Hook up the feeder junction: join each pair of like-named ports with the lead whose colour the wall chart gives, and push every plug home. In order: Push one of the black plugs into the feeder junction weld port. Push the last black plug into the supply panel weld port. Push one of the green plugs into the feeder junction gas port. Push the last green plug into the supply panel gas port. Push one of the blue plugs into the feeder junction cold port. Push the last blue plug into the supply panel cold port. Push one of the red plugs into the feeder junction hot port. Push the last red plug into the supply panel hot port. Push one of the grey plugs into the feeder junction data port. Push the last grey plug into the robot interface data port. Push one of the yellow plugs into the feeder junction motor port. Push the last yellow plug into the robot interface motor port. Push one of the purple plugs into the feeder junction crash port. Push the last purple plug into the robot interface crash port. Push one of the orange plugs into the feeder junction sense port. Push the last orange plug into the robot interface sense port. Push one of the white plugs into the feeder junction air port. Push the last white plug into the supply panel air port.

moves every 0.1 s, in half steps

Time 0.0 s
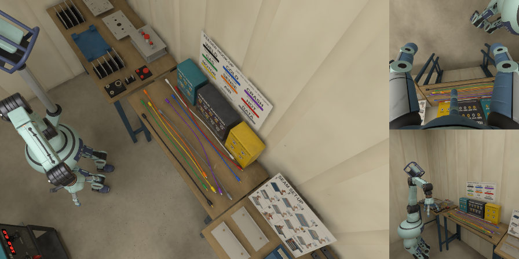C567 R374829312500600500506500600142t500418647i571541647m429541647e320755379

hold
B501499502
B505496506
B511492511
B517487517
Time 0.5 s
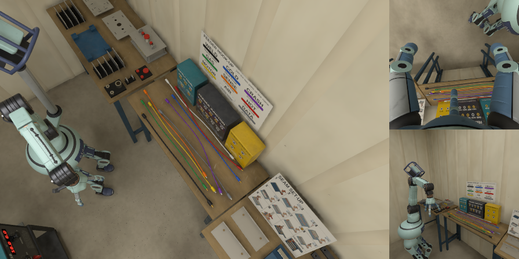C567 R378829311500600500504500600142t500418647i571541647m429541647e322755377

B522483523
B527480529
B532477534
B536474538
B539471541
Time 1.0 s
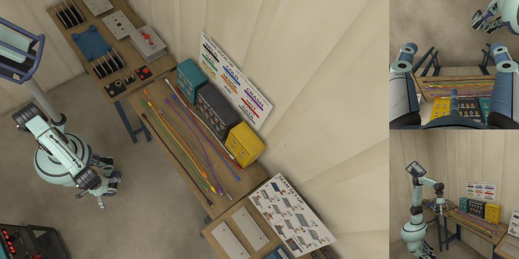C567 R404829308500600500491500600142t500418647i571541647m429541647e339755367

B543469544
B545468547
B547466550
B549465551
B550465552
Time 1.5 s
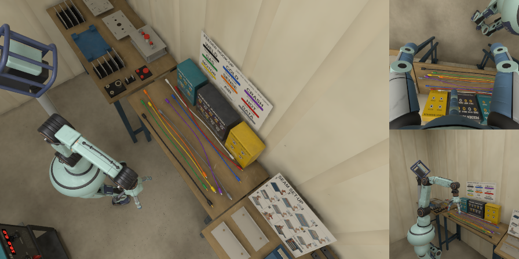C567 R443829309500600500473500596142t500418647i571541647m429541647e367755355

B550465552
B549465551
B547466550
B546467548
B543469545
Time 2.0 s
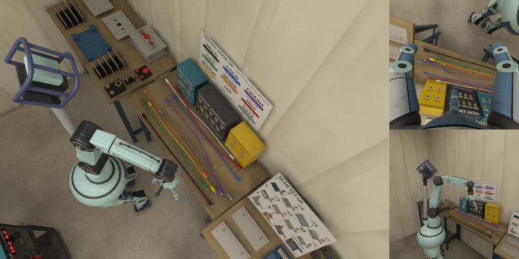C567 R482829317500600500455500589142t500418647i571541647m429541647e399755348

B540471542
B536474538
B532477534
B527480529
B522483524
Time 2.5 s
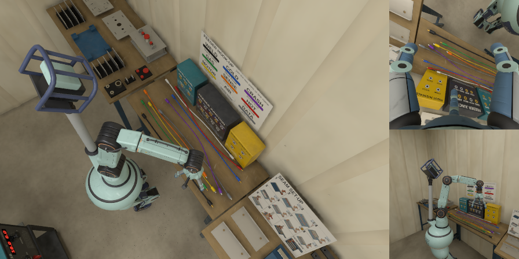C567 R508829328499600500444500583142t500418647i571541647m429541647e423755347

B518486519
B512491513
B506495507
hold
hold
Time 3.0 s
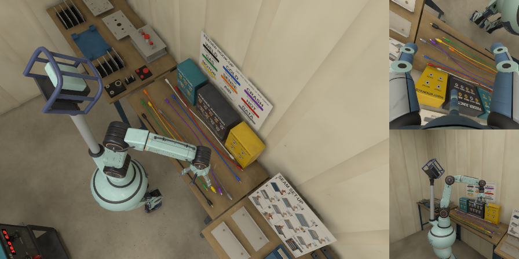C567 R514829331500600500441500581142t500418647i571541647m429541647e430755348

hold
hold
hold
Rt500501499i496498500m504498500
Rt500516505i483490505m517490505
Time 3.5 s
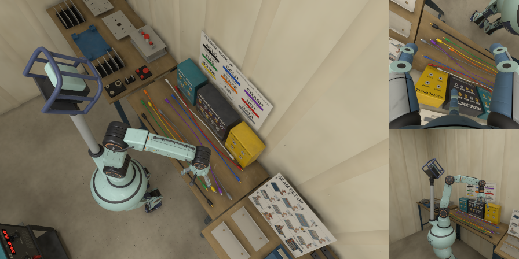C567 R514829331500600500441500581142t500419647i568539647m432539647e430755348

Rt500533508i478487506m522487506
Rt500533506i478487504m522487504
Rt500533502i478487501m522487501
Rt500525499i478487500m522487500
Rt500521497i478488497m522488497
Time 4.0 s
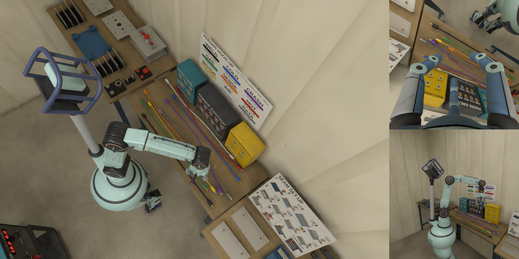C567 R514829331500600500441500581059t500468653i534520652m466520652e430755348

Rt500515495i478488495m522488495
Rt500512494i484491495m516491495
hold
hold
hold
hold
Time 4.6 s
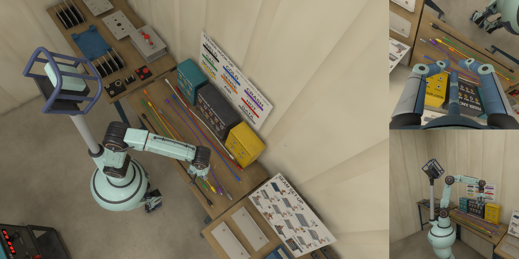C567 R514829331500600500441500581020t500482647i515509647m485509647e430755348

R502504501500504500500
R504510501501512498500
R506516499502520497500
R508522498503528495500
R510528500504536493500
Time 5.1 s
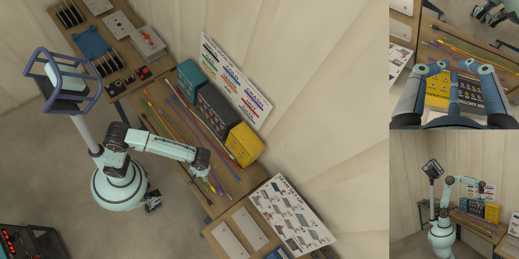C567 R515833331502600501453500588019t500482647i515509647m485509647e431755348

R513534499506544492500
R513538499507552493500
R514542497508560491500
R515548496510566490500
R513552495513572492500
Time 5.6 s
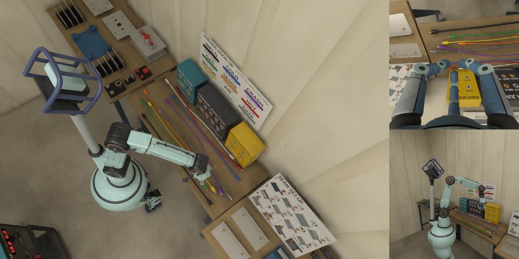C567 R519844330511599505503495600019t500482647i515509647m485509647e432756347

R515554496516578491500
R517554497518584488500
R519556501521588487500
R523558506523592487500
R529558510527596485500
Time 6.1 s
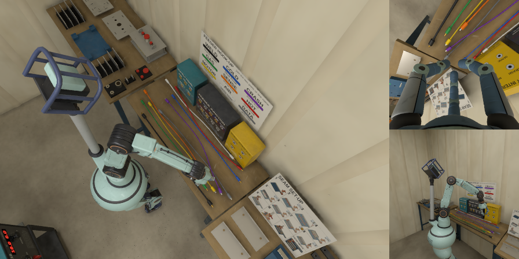C567 R525859330527596507572475564019t500482647i515509647m485509647e435757346

R536556515531600480500
R539554517533600479500
R538554516537602477500
R534552514536602476500
R526548508534600475500
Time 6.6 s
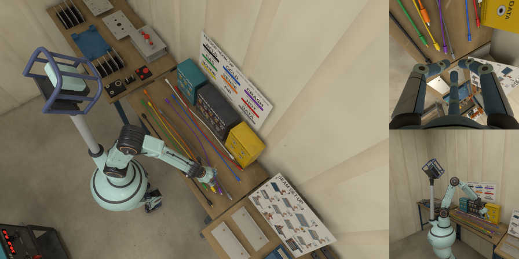C567 R535874333549587499583453470019t500482647i515509647m485509647e444760347

R517544500532596474500
R504542491530592474500
R490538483525588474500
R479532478521584473500
R472526474515576474500
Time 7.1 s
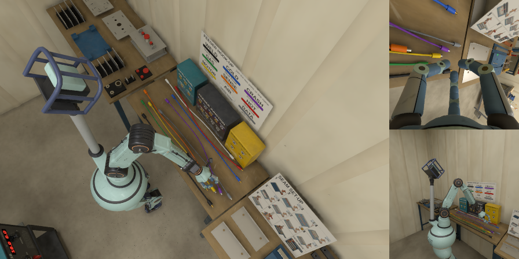C567 R535885329558577473515457411019t500482647i515509647m485509647e453764350

R466524472510568475500
R463518473506558477500
R466512475505548479500
R469508479501540481500
R472506484500532486500
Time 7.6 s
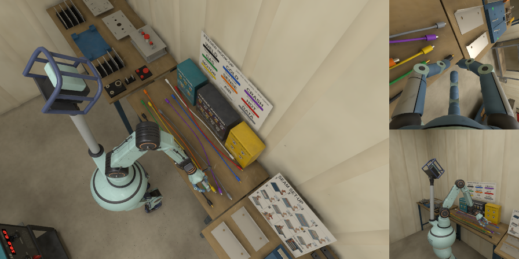C567 R526889321553567448460466415019t500482647i515509647m485509647e458768355

R479502488500522490500
R488500492499512494500
R495500497
R498500499498502499500
R500500500
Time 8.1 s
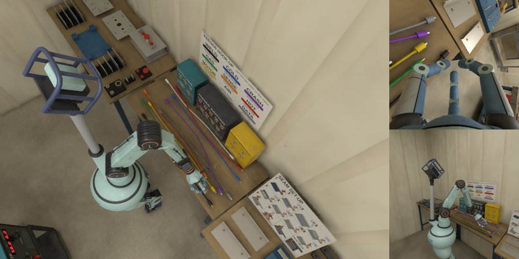C567 R523889319550564442449468420019t500482647i515509647m485509647e459769356

hold
Rt500498500i501501500m499501500
R500512500
R500526500
R502544501m499500500
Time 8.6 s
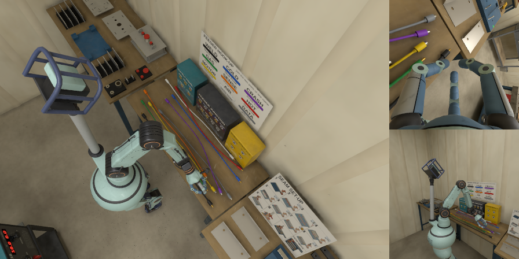C567 R523892319550564441448468421022t500481647i516510647m484510647e462770356

R502558501
R500556500
R500544500
R499526502
hold
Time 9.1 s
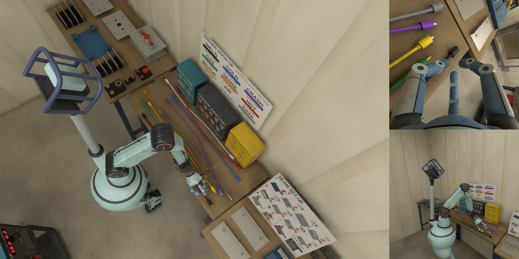C567 R523904319550564441448468421022t500481647i516510647m483509647e473780358

hold
hold
hold
R508510488
R518520476
R529532464
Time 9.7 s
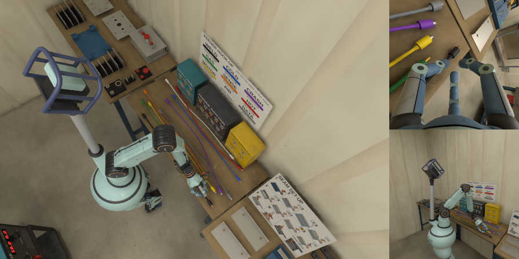C567 R525906317550564441448468421022t500481647i516510647m483509647e475782356

R535540459
R531540465
R520536477
R510526490
R503516495
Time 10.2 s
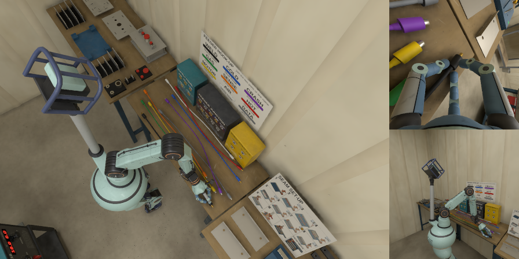C567 R531916309550564441448468421022t500481647i516510647m483509647e484791351

R501508498
hold
Rm497499501
hold
Rt500509500i499499500m509493499
R500504500502500501500t500519496m516489491
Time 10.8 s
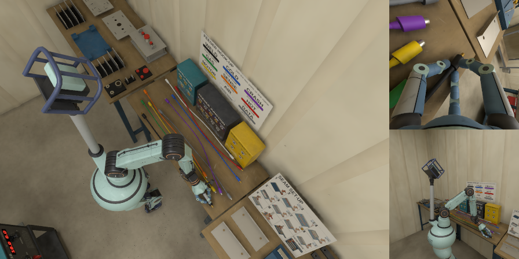C567 R531917309550564442448468421016t500485647i516509647m489508646e484792351

Rt500517496
Rt500510497m511491492
Ri497497499m512488491
Ri496496498
Rt499507497i495494497
Rt499507498i494493497
Rt499507498i493492496m513488491
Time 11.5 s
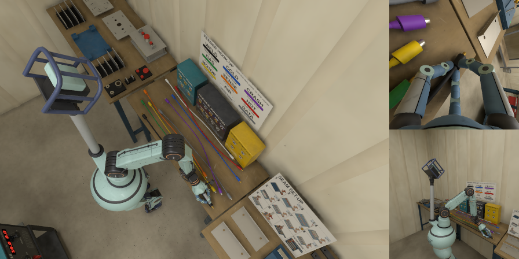C567 R531917309550564442448468421012t500490647i516509647m490510646e484792351

hold
hold
hold
R501496498
R501488498
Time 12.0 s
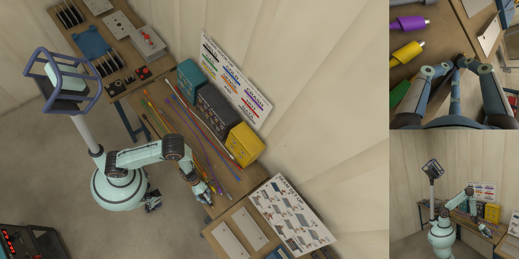C567 R531916309550564442448468421011t500490648i515506646m490510646e484792351

R499472502502496501500
R498452506503492499500
R497428519507488497500
R495412533508482498500
R493412546510476500500
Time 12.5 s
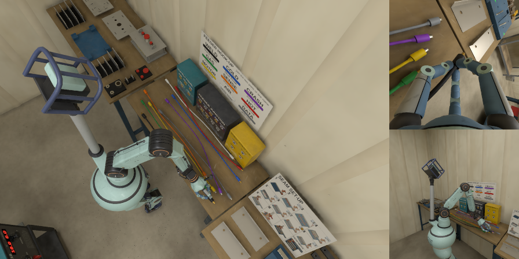C567 R531899315557566452458473413011t500489648i515505646m490510646e471777350

R491420559508474498500
R491428571508470498500
R491436581507466500500
R490446583507466500500
R489452587507464500500
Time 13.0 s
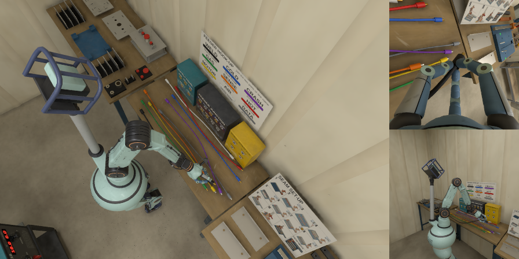C567 R528881336569568475486479403011t500489648i515505646m490510646e448762353

R492460591507464500500
R493466592504464501500
R495470593504462501500
R493472592506462499500
R489476591506462499500
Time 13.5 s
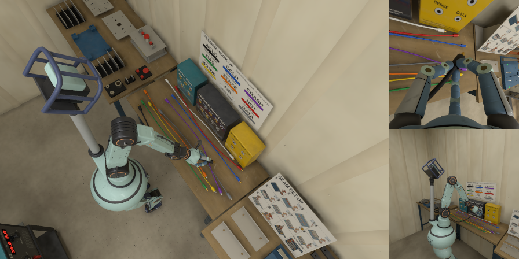C567 R526873359573569499516482403011t500490648i515505646m490510646e435757354

R486480592504462501500
R485484594504462501500
R488486593504462501500
R489488591504462501500
R489490594504462501500
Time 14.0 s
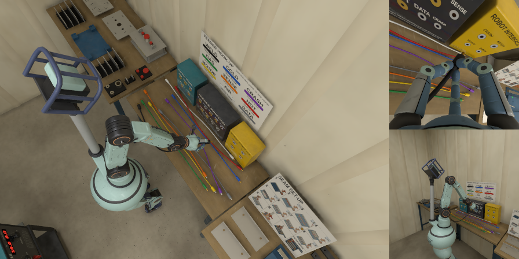C567 R522868387568568528551485415011t500490648i515504646m490510646e431756355

R489494594504462501500
R491496595504462501500
R490500593504462501500
R490504593506462499500
R493516589506466499500
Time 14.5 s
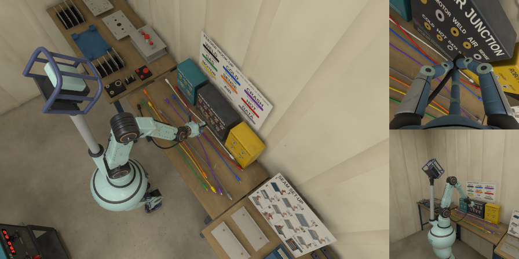C567 R520868412554566551576486437011t500490648i515504646m490510646e435758359

R493528582504474501500
R497536558502484501500
R500536529
R502524508
hold
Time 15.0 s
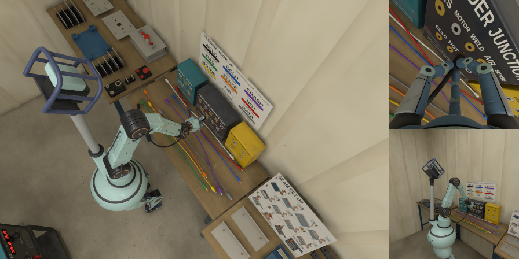C567 R519875423549566557582487445011t500490648i515504646m490510646e444762365

R500500500
hold
hold
hold
hold
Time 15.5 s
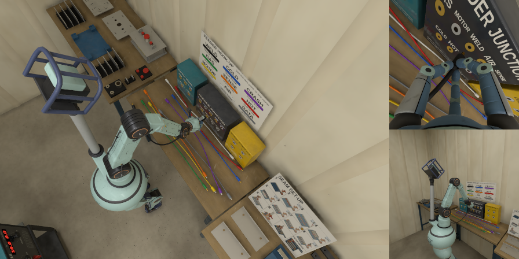C567 R519875423549566557582487445011t500490648i515504646m490510646e445763365

hold
hold
hold
hold
hold
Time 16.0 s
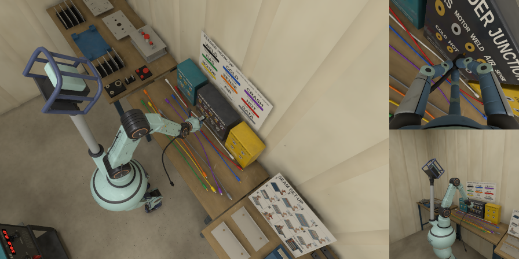C567 R519875423549566557582487444011t500489649i515504645m490509646e445763365

hold
hold
hold
hold
hold
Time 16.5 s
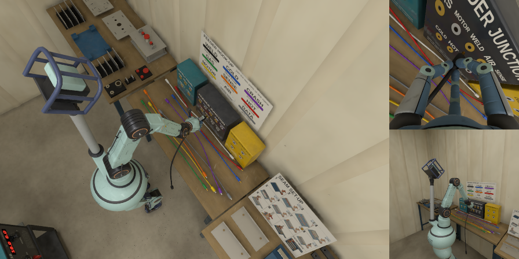C567 R519875423549566557582487444010t500489649i515504645m490509646e445763365

hold
hold
hold
R507506512510506490500
R515510517517512478500
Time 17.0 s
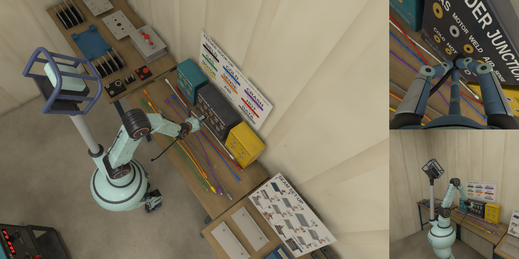C567 R520876424554560559580486441010t500489649i515504645m490509646e446763367

R514508512511510483500
hold
R500500500501500498500
hold
R500500500
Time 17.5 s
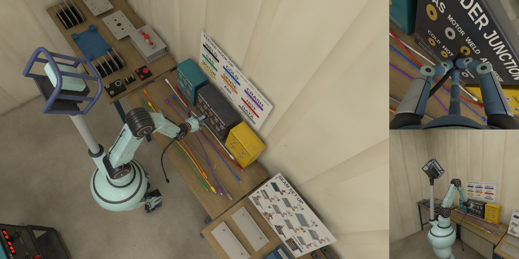C567 R522876425559555559577483439010t500489649i515504645m490509646e449765369

hold
hold
hold
hold
hold
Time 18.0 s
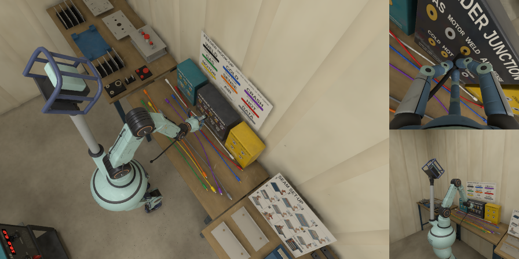C567 R522876425559555559577483439010t500489649i515504645m490509646e449765369

hold
hold
hold
hold
hold
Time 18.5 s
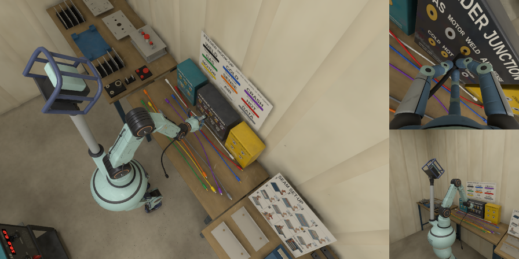C567 R522876425559555559577483439010t500489649i515504645m490509646e449765369

hold
hold
hold
hold
hold
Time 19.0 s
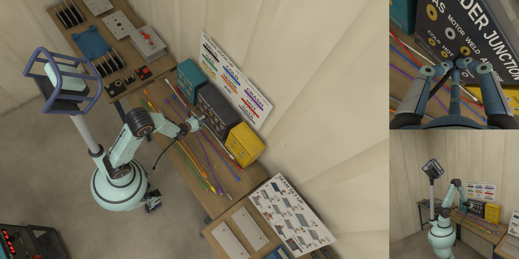C567 R522876425559555559577483439010t500489649i515504645m490509646e449765369

hold
hold
R505496503498498503500
R508492506496498507500
R508494506
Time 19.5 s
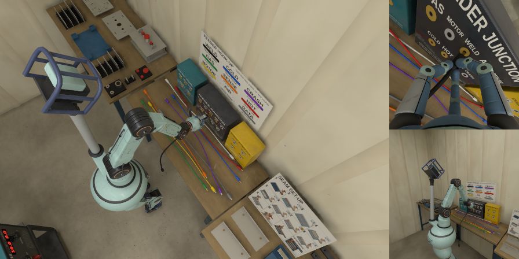C567 R523875426557558559578484440010t500489649i515504645m490509646e448765369

R507500504
R506504502
R506504502
R506504502
R506502502
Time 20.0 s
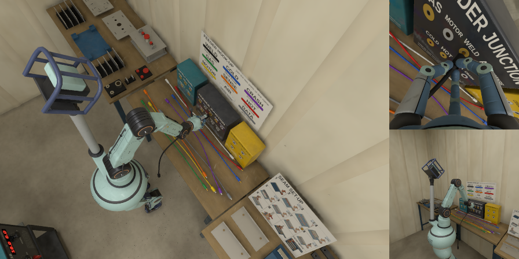C567 R524876427557558559578484440010t500489649i515504645m490509646e449766369

R507500504
R506500506
R504500505
hold
R503500502
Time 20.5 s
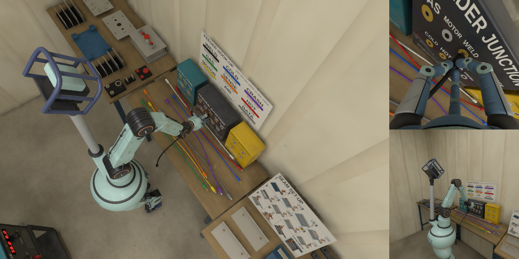C567 R525876427557558559578484440010t500489649i515504645m490509646e450766369

hold
hold
hold
R508500506
R513500509
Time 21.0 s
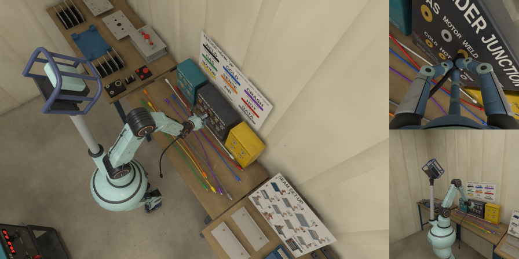C567 R526876428557558559578484440010t500489649i515504645m490509646e450766370

R515500510
R515500510
R518500512i501507502
R519500515i502512503
R517498514i502517504
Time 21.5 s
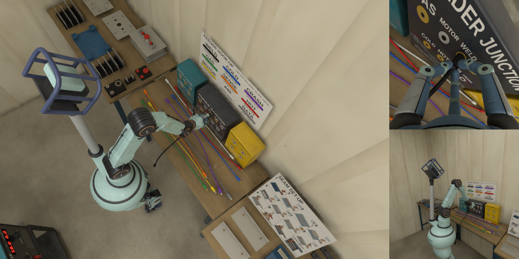C567 R528876429556559558578485440013t500488649i515512647m490508646e451767370

Ri501505501
Ri500496499
Ri500492498
hold
hold
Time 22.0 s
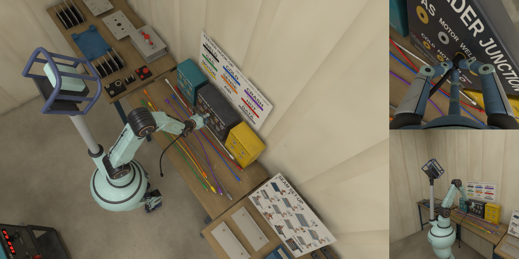C567 R528876429556559558578485440013t500488649i516510646m490508646e451767370

hold
hold
hold
hold
hold
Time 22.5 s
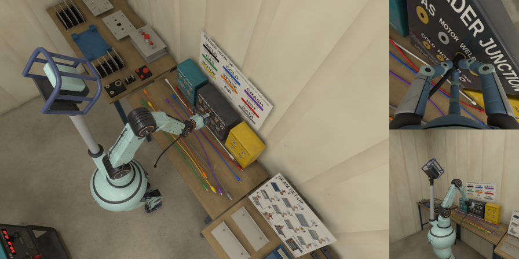C567 R528876429556559558578485440013t500488649i516509646m490508646e451767370

hold
hold
hold
hold
hold
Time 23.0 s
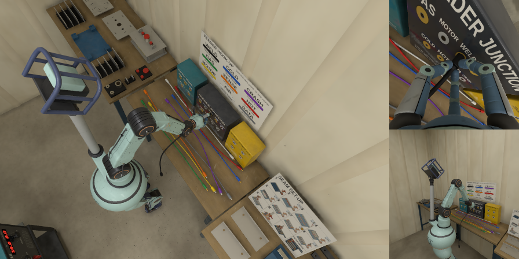C567 R528876429556559558578485440013t500488649i516509646m490508646e451767370

hold
hold
hold
hold
hold
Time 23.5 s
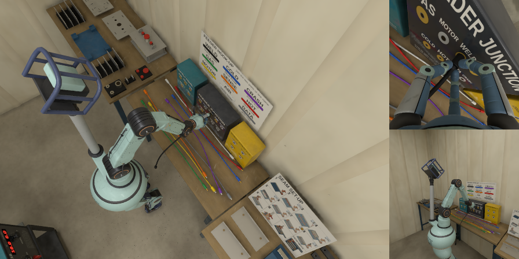C567 R528876429556559558578485440013t500488649i516509646m490508646e451767370

hold
hold
hold
hold
hold
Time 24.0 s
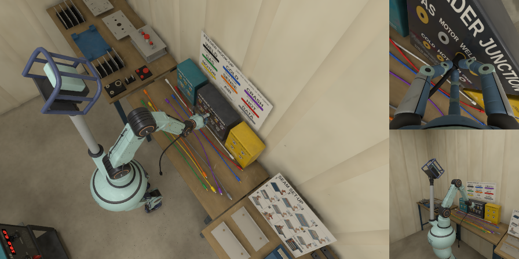C567 R528876429556559558578485440013t500488649i516509646m490508646e451767370

hold
hold
hold
hold
hold
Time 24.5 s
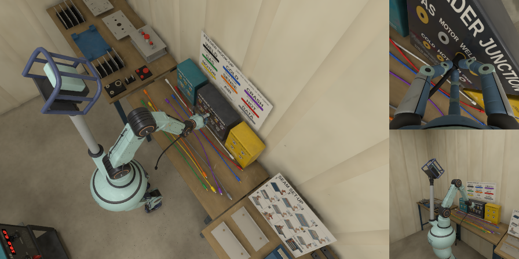C567 R528876429556559558578485440013t500488649i516509646m490508646e451767370

hold
hold
hold
hold
hold
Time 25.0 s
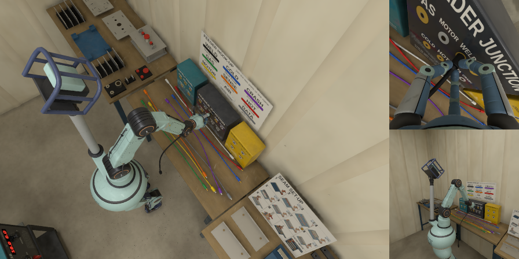C567 R528876429556559558578485440013t500488649i516509646m490508646e451767370

hold
hold
hold
hold
hold
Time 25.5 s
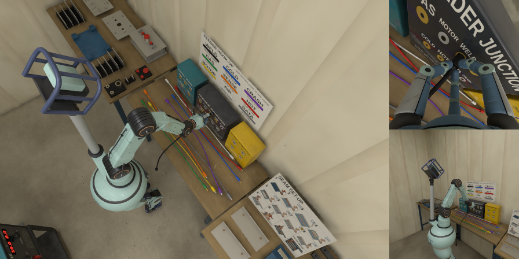C567 R528876429556559558578485440013t500488649i516509646m490508646e451767370

hold
hold
hold
hold
hold
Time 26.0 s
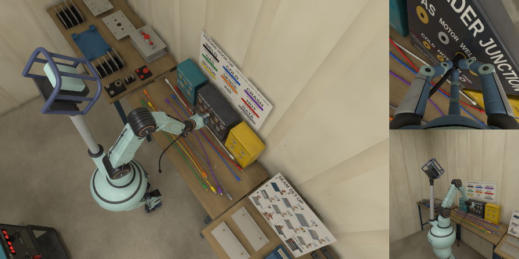C567 R528876429556559558578485440013t500488649i516509646m490508646e451767370

hold
hold
hold
hold
hold
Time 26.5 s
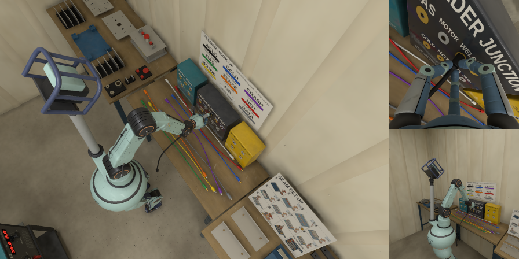C567 R528876429556559558578485440013t500488649i516509646m490508646e451767370

hold
hold
hold
hold
hold
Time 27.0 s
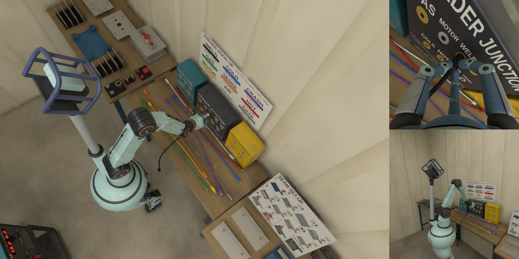C567 R528876429556559558578485440013t500488649i516509646m490508646e451767370

hold
hold
hold
hold
hold
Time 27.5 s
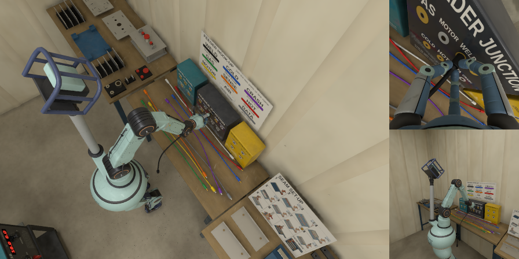C567 R528876429556559558578485440013t500488649i516509646m490508646e451767370

hold
hold
hold
hold
hold
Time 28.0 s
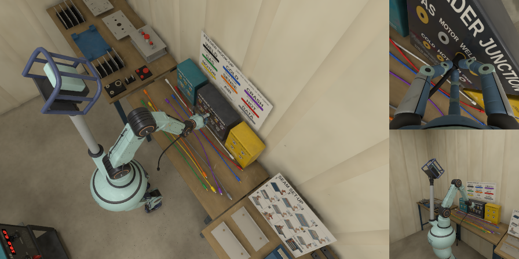C567 R528876429556559558578485440013t500488649i516509646m490508646e451767370

hold
hold
hold
hold
hold
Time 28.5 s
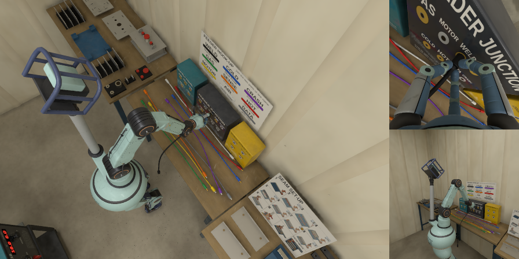C567 R528876429556559558578485440013t500488649i516509646m490508646e451767370

hold
hold
hold
hold
hold
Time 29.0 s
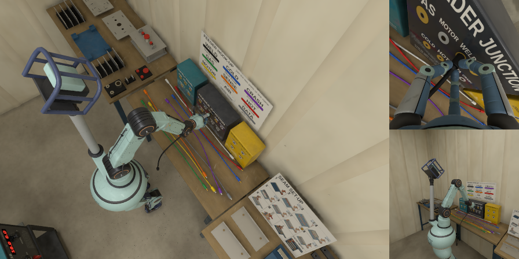C567 R528876429556559558578485440013t500488649i516509646m490508646e451767370

hold
hold
hold
hold
hold
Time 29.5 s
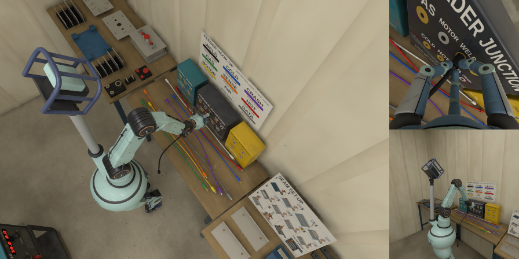C567 R528876429556559558578485440013t500488649i516509646m490508646e451767370

hold
hold
hold
R508500506t500499497i499499500m497499500
R503500502t500491497i501500500m492502501
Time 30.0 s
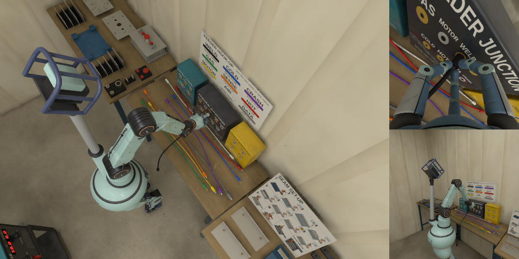C567 R528876429556558558578485440014t500486648i515509646m488508646e451767370

Rt500490497m491503501
R498500499t500491498
R496496495t500499500m499501500
R494492491t500502501
R490482486m502499500
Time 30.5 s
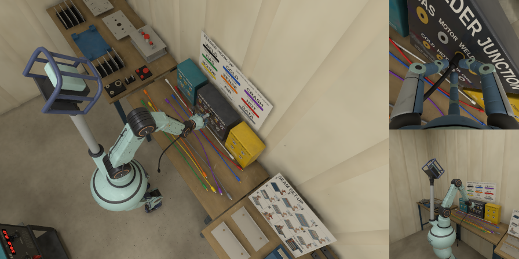C567 R527875428557558559578484440024t500480646i517509646m482510646e450766370

R488472482498500499500
R482466483496494495500
R477460487496488492500
R458456486492480487500
R437452486488474485500
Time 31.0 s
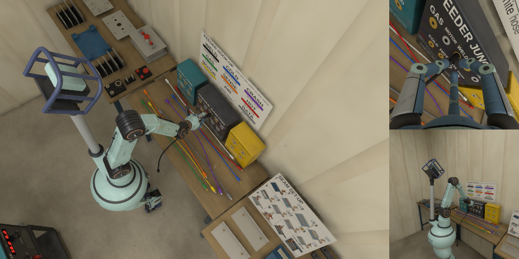C567 R519864424554557562583475450023t500480646i517509646m483510647e440760363

R422458491488470485500
R417470494489468488500
R418484503491466489500
R423492511490466490500
R434498518490466490500
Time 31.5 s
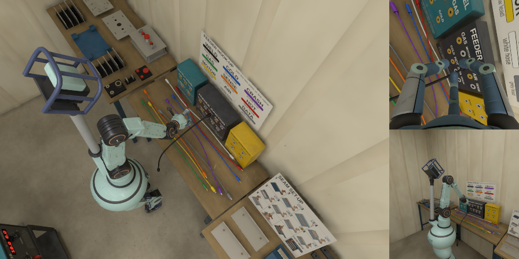C567 R497858424541558570590461479023t500480646i517509646m483510647e424755355

R443502524491464492500
R445510528492464494500
R447514529492466494500
R444518530493464496500
R442522528493464496500
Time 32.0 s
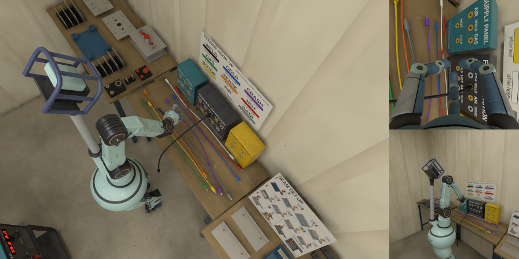C567 R481862432521561576588455513023t500480646i517509646m483510647e423754355

R440526525494464498500
R437530522494464498500
R435536521494464501500
R434540518495464504500
R432544515494464506500
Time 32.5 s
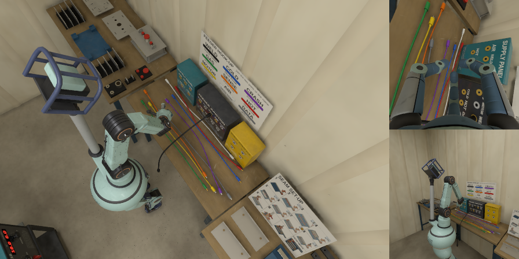C567 R463871438495566575579456543023t500480646i517509646m483510647e429756361

R429550508494464506500
R427556504496464507500
R431562499494466508500
R434568494495468511500
R437576489498468511500
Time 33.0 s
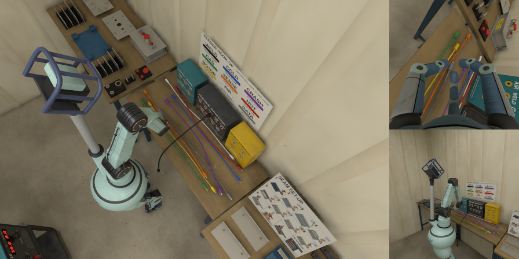C567 R444886438470568567565464566023t500480646i517509646m483510647e440763373

R450584488498472511500
R465586488500474510500
R482574495502480508500
R498554503501488506500
R502528504501494503500
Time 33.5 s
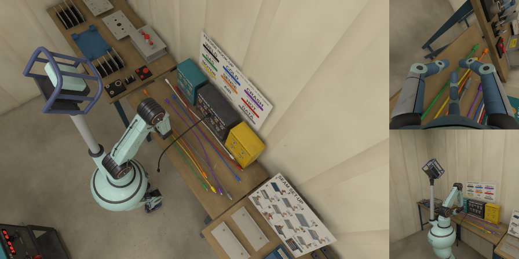C567 R436907436450564559552468579023t500480646i517509646m483509647e457780390

hold
R500500500
hold
hold
hold
R499494502495504497500
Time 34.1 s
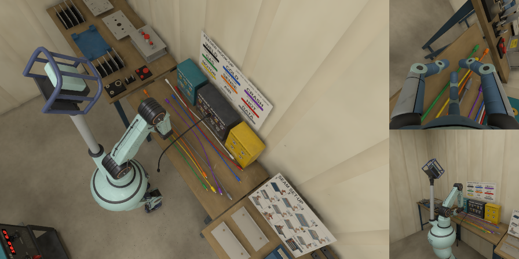C567 R436907436451564558552468579023t500480646i517509646m483509647e458782390

R499486502490510493500
R497478505485518490500
R497472512482524488500
R500468522480528487500
R504468529483532486500
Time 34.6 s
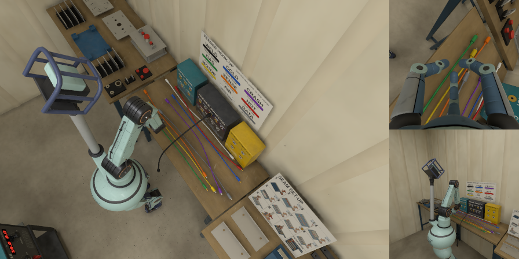C567 R436901440470577556565474571023t500480646i517509646m483509647e444770386

R504468537489534488500
R503470538493534488500
R500470539495534489500
R497470537498536492500
R495472533503536492500
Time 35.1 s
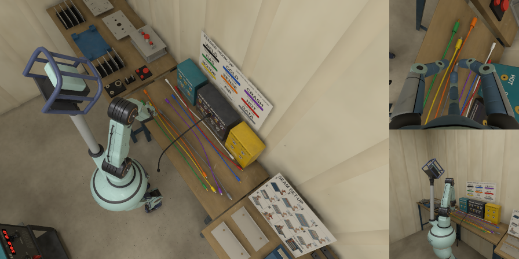C567 R437893450496582557583470548023t500480646i517509646m483509647e430763381

R493474532506536494500
R493476529508536496500
R492478526509536497500
R493482522511536498500
R495484518513536499500
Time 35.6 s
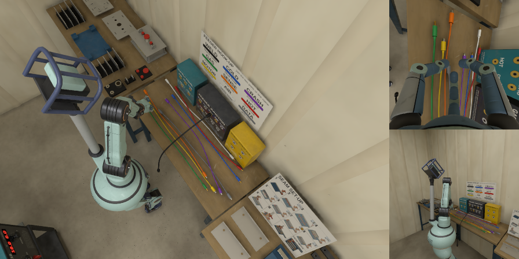C567 R435887457518577561592465516023t500480646i517509646m483509647e422761380

R495488514513536499500
R494494508513534499500
R496500495512528501500
R498504482507520500500
R500502483506512499500
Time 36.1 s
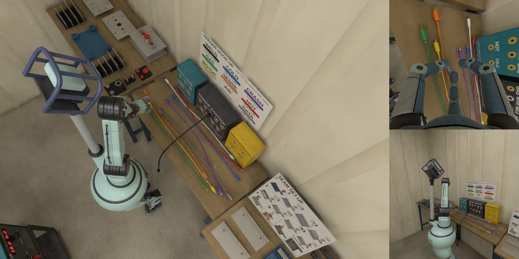C567 R435886457533571562593465490023t500480646i517509646m483509647e418762384

R500500493503504499500
hold
hold
hold
R488510499495494497500
R473520496492488494500
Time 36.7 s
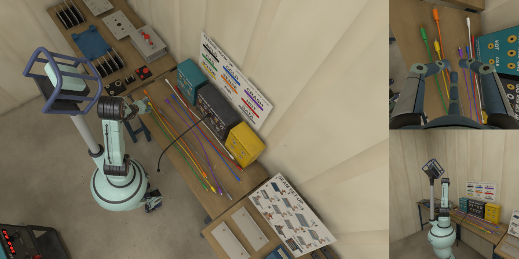C567 R434886456534571562593464491023t500480646i517509646m483509647e417762385

R460530492487480491500
R450536488483474489500
R447538486483472486500
R448538484483472486500
R452538482483472486500
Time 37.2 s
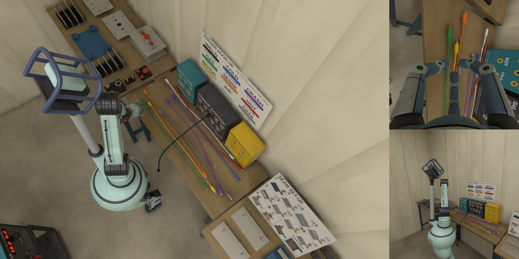C567 R421896453529576558587454517023t500480646i517509646m483509647e412766392

R456538480483472486500
R457536478483472486500
R460536478483472486500
R462538474481472485500
R465538474481472485500
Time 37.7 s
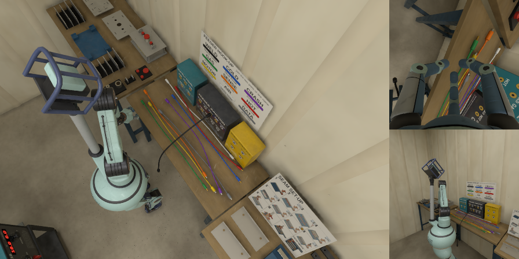C567 R410905447526581553573448544023t500480646i517509646m483509647e404771400

R467538473484472484500
R472538474484472484500
R475538473481474485500
R480538472481474485500
R483542472482474483500
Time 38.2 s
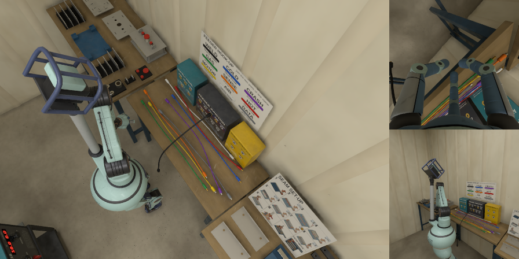C567 R402917439525586545548449571023t500480646i517509646m483509647e396777407

R489544471482474483500
R493544471482474483500
R497546472481476482500
R503550471479478481500
R511552469478478483500
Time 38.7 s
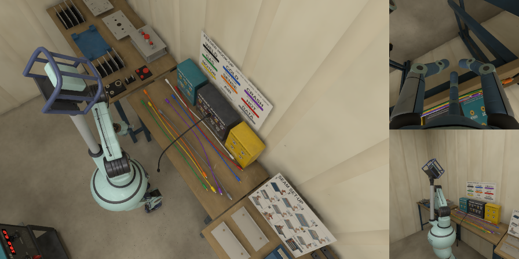C567 R401930430531588536521457588023t500480646i517509646m483509647e387789416

R517556468478478483500
R522560467478480483500
R527564463475482483500
R533566462473482482500
R539566456472484484500
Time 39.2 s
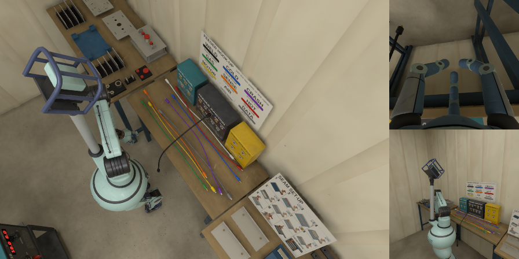C567 R408947421540589522497477597023t500480646i517509646m483509647e384807426

R541568453472486484500
R544568450473488487500
R543566447472488488500
R543564444473490489500
R543562440473492489500
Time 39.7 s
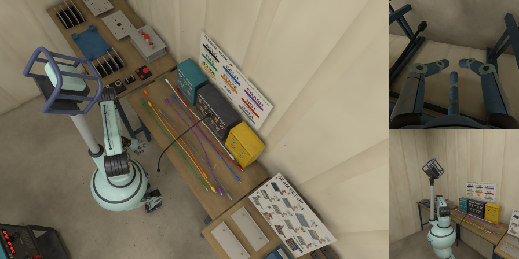C567 R420965406549587504484504599023t500480646i517509646m483509647e389830435

R543560437472494491500
R539558435473494494500
R535554430473494496500
R531548429473494496500
R525538442479496495500
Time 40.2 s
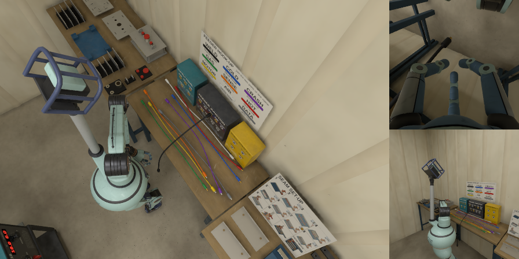C567 R430980387554583486479530593023t500480646i517509646m483509647e398853438

R517528456485498497500
R508514477
hold
hold
hold
hold
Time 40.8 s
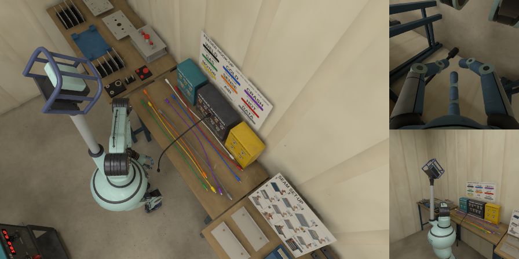C567 R432984381555581481478536591023t500480646i517509646m483509647e401859438

R504508498
R511516495
R518524495501500498500
R523528494502500497500
R524532492502498497500
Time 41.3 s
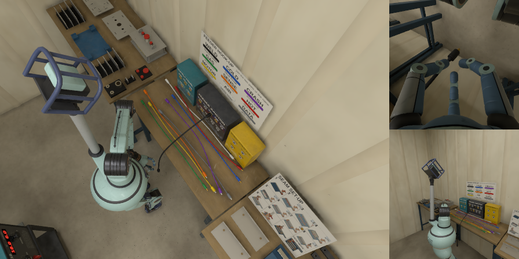C567 R436989380556580481479536591023t500480646i517509646m483509647e406865437

R522532493504498498500
R519526493504500498500
R513518495
R506508499501500498500
hold
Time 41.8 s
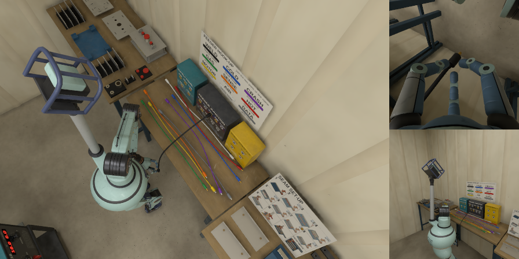C567 R440995379558580483479534592023t500480646i517509646m483509647e413872435

R500500500
hold
hold
hold
R503502499
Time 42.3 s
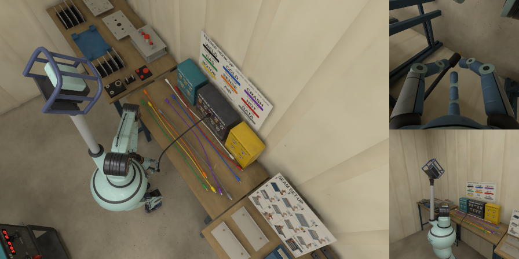C567 R441995379558580483479534592023t500480646i517509646m483509647e413872435

R508504498
R512508496
R515508496
R514506497
R511506498
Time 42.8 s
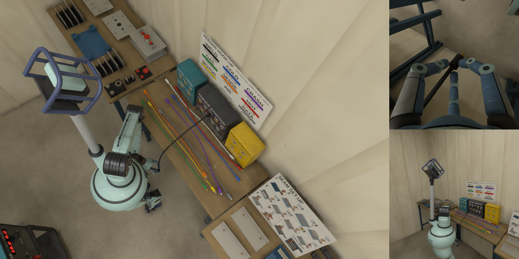C567 R444997378558580483479534592023t500480646i517509646m483509647e419874434

hold
hold
hold
Rt500519496i498499500m515492494
Rm518490491
Rm517490490
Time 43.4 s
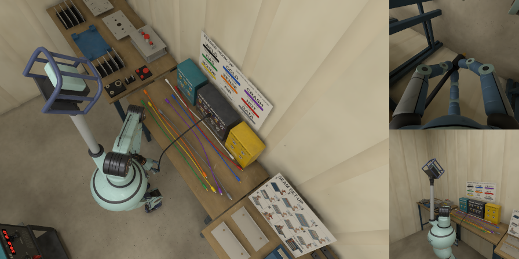C567 R444997378558580483479534592013t500490646i516509647m488509646e420875434

Rt500519492m517487488
Rt500523489i498498500
Rt500523488i497498499
Rt500520489i495497499m516483488
Rt500518490i494496498m516481487
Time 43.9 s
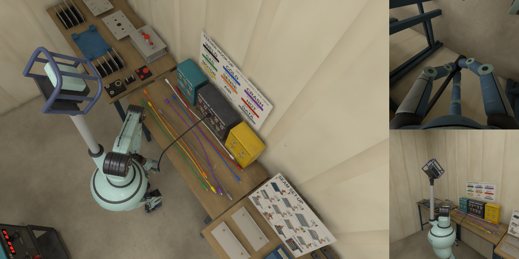C567 R444997378558580483479534592011t500496646i516509647m489514646e420875434

Ri493496497
hold
hold
hold
hold
hold
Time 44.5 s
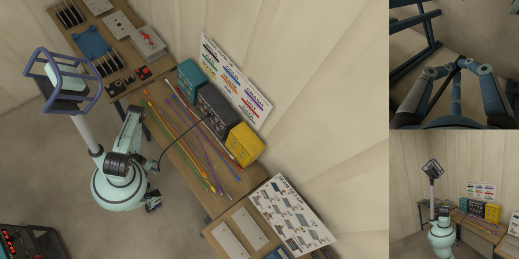C567 R444997378558580483479534592010t500496646i515508647m489514646e420875434

R486486503497500501500
R469468506495500504500
R451450512495500504500
R442434518497500505500
R441430530503502507500
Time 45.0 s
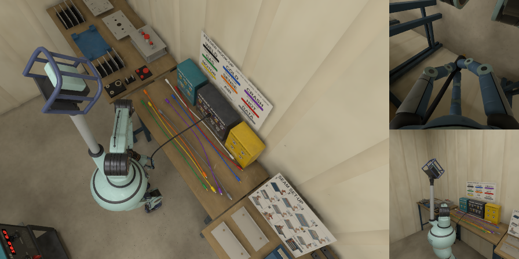C567 R433985381555581481478536591009t500496646i515507647m489514646e404863437

R443430541508504506500
R446432551514506505500
R450436556518506505500
R454438561523508506500
R456438562524508507500
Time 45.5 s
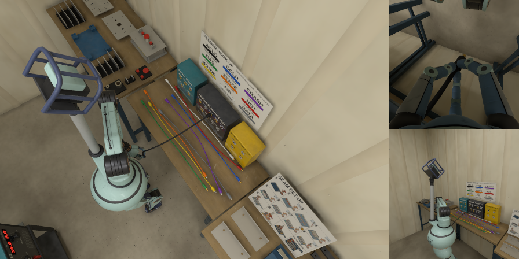C567 R420968394551586491481521596009t500496646i514507647m489514646e387836436

R459438561524508507500
R459438561525510510500
R459436564528512512500
R462434564531512511500
R464434560531512511500
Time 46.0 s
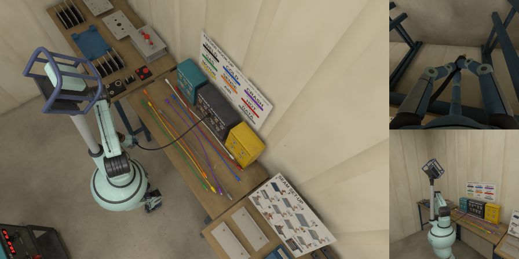C567 R408949414542590512492491599009t500496646i514507647m489514646e382811428

R467432560530514513500
R472432556529514515500
R475434555529514515500i501502500
R479434553529516515500i501504500
R481434550529516515500i501505500
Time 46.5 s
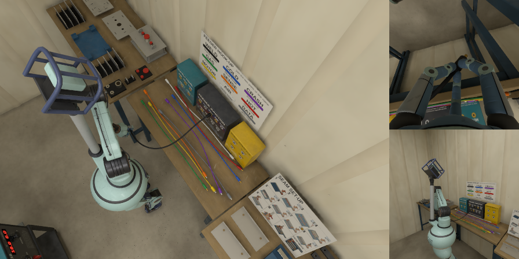C567 R400930430533589531509464593011t500496646i516509647m489514646e386790416

R485434548528516516500i500504500
R489436545527516518500i498502500
R494438544527516518500i496499500
R498440542527518518500
R502440540527518518500
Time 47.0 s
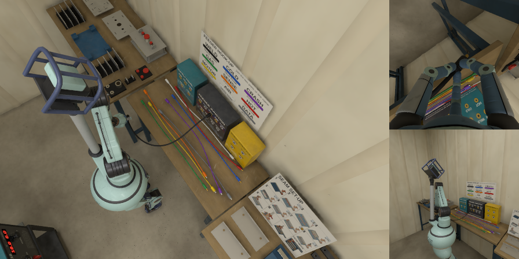C567 R398913442524584549531446578012t500496646i517511648m489514646e393776405

R506440538527518518500
R511444537524520518500
R517446536523520520500
R523448535523520520500
R526452532521522519500
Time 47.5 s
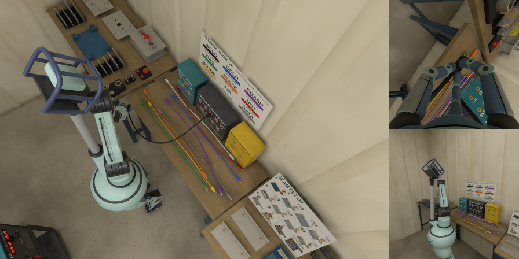C567 R402898452520576562555439557012t500496646i517511648m489514646e402768395

R532456531518522520500
R536458529520522521500
R541460528520524521500
R546462529518524520500
R549466528517524518500
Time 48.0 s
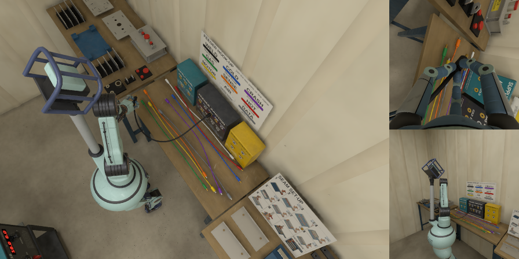C567 R413887461521568570577444531012t500496646i517511648m489514646e410763388

R553470526515524520500
R557472526516526523500
R561476524514526522500
R562478523515526520500
R565478522514526522500
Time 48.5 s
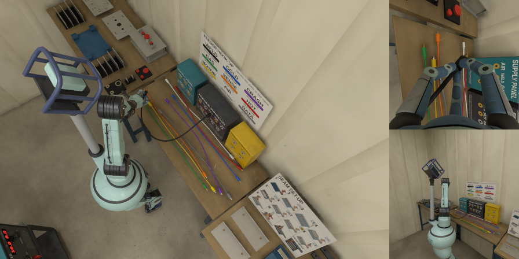C567 R429880467525562574591459504012t500496646i517511648m489514646e417762385

R566480523514526522500
R569482523513526521500
R570484521511526522500
R573484520511526522500
R577486518511526522500
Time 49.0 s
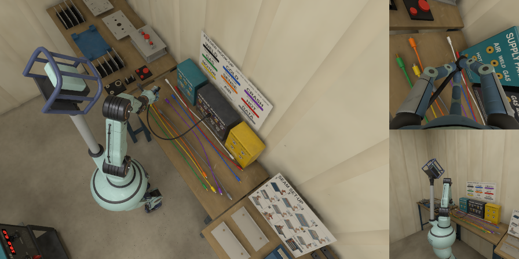C567 R449875473530559575595480477012t500496646i517511648m489514646e423763384

R578486517511526522500
R580486513510526521500
R583488510510526521500
R586488508510528521500
R587490503510528521500
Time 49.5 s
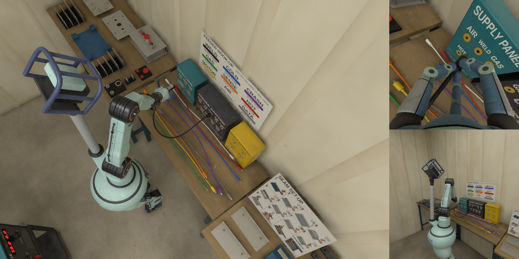C567 R472871477536559572588504452012t500496646i517511648m489514646e430764384

R570496504509522516500
R552504506505516511500
R527514511503510507500
R505520513
R498518511
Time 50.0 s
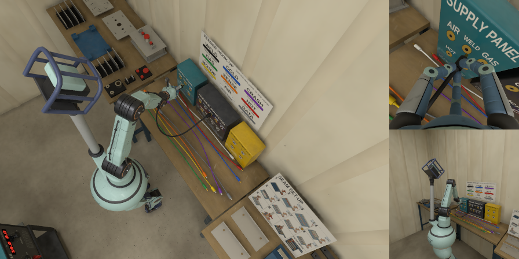C567 R482874479539559570582512444012t500496646i517511648m489514646e435767388

R497512508
R498506503
hold
hold
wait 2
R502496511503502495500
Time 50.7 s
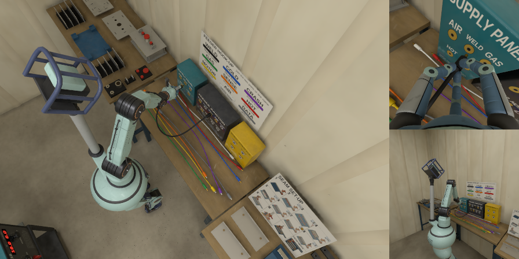C567 R481876480539559570582512444012t500496646i517511648m489514646e435769389

R505496521507504490500
R506500516506504492500
R507502507
R505504503
R504504501
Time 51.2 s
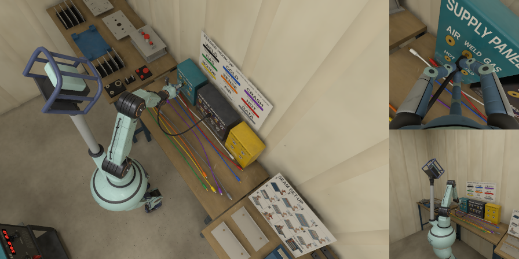C567 R483875483544554571581510442012t500496646i517511648m489514646e436771393

R503504502
R505504503
R507500504
R507498504i497497499
Ri495496497
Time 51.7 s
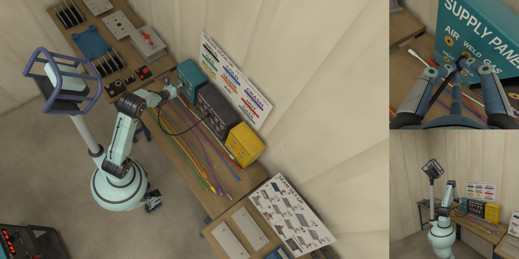C567 R484876484544554571581510442012t500496646i517511648m489514646e437771393

Ri494494496
Ri492493494
Ri490493494
R503500502i489494494
R507500504
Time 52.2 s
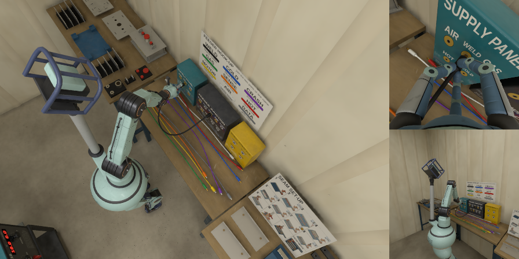C567 R484876484544554571581510442010t500496646i516506645m489514646e437771393

R512500508
R515500510
R517500511
R517500511
R517500514
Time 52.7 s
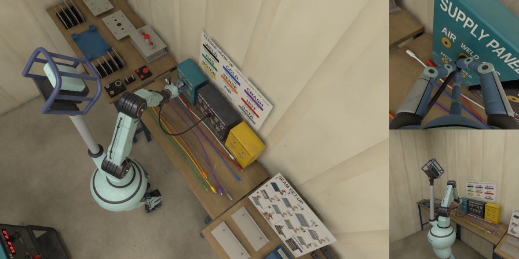C567 R486876485544555571581510442009t500496646i515505644m489514646e438772394

R517500514
hold
Ri500506503
Ri499510505
Rt500502496i500504502m498497501
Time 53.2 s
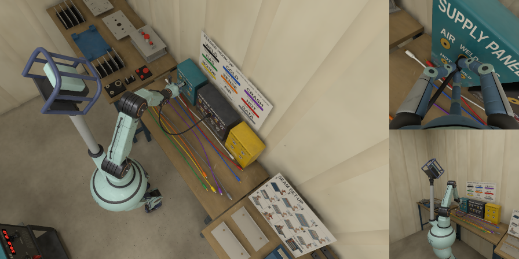C567 R487876485544555571581510442011t500496646i516508647m489514646e438772394

R507502504t500481500i500502500m495497501
R502502501t500479499m495497501
R501504498t500480500i501500499m495496501
R499504494t500496500m496496500
R498502489t500504501m499498500
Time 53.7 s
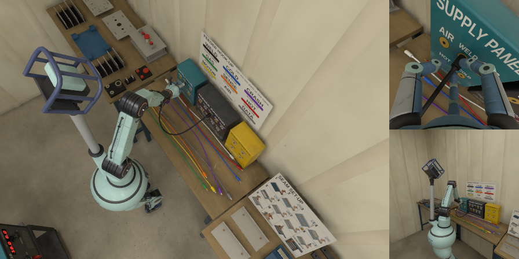C567 R487876485544555571581510442027t500475646i517510647m482508647e438772394

R500496486t500506501m501500500
R498486482t500504501m502501500
R492476476500498500500t500502500m501501500
R490468476499494494500
R487464477497488491500
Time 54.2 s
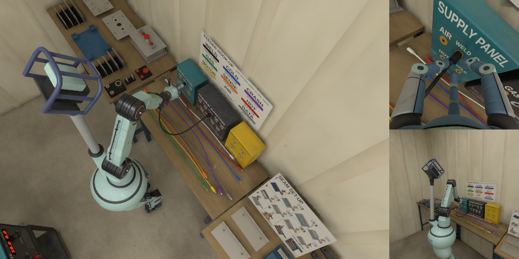C567 R486871479543554573583507445023t500481647i517510647m483509647e436768388

R475458473495478487500
R462454467494472484500
R450458466492470483500
R442470468492468483500
R438480470494468484500
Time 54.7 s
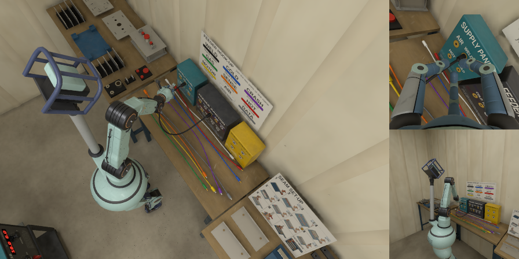C567 R474861471532553579594492467023t500481647i517510646m483509647e429760374

R436490473493468486500
R435498475492466487500
R434504477493466488500
R432512478493466488500
R433520481493464488500
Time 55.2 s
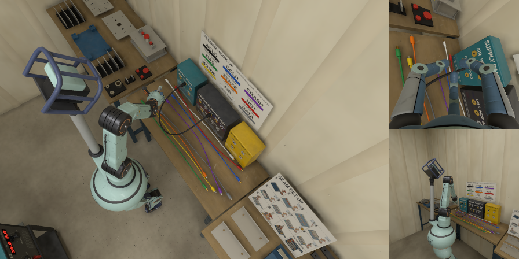C567 R456861464515555582597478497023t500481647i517510646m483509647e425757366

R435528485492464490500
R439536487491466492500
R440544489491466492500
R443550491493464493500
R450560492494464494500
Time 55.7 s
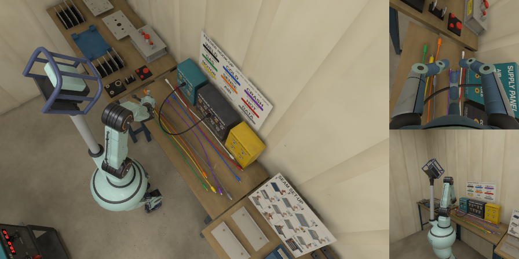C567 R437873460491561579589470534023t500481647i517510646m483509647e426758371

R457572492492464494500
R465582498492464497500
R474592502494466498500
R487600505497468498500
R499596509501470498500
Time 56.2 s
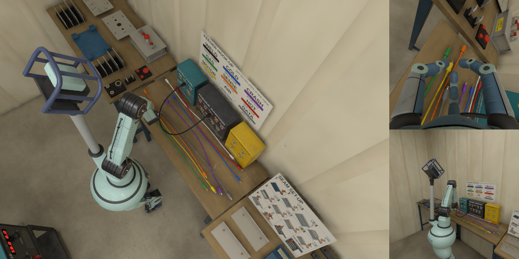C567 R429897461469565569572469562023t500481647i517510646m483509647e438771392

R504580508503478499500
R506556506503486499500
R503530502
hold
hold
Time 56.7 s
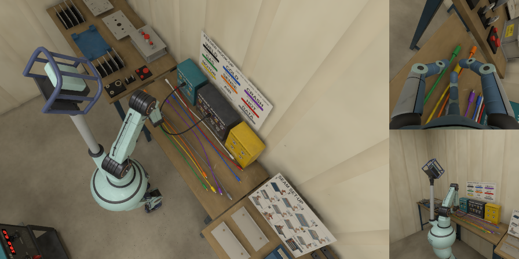C567 R430908462463564567566468568023t500481647i517510646m483509647e446783402

hold
hold
R495504511502500494500t500503499i496498498m504498498
R489510524505498489500t500511495i486492493m515492492
R480516537508498484500t500505498i494497497m507497497
R475520544509500480500t500512495i486492492m515492492
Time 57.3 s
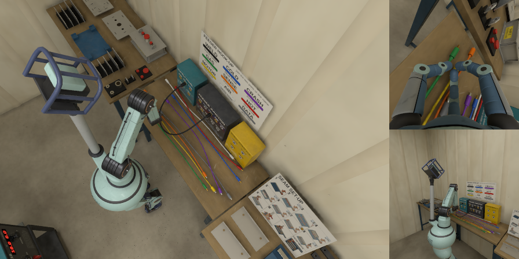C567 R428910466467564569563461567004t500488643i508505642m493504642e443785406

R477516538508502481500t500499501i501500501m499500501
R484510528506502487500t500506497i491495496m508495496
R493506514504500493500t500493504i507505505m492505505
hold
hold
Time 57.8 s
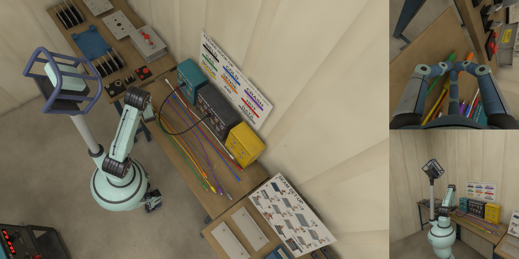C567 R424912473474564572559451565009t500486646i511506645m490506645e439787411

hold
R500506500t500499500
R499512502
R496518499499500502500
R492520497497500505500
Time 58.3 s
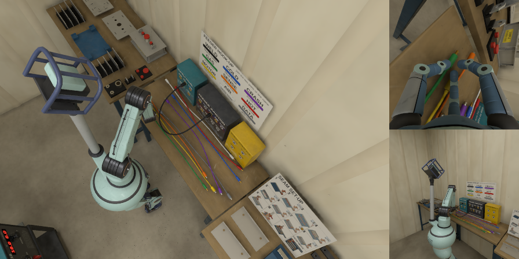C567 R424914473473564572559452565016t500484647i514508646m486508646e439789413

R492514497493500514500
R497510498490498522500
R502508501491498520500m499500500
R504508501492498516500
R503506502494498508500
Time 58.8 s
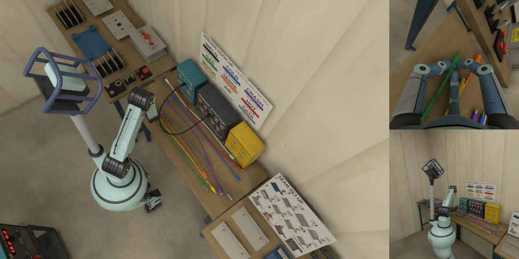C567 R423917473462564567565466568015t500485646i514508646m488509646e443792413

Rm497500501
Rt500498501
Rm496499501
Rt500508500m508493498
Rt500519495m517488489
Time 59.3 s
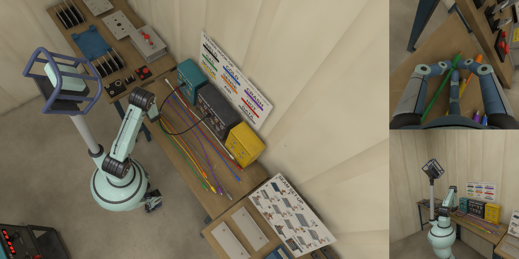C567 R423917473461564566565468569013t500486646i514508646m489508646e443793413

R502504501500500500500m516489489
Rt500512495m513488489
R500502500t500509496m512485489
Rm512484489
hold
hold
Rt500508496
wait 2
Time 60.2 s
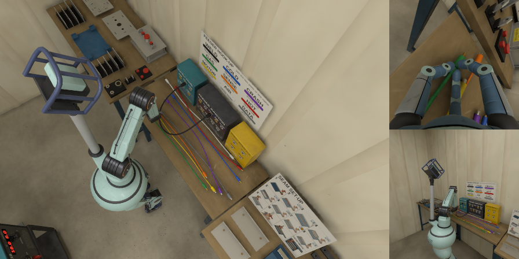C567 R423918473461564566565468569008t500493646i514508646m492511645e443793414

R500496500
R499488502
R490474510506498502500
R482458519514498505500
R474438531522498507500
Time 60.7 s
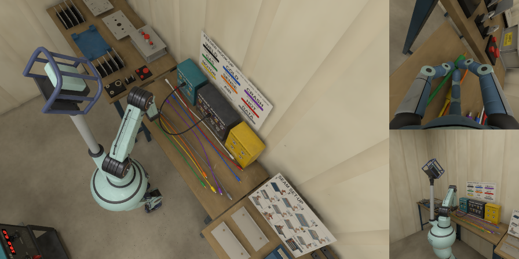C567 R421910476460559570565465567008t500492647i514508646m492510645e442790412

R466420540529496510500
R461412544532496510500
R464412539532496510500
R474406528533500512500
R483402518533504515500
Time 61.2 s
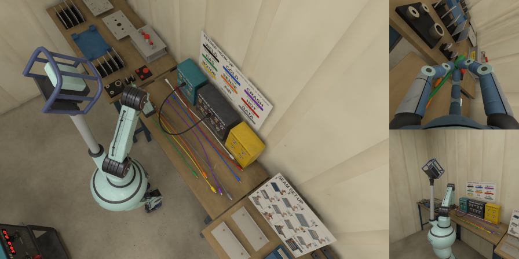C567 R412885486454532583568453556009t500492647i514508646m492510645e436783408

R489400509535506516500
R491398506535508516500
R493400503535508516500
R493398503535510516500
R497398505533510515500
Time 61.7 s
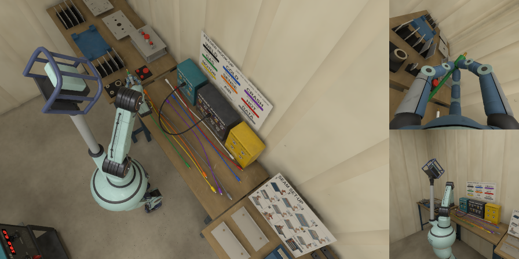C567 R410859488458501591578449537009t500492647i514508646m492510645e432776403

R501398506530510513500
R504398508528510512500
R506396509527510511500
R509396511525510510500
R514396512523510508500
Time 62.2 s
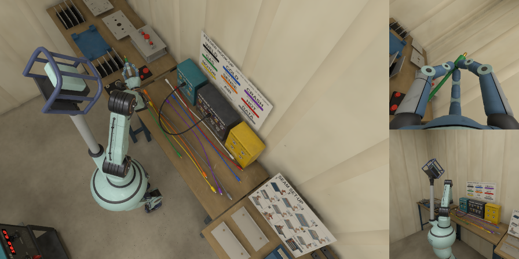C567 R412827490468472591586451515009t500492647i514508646m492510645e426769394

R515396513522512507500
R517396514520512506500
R517398514518512505500
R520396513518512505500
R520396513517514504500
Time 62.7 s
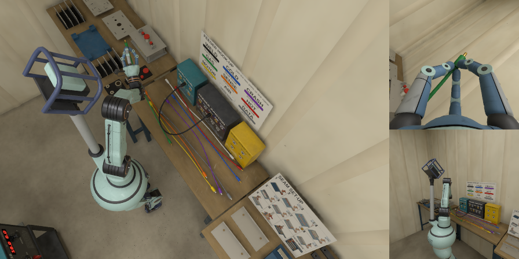C567 R416801494479456587589454498009t500492647i514508646m492510645e422762383

R520396513517514504500
R521396512515516503500
R524398511515516503500
R524400511513516502500
R524400511511518502500
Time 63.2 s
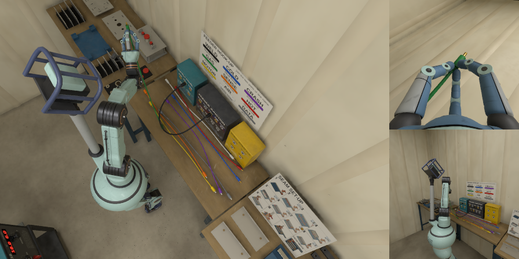C567 R423772497492444582588457479009t500492647i514508646m492510645e420758375

R524406507509520501500
R527410504509520501500
R528418502506520502500
R530426499503522502500
R531436494501524503500
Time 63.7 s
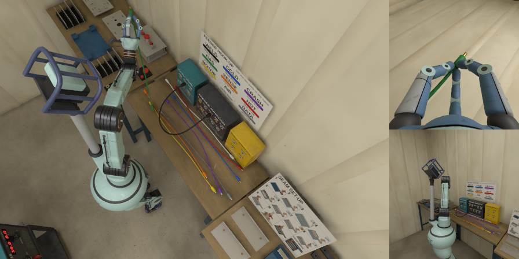C567 R432746498510439578582460458009t500492647i514508646m492510645e418756368

R531448487498524503500
R532468481495524504500
R534482475492524504500
R534500468488524507500
R534514460487526508500
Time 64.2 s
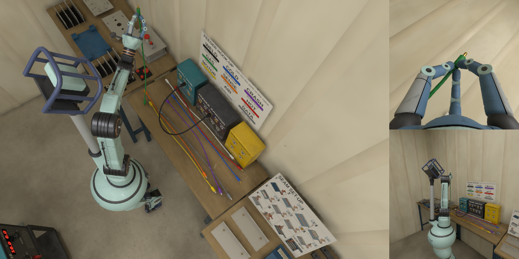C567 R441740492528444578573460445009t500492647i514508647m493510645e417754360

R537532455484526509500
R537544453483524510500
R539552449481524511500
R540560448479524513500
R541566446479522513500
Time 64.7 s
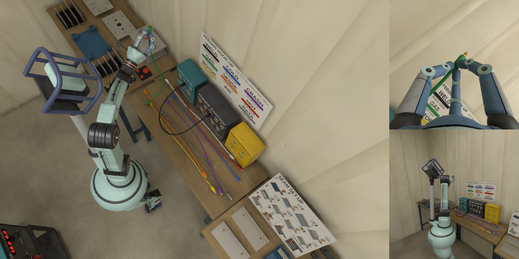C567 R453755477552462576563456436009t500492647i514508647m493510645e416753348

R544570445478522514500
R547572445480520515500i498499500
R549574446480518515500i497498500
R550572447481518514500
R552572448483516515500i496498500
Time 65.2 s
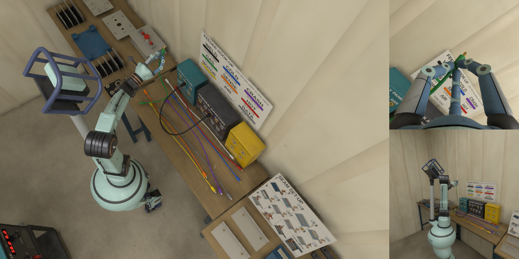C567 R466776462568483571557452434008t500492647i514508647m493510645e414753338

R556574449483514518500i496498499
R558574450483512518500i495498498
R561572449483512518500
R560572451484510516500
R560574454486510517500i502501499
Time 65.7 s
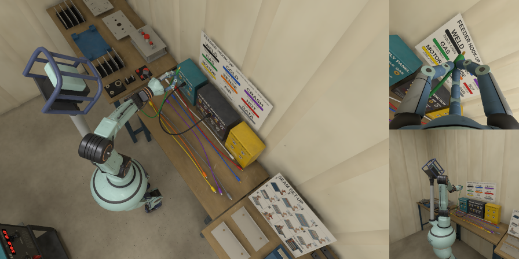C567 R483797448576504565558451435006t500491647i512506647m493509644e411753335

R559572455485510519500i504503499
R558574457485508519500i505504499
R553576464487506520500i504503500
R547580476488504525500i500500501
R541584489490502529500i498498501
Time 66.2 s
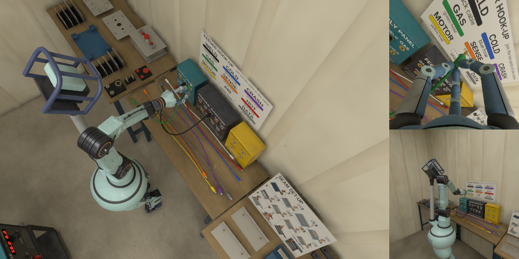C567 R497819438576528559565456438009t500491647i516510646m494509644e409753340

R533586505492500533500
R526588515494496534500
R523586520495494535500
R523586520494494537500
R521588519494496534500
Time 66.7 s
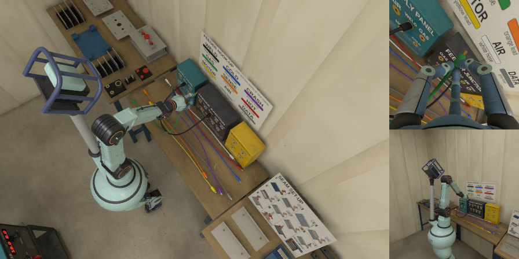C567 R504844443560554559578477443008t500491647i514508647m494509644e420754355

R516590516494496530500
R508588513495498521500
R503586509495500514500
R500584510496500509500
R502578511497500505500
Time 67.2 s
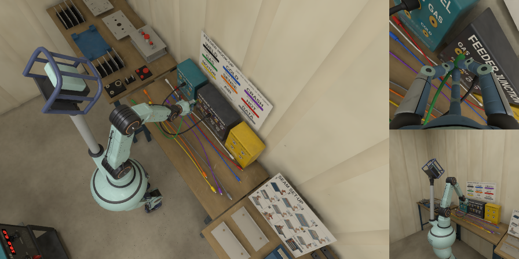C567 R505868446550565557582487444008t500491647i514508647m494509644e434760369

R501562513
R499540512
R498518506
R500506500
hold
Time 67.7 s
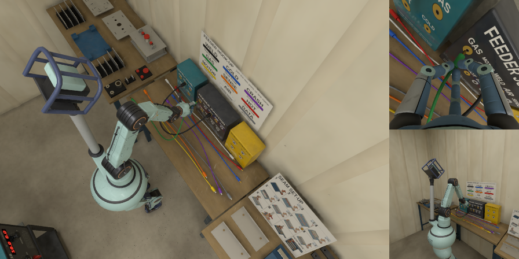C567 R506875448549566557582487444008t500491647i514508647m494509644e440764375

R500500500
hold
hold
hold
hold
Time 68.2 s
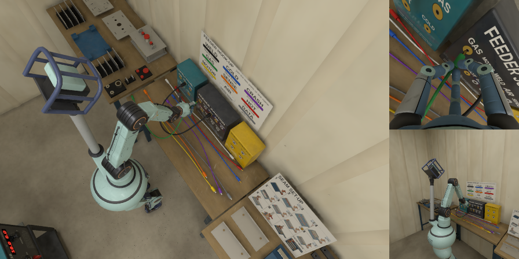C567 R505875448549566557582487444008t500491647i514508647m494509644e440764376

hold
hold
hold
R508496506493506510500
R512492511488510518500
R510496510491506513500
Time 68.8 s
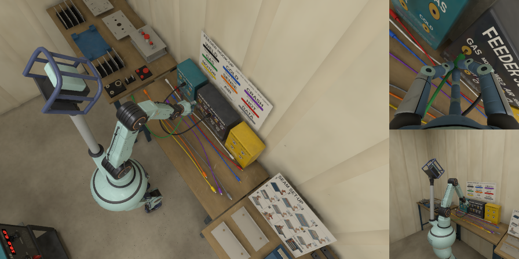C567 R507875448548570553581489442008t500491647i514508647m494509644e440764376

R507502504497502505500
R506506502
R504506501
R504506501
R506504502
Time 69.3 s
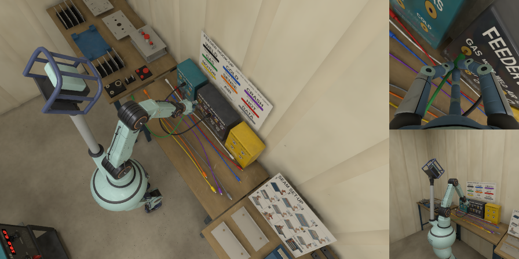C567 R508876449546573550580491441008t500491647i514508647m494509644e441765377

R507500504
R507498504i499500500
R505498503i498499499
Ri497499499
Ri496499499
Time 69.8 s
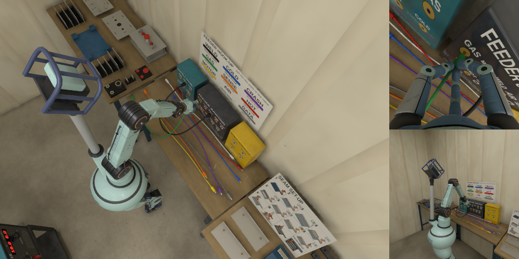C567 R509876450546573550580491441008t500491647i514508647m494509644e441765377

hold
R502500504i496498500
R506500506
R509500511
R513500513i501500499
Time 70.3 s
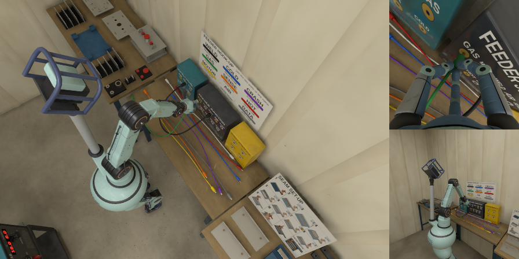C567 R510875450546573551580490441007t500491647i513508647m493508644e442765377

R513502513i501500498
R515500513i502500498
R519500515
Ri500500501m512488490
R510502510
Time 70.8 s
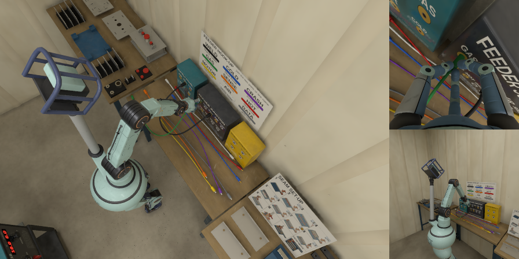C567 R512876452545574550580491441008t500490647i514508645m492507644e443766378

hold
hold
R506502506t500496499i501501500m493501503
R502502504t500491499i501501500m491501504
R502502501t500491499m490501504
R498502499t500493499m492501503
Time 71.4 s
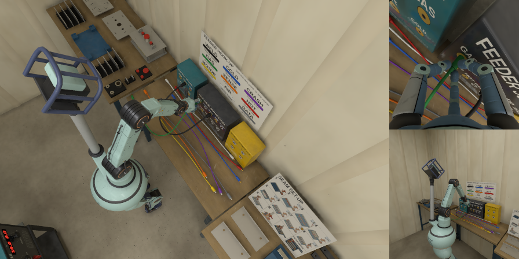C567 R512875452546573550580491441015t500485646i514508646m487508646e443766378

R496496495t500499500m498500501
R494490491t500502500m502500499
R490482486
R488474482
R482464483501494496500
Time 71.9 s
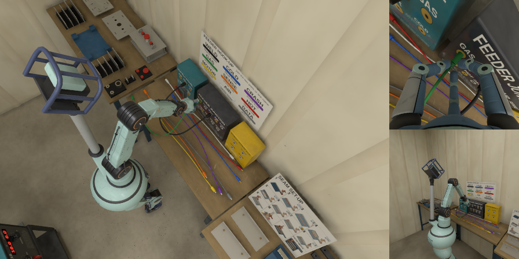C567 R510872449546573551580491441018t500483646i515508647m485508647e440763375

R473458487503488492500m501500500
R449452490505478489500
R425452493505470486500
R409462499503466488500
R402476506502464489500
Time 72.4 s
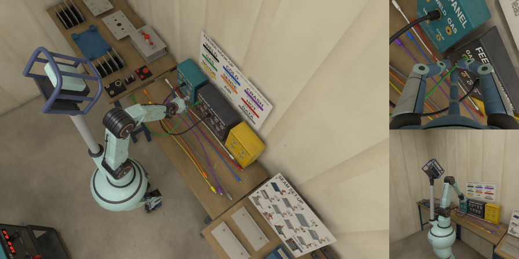C567 R494860447541566562590483459017t500483646i515508647m486508647e428757363

R401488510502464489500
R399496514501464491500
R399502517500462493500
R401508518502462494500
R404514520502464494500
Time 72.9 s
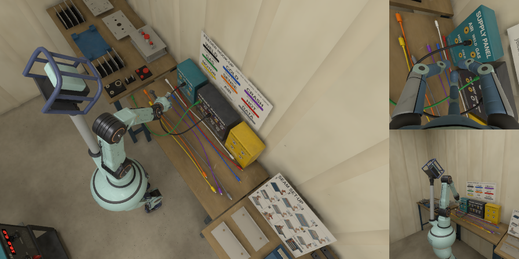C567 R467858451524563574596475491017t500483646i515508647m486508647e420754357

R407518524502462494500
R409524528501462496500
R412528530501462496500
R412534530501462496500
R410540529499462497500
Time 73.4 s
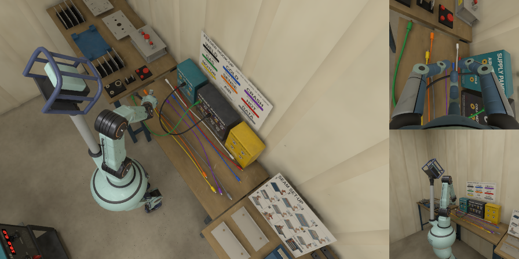C567 R444863457503562579593470520017t500483646i515508647m486508647e422755363

R411546524499462497500
R413552518499462497500
R418562517498464499500
R426572520498466499500
R438582523498470499500
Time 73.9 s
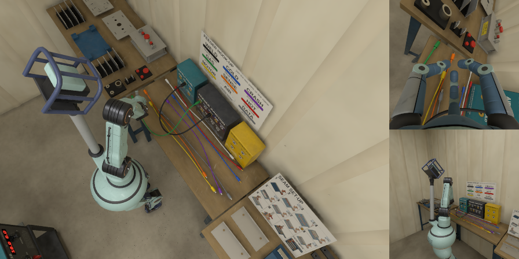C567 R420877463479563575580468550017t500483646i515508647m486508647e426762381

R452590525498474499500
R470596523498478499500
R484596520498482499500
R494580515500488500500
R500558510500492500500
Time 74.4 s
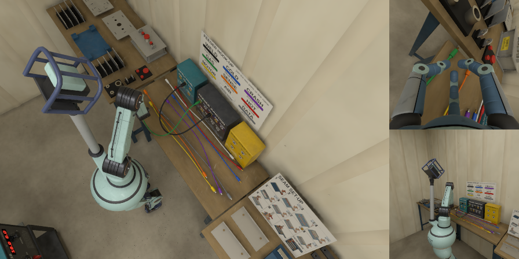C567 R410904470463564567567468567017t500483646i515508647m486508647e432780406

R502528504
R503508499
hold
hold
hold
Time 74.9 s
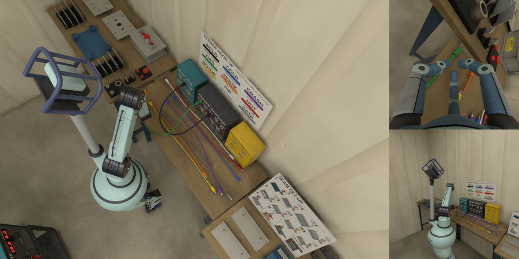C567 R411907470462564567566468568017t500483646i515508647m486508647e433783409

R494508513
R487516527
R482526541
R478530550
R480532540
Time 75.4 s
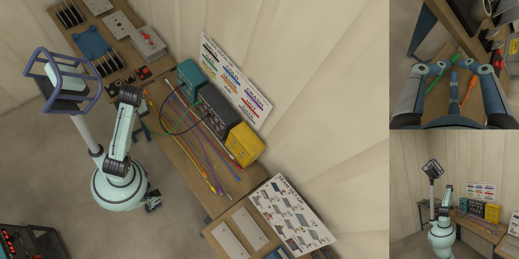C567 R407913480462564567566468568017t500483646i515508647m486508647e430789415

R487530523
R495522511
R499514504
R500508500
R500506500t500500501m497499501
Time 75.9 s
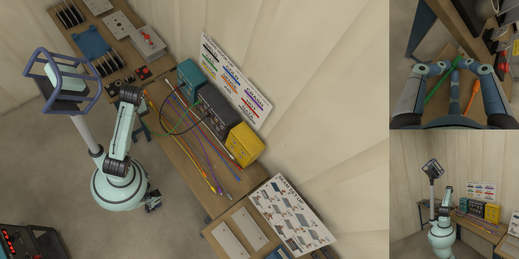C567 R406917482462564567566468568015t500485645i515508647m489509646e429793419

Rt500499501m496499501
Rt500498502
Rt500508500i499499500m508493498
Rt500519495m517487488
Rt500517495m515489489
Rt500511496m513488489
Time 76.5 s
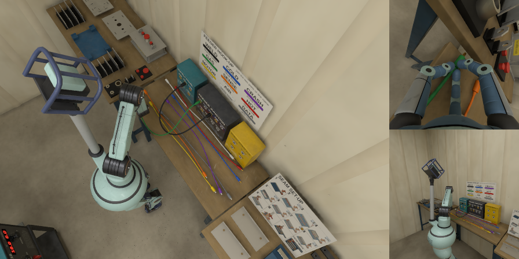C567 R406918482462564567566468568008t500493646i514508646m492511645e429794419

Rt500508497m512485489
Rt500507497
hold
hold
Rt500507497
hold
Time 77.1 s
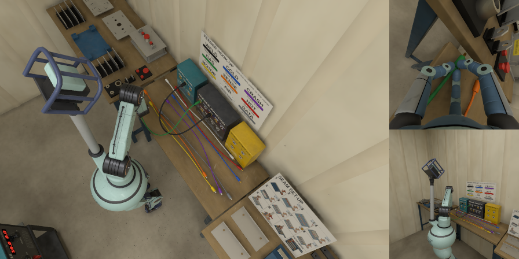C567 R406918482462564567566468568008t500493647i514508646m492511645e429794419

hold
R500496500
R500490500
R503480499501506503500
R512468496501516506500
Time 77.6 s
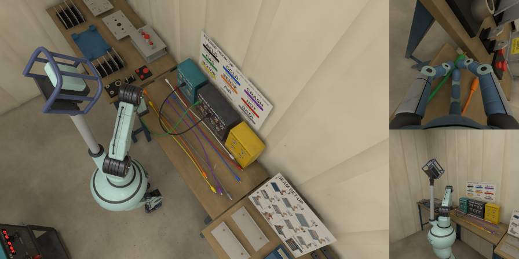C567 R406915482463564568568468567007t500492647i514508647m494509644e429792418

R528452490502526508500
R543440486502532511500
R557440483501534513500
R566444482501534513500
R568446481501534513500i499500500
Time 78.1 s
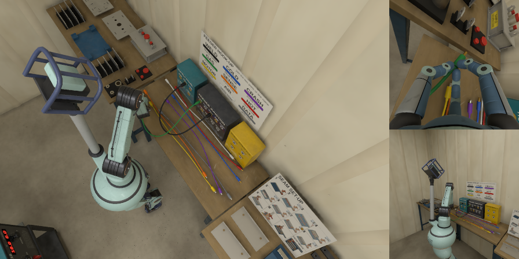C567 R421899478479560578588477541007t500492648i514508647m494509644e431780407

R574446480501536513500m510486491
R577448479502536511500
R578452481502534511500
R578454481501534513500
R581454480501536513500
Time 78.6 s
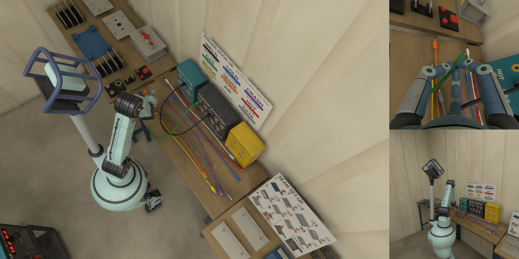C567 R443885472499557582599488509007t500492648i514508647m494509644e434770392

R583456481502536511500
R583456481502536511500
R583460481501536513500
R584462482501536513500
R583464484502536511500
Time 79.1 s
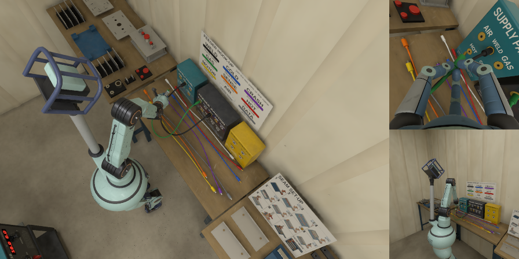C567 R466874467520557580597500476008t500491648i514508647m494509644e434764380

R582466486502536511500
R581470487501536513500
R580478492499534512500
R572500505500530510500
R561520517500526507500
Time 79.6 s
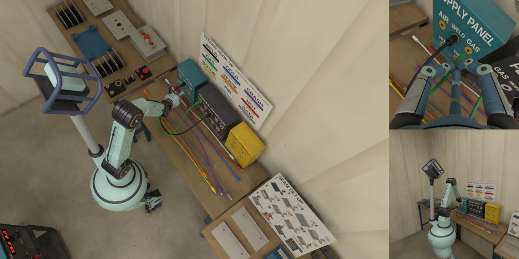C567 R488870465537559572584511448008t500491648i514508647m494509644e435763377

R533532522501514503500
R507534522500504500500
R498522513
hold
hold
hold
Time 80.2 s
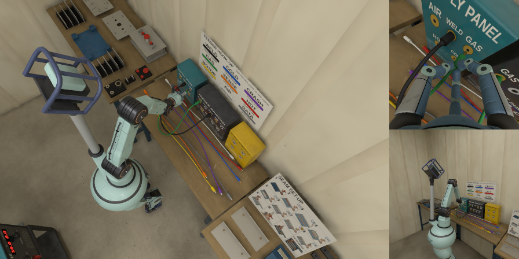C567 R490876469539559570582511444008t500491648i514507647m494509644e439767384

hold
R504496505497502505500
R509492508493502510500
R509494508496502507500
R507502504
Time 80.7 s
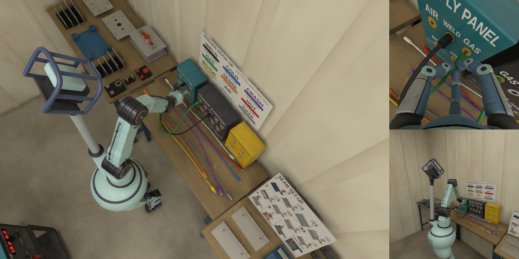C567 R492875470538563568581514443008t500491648i514507647m494509644e439767383

R503506502
R503506502
R506504502
R506504502
R507502504
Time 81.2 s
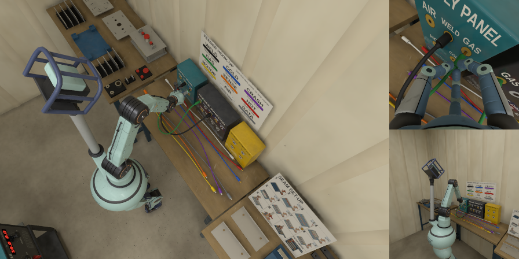C567 R493876471538563568581513443008t500491648i514507647m494509644e440768385

R506498506
hold
R502498501
hold
Ri498501499
Ri497501499
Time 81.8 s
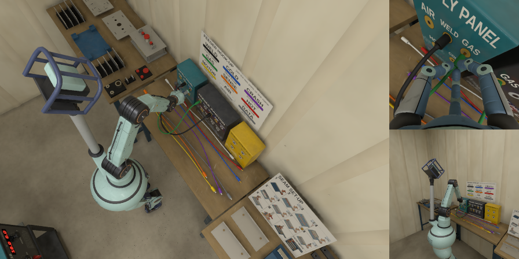C567 R494876471538563568581513443007t500491648i513508647m494509644e440768385

R506498506
R510498510
R514498512
R514500512i502499500
R514498512500500500500i502499501
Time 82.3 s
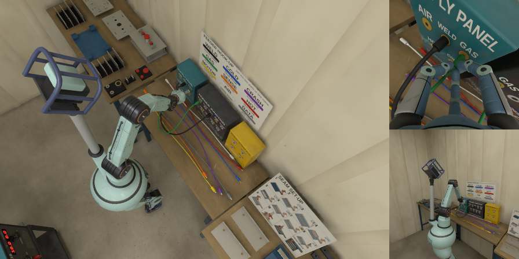C567 R495876472538563568581513443007t500490648i512508646m493507644e441769386

R515500513
R515500513m512489491
Rt500511495
hold
hold
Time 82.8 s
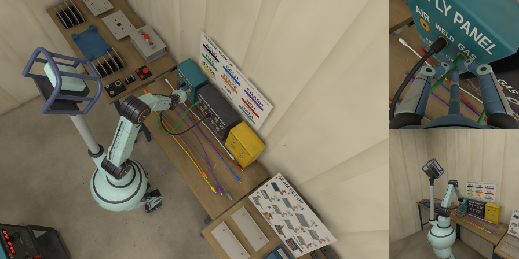C567 R496876473537564567581513442008t500490648i514508647m492507644e442769386

R504500505t500498498i501500500m493501503
R499500502t500492498m492502504
Rt500492498m490502504
R497502498t500494499
R494498494t500499500m498500500
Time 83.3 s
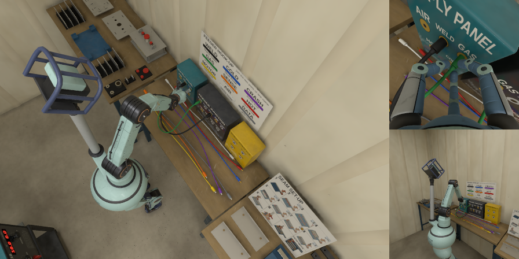C567 R496875473538563568581513442020t500482646i514508647m483509648e441769386

R495492489t500501500m501500499
R494484484t500502501m503500499
R492476476
R497468469501502498500
R503462463501508496500
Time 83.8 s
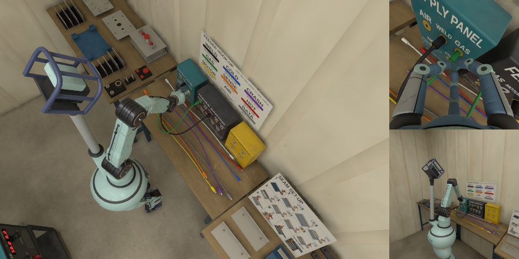C567 R495869467539562567580513441017t500484647i514508647m486509647e438765380

R514458444500514493500
R525456423498520492500
R536464411496524492500
R541474407494526494500
R544484407493526496500
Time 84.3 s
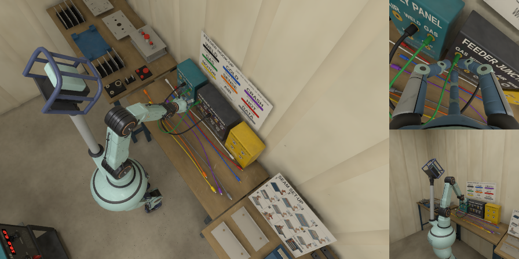C567 R503860444556561556567507426017t500484647i514508647m486509647e430758367

R547490406493526496500
R550494408493528496500
R552498409492528497500
R551504407491530496500
R553508408491530496500
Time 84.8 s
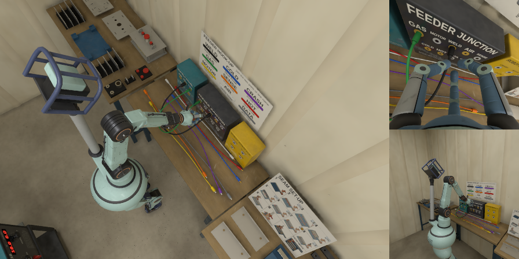C567 R517859419569562537547500412017t500484647i514508647m486509647e427756360

R554512409491530499500
R556516410491530499500
R556518410489530498500
R555522412489528498500
R555526414491528499500
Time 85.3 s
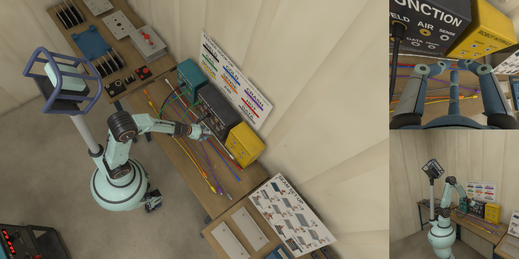C567 R530863397576563515525493404017t500484647i514508647m486509647e433757360

R557530416490528500500
R558534418490528500500
R557538420489528502500
R557544423489526502500
R557550427490524500500
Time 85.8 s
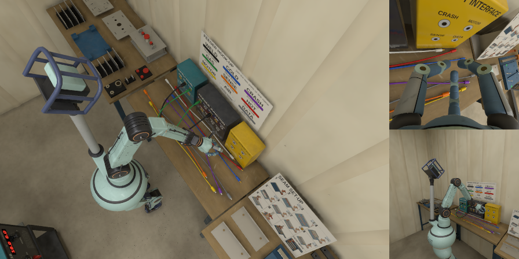C567 R546873372575565488499483401017t500484647i514508647m486509647e447763362

R557556430490524500500
R555562436489522502500
R554572445488520504500
R551582453489518502500
R545590465489516502500
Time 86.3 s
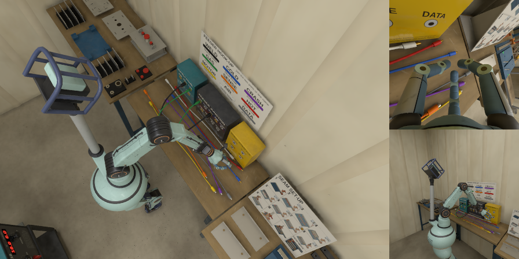C567 R561892355570564468481474405017t500484647i514508647m486509647e468777365

R539594478489512505500
R527578492492506504500
R517560500494504501500
R509532501
hold
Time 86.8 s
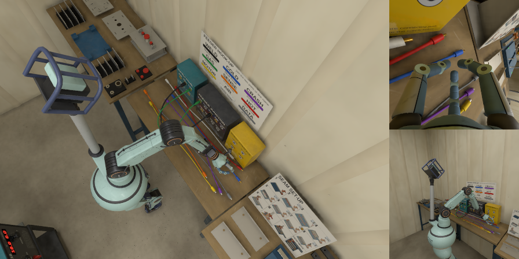C567 R566908353566564461477468408017t500484647i514508647m486509647e482793369

R500500500
hold
hold
R512506493499498502500t500498500i501501500m498500500
R525514485499494502500
R540522476500492500500
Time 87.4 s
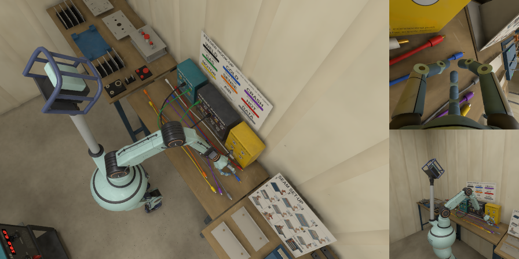C567 R570910351567564463480468408019t500482647i515509647m484509647e483795367

R548528472500490500500
R540530476500492500500
R525528485
R512522493501498498500
R502516497
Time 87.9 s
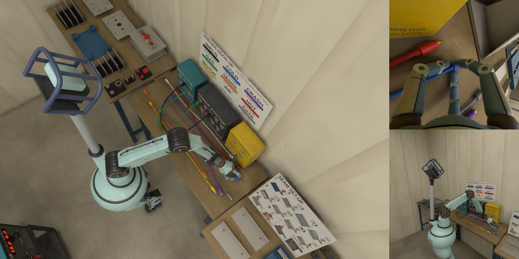C567 R577917347569564466484468407019t500482647i515509647m486509646e489803363

hold
Rm498500501
hold
Rm497500501
Rt500511499i498499499m508494499
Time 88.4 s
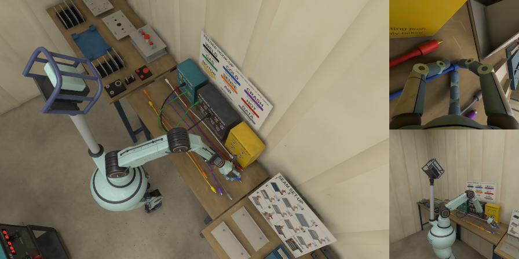C567 R577917347569564466484468407018t500483647i515509647m486509646e489803363

Rt500520495i498499500m517489490
Rt500517496m515490491
Rm511491492
Rt499508497m511488492
R500500500m511487491
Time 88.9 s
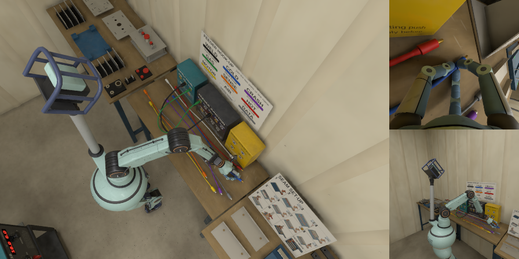C567 R577917347569564466484468407008t500492647i514508647m491510646e490803363

Rt499507496m511488491
hold
hold
hold
R500494500
R501488498
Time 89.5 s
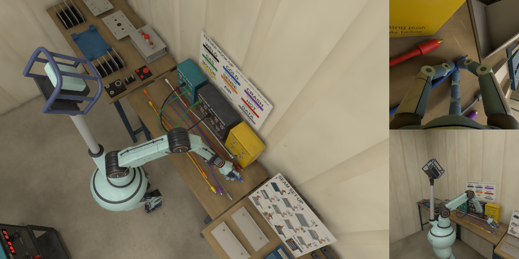C567 R577917347569564466484468407008t500492647i514508647m491510645e489803363

R505474489496498495500
R513460477491498489500
R522438464483496482500
R526422455480496477500
R528412451479496474500
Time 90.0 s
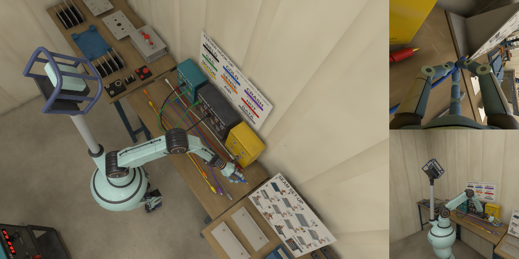C567 R582903339577551462482460410008t500492647i513508647m491510645e487798360

R525412452480496472500
R519406465481494470500
R511402476482494469500
R505398486485494466500
R501398488485494466500
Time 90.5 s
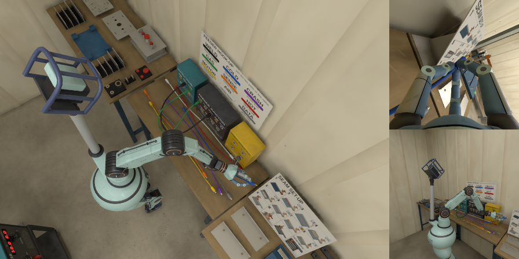C567 R586876330589521460474452416008t500492647i514508647m491510645e483791355

R500400490485494466500
R501398491485494466500
R498398492486496467500
R497396491487498469500
R494398491489498473500
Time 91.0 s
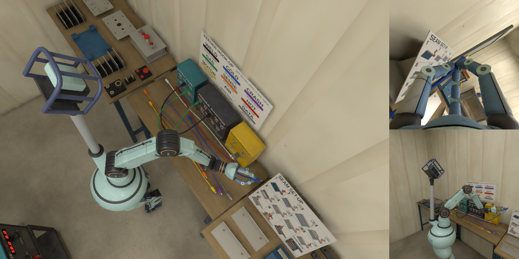C567 R586847328592488464463450422008t500492647i514508647m491510645e478784353

R492394490489500473500
R488396489490502476500
R488398489490502479500
R488396489492504480500
R486396488492504480500
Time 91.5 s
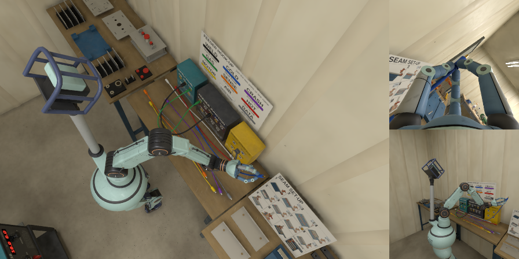C567 R583817325587466464451453427008t500492647i514508647m491510645e470776351

R485396490492504480500
R483394489492504483500
R483396489492504483500
R481398489492502483500
R480398491494498484500
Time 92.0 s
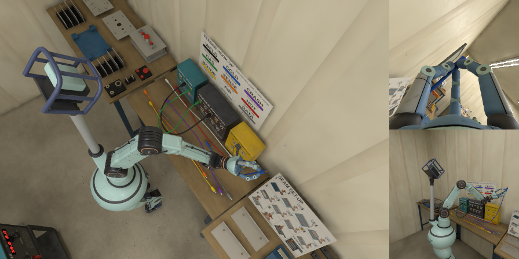C567 R578788322579449465441456432008t500492647i514508647m491510645e460768349

R474398492494494484500
R466398494496488485500
R461402498497480486500
R453402497497474486500
R451408501496472488500
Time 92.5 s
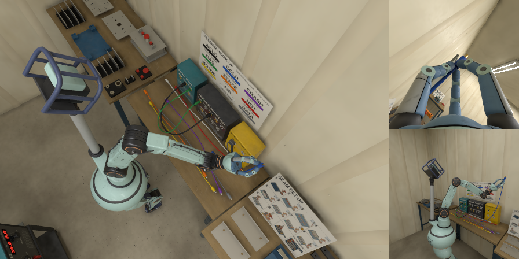C567 R570763322575439476445461426008t500492647i514508647m492510645e445760347

R453418502497474491500
R456430501497476491500
R463446501497482493500
R470458501498488496500
R483472500499494497500
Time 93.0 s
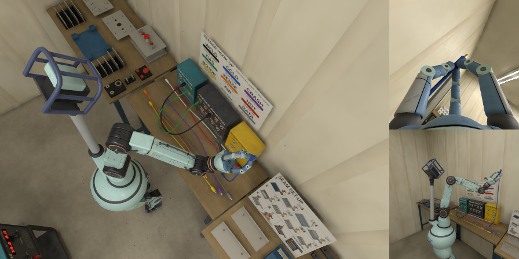C567 R558744322573432493458463417008t500492647i514508647m492510645e432756347

R494484501
R502494501
hold
hold
hold
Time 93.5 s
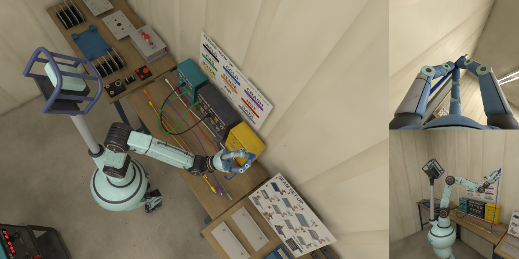C567 R556741323573432494459463416008t500492647i514508647m492510645e432756347

hold
hold
R497488501
R495470504500498500500
R489450509499496497500
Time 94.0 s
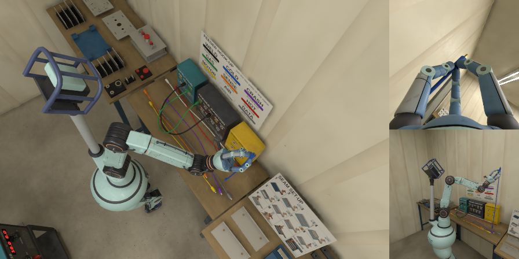C567 R556738323573432495460463416008t500492647i514508647m492510645e430755347

R484432513499496497500
R479418517499496497500
R473408523501494496500
R468408529501492496500
R463410533501492496500
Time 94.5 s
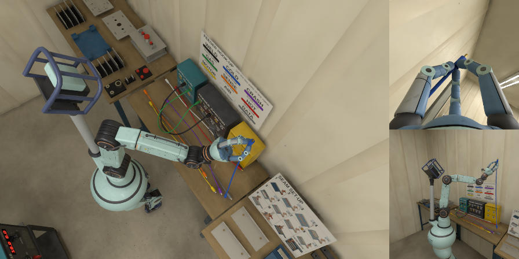C567 R550715329570429499463465414008t500492647i514508647m492510645e422754349

R457418539501490496500
R452434542499488497500
R449456547499486497500
R444474554499486497500
R442488560500484500500
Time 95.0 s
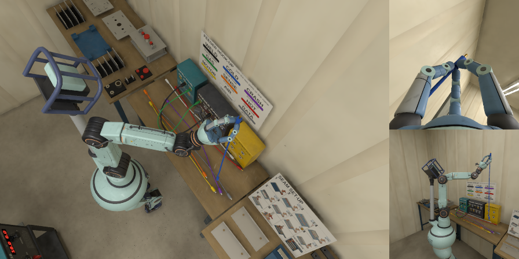C567 R536700341568427506472466410008t500492647i514508647m492510645e409753352

R439494565500484500500
R432496572498482499500
R431498577498480499500
R430498578499480502500
R431498581499480502500
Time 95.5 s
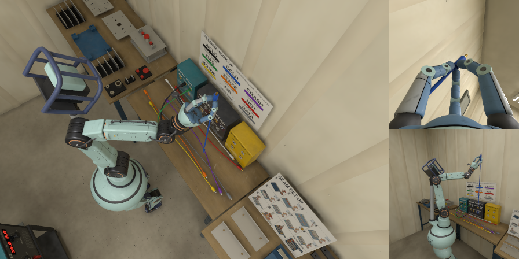C567 R518699362566427517487466407008t500492647i514508647m492510645e391754350

R432498582498480499500
R435498582498480499500
R437498583500480500500
R437498586500480500500
R438498588497478501500
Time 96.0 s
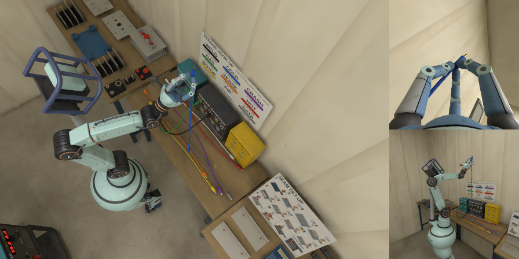C567 R502699382562427527502467406008t500492647i514508647m492510645e381757337

R439498589497478501500
R441500591498480499500
R444500590498480499500
R447498592498480499500
R448498595498480499500
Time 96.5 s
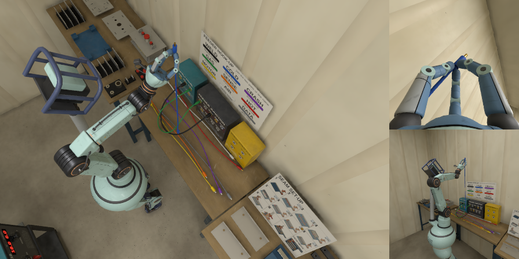C567 R484698409556427540521466408008t500492647i514508647m492510645e390757323

R448500598498478499500
R448500598498478499500
R450500599498480499500
R451498597499480497500
R452500600501478498500
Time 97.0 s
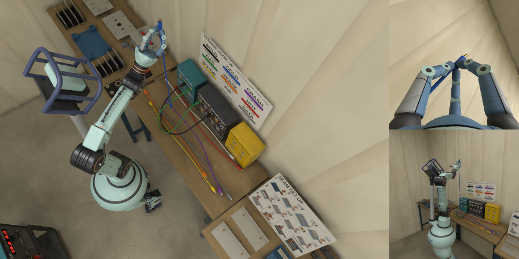C567 R470698436547427549538466414008t500492647i514508647m492510645e406755326

R454500600500480500500
R457500596498480499500
R461502590499482497500
R466508583499484497500
R469518578498484499500
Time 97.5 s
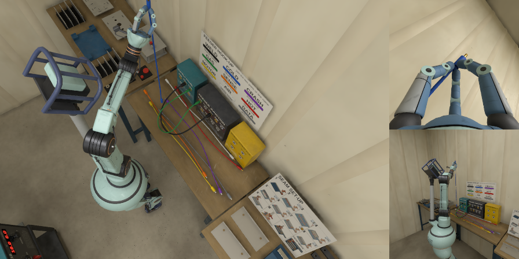C567 R459698459539427556551466421008t500492647i514508647m492510645e414753342

R475538570497486501500
R476558564497488501500
R479576556497488501500
R484584549496490502500
R485592543496492502500
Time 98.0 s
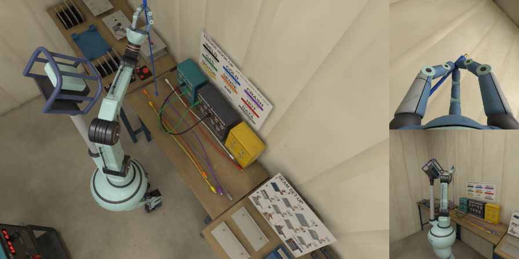C567 R452715478533429563561465429008t500492647i514508647m492510645e417753353

R487592537496492502500
R491586530497494501500
R494572523497496501500
R496554517
R497536508497498501500
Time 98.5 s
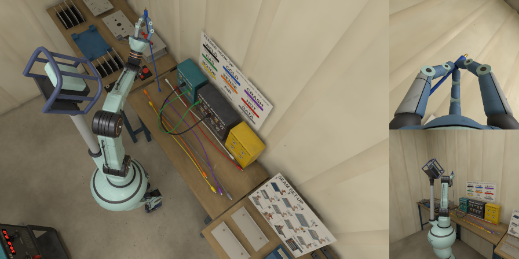C567 R450737485530431566565464433008t500492647i514508647m492510645e418755362

R502528497497500501500
R508526488496504502500
R513524480
R516520477
R512512486
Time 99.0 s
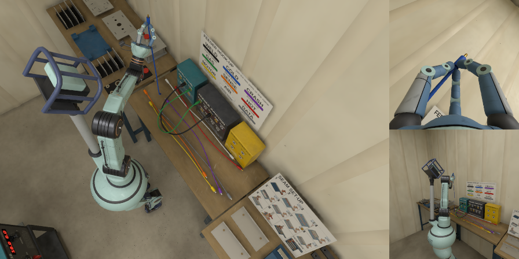C567 R452743482532433567564463433008t500492647i514508647m492510645e418754360

hold
hold
R500500500
hold
hold
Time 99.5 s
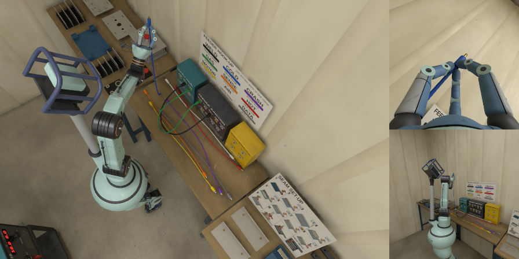C567 R453744481532433567564463433008t500492647i514508647m492510645e418754360

hold
R502510494495504504500
R506520485487510508500
R508532474479514513500
R510542468474518516500
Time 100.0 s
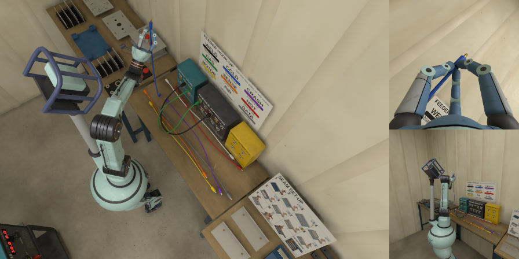C567 R454749478540441571562461432008t500492647i514508647m492510645e417754355

R511544466473520518500
R511546466473520518500
R515548464473520518500
R521550461473518518500
R532556459476516518500
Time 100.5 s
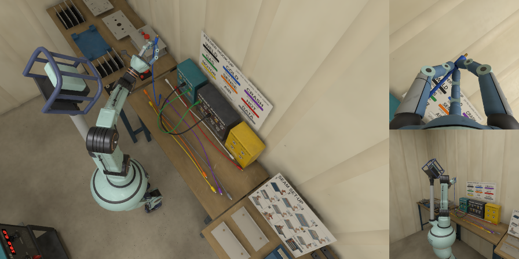C567 R459763468560468573557453432008t500492647i514508647m492510645e415753342

R544562453480514518500
R554566449482512519500
R557568447483512518500
R560568447484512516500
R562568448484510516500
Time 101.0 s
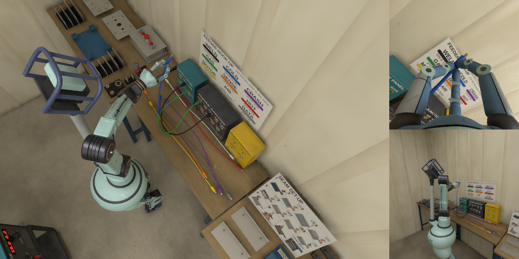C567 R471780456571488569557451434008t500492647i514508647m492510645e412753333

R562568448486510517500
R561570449486508517500
R560570451486508517500
R560572451486508517500
R559572453488508518500
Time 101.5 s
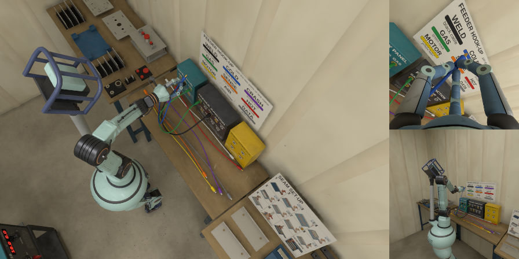C567 R488800441576508564559452436008t500492647i514508647m492510645e407753333

R555574458489508519500
R551578467491504520500
R544582474494502523500
R537588484499500526500
R528588495503496528500
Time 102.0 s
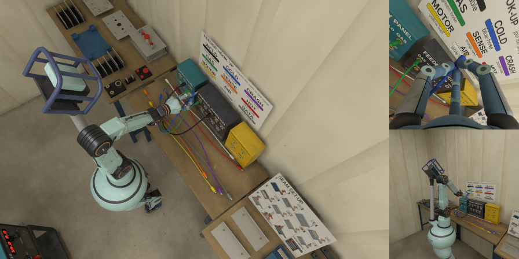C567 R502824432574529561567461437008t500492647i514508647m492510644e410753344

R523592501504494529500
R519594508506494531500
R517594511505494532500
R517596511506492533500
R518594510508492532500
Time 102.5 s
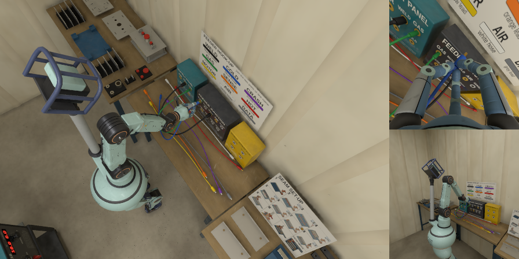C567 R507851433559545567579486440008t500492647i514508647m493510644e427755358

R518594510508492532500
R515594510506492531500
R512596511504494527500
R506594509501498520500
R500588510497498512500
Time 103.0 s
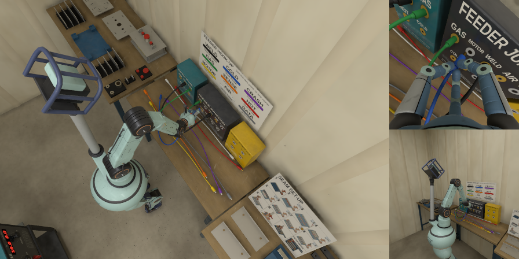C567 R511877436542555572582510444008t500492647i514508647m493510644e449766371

R498582513496500507500
R498578518497500505500
R495558518498500503500
R496536517
R496518509
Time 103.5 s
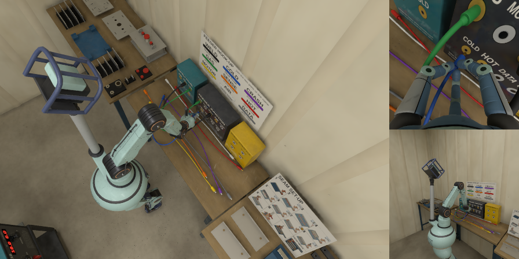C567 R510895441539559571582512444008t500492647i514508647m493510644e460777380

hold
hold
hold
hold
hold
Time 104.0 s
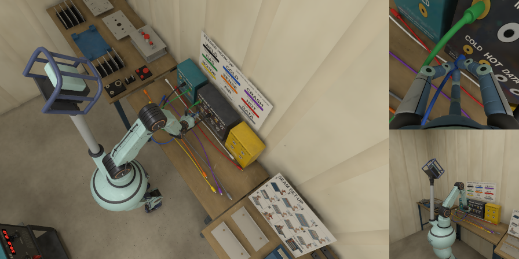C567 R510896441539559571582512444008t500492647i514508647m493510644e460777381

hold
hold
R504498508501504498500
R508496513502506497500
R508498513
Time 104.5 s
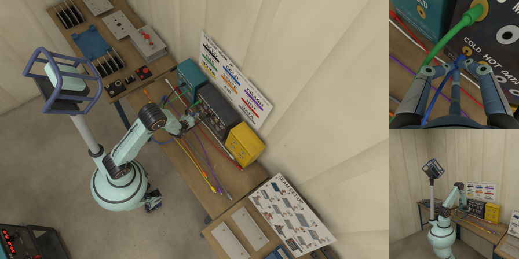C567 R511895442541558570581512443008t500492647i514508647m493510644e460778382

R507502507
R505506503
R505506503
R505506503
R505504503
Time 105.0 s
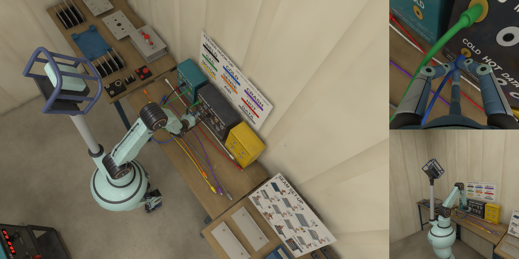C567 R512896444542558570581511443008t500492647i514508647m493510644e461779383

R506500506
R507498507
hold
hold
hold
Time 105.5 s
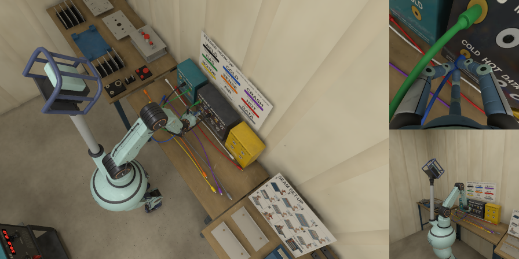C567 R513896444542558570581511442008t500492647i514508647m493510644e461779383

hold
hold
R508500506
R513500509
R515498510
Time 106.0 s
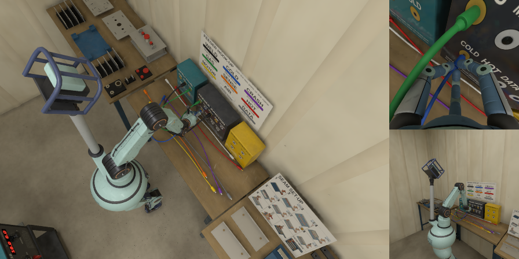C567 R514896445542558570581511442008t500492647i514508647m493510644e462780383

R515500510
R517498514
R519500515
hold
hold
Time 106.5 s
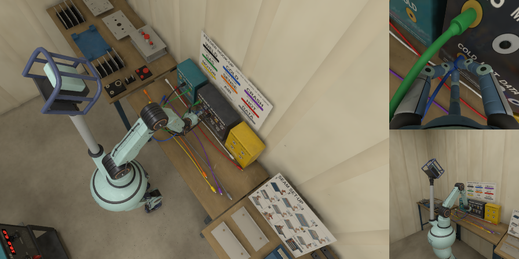C567 R516896446542558570581511442009t500491647i514508647m491508644e462780383

hold
hold
hold
R506500506t500491500i501500500m493500503
R501500503t500490499m492500503
R500502500t500490499m492501503
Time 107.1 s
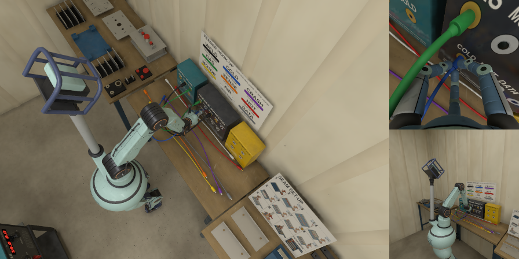C567 R516896446542558570581511442014t500485647i514508647m488508646e462780383

R498504499t500497500m494500503
R497500493m499500501
R496494488m502500499
R493484481t500501500
R491474477t500501500m502500499
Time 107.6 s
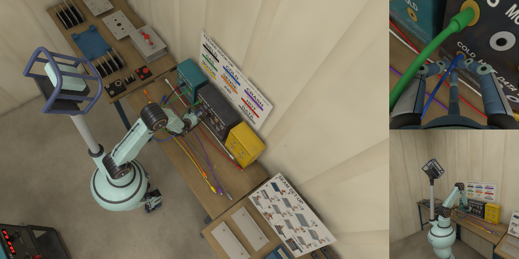C567 R515895444542558570581511442018t500482646i514508647m485508647e461778382

R488466475499502497500t500501500
R482456476497504493500t500501500
R469440474497506491500t500501500
R454426471495506489500
R440424479496502488500
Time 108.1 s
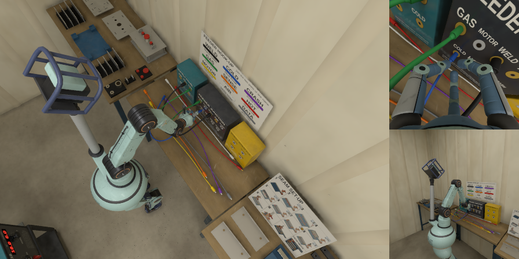C567 R508880437548556567579504439017t500484646i514508647m485508647e448766374

R431432495498498489500t500500501
R431442521498494489500
R431452545498490489500
R426468559497488491500
R424482562497484493500t500500499
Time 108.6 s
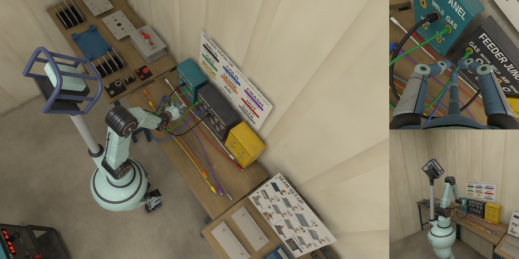C567 R489866444550553569583494444017t500484647i514508647m485508647e430758367

R421496560496482495500
R419504556496484495500
R416514549495484497500
R412524544492482497500
R415536537491484496500
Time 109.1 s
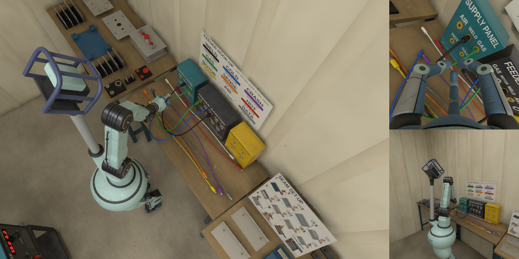C567 R466868458542555573590488458017t500484646i514508647m485508647e426759372

R419544530491486496500
R427558523489488495500
R434570518487490494500
R453582524486492493500
R471588531486496493500
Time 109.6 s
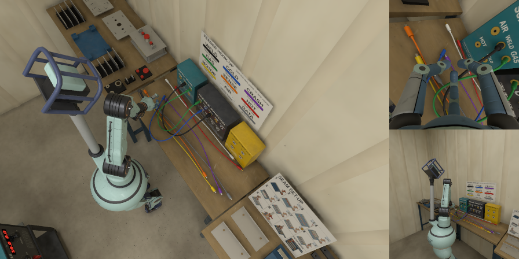C567 R447885465538561570592478469017t500484646i514508647m485508647e423766391

R488592535487502491500
R500590532488504489500
R505574521491504492500
R508554513493504496500
R506528506497502498500
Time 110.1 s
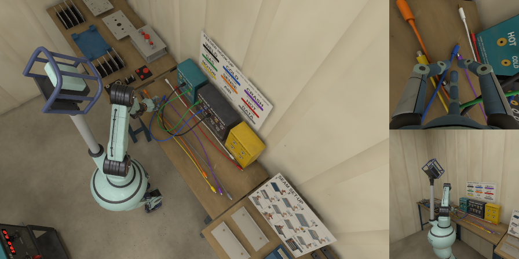C567 R447907472544564562590468469017t500484646i514508647m485508647e422782412

hold
hold
hold
hold
R509506511t500498500i501501499m499501500
R518514524
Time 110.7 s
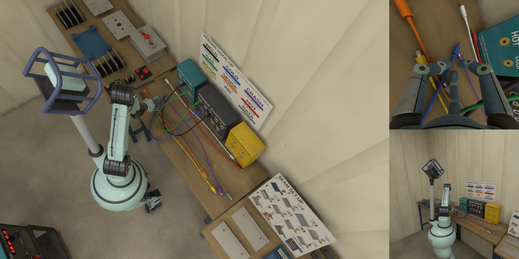C567 R448908473545564562589468469017t500483646i515508647m485508647e423784413

R529522536i501501500
R537526542
R530528535
R519530522
R508524510
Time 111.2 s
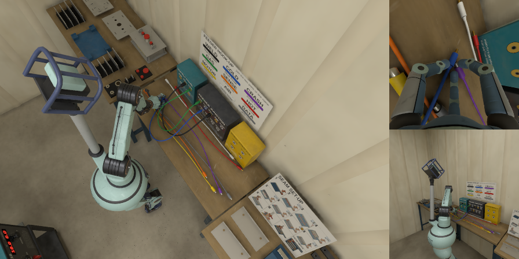C567 R456915482545565562589468469020t500482646i516509647m484509647e427792419

R502514504
hold
hold
R500504500m498499501
R500506500m497499501
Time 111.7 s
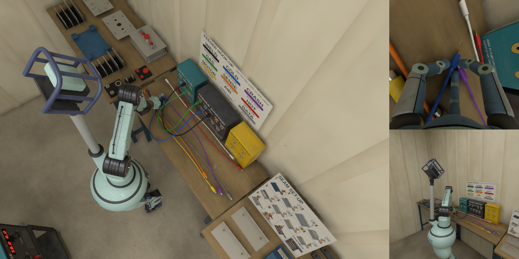C567 R456917483545564562589468469019t500482646i516509647m487510646e428794420

Rt500500501
Rm496499501
Rt500499501m495498501
hold
hold
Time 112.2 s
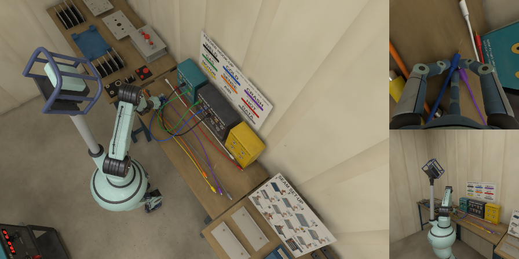C567 R456917483545564562589468469018t500483646i516509647m487510646e428794420

Rt500510500i498499500m508493500
Rt500520495m516488490
Rt500517495m515489491
Rt500511496m510489491
Rt500507497i499499500m510485491
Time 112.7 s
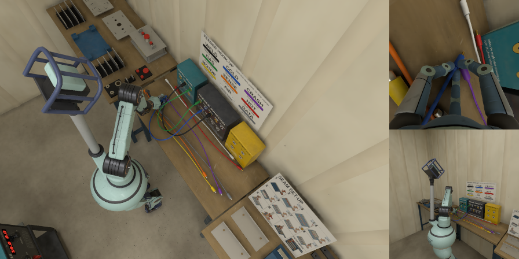C567 R456918483545564562589468469009t500492647i514508647m491510646e428794420

Ri498499499
Ri497498499
hold
hold
R500496500
R500488500502498501500
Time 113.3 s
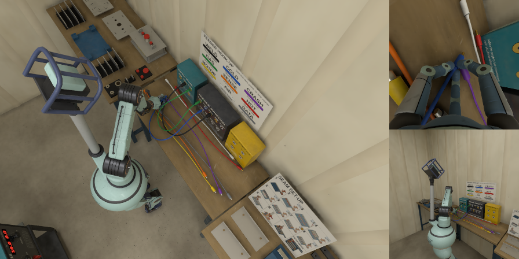C567 R456917483545564562589468469008t500492647i513508647m491510646e428794420

R501472498507498504500
R502452497510500510500
R504428493519498515500
R505410489525496520500
R510400482529498522500
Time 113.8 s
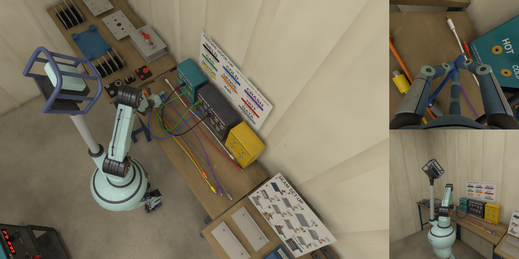C567 R456904482538560570592479467008t500491647i513507647m491509646e430782409

R512402475529500522500
R518406466527500521500
R523412455527500521500
R530426441527504521500
R539442435526506522500
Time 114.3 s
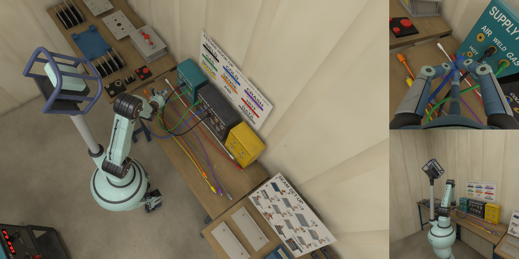C567 R461877471528545585593510464008t500491647i513507647m491509646e434768389

R558464440523510523500
R573490446519514525500
R574520448516514530500
R565544447513514531500
R542562451513512531500
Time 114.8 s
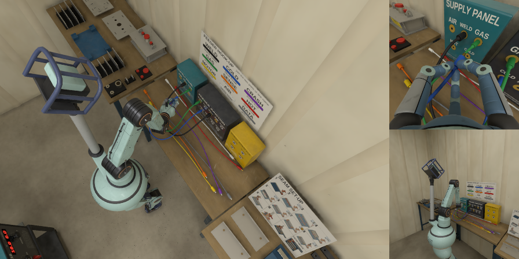C567 R479876455528537589582540458008t500491647i513507647m491509646e447770383

R522574460514510529500
R510576482511506522500
R503564509505502513500
R505540532501500506500
R512520547
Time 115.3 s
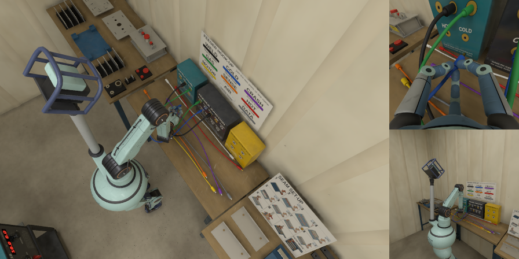C567 R482893453525534591571557459008t500491647i513507647m491509646e462786392

R516510552
R517508550
R519508551
R517508550
R514506541
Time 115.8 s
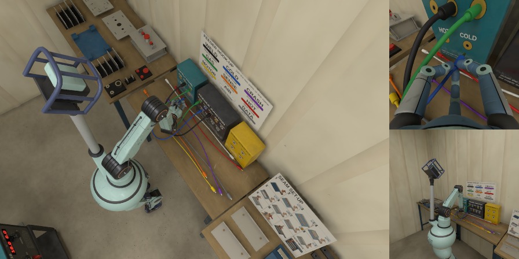C567 R487896467525534590572556459008t500491647i513507647m491509646e460790398

R510504528
R505500513
R502500504
hold
hold
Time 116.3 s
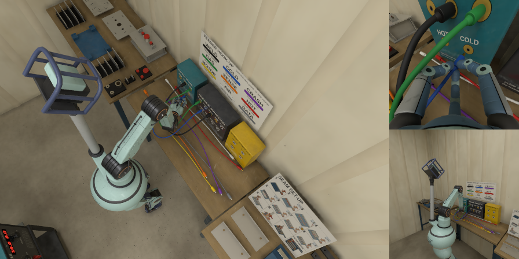C567 R488896471525534590571556459008t500491647i513507647m491509646e460791400

hold
hold
R504498508503510495500
R510498514507518493500
R507500512504514493500
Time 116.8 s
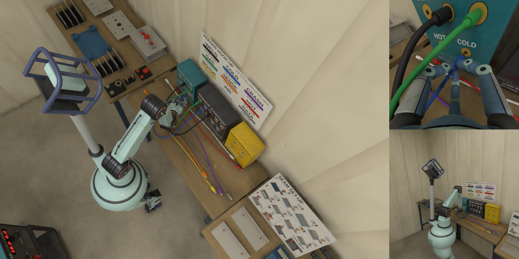C567 R490896473533531589570555455008t500491647i513507647m491509646e459792402

R506502506
R504504505
R502504504
R502504504
R504504505
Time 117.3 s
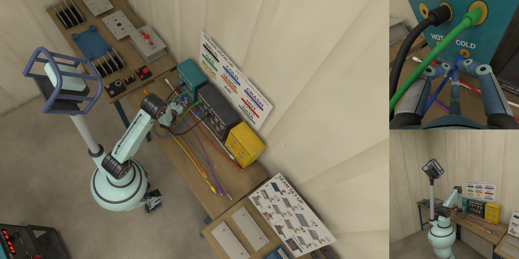C567 R491897474535530589570555454008t500491647i513507647m491509646e459793404

R507502504
R507500504i501501500
R505498503
hold
Ri501501500
Ri500501500
hold
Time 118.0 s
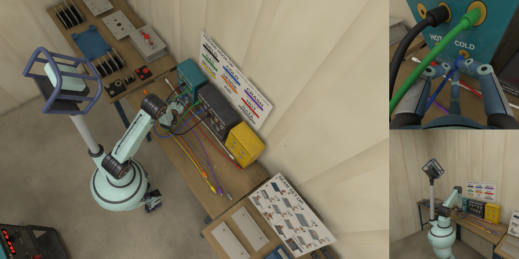C567 R492897475535530589570555454009t500491647i514508647m491509646e459794403

R508500506
R513500509
R515500510
R515500510
R517500511
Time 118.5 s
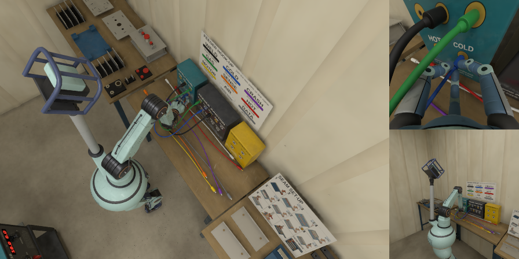C567 R493897476534531589570554454009t500490647i514509647m491508645e459794403

R520500513i500499500
hold
hold
hold
hold
R507500504t500496499m495501502
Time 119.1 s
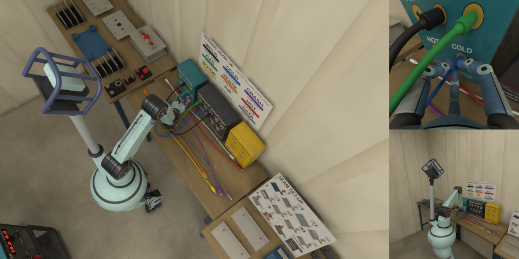C567 R494897476534530589570554454010t500490648i514508647m490507645e460794403

R503500502t500492499m494502502
R502502501t500492498m493502502
R498502499t500493499
R497500493t500499500m499500500
R497496486t500502501m501500500
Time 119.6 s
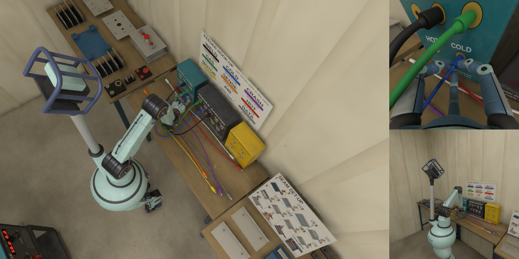C567 R494897476535530589570555454019t500481646i514508647m484509647e460794403

R498490477t500503501
R498486467
R490486457t500501500
R484486448t500501500
R478490439
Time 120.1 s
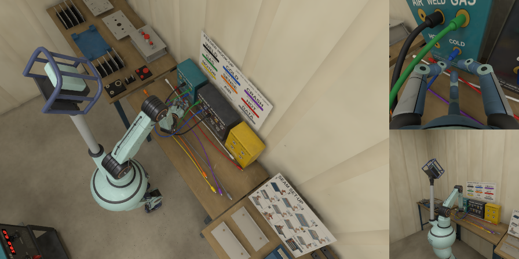C567 R492893464535530589570555454017t500484647i514508647m485509647e460790398

R472488430
R470486419t500499500
R474480417
R493468447497502501500
R515454481491504499500
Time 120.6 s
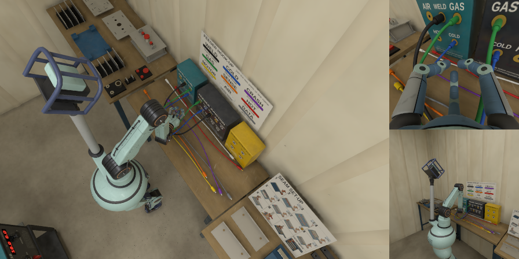C567 R487887447536532588569554452017t500483647i514508647m485509647e461783389

R536436486486508495500
R548424472482510495500
R554426452479512495500
R555438436479512495500
R553452425480512494500m501500500
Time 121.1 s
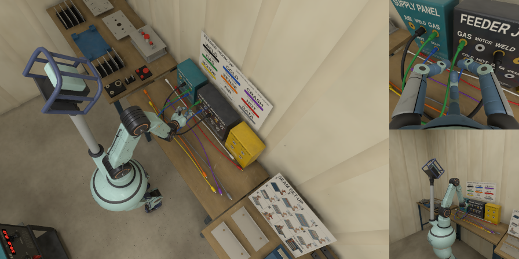C567 R500870434546544577566541437017t500483647i514508647m485509647e444763370

R550462418482512495500
R548470414482510495500
R544478409481510497500
R543486408479512495500
R544492407480512494500
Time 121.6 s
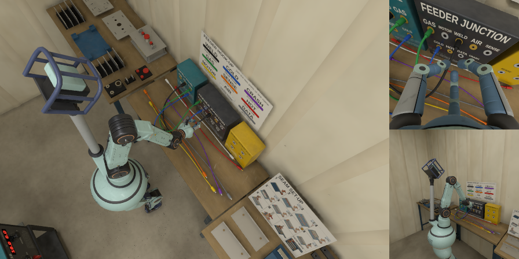C567 R511864412554554565562527426017t500483647i514508647m486509647e434757357

R551500411480512494500
R560506418479512495500
R568514425479512495500
R574520430480512494500
R576526433482512495500
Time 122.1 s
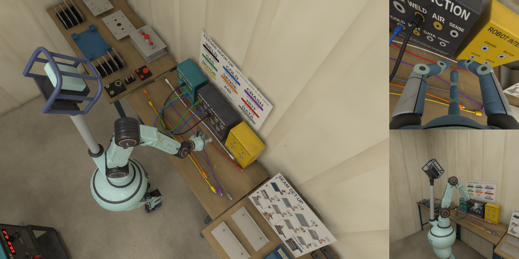C567 R530867387564562546554508416017t500483647i514508647m486509647e438758354

R575532435482512495500
R575540439480512494500
R574548444480512494500
R574556448480512494500
R570564453480512494500
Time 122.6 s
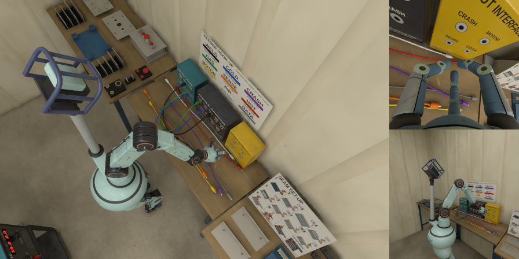C567 R550879370570565528545490411017t500483647i514508647m486509647e455766353

R565574462480514494500
R561582471480514494500
R553592483478512493500
R543594490480510494500
R528580497485510494500
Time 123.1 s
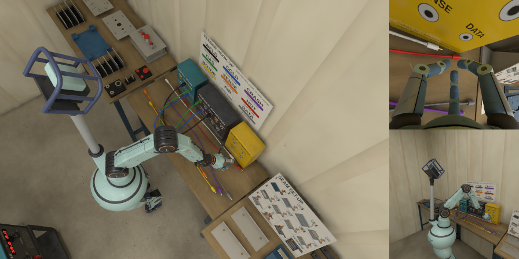C567 R565902363575565509535472410017t500483647i514508647m486509647e476782356

R517562504488508497500
R507534504492504497500
hold
hold
hold
hold
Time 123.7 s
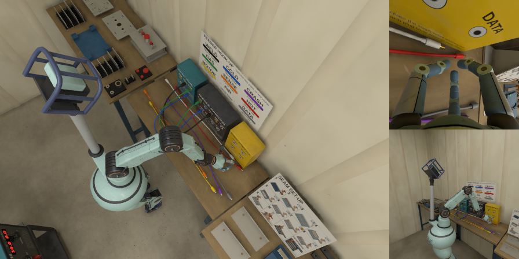C567 R566908364576564504532468411017t500483647i514508647m486509647e481789360

R514504500
R529508500
R543514500503502499500
R552518501
R542524502
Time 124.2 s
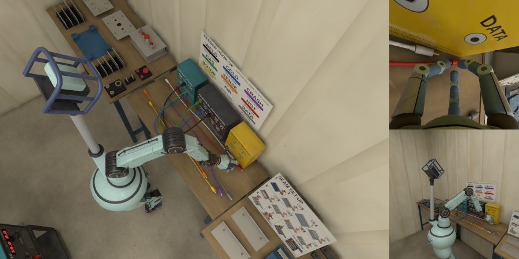C567 R575910364577564504531469410017t500483647i514508647m486509647e485795359

R526528501
R512528501
R502522501
R489514495
R479508488502502501500
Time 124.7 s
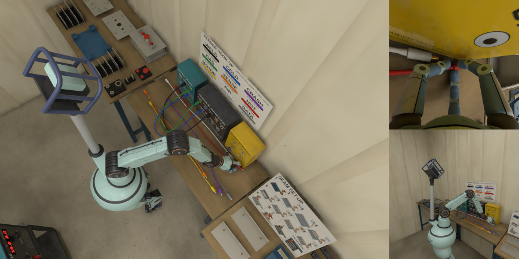C567 R578916364577564504531469410016t500484646i514508647m486509647e489800359

R476504486500514500500
R472504484500528500500m499499500
R471504485499534502500
R474504485497536501500
R474504485497538501500
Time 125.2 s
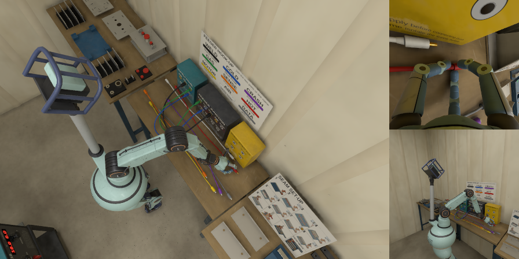C567 R571917359576564486509469405016t500484646i514508647m487509647e487799364

R473504487499538502500m498499500
R473504487499538502500t500498501
R474504485496536502500
R479504488496530502500
R484504492499522502500
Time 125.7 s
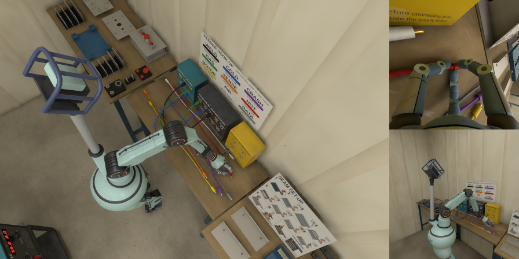C567 R565916355567564462479468408016t500483647i514508647m486508646e485799371

R490504493499512502500m498500501
hold
R498504499
Rm498501501
hold
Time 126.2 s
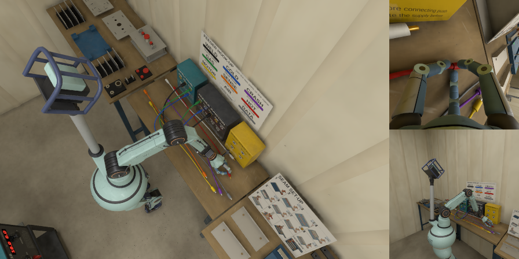C567 R564916355565564459474468409016t500483647i514508647m486508646e485799371

hold
R502498501m497501501
R503492502
R503480502m499500500
R502470501500502500500t500500501m501500500
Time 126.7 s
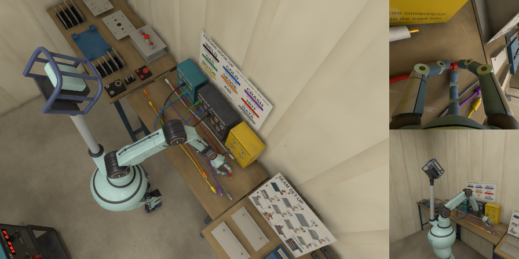C567 R564914355565564459474468409018t500483647i514508647m484508647e484798371

R494474506500506500500t500501500
R488486511500512500500t500501499m502500499
R479492517500518500500
R473490523500524500500
R469488525500526500500
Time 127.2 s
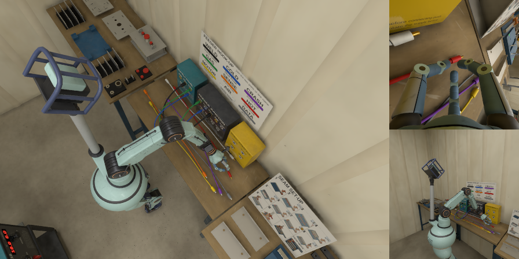C567 R560910358559564451462468413017t500483646i514508647m486508646e481795375

R469488525500526500500
R477490520500520500500
R484494513499514502500
R490496508499508502500
hold
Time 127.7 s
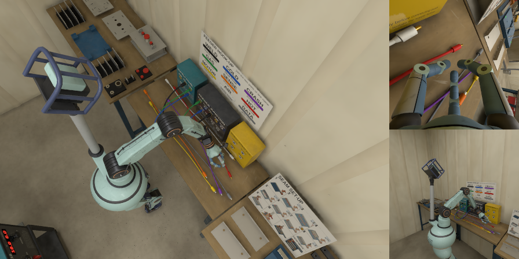C567 R554907363550564442449468420017t500483646i514508647m486508646e478795380

hold
hold
hold
R513508492t500498500i502501500m498501500
R527516482
R542524470500498500500t500499500
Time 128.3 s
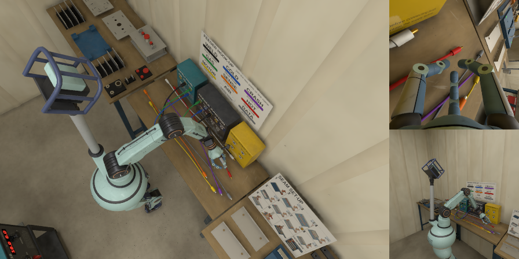C567 R556909361550564441449467421019t500482646i515508647m485509646e480797379

R550528466
R540532469
R527530477
R514524490501498498500
R504516498
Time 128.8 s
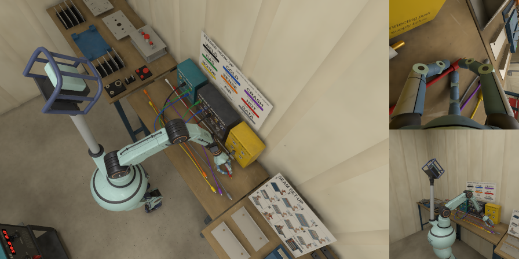C567 R566917354550564442449468420019t500482646i516509647m486510646e487805376

R501508498m499499501
hold
Rm497498502
Rt500498501m496498502
Rt500507501i498499500m508493500
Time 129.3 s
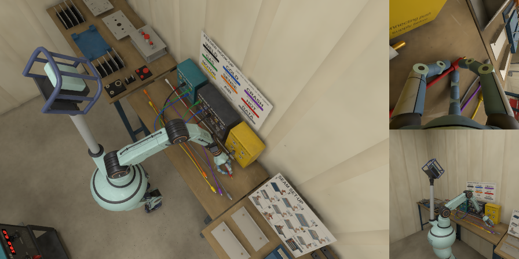C567 R566917354551564443450468420018t500483646i516509647m487510646e487806376

Rt500518496m517487488
Rm515488488
Rt500510497m511490490
Rt499506498m510486490
hold
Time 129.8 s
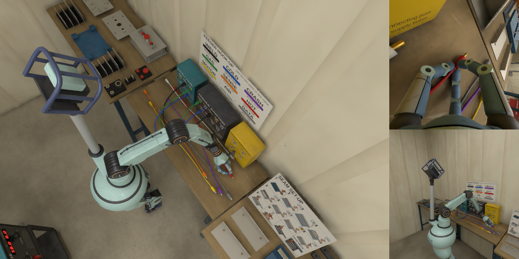C567 R566917354551564443450468420009t500492647i514508647m492510645e487806376

Rt499505498m511486491
hold
hold
hold
R500496500
R501490498498500499500
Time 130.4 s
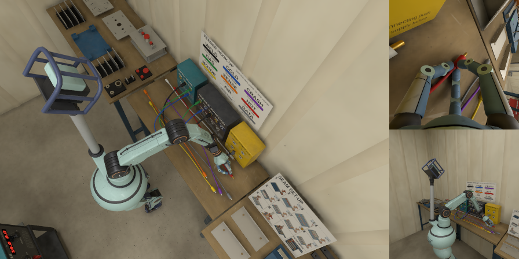C567 R566917354551564442449468420008t500491647i514508647m493508644e487806376

R509480487494500498500
R519468472491498496500
R531450454484496492500
R538438441479496488500
R541434436477498487500
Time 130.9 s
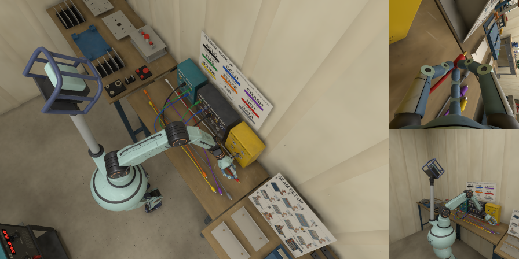C567 R573904342556552436449461424008t500490647i514508647m494508644e487803371

R544430435477498487500
R540426440477496484500
R532422449475494483500
R520416463475494480500
R511410476474494478500
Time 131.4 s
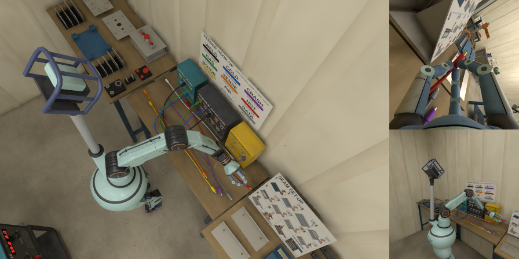C567 R582882328565528429445453431008t500490647i514508647m494508644e487799365

R505406486475492476500
R502404489475490476500
R501400491475492473500
R498400492475492473500
R497404491478492475500
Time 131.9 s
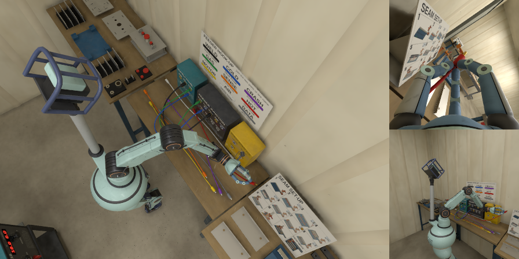C567 R582854326574495433439451437008t500490648i514508647m494508644e482791362

R497400491480490477500
R494400491481490478500
R492400490483490479500
R492400490485490480500
R491398489486490481500
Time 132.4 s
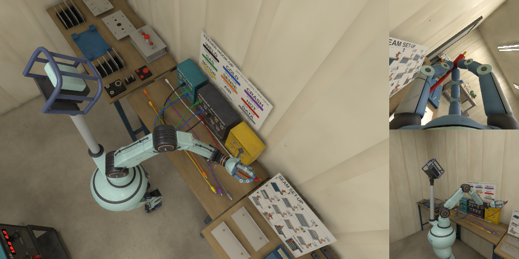C567 R580825324576471442436454439008t500490648i514508647m494508644e475781357

R489396488486490481500
R488398489487490484500
R488398489488488485500
R485398490490488483500
R483398489490488483500
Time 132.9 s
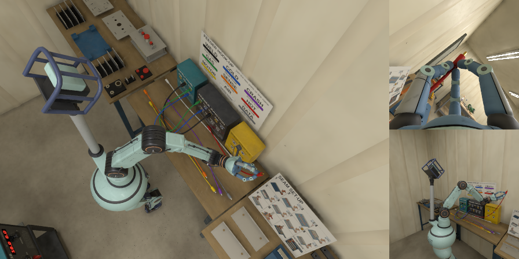C567 R577797321576453455436457437008t500490648i514508647m494508644e464771352

R483398489491488484500
R482396490491486484500
R478400493491482484500
R471402497493478486500
R464402500495474487500
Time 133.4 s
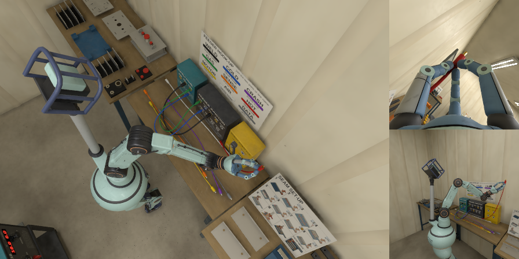C567 R570769320575440471441461429008t500490648i514508647m494508644e451763348

R457402502495472489500
R456408504495470489500
R456418504497472491500
R459432504498478492500
R465444505498482492500
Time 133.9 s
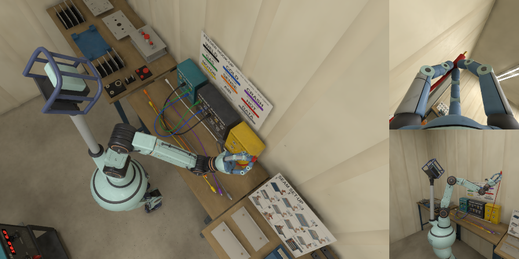C567 R559746322574433491456463418008t500490648i514508647m494507644e435757346

R473456504499488494500
R487472501498494499500
R496484499498498499500
R500494500
hold
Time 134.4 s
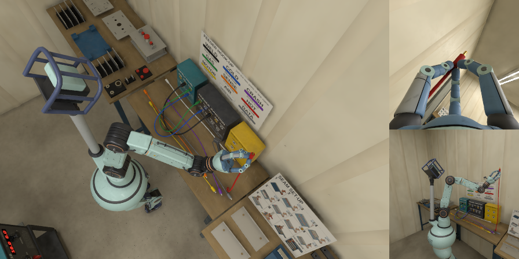C567 R556741322573432495459463416008t500490648i514508647m494507644e431756347

hold
hold
hold
hold
R499488502
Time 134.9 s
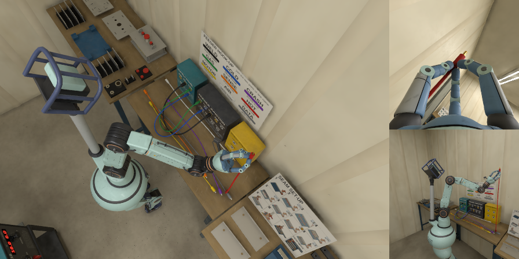C567 R556741322573432495459463416008t500490648i514508647m494507644e431756347

R495472504501498498500
R489452509
R484436513499496497500
R479422517499494497500
R475412522501494496500
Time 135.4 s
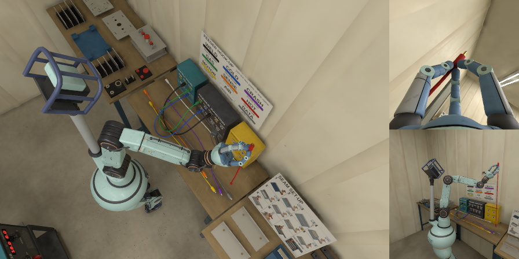C567 R552724326571430497461465415008t500490648i514508647m494507644e426754348

R470410526501494496500
R464410531499492494500
R459420535498490496500
R456430540499490497500
R453448545501488498500
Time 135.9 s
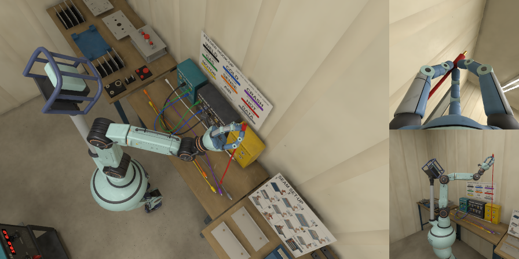C567 R541702336568427503467466412008t500490648i514508647m494507644e415753351

R448468552501486498500
R445484557498486499500
R440494561498486499500
R435498567500484500500
R435498572500482500500
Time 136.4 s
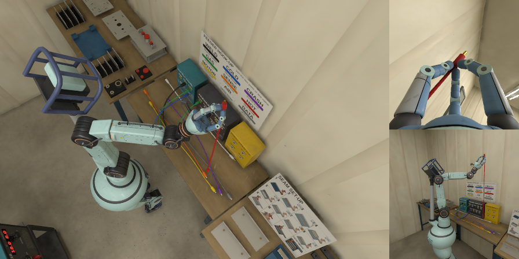C567 R525699353567427512479466408008t500490648i514508647m494507644e399753352

R432498575498480499500
R433498578498480499500
R435498579500480500500
R435498579499480502500
R435498582497480501500
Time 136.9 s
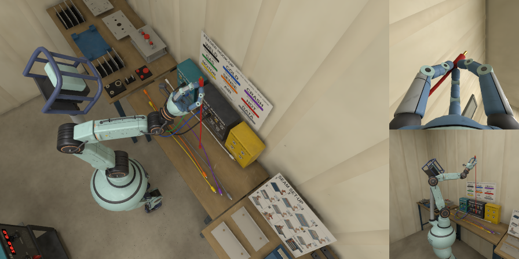C567 R507699375564427524496466406008t500490648i514508647m494507644e384756346

R437496583498480499500
R440498582498480499500
R441498583498480499500
R442498586500480500500
R444500590499480502500
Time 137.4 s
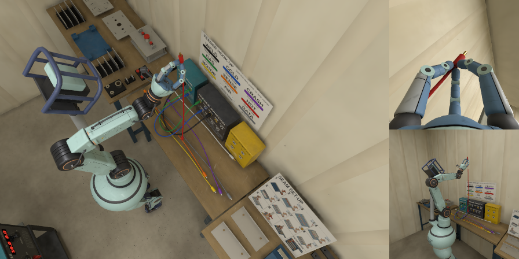C567 R490699398559427534513467407008t500490648i514508647m494507644e382758329

R447500590497480501500
R446500591498480499500
R447498592498480499500
R449498593498482499500
R451498595498482499500
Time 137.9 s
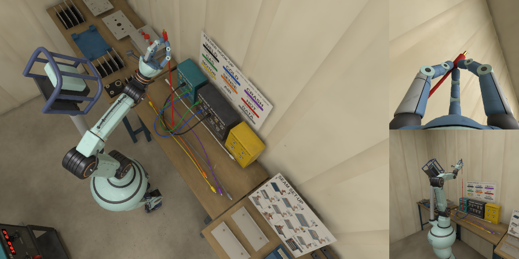C567 R476699422552427544529467410008t500490648i514508647m494507644e397756321

R452500596498480499500
R454500597499480497500
R454500597499480497500
R454500597499480497500
R458500595498480499500
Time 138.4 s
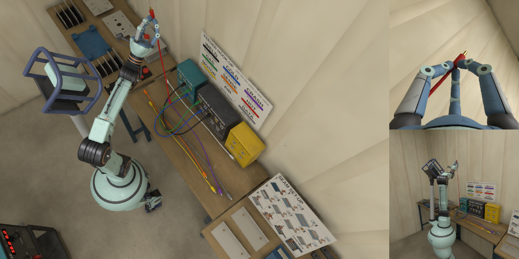C567 R463698448543427553544466417008t500490648i514508647m494507644e410754331

R461500590498482499500
R463502584499484497500
R467510577501484498500
R472522570500486500500
R475542565497488501500
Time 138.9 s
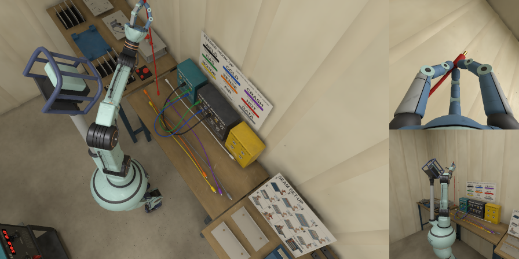C567 R454702470536427559555466424008t500490648i514508647m494507644e415753347

R480562559497488501500
R481576553497488501500
R483586546494490501500
R485590540494492501500
R489590534496494502500
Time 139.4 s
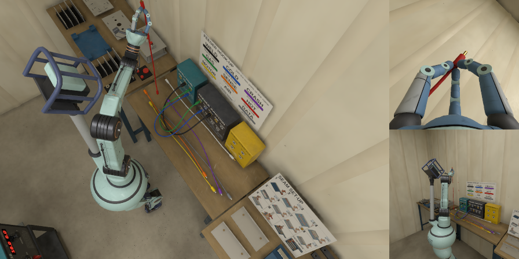C567 R449724483531430565563464431008t500490648i514508647m494507644e417754357

R493582529497496501500
R494570523497496501500
R495552514
R498534506499500502500
R504526498496502502500
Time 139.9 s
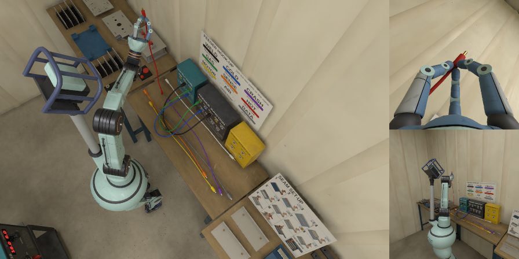C567 R448738487530432566565464433008t500490648i514508647m494507644e418755364

R510528490
R513524480497502501500
R516520480
R510512485
hold
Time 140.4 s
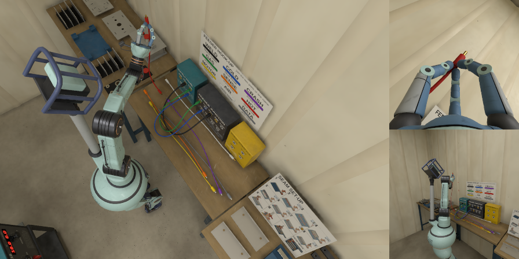C567 R451745483532433568564462433008t500490648i514508647m494507644e418755362

hold
hold
hold
hold
R504510491495504504500
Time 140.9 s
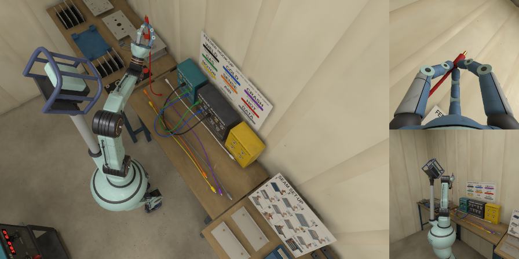C567 R451745483532434568564462433008t500490648i514508647m494507644e418755362

R509520480489510509500
R514532466482514512500
R516540458475518515500
R520544456473520518500
R520544456472520520500
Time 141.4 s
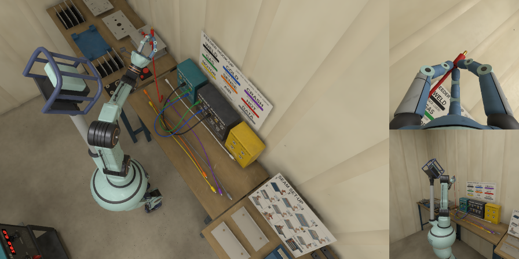C567 R456755474548451572559458431008t500490648i514508647m494507644e416753349

R523546455473520518500
R527550453475518519500
R538554448478516519500
R547556445479514517500
R555560443482512517500
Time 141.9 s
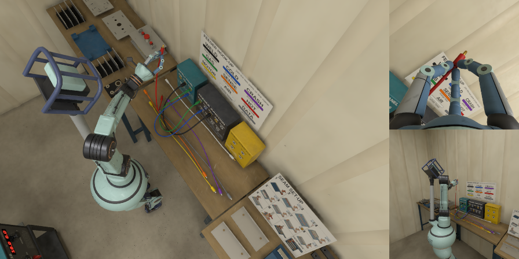C567 R466771459567479571556452433008t500490648i514508647m494507644e414753335

R561562442484510516500
R564560442487510515500
R563560443488510514500
R563562443485510514500
R563562443485510514500
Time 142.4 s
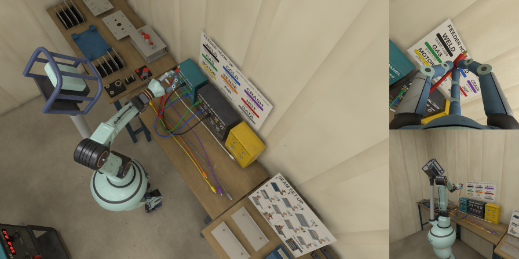C567 R484789443574497567557451434008t500490648i514508647m494507644e407754329

R560562444487508515500
R557566447487508515500
R551568453487508515500
R544570460487508515500
R540570462488508514500
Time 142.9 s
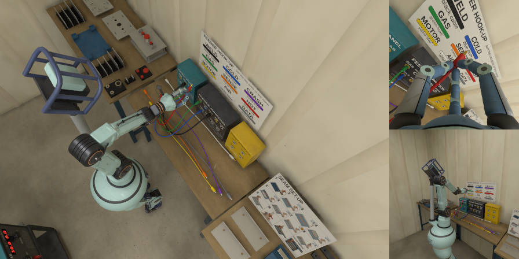C567 R497808429578515561560452436008t500489648i514508647m494507644e402754333

R536572464488506514500
R532576474487504515500i499500500
R529578486487504515500
R520582499487504515500i498499500
R510586510486504517500
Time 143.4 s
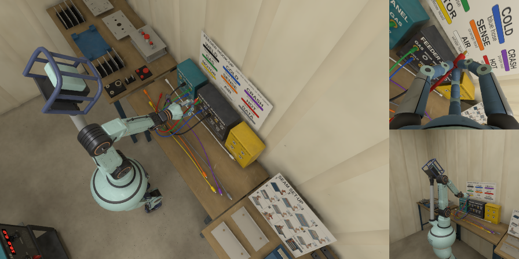C567 R505830425576533556564453439008t500489648i514508647m494507644e409753343

R499586516486502517500i497499500
R490588522487500515500i497499499
R482590527487500515500
R478590526489500517500
R473588523489500517500
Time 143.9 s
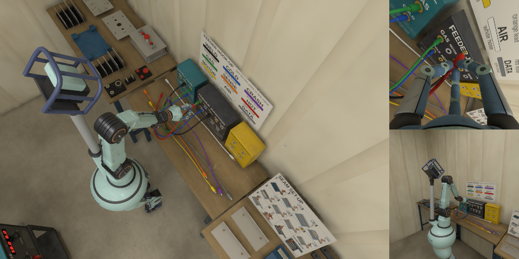C567 R501855431570550551571457444007t500489648i513507647m494507644e422754357

R470590519489500517500
R471590514490500515500
R473590511490500515500
R480590501490500515500
R490586493491500513500
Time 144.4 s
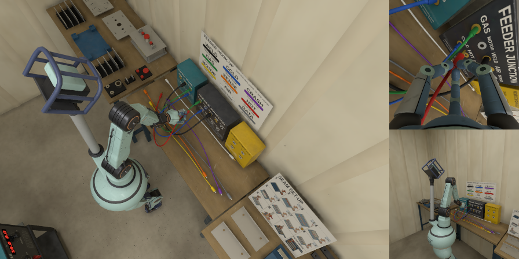C567 R494880433563564545576462448007t500489648i513507647m494507644e433761373

R505578486493500510500
R518568483494500508500
R537544489
R551524496
R556512499
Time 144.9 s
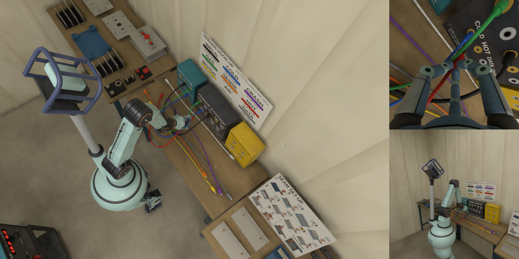C567 R502893430560568543578464449007t500489648i513507647m494507644e445769382

R558508500
R558508500
R555508501
R545508501
R535506502
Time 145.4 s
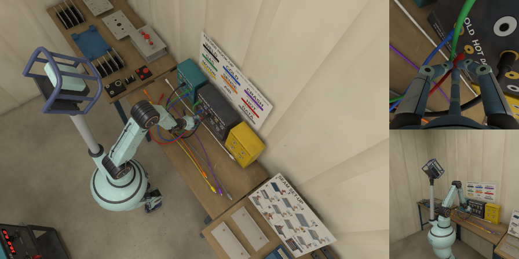C567 R516895431560568543578464449007t500489648i513507647m494507644e452773382

R519504501
hold
hold
hold
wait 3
R507500507495510504500
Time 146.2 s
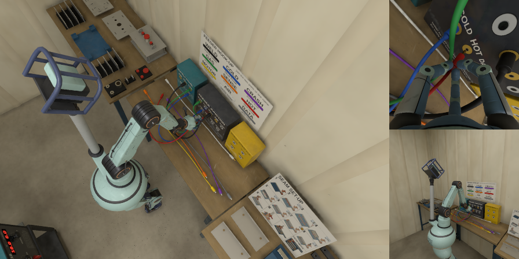C567 R518895431560568542577464448007t500489648i513507647m494507644e454773382

R513498513493518507500
R510500514496514507500
R506504506
R506504502
R507504500
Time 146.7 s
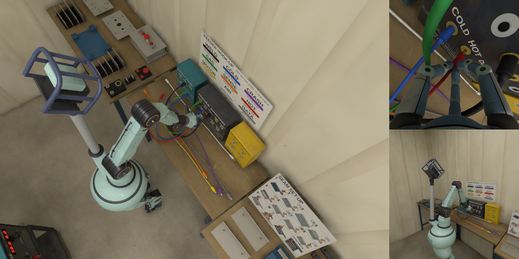C567 R520896433561571535574465443007t500489648i513507647m494507644e453774384

R507504500
R508504503
R508502506
R508500506i501501500
R507500504
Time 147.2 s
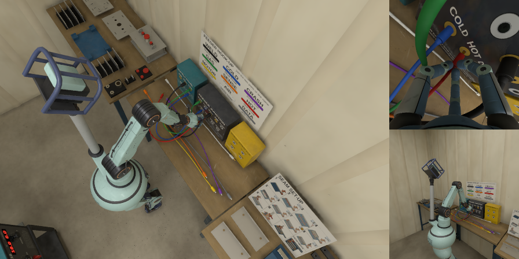C567 R521896433561571535574465443007t500489648i513507647m494507644e454775385

Ri502501500
Ri501501500
hold
R505500503i499500500
R508500506
R513500509
R517498511
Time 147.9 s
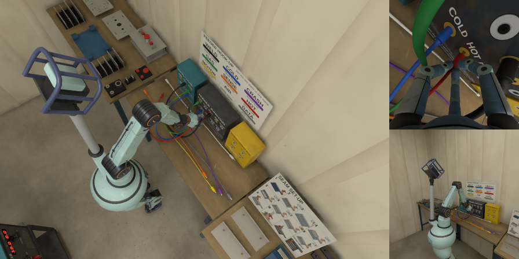C567 R521896433560572535574465443008t500489648i514508647m494507644e454775385

R518498512
R520498513i500499500
R522500515
R522500515
hold
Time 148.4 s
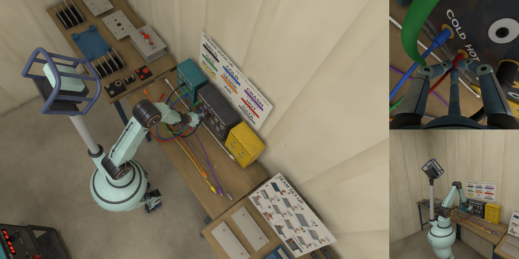C567 R523896434560572535575465443008t500487648i514507647m493505643e454776385

hold
R512498508
R507496504
R508498506
R513496509
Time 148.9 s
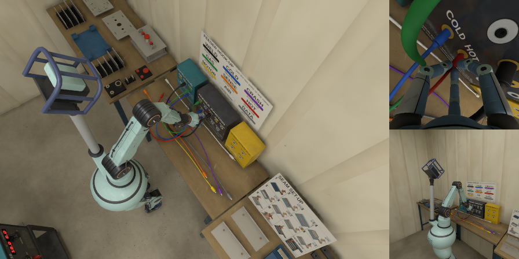C567 R523896434560572535575465443008t500487648i514507647m493505643e454775385

R517496511
R520498513
hold
R515500510
hold
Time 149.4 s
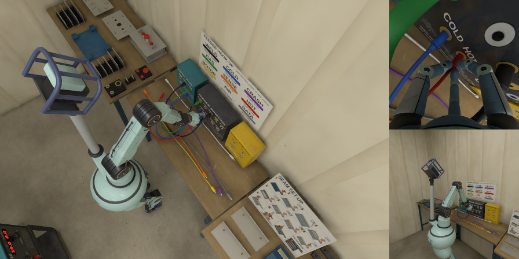C567 R524895435560572535575465443008t500487648i514507647m493505643e454775385

hold
hold
hold
R508500506t500496498i501501500m491504504
R503498502t500495498m490504504
R502500501t500495498m489505505
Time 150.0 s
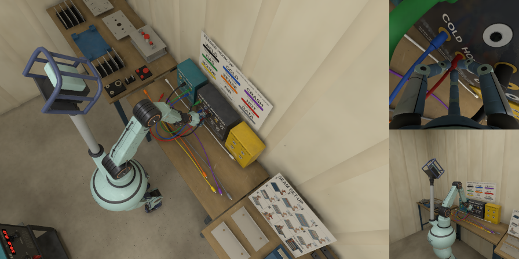C567 R524895435561571535574465443016t500484646i514508647m486508646e454775385

R497502501m492504503
R494496498t500499500
R491490496t500501500
R487480491m499500500
R482474488m500499499
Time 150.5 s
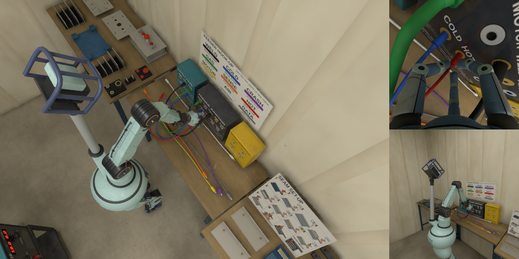C567 R522892434561572535574465443020t500483646i514508647m481510648e452773384

R467474488t500501501m501499499
R451480491m502499499
R437484493m502500499
R428484492m503500499
R417480490
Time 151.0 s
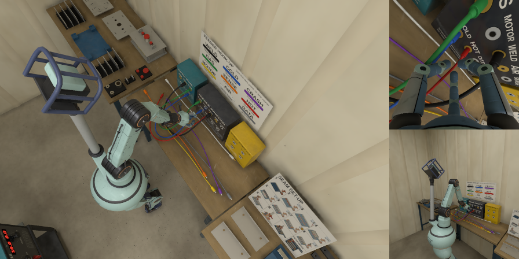C567 R508888432561571535574465443018t500484647i514508647m484509647e443767380

R417474490m502499500
R440466493500498500500
R464456500500494500500
R466442508502490501500
R451430515502488501500
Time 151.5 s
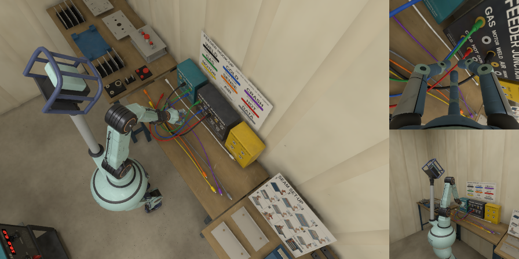C567 R491875432559571539577465447017t500484647i514508647m486508647e430759370

R438434523503488499500
R429444534503488499500
R425460543503488499500
R421472548504488501500
R421488553504488501500
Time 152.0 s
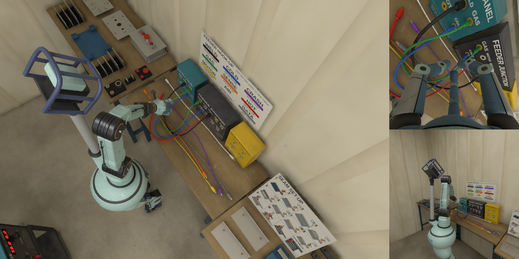C567 R470863443555569547582466454017t500484647i514508647m486508647e419754359

R423502557503488499500
R428518560503486499500
R430532561504486501500
R436546558504488501500
R445556557504486501500
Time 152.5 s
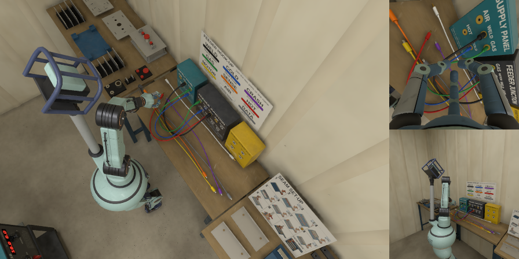C567 R451871459549567555587466463017t500484647i514508647m486508647e419757372

R454566553504486501500
R464576546504488501500
R475586541504488501500
R484590538504488501500
R496592531503488499500
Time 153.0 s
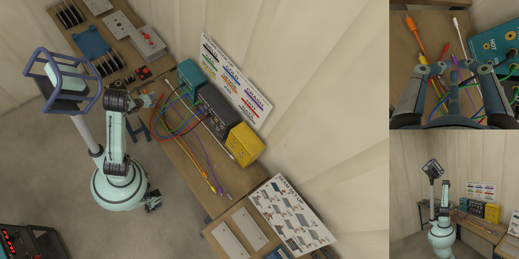C567 R444893471543565562590467472017t500484647i514508647m486508647e419770398

R504592522503488499500
R507578514502490501500
R508556510502492501500
R507530504
hold
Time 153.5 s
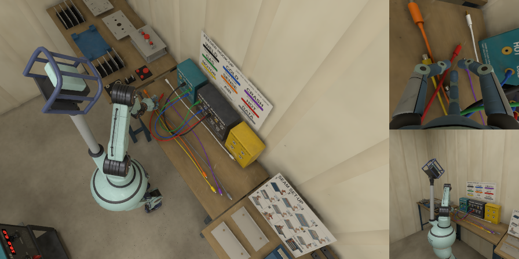C567 R445908475539565566592468477017t500484647i514508647m486508647e423784413

R501500498
hold
hold
hold
R509506511
R518514524
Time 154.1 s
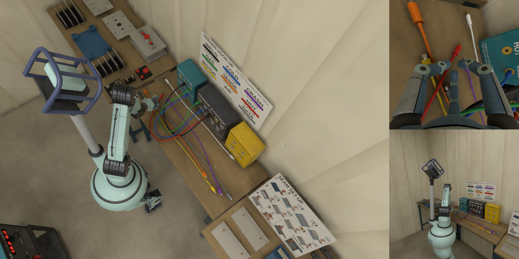C567 R445908475539565566592468477017t500484647i514508647m486508647e424784413

R526522537
R530526545
R526530537502500501500
R516528523
R507522512
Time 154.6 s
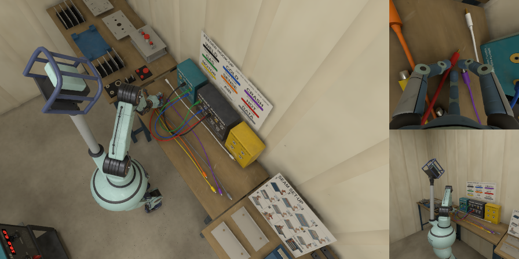C567 R452916485539564566592468477017t500484647i514508647m486508647e428792419

R502514504
R500506500
hold
Rt500499500m497499501
hold
Rt500511498i499499500m508493498
R500504500t500520494m517488488
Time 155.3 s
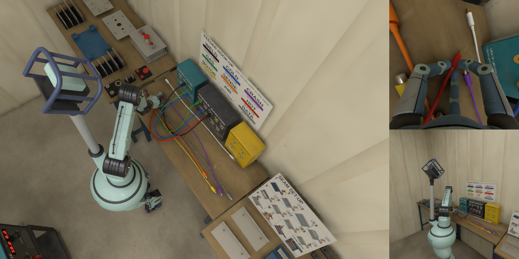C567 R452917485539564566592468477013t500486646i514508647m489508646e428794420

Rm516489489
Rt500513495m513487489
Rt500510495i499500500m512484489
hold
Ri498500500
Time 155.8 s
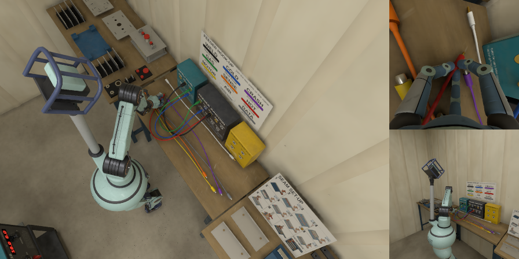C567 R452918485539564566592468477008t500493646i514508647m491510646e428794420

hold
hold
hold
R500496500
R498490499498500499500
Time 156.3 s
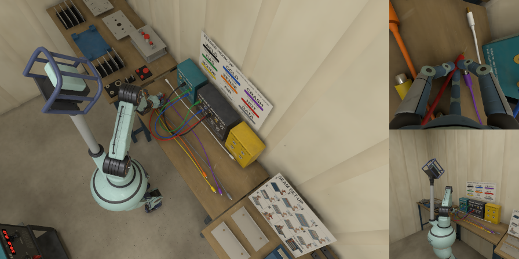C567 R452917485539564566592468477008t500493646i513508647m491510646e428794420

R495478497494500494500
R495464497489502488500
R498446496482504483500
R503432499477508477500
R514430505476512474500
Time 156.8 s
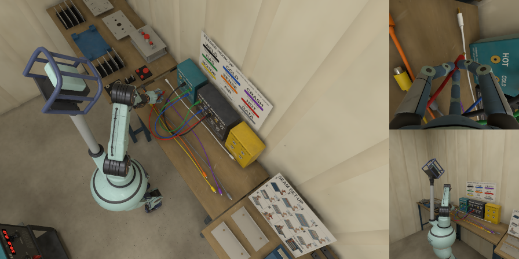C567 R453903485551566555585451480008t500493646i513508647m491510646e422785414

R525436512478516475500
R536446517479520478500
R541454521479524478500
R546466521480526479500
R547478520481526482500
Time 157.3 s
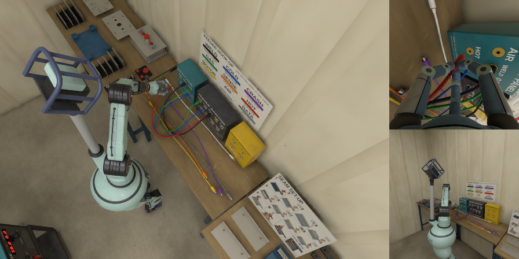C567 R464891489572562530569432476008t500492646i513508647m491510646e419784414

R551496518483524486500
R550512515486520488500
R543526505491512492500
R525530495
R512518493
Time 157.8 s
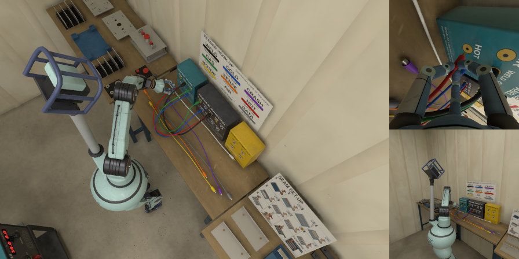C567 R475895490579559515561425474008t500492647i513508647m491510646e422795422

hold
R500500500
hold
hold
R506506509507496490500
R509510516515490481500
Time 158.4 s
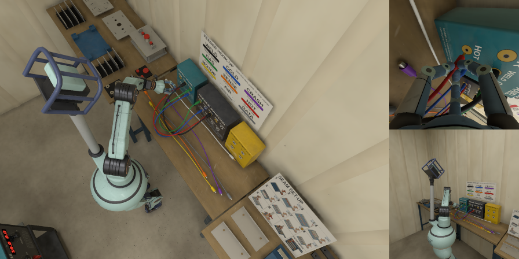C567 R476896491582554519558423473008t500492647i513508647m491510646e422796423

R507508512512492486500
R505504503
R507500500
R508500498
R507502500
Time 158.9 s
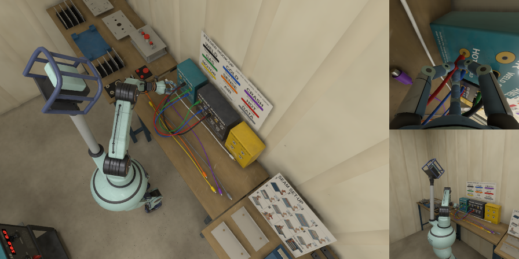C567 R478897492583550523555422472008t500492647i513508647m491510646e422798424

R506502502
R507500504i500500499
R507500504i500499499
R505500503
Ri500499499
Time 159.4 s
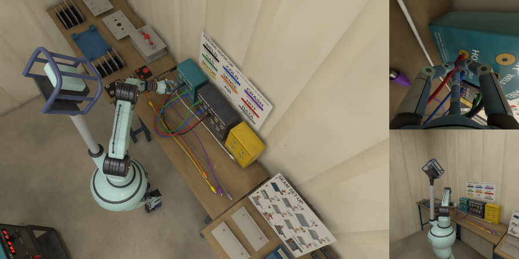C567 R479897493583550523555422472008t500492647i514507646m491509645e423799424

hold
hold
R508500506i500500501
R513500509
R515500510
R515500510
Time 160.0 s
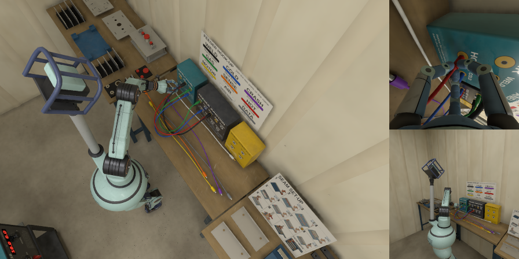C567 R480897494583551523555422472008t500491647i514507647m491508645e424799424

R517500511
R518500512
R518500512
hold
hold
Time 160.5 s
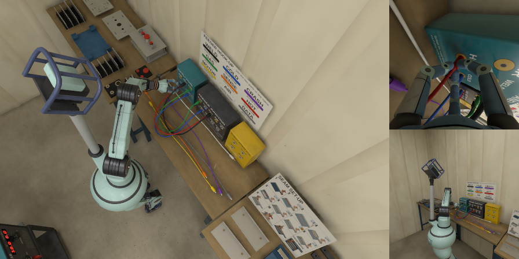C567 R481897495583551522555422472009t500491647i514507647m491507644e424800425

hold
R508502503t500491500i501501500m493501503
R504502501t500489499m492502503
R503502499t500489499m491502503
R499500497t500496500
R493494496t500501500m500501500
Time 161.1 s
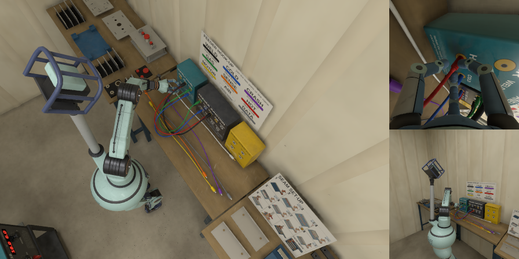C567 R482897495583550523555422472021t500480646i515508647m483509647e425800425

R489490498i500501500m502500500
R482484498t500502500
R477476499
R475464498502504501500
R477452492504510501500
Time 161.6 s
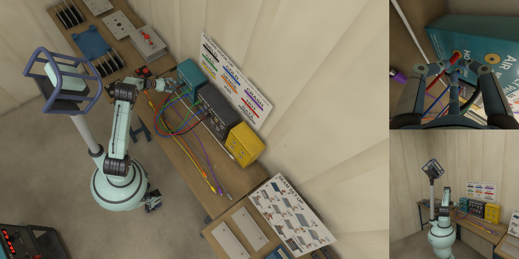C567 R478892494583550523555422471019t500482646i515509647m484509647e421795422

R477432480506518499500
R479416467508522498500
R487418448510524500500
R499426430510524500500
R512438419510524500500
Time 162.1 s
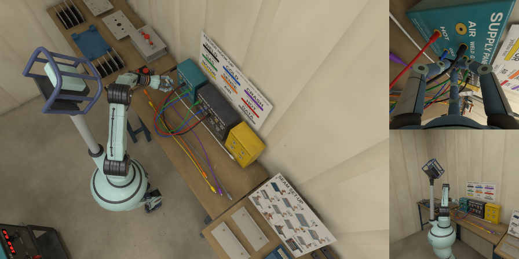C567 R473871482587549510548425454019t500482646i515509647m484509647e418782412

R522450411510526500500
R528460408508524498500
R532468406507524500500
R536476404507524500500
R540482402508522498500
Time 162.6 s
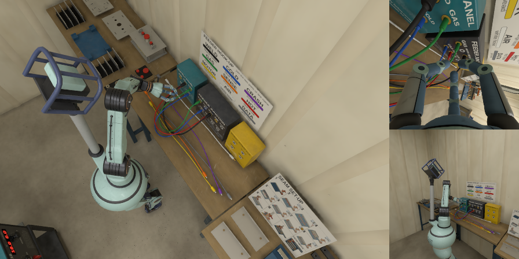C567 R479861459588548497537429440019t500482646i515509647m484509647e421770397

R542486403508522498500
R542490405507522500500
R544494407507522500500
R546498403508522498500
R548500404508522498500
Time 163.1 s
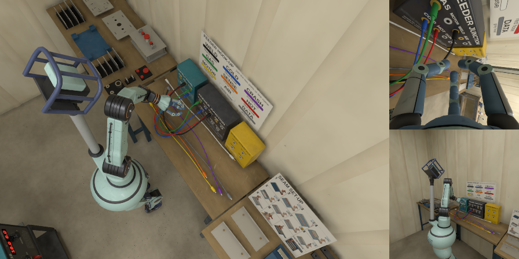C567 R492858430586548483522435428019t500482646i515509647m484509647e425763384

R548502407509522501500
R548506407509520501500
R548508407507520500500
R548510407508520498500
R550514408508520498500
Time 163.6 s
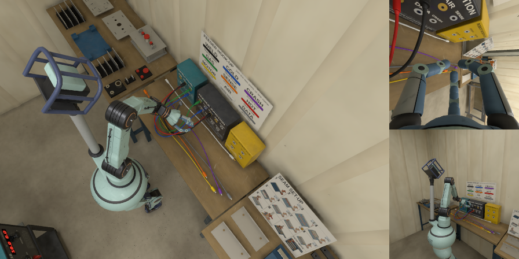C567 R505860403581550471508441419019t500482646i515509647m484509647e429760374

R551516411507520500500
R551518411507520500500
R551520411508520498500
R552524412508520498500
R553526415507520500500
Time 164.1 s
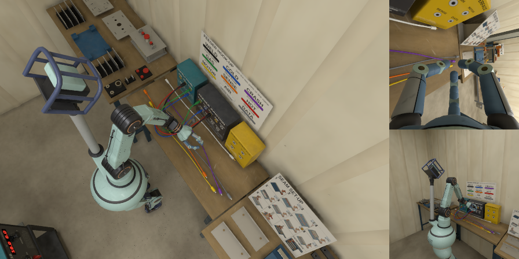C567 R518865378575553460492448415019t500482646i515509647m484509647e436761370

R553528415507520500500
R554532416508520498500
R554536416508520498500
R554540420508520498500
R554544423510520500500
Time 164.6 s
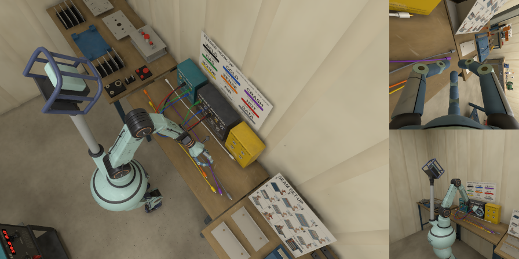C567 R531873357568556452477454414019t500482646i515509647m484509647e450766367

R556550424510522500500
R554554428508522498500
R554562435508520498500
R553570444510520500500
R549582456510522500500
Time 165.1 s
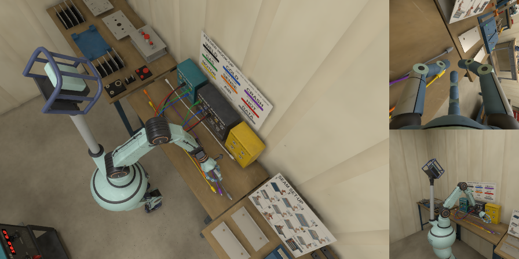C567 R545889337557560444459462417019t500482646i515509647m484509647e469778363

R543586469508522498500
R533574484507518500500
R521554495506512499500
R509530501503506499500
hold
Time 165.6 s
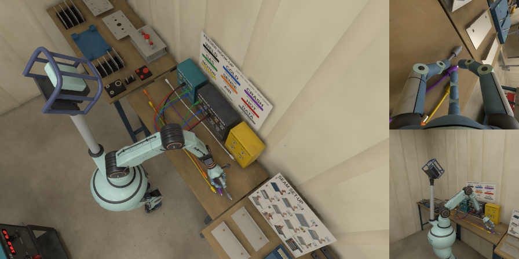C567 R554908330547564439445467423019t500482646i515509647m484509647e482792363

hold
R500500500
hold
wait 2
R511506488497500505500
R523514472491502513500
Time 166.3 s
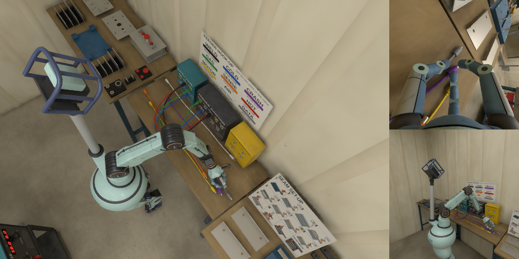C567 R555908330546564439446466423019t500482646i515509647m484509647e483793363

R535522459487502520500
R540526455485502522500
R530528470491500513500
R517526490
R514516505501500498500
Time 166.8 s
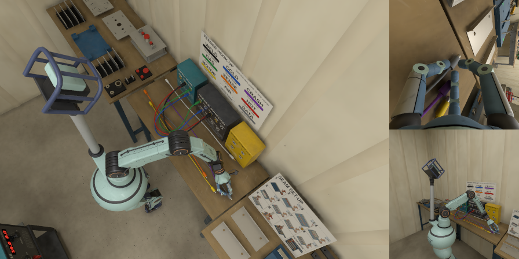C567 R563914321537564433450452428019t500482646i515509647m486510647e490804360

R518510512504500493500m497498500
R515508510509496487500
R507508504512494482500m494498501
R498506499512494482500
R495508497511494483500m493499502
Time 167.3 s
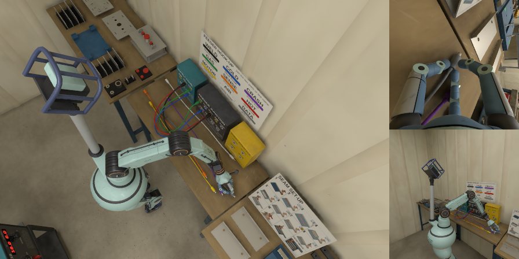C567 R566916323545565438448463423016t500482646i515509647m489509645e490803359

R495512497m492499502
R495512497m490499503
R498512496502500497500m487499503
Rm485499504
Rm484499504
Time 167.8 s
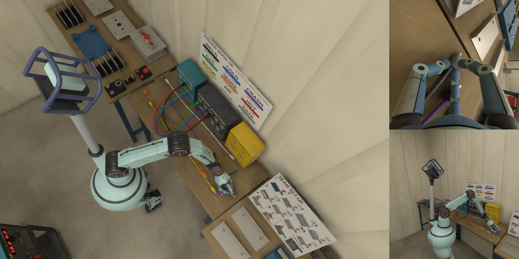C567 R565916323548565441448467421015t500482646i515509647m492508645e490802358

Rm483499504
Rm481499504
Rt500496500i504502500m476502503
R498510496m474503503
R497508498t500496500i504502500m473503503
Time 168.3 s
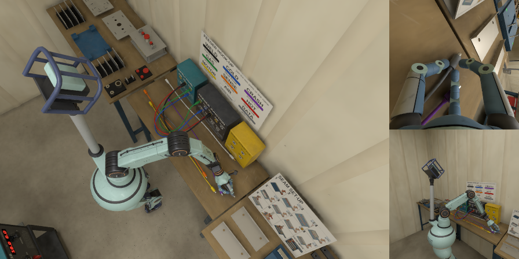C567 R566915323548565441448467421020t500479646i517510647m489508645e490802358

R497508498m472504503
R494506498m472504503
R494500498m473503503
R499488502m486502502
R492486512499500497500m491501503
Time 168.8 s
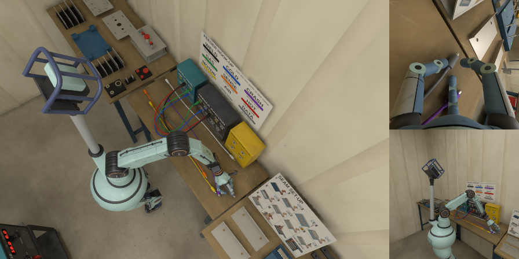C567 R565914322548565441448468421034t500478646i519511647m472512646e489800358

R486484524499502497500m496499502
R480478537499504497500m500497501
R474474545500506500500m511499499
R476478539m514500498
R483484529500504500500m512500498
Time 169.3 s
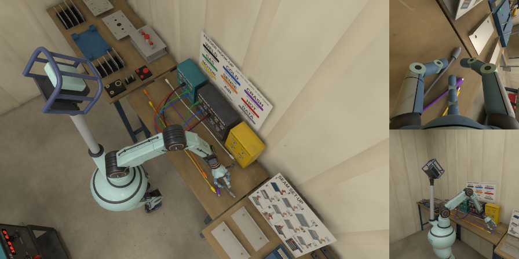C567 R560908332547564440445468423033t500478646i519511647m474512648e484795364

R492494516
R498498503
Rm502500500
hold
R500500500
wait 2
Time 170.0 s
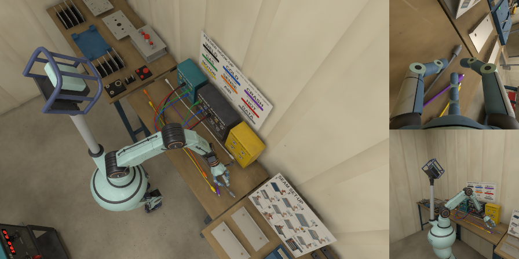C567 R558907334547564439444468424029t500478646i519511647m481511647e483794365

R511504488502496504500t500502499i496498498m503498498
R521510473504492508500t500508497i489493495m511493495
R530516455507486512500t500503499i495497498m504497498
R539520446507484514500t500508497i489494495m511494495
R538524448507484514500t500497502i506503503m495503503
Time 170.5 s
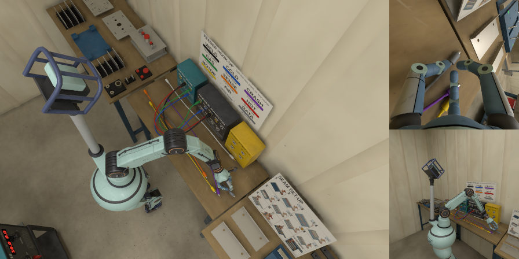C567 R565910325546570446454467418013t500483644i511506643m488507643e486796357

R531526458507486512500
R516520477503492507500
R503514492i503502501
R500508500
hold
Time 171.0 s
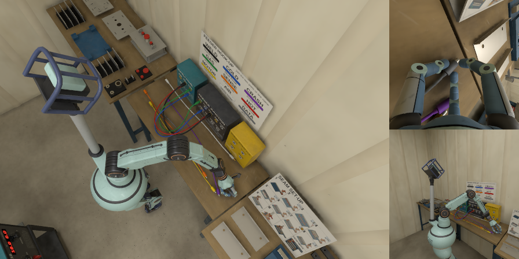C567 R569915320545574451461466414024t500480646i517510646m483510646e489799352

hold
hold
Rt500507500i498499500m507496500
hold
hold
Rt500506499m508494498
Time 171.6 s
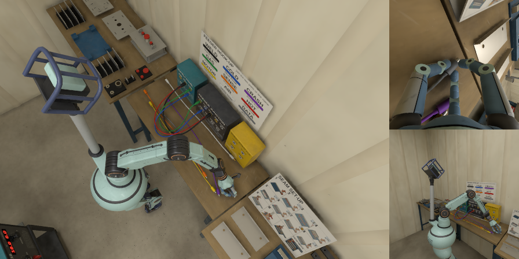C567 R569916320545574451461467414018t500484647i516509646m486509648e489799352

Rt500508498m511491496
Rt500510497m513489494
Rt500512495m514487492
Rt500513493m515484489
Rt500514492m513482489
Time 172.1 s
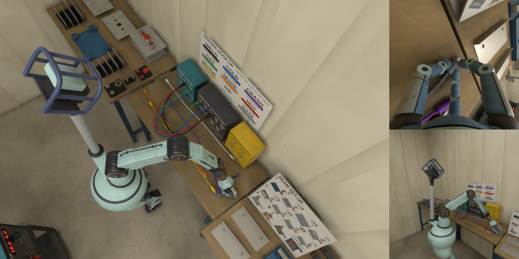C567 R569916320545574451461467414014t500485648i515509646m492509647e489799352

hold
R500500500
hold
hold
R500494500
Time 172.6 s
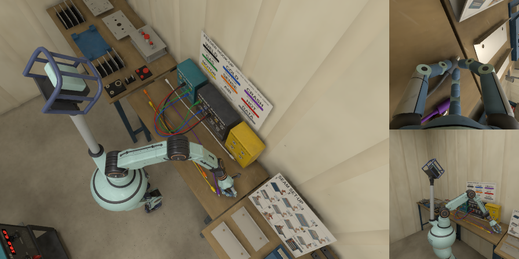C567 R569915320545574451461467414013t500486647i515509646m493509647e489799352

R502486501
R507480507500496500500
R514482512500490500500
R514498512500490500500
R510516510500494500500
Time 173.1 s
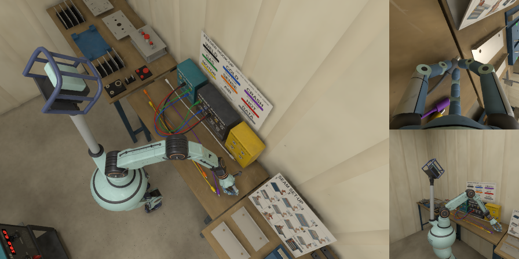C567 R571912322548574453466466412013t500486647i515509646m493509647e488798353

R506520506500496500500
R502514501
hold
hold
hold
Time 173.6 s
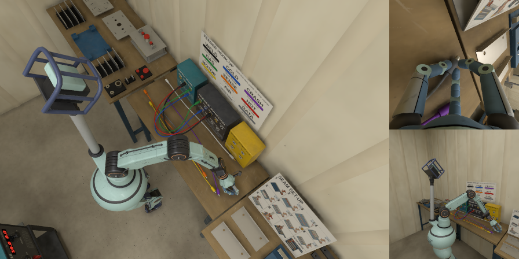C567 R572915322548574454467466412013t500486647i515509646m493509647e489800353

hold
Rt500501500m499498500
Rt500501500m501500500
Rt500498500i502501500m498501500
Rt500496499i504502500m497501499
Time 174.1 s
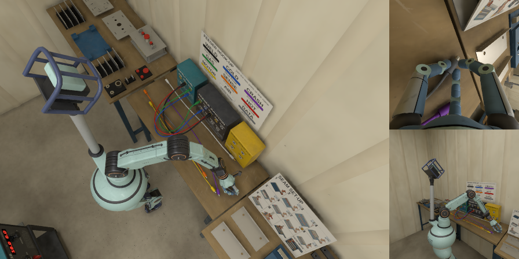C567 R572915322548574454467467412016t500484647i516509646m491510647e489800353

Rt500493499i506504500m489504499
Rt500493499i503502500m488503499
Rt500497500i501500500m492501500
hold
R500496500
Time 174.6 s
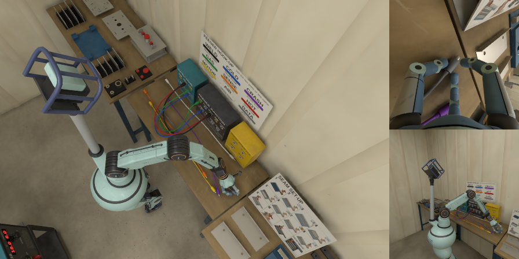C567 R572915322548574454467466412029t500478647i520511646m481512647e489800353

R500488500m500499500
R490480510499500497500
R473476525497500491500
R458478537496500485500
R451480544496502485500
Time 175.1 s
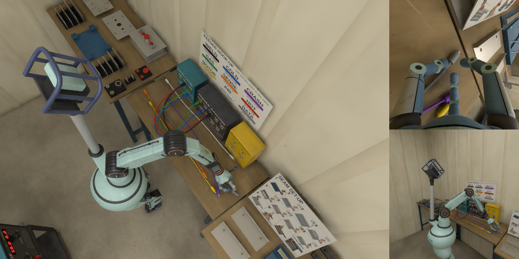C567 R565910328554569452464467412029t500478647i520511646m481511647e485794356

R456484540496502485500
R465490530496500488500
R478494519497500493500
R490498508
hold
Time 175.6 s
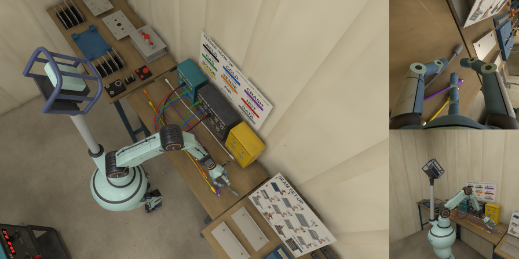C567 R559907334559564450462468413029t500478647i520511646m481511646e482791362

hold
hold
hold
R511506491500498500500t500505500i496498500m504497500
R521512480500496500500
R533520469500492500500i496498500m504498500
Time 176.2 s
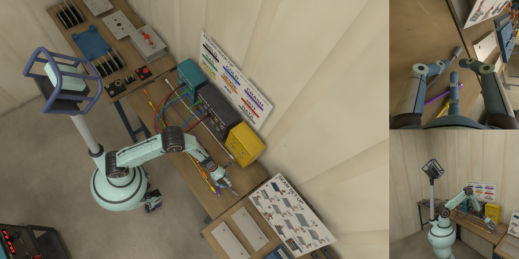C567 R562909331559564452464468413021t500482647i517509646m484509647e483792360

R540522462500490500500t500507497i491495496m509495496
R535520466500490500500t500501500i499500500m501500500
R524514475
R511508488500496500500t500497501i503502502m497502502
R504502498
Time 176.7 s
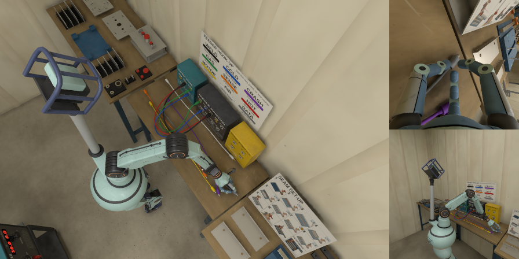C567 R569913325562564455469468411018t500483646i515508646m486509646e488798354

R500500500t500499500
hold
hold
R500508500
R501514498
R503518499
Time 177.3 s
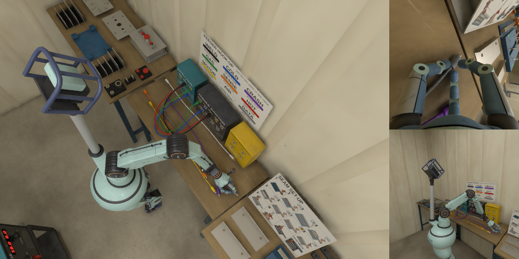C567 R569915324562564455469468411018t500483646i515509646m485509647e489799354

R503516499
hold
hold
R500506500
Rm497499500
Rm497499501
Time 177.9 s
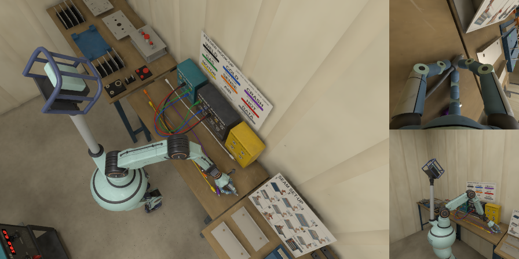C567 R569917325562564455469468411017t500484646i515509646m487510646e490800354

R501506498t500499501m496498501
hold
Rm495498501
Rt500509499i498499500m509493498
Rt500519495m516488489
Rm515489490
Rt500511497
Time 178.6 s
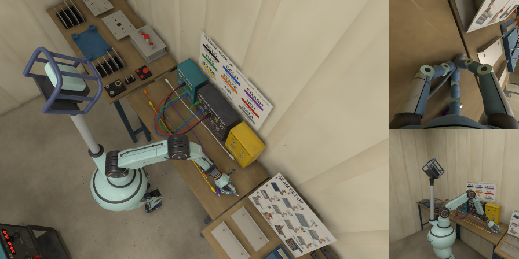C567 R569918325562564455469468410008t500492646i514509647m491509645e490801354

Rt499508497m513487490
Rt499507497i498497499m513486489
Rt499507497i497496499
hold
hold
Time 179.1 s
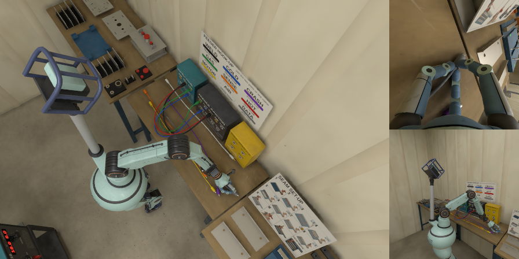C567 R569917324562564455469468411008t500493647i514509647m492510645e490801354

R500502500i499499499
Ri498498498
Ri497497498
Ri496497498
Ri496496498
R500496500i495496498
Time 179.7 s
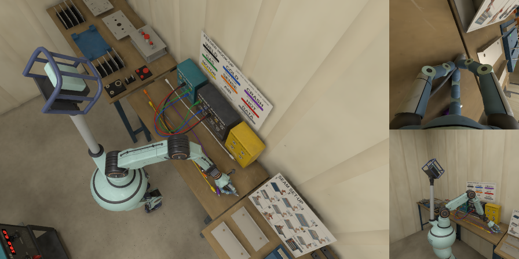C567 R569917324562564455469468411008t500493647i514508647m492510645e490801354

R500488500500500500500
R501472496494500494500
R501454491488498489500
R502428489481496482500
R505408486474496478500
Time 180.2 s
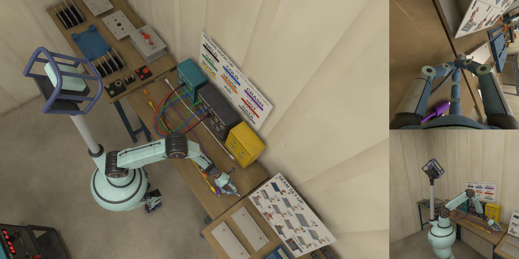C567 R570907323568555451468463413007t500492647i513507646m491509645e487796355

R506398485472496474500
R503398485473494472500
R501398488474494470500
R501396491478494468500
R501396491479494467500
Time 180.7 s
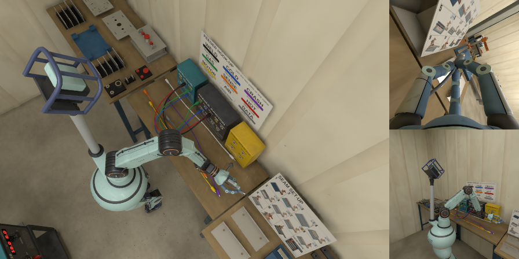C567 R571878319581523446461452421007t500492647i513507646m491509645e480787354

R501396491479494467500
R501396491480492469500
R501396491480492469500
R498396492481494470500
R499394494483496472500
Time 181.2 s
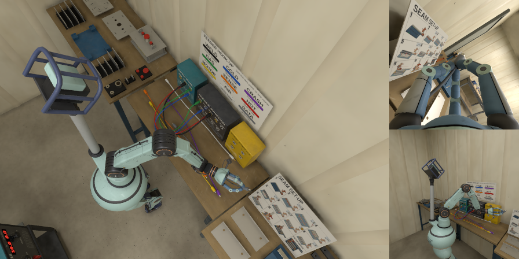C567 R571848317586490451452451427007t500492647i513506646m491509645e474780351

R501392496485496473500
R501394496486496474500
R501394496487498477500
R499394497489498478500
R497394498489496478500
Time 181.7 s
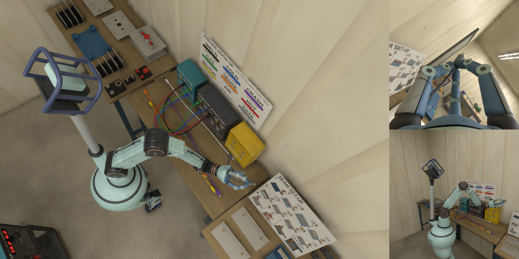C567 R571818316582464456443454432007t500492647i513506646m491509645e466772349

R496394499489496481500
R492394497491496482500
R491394496492494480500
R488396497492492480500
R483398496492492483500
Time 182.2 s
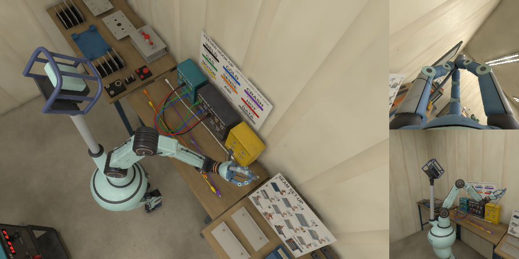C567 R568788316576446464439459432007t500492647i513506646m491509645e456765347

R477400494492490483500
R472400495494488484500
R467402495495486487500
R465408495495484487500
R462414499496482488500
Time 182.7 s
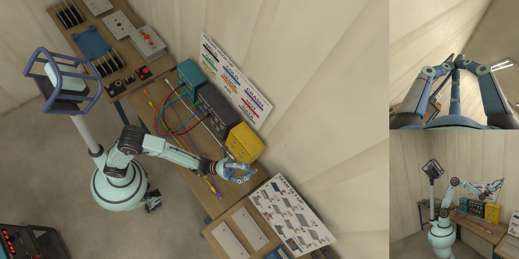C567 R561763315572435474441463428007t500492647i513506646m492509645e442759346

R461422500497480491500i501503501
R461430505496480492500i502505501
R459440511495478497500i503506502m512487490
R462456517497478501500i503505501
R464470524498476503500i501500500
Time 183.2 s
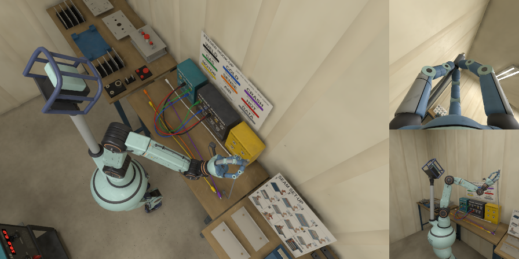C567 R549743318571430492455464418009t500492647i515511648m492509644e428755347

R469488535498476506500i499497499
R472502541498476511500
R475518551495476514500
R478530558496474517500
R482542563495474518500
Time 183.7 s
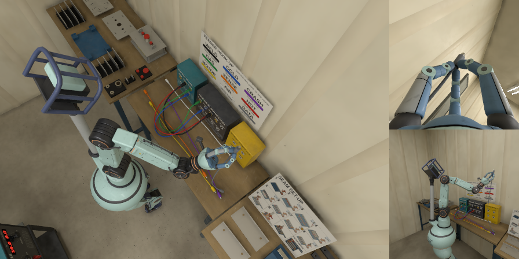C567 R542746331578438511479458411008t500492647i514509647m492509644e417753350

R484550566495476521500
R483556571494478523500
R481560574493478524500
R480566576493480524500
R479566578492482523500
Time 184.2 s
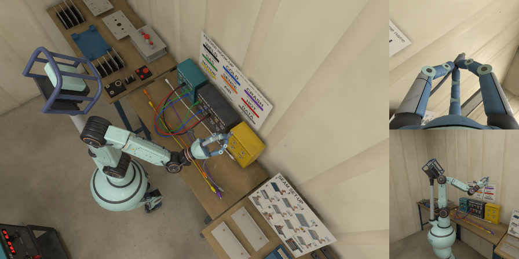C567 R538760349584454528504453412008t500492647i514508647m492509644e408753352

R478566579492482523500
R473564579492484523500
R471564579490486522500
R471566579488488521500
R469564578489488519500
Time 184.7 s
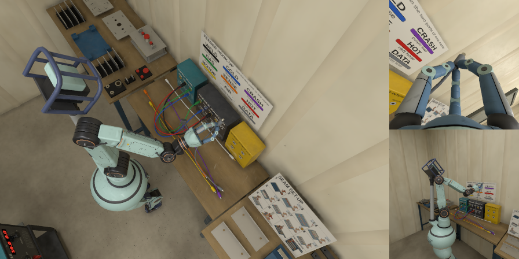C567 R530781373587477544528450418008t500492647i514508647m492509644e400753351

R469564578491488520500
R466564579490490522500
R466564579488490521500
R466564579489490519500
R468566575491490520500
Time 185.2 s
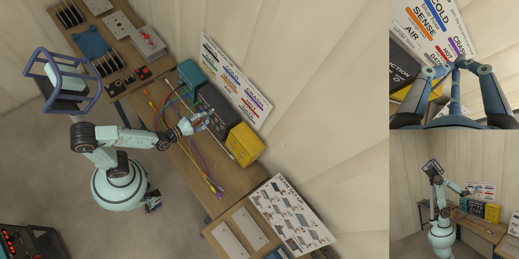C567 R521799395585498552544449426008t500492647i514508647m492509644e397753345

R475568570490490522500
R481570567492490523500
R485574558493490524500
R489578545495490525500
R499582531498490528500
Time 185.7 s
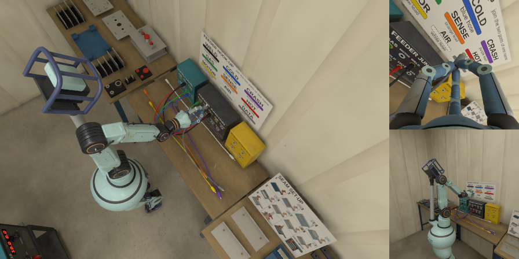C567 R516820412579519559560456433008t500492647i514508647m492509644e406753346

R512588518502490533500
R523590508504490534500
R528594502504490534500
R527594499504492534500
R528592497505492535500
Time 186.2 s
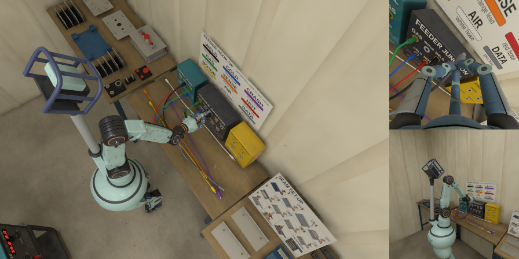C567 R521846414564540566576480438008t500492647i514508647m492509644e427755355

R528592497505492535500
R528594497504492534500
R526596498503492531500
R522592500503492528500
R514592505500496522500
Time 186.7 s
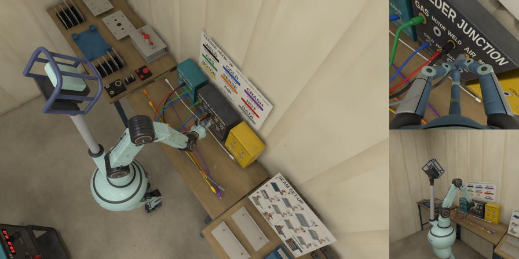C567 R527869414546553571582505443008t500492647i514508647m492509644e453766360

R504584508497500512500
R498550506497500505500
hold
R498500499
hold
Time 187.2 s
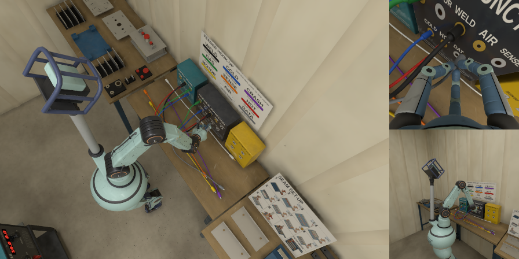C567 R528883415541557571582511444008t500492647i514508647m492509644e462772363

hold
hold
R500534507499500502500
R499564516497500505500
R498560521
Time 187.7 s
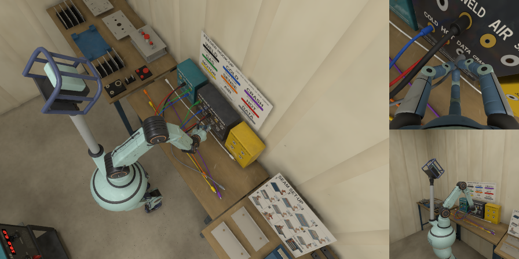C567 R528890417540559571582512444008t500492647i514508647m492509644e466776365

R498538518
R496518509
hold
hold
R500500500
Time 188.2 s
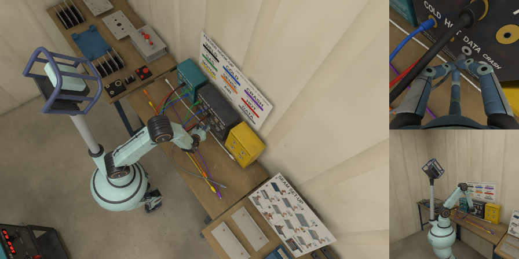C567 R527895419540559570582512444008t500492647i514508647m492509644e469779367

hold
hold
hold
R504498508502504497500
R507498514504508493500
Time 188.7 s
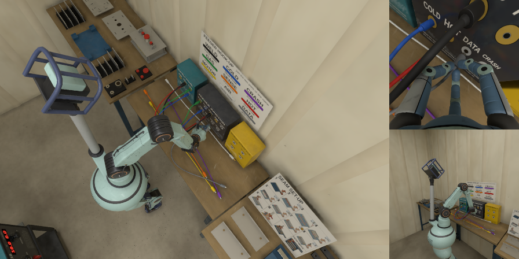C567 R528895420541558570581511443008t500492647i514508647m492509644e469779368

R505502511503506495500
R504504505
R505504503
R503504502
R503506502
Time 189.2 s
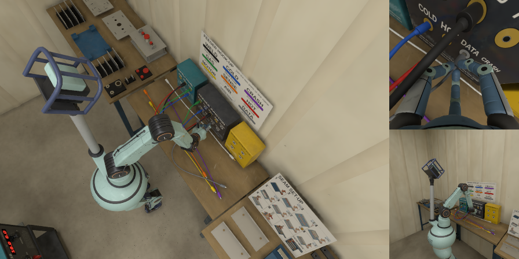C567 R529896422544556570580511441008t500492647i514508647m492509644e470781369

R505504503
R507502504i498499500
R508498506i497498499
Ri496497499
Ri495496499
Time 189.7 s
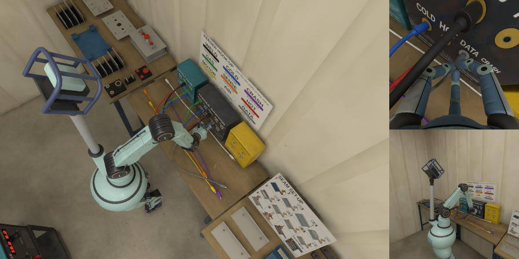C567 R530896422544556570580511441008t500492647i514508647m492508644e471781370

Ri495496498
Ri494496498
hold
hold
R507502507
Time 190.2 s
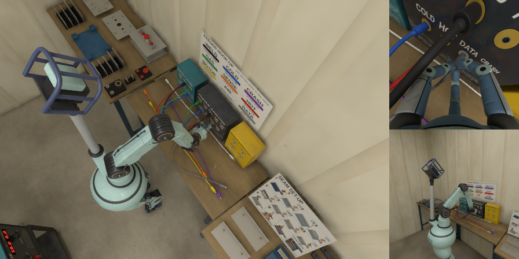C567 R530896422544556570580510441008t500491648i514508647m492508644e471781370

R514500512
R518500512
R520500513i501501499
R517500514
Ri502502499
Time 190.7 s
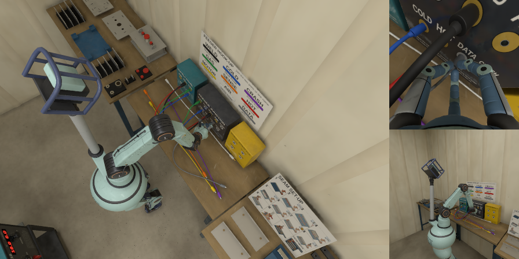C567 R532896423544557570580511441008t500490648i514508646m491507644e471782370

hold
Ri500500501
Rt500496498i501500501m494502503
R507502507t500490498m492502503
R502502504t500490498m492503504
R498502499t500492499m494502502
R496500495t500499500
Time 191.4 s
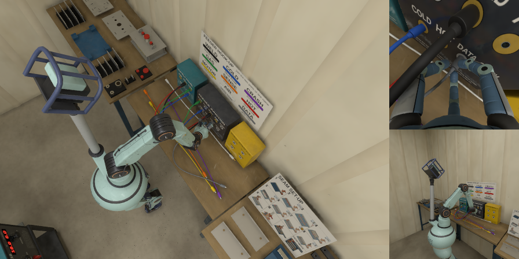C567 R532896424544556570580510441021t500480646i515508647m483509647e471782370

R496496492t500502501m501500500
R496492492t500503501m502499499
R494484484m503499499
R491474477
R492464473499504497500
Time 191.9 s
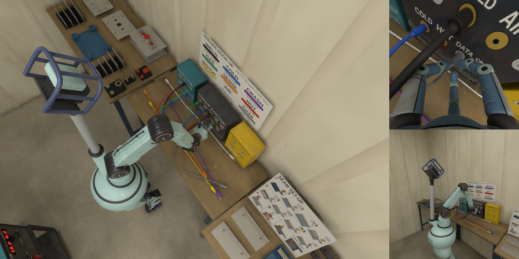C567 R531893420544556570580510441019t500483646i515508647m485509647e469779368

R493456471496510495500
R493440457493518496500
R492426441492526494500
R492428427493530493500
R494436419493530493500
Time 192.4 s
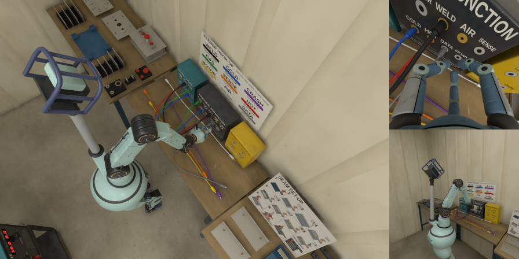C567 R529878408557557559570504429018t500483646i515508647m485509647e452765361

R498448414492532494500
R501458409492534494500
R505466404492536494500
R507476401491538496500
R512488400491540499500
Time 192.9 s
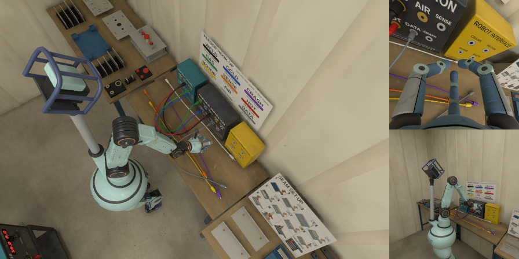C567 R529865380576556532542494409018t500483646i515508647m485509647e435757354

R518498401491538499500
R518508401491538499500
R514520401492538502500
R510534403489538505500
R510544407488538507500
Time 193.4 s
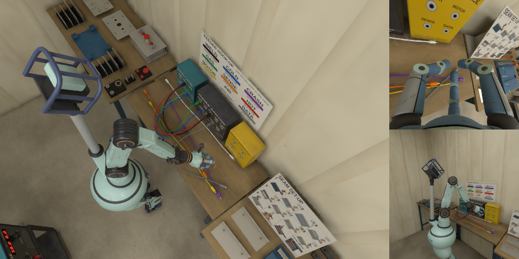C567 R533869353581558500509487401018t500483646i515508647m485509647e438758352

R514558415488536507500
R519572426489532509500
R523584441488528511500
R524592454486526510500
R523600472486520510500
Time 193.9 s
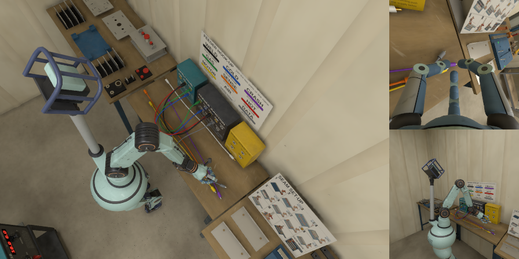C567 R538888333572563472483477404018t500483646i515508647m485509647e460769353

R522600486487516508500
R517584497489512505500
R512560501492506504500
R505532503
R502510501
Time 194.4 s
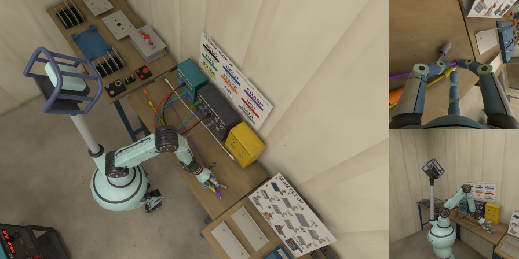C567 R542907332566564461477468408018t500483646i515508647m485509647e477784357

hold
hold
hold
R509508501498496499500
R519514503498488499500
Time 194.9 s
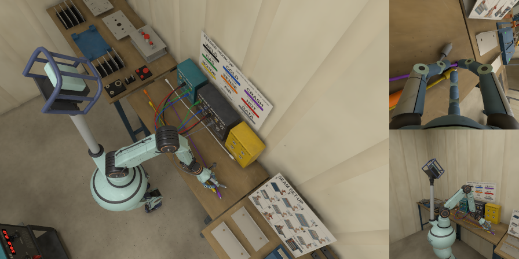C567 R543909332567564462479468408018t500483646i515508647m485509647e478785357

R529522507500480500500
R535528509500476500500
R529532507500482500500
R518530502500488500500
R507522500
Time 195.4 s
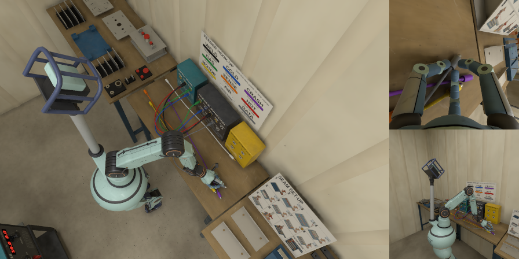C567 R550915334572564473493467406015t500483646i515508647m491509645e484791354

R501516498m496500501
R501512498m492500502
Rm490501503
Rm488501504
Rm486501504
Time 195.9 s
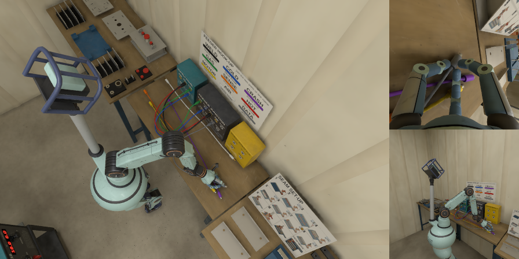C567 R550916334572564472494467406015t500483646i515508647m494510644e484792354

Rm485501504
Rm484501504
Rt500495501i504503500m478503504
R498508496t500495500m477503503
R498506496m475503503
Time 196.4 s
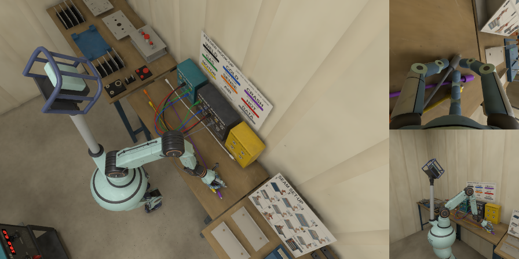C567 R551915334571564472494466406023t500479647i518511647m489512645e484792354

R496506495m475503503
R498506496m477501503
R498494499m483499501
R496488499
R486484503m489498501
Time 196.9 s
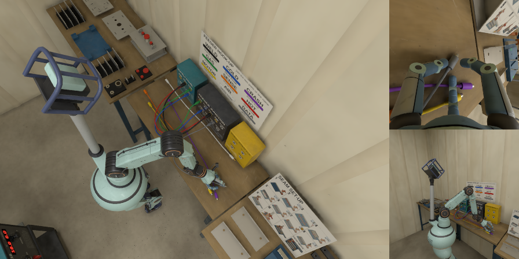C567 R550913334572564473494467406036t500478646i519511647m469513647e483790354

R474484509m495498501
R462478517m500498501
R452474521m505498500
R457476517m512499499
R469484513m513500498
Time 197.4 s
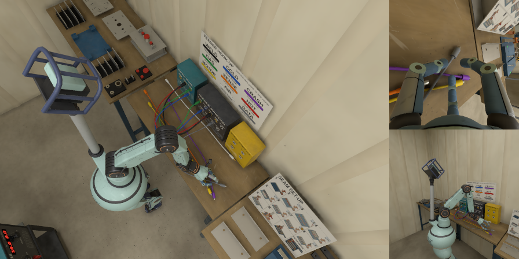C567 R540908338572564473494468406033t500478646i519511647m473511648e477784357

R486492507
Rm505500499
hold
hold
Rm501500500
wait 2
R513504495499498504500t500502499i496498498m503499499
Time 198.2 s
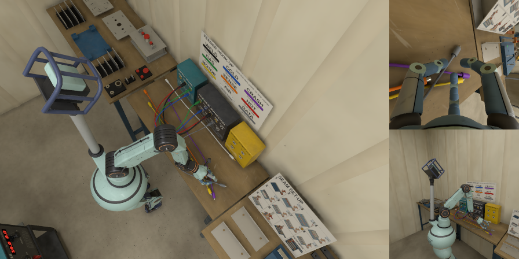C567 R539907339572564473494467406028t500478646i519511647m481511646e476782358

R531510487499494509500t500508497i488493495m510494496
R550516480500490514500t500504499i494496498m505497498
R560520475499488519500t500509496i489493494m511493494
R557524476499488516500t500496502i506503503m495503503
R546524483499490512500
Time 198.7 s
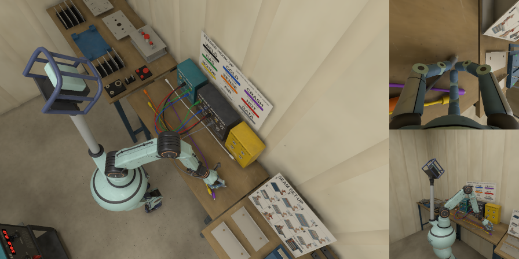C567 R551912334565572478506466406008t500486643i509505642m490506643e480786351

R524520490500496507500t500494503i509505504
R507514497m497502501
R500508500
hold
hold
Rt500507500i497499500m507496500
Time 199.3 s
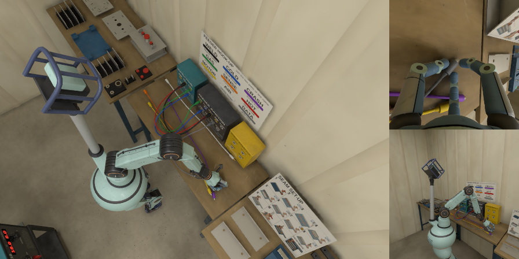C567 R554915332563574479509467406024t500480647i518510646m483510646e482789350

hold
hold
Rt500506499m508495499
Rt500508498m511491497
Rt500510497m512489495
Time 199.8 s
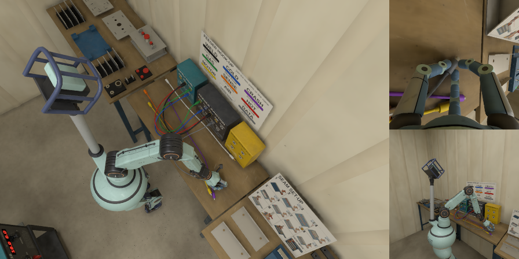C567 R554915332564574479509467406016t500485648i515509646m488510649e482789350

Rt500511496m514485492
Rt500512494m513483489
Rt500513493m511482490
hold
hold
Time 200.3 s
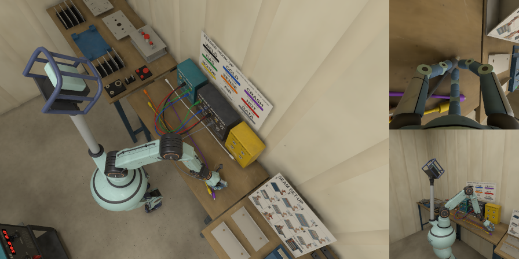C567 R554915332564574479508467406012t500487647i515509646m491508648e482789350

hold
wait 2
R500492500
R501484503500498500500
R504482515500492500500
R508484527500486500500
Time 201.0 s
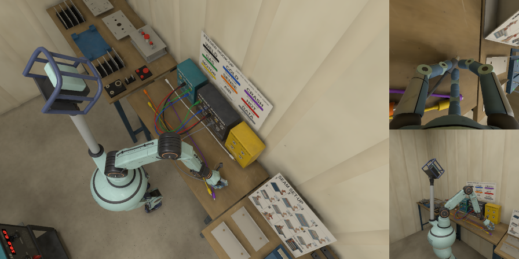C567 R555912335564574482512467407012t500487647i515509646m491508648e480787350

R510496531500484500500
R509512526500486500500
R505518513500492500500
R502514504500496500500
hold
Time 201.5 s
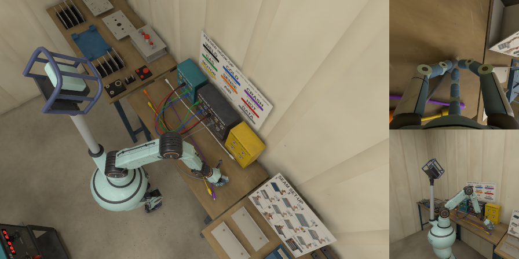C567 R557915339566574487520466408012t500487647i515509646m491508648e482788351

R498504499
hold
hold
Rt500500499m499498499
Rt500500499m500499500
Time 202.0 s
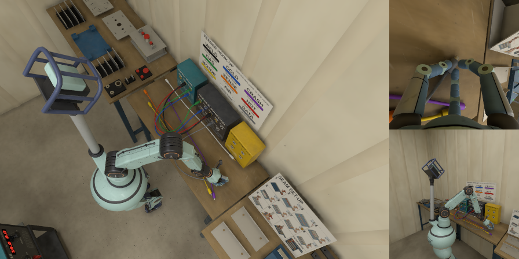C567 R556915339566574487520466408014t500485647i515509646m490508648e482789351

Rt500499500i501501500m499500500
Rt500498500i503502500m498501500
Rt500496500i505503500m496502499
Rt500492500i506503500m489504499
Rt500494500i502501500m491503499
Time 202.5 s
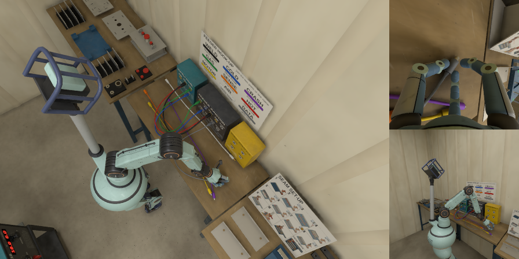C567 R556915339566574487520466408027t500479647i520512646m484511647e482789351

Rm494501499
R500498500m499500500
R500492500t500501500m500499500
R496484502501500498500
R476478503502500494500
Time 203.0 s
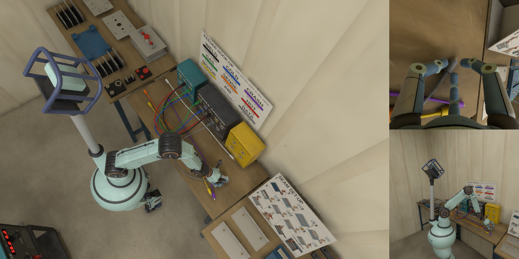C567 R556913339566574488520467408029t500478647i519512646m480511647e481787351

R453476505502500489500
R438480509505500486500
R436484510506500485500
R447490507505502486500
R462492506502502489500
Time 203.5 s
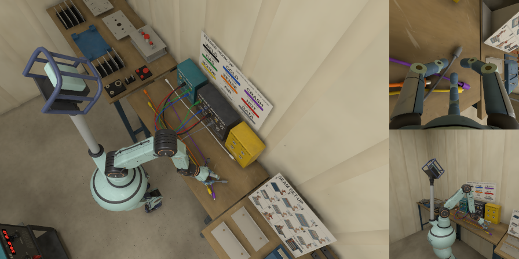C567 R541908341574566490516468407029t500478647i519512646m480511647e476782352

R481496504
hold
hold
hold
hold
R512506496500496500500t500505500i496497500m505497500
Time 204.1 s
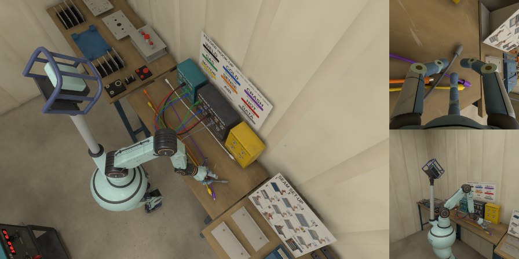C567 R539907342576564490515468407028t500478647i519511646m480511647e476782353

R527514492500490500500
R542520488500486500500t500502500i499499500m502499500
R550524483501484498500t500507497i492495496m508495496
R546520485501486498500t500501500i499499500m501500500
R533514491500490500500
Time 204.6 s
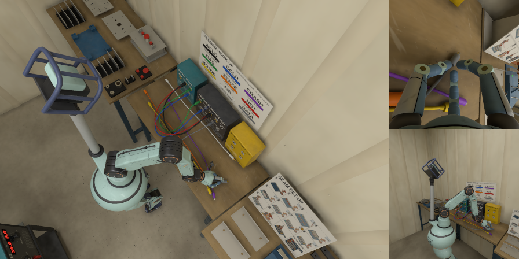C567 R551913338577564499526468409014t500485646i513507645m487508646e482788346

R515506496500494500500t500497501
Ri501501501
R500500500
hold
hold
R503508499
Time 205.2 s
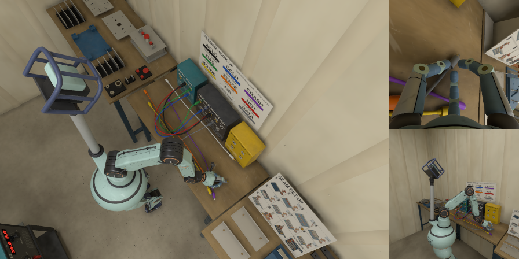C567 R552913338577564501528468409018t500483647i515509647m485509647e483790345

R503514499
R503518499
R502516501
R500510500
hold
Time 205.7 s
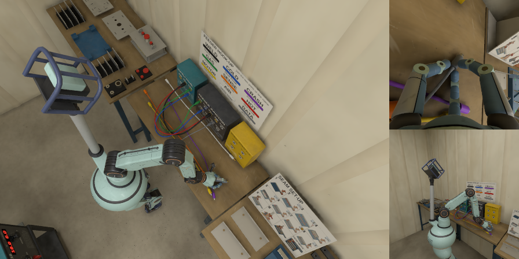C567 R553917338577564501528468409018t500483646i515509647m487509646e485793345

Rm498499500
hold
R500502500t500510499i498499500m508494499
Rt500519495m517488490
Rt500518495
Rm512490490
Rt500510496m512488490
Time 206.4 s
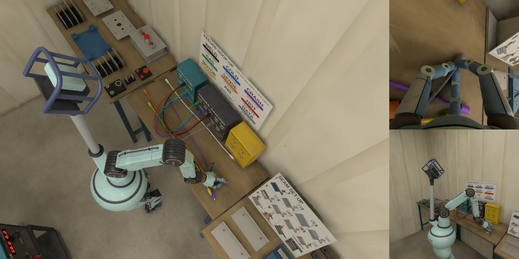C567 R552917338577564501528468409008t500493646i514509647m492509646e485793345

Ri498497499
Ri497496498
Ri497495498
hold
hold
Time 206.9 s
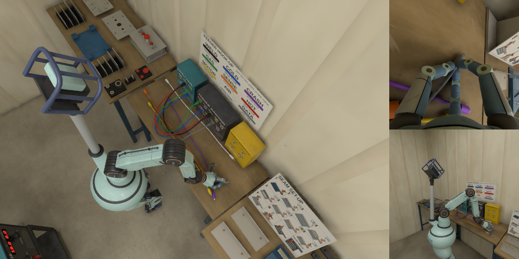C567 R552917338577564501528468409008t500493647i514507647m492509645e485793345

R500496500
R500488500500498500500
R502472501499494502500
R506456506498486503500
R512440518497476505500
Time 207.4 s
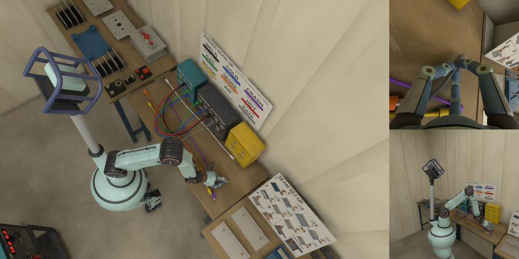C567 R553911339576565504533467411007t500493647i514506647m492509645e482788344

R520430528497470505500
R523432535496468502500
R526440540496466502500
R528452541496464502500
R530458542497464501500
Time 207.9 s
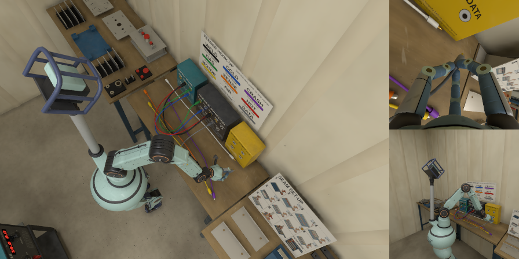C567 R559894349570567524559465427007t500493647i514506647m492509645e472778344

R528466541498466499500
R527474542498466499500
R528494541497468501500
R527514535497474501500
R519528522500486500500
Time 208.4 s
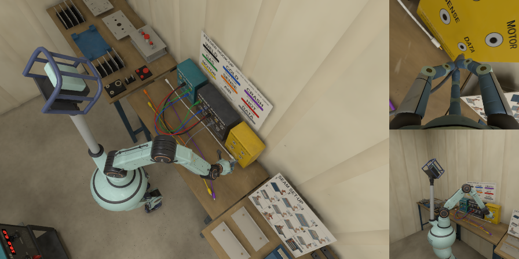C567 R567891360560568541577463448007t500493647i514506647m492509645e475781344

R509532511
R504522505
hold
hold
hold
hold
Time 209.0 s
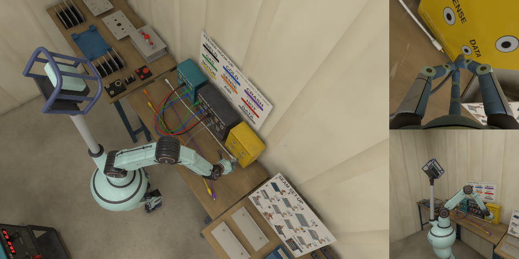C567 R568895362560568543578463449007t500493647i514506647m492509645e479784344

R499504502506500492500
R499508502510500485500
R499508502514500483500
R500506500514500483500
R500504500508500488500
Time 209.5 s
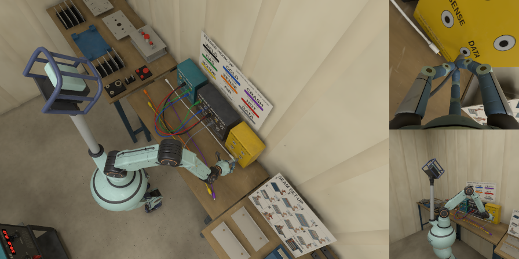C567 R568896363567556548573459446007t500493647i514506647m492509645e481788342

hold
R499500502501500498500
hold
hold
hold
R504498505
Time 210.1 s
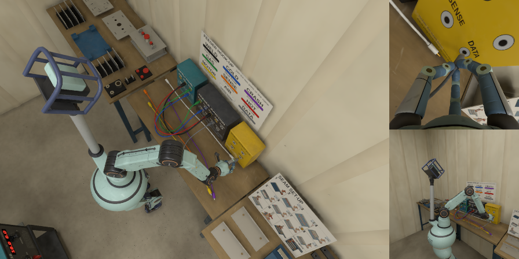C567 R568897363568554549572458445007t500493647i514506647m492509645e482789342

R505496511500502500500
R504498508
R505500503
R507502500
R507504500
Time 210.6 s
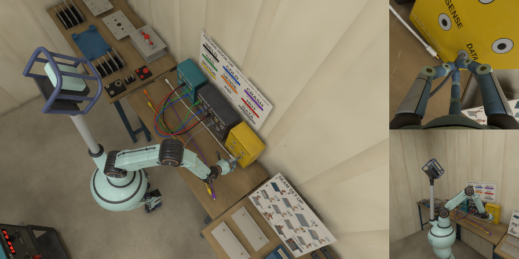C567 R570896364569554548572458444007t500493647i514506647m492509645e482789343

R504504501
R504502501
R507502504
R507500507
Ri499503500
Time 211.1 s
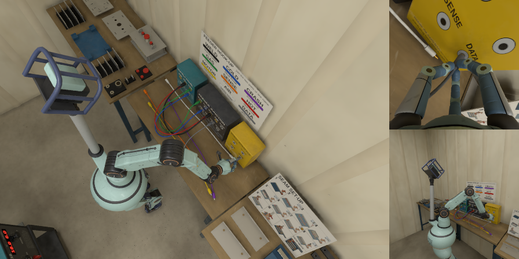C567 R571897365569554548572458444007t500493647i514506646m492509645e483790343

Ri498505500
Ri498506500
Ri497505500
R505500503i498502500
R510500507i498498500
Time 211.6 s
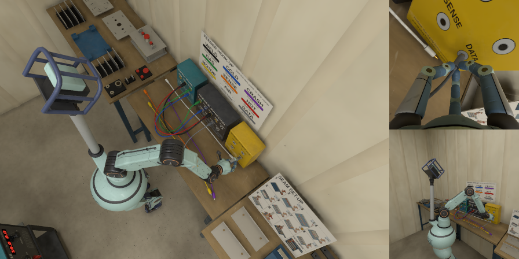C567 R571897365569554548572458445009t500493647i513512647m492509645e483790343

R514500512
R517498514
R519498515
R517500514i502495499
Ri503493498
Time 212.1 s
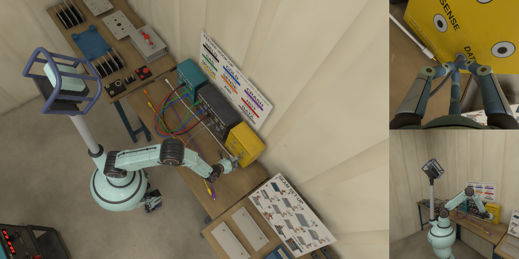C567 R573896366569555548572458444008t500492647i513510647m491509645e483790344

Ri503491498
hold
R512500508t500495499i500505501m493500502
R508500506t500488499m492500502
R503500502t500487499m491500502
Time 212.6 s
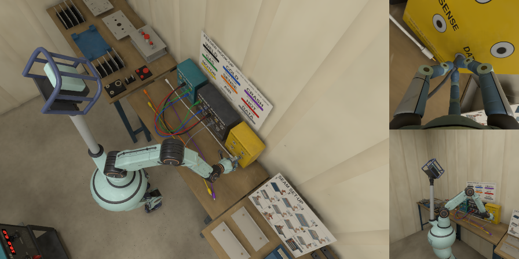C567 R573896366569554548572458444013t500488646i515507646m488508645e483790344

R498502499t500489500m493501502
R499500494t500499500
R497496493t500503501m501500500
R494492491t500504501m503500500
R488482489
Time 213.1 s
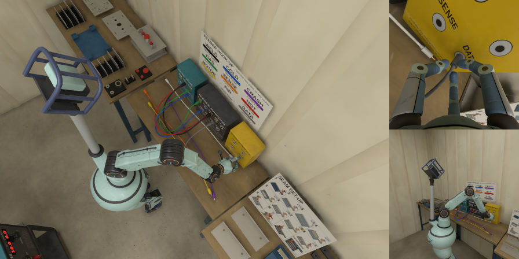C567 R573896365569554548572458444021t500482647i515509647m483509647e483789344

R483472489t500501500
R485466490499506502500
R487464491499516504500
R482452490503526507500
R476442486503532507500
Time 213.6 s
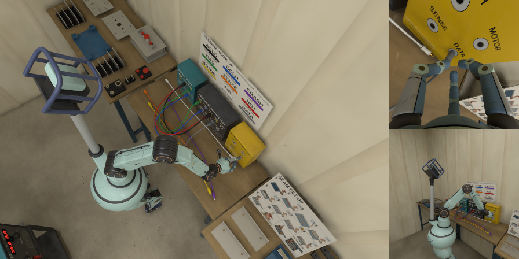C567 R568886362572556541566460436019t500482647i515509647m485509647e474780345

R468438483503534507500
R466442482506534506500
R463446480507536504500
R461452479507536504500
R458458476507536504500
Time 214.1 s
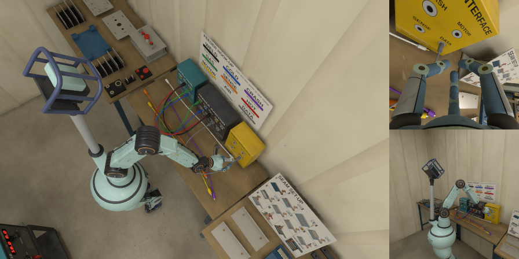C567 R559871356579558518543467416019t500482647i515509647m485509647e456766349

R455464474507536504500
R453472473507534504500
R451480472507534504500
R451488472507536504500
R451496472508536506500
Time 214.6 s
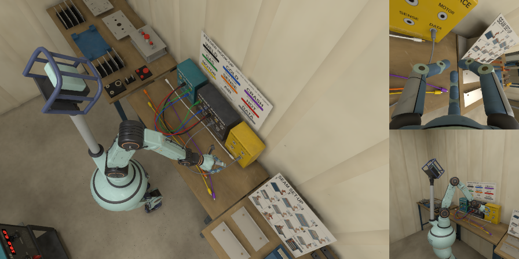C567 R545864348580560496514475404019t500482647i515509647m485509647e441759352

R450508474508534506500
R450518474506534506500
R455528474504536508500
R460536478503536509500
R465548481502536511500
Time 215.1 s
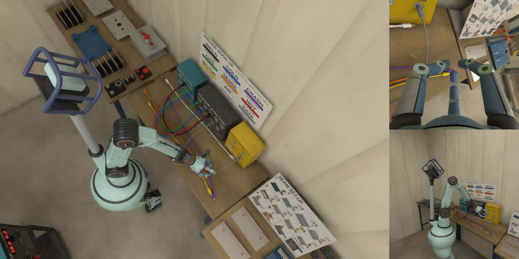C567 R532869341571566475484481403019t500482647i515509647m485509647e437758353

R470556484500536510500
R476566489498536511500
R483572493495536511500
R489576498493534507500
R496580502491534506500
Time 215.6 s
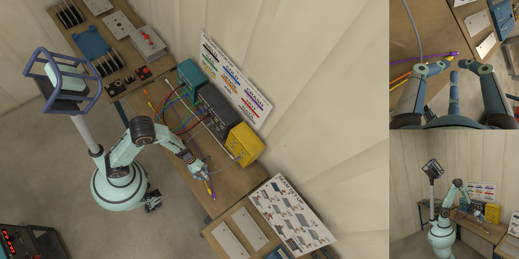C567 R526888337553570453455476414019t500482647i515509647m485509647e454766360

R503582507489534502500
R506582509486532500500
R506568509487526498500
R506548509492518497500
R502524504497510498500
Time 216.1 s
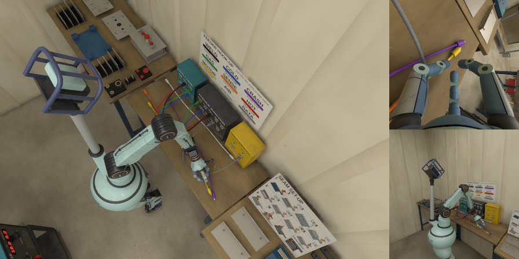C567 R527907339538565434434468432019t500482647i515509647m485509647e474785372

hold
R500500500
hold
hold
R508506488
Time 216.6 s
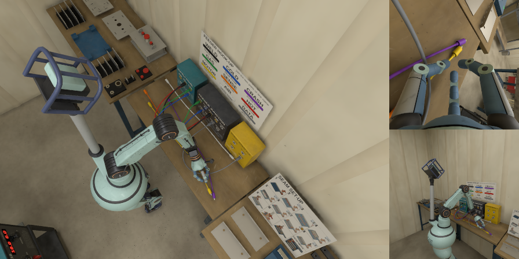C567 R527908339537564433433468433019t500482647i515509647m485509647e475786373

R515514474
R521524459
R524528454
R519530462500502500500
R511530476
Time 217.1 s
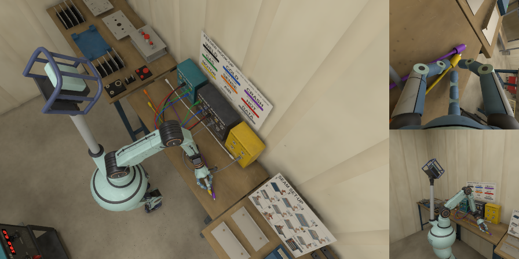C567 R532915328536564432433468433019t500482647i515509647m485509647e481792367

R505524489
R502514497
R501506498
hold
hold
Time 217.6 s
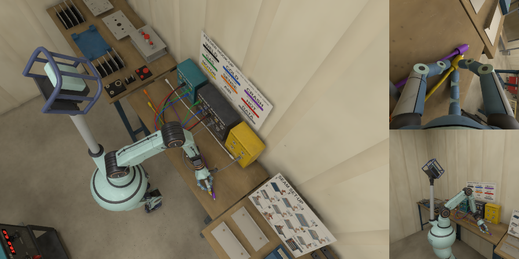C567 R533917328536564432433468433017t500483646i515509647m487510646e483795367

Rt500519495i498499500m516488491
Rm517488489
hold
R500500500t500510496m512487490
Ri497498499
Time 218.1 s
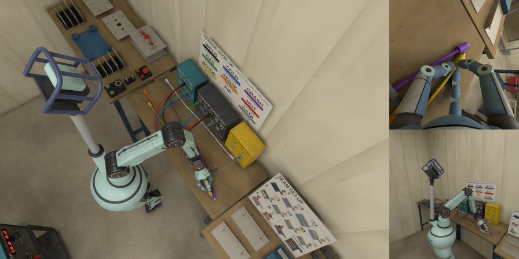C567 R533917328536564432433468433009t500493646i515509647m492510645e484795367

Rt500509496i496497499
Ri495496498
hold
hold
R500496500i500500499
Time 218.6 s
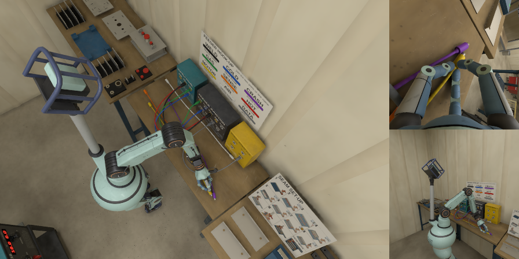C567 R533917328536564432433468433007t500492646i513508647m492509645e484795367

R501488498i500499499
R509478487494498498500
R519466472488498497500
R532450456482498495500
R539434442476496493500i499500500
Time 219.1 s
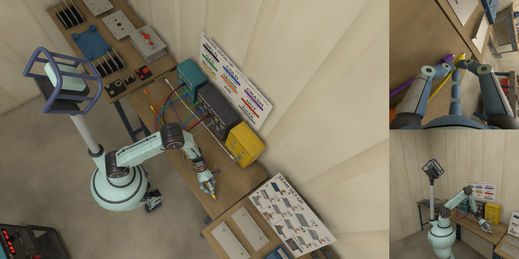C567 R538907320539556427433463436007t500493646i514507646m492509645e482792364

R544426435474496492500
R541426439474496492500
R536422447472496491500
R529416454470494487500
R519410469470492484500
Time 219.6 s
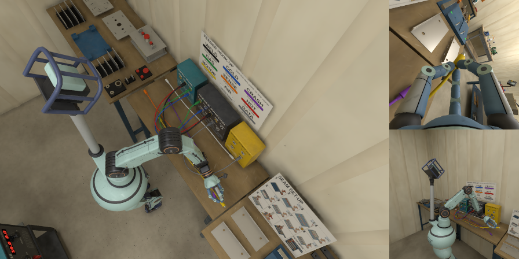C567 R548885305547532418432453443007t500493646i513508646m492509645e481788357

R510404482469492481500
R504402491469490479500
R501402491469490479500
R500402493470490480500
R502400494470488480500
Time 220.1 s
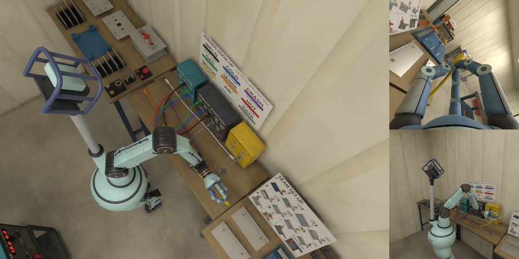C567 R549856302558499418428451450007t500493646i513508646m492509645e475781355

R504398498473488479500
R504398501476486479500
R506396502477484480500
R507396500479482481500
R508398503482482480500
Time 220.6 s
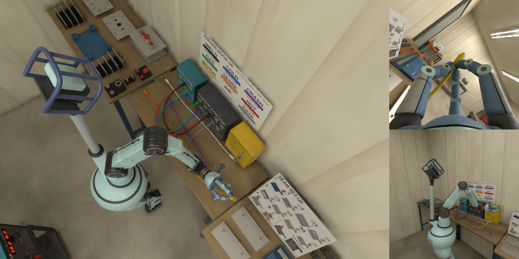C567 R551827302566471431427454450007t500492647i513508646m492509645e466772351

R508396503483480482500
R508396503485480483500
R507396504485480483500
R504396505485480483500
R502398504488480482500
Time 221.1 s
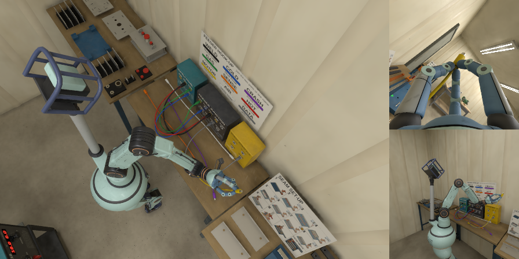C567 R553798304571452448430459442007t500492647i513508646m492509645e453764347

R501394503488478482500
R498396503488478485500
R493398503490478486500
R489400502491476484500
R483404503493476486500
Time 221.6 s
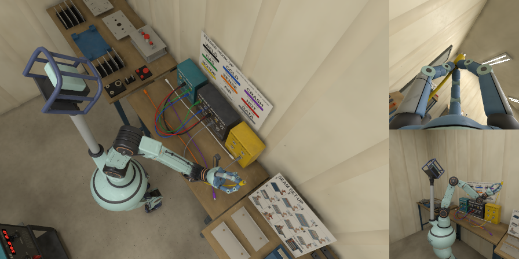C567 R551769306571437469437463431007t500492647i513508646m492509645e440758345

R481406504493478488500
R478412507493478488500
R476418510495476489500
R475430515496476495500
R474438521497476498500
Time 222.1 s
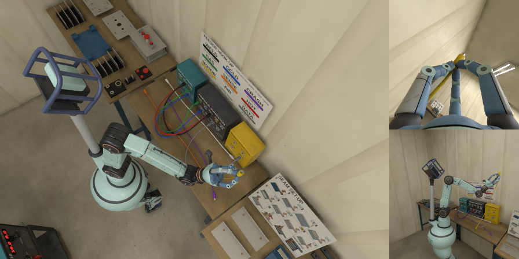C567 R545747309571431487451464421007t500492647i513508646m492509645e428755346

R474454528497476498500
R478470536497478501500
R481484545497478505500
R481498553496476509500
R483514561497476512500
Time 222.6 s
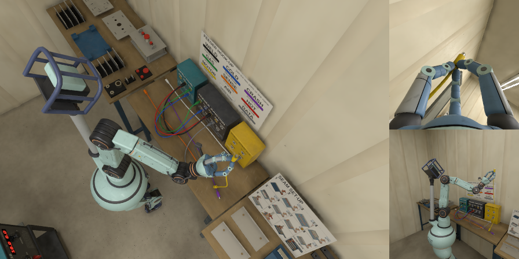C567 R539742322575434505471460413007t500492647i513508646m492509645e419753349

R486526568497476515500
R487536573497476519500
R487544576495478521500
R487548580494480520500
R486552582494480520500
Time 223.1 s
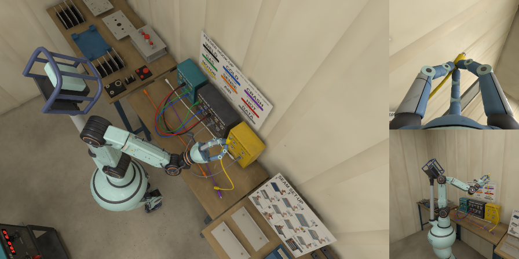C567 R536754343582448523496455411007t500492647i513508646m493509644e409753352

R484556584495480521500
R483556583494482520500
R478558582493484522500
R476556582493484522500
R470556584492486519500
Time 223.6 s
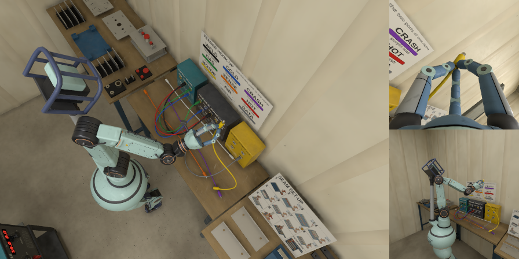C567 R530770366586466538518452414007t500492647i513508646m493509644e400753352

R467556584492488519500
R464554585492488519500
R463554584490490518500
R464554582490490518500
R463554584490490518500
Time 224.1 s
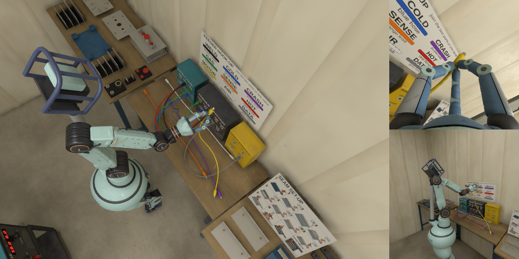C567 R520786390587483547534450420007t500492647i513508646m493509644e393754346

R463554586489492517500
R467554589489492517500
R467554589490492518500
R463554586492492516500
R458554583492492516500
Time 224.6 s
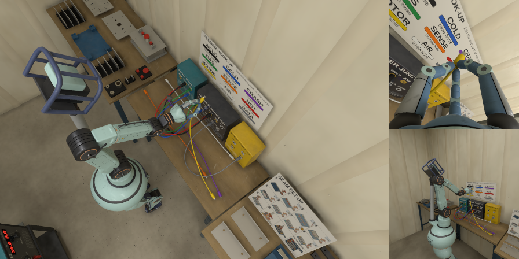C567 R511801413585500553546449427007t500492647i513508646m493509644e398753338

R455556578490492518500
R456558572488492518500
R465560566487492520500
R482566555484494523500
R500574543483496525500
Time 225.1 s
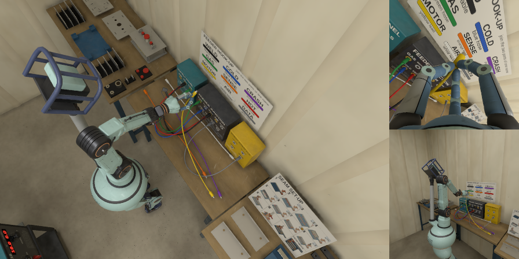C567 R502817430580520556558451435007t500492647i513508646m493509644e408753341

R515580527481498528500
R528584516479498531500
R531584511479498531500
R533586508478500529500
R533586508479500527500
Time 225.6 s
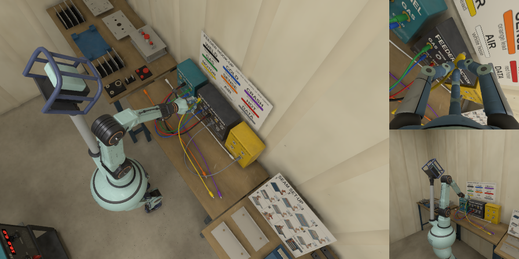C567 R510844435568554549573458446007t500492647i513508646m493509644e420754354

R526580508483500525500
R514550505490500515500
hold
hold
hold
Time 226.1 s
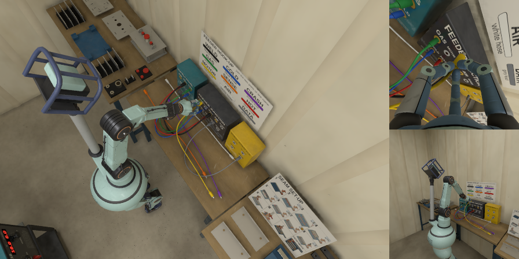C567 R512853436563563546576461448007t500492647i513508646m493509644e427756361

hold
R503538502497500505500
R505576503494500508500
R507588504496500507500
R507580504497500505500
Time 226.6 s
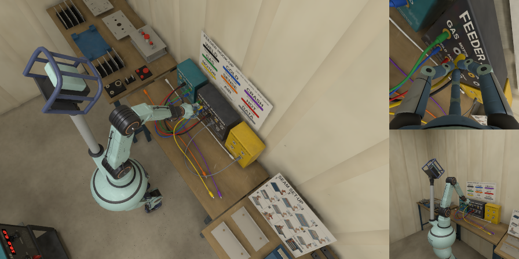C567 R513868436560567543578463449007t500492647i513508646m493509644e434759368

R507560504
R505540503
R503520502
hold
R500500500
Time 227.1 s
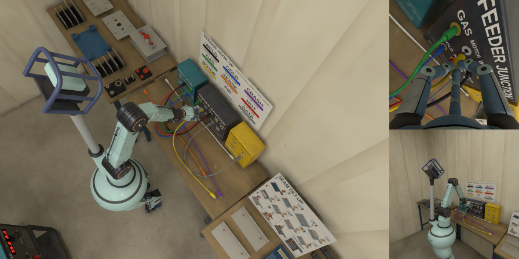C567 R514875437559568543578464450007t500492647i513508646m493509644e440763374

hold
hold
hold
hold
R504502508502504497500
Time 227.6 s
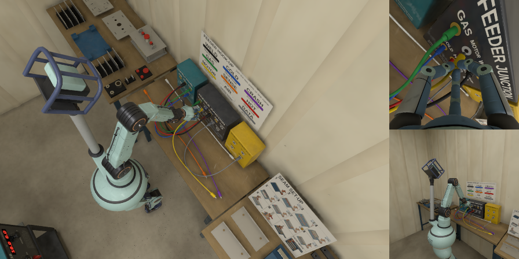C567 R514875437560568543578464449007t500492647i513508646m493509644e440763374

R510504514504508493500
R510504510
R506504502
R506504499
R504504501
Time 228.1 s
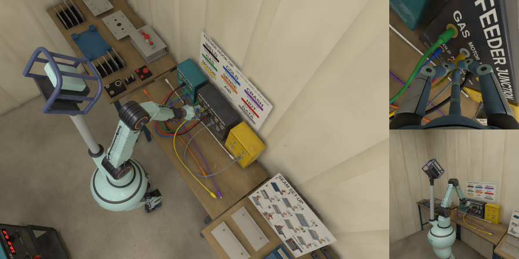C567 R517876439563565542575462446007t500492647i513508646m493509644e442765377

R506504502
R506502502
R507500504
R508500506
Ri499500500
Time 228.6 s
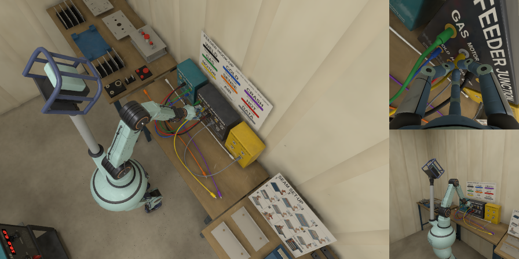C567 R518877439563566542575463446007t500492647i514508646m493508644e443765377

R504500505i499500501
R504500505
hold
hold
hold
R509500508
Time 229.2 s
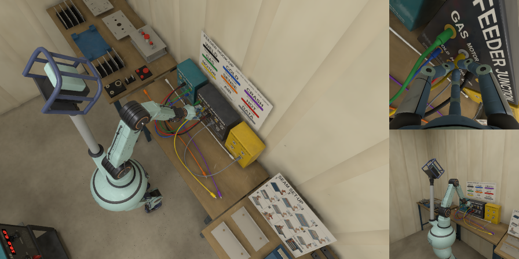C567 R518876439563565542575462446007t500492647i514508648m493508644e443765377

R514500512
R517500514
R519500518i500500499
Ri501500498
R517500514
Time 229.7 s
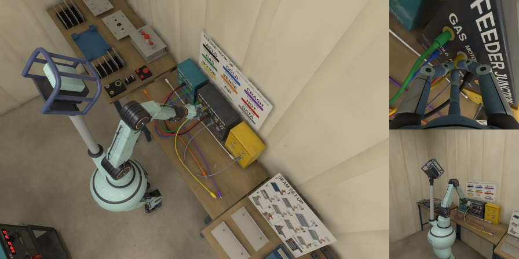C567 R519876441562566542576463446007t500491647i513507646m492507644e443766378

hold
Ri500500501
Rt500496499i501501501m493502503
R507502507t500489499i501501501m491502504
R503502502t500489499m490502504
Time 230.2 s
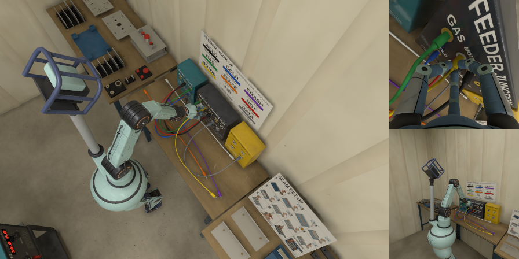C567 R520876441563566542575463446013t500487646i514508646m488508645e444766378

Rt500490500m492502503
R497500498t500498500m499501500
R493496496t500502501m502500499
R493490493t500504501
R490482490m502499499
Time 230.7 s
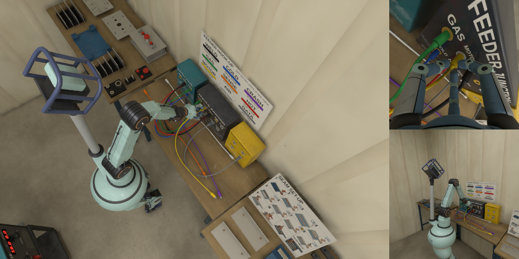C567 R519875440563565542575462446020t500482647i515508647m484509647e443765377

R485472487500502500500
R485462483500508500500m501500500
R486458474500514500500
R490456450500520500500
R494454426500524500500
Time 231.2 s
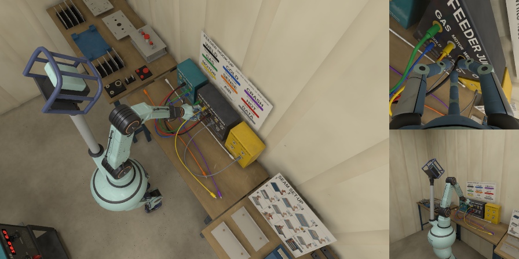C567 R515864431567565535568463437018t500483647i515508647m485509647e434760369

R498460410500526500500
R503472406501526498500
R507484404501524498500
R508492402500524500500
R510498400500526500500
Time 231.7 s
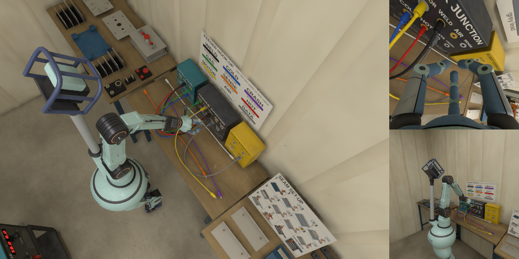C567 R516858404574564520552463423018t500483647i515508647m485509647e424755357

R513502398500526500500
R517508400500524500500
R518512401500524500500
R523516402501524498500
R529522404501524498500
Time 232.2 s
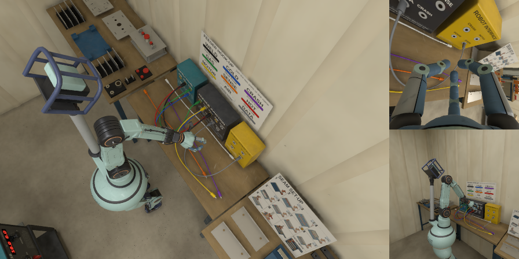C567 R521861377577564504534465413018t500483647i515508647m485509647e421754353

R532528406500524500500
R531530408500524500500
R527534410500524500500
R523540409500524500500
R520546410501524498500
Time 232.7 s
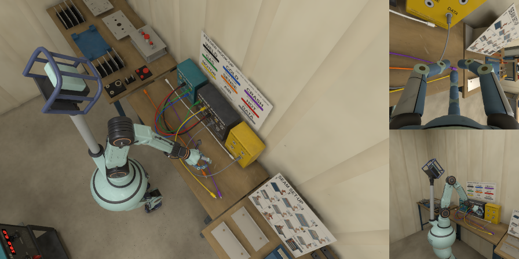C567 R528870352576564488515466407018t500483647i515508647m485509647e432756354

R515550414501524498500
R509558419500524500500
R507568425500524500500
R512576436501526498500
R519584447501526498500
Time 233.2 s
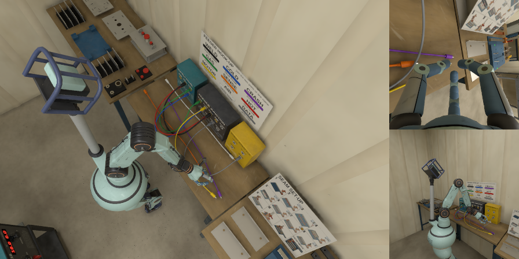C567 R531887331572564472493467406018t500483647i515508647m485509647e453765352

R522590467500524500500
R522592479500524500500
R517578492500520500500
R510556500500514500500
R504528501
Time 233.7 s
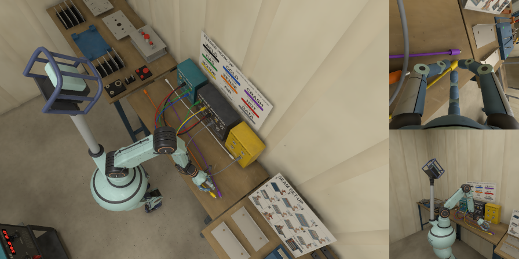C567 R535906327566564461477467408018t500483647i515508647m485509647e475781355

hold
hold
R500500500
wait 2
R500508493500506500500
R500516486500512500500
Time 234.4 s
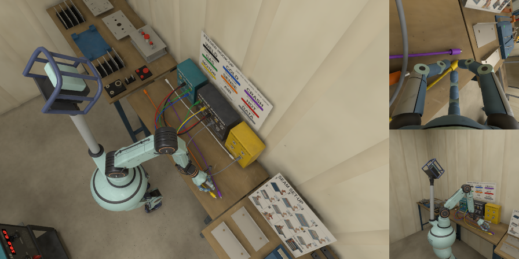C567 R535908326565564459475468409018t500483647i515508647m485509647e477783355

R502526479500518500500
R501532477500522500500
R502532479500518500500
R502528487
R502522494500504500500
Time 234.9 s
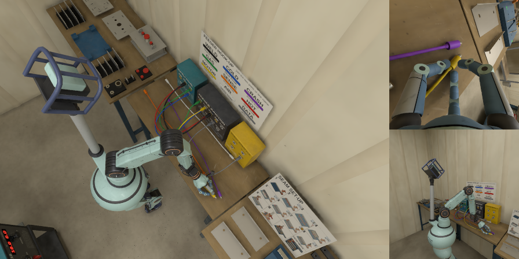C567 R536916321558564451462468413018t500483647i515508647m485509647e483790355

R500514500
hold
R500504500t500499500
Rm497498501
hold
R500504500t500509500i499499500m507493499
Rt500519495m517488489
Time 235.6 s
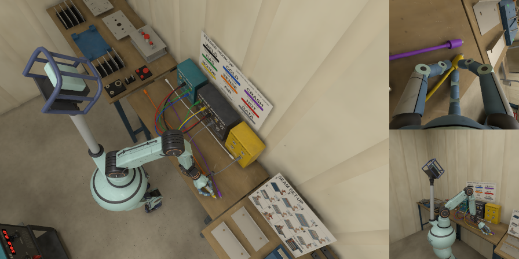C567 R536917321558564450461468414011t500488646i514508647m490507646e484792356

Rm515489490
Rt500511496m512489491
Ri499500500m511486491
Ri498499500m512486490
hold
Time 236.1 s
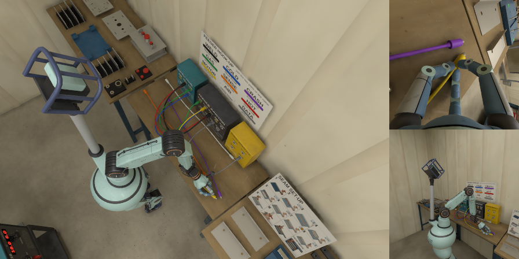C567 R536917321558564450461468414008t500493646i514508647m492509645e484792356

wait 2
Ri499499499
Ri499499498
hold
Ri499498498
Ri499498499
R500496500i499499500
R500488500500498500500
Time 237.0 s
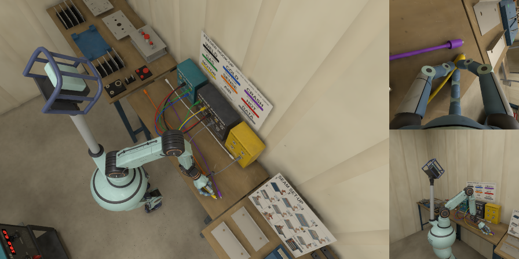C567 R536917321558564450461468414007t500493647i513507646m492509645e484792356

R502478501498492503500
R504468505496486507500
R509454516493476510500
R515444525492468512500
R519442530490464510500
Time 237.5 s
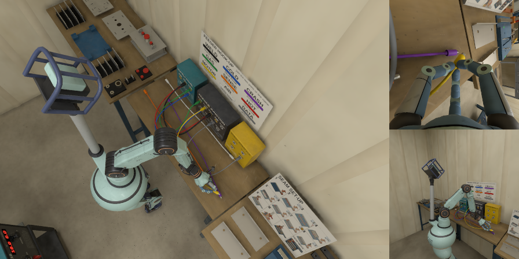C567 R539905325563566459483460410007t500493647i513507646m492509646e476782354

R519446532490464508500
R521450536491464506500
R524452540489464505500
R525454538488464504500
R526456540488464504500
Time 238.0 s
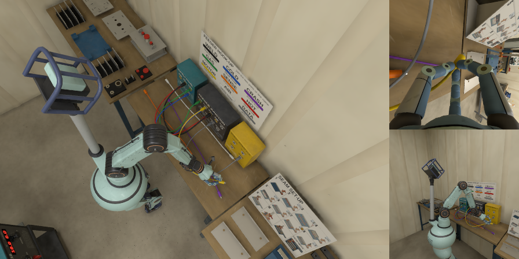C567 R545892336570566475516451415007t500493647i513507646m492509646e465772354

R525458541489464502500
R525460541487464501500
R525460541487464498500
R525462541487464498500
R526464540485464497500
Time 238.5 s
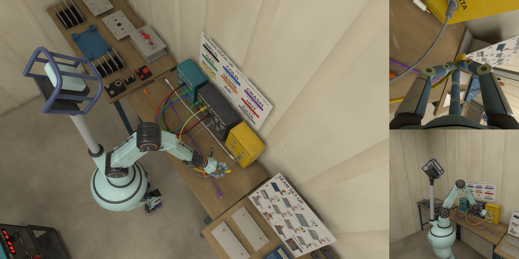C567 R552881348576564491542440432007t500493647i513507646m492509646e459768354

R526466540485464497500
R528466541485466497500
R526470540485466494500
R526472540485464494500
R526476537485466494500
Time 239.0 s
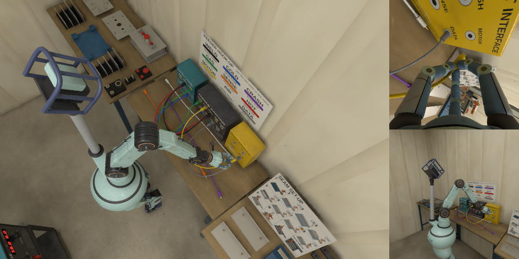C567 R560872359579561507558430459007t500493647i513507646m492509646e457767354

R532484534486470493500
R536498529487474494500
R532516514492484497500
R523528498498494499500
R513520495
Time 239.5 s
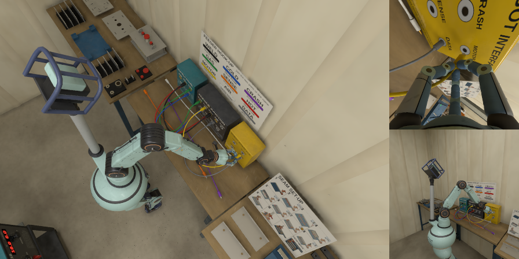C567 R567874363579559515561425474007t500493647i513507646m492509646e463770354

hold
hold
hold
hold
R502504508504496493500
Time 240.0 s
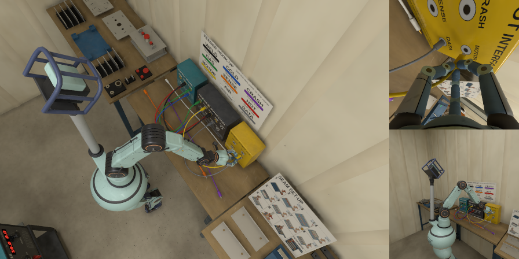C567 R568875363580558516560425474007t500493647i513507646m492509646e463771353

R503508514508494488500
R503508509506496492500
R506504502
R507502500
R506504499
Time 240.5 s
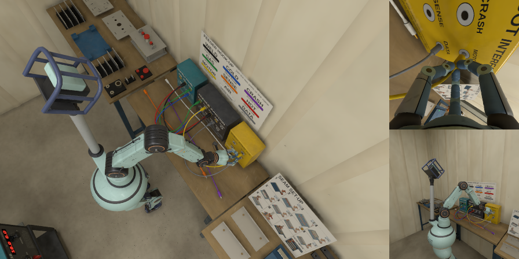C567 R569876365582554519557423473007t500493647i513507646m492509646e466773353

R506504499
R507502500
R508500503
R506498506i500501501
R506498506
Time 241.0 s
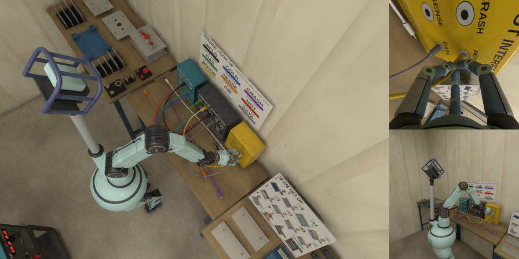C567 R570877365582554519557423473007t500492647i514507646m491509645e467774353

Ri499502502
hold
hold
R509500508i498499499
R514500512
R515498513
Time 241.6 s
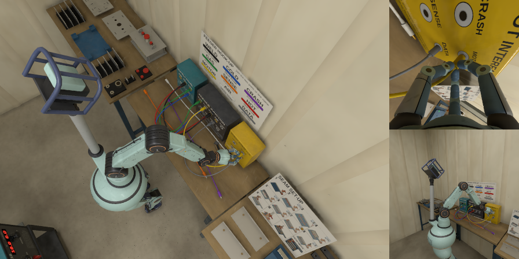C567 R571877366582554519557423473008t500491647i513508647m490508645e468774354

R517498514
R517498514
Ri502500499
hold
Ri503499498
Ri501500500
Rt500495499i501501501m494501502
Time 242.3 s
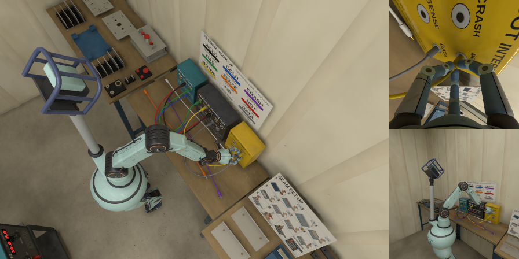C567 R572876367582554519558423473009t500491647i515507645m490507645e468775354

R507502504t500489499
R502502501t500488499m493502502
R497502498t500491500m495502501
R495498497t500499501
R494494498t500503501m500500499
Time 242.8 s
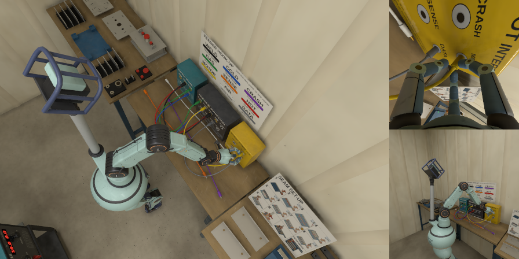C567 R572877367582554519557423473022t500479646i515508647m483509647e468775354

R491492499m502499500
R484484499
R477476499502502501500
R477472499506506502500
R479470498509512501500
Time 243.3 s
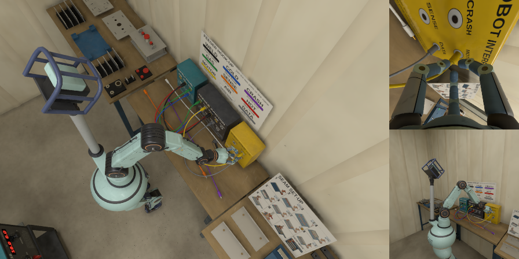C567 R568871366582554519557424470019t500482647i515508647m485508647e462770354

R476464493514522505500
R469458489518528505500
R464460483518530505500
R462468477518532505500
R464476471518532505500
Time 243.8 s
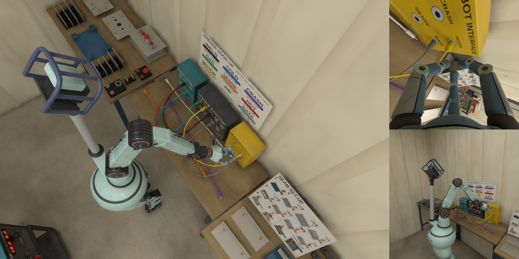C567 R559862362583555507549432445019t500482647i515509647m485508647e449763354

R464482468518532505500
R463490465517532504500
R464496464515534506500
R466504460515534506500
R468508462514534505500
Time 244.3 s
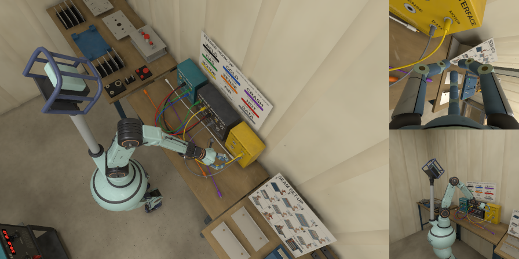C567 R550859353581558492533444424019t500482647i515509647m485508647e440759354

R471516461514534505500
R470522463514534505500
R473526462511534505500
R476530464511536505500
R478540468511536505500
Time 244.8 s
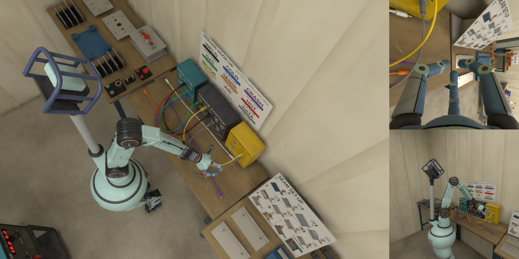C567 R541865342572564474506457410019t500482647i515509647m485508647e441759354

R481546470509536504500
R486550474508536503500
R489556478506536502500
R491562482506536502500
R494566484504536501500
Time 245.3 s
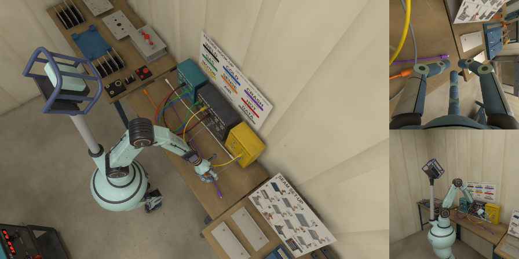C567 R537880334559568457475464410019t500482647i515509647m485508647e453765357

R498572489503538499500
R503576495501536496500
R507580500498536492500
R509580504497534491500
R510566507498526492500
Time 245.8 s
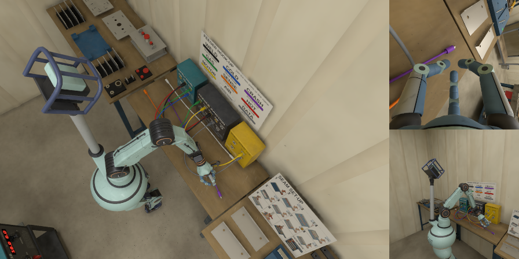C567 R537901332544566439445466424019t500482647i515509647m485508647e473782365

R508548506498518492500
R503524502499510494500
hold
R500500500
hold
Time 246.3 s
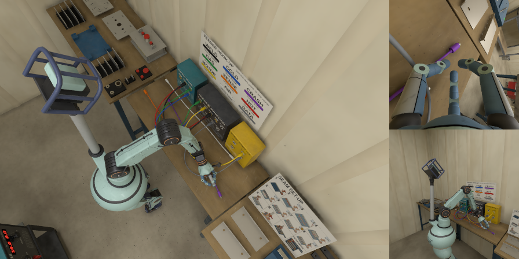C567 R538907333540564435437468430019t500482647i515509647m485508647e478788368

hold
R511506491
R523514480
R534524468
R541530460
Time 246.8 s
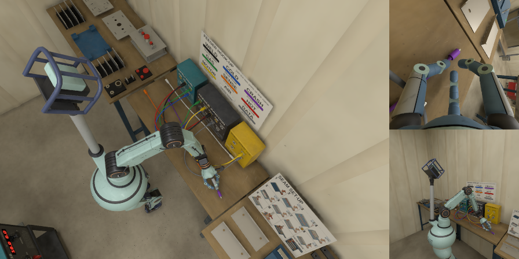C567 R544911328540564435437468430019t500482647i515509647m485508647e482792365

R534532468499500502500
R522530479
R510524490
R502514497501500498500
R500508500m498500500
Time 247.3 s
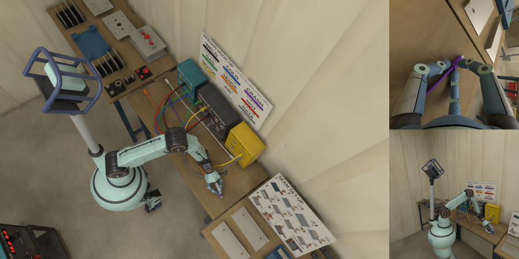C567 R548917324540564434436468430017t500483647i515509647m487509646e487798362

R498508499
Rt500499500
Rm496499501
Rt500509500i498499500m509492498
Rt500519496m516488490
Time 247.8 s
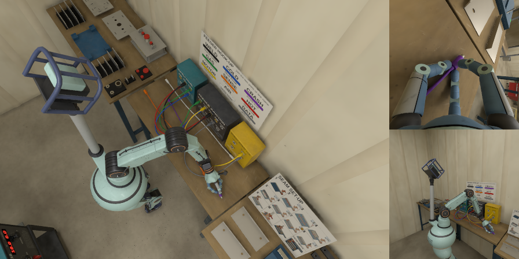C567 R548917324540564434436468430011t500488646i515508647m490507646e487799362

Rt500517496
Rt500510497
Rt499506497i498499499m513486489
Ri497498499
Rt499505498i497497498
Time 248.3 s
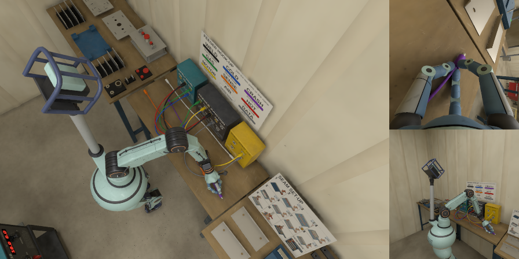C567 R548917323540564434436468430008t500493646i514508647m492510645e487799362

hold
hold
R500502500
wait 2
R500498500
R501490498
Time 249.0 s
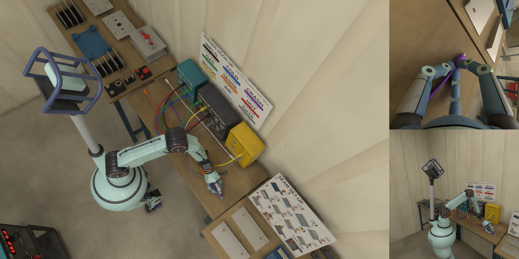C567 R548917323540564434436468430007t500492647i513507646m492509645e487799362

R507474490494500498500
R511458481486498495500i500502501
R519434469476496493500i501504502
R525416459470496491500t500508496i502505502m509488492
R526410457469496489500i502504502
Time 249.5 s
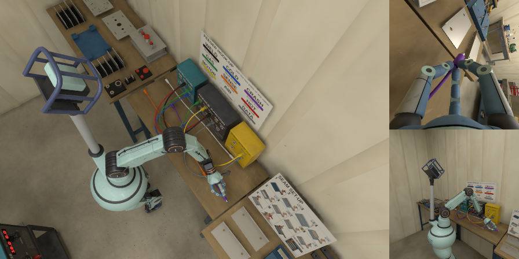C567 R552903317544551426436460434008t500491648i513509647m494508644e485794360

R525406459467494488500i501500500m508489493
R516402470467494485500t500509496i500498499
R508400481467492480500
R504398491469490479500
R503400492470490477500
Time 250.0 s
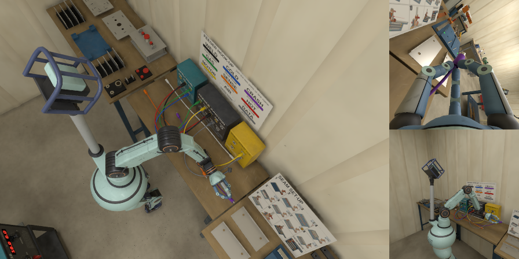C567 R557875309555521419434452443008t500491648i514509647m494508644e479787358

R500400493470490477500
R500400493470490477500
R502396494471490478500
R502396497474488478500
R502396497477486477500
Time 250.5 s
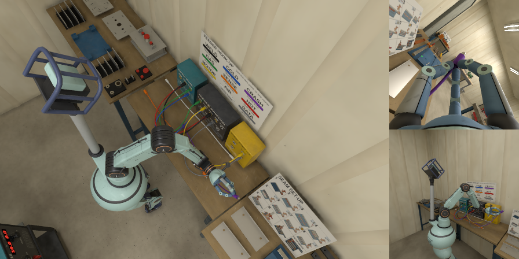C567 R557843308565485425429452448008t500491648i514509647m494508644e473779355

R502396497479484478500
R503396499480484479500
R503394499482484480500
R503394499483482482500
R502396501485480483500
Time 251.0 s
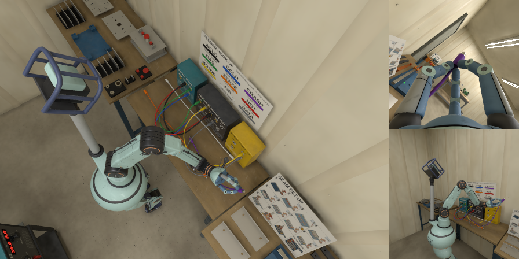C567 R558813308570461441429456445008t500491648i514509647m494508644e463770350

R500396500487480484500
R498394499488482482500
R494394498488480482500
R491396499488480482500
R487398498490480483500
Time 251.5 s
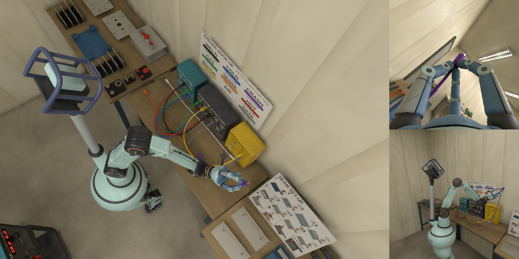C567 R557784308572444459433461437008t500491648i514509647m494508644e449762346

R483400496491480484500
R478400497493480486500
R473402496492478487500
R471408497493478488500
R469414499495478489500
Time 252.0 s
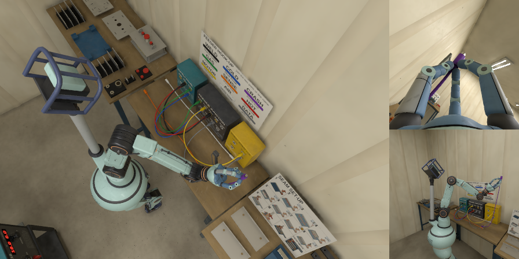C567 R550757308571433477442464427008t500491648i514509647m494508644e436757345

R468422505496478492500
R467432509496478495500
R470446516498478496500
R474458521498476499500
R477474530496476502500
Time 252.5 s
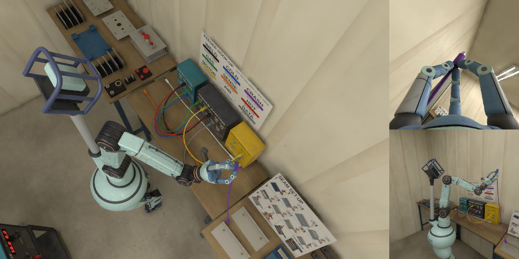C567 R542742313571430495458464417008t500491648i514509647m494508644e424754347

R480490540496476507500
R486506546497476512500
R490518554497476515500
R492532562496476517500
R496542567495476518500
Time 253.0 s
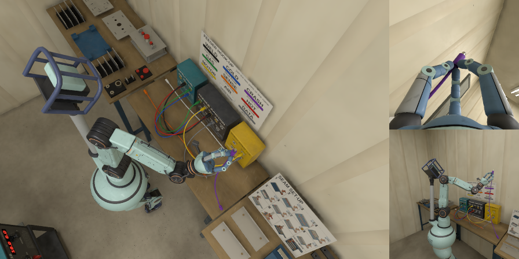C567 R539747328579440513483457411008t500490648i514509647m494508644e416753351

R495550572495476521500
R496558574494478523500
R494562576494480523500
R493564578492480523500
R492566576492480523500
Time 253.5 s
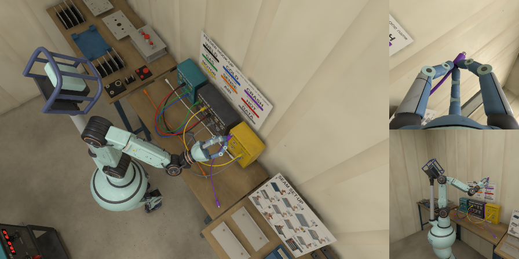C567 R538764349585458532509452413008t500490648i514509647m494508644e410753352

R487568576492482523500
R483568575492486523500
R480566576490486522500
R477568576489486524500
R476568575489488524500
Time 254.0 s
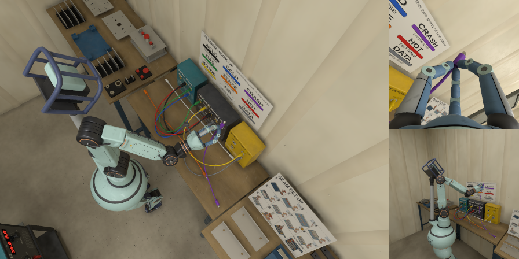C567 R533783371587480545531450419008t500490648i514509647m494508644e404753352

R474568574488490521500
R473570576488490521500
R472570573487490523500
R473570571487490523500
R475572570488490521500
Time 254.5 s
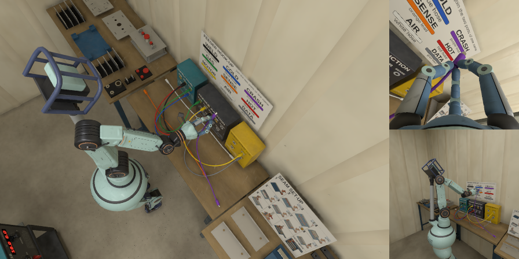C567 R525803391584503553547449428008t500490648i514509647m494508644e401753348

R478574565488492521500
R484576556485492522500
R492580548485494522500
R501586537485496522500
R509588526485496522500
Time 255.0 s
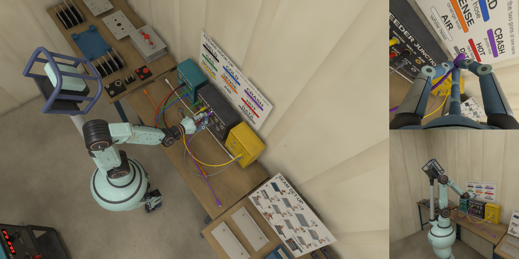C567 R523826404579526556560451437008t500490648i514509647m494508644e410753348

R516592516484498523500
R520592509484500523500
R523592506485500522500
R523594506485500522500
R524592507485500522500
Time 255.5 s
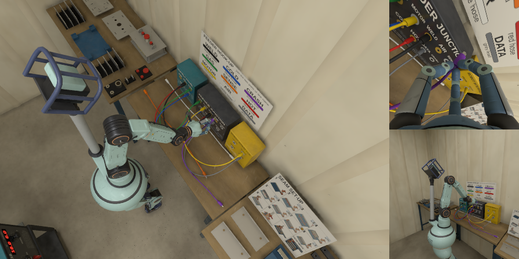C567 R529853406571549551570456444008t500490648i514509647m494508644e429756355

R523592508485500522500
R520592506485500519500
R517592504486500517500
R512590503490500515500
R507582504493500510500
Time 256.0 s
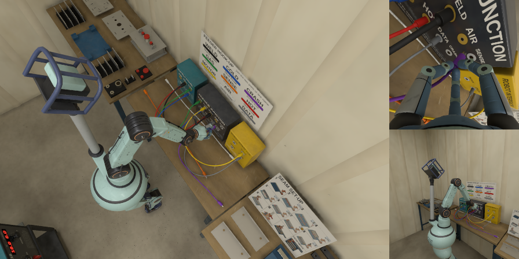C567 R533876407562564545577462448008t500490648i514509647m495508644e448764363

R502552501
hold
hold
hold
hold
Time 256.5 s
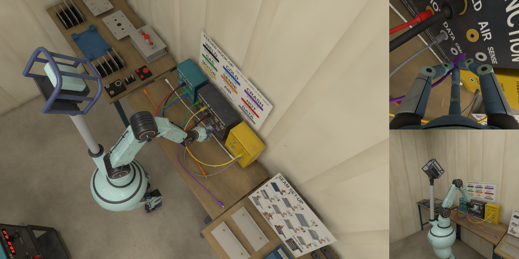C567 R533882408561566544577462449008t500490648i514509647m495508643e453767365

hold
R503536502498500503500
R507568504497500505500
R508564506
R507540504
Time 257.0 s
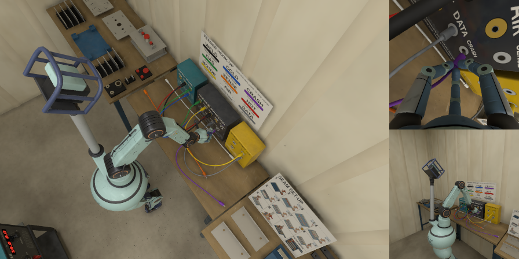C567 R535894409559568543578464449008t500490648i514509647m495508643e461772369

R501520503
hold
R500500500
hold
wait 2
R503498507500504500500
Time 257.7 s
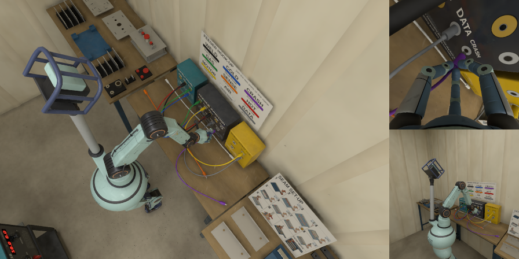C567 R535895409559568543578463449008t500490648i514508647m495508643e463774370

R508498513500506500500
R508500510500504500500
R506504502
R506504499
R507504500
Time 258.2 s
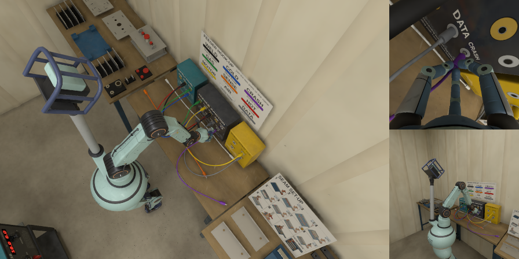C567 R536896410561568541577464447008t500490648i514508647m495508643e463775371

R506504502
R506504502
R507500504i498499499
R508498506i497498499
Ri496497499
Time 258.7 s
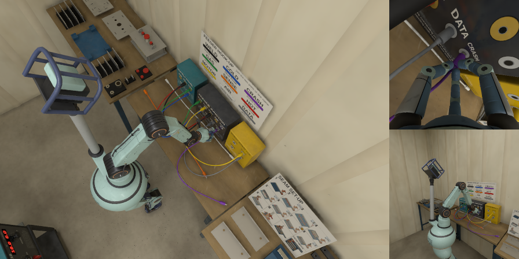C567 R538896411561568541577464447008t500490648i514508647m494507643e464776372

R504500505i495497499
hold
hold
R508502506
R512502511
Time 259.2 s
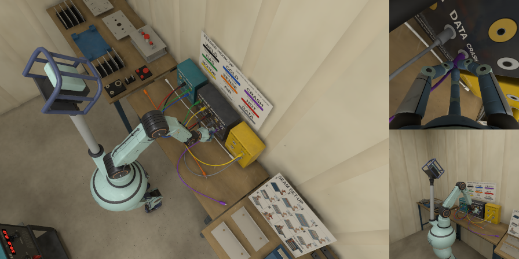C567 R538896411561568541577463447007t500490649i513507647m494506644e464776372

R517500514
R519500515
R517500514i501501500
R510502510i503502500
Ri504503500
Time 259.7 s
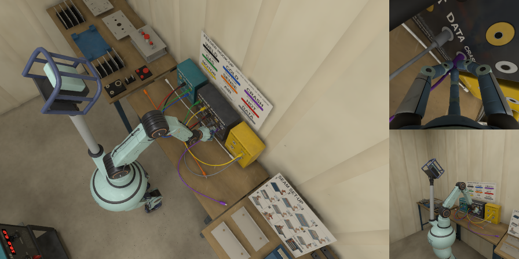C567 R540895412561569541577464447007t500489649i513507647m493506643e464776372

Ri502501500
Rt500497497m492503503
R507502507t500492497m490504504
R502502504t500491497m489505505
R497504501t500493499m494503503
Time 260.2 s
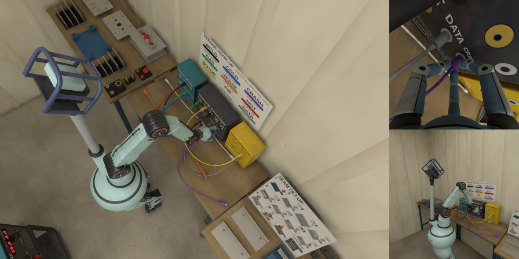C567 R540896413561568541577463447019t500483646i515508647m485509647e464777372

R495500497t500498500m499500500
R493496496t500502501m502499499
R492492494
R487482491t500502501
R485470487
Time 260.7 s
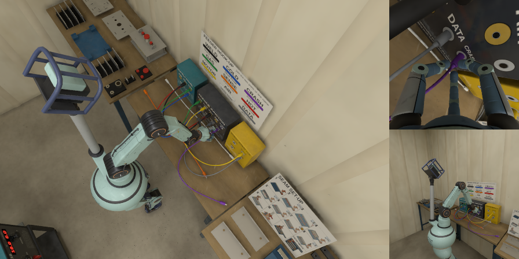C567 R538894412561568541577463447019t500482646i515508647m484509647e462774371

R484460484502504497500
R485452483503510495500
R481438470506516494500
R477424455507522493500
R477426438507526493500
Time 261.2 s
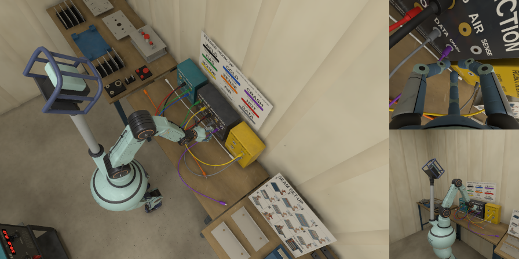C567 R533878404568563536568463437019t500483647i515508647m484509647e449764365

R478434425507528493500
R485446415507532493500
R490458408507534493500
R499472405506534494500
R509482405505536496500
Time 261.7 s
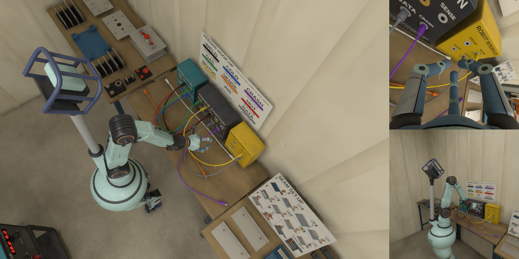C567 R529865380580556519545464418019t500483647i515508647m485509647e433757356

R516494405504538498500
R517506403503538499500
R516518402502538501500
R511528401502538501500
R506538402501538503500
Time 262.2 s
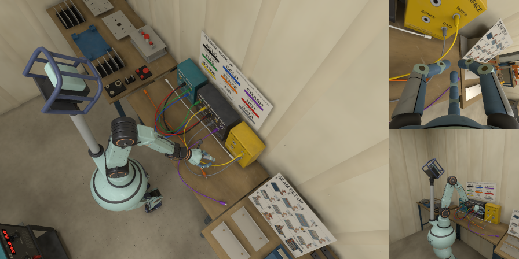C567 R533867354583556493514468406019t500483647i515508647m485509647e436757354

R500548408501536506500
R494562416501534506500
R493572425500532507500
R500582440500528507500
R508592452500524507500
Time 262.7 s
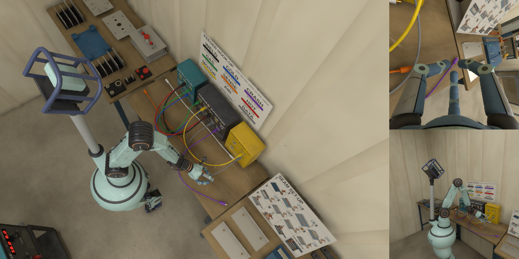C567 R532883332574560471488469406019t500483647i515508647m485509647e454765353

R516600470500520507500
R518598483500518507500
R515580496498512506500
R511556502498506503500
R505528503
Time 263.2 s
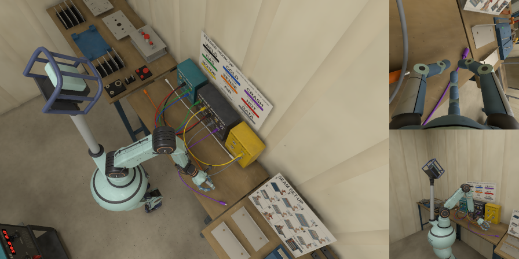C567 R535905327566564461477468408019t500483647i515508647m485509647e475782355

R500510500
hold
hold
hold
R509504487500496500500
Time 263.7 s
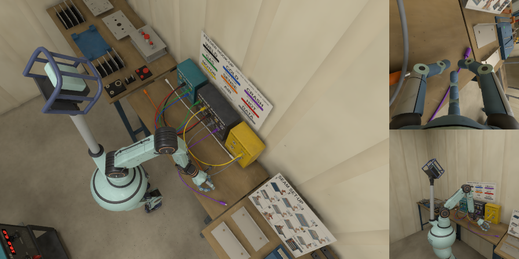C567 R536907327566564461477467408019t500483647i515508647m485509647e476783355

R519510469500490500500
R530516452503484499500
R538518441503478499500
R539520435500476500500
R538522436500478500500
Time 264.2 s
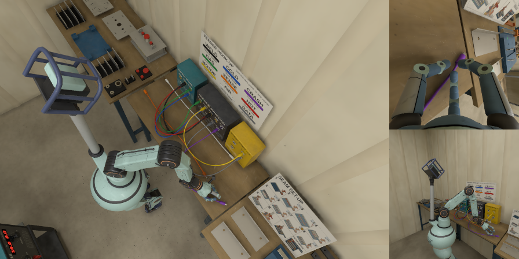C567 R545912313572564473493468406019t500483647i515508647m485509647e481787341

R530524448500482500500
R521526466500488500500
R511522483
R504516493501498498500
hold
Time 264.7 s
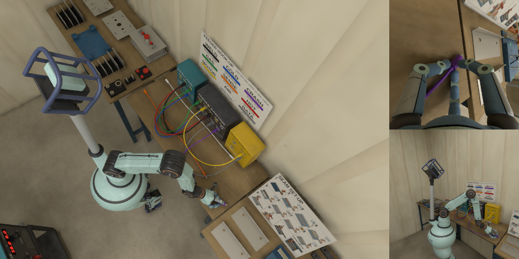C567 R549917306574564479500468405017t500483646i515508647m487509646e484793331

hold
R500506500t500510499i499499500m509493498
Rt500519495m516488489
Rm515489490
Rt500510497i499500500m512489490
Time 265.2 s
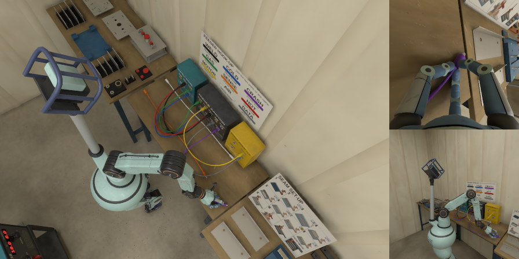C567 R549918306574564479500468405008t500493646i515508647m492510645e485794331

Ri498499500m512486490
Ri497499499
Rt499507497i496498499m512486489
hold
hold
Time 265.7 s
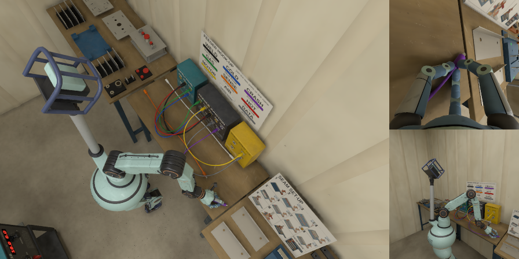C567 R549917306574564479500468405008t500492647i514508647m493509645e485794331

R502498501
R500490500499498502500
R496476502496494499500
R490462508491488499500
R488444525486478500500
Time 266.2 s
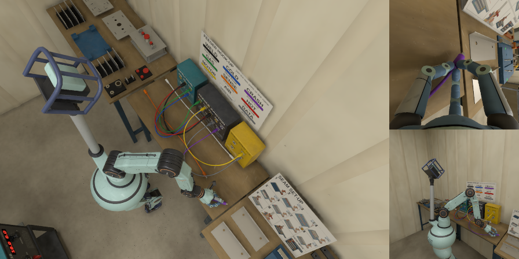C567 R548911308575563481507463407006t500492647i513507647m494508643e482790332

R487430547481472499500
R491430567479470498500
R494434576479470498500
R498440581481470499500
R499444587481470499500
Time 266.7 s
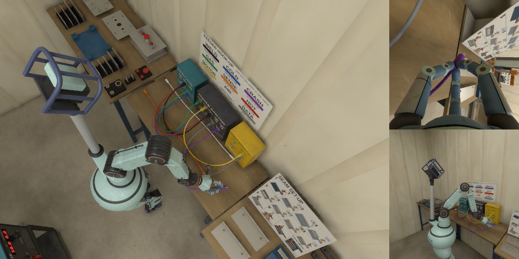C567 R546893328580560491531447421006t500492647i513507647m494508643e469775342

R499448587481472499500
R501448588481472499500
R504450590482470498500
R506454591482470498500
R508456592481472499500
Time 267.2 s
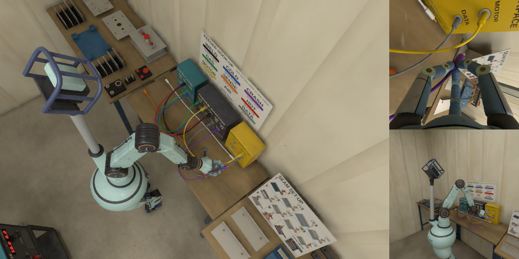C567 R547881350581558501547435441006t500492647i513507647m494508643e457767352

R509456593481470499500
R511460594481470499500
R515466592481470499500
R523480583484474499500
R532498567488478499500
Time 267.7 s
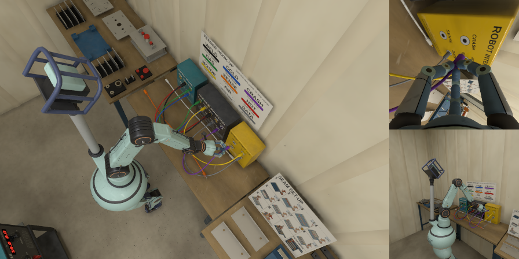C567 R552871377580559513560426470006t500492647i513507647m494508643e451764359

R531516536493488500500
R523526506497496501500
R511520495
hold
hold
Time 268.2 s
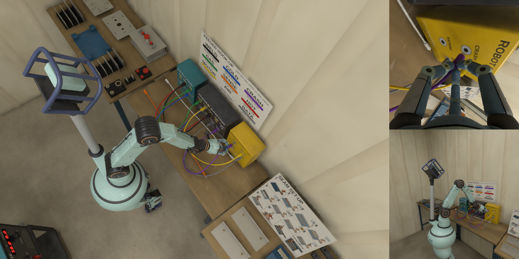C567 R556875379579559515561425474006t500492647i513507647m494508643e457768361

R500500500
hold
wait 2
R503502507506498492500
R504506512509496487500
R506508509507496490500
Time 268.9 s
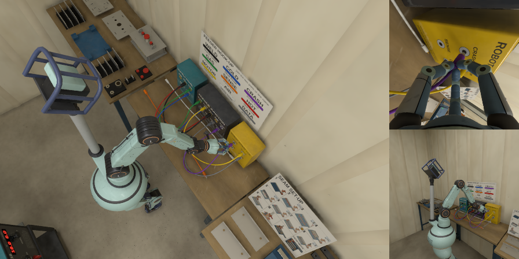C567 R556876380581556517558423472006t500491647i513507647m494508643e459769361

R506504502
R506502499
R506502499
R507502500
R506502502
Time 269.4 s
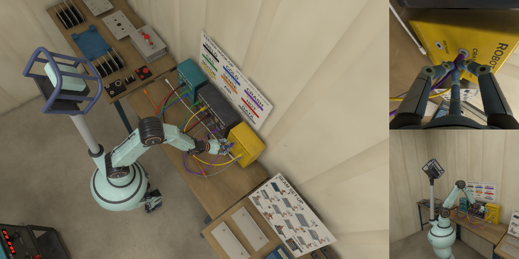C567 R558877381583553519556422472006t500491647i513507647m494508643e461771361

R507500504i501500500
R507500507
Ri502501500
Ri502501499
R505498503500500500500i501501500
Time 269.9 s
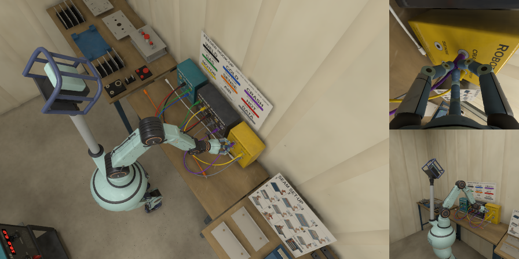C567 R559877381583553519556423471007t500491647i514508646m494508643e461771361

hold
Ri499500500
hold
hold
R507500507
R512500511
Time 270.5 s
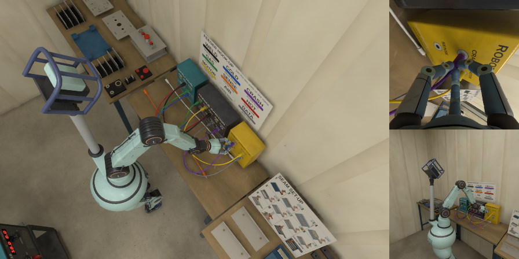C567 R560877382583553519556423471007t500491648i514508646m494507643e461771361

R517500514
R519500515
R517498514
R512500511
hold
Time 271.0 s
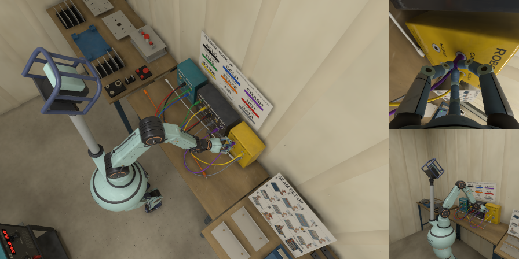C567 R561876383583553518556423471008t500490648i514508646m493507643e462771362

hold
R508502506t500491498i501500500m491502504
R503502502t500489498m489502505
R502502501t500490498m488503506
R499502497t500496500m492502504
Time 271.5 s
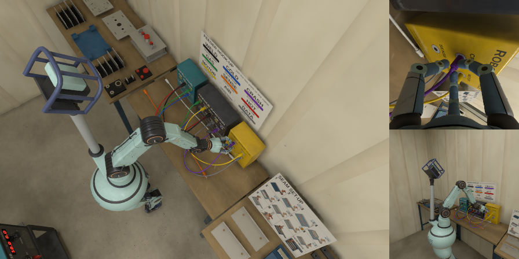C567 R561876383583553519556422471021t500480646i514508646m483509648e462771362

R493496496t500501501m500501500
R489490498t500503501m503500498
R484482499
R476476500
R469470503502498501500
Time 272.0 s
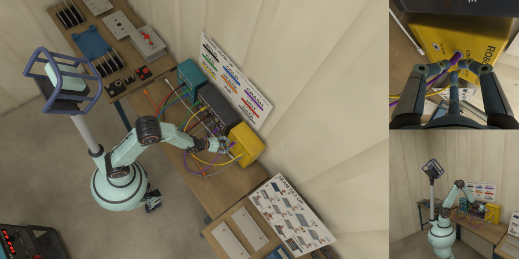C567 R556872383583553519556423471018t500483646i515508646m485509646e458768361

R463464511503494499500
R446458526504488501500
R428458538505482503500
R418466546504478505500
R415474554504478505500
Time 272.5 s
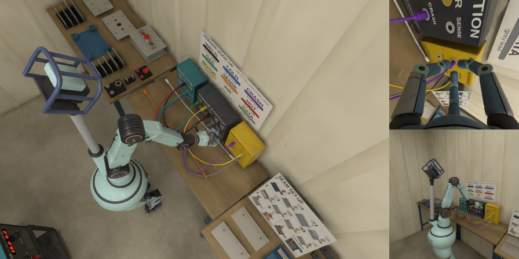C567 R539862392578554533562425477018t500483646i515508646m485509646e442760358

R416480557506476506500
R415486558504476508500
R416490559504474508500
R417494562503472507500
R419498563503472507500
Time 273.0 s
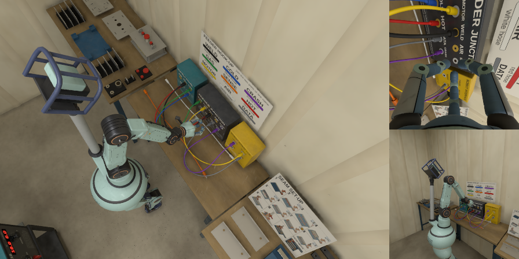C567 R518859407567556549569428488018t500483646i515508646m485509646e427755356

R421500567504472508500
R425504572503470509500
R426508573503470509500
R426510573503468509500
R423512571502468511500
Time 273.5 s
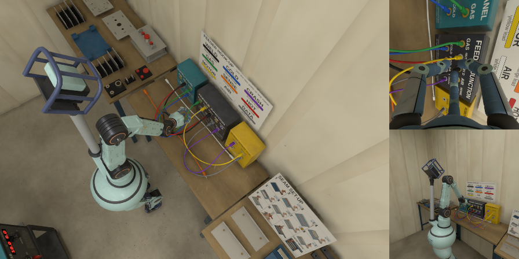C567 R495860428545559567575435507018t500483646i515508646m485509646e423755356

R419514566502468511500
R417516562502468511500
R418518558500470510500
R416520557500470510500
R414524555499468512500
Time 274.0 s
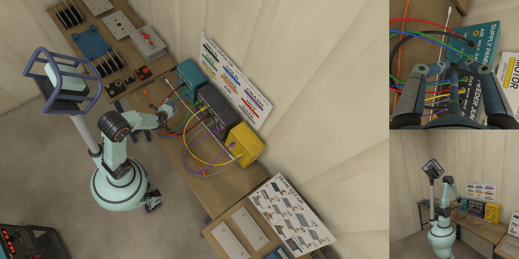C567 R474864443523562575576441526018t500483646i515508646m485509646e425755359

R416528557498468513500
R421532560498470513500
R425536565499470512500
R428542567498470513500
R434546566498472513500
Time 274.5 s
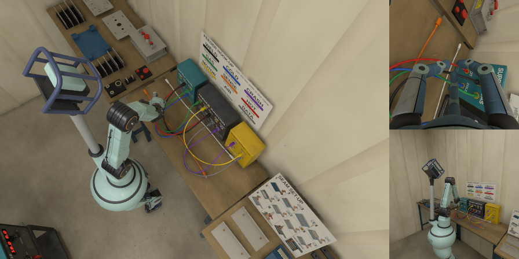C567 R450874461492564576572451549018t500483646i515508646m485509646e431760372

R436552566498472513500
R440558563497474512500
R447566561497476512500
R455576556495478514500
R468586551495482514500
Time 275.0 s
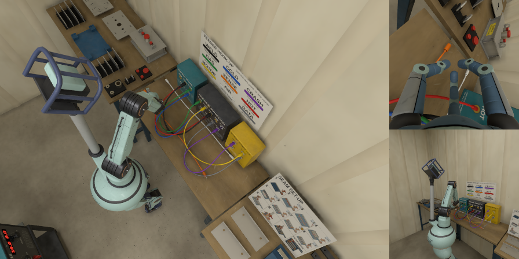C567 R436892477468565569564461566018t500483646i515508646m485509646e439773395

R481590543494486513500
R493576529495490511500
R499556516497496508500
R503532507
hold
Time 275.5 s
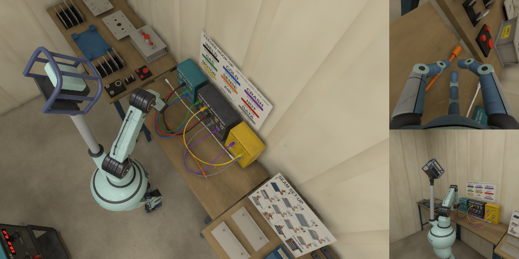C567 R434907483460564565563468571018t500483646i515508646m485509646e445789409

hold
hold
hold
R492508512
R486516524
R478524540
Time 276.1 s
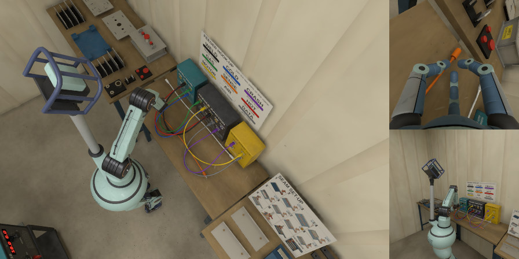C567 R432910487460564565563468571018t500483646i515508646m485509646e444791411

R475528548
R479532539
R487530523
R492522512
R498514503
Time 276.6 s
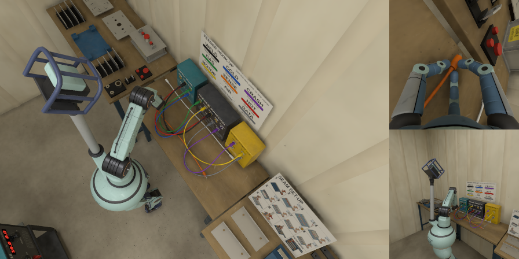C567 R428917494460564565563468571018t500483646i515508646m486509646e442798418

R502508501
Rm498499501
hold
Rm497499502
Rt500510500i499499501m509493499
Rt500519495i499499500m516488489
Rt500517496m514490490
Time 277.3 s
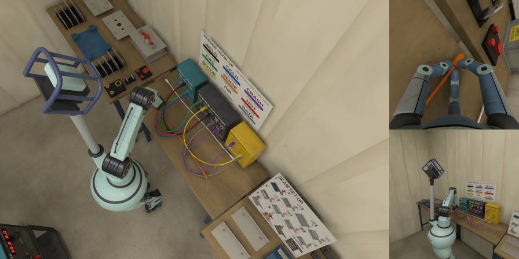C567 R428918494460564565563468571009t500490646i514508647m491508646e442799418

Rt500510497m511489490
Ri498499500m512486490
Rt499506497i497499499m512485490
Rt499506497i496499499
hold
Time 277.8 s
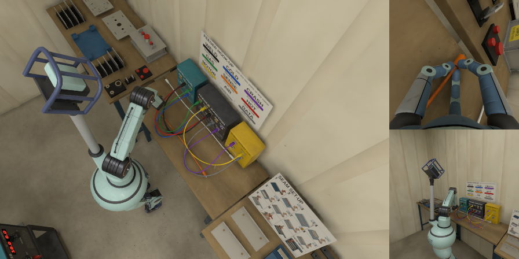C567 R428918494460564565563467571008t500493647i514508647m492510645e442799418

hold
hold
R500496500
R498488499502500501500
R497470501508498503500
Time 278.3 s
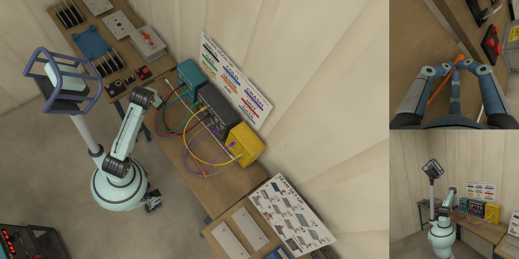C567 R428916494460564566563467571007t500492647i513508647m492509645e442798418

R496452502515498506500
R493428503525496510500
R491406506533494512500
R489398505535496512500
R489396505537498513500
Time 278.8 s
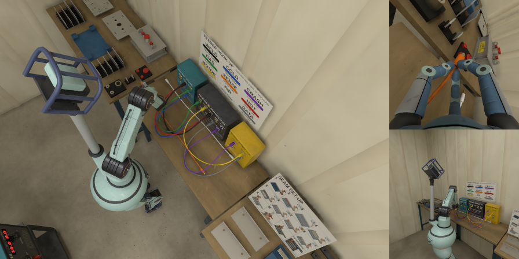C567 R426895496453543577564456563007t500492647i513508647m492509645e442790412

R491396503535502516500
R493396503534506518500
R493396503534508518500
R493398503535508519500
R493396503536510517500
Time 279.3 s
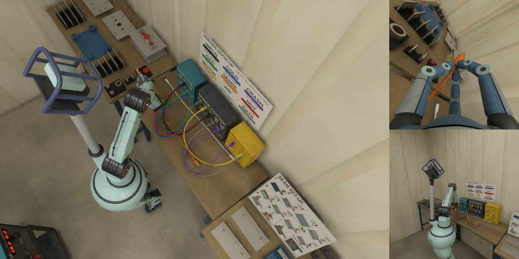C567 R424868497453513587573450547007t500492647i513508647m492509645e440782406

R493396503535510516500
R493394503530510516500
R494394501529510515500
R497394501528510512500
R498394503528512509500
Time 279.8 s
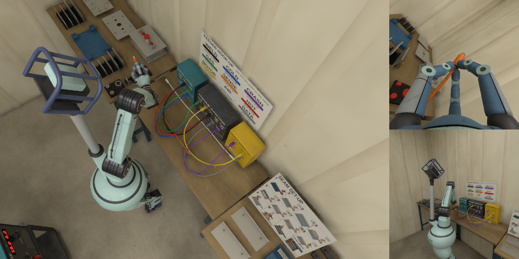C567 R422836497463478590584450522007t500492647i513508647m492509645e434775399

R498392503528512509500
R499392502525512510500
R501392503523514508500
R499390502524514507500
R502390501523514506500
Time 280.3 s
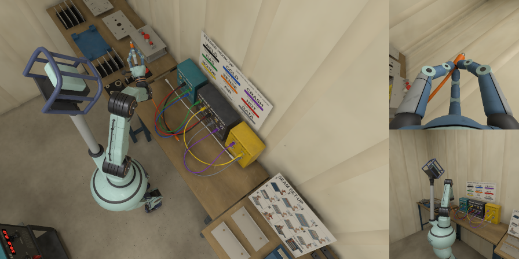C567 R423805498476455586589454500007t500492647i513508647m492509645e426766390

R503394499522514507500
R501394498522516507500
R504394498521518505500i501500500
R506396492522520503500i502500499
R510398485522524503500i503500499
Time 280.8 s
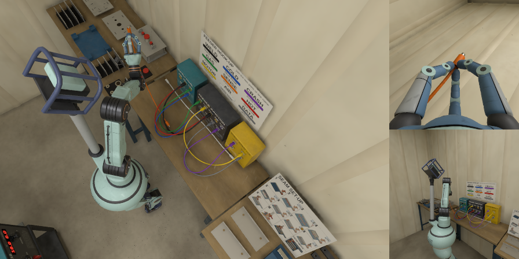C567 R424775497492438578589460478008t500492647i513508647m492509645e421761381

R513404480521528502500
R514408476520532499500i500500501
R516412472517532500500
R516420472516528501500
R514434476514522500500
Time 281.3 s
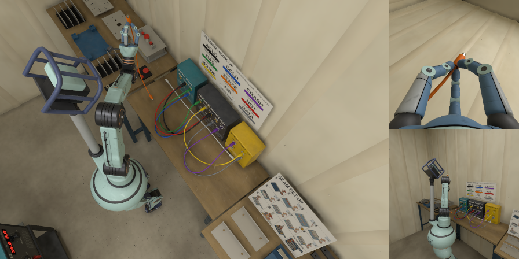C567 R429750490511425565578466448008t500492647i514508647m492509645e418757373

R511452481510516500500
R508468488
R502482497
R500494500
hold
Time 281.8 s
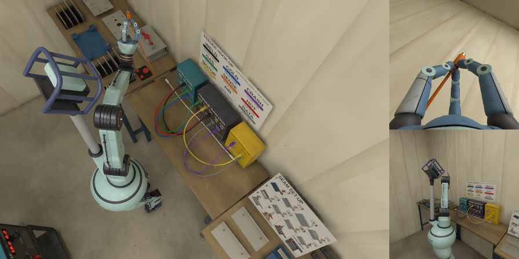C567 R431742487516422561574469441008t500492647i514508647m492509645e417757370

hold
hold
hold
hold
hold
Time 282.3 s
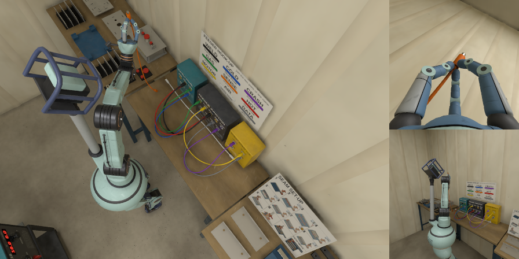C567 R431742487516422561574469441008t500492647i514508647m492509645e417757370

R501486498
R503472495501502498500
R508452488503502499500
R511434483503504499500
R514418476504506498500
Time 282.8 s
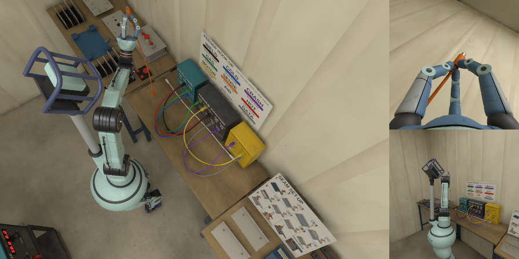C567 R432732485516421559573469439008t500492647i514508647m492509645e417755366

R519410469504506498500
R524406465504506501500
R527408460504508501500
R530420452504510498500
R533434448504510498500
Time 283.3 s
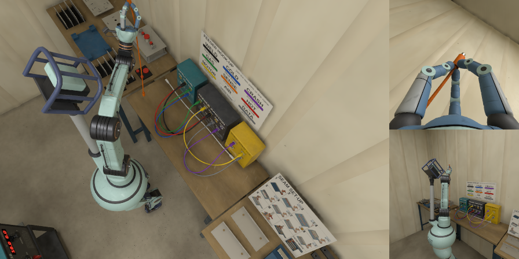C567 R439708475519419555568471433008t500492647i514508647m492509645e417754355

R538452441503512499500
R541470436500514500500
R546486432500514500500
R549496427500516500500
R554498420502518501500
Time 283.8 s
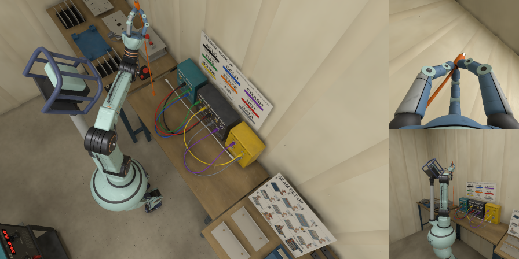C567 R451701457525418551559471425008t500492647i514508647m492509645e414753341

R555498414502518501500
R557498413500518500500
R559498412499518502500
R561498413501518503500
R559498412502520501500
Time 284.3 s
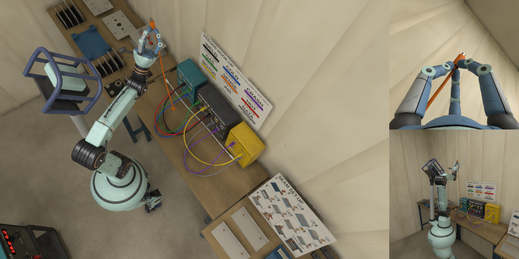C567 R467700433533418547546471416008t500492647i514508647m492509645e404754328

R558500414502520501500
R561498413502520501500
R561498413501520503500
R561500413501520503500
R559500412502518501500
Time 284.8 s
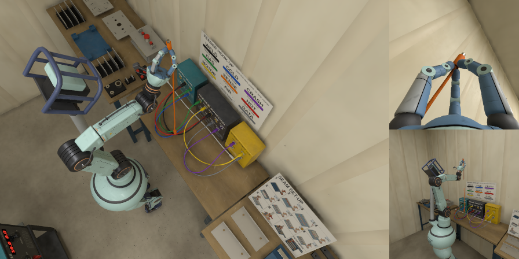C567 R483700409541418540530471409008t500492647i514508647m492509645e390756329

R561498413502518501500
R562498412502520501500
R562498412502520501500
R563500414502520501500
R564500413502520501500
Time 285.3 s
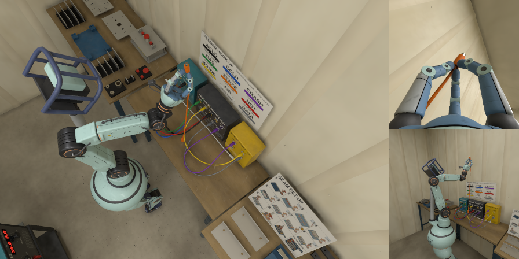C567 R499700384547418533514470406008t500492647i514508647m492508645e386755343

R562498412503520499500
R564498413503520499500
R564500413502520501500
R563500414502518501500
R561500413503518499500
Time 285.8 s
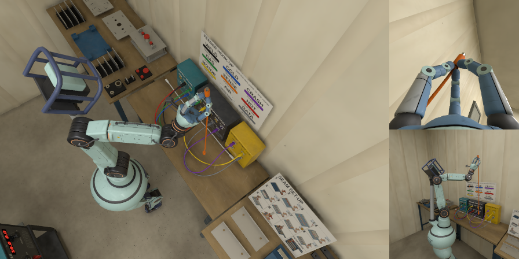C567 R516700360552418524497470405008t500492647i514508647m492508645e397754352

R561500413503520499500
R560500418502520501500
R556502424502516501500
R550508430503516499500
R545518437502514501500
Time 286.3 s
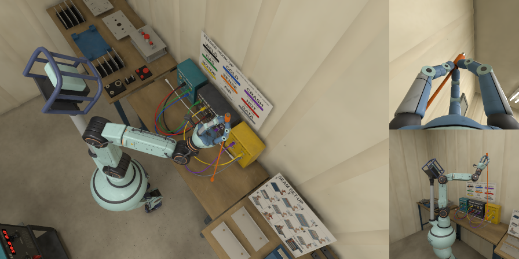C567 R531700338556418515482471406008t500492647i514508647m492508645e412753351

R541538443501512503500
R536560447501512503500
R532576452501512503500
R530586460501510503500
R525592466499508504500
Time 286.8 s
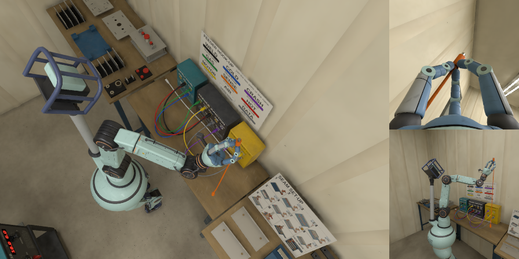C567 R541717324559420509473470408008t500492647i514508647m492508645e423754348

R522590471499506504500
R517582475501504503500
R515574481501504503500
R510554490
R503536495499502502500
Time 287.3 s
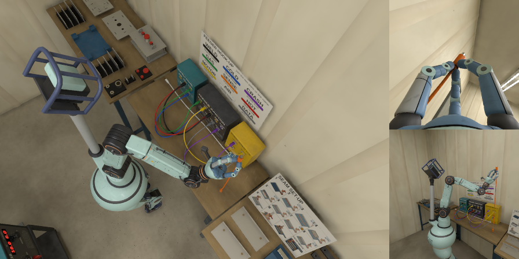C567 R545738318562422506470469410008t500492647i514508647m492508645e432756345

R498528503499500504500
R492526512499496504500
R485524519
R484520520
R490512515
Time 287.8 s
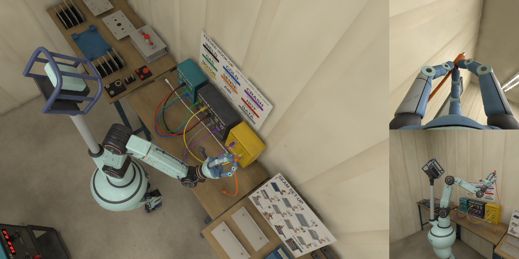C567 R542745321564423507472468409008t500492647i514508647m492508645e430755345

hold
hold
R500500500
hold
hold
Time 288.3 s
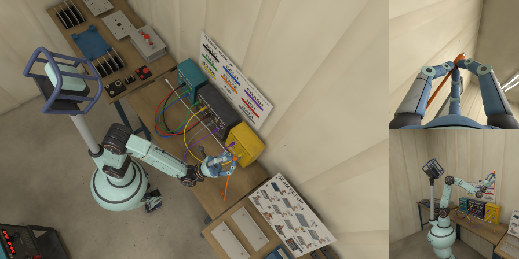C567 R542746322564423507472468410008t500492647i514508647m492508645e430755346

hold
R500508514498496506500
R500518529495492514500
R497528544494486523500
R496536555494482527500
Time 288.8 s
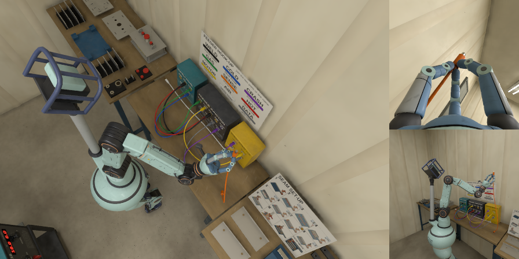C567 R542750328570430513481463409008t500491647i514508647m492508645e426754347

R496540560493482529500
R497542561491480530500
R497542561489480531500
R496544563490482529500
R491550567491484528500
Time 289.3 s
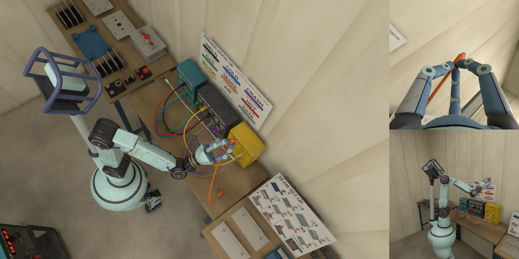C567 R541763346583453531508455411008t500491647i514508647m492508645e416753350

R485558569489484527500
R480562569488486525500
R476562568487490523500
R473566571487490523500
R473568571487490523500
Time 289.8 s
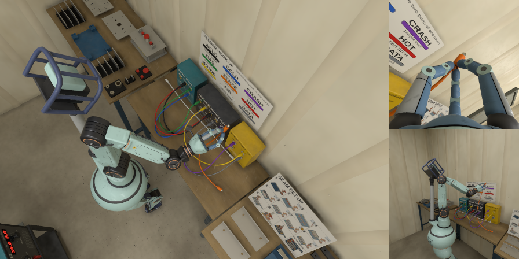C567 R537779363586474543527451417008t500491647i514508647m492508645e408753352

R475568570487490523500
R473570569487490523500
R473568569488490521500
R476568568488490521500
R480570566485492522500
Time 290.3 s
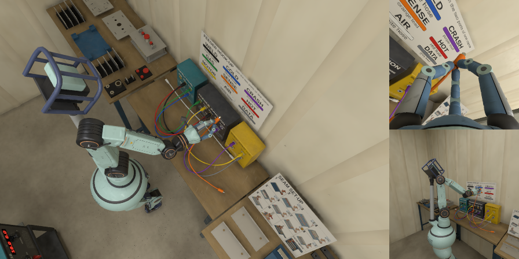C567 R529800384585499553545449427008t500491647i514508647m492508645e404753350

R481572564483492522500
R485574558483494522500
R492574550481496521500
R502574540477498520500
R511576529472502520500
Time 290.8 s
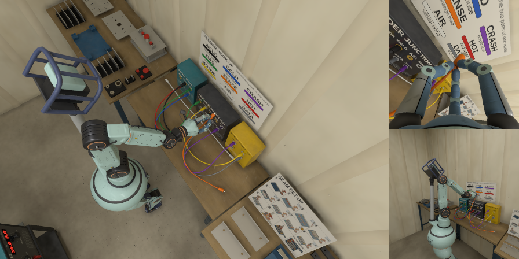C567 R526819398581522554557448436008t500491647i514508647m492508645e409753348

R520576521469504518500
R526574515469504518500
R527574513469506518500
R527576513469506518500
R523580513472504517500
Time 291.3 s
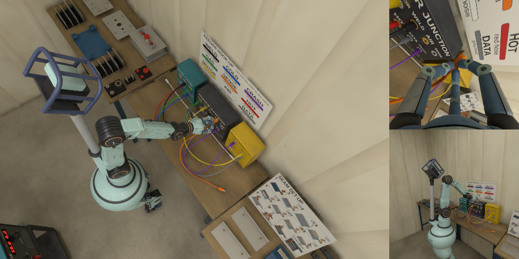C567 R533843403576551539564441451008t500491647i514508647m493508645e424754354

R519584511474504516500
R513584506482502512500
R509582501489500509500
R509580497494500506500
R511576498497500505500
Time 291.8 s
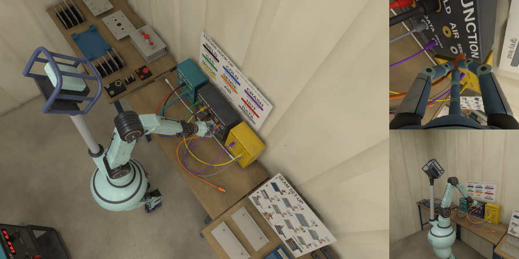C567 R536866404571565529570442459008t500491647i514508647m493508645e440760362

R511560498
R511538498
R507518497
R501504498
hold
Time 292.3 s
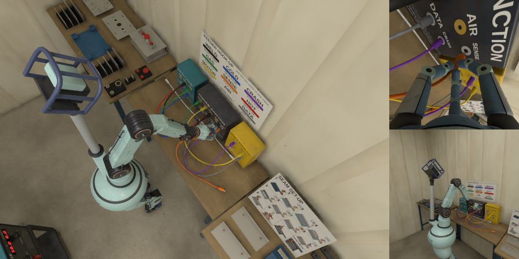C567 R538875404570566529571442460008t500491647i514508647m493508645e448764366

hold
hold
R503502507503500495500
R507504512506500492500
R506506509
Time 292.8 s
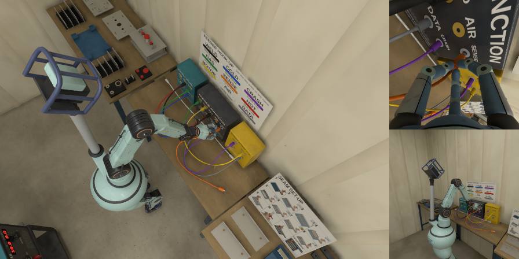C567 R539876405572563530569441458008t500491647i514508647m493508645e449765367

R506504502501500498500
R506502499
R507502500
R507504500
R507504500
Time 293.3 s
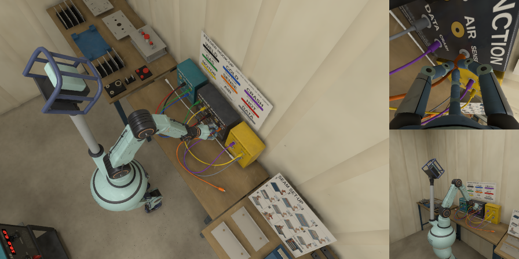C567 R541877405572562530569441458008t500491647i515508647m493508645e451766367

R507500504i498500499
R507498507
Ri496500498
Ri496500498
Ri496499498
Ri496499499
R505500503
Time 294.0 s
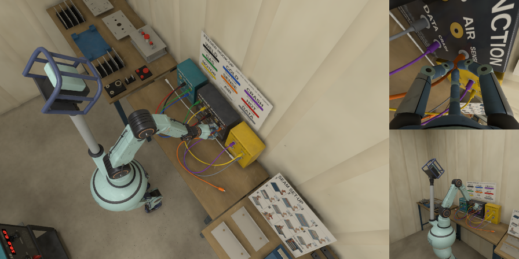C567 R542876406572563530569441458008t500490648i513508646m492507645e451766367

R510500507
R514500512
R517498514i502500501
R520498513i503500502
R518500512i505500502m514490490
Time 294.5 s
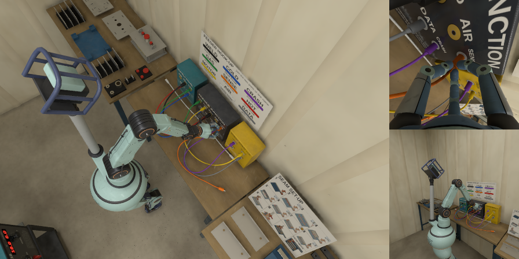C567 R543876407572563530569441458008t500489648i513508647m491506645e452767368

Ri502500501m513489491
R510502509501500498500i499500500
Ri498500499
hold
Rt500496498i501501499m494502502
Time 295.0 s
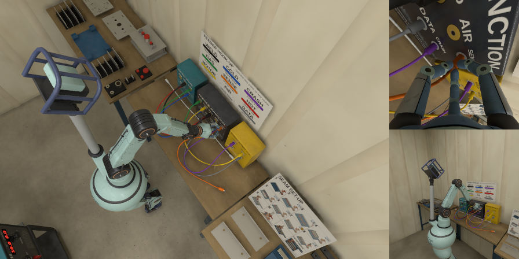C567 R543876407572563530569441458008t500489648i513507647m491506645e452767368

R508502506t500492498m492503503
R503502502t500491498m492504503
R498502499t500493499m493503502
R495500497t500498500m498501500
R493496496t500502501m501500500
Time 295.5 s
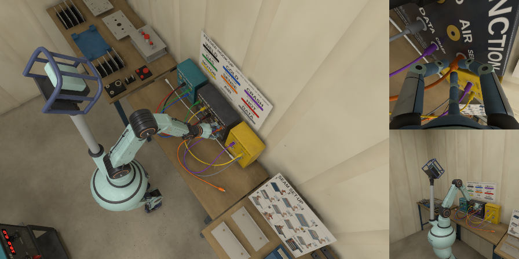C567 R543876407572562530569441458022t500480646i515509646m482509647e452767368

R491490496
R486482495m502499499
R480472494
R478464490502506501500
R478458483504514501500
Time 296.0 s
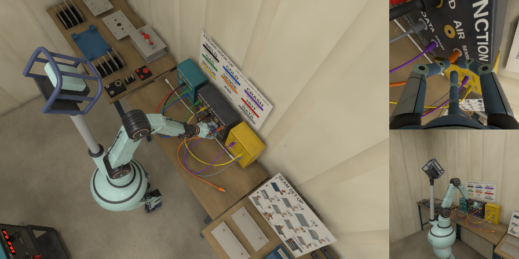C567 R539869405573562528567441455019t500482647i515509646m485508646e446763365

R478448461507522500500
R475446437509526501500
R476458418509528501500
R481474407509528501500
R486490403509528501500
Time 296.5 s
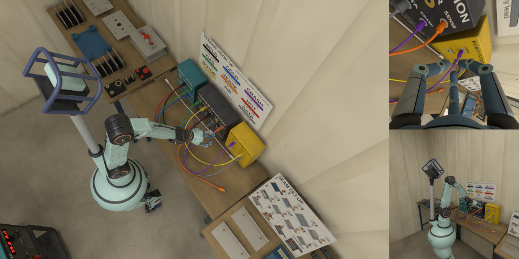C567 R532858385578560515554447435019t500482647i515509646m485508646e430756356

R488502400509528501500
R492514401509528501500
R497522401507528500500
R500532403506526502500
R503540406508526503500
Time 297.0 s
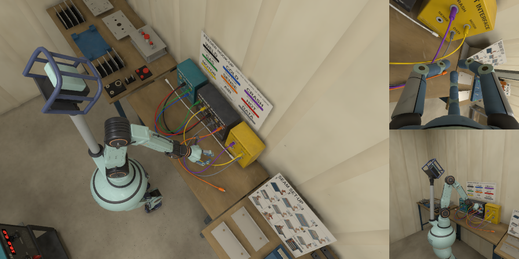C567 R531864358579561501537453420019t500483647i515509646m485508646e429755353

R509552412509528501500
R512560419507528500500
R509570426507528500500
R505576436509526501500
R506584448509526501500
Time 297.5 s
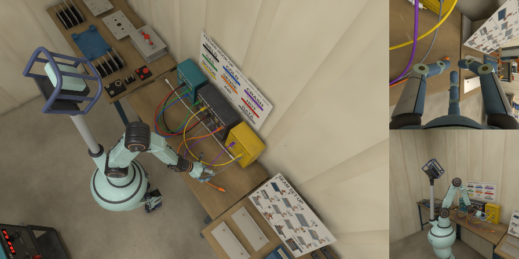C567 R533882338577562487516461409019t500483647i515509646m485508646e448762351

R510592461507526500500
R514596476507526500500
R515594488506524502500
R513578499506520502500
R509556501504514501500
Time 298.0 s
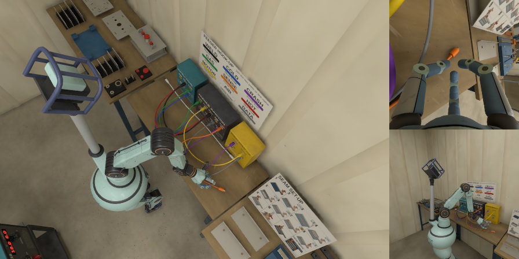C567 R536905333572564475496468406019t500483647i515509646m485508646e473779352

R503530502503508499500
hold
hold
hold
hold
R513506495
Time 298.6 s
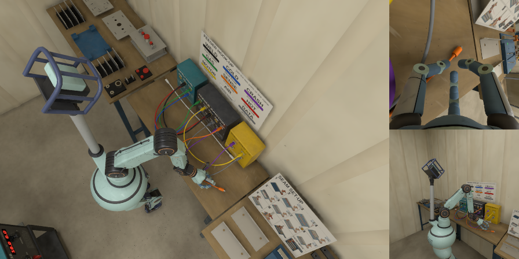C567 R537908333572564474494468405019t500483647i515509646m485508646e476782354

R527514489
R541524482
R550530480
R539530485
R523528491
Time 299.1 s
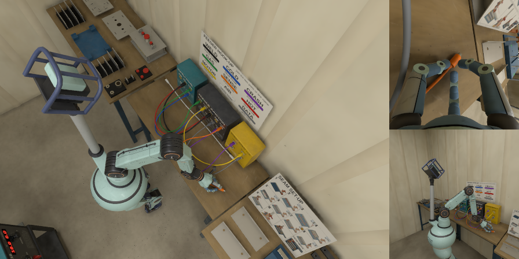C567 R547915329572564474494468405019t500483647i515509646m485508646e482789350

R511522495
R504514498
R502506501
R500504500m498500501
hold
Rm497499502
Rt500510499i498499500m509493498
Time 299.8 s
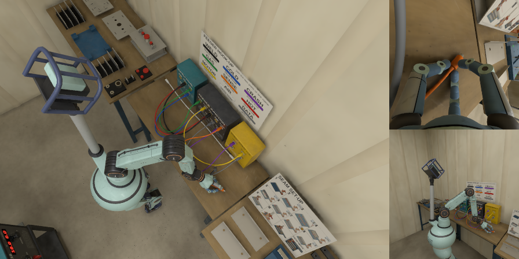C567 R548917328572564474494468405017t500483646i515509646m487509646e485792350

Rt500519495m516489490
Rt500518495
Rm512490490
Rt500509496m511487491
Ri498499500
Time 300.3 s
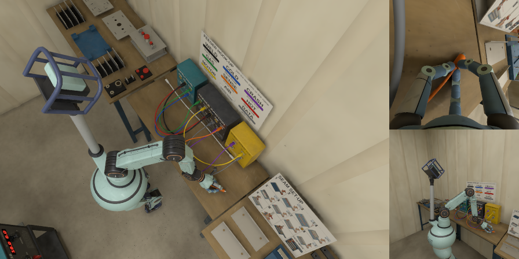C567 R548917328572564474494468405008t500493646i514508647m492510645e485793350

Ri498498500
Ri497498499
hold
hold
R500496500
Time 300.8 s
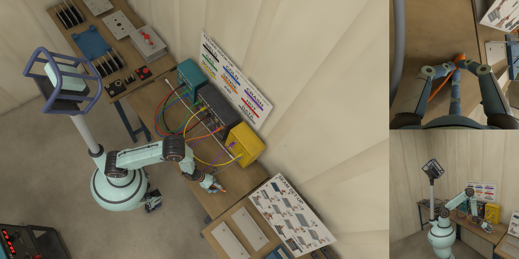C567 R548917328572564474494468405007t500493646i513508647m492509645e485793350

R500490500497500501500
R498482503493496500500i500500499
R497472508487490498500
R493460514479484498500i501501499
R484452523472478498500
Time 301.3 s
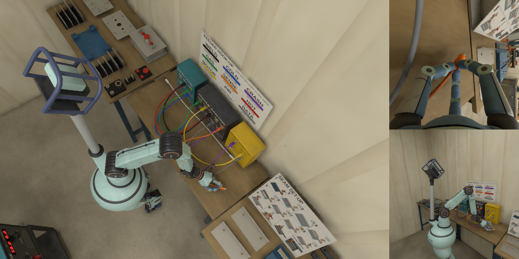C567 R547909330575560473502456410007t500493646i514508646m492510645e482788352

R481450531469476499500
R480452537469478499500i500500501
R476456542471478497500
R474458545471476497500
R475460548469476499500
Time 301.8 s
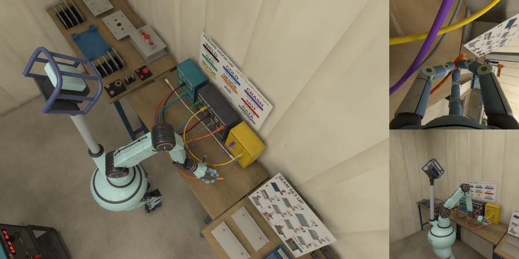C567 R541898340581552474518435426008t500493646i514508647m492509645e473780358

R475462551469478499500
R474466553471478497500
R476468554471478497500
R481470557468476498500
R486474560469476499500
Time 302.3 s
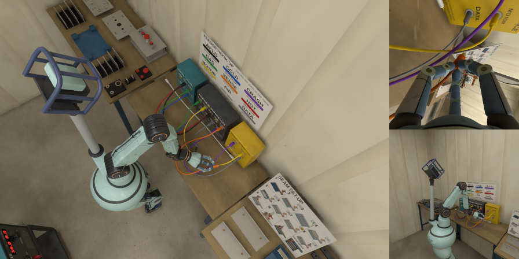C567 R535888355587544479530417454008t500493646i514508647m492509645e465775367

R489478563471476497500
R491482564471478497500
R488488564471478497500
R487496561471476497500
R487508551469476499500
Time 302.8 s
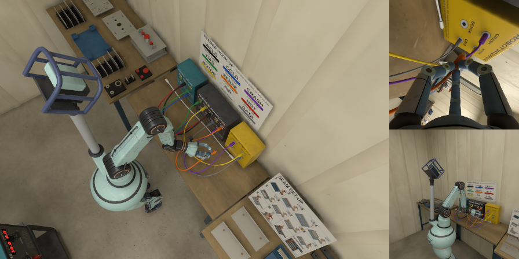C567 R532884372592537487535407487008t500493646i514508647m492509645e461775375

R491522542472478498500
R503540528477480499500
R522550515481484499500
R540538505
R552520501
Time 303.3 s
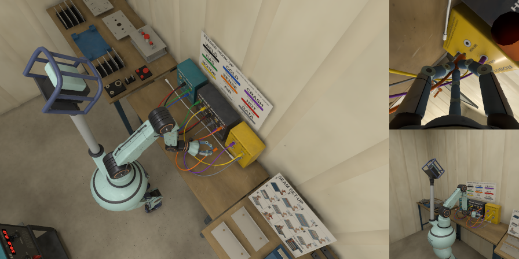C567 R537894380594534495535407510008t500493646i514508647m492509645e470785381

R556508499500500500500
R558508500
R557510502
R555508501
R543506500
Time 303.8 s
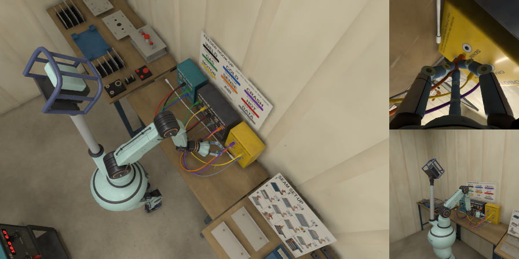C567 R551896380594534494535407510008t500493646i514508647m492509645e475790378

R532504500
R516502501
hold
R500500500
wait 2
R503506507502498497500
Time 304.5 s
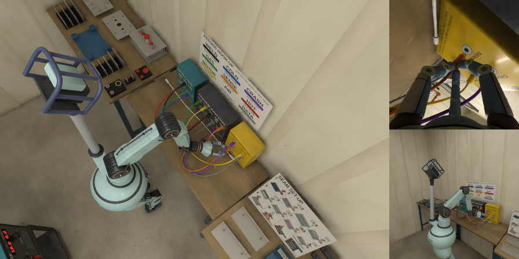C567 R556896380594534495535407510008t500493646i514508647m492509645e477791377

R504510515504496493500
R507508512503496495500
R508500503
R508498498
R508500498
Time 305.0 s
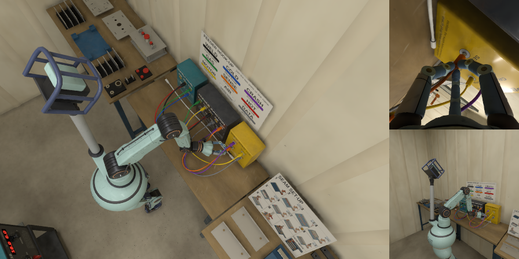C567 R557897382595532498532406509008t500493646i514508647m492509645e479794377

R507500500
R507500500
R508500503
R506500506
Ri499499500
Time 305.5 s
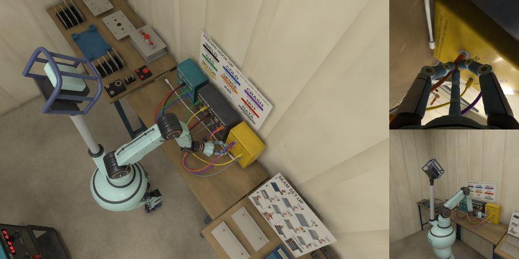C567 R559897382595532497532406509008t500493646i514508647m492509645e479794377

hold
R505500503
Ri499499499
hold
R509500508i498499499
R514500512
R515502513
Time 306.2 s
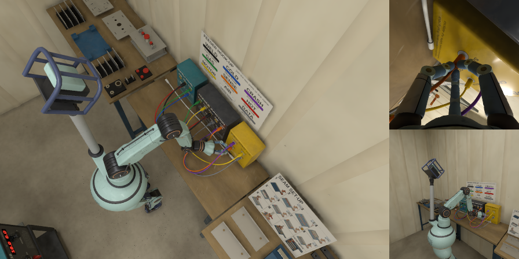C567 R559897383595532497532406509007t500492647i513507646m491508645e479794378

R517502514i501500500
R517500514i501501501m513489491
hold
Rm513488491
hold
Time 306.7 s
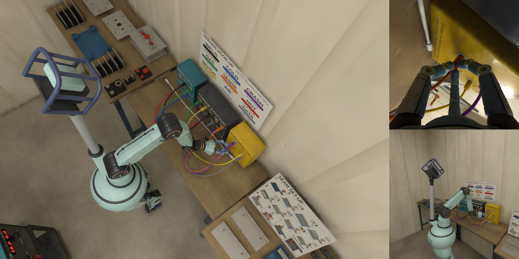C567 R561897384595532497532406509008t500492647i514508647m490507645e479794378

hold
R507500504t500495499i501500499m494501502
R502500501t500489499m493502502
R500500500t500488499m492502502
R499500497t500492500
R494496498t500499500m499500500
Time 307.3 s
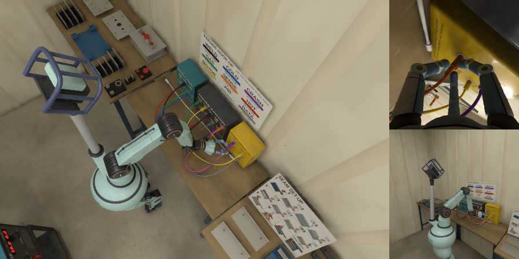C567 R561897384595532498532406509021t500480646i514508646m483509647e479794378

R488494499t500503501m502500500
R478490504
R468486508
R458484505
R448488501
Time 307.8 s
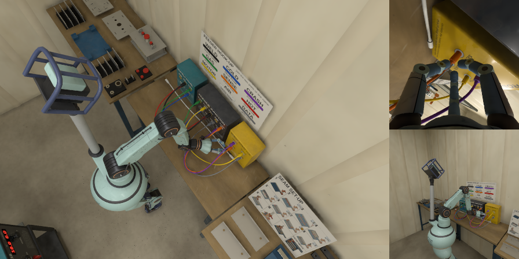C567 R553894384595532498532406509018t500483647i515508646m485509647e475790379

R435490497
R424488494
R416484496
R413480499
R439468507504502501500
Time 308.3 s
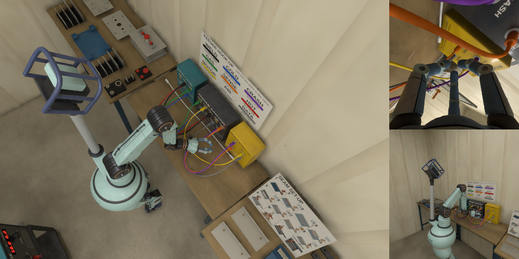C567 R532890384595532498532406509018t500483647i515508646m485509647e467784383

R470454519511502502500
R481440538518502502500
R477432559522500503500
R464436575523496506500
R456448579522492507500
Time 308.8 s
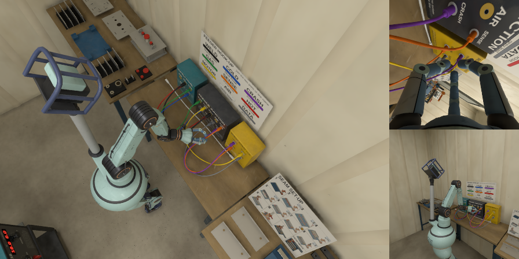C567 R524875396594535503535406493018t500483647i515508646m485509647e449769380

R451458580520490509500
R445466578520490509500
R437472578520490509500
R432478575519488511500
R427482572518488512500
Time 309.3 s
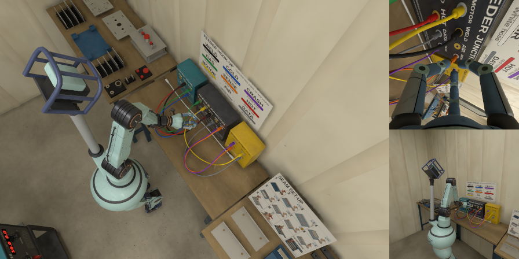C567 R509866416590539517542412480018t500483647i515508646m485509647e433762376

R424486569517490514500
R422490568516490516500
R422492568516490516500
R431496574515492517500
R438502584513494516500
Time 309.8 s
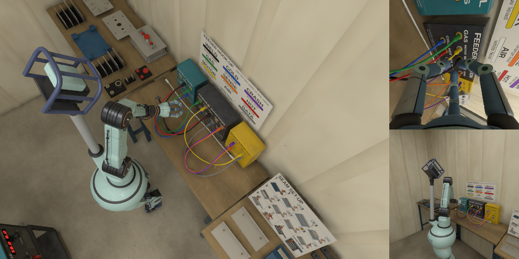C567 R487863438581548533557424471018t500483647i515508646m485509647e424759375

R445506588512496515500
R447508590509498516500
R448512591509500516500
R448516591509502516500
R450520592509502516500
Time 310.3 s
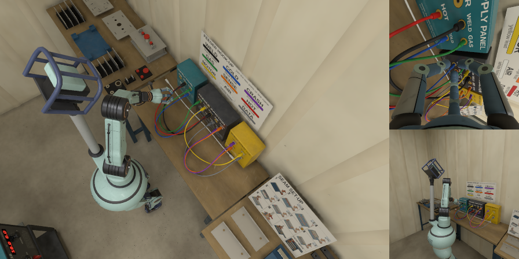C567 R472866463574556538567435464018t500483647i515508646m485509647e421763386

R451522590507504514500
R454526590507506514500
R454530590507508514500
R457536589507508514500
R457540589507510514500
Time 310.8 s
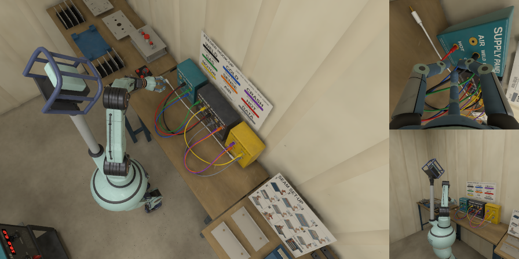C567 R459874488568563536572448455018t500483647i515508646m485509647e417774404

R462546585507512514500
R466554583507514514500
R472562577507518514500
R477570574505520513500
R485582565505522511500
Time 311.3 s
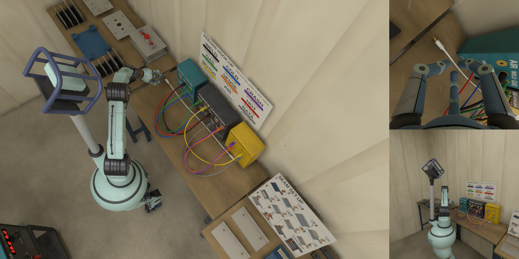C567 R450890510565570529570460441018t500483647i515508646m485509647e413795423

R494586552505522511500
R503576536503518509500
R507554519503514507500
R504528508
R502508501502502501500
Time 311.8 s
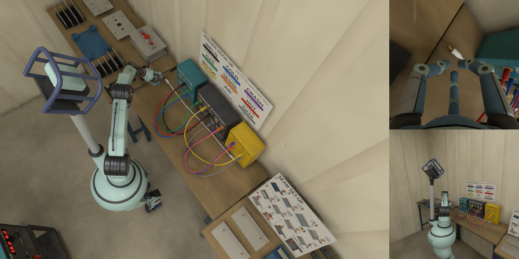C567 R450907519564574520562466430018t500483647i515508646m485509647e412814433

hold
R500500500
hold
hold
R515504506t500505500i496498501m505497500
R535508512
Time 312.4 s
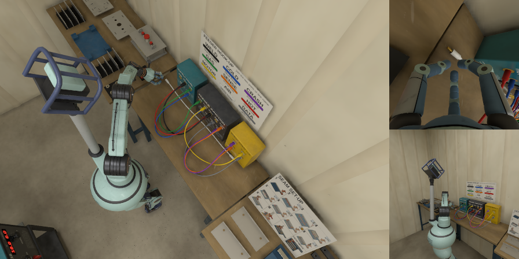C567 R452908520563574521562466429014t500485647i513508647m487508647e412815433

R554512520t500505500i496498500m505497500
R565514525500498500500t500504498i494497497m505496497
R560522521t500510495i487492492m513492492
R546526517t500501500i499500500m500500501
R524526507t500498502m497502502
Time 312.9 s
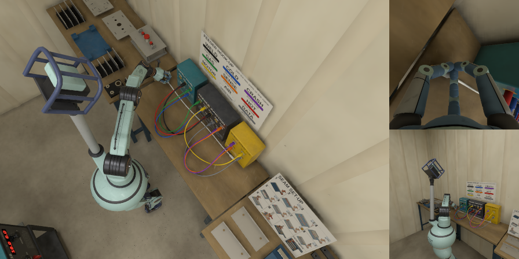C567 R467913525563575521563466430001t500491646i507504645m493504646e420825436

R502522497i503502502
R487512487
R479504478
R474504475m495500502
R472504474m494500503
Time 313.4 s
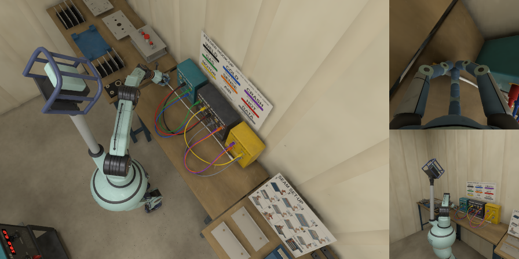C567 R462915521563574521563466430003t500490647i510506647m496506644e419822435

R466504465500500500500m492500503
R460506456m491499504
R455506453t500499500m489499504
R452506450m489499504
R453506451m488499505
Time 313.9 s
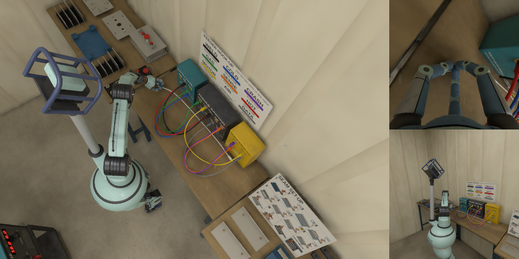C567 R451915509564574522563467430004t500489646i510506647m495506645e414811432

R450506452m487499505
R452506450m486499505
R452506450m486498505
R452508450m485498505
R453508451m484498505
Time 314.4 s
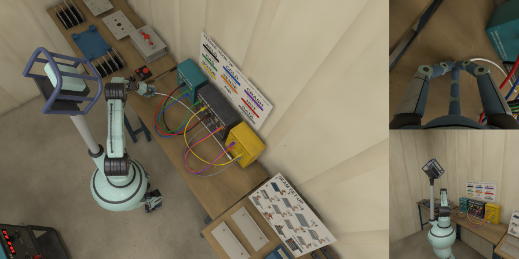C567 R438914496564574522563467430006t500490646i510506647m491507647e407803428

R453508451
R455506453m493498501
R452504450m499497499
R452504450t500498501m501497499
R459504460m503497498
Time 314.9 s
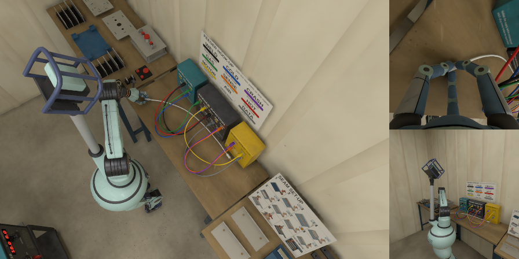C567 R425915484563574522563467430012t500490646i510506647m481505649e400797424

R471504471m505497498
R485504483m506496497
Rt500498501m507497497
Rt500498501m508497497
Rm510497497
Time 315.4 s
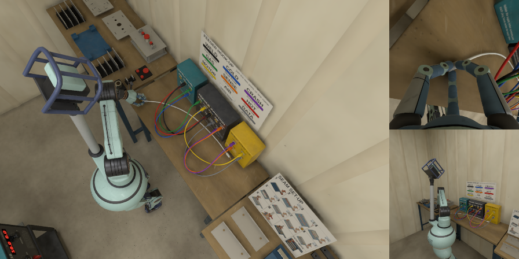C567 R423915481563574522563467430011t500489646i510506647m483505649e398796423

R500500500t500492501i504503500m506500496
R502494501t500491501m506501496
R503486502t500491501i504502500
R503470502m501502498
R502458501t500501500m498502501
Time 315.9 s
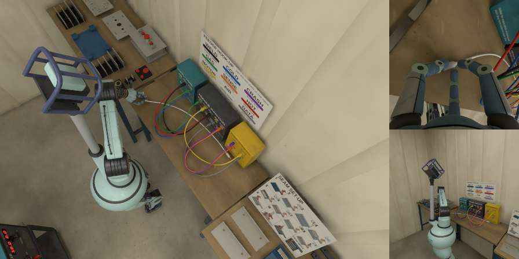C567 R423910481563574521563467430017t500479647i514508647m489507644e398793422

R501468498500494500500t500504499m496502502
R501484498499484502500
R501490498498474506500
R501488496497468508500
R503486492498466506500
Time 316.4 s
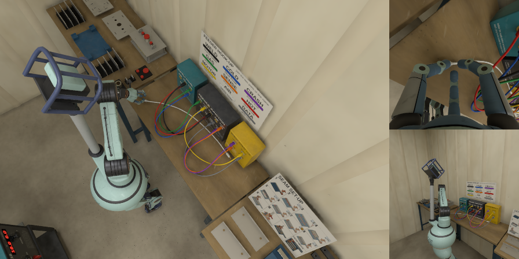C567 R423906481555577533577468445017t500483647i514508647m486508646e402786416

R504486491498464506500
R504488491497464505500
R502488489498464503500
R503488488498464503500
R505488486499464502500
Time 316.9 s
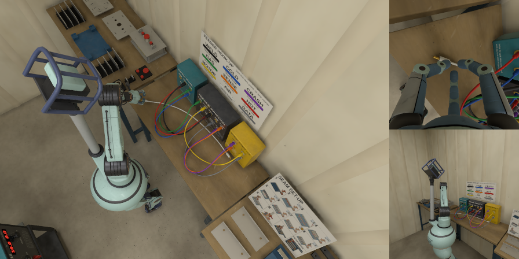C567 R424902478538579547592470476017t500483646i514508647m486508646e408777408

R505490486501464503500
R505490486499464502500
R506490485499464502500
R506490485500464500500
R506492485500464500500
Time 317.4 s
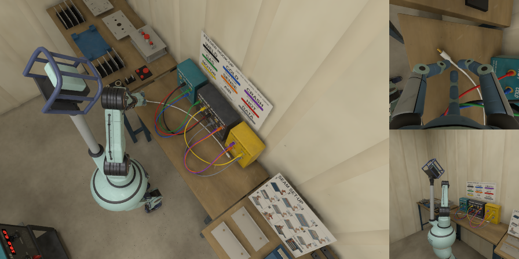C567 R424900474520580557595471508017t500483646i514508647m486508646e416772401

R507492483502464501500
R508494481502464501500
R507494483503464499500
R507496483503464499500
R510498482502462501500
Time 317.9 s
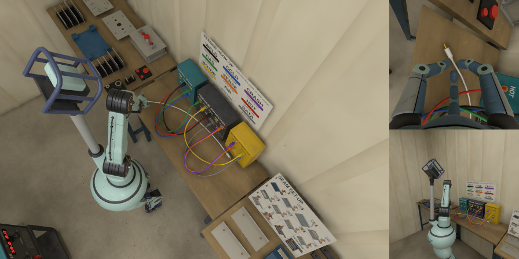C567 R426898469502579561589470535017t500483646i514508647m486508646e423769396

R511504483503462502500
R513506485505464503500
R512510486507464504500
R511512491506464506500
R513516495507464507500
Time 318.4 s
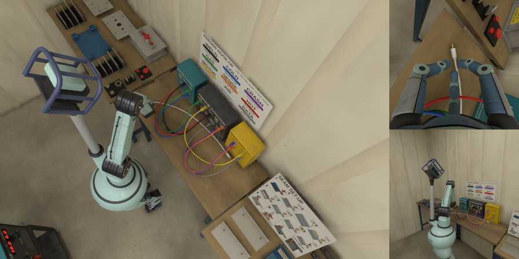C567 R428900466478576562573471561017t500483646i514508647m486508646e433772396

R514518497510464510500
R512518501512466511500
R511518502512470511500
R509514501512474508500
R508510503510482507500
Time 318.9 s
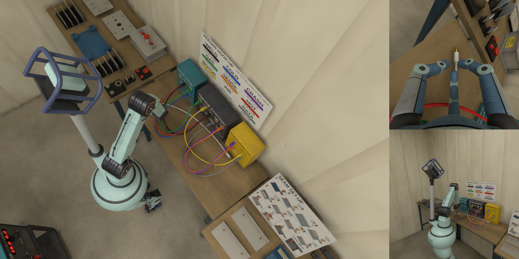C567 R431904466453566559554468578017t500483646i514508647m486508646e446782401

R503504502505490503500
hold
R500500500
hold
hold
R500506510500494500500t500499500i501501500m498501500
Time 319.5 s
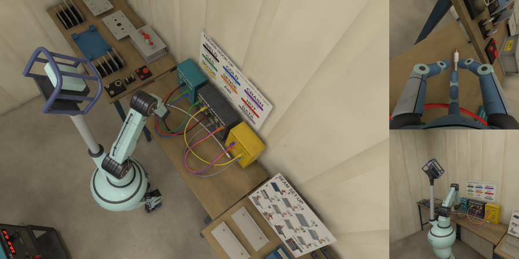C567 R431905466451564558552468579017t500483646i514508647m486508646e448783402

R498514521500484500500
R498522532500474500500m499501500
R498526542502468501500t500499500
R500528546500466500500
R500530543500466500500
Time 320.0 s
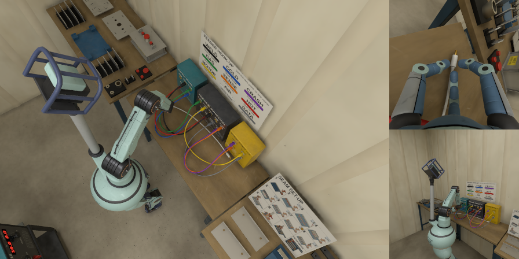C567 R431910475438564545531468589020t500482647i515509647m484509646e450794410

R498532535500472500500
R496534527500480500500
R497526515500490500500
R499518504500496500500
R500510500
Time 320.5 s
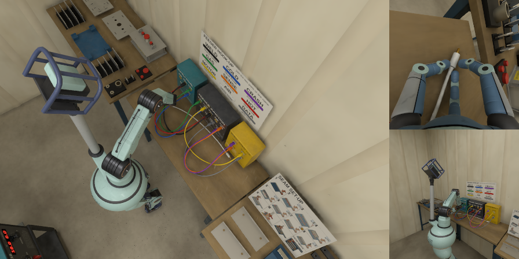C567 R430917480431564534516468593018t500483646i515509647m487510646e452805417

Rm496499501
hold
Rt500497502m495498502
Rt500507501i498499500m509492499
Rt500518496m515487490
Rt500516496m514489490
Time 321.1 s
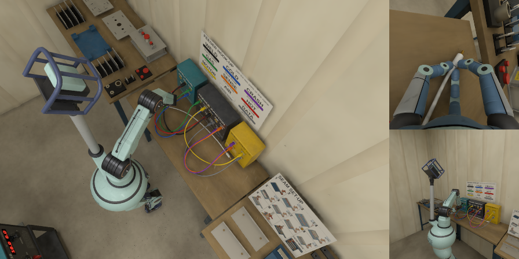C567 R430918480431564533516468594009t500491646i514508647m492509645e452805417

Rt500509498m510490492
Rt500504499m509486492
hold
Rm509486492
hold
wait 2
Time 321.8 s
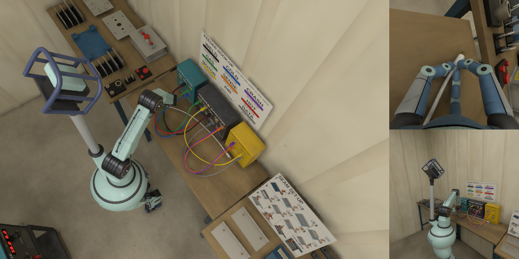C567 R430918480431564534516468593008t500493646i513508647m492511645e452805417

R497498501
R496492502502502501500
R493476507507506504500
R487458515510510510500t500510496m508489493
R478436526516514516500t500513496m507490494
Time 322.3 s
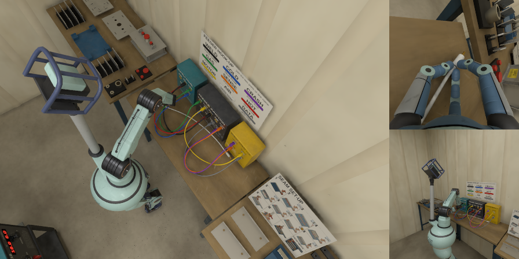C567 R429912482430560539521465591008t500491647i513508647m493508644e451802416

R470422533521518519500t500514495
R468414536524522521500t500514495m506488494
R470410533525522524500t500514494
R479408524525518524500t500515494
R484404516526514525500
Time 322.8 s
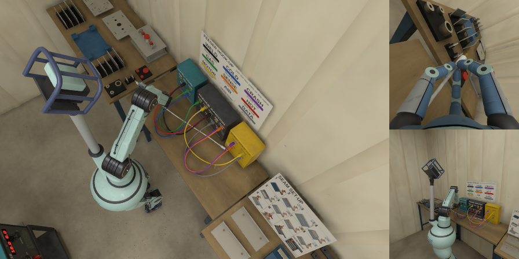C567 R421888492430536562545453576007t500495648i513508647m493512645e446792411

R489402509526512525500
R492398504528512526500
R493398503528512526500
R493398503528512526500
R493398503528512523500
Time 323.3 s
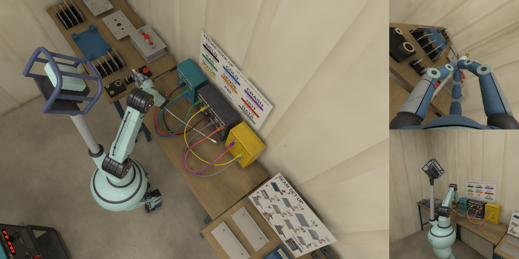C567 R419860494434502575564449557006t500497648i513508647m492512645e442784406

R496396502527514521500
R499394502525516520500
R499394502525518517500
R501394506523520513500
R501392506521520512500
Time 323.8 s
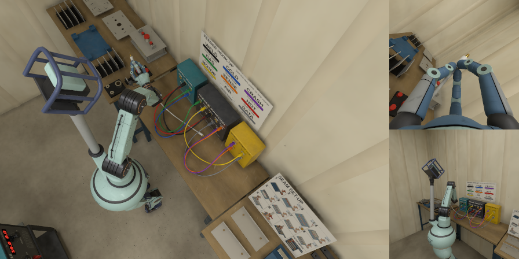C567 R419830495449475582579449534006t500497648i513508647m492512645e435774398

R502392504521522512500
R504392505520524509500
R504392505519524508500
R504390505519524508500
R504392505517524507500
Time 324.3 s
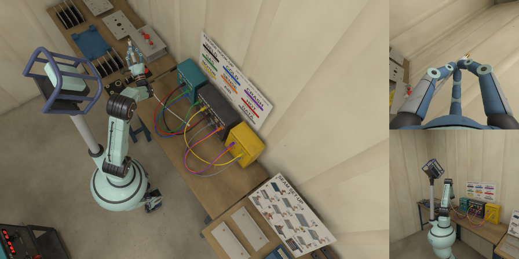C567 R420800496470456585588452507006t500497648i513508647m492512645e426764386

R504392505517526507500
R504392505515526506500
R502394504514524505500
R503396502512524503500
R504398501511526502500
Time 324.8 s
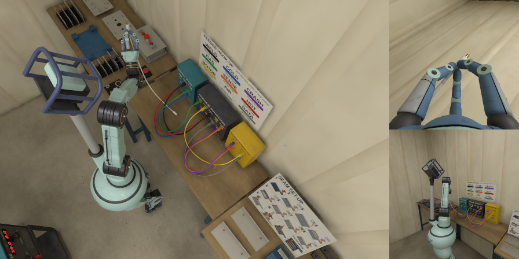C567 R422770498491443582588457480006t500497648i513508647m492512645e419758374

R506404499509526504500
R507410497508524503500
R510418492506524502500
R515428488503524502500
R520444482501524503500
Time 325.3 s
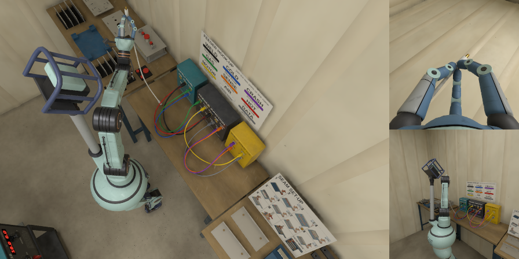C567 R425746496511438578581461457006t500497648i513508647m492512645e417756366

R525458478495524504500
R532474471492524504500
R537490463492524504500
R544506457490524508500
R547520455487522508500
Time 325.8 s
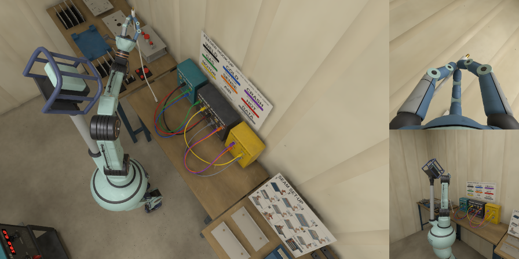C567 R435740487531444577572461442006t500497648i513508647m492512645e416754355

R552532448484522509500
R557540444483522510500
R558548443483522510500
R559554441482522509500
R563556439481520511500
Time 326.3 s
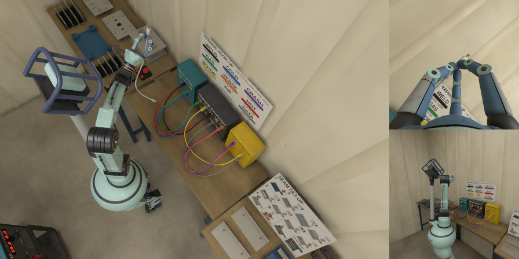C567 R451753472550459576563457435006t500497649i513508647m492512645e416753342

R564558437482518512500
R564558437485518512500
R564558437485516512500
R564558437484514513500
R565558436484514513500
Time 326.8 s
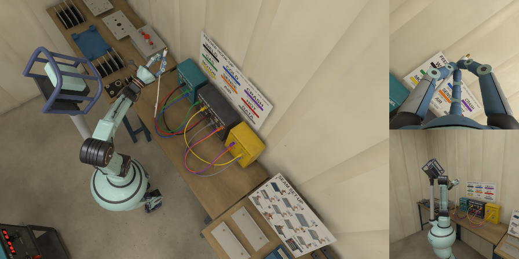C567 R469769454565477573558453434006t500497649i513508647m492512645e411754329

R565556436485512512500
R568556435487512513500
R568556435487510513500
R568556435488510514500
R568554432488510514500
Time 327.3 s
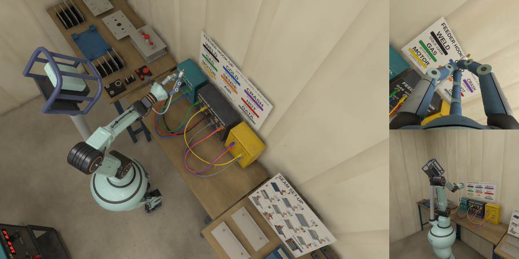C567 R487786436573494568557451434006t500497649i513508647m492512645e401755325

R568554432489508512500
R569556433489508512500
R570556436488508514500
R568558435487508513500
R565558436487508513500
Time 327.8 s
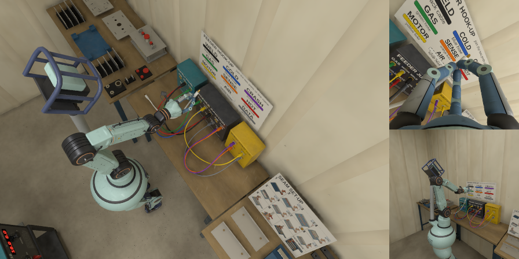C567 R505801418577509563559451435006t500496649i513508647m492512645e394754335

R566558438488508514500
R563560446487506515500
R555566462486506517500
R547574476484506520500
R536582497482504524500
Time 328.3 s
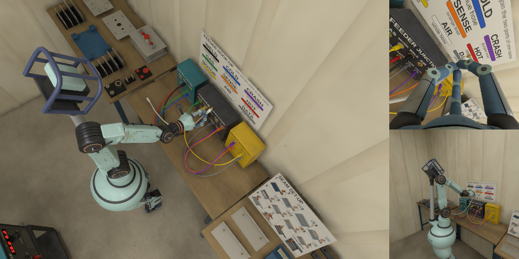C567 R521820405577529556563453438006t500496649i513508647m492512645e405753346

R524586514480502525500
R519590525479500527500
R517590528479500527500
R515592527480500525500
R512590525483500525500
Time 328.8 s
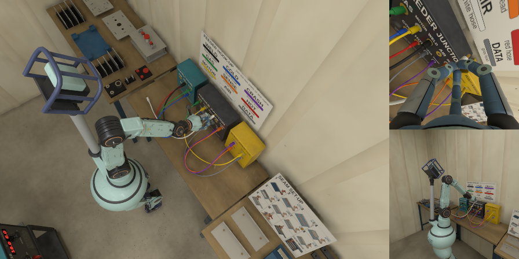C567 R527845410567557548573459446006t500496649i513508647m492512645e424754354

R509590516488500518500
R506584506492500512500
R502552504
R499516502
hold
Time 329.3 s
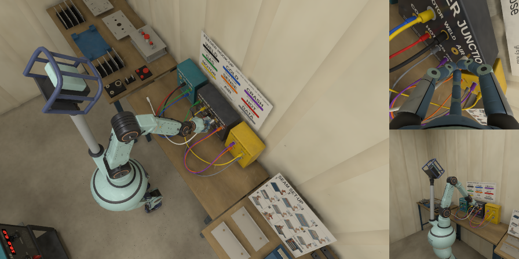C567 R528862413561566544577463449006t500496649i514508647m492512645e436758360

hold
hold
R505536503498500503500
R507568504495500504500
R508564506
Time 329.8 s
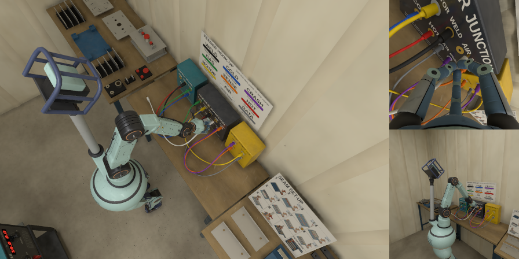C567 R529870413560568543578463449006t500496649i514508647m492512645e441761363

R507542504
R502520501
R500506500
hold
hold
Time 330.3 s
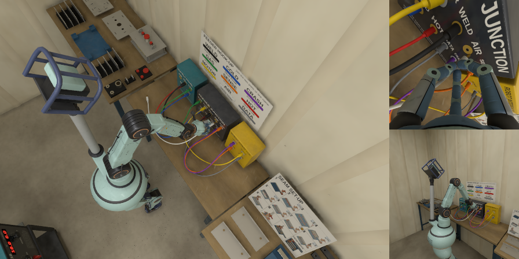C567 R530875414560568543578463450006t500496649i514508647m492512645e446763365

hold
hold
R497500505496496509500
R492502512490494518500
R496502507488496514500
R499502502493498507500
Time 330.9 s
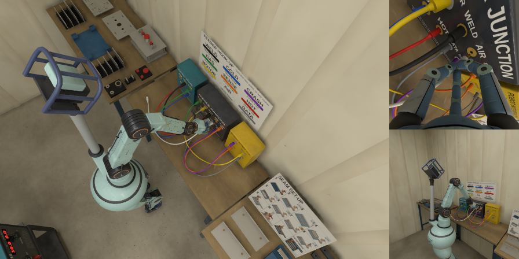C567 R528876415553575540582467454006t500496649i514508647m492512645e445763366

R500500500
hold
hold
hold
R504496505500498500500
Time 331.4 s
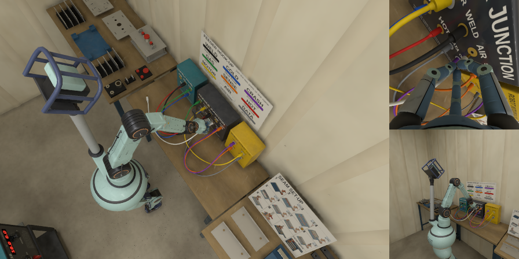C567 R529876415551576540583468455006t500496649i514508647m492512645e445763365

R507492507500496500500
R508494506
R506500502
R504504501
R504504501
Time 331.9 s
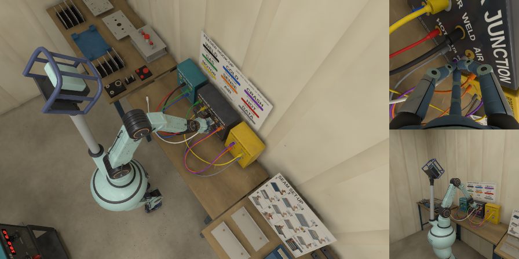C567 R530875416551576541584468456006t500496649i514508647m492512645e446763366

R506504502
R506504502
R507502504
R506498506
R504498505t500515493
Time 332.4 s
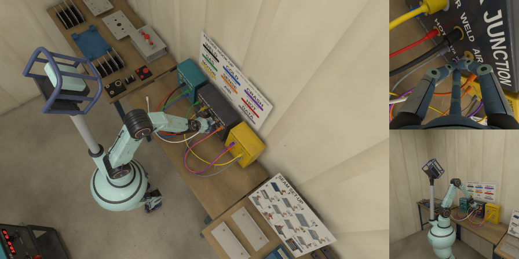C567 R532876417551576541584468456006t500496649i514508647m492511645e448764366

hold
hold
R508500503m508486493
R513498506
R516498508
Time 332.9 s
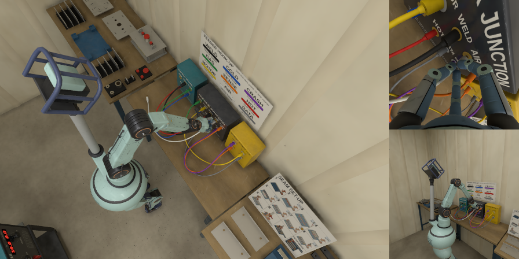C567 R533875418551576540584468456006t500497649i513508647m491512645e448764367

R515500510
R517498511
R518500512
R517500511
R517500511
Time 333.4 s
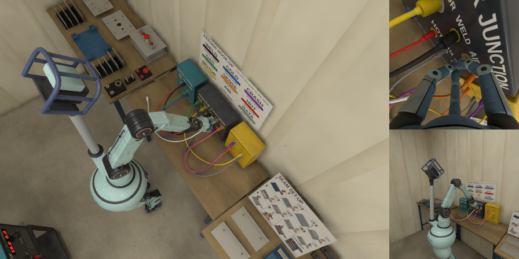C567 R534875418551576540584468456007t500496650i513508647m490510646e449765367

hold
hold
R509500504
R504498501
R506498502
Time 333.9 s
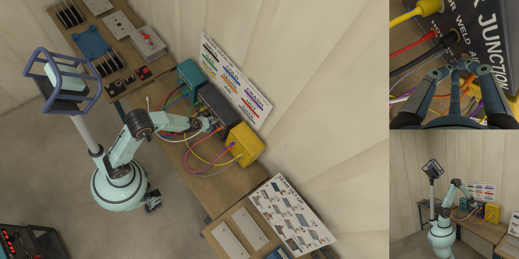C567 R534875418551576540584468456006t500496650i513508647m489510646e449765367

R511498505500500500500
R514498507
R518498510
hold
hold
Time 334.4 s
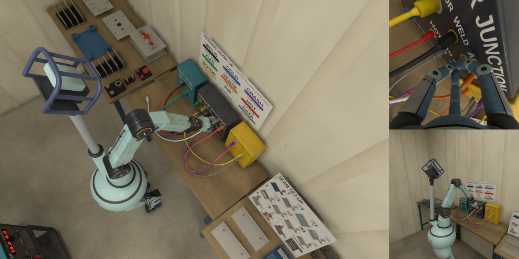C567 R535875419550577540584468456006t500496650i513508647m489509646e449765367

hold
hold
R506500502t500491496i501500500m496498501
R503500499t500482495m495498501
R502502497t500481495
R499500494t500490499m495499502
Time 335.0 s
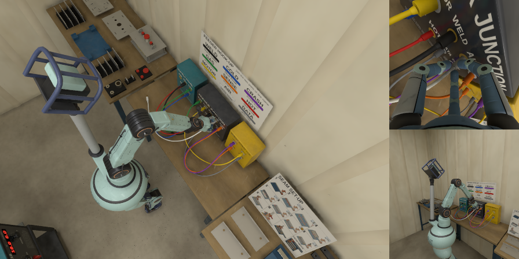C567 R535875418550576540584468456018t500481645i514508647m486508646e449765367

R497496493t500501501
R494490491t500505502m500501500
R491480489m502501499
R485472487
R478466490502496497500
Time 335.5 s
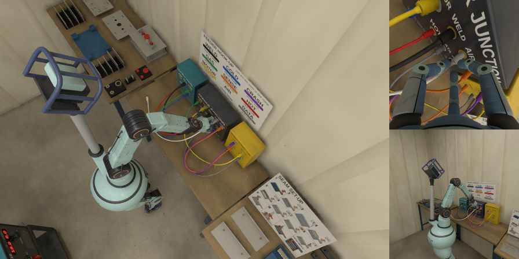C567 R534872416551576540584468456018t500483646i514508647m485508647e445763365

R469460496506494492500
R448454506505488489500
R427452516506482487500
R415464522508480488500
R409474528508478491500
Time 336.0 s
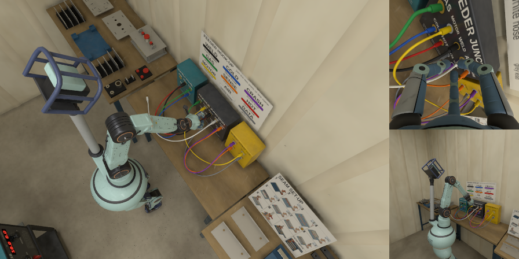C567 R519860418552569550585462463017t500483646i514508647m486508646e430756358

R407486534506476494500
R408494537505474496500
R410500540505472496500
R411506546505472496500
R417512555506472499500
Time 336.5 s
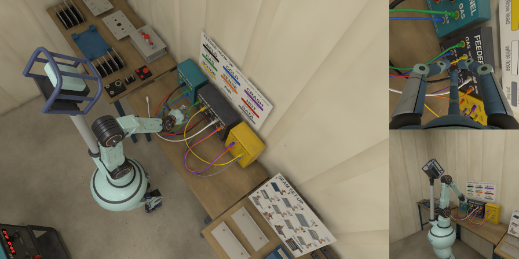C567 R492857429542563565589458483017t500483646i514508647m486508646e419754353

R422516561504470501500
R425520565504468501500
R425524565504470501500
R424528559503470502500
R421532555501470503500
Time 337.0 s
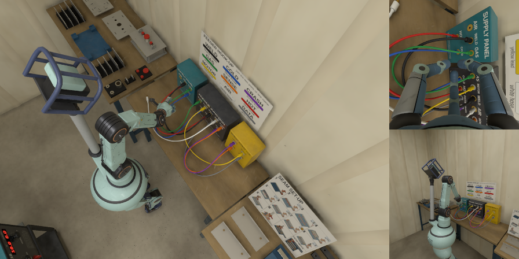C567 R471862446523560576590458506017t500483646i514508647m486508646e423755359

R420538550499472504500
R419542544501472506500
R418546539501472506500
R419552534499474504500
R423560528497476505500
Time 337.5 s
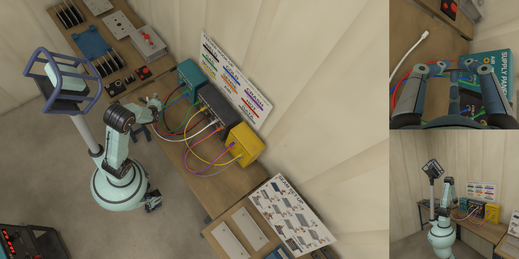C567 R449874458502561579587461528017t500483646i514508647m486508646e429759372

R428566521497478505500
R434576518498480506500
R447584517498482506500
R467590521497486505500
R483590522497490505500
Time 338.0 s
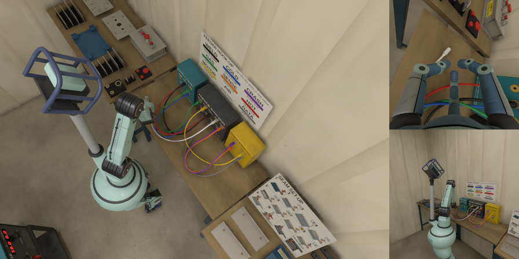C567 R433892463487563577583465543017t500483646i514508647m486508646e436772394

R495576518
R502554511498498503500
R502528504
hold
hold
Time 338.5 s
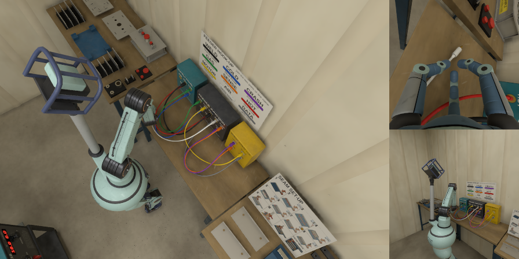C567 R432907466482564575582468547017t500483646i514508647m486508646e441782405

hold
hold
R498508513
R495516528
R491522545
R489528553
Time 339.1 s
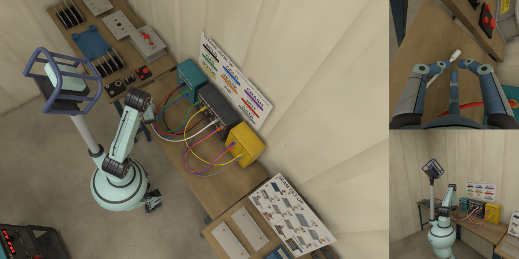C567 R431910472482564575583468547017t500483646i514508647m486508646e440785409

R491530542
R495530525499500497500
R498522511
R499514504500500500500
R502506501
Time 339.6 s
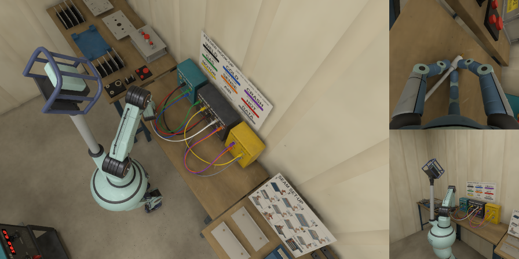C567 R430917479483564575582468547017t500483646i514508647m487509646e439792415

hold
Rm498500501
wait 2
R500504500m497500501
R500506500m497500502
Rm496500502
Rt500500501m496499502
Rm495499502
hold
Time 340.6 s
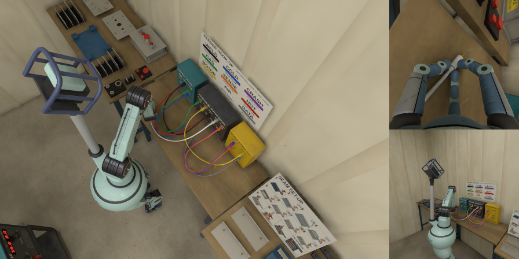C567 R430917479482564575582468547015t500485646i514508647m488509646e439792415

Rt500511498i499500500m508494498
Rt500521493m518488488
Rt500518494m516489488
Rt500513495m513488489
Rt500510496m511485490
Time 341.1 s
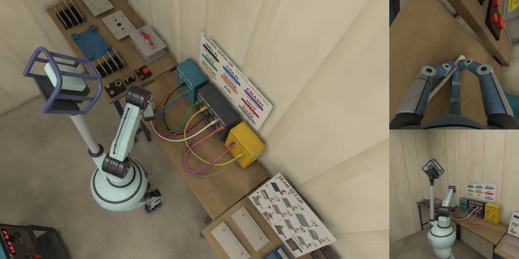C567 R430918479482564575582468547008t500494646i514508647m492511645e439793415

Rt500509496m511484490
hold
hold
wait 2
R500496500
R500488500
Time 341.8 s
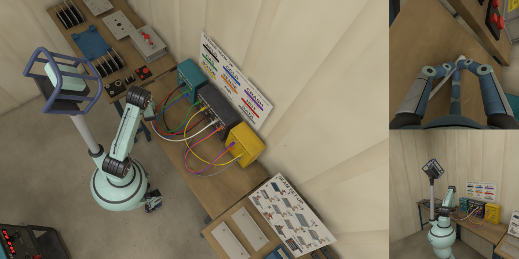C567 R430917479482564575582468547008t500493647i514508647m492511645e439792415

R503472502497506498500
R508456503493514496500
R520438506491522492500
R531426511490530490500
R539426514491534492500
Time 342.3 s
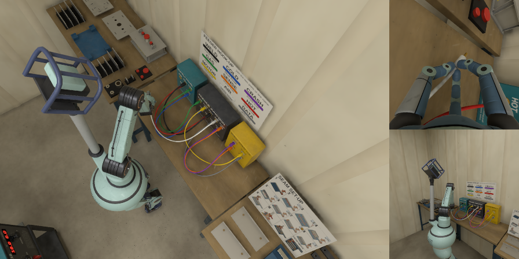C567 R434906480495568573586466538008t500493647i514508647m492511645e432779406

R545430516494536491500
R546436517497538493500
R546440517498538496500
R548444515498536496500
R548448515499536497500
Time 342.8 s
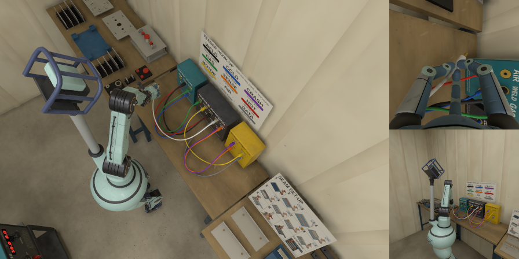C567 R448887484524571566593463506008t500493647i514508647m492511645e426770396

R548452515501538498500i499499500
R548456515501538498500i498499500
R545458516501538498500
R545460516503538499500
R544466513503538499500
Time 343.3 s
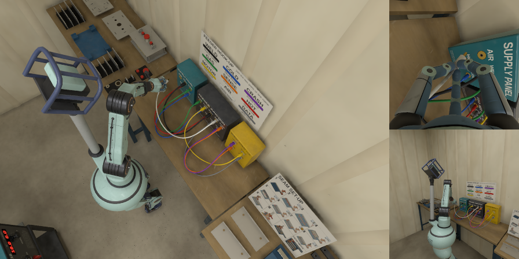C567 R460875488544570556590462477008t500493647i513508647m492511645e424769395

R544470513503538499500
R542484516503534499500
R539500517503528499500
R528518512503516499500
R514532507
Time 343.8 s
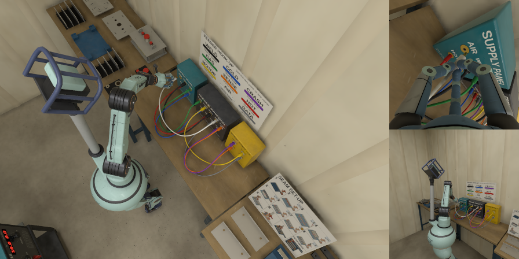C567 R473872492559569543578464450007t500493647i513507647m492511645e425773400

R505524503
hold
hold
hold
hold
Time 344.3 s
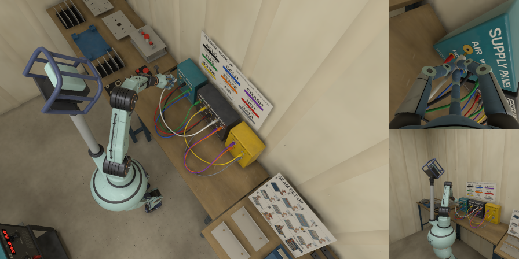C567 R473875492559568543578463450007t500493647i513507647m492511645e426774402

R504496508498504503500
R506494516497506505500
R507498514497504505500
R507502504499502502500
R507504500
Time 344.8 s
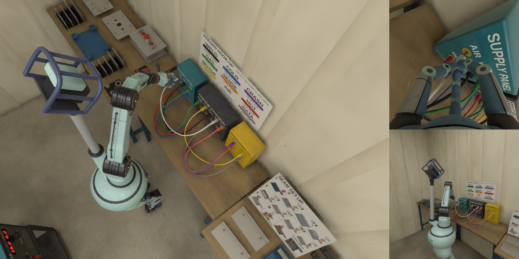C567 R475875495559571540578465448007t500493647i513507647m492511645e426776404

R506504499
R506504502
R506504502
R505500503
R504498505
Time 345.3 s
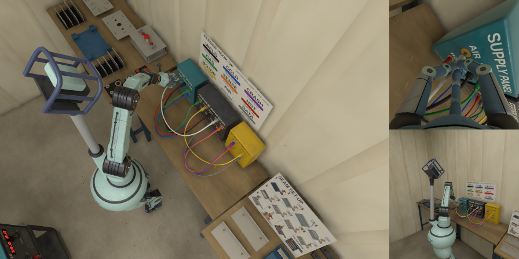C567 R476875495559570540578465448007t500493647i513507647m492511645e427777405

R504498505
hold
Ri500501499
Ri501501499
hold
R505500503
R510500507
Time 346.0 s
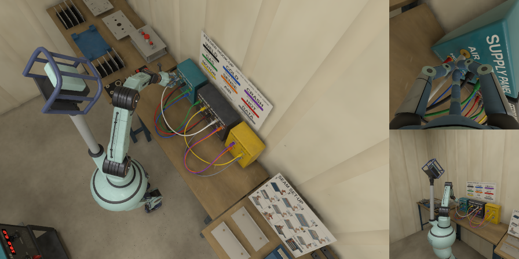C567 R477875496559571540578465448008t500493647i514508646m492510645e427777405

R514500512
R515498513
R515498510
R517500511
R517500511
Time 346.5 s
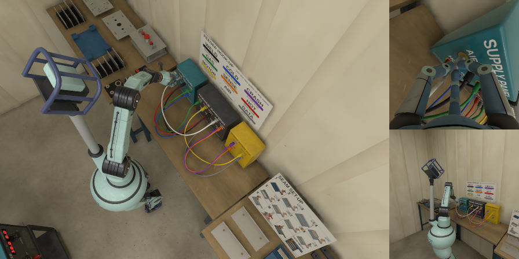C567 R478875497559571539578465448008t500492647i514508646m491508645e428778406

hold
hold
hold
hold
R509502504
R504500501
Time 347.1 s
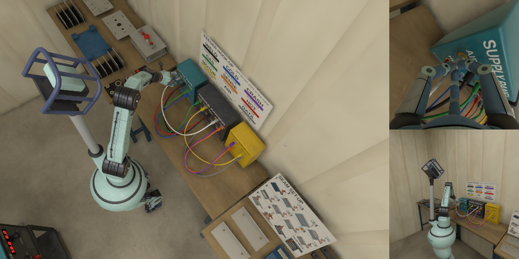C567 R479875497558571540578465448009t500492647i514508646m490508645e428778406

R506500502
R509500504
R513500506
R516500508
R516500508
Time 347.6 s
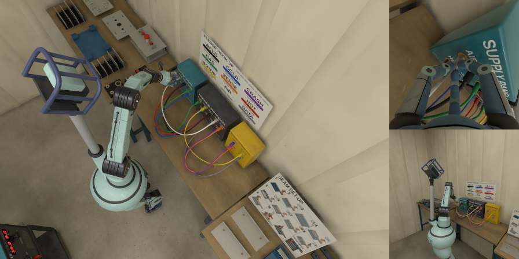C567 R479875497558571540578465448009t500492647i514508646m490508645e428778406

hold
hold
hold
R504500501t500497498i501500500m494501501
R501500498t500478498i512506500m482507501
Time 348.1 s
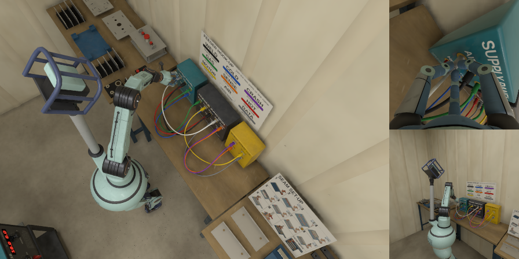C567 R480875498559571540578465448011t500490647i514508646m489509645e428778406

R499500497t500469497i519511501m471513501
R498500496t500470498m476512500
R497496493t500487500i510506500m490506500
R494490491t500499502m500501500
R488480489
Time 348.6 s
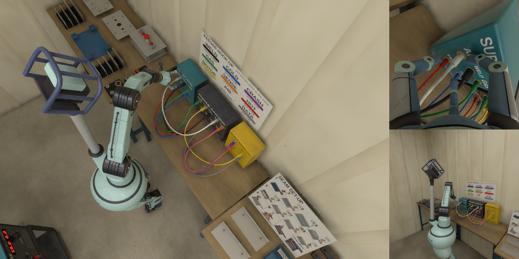C567 R479874496559570540578465448062t500460646i532518647m465519646e428777405

R485472487
R487466479501496498500
R495462468505492496500
R508458442506490494500
R517456417506490494500
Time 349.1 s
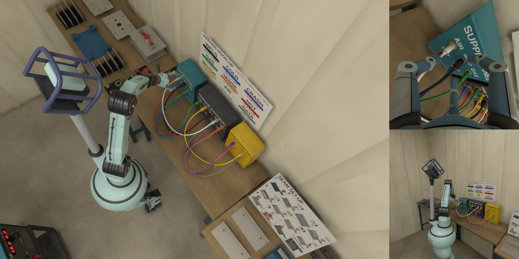C567 R477865488559568545579464451060t500462647i532519646m467519646e426768394

R522464406503494495500
R526474404501496496500
R531480405501498496500
R531484405501502496500
R532488403501504496500
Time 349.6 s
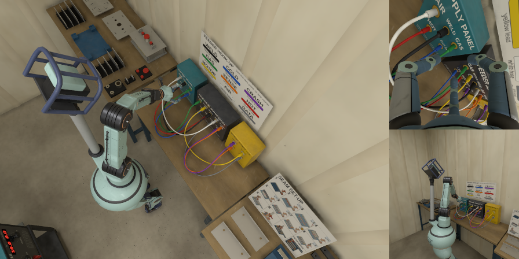C567 R484857462560564549579462453060t500462647i533519646m467519646e425758372

R533490401501504496500
R533492404501506496500
R536492404498508496500
R539494406498510496500
R543498408501510496500
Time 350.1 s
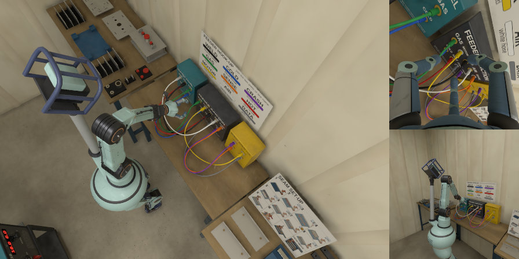C567 R494855433565561545575459448060t500462647i533519646m467519646e420754356

R549500410499512494500
R554500413498514496500
R558500414498516496500
R560500418498516496500
R560502418497516498500
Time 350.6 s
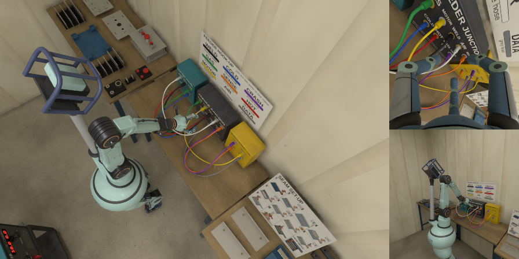C567 R509854409572559536566456440059t500462647i533519646m467519646e417753351

R558502414497518498500
R553504410499518497500
R550504408498518499500
R544504407497518498500
R541504404497518498500
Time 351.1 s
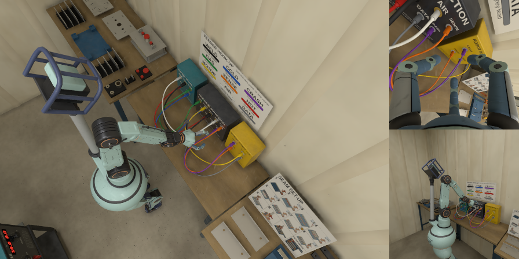C567 R522855383578559523556454431059t500462647i533519646m467519646e419753351

R534506403497516501500
R528506401497516501500
R523506398497518501500
R519508397499518502500
R515508396499516502500
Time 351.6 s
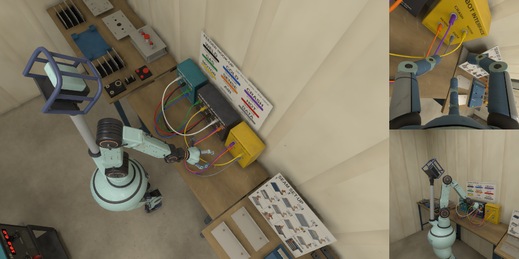C567 R528857356579560511546454424059t500462647i533519646m467519646e422754351

R512510397499514502500
R513512398502514501500
R520512400502514501500
R528514401501510503500
R536518404502508504500
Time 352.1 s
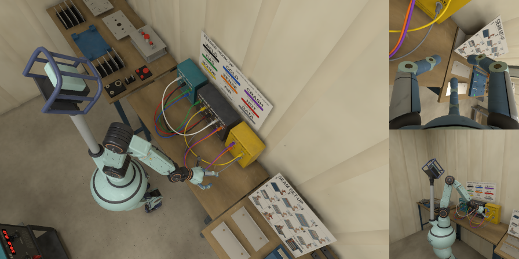C567 R533861328578562504539456419059t500462647i533519646m467519646e431755347

R541522407503506502500
R541526412503502502500
R533530433505500503500
R524528458505498503500
R513518480503498502500
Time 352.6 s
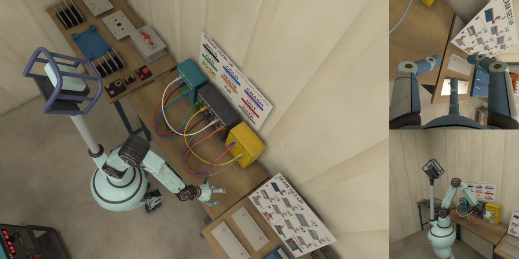C567 R542868311576564507540461417059t500462647i533519646m467519646e446761336

R503506495
hold
hold
hold
hold
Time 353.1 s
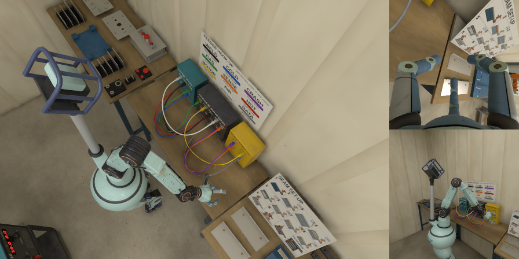C567 R542869310576564507540462417059t500462647i533519646m467519646e447762335

hold
hold
hold
hold
hold
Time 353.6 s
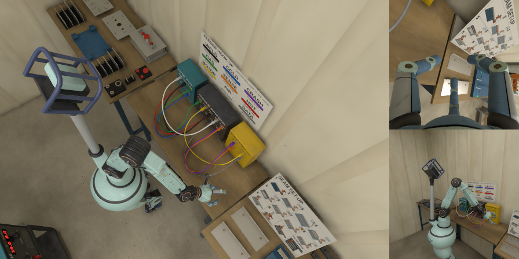C567 R542869311576564507540462417059t500462647i533519646m467519646e447762335

done
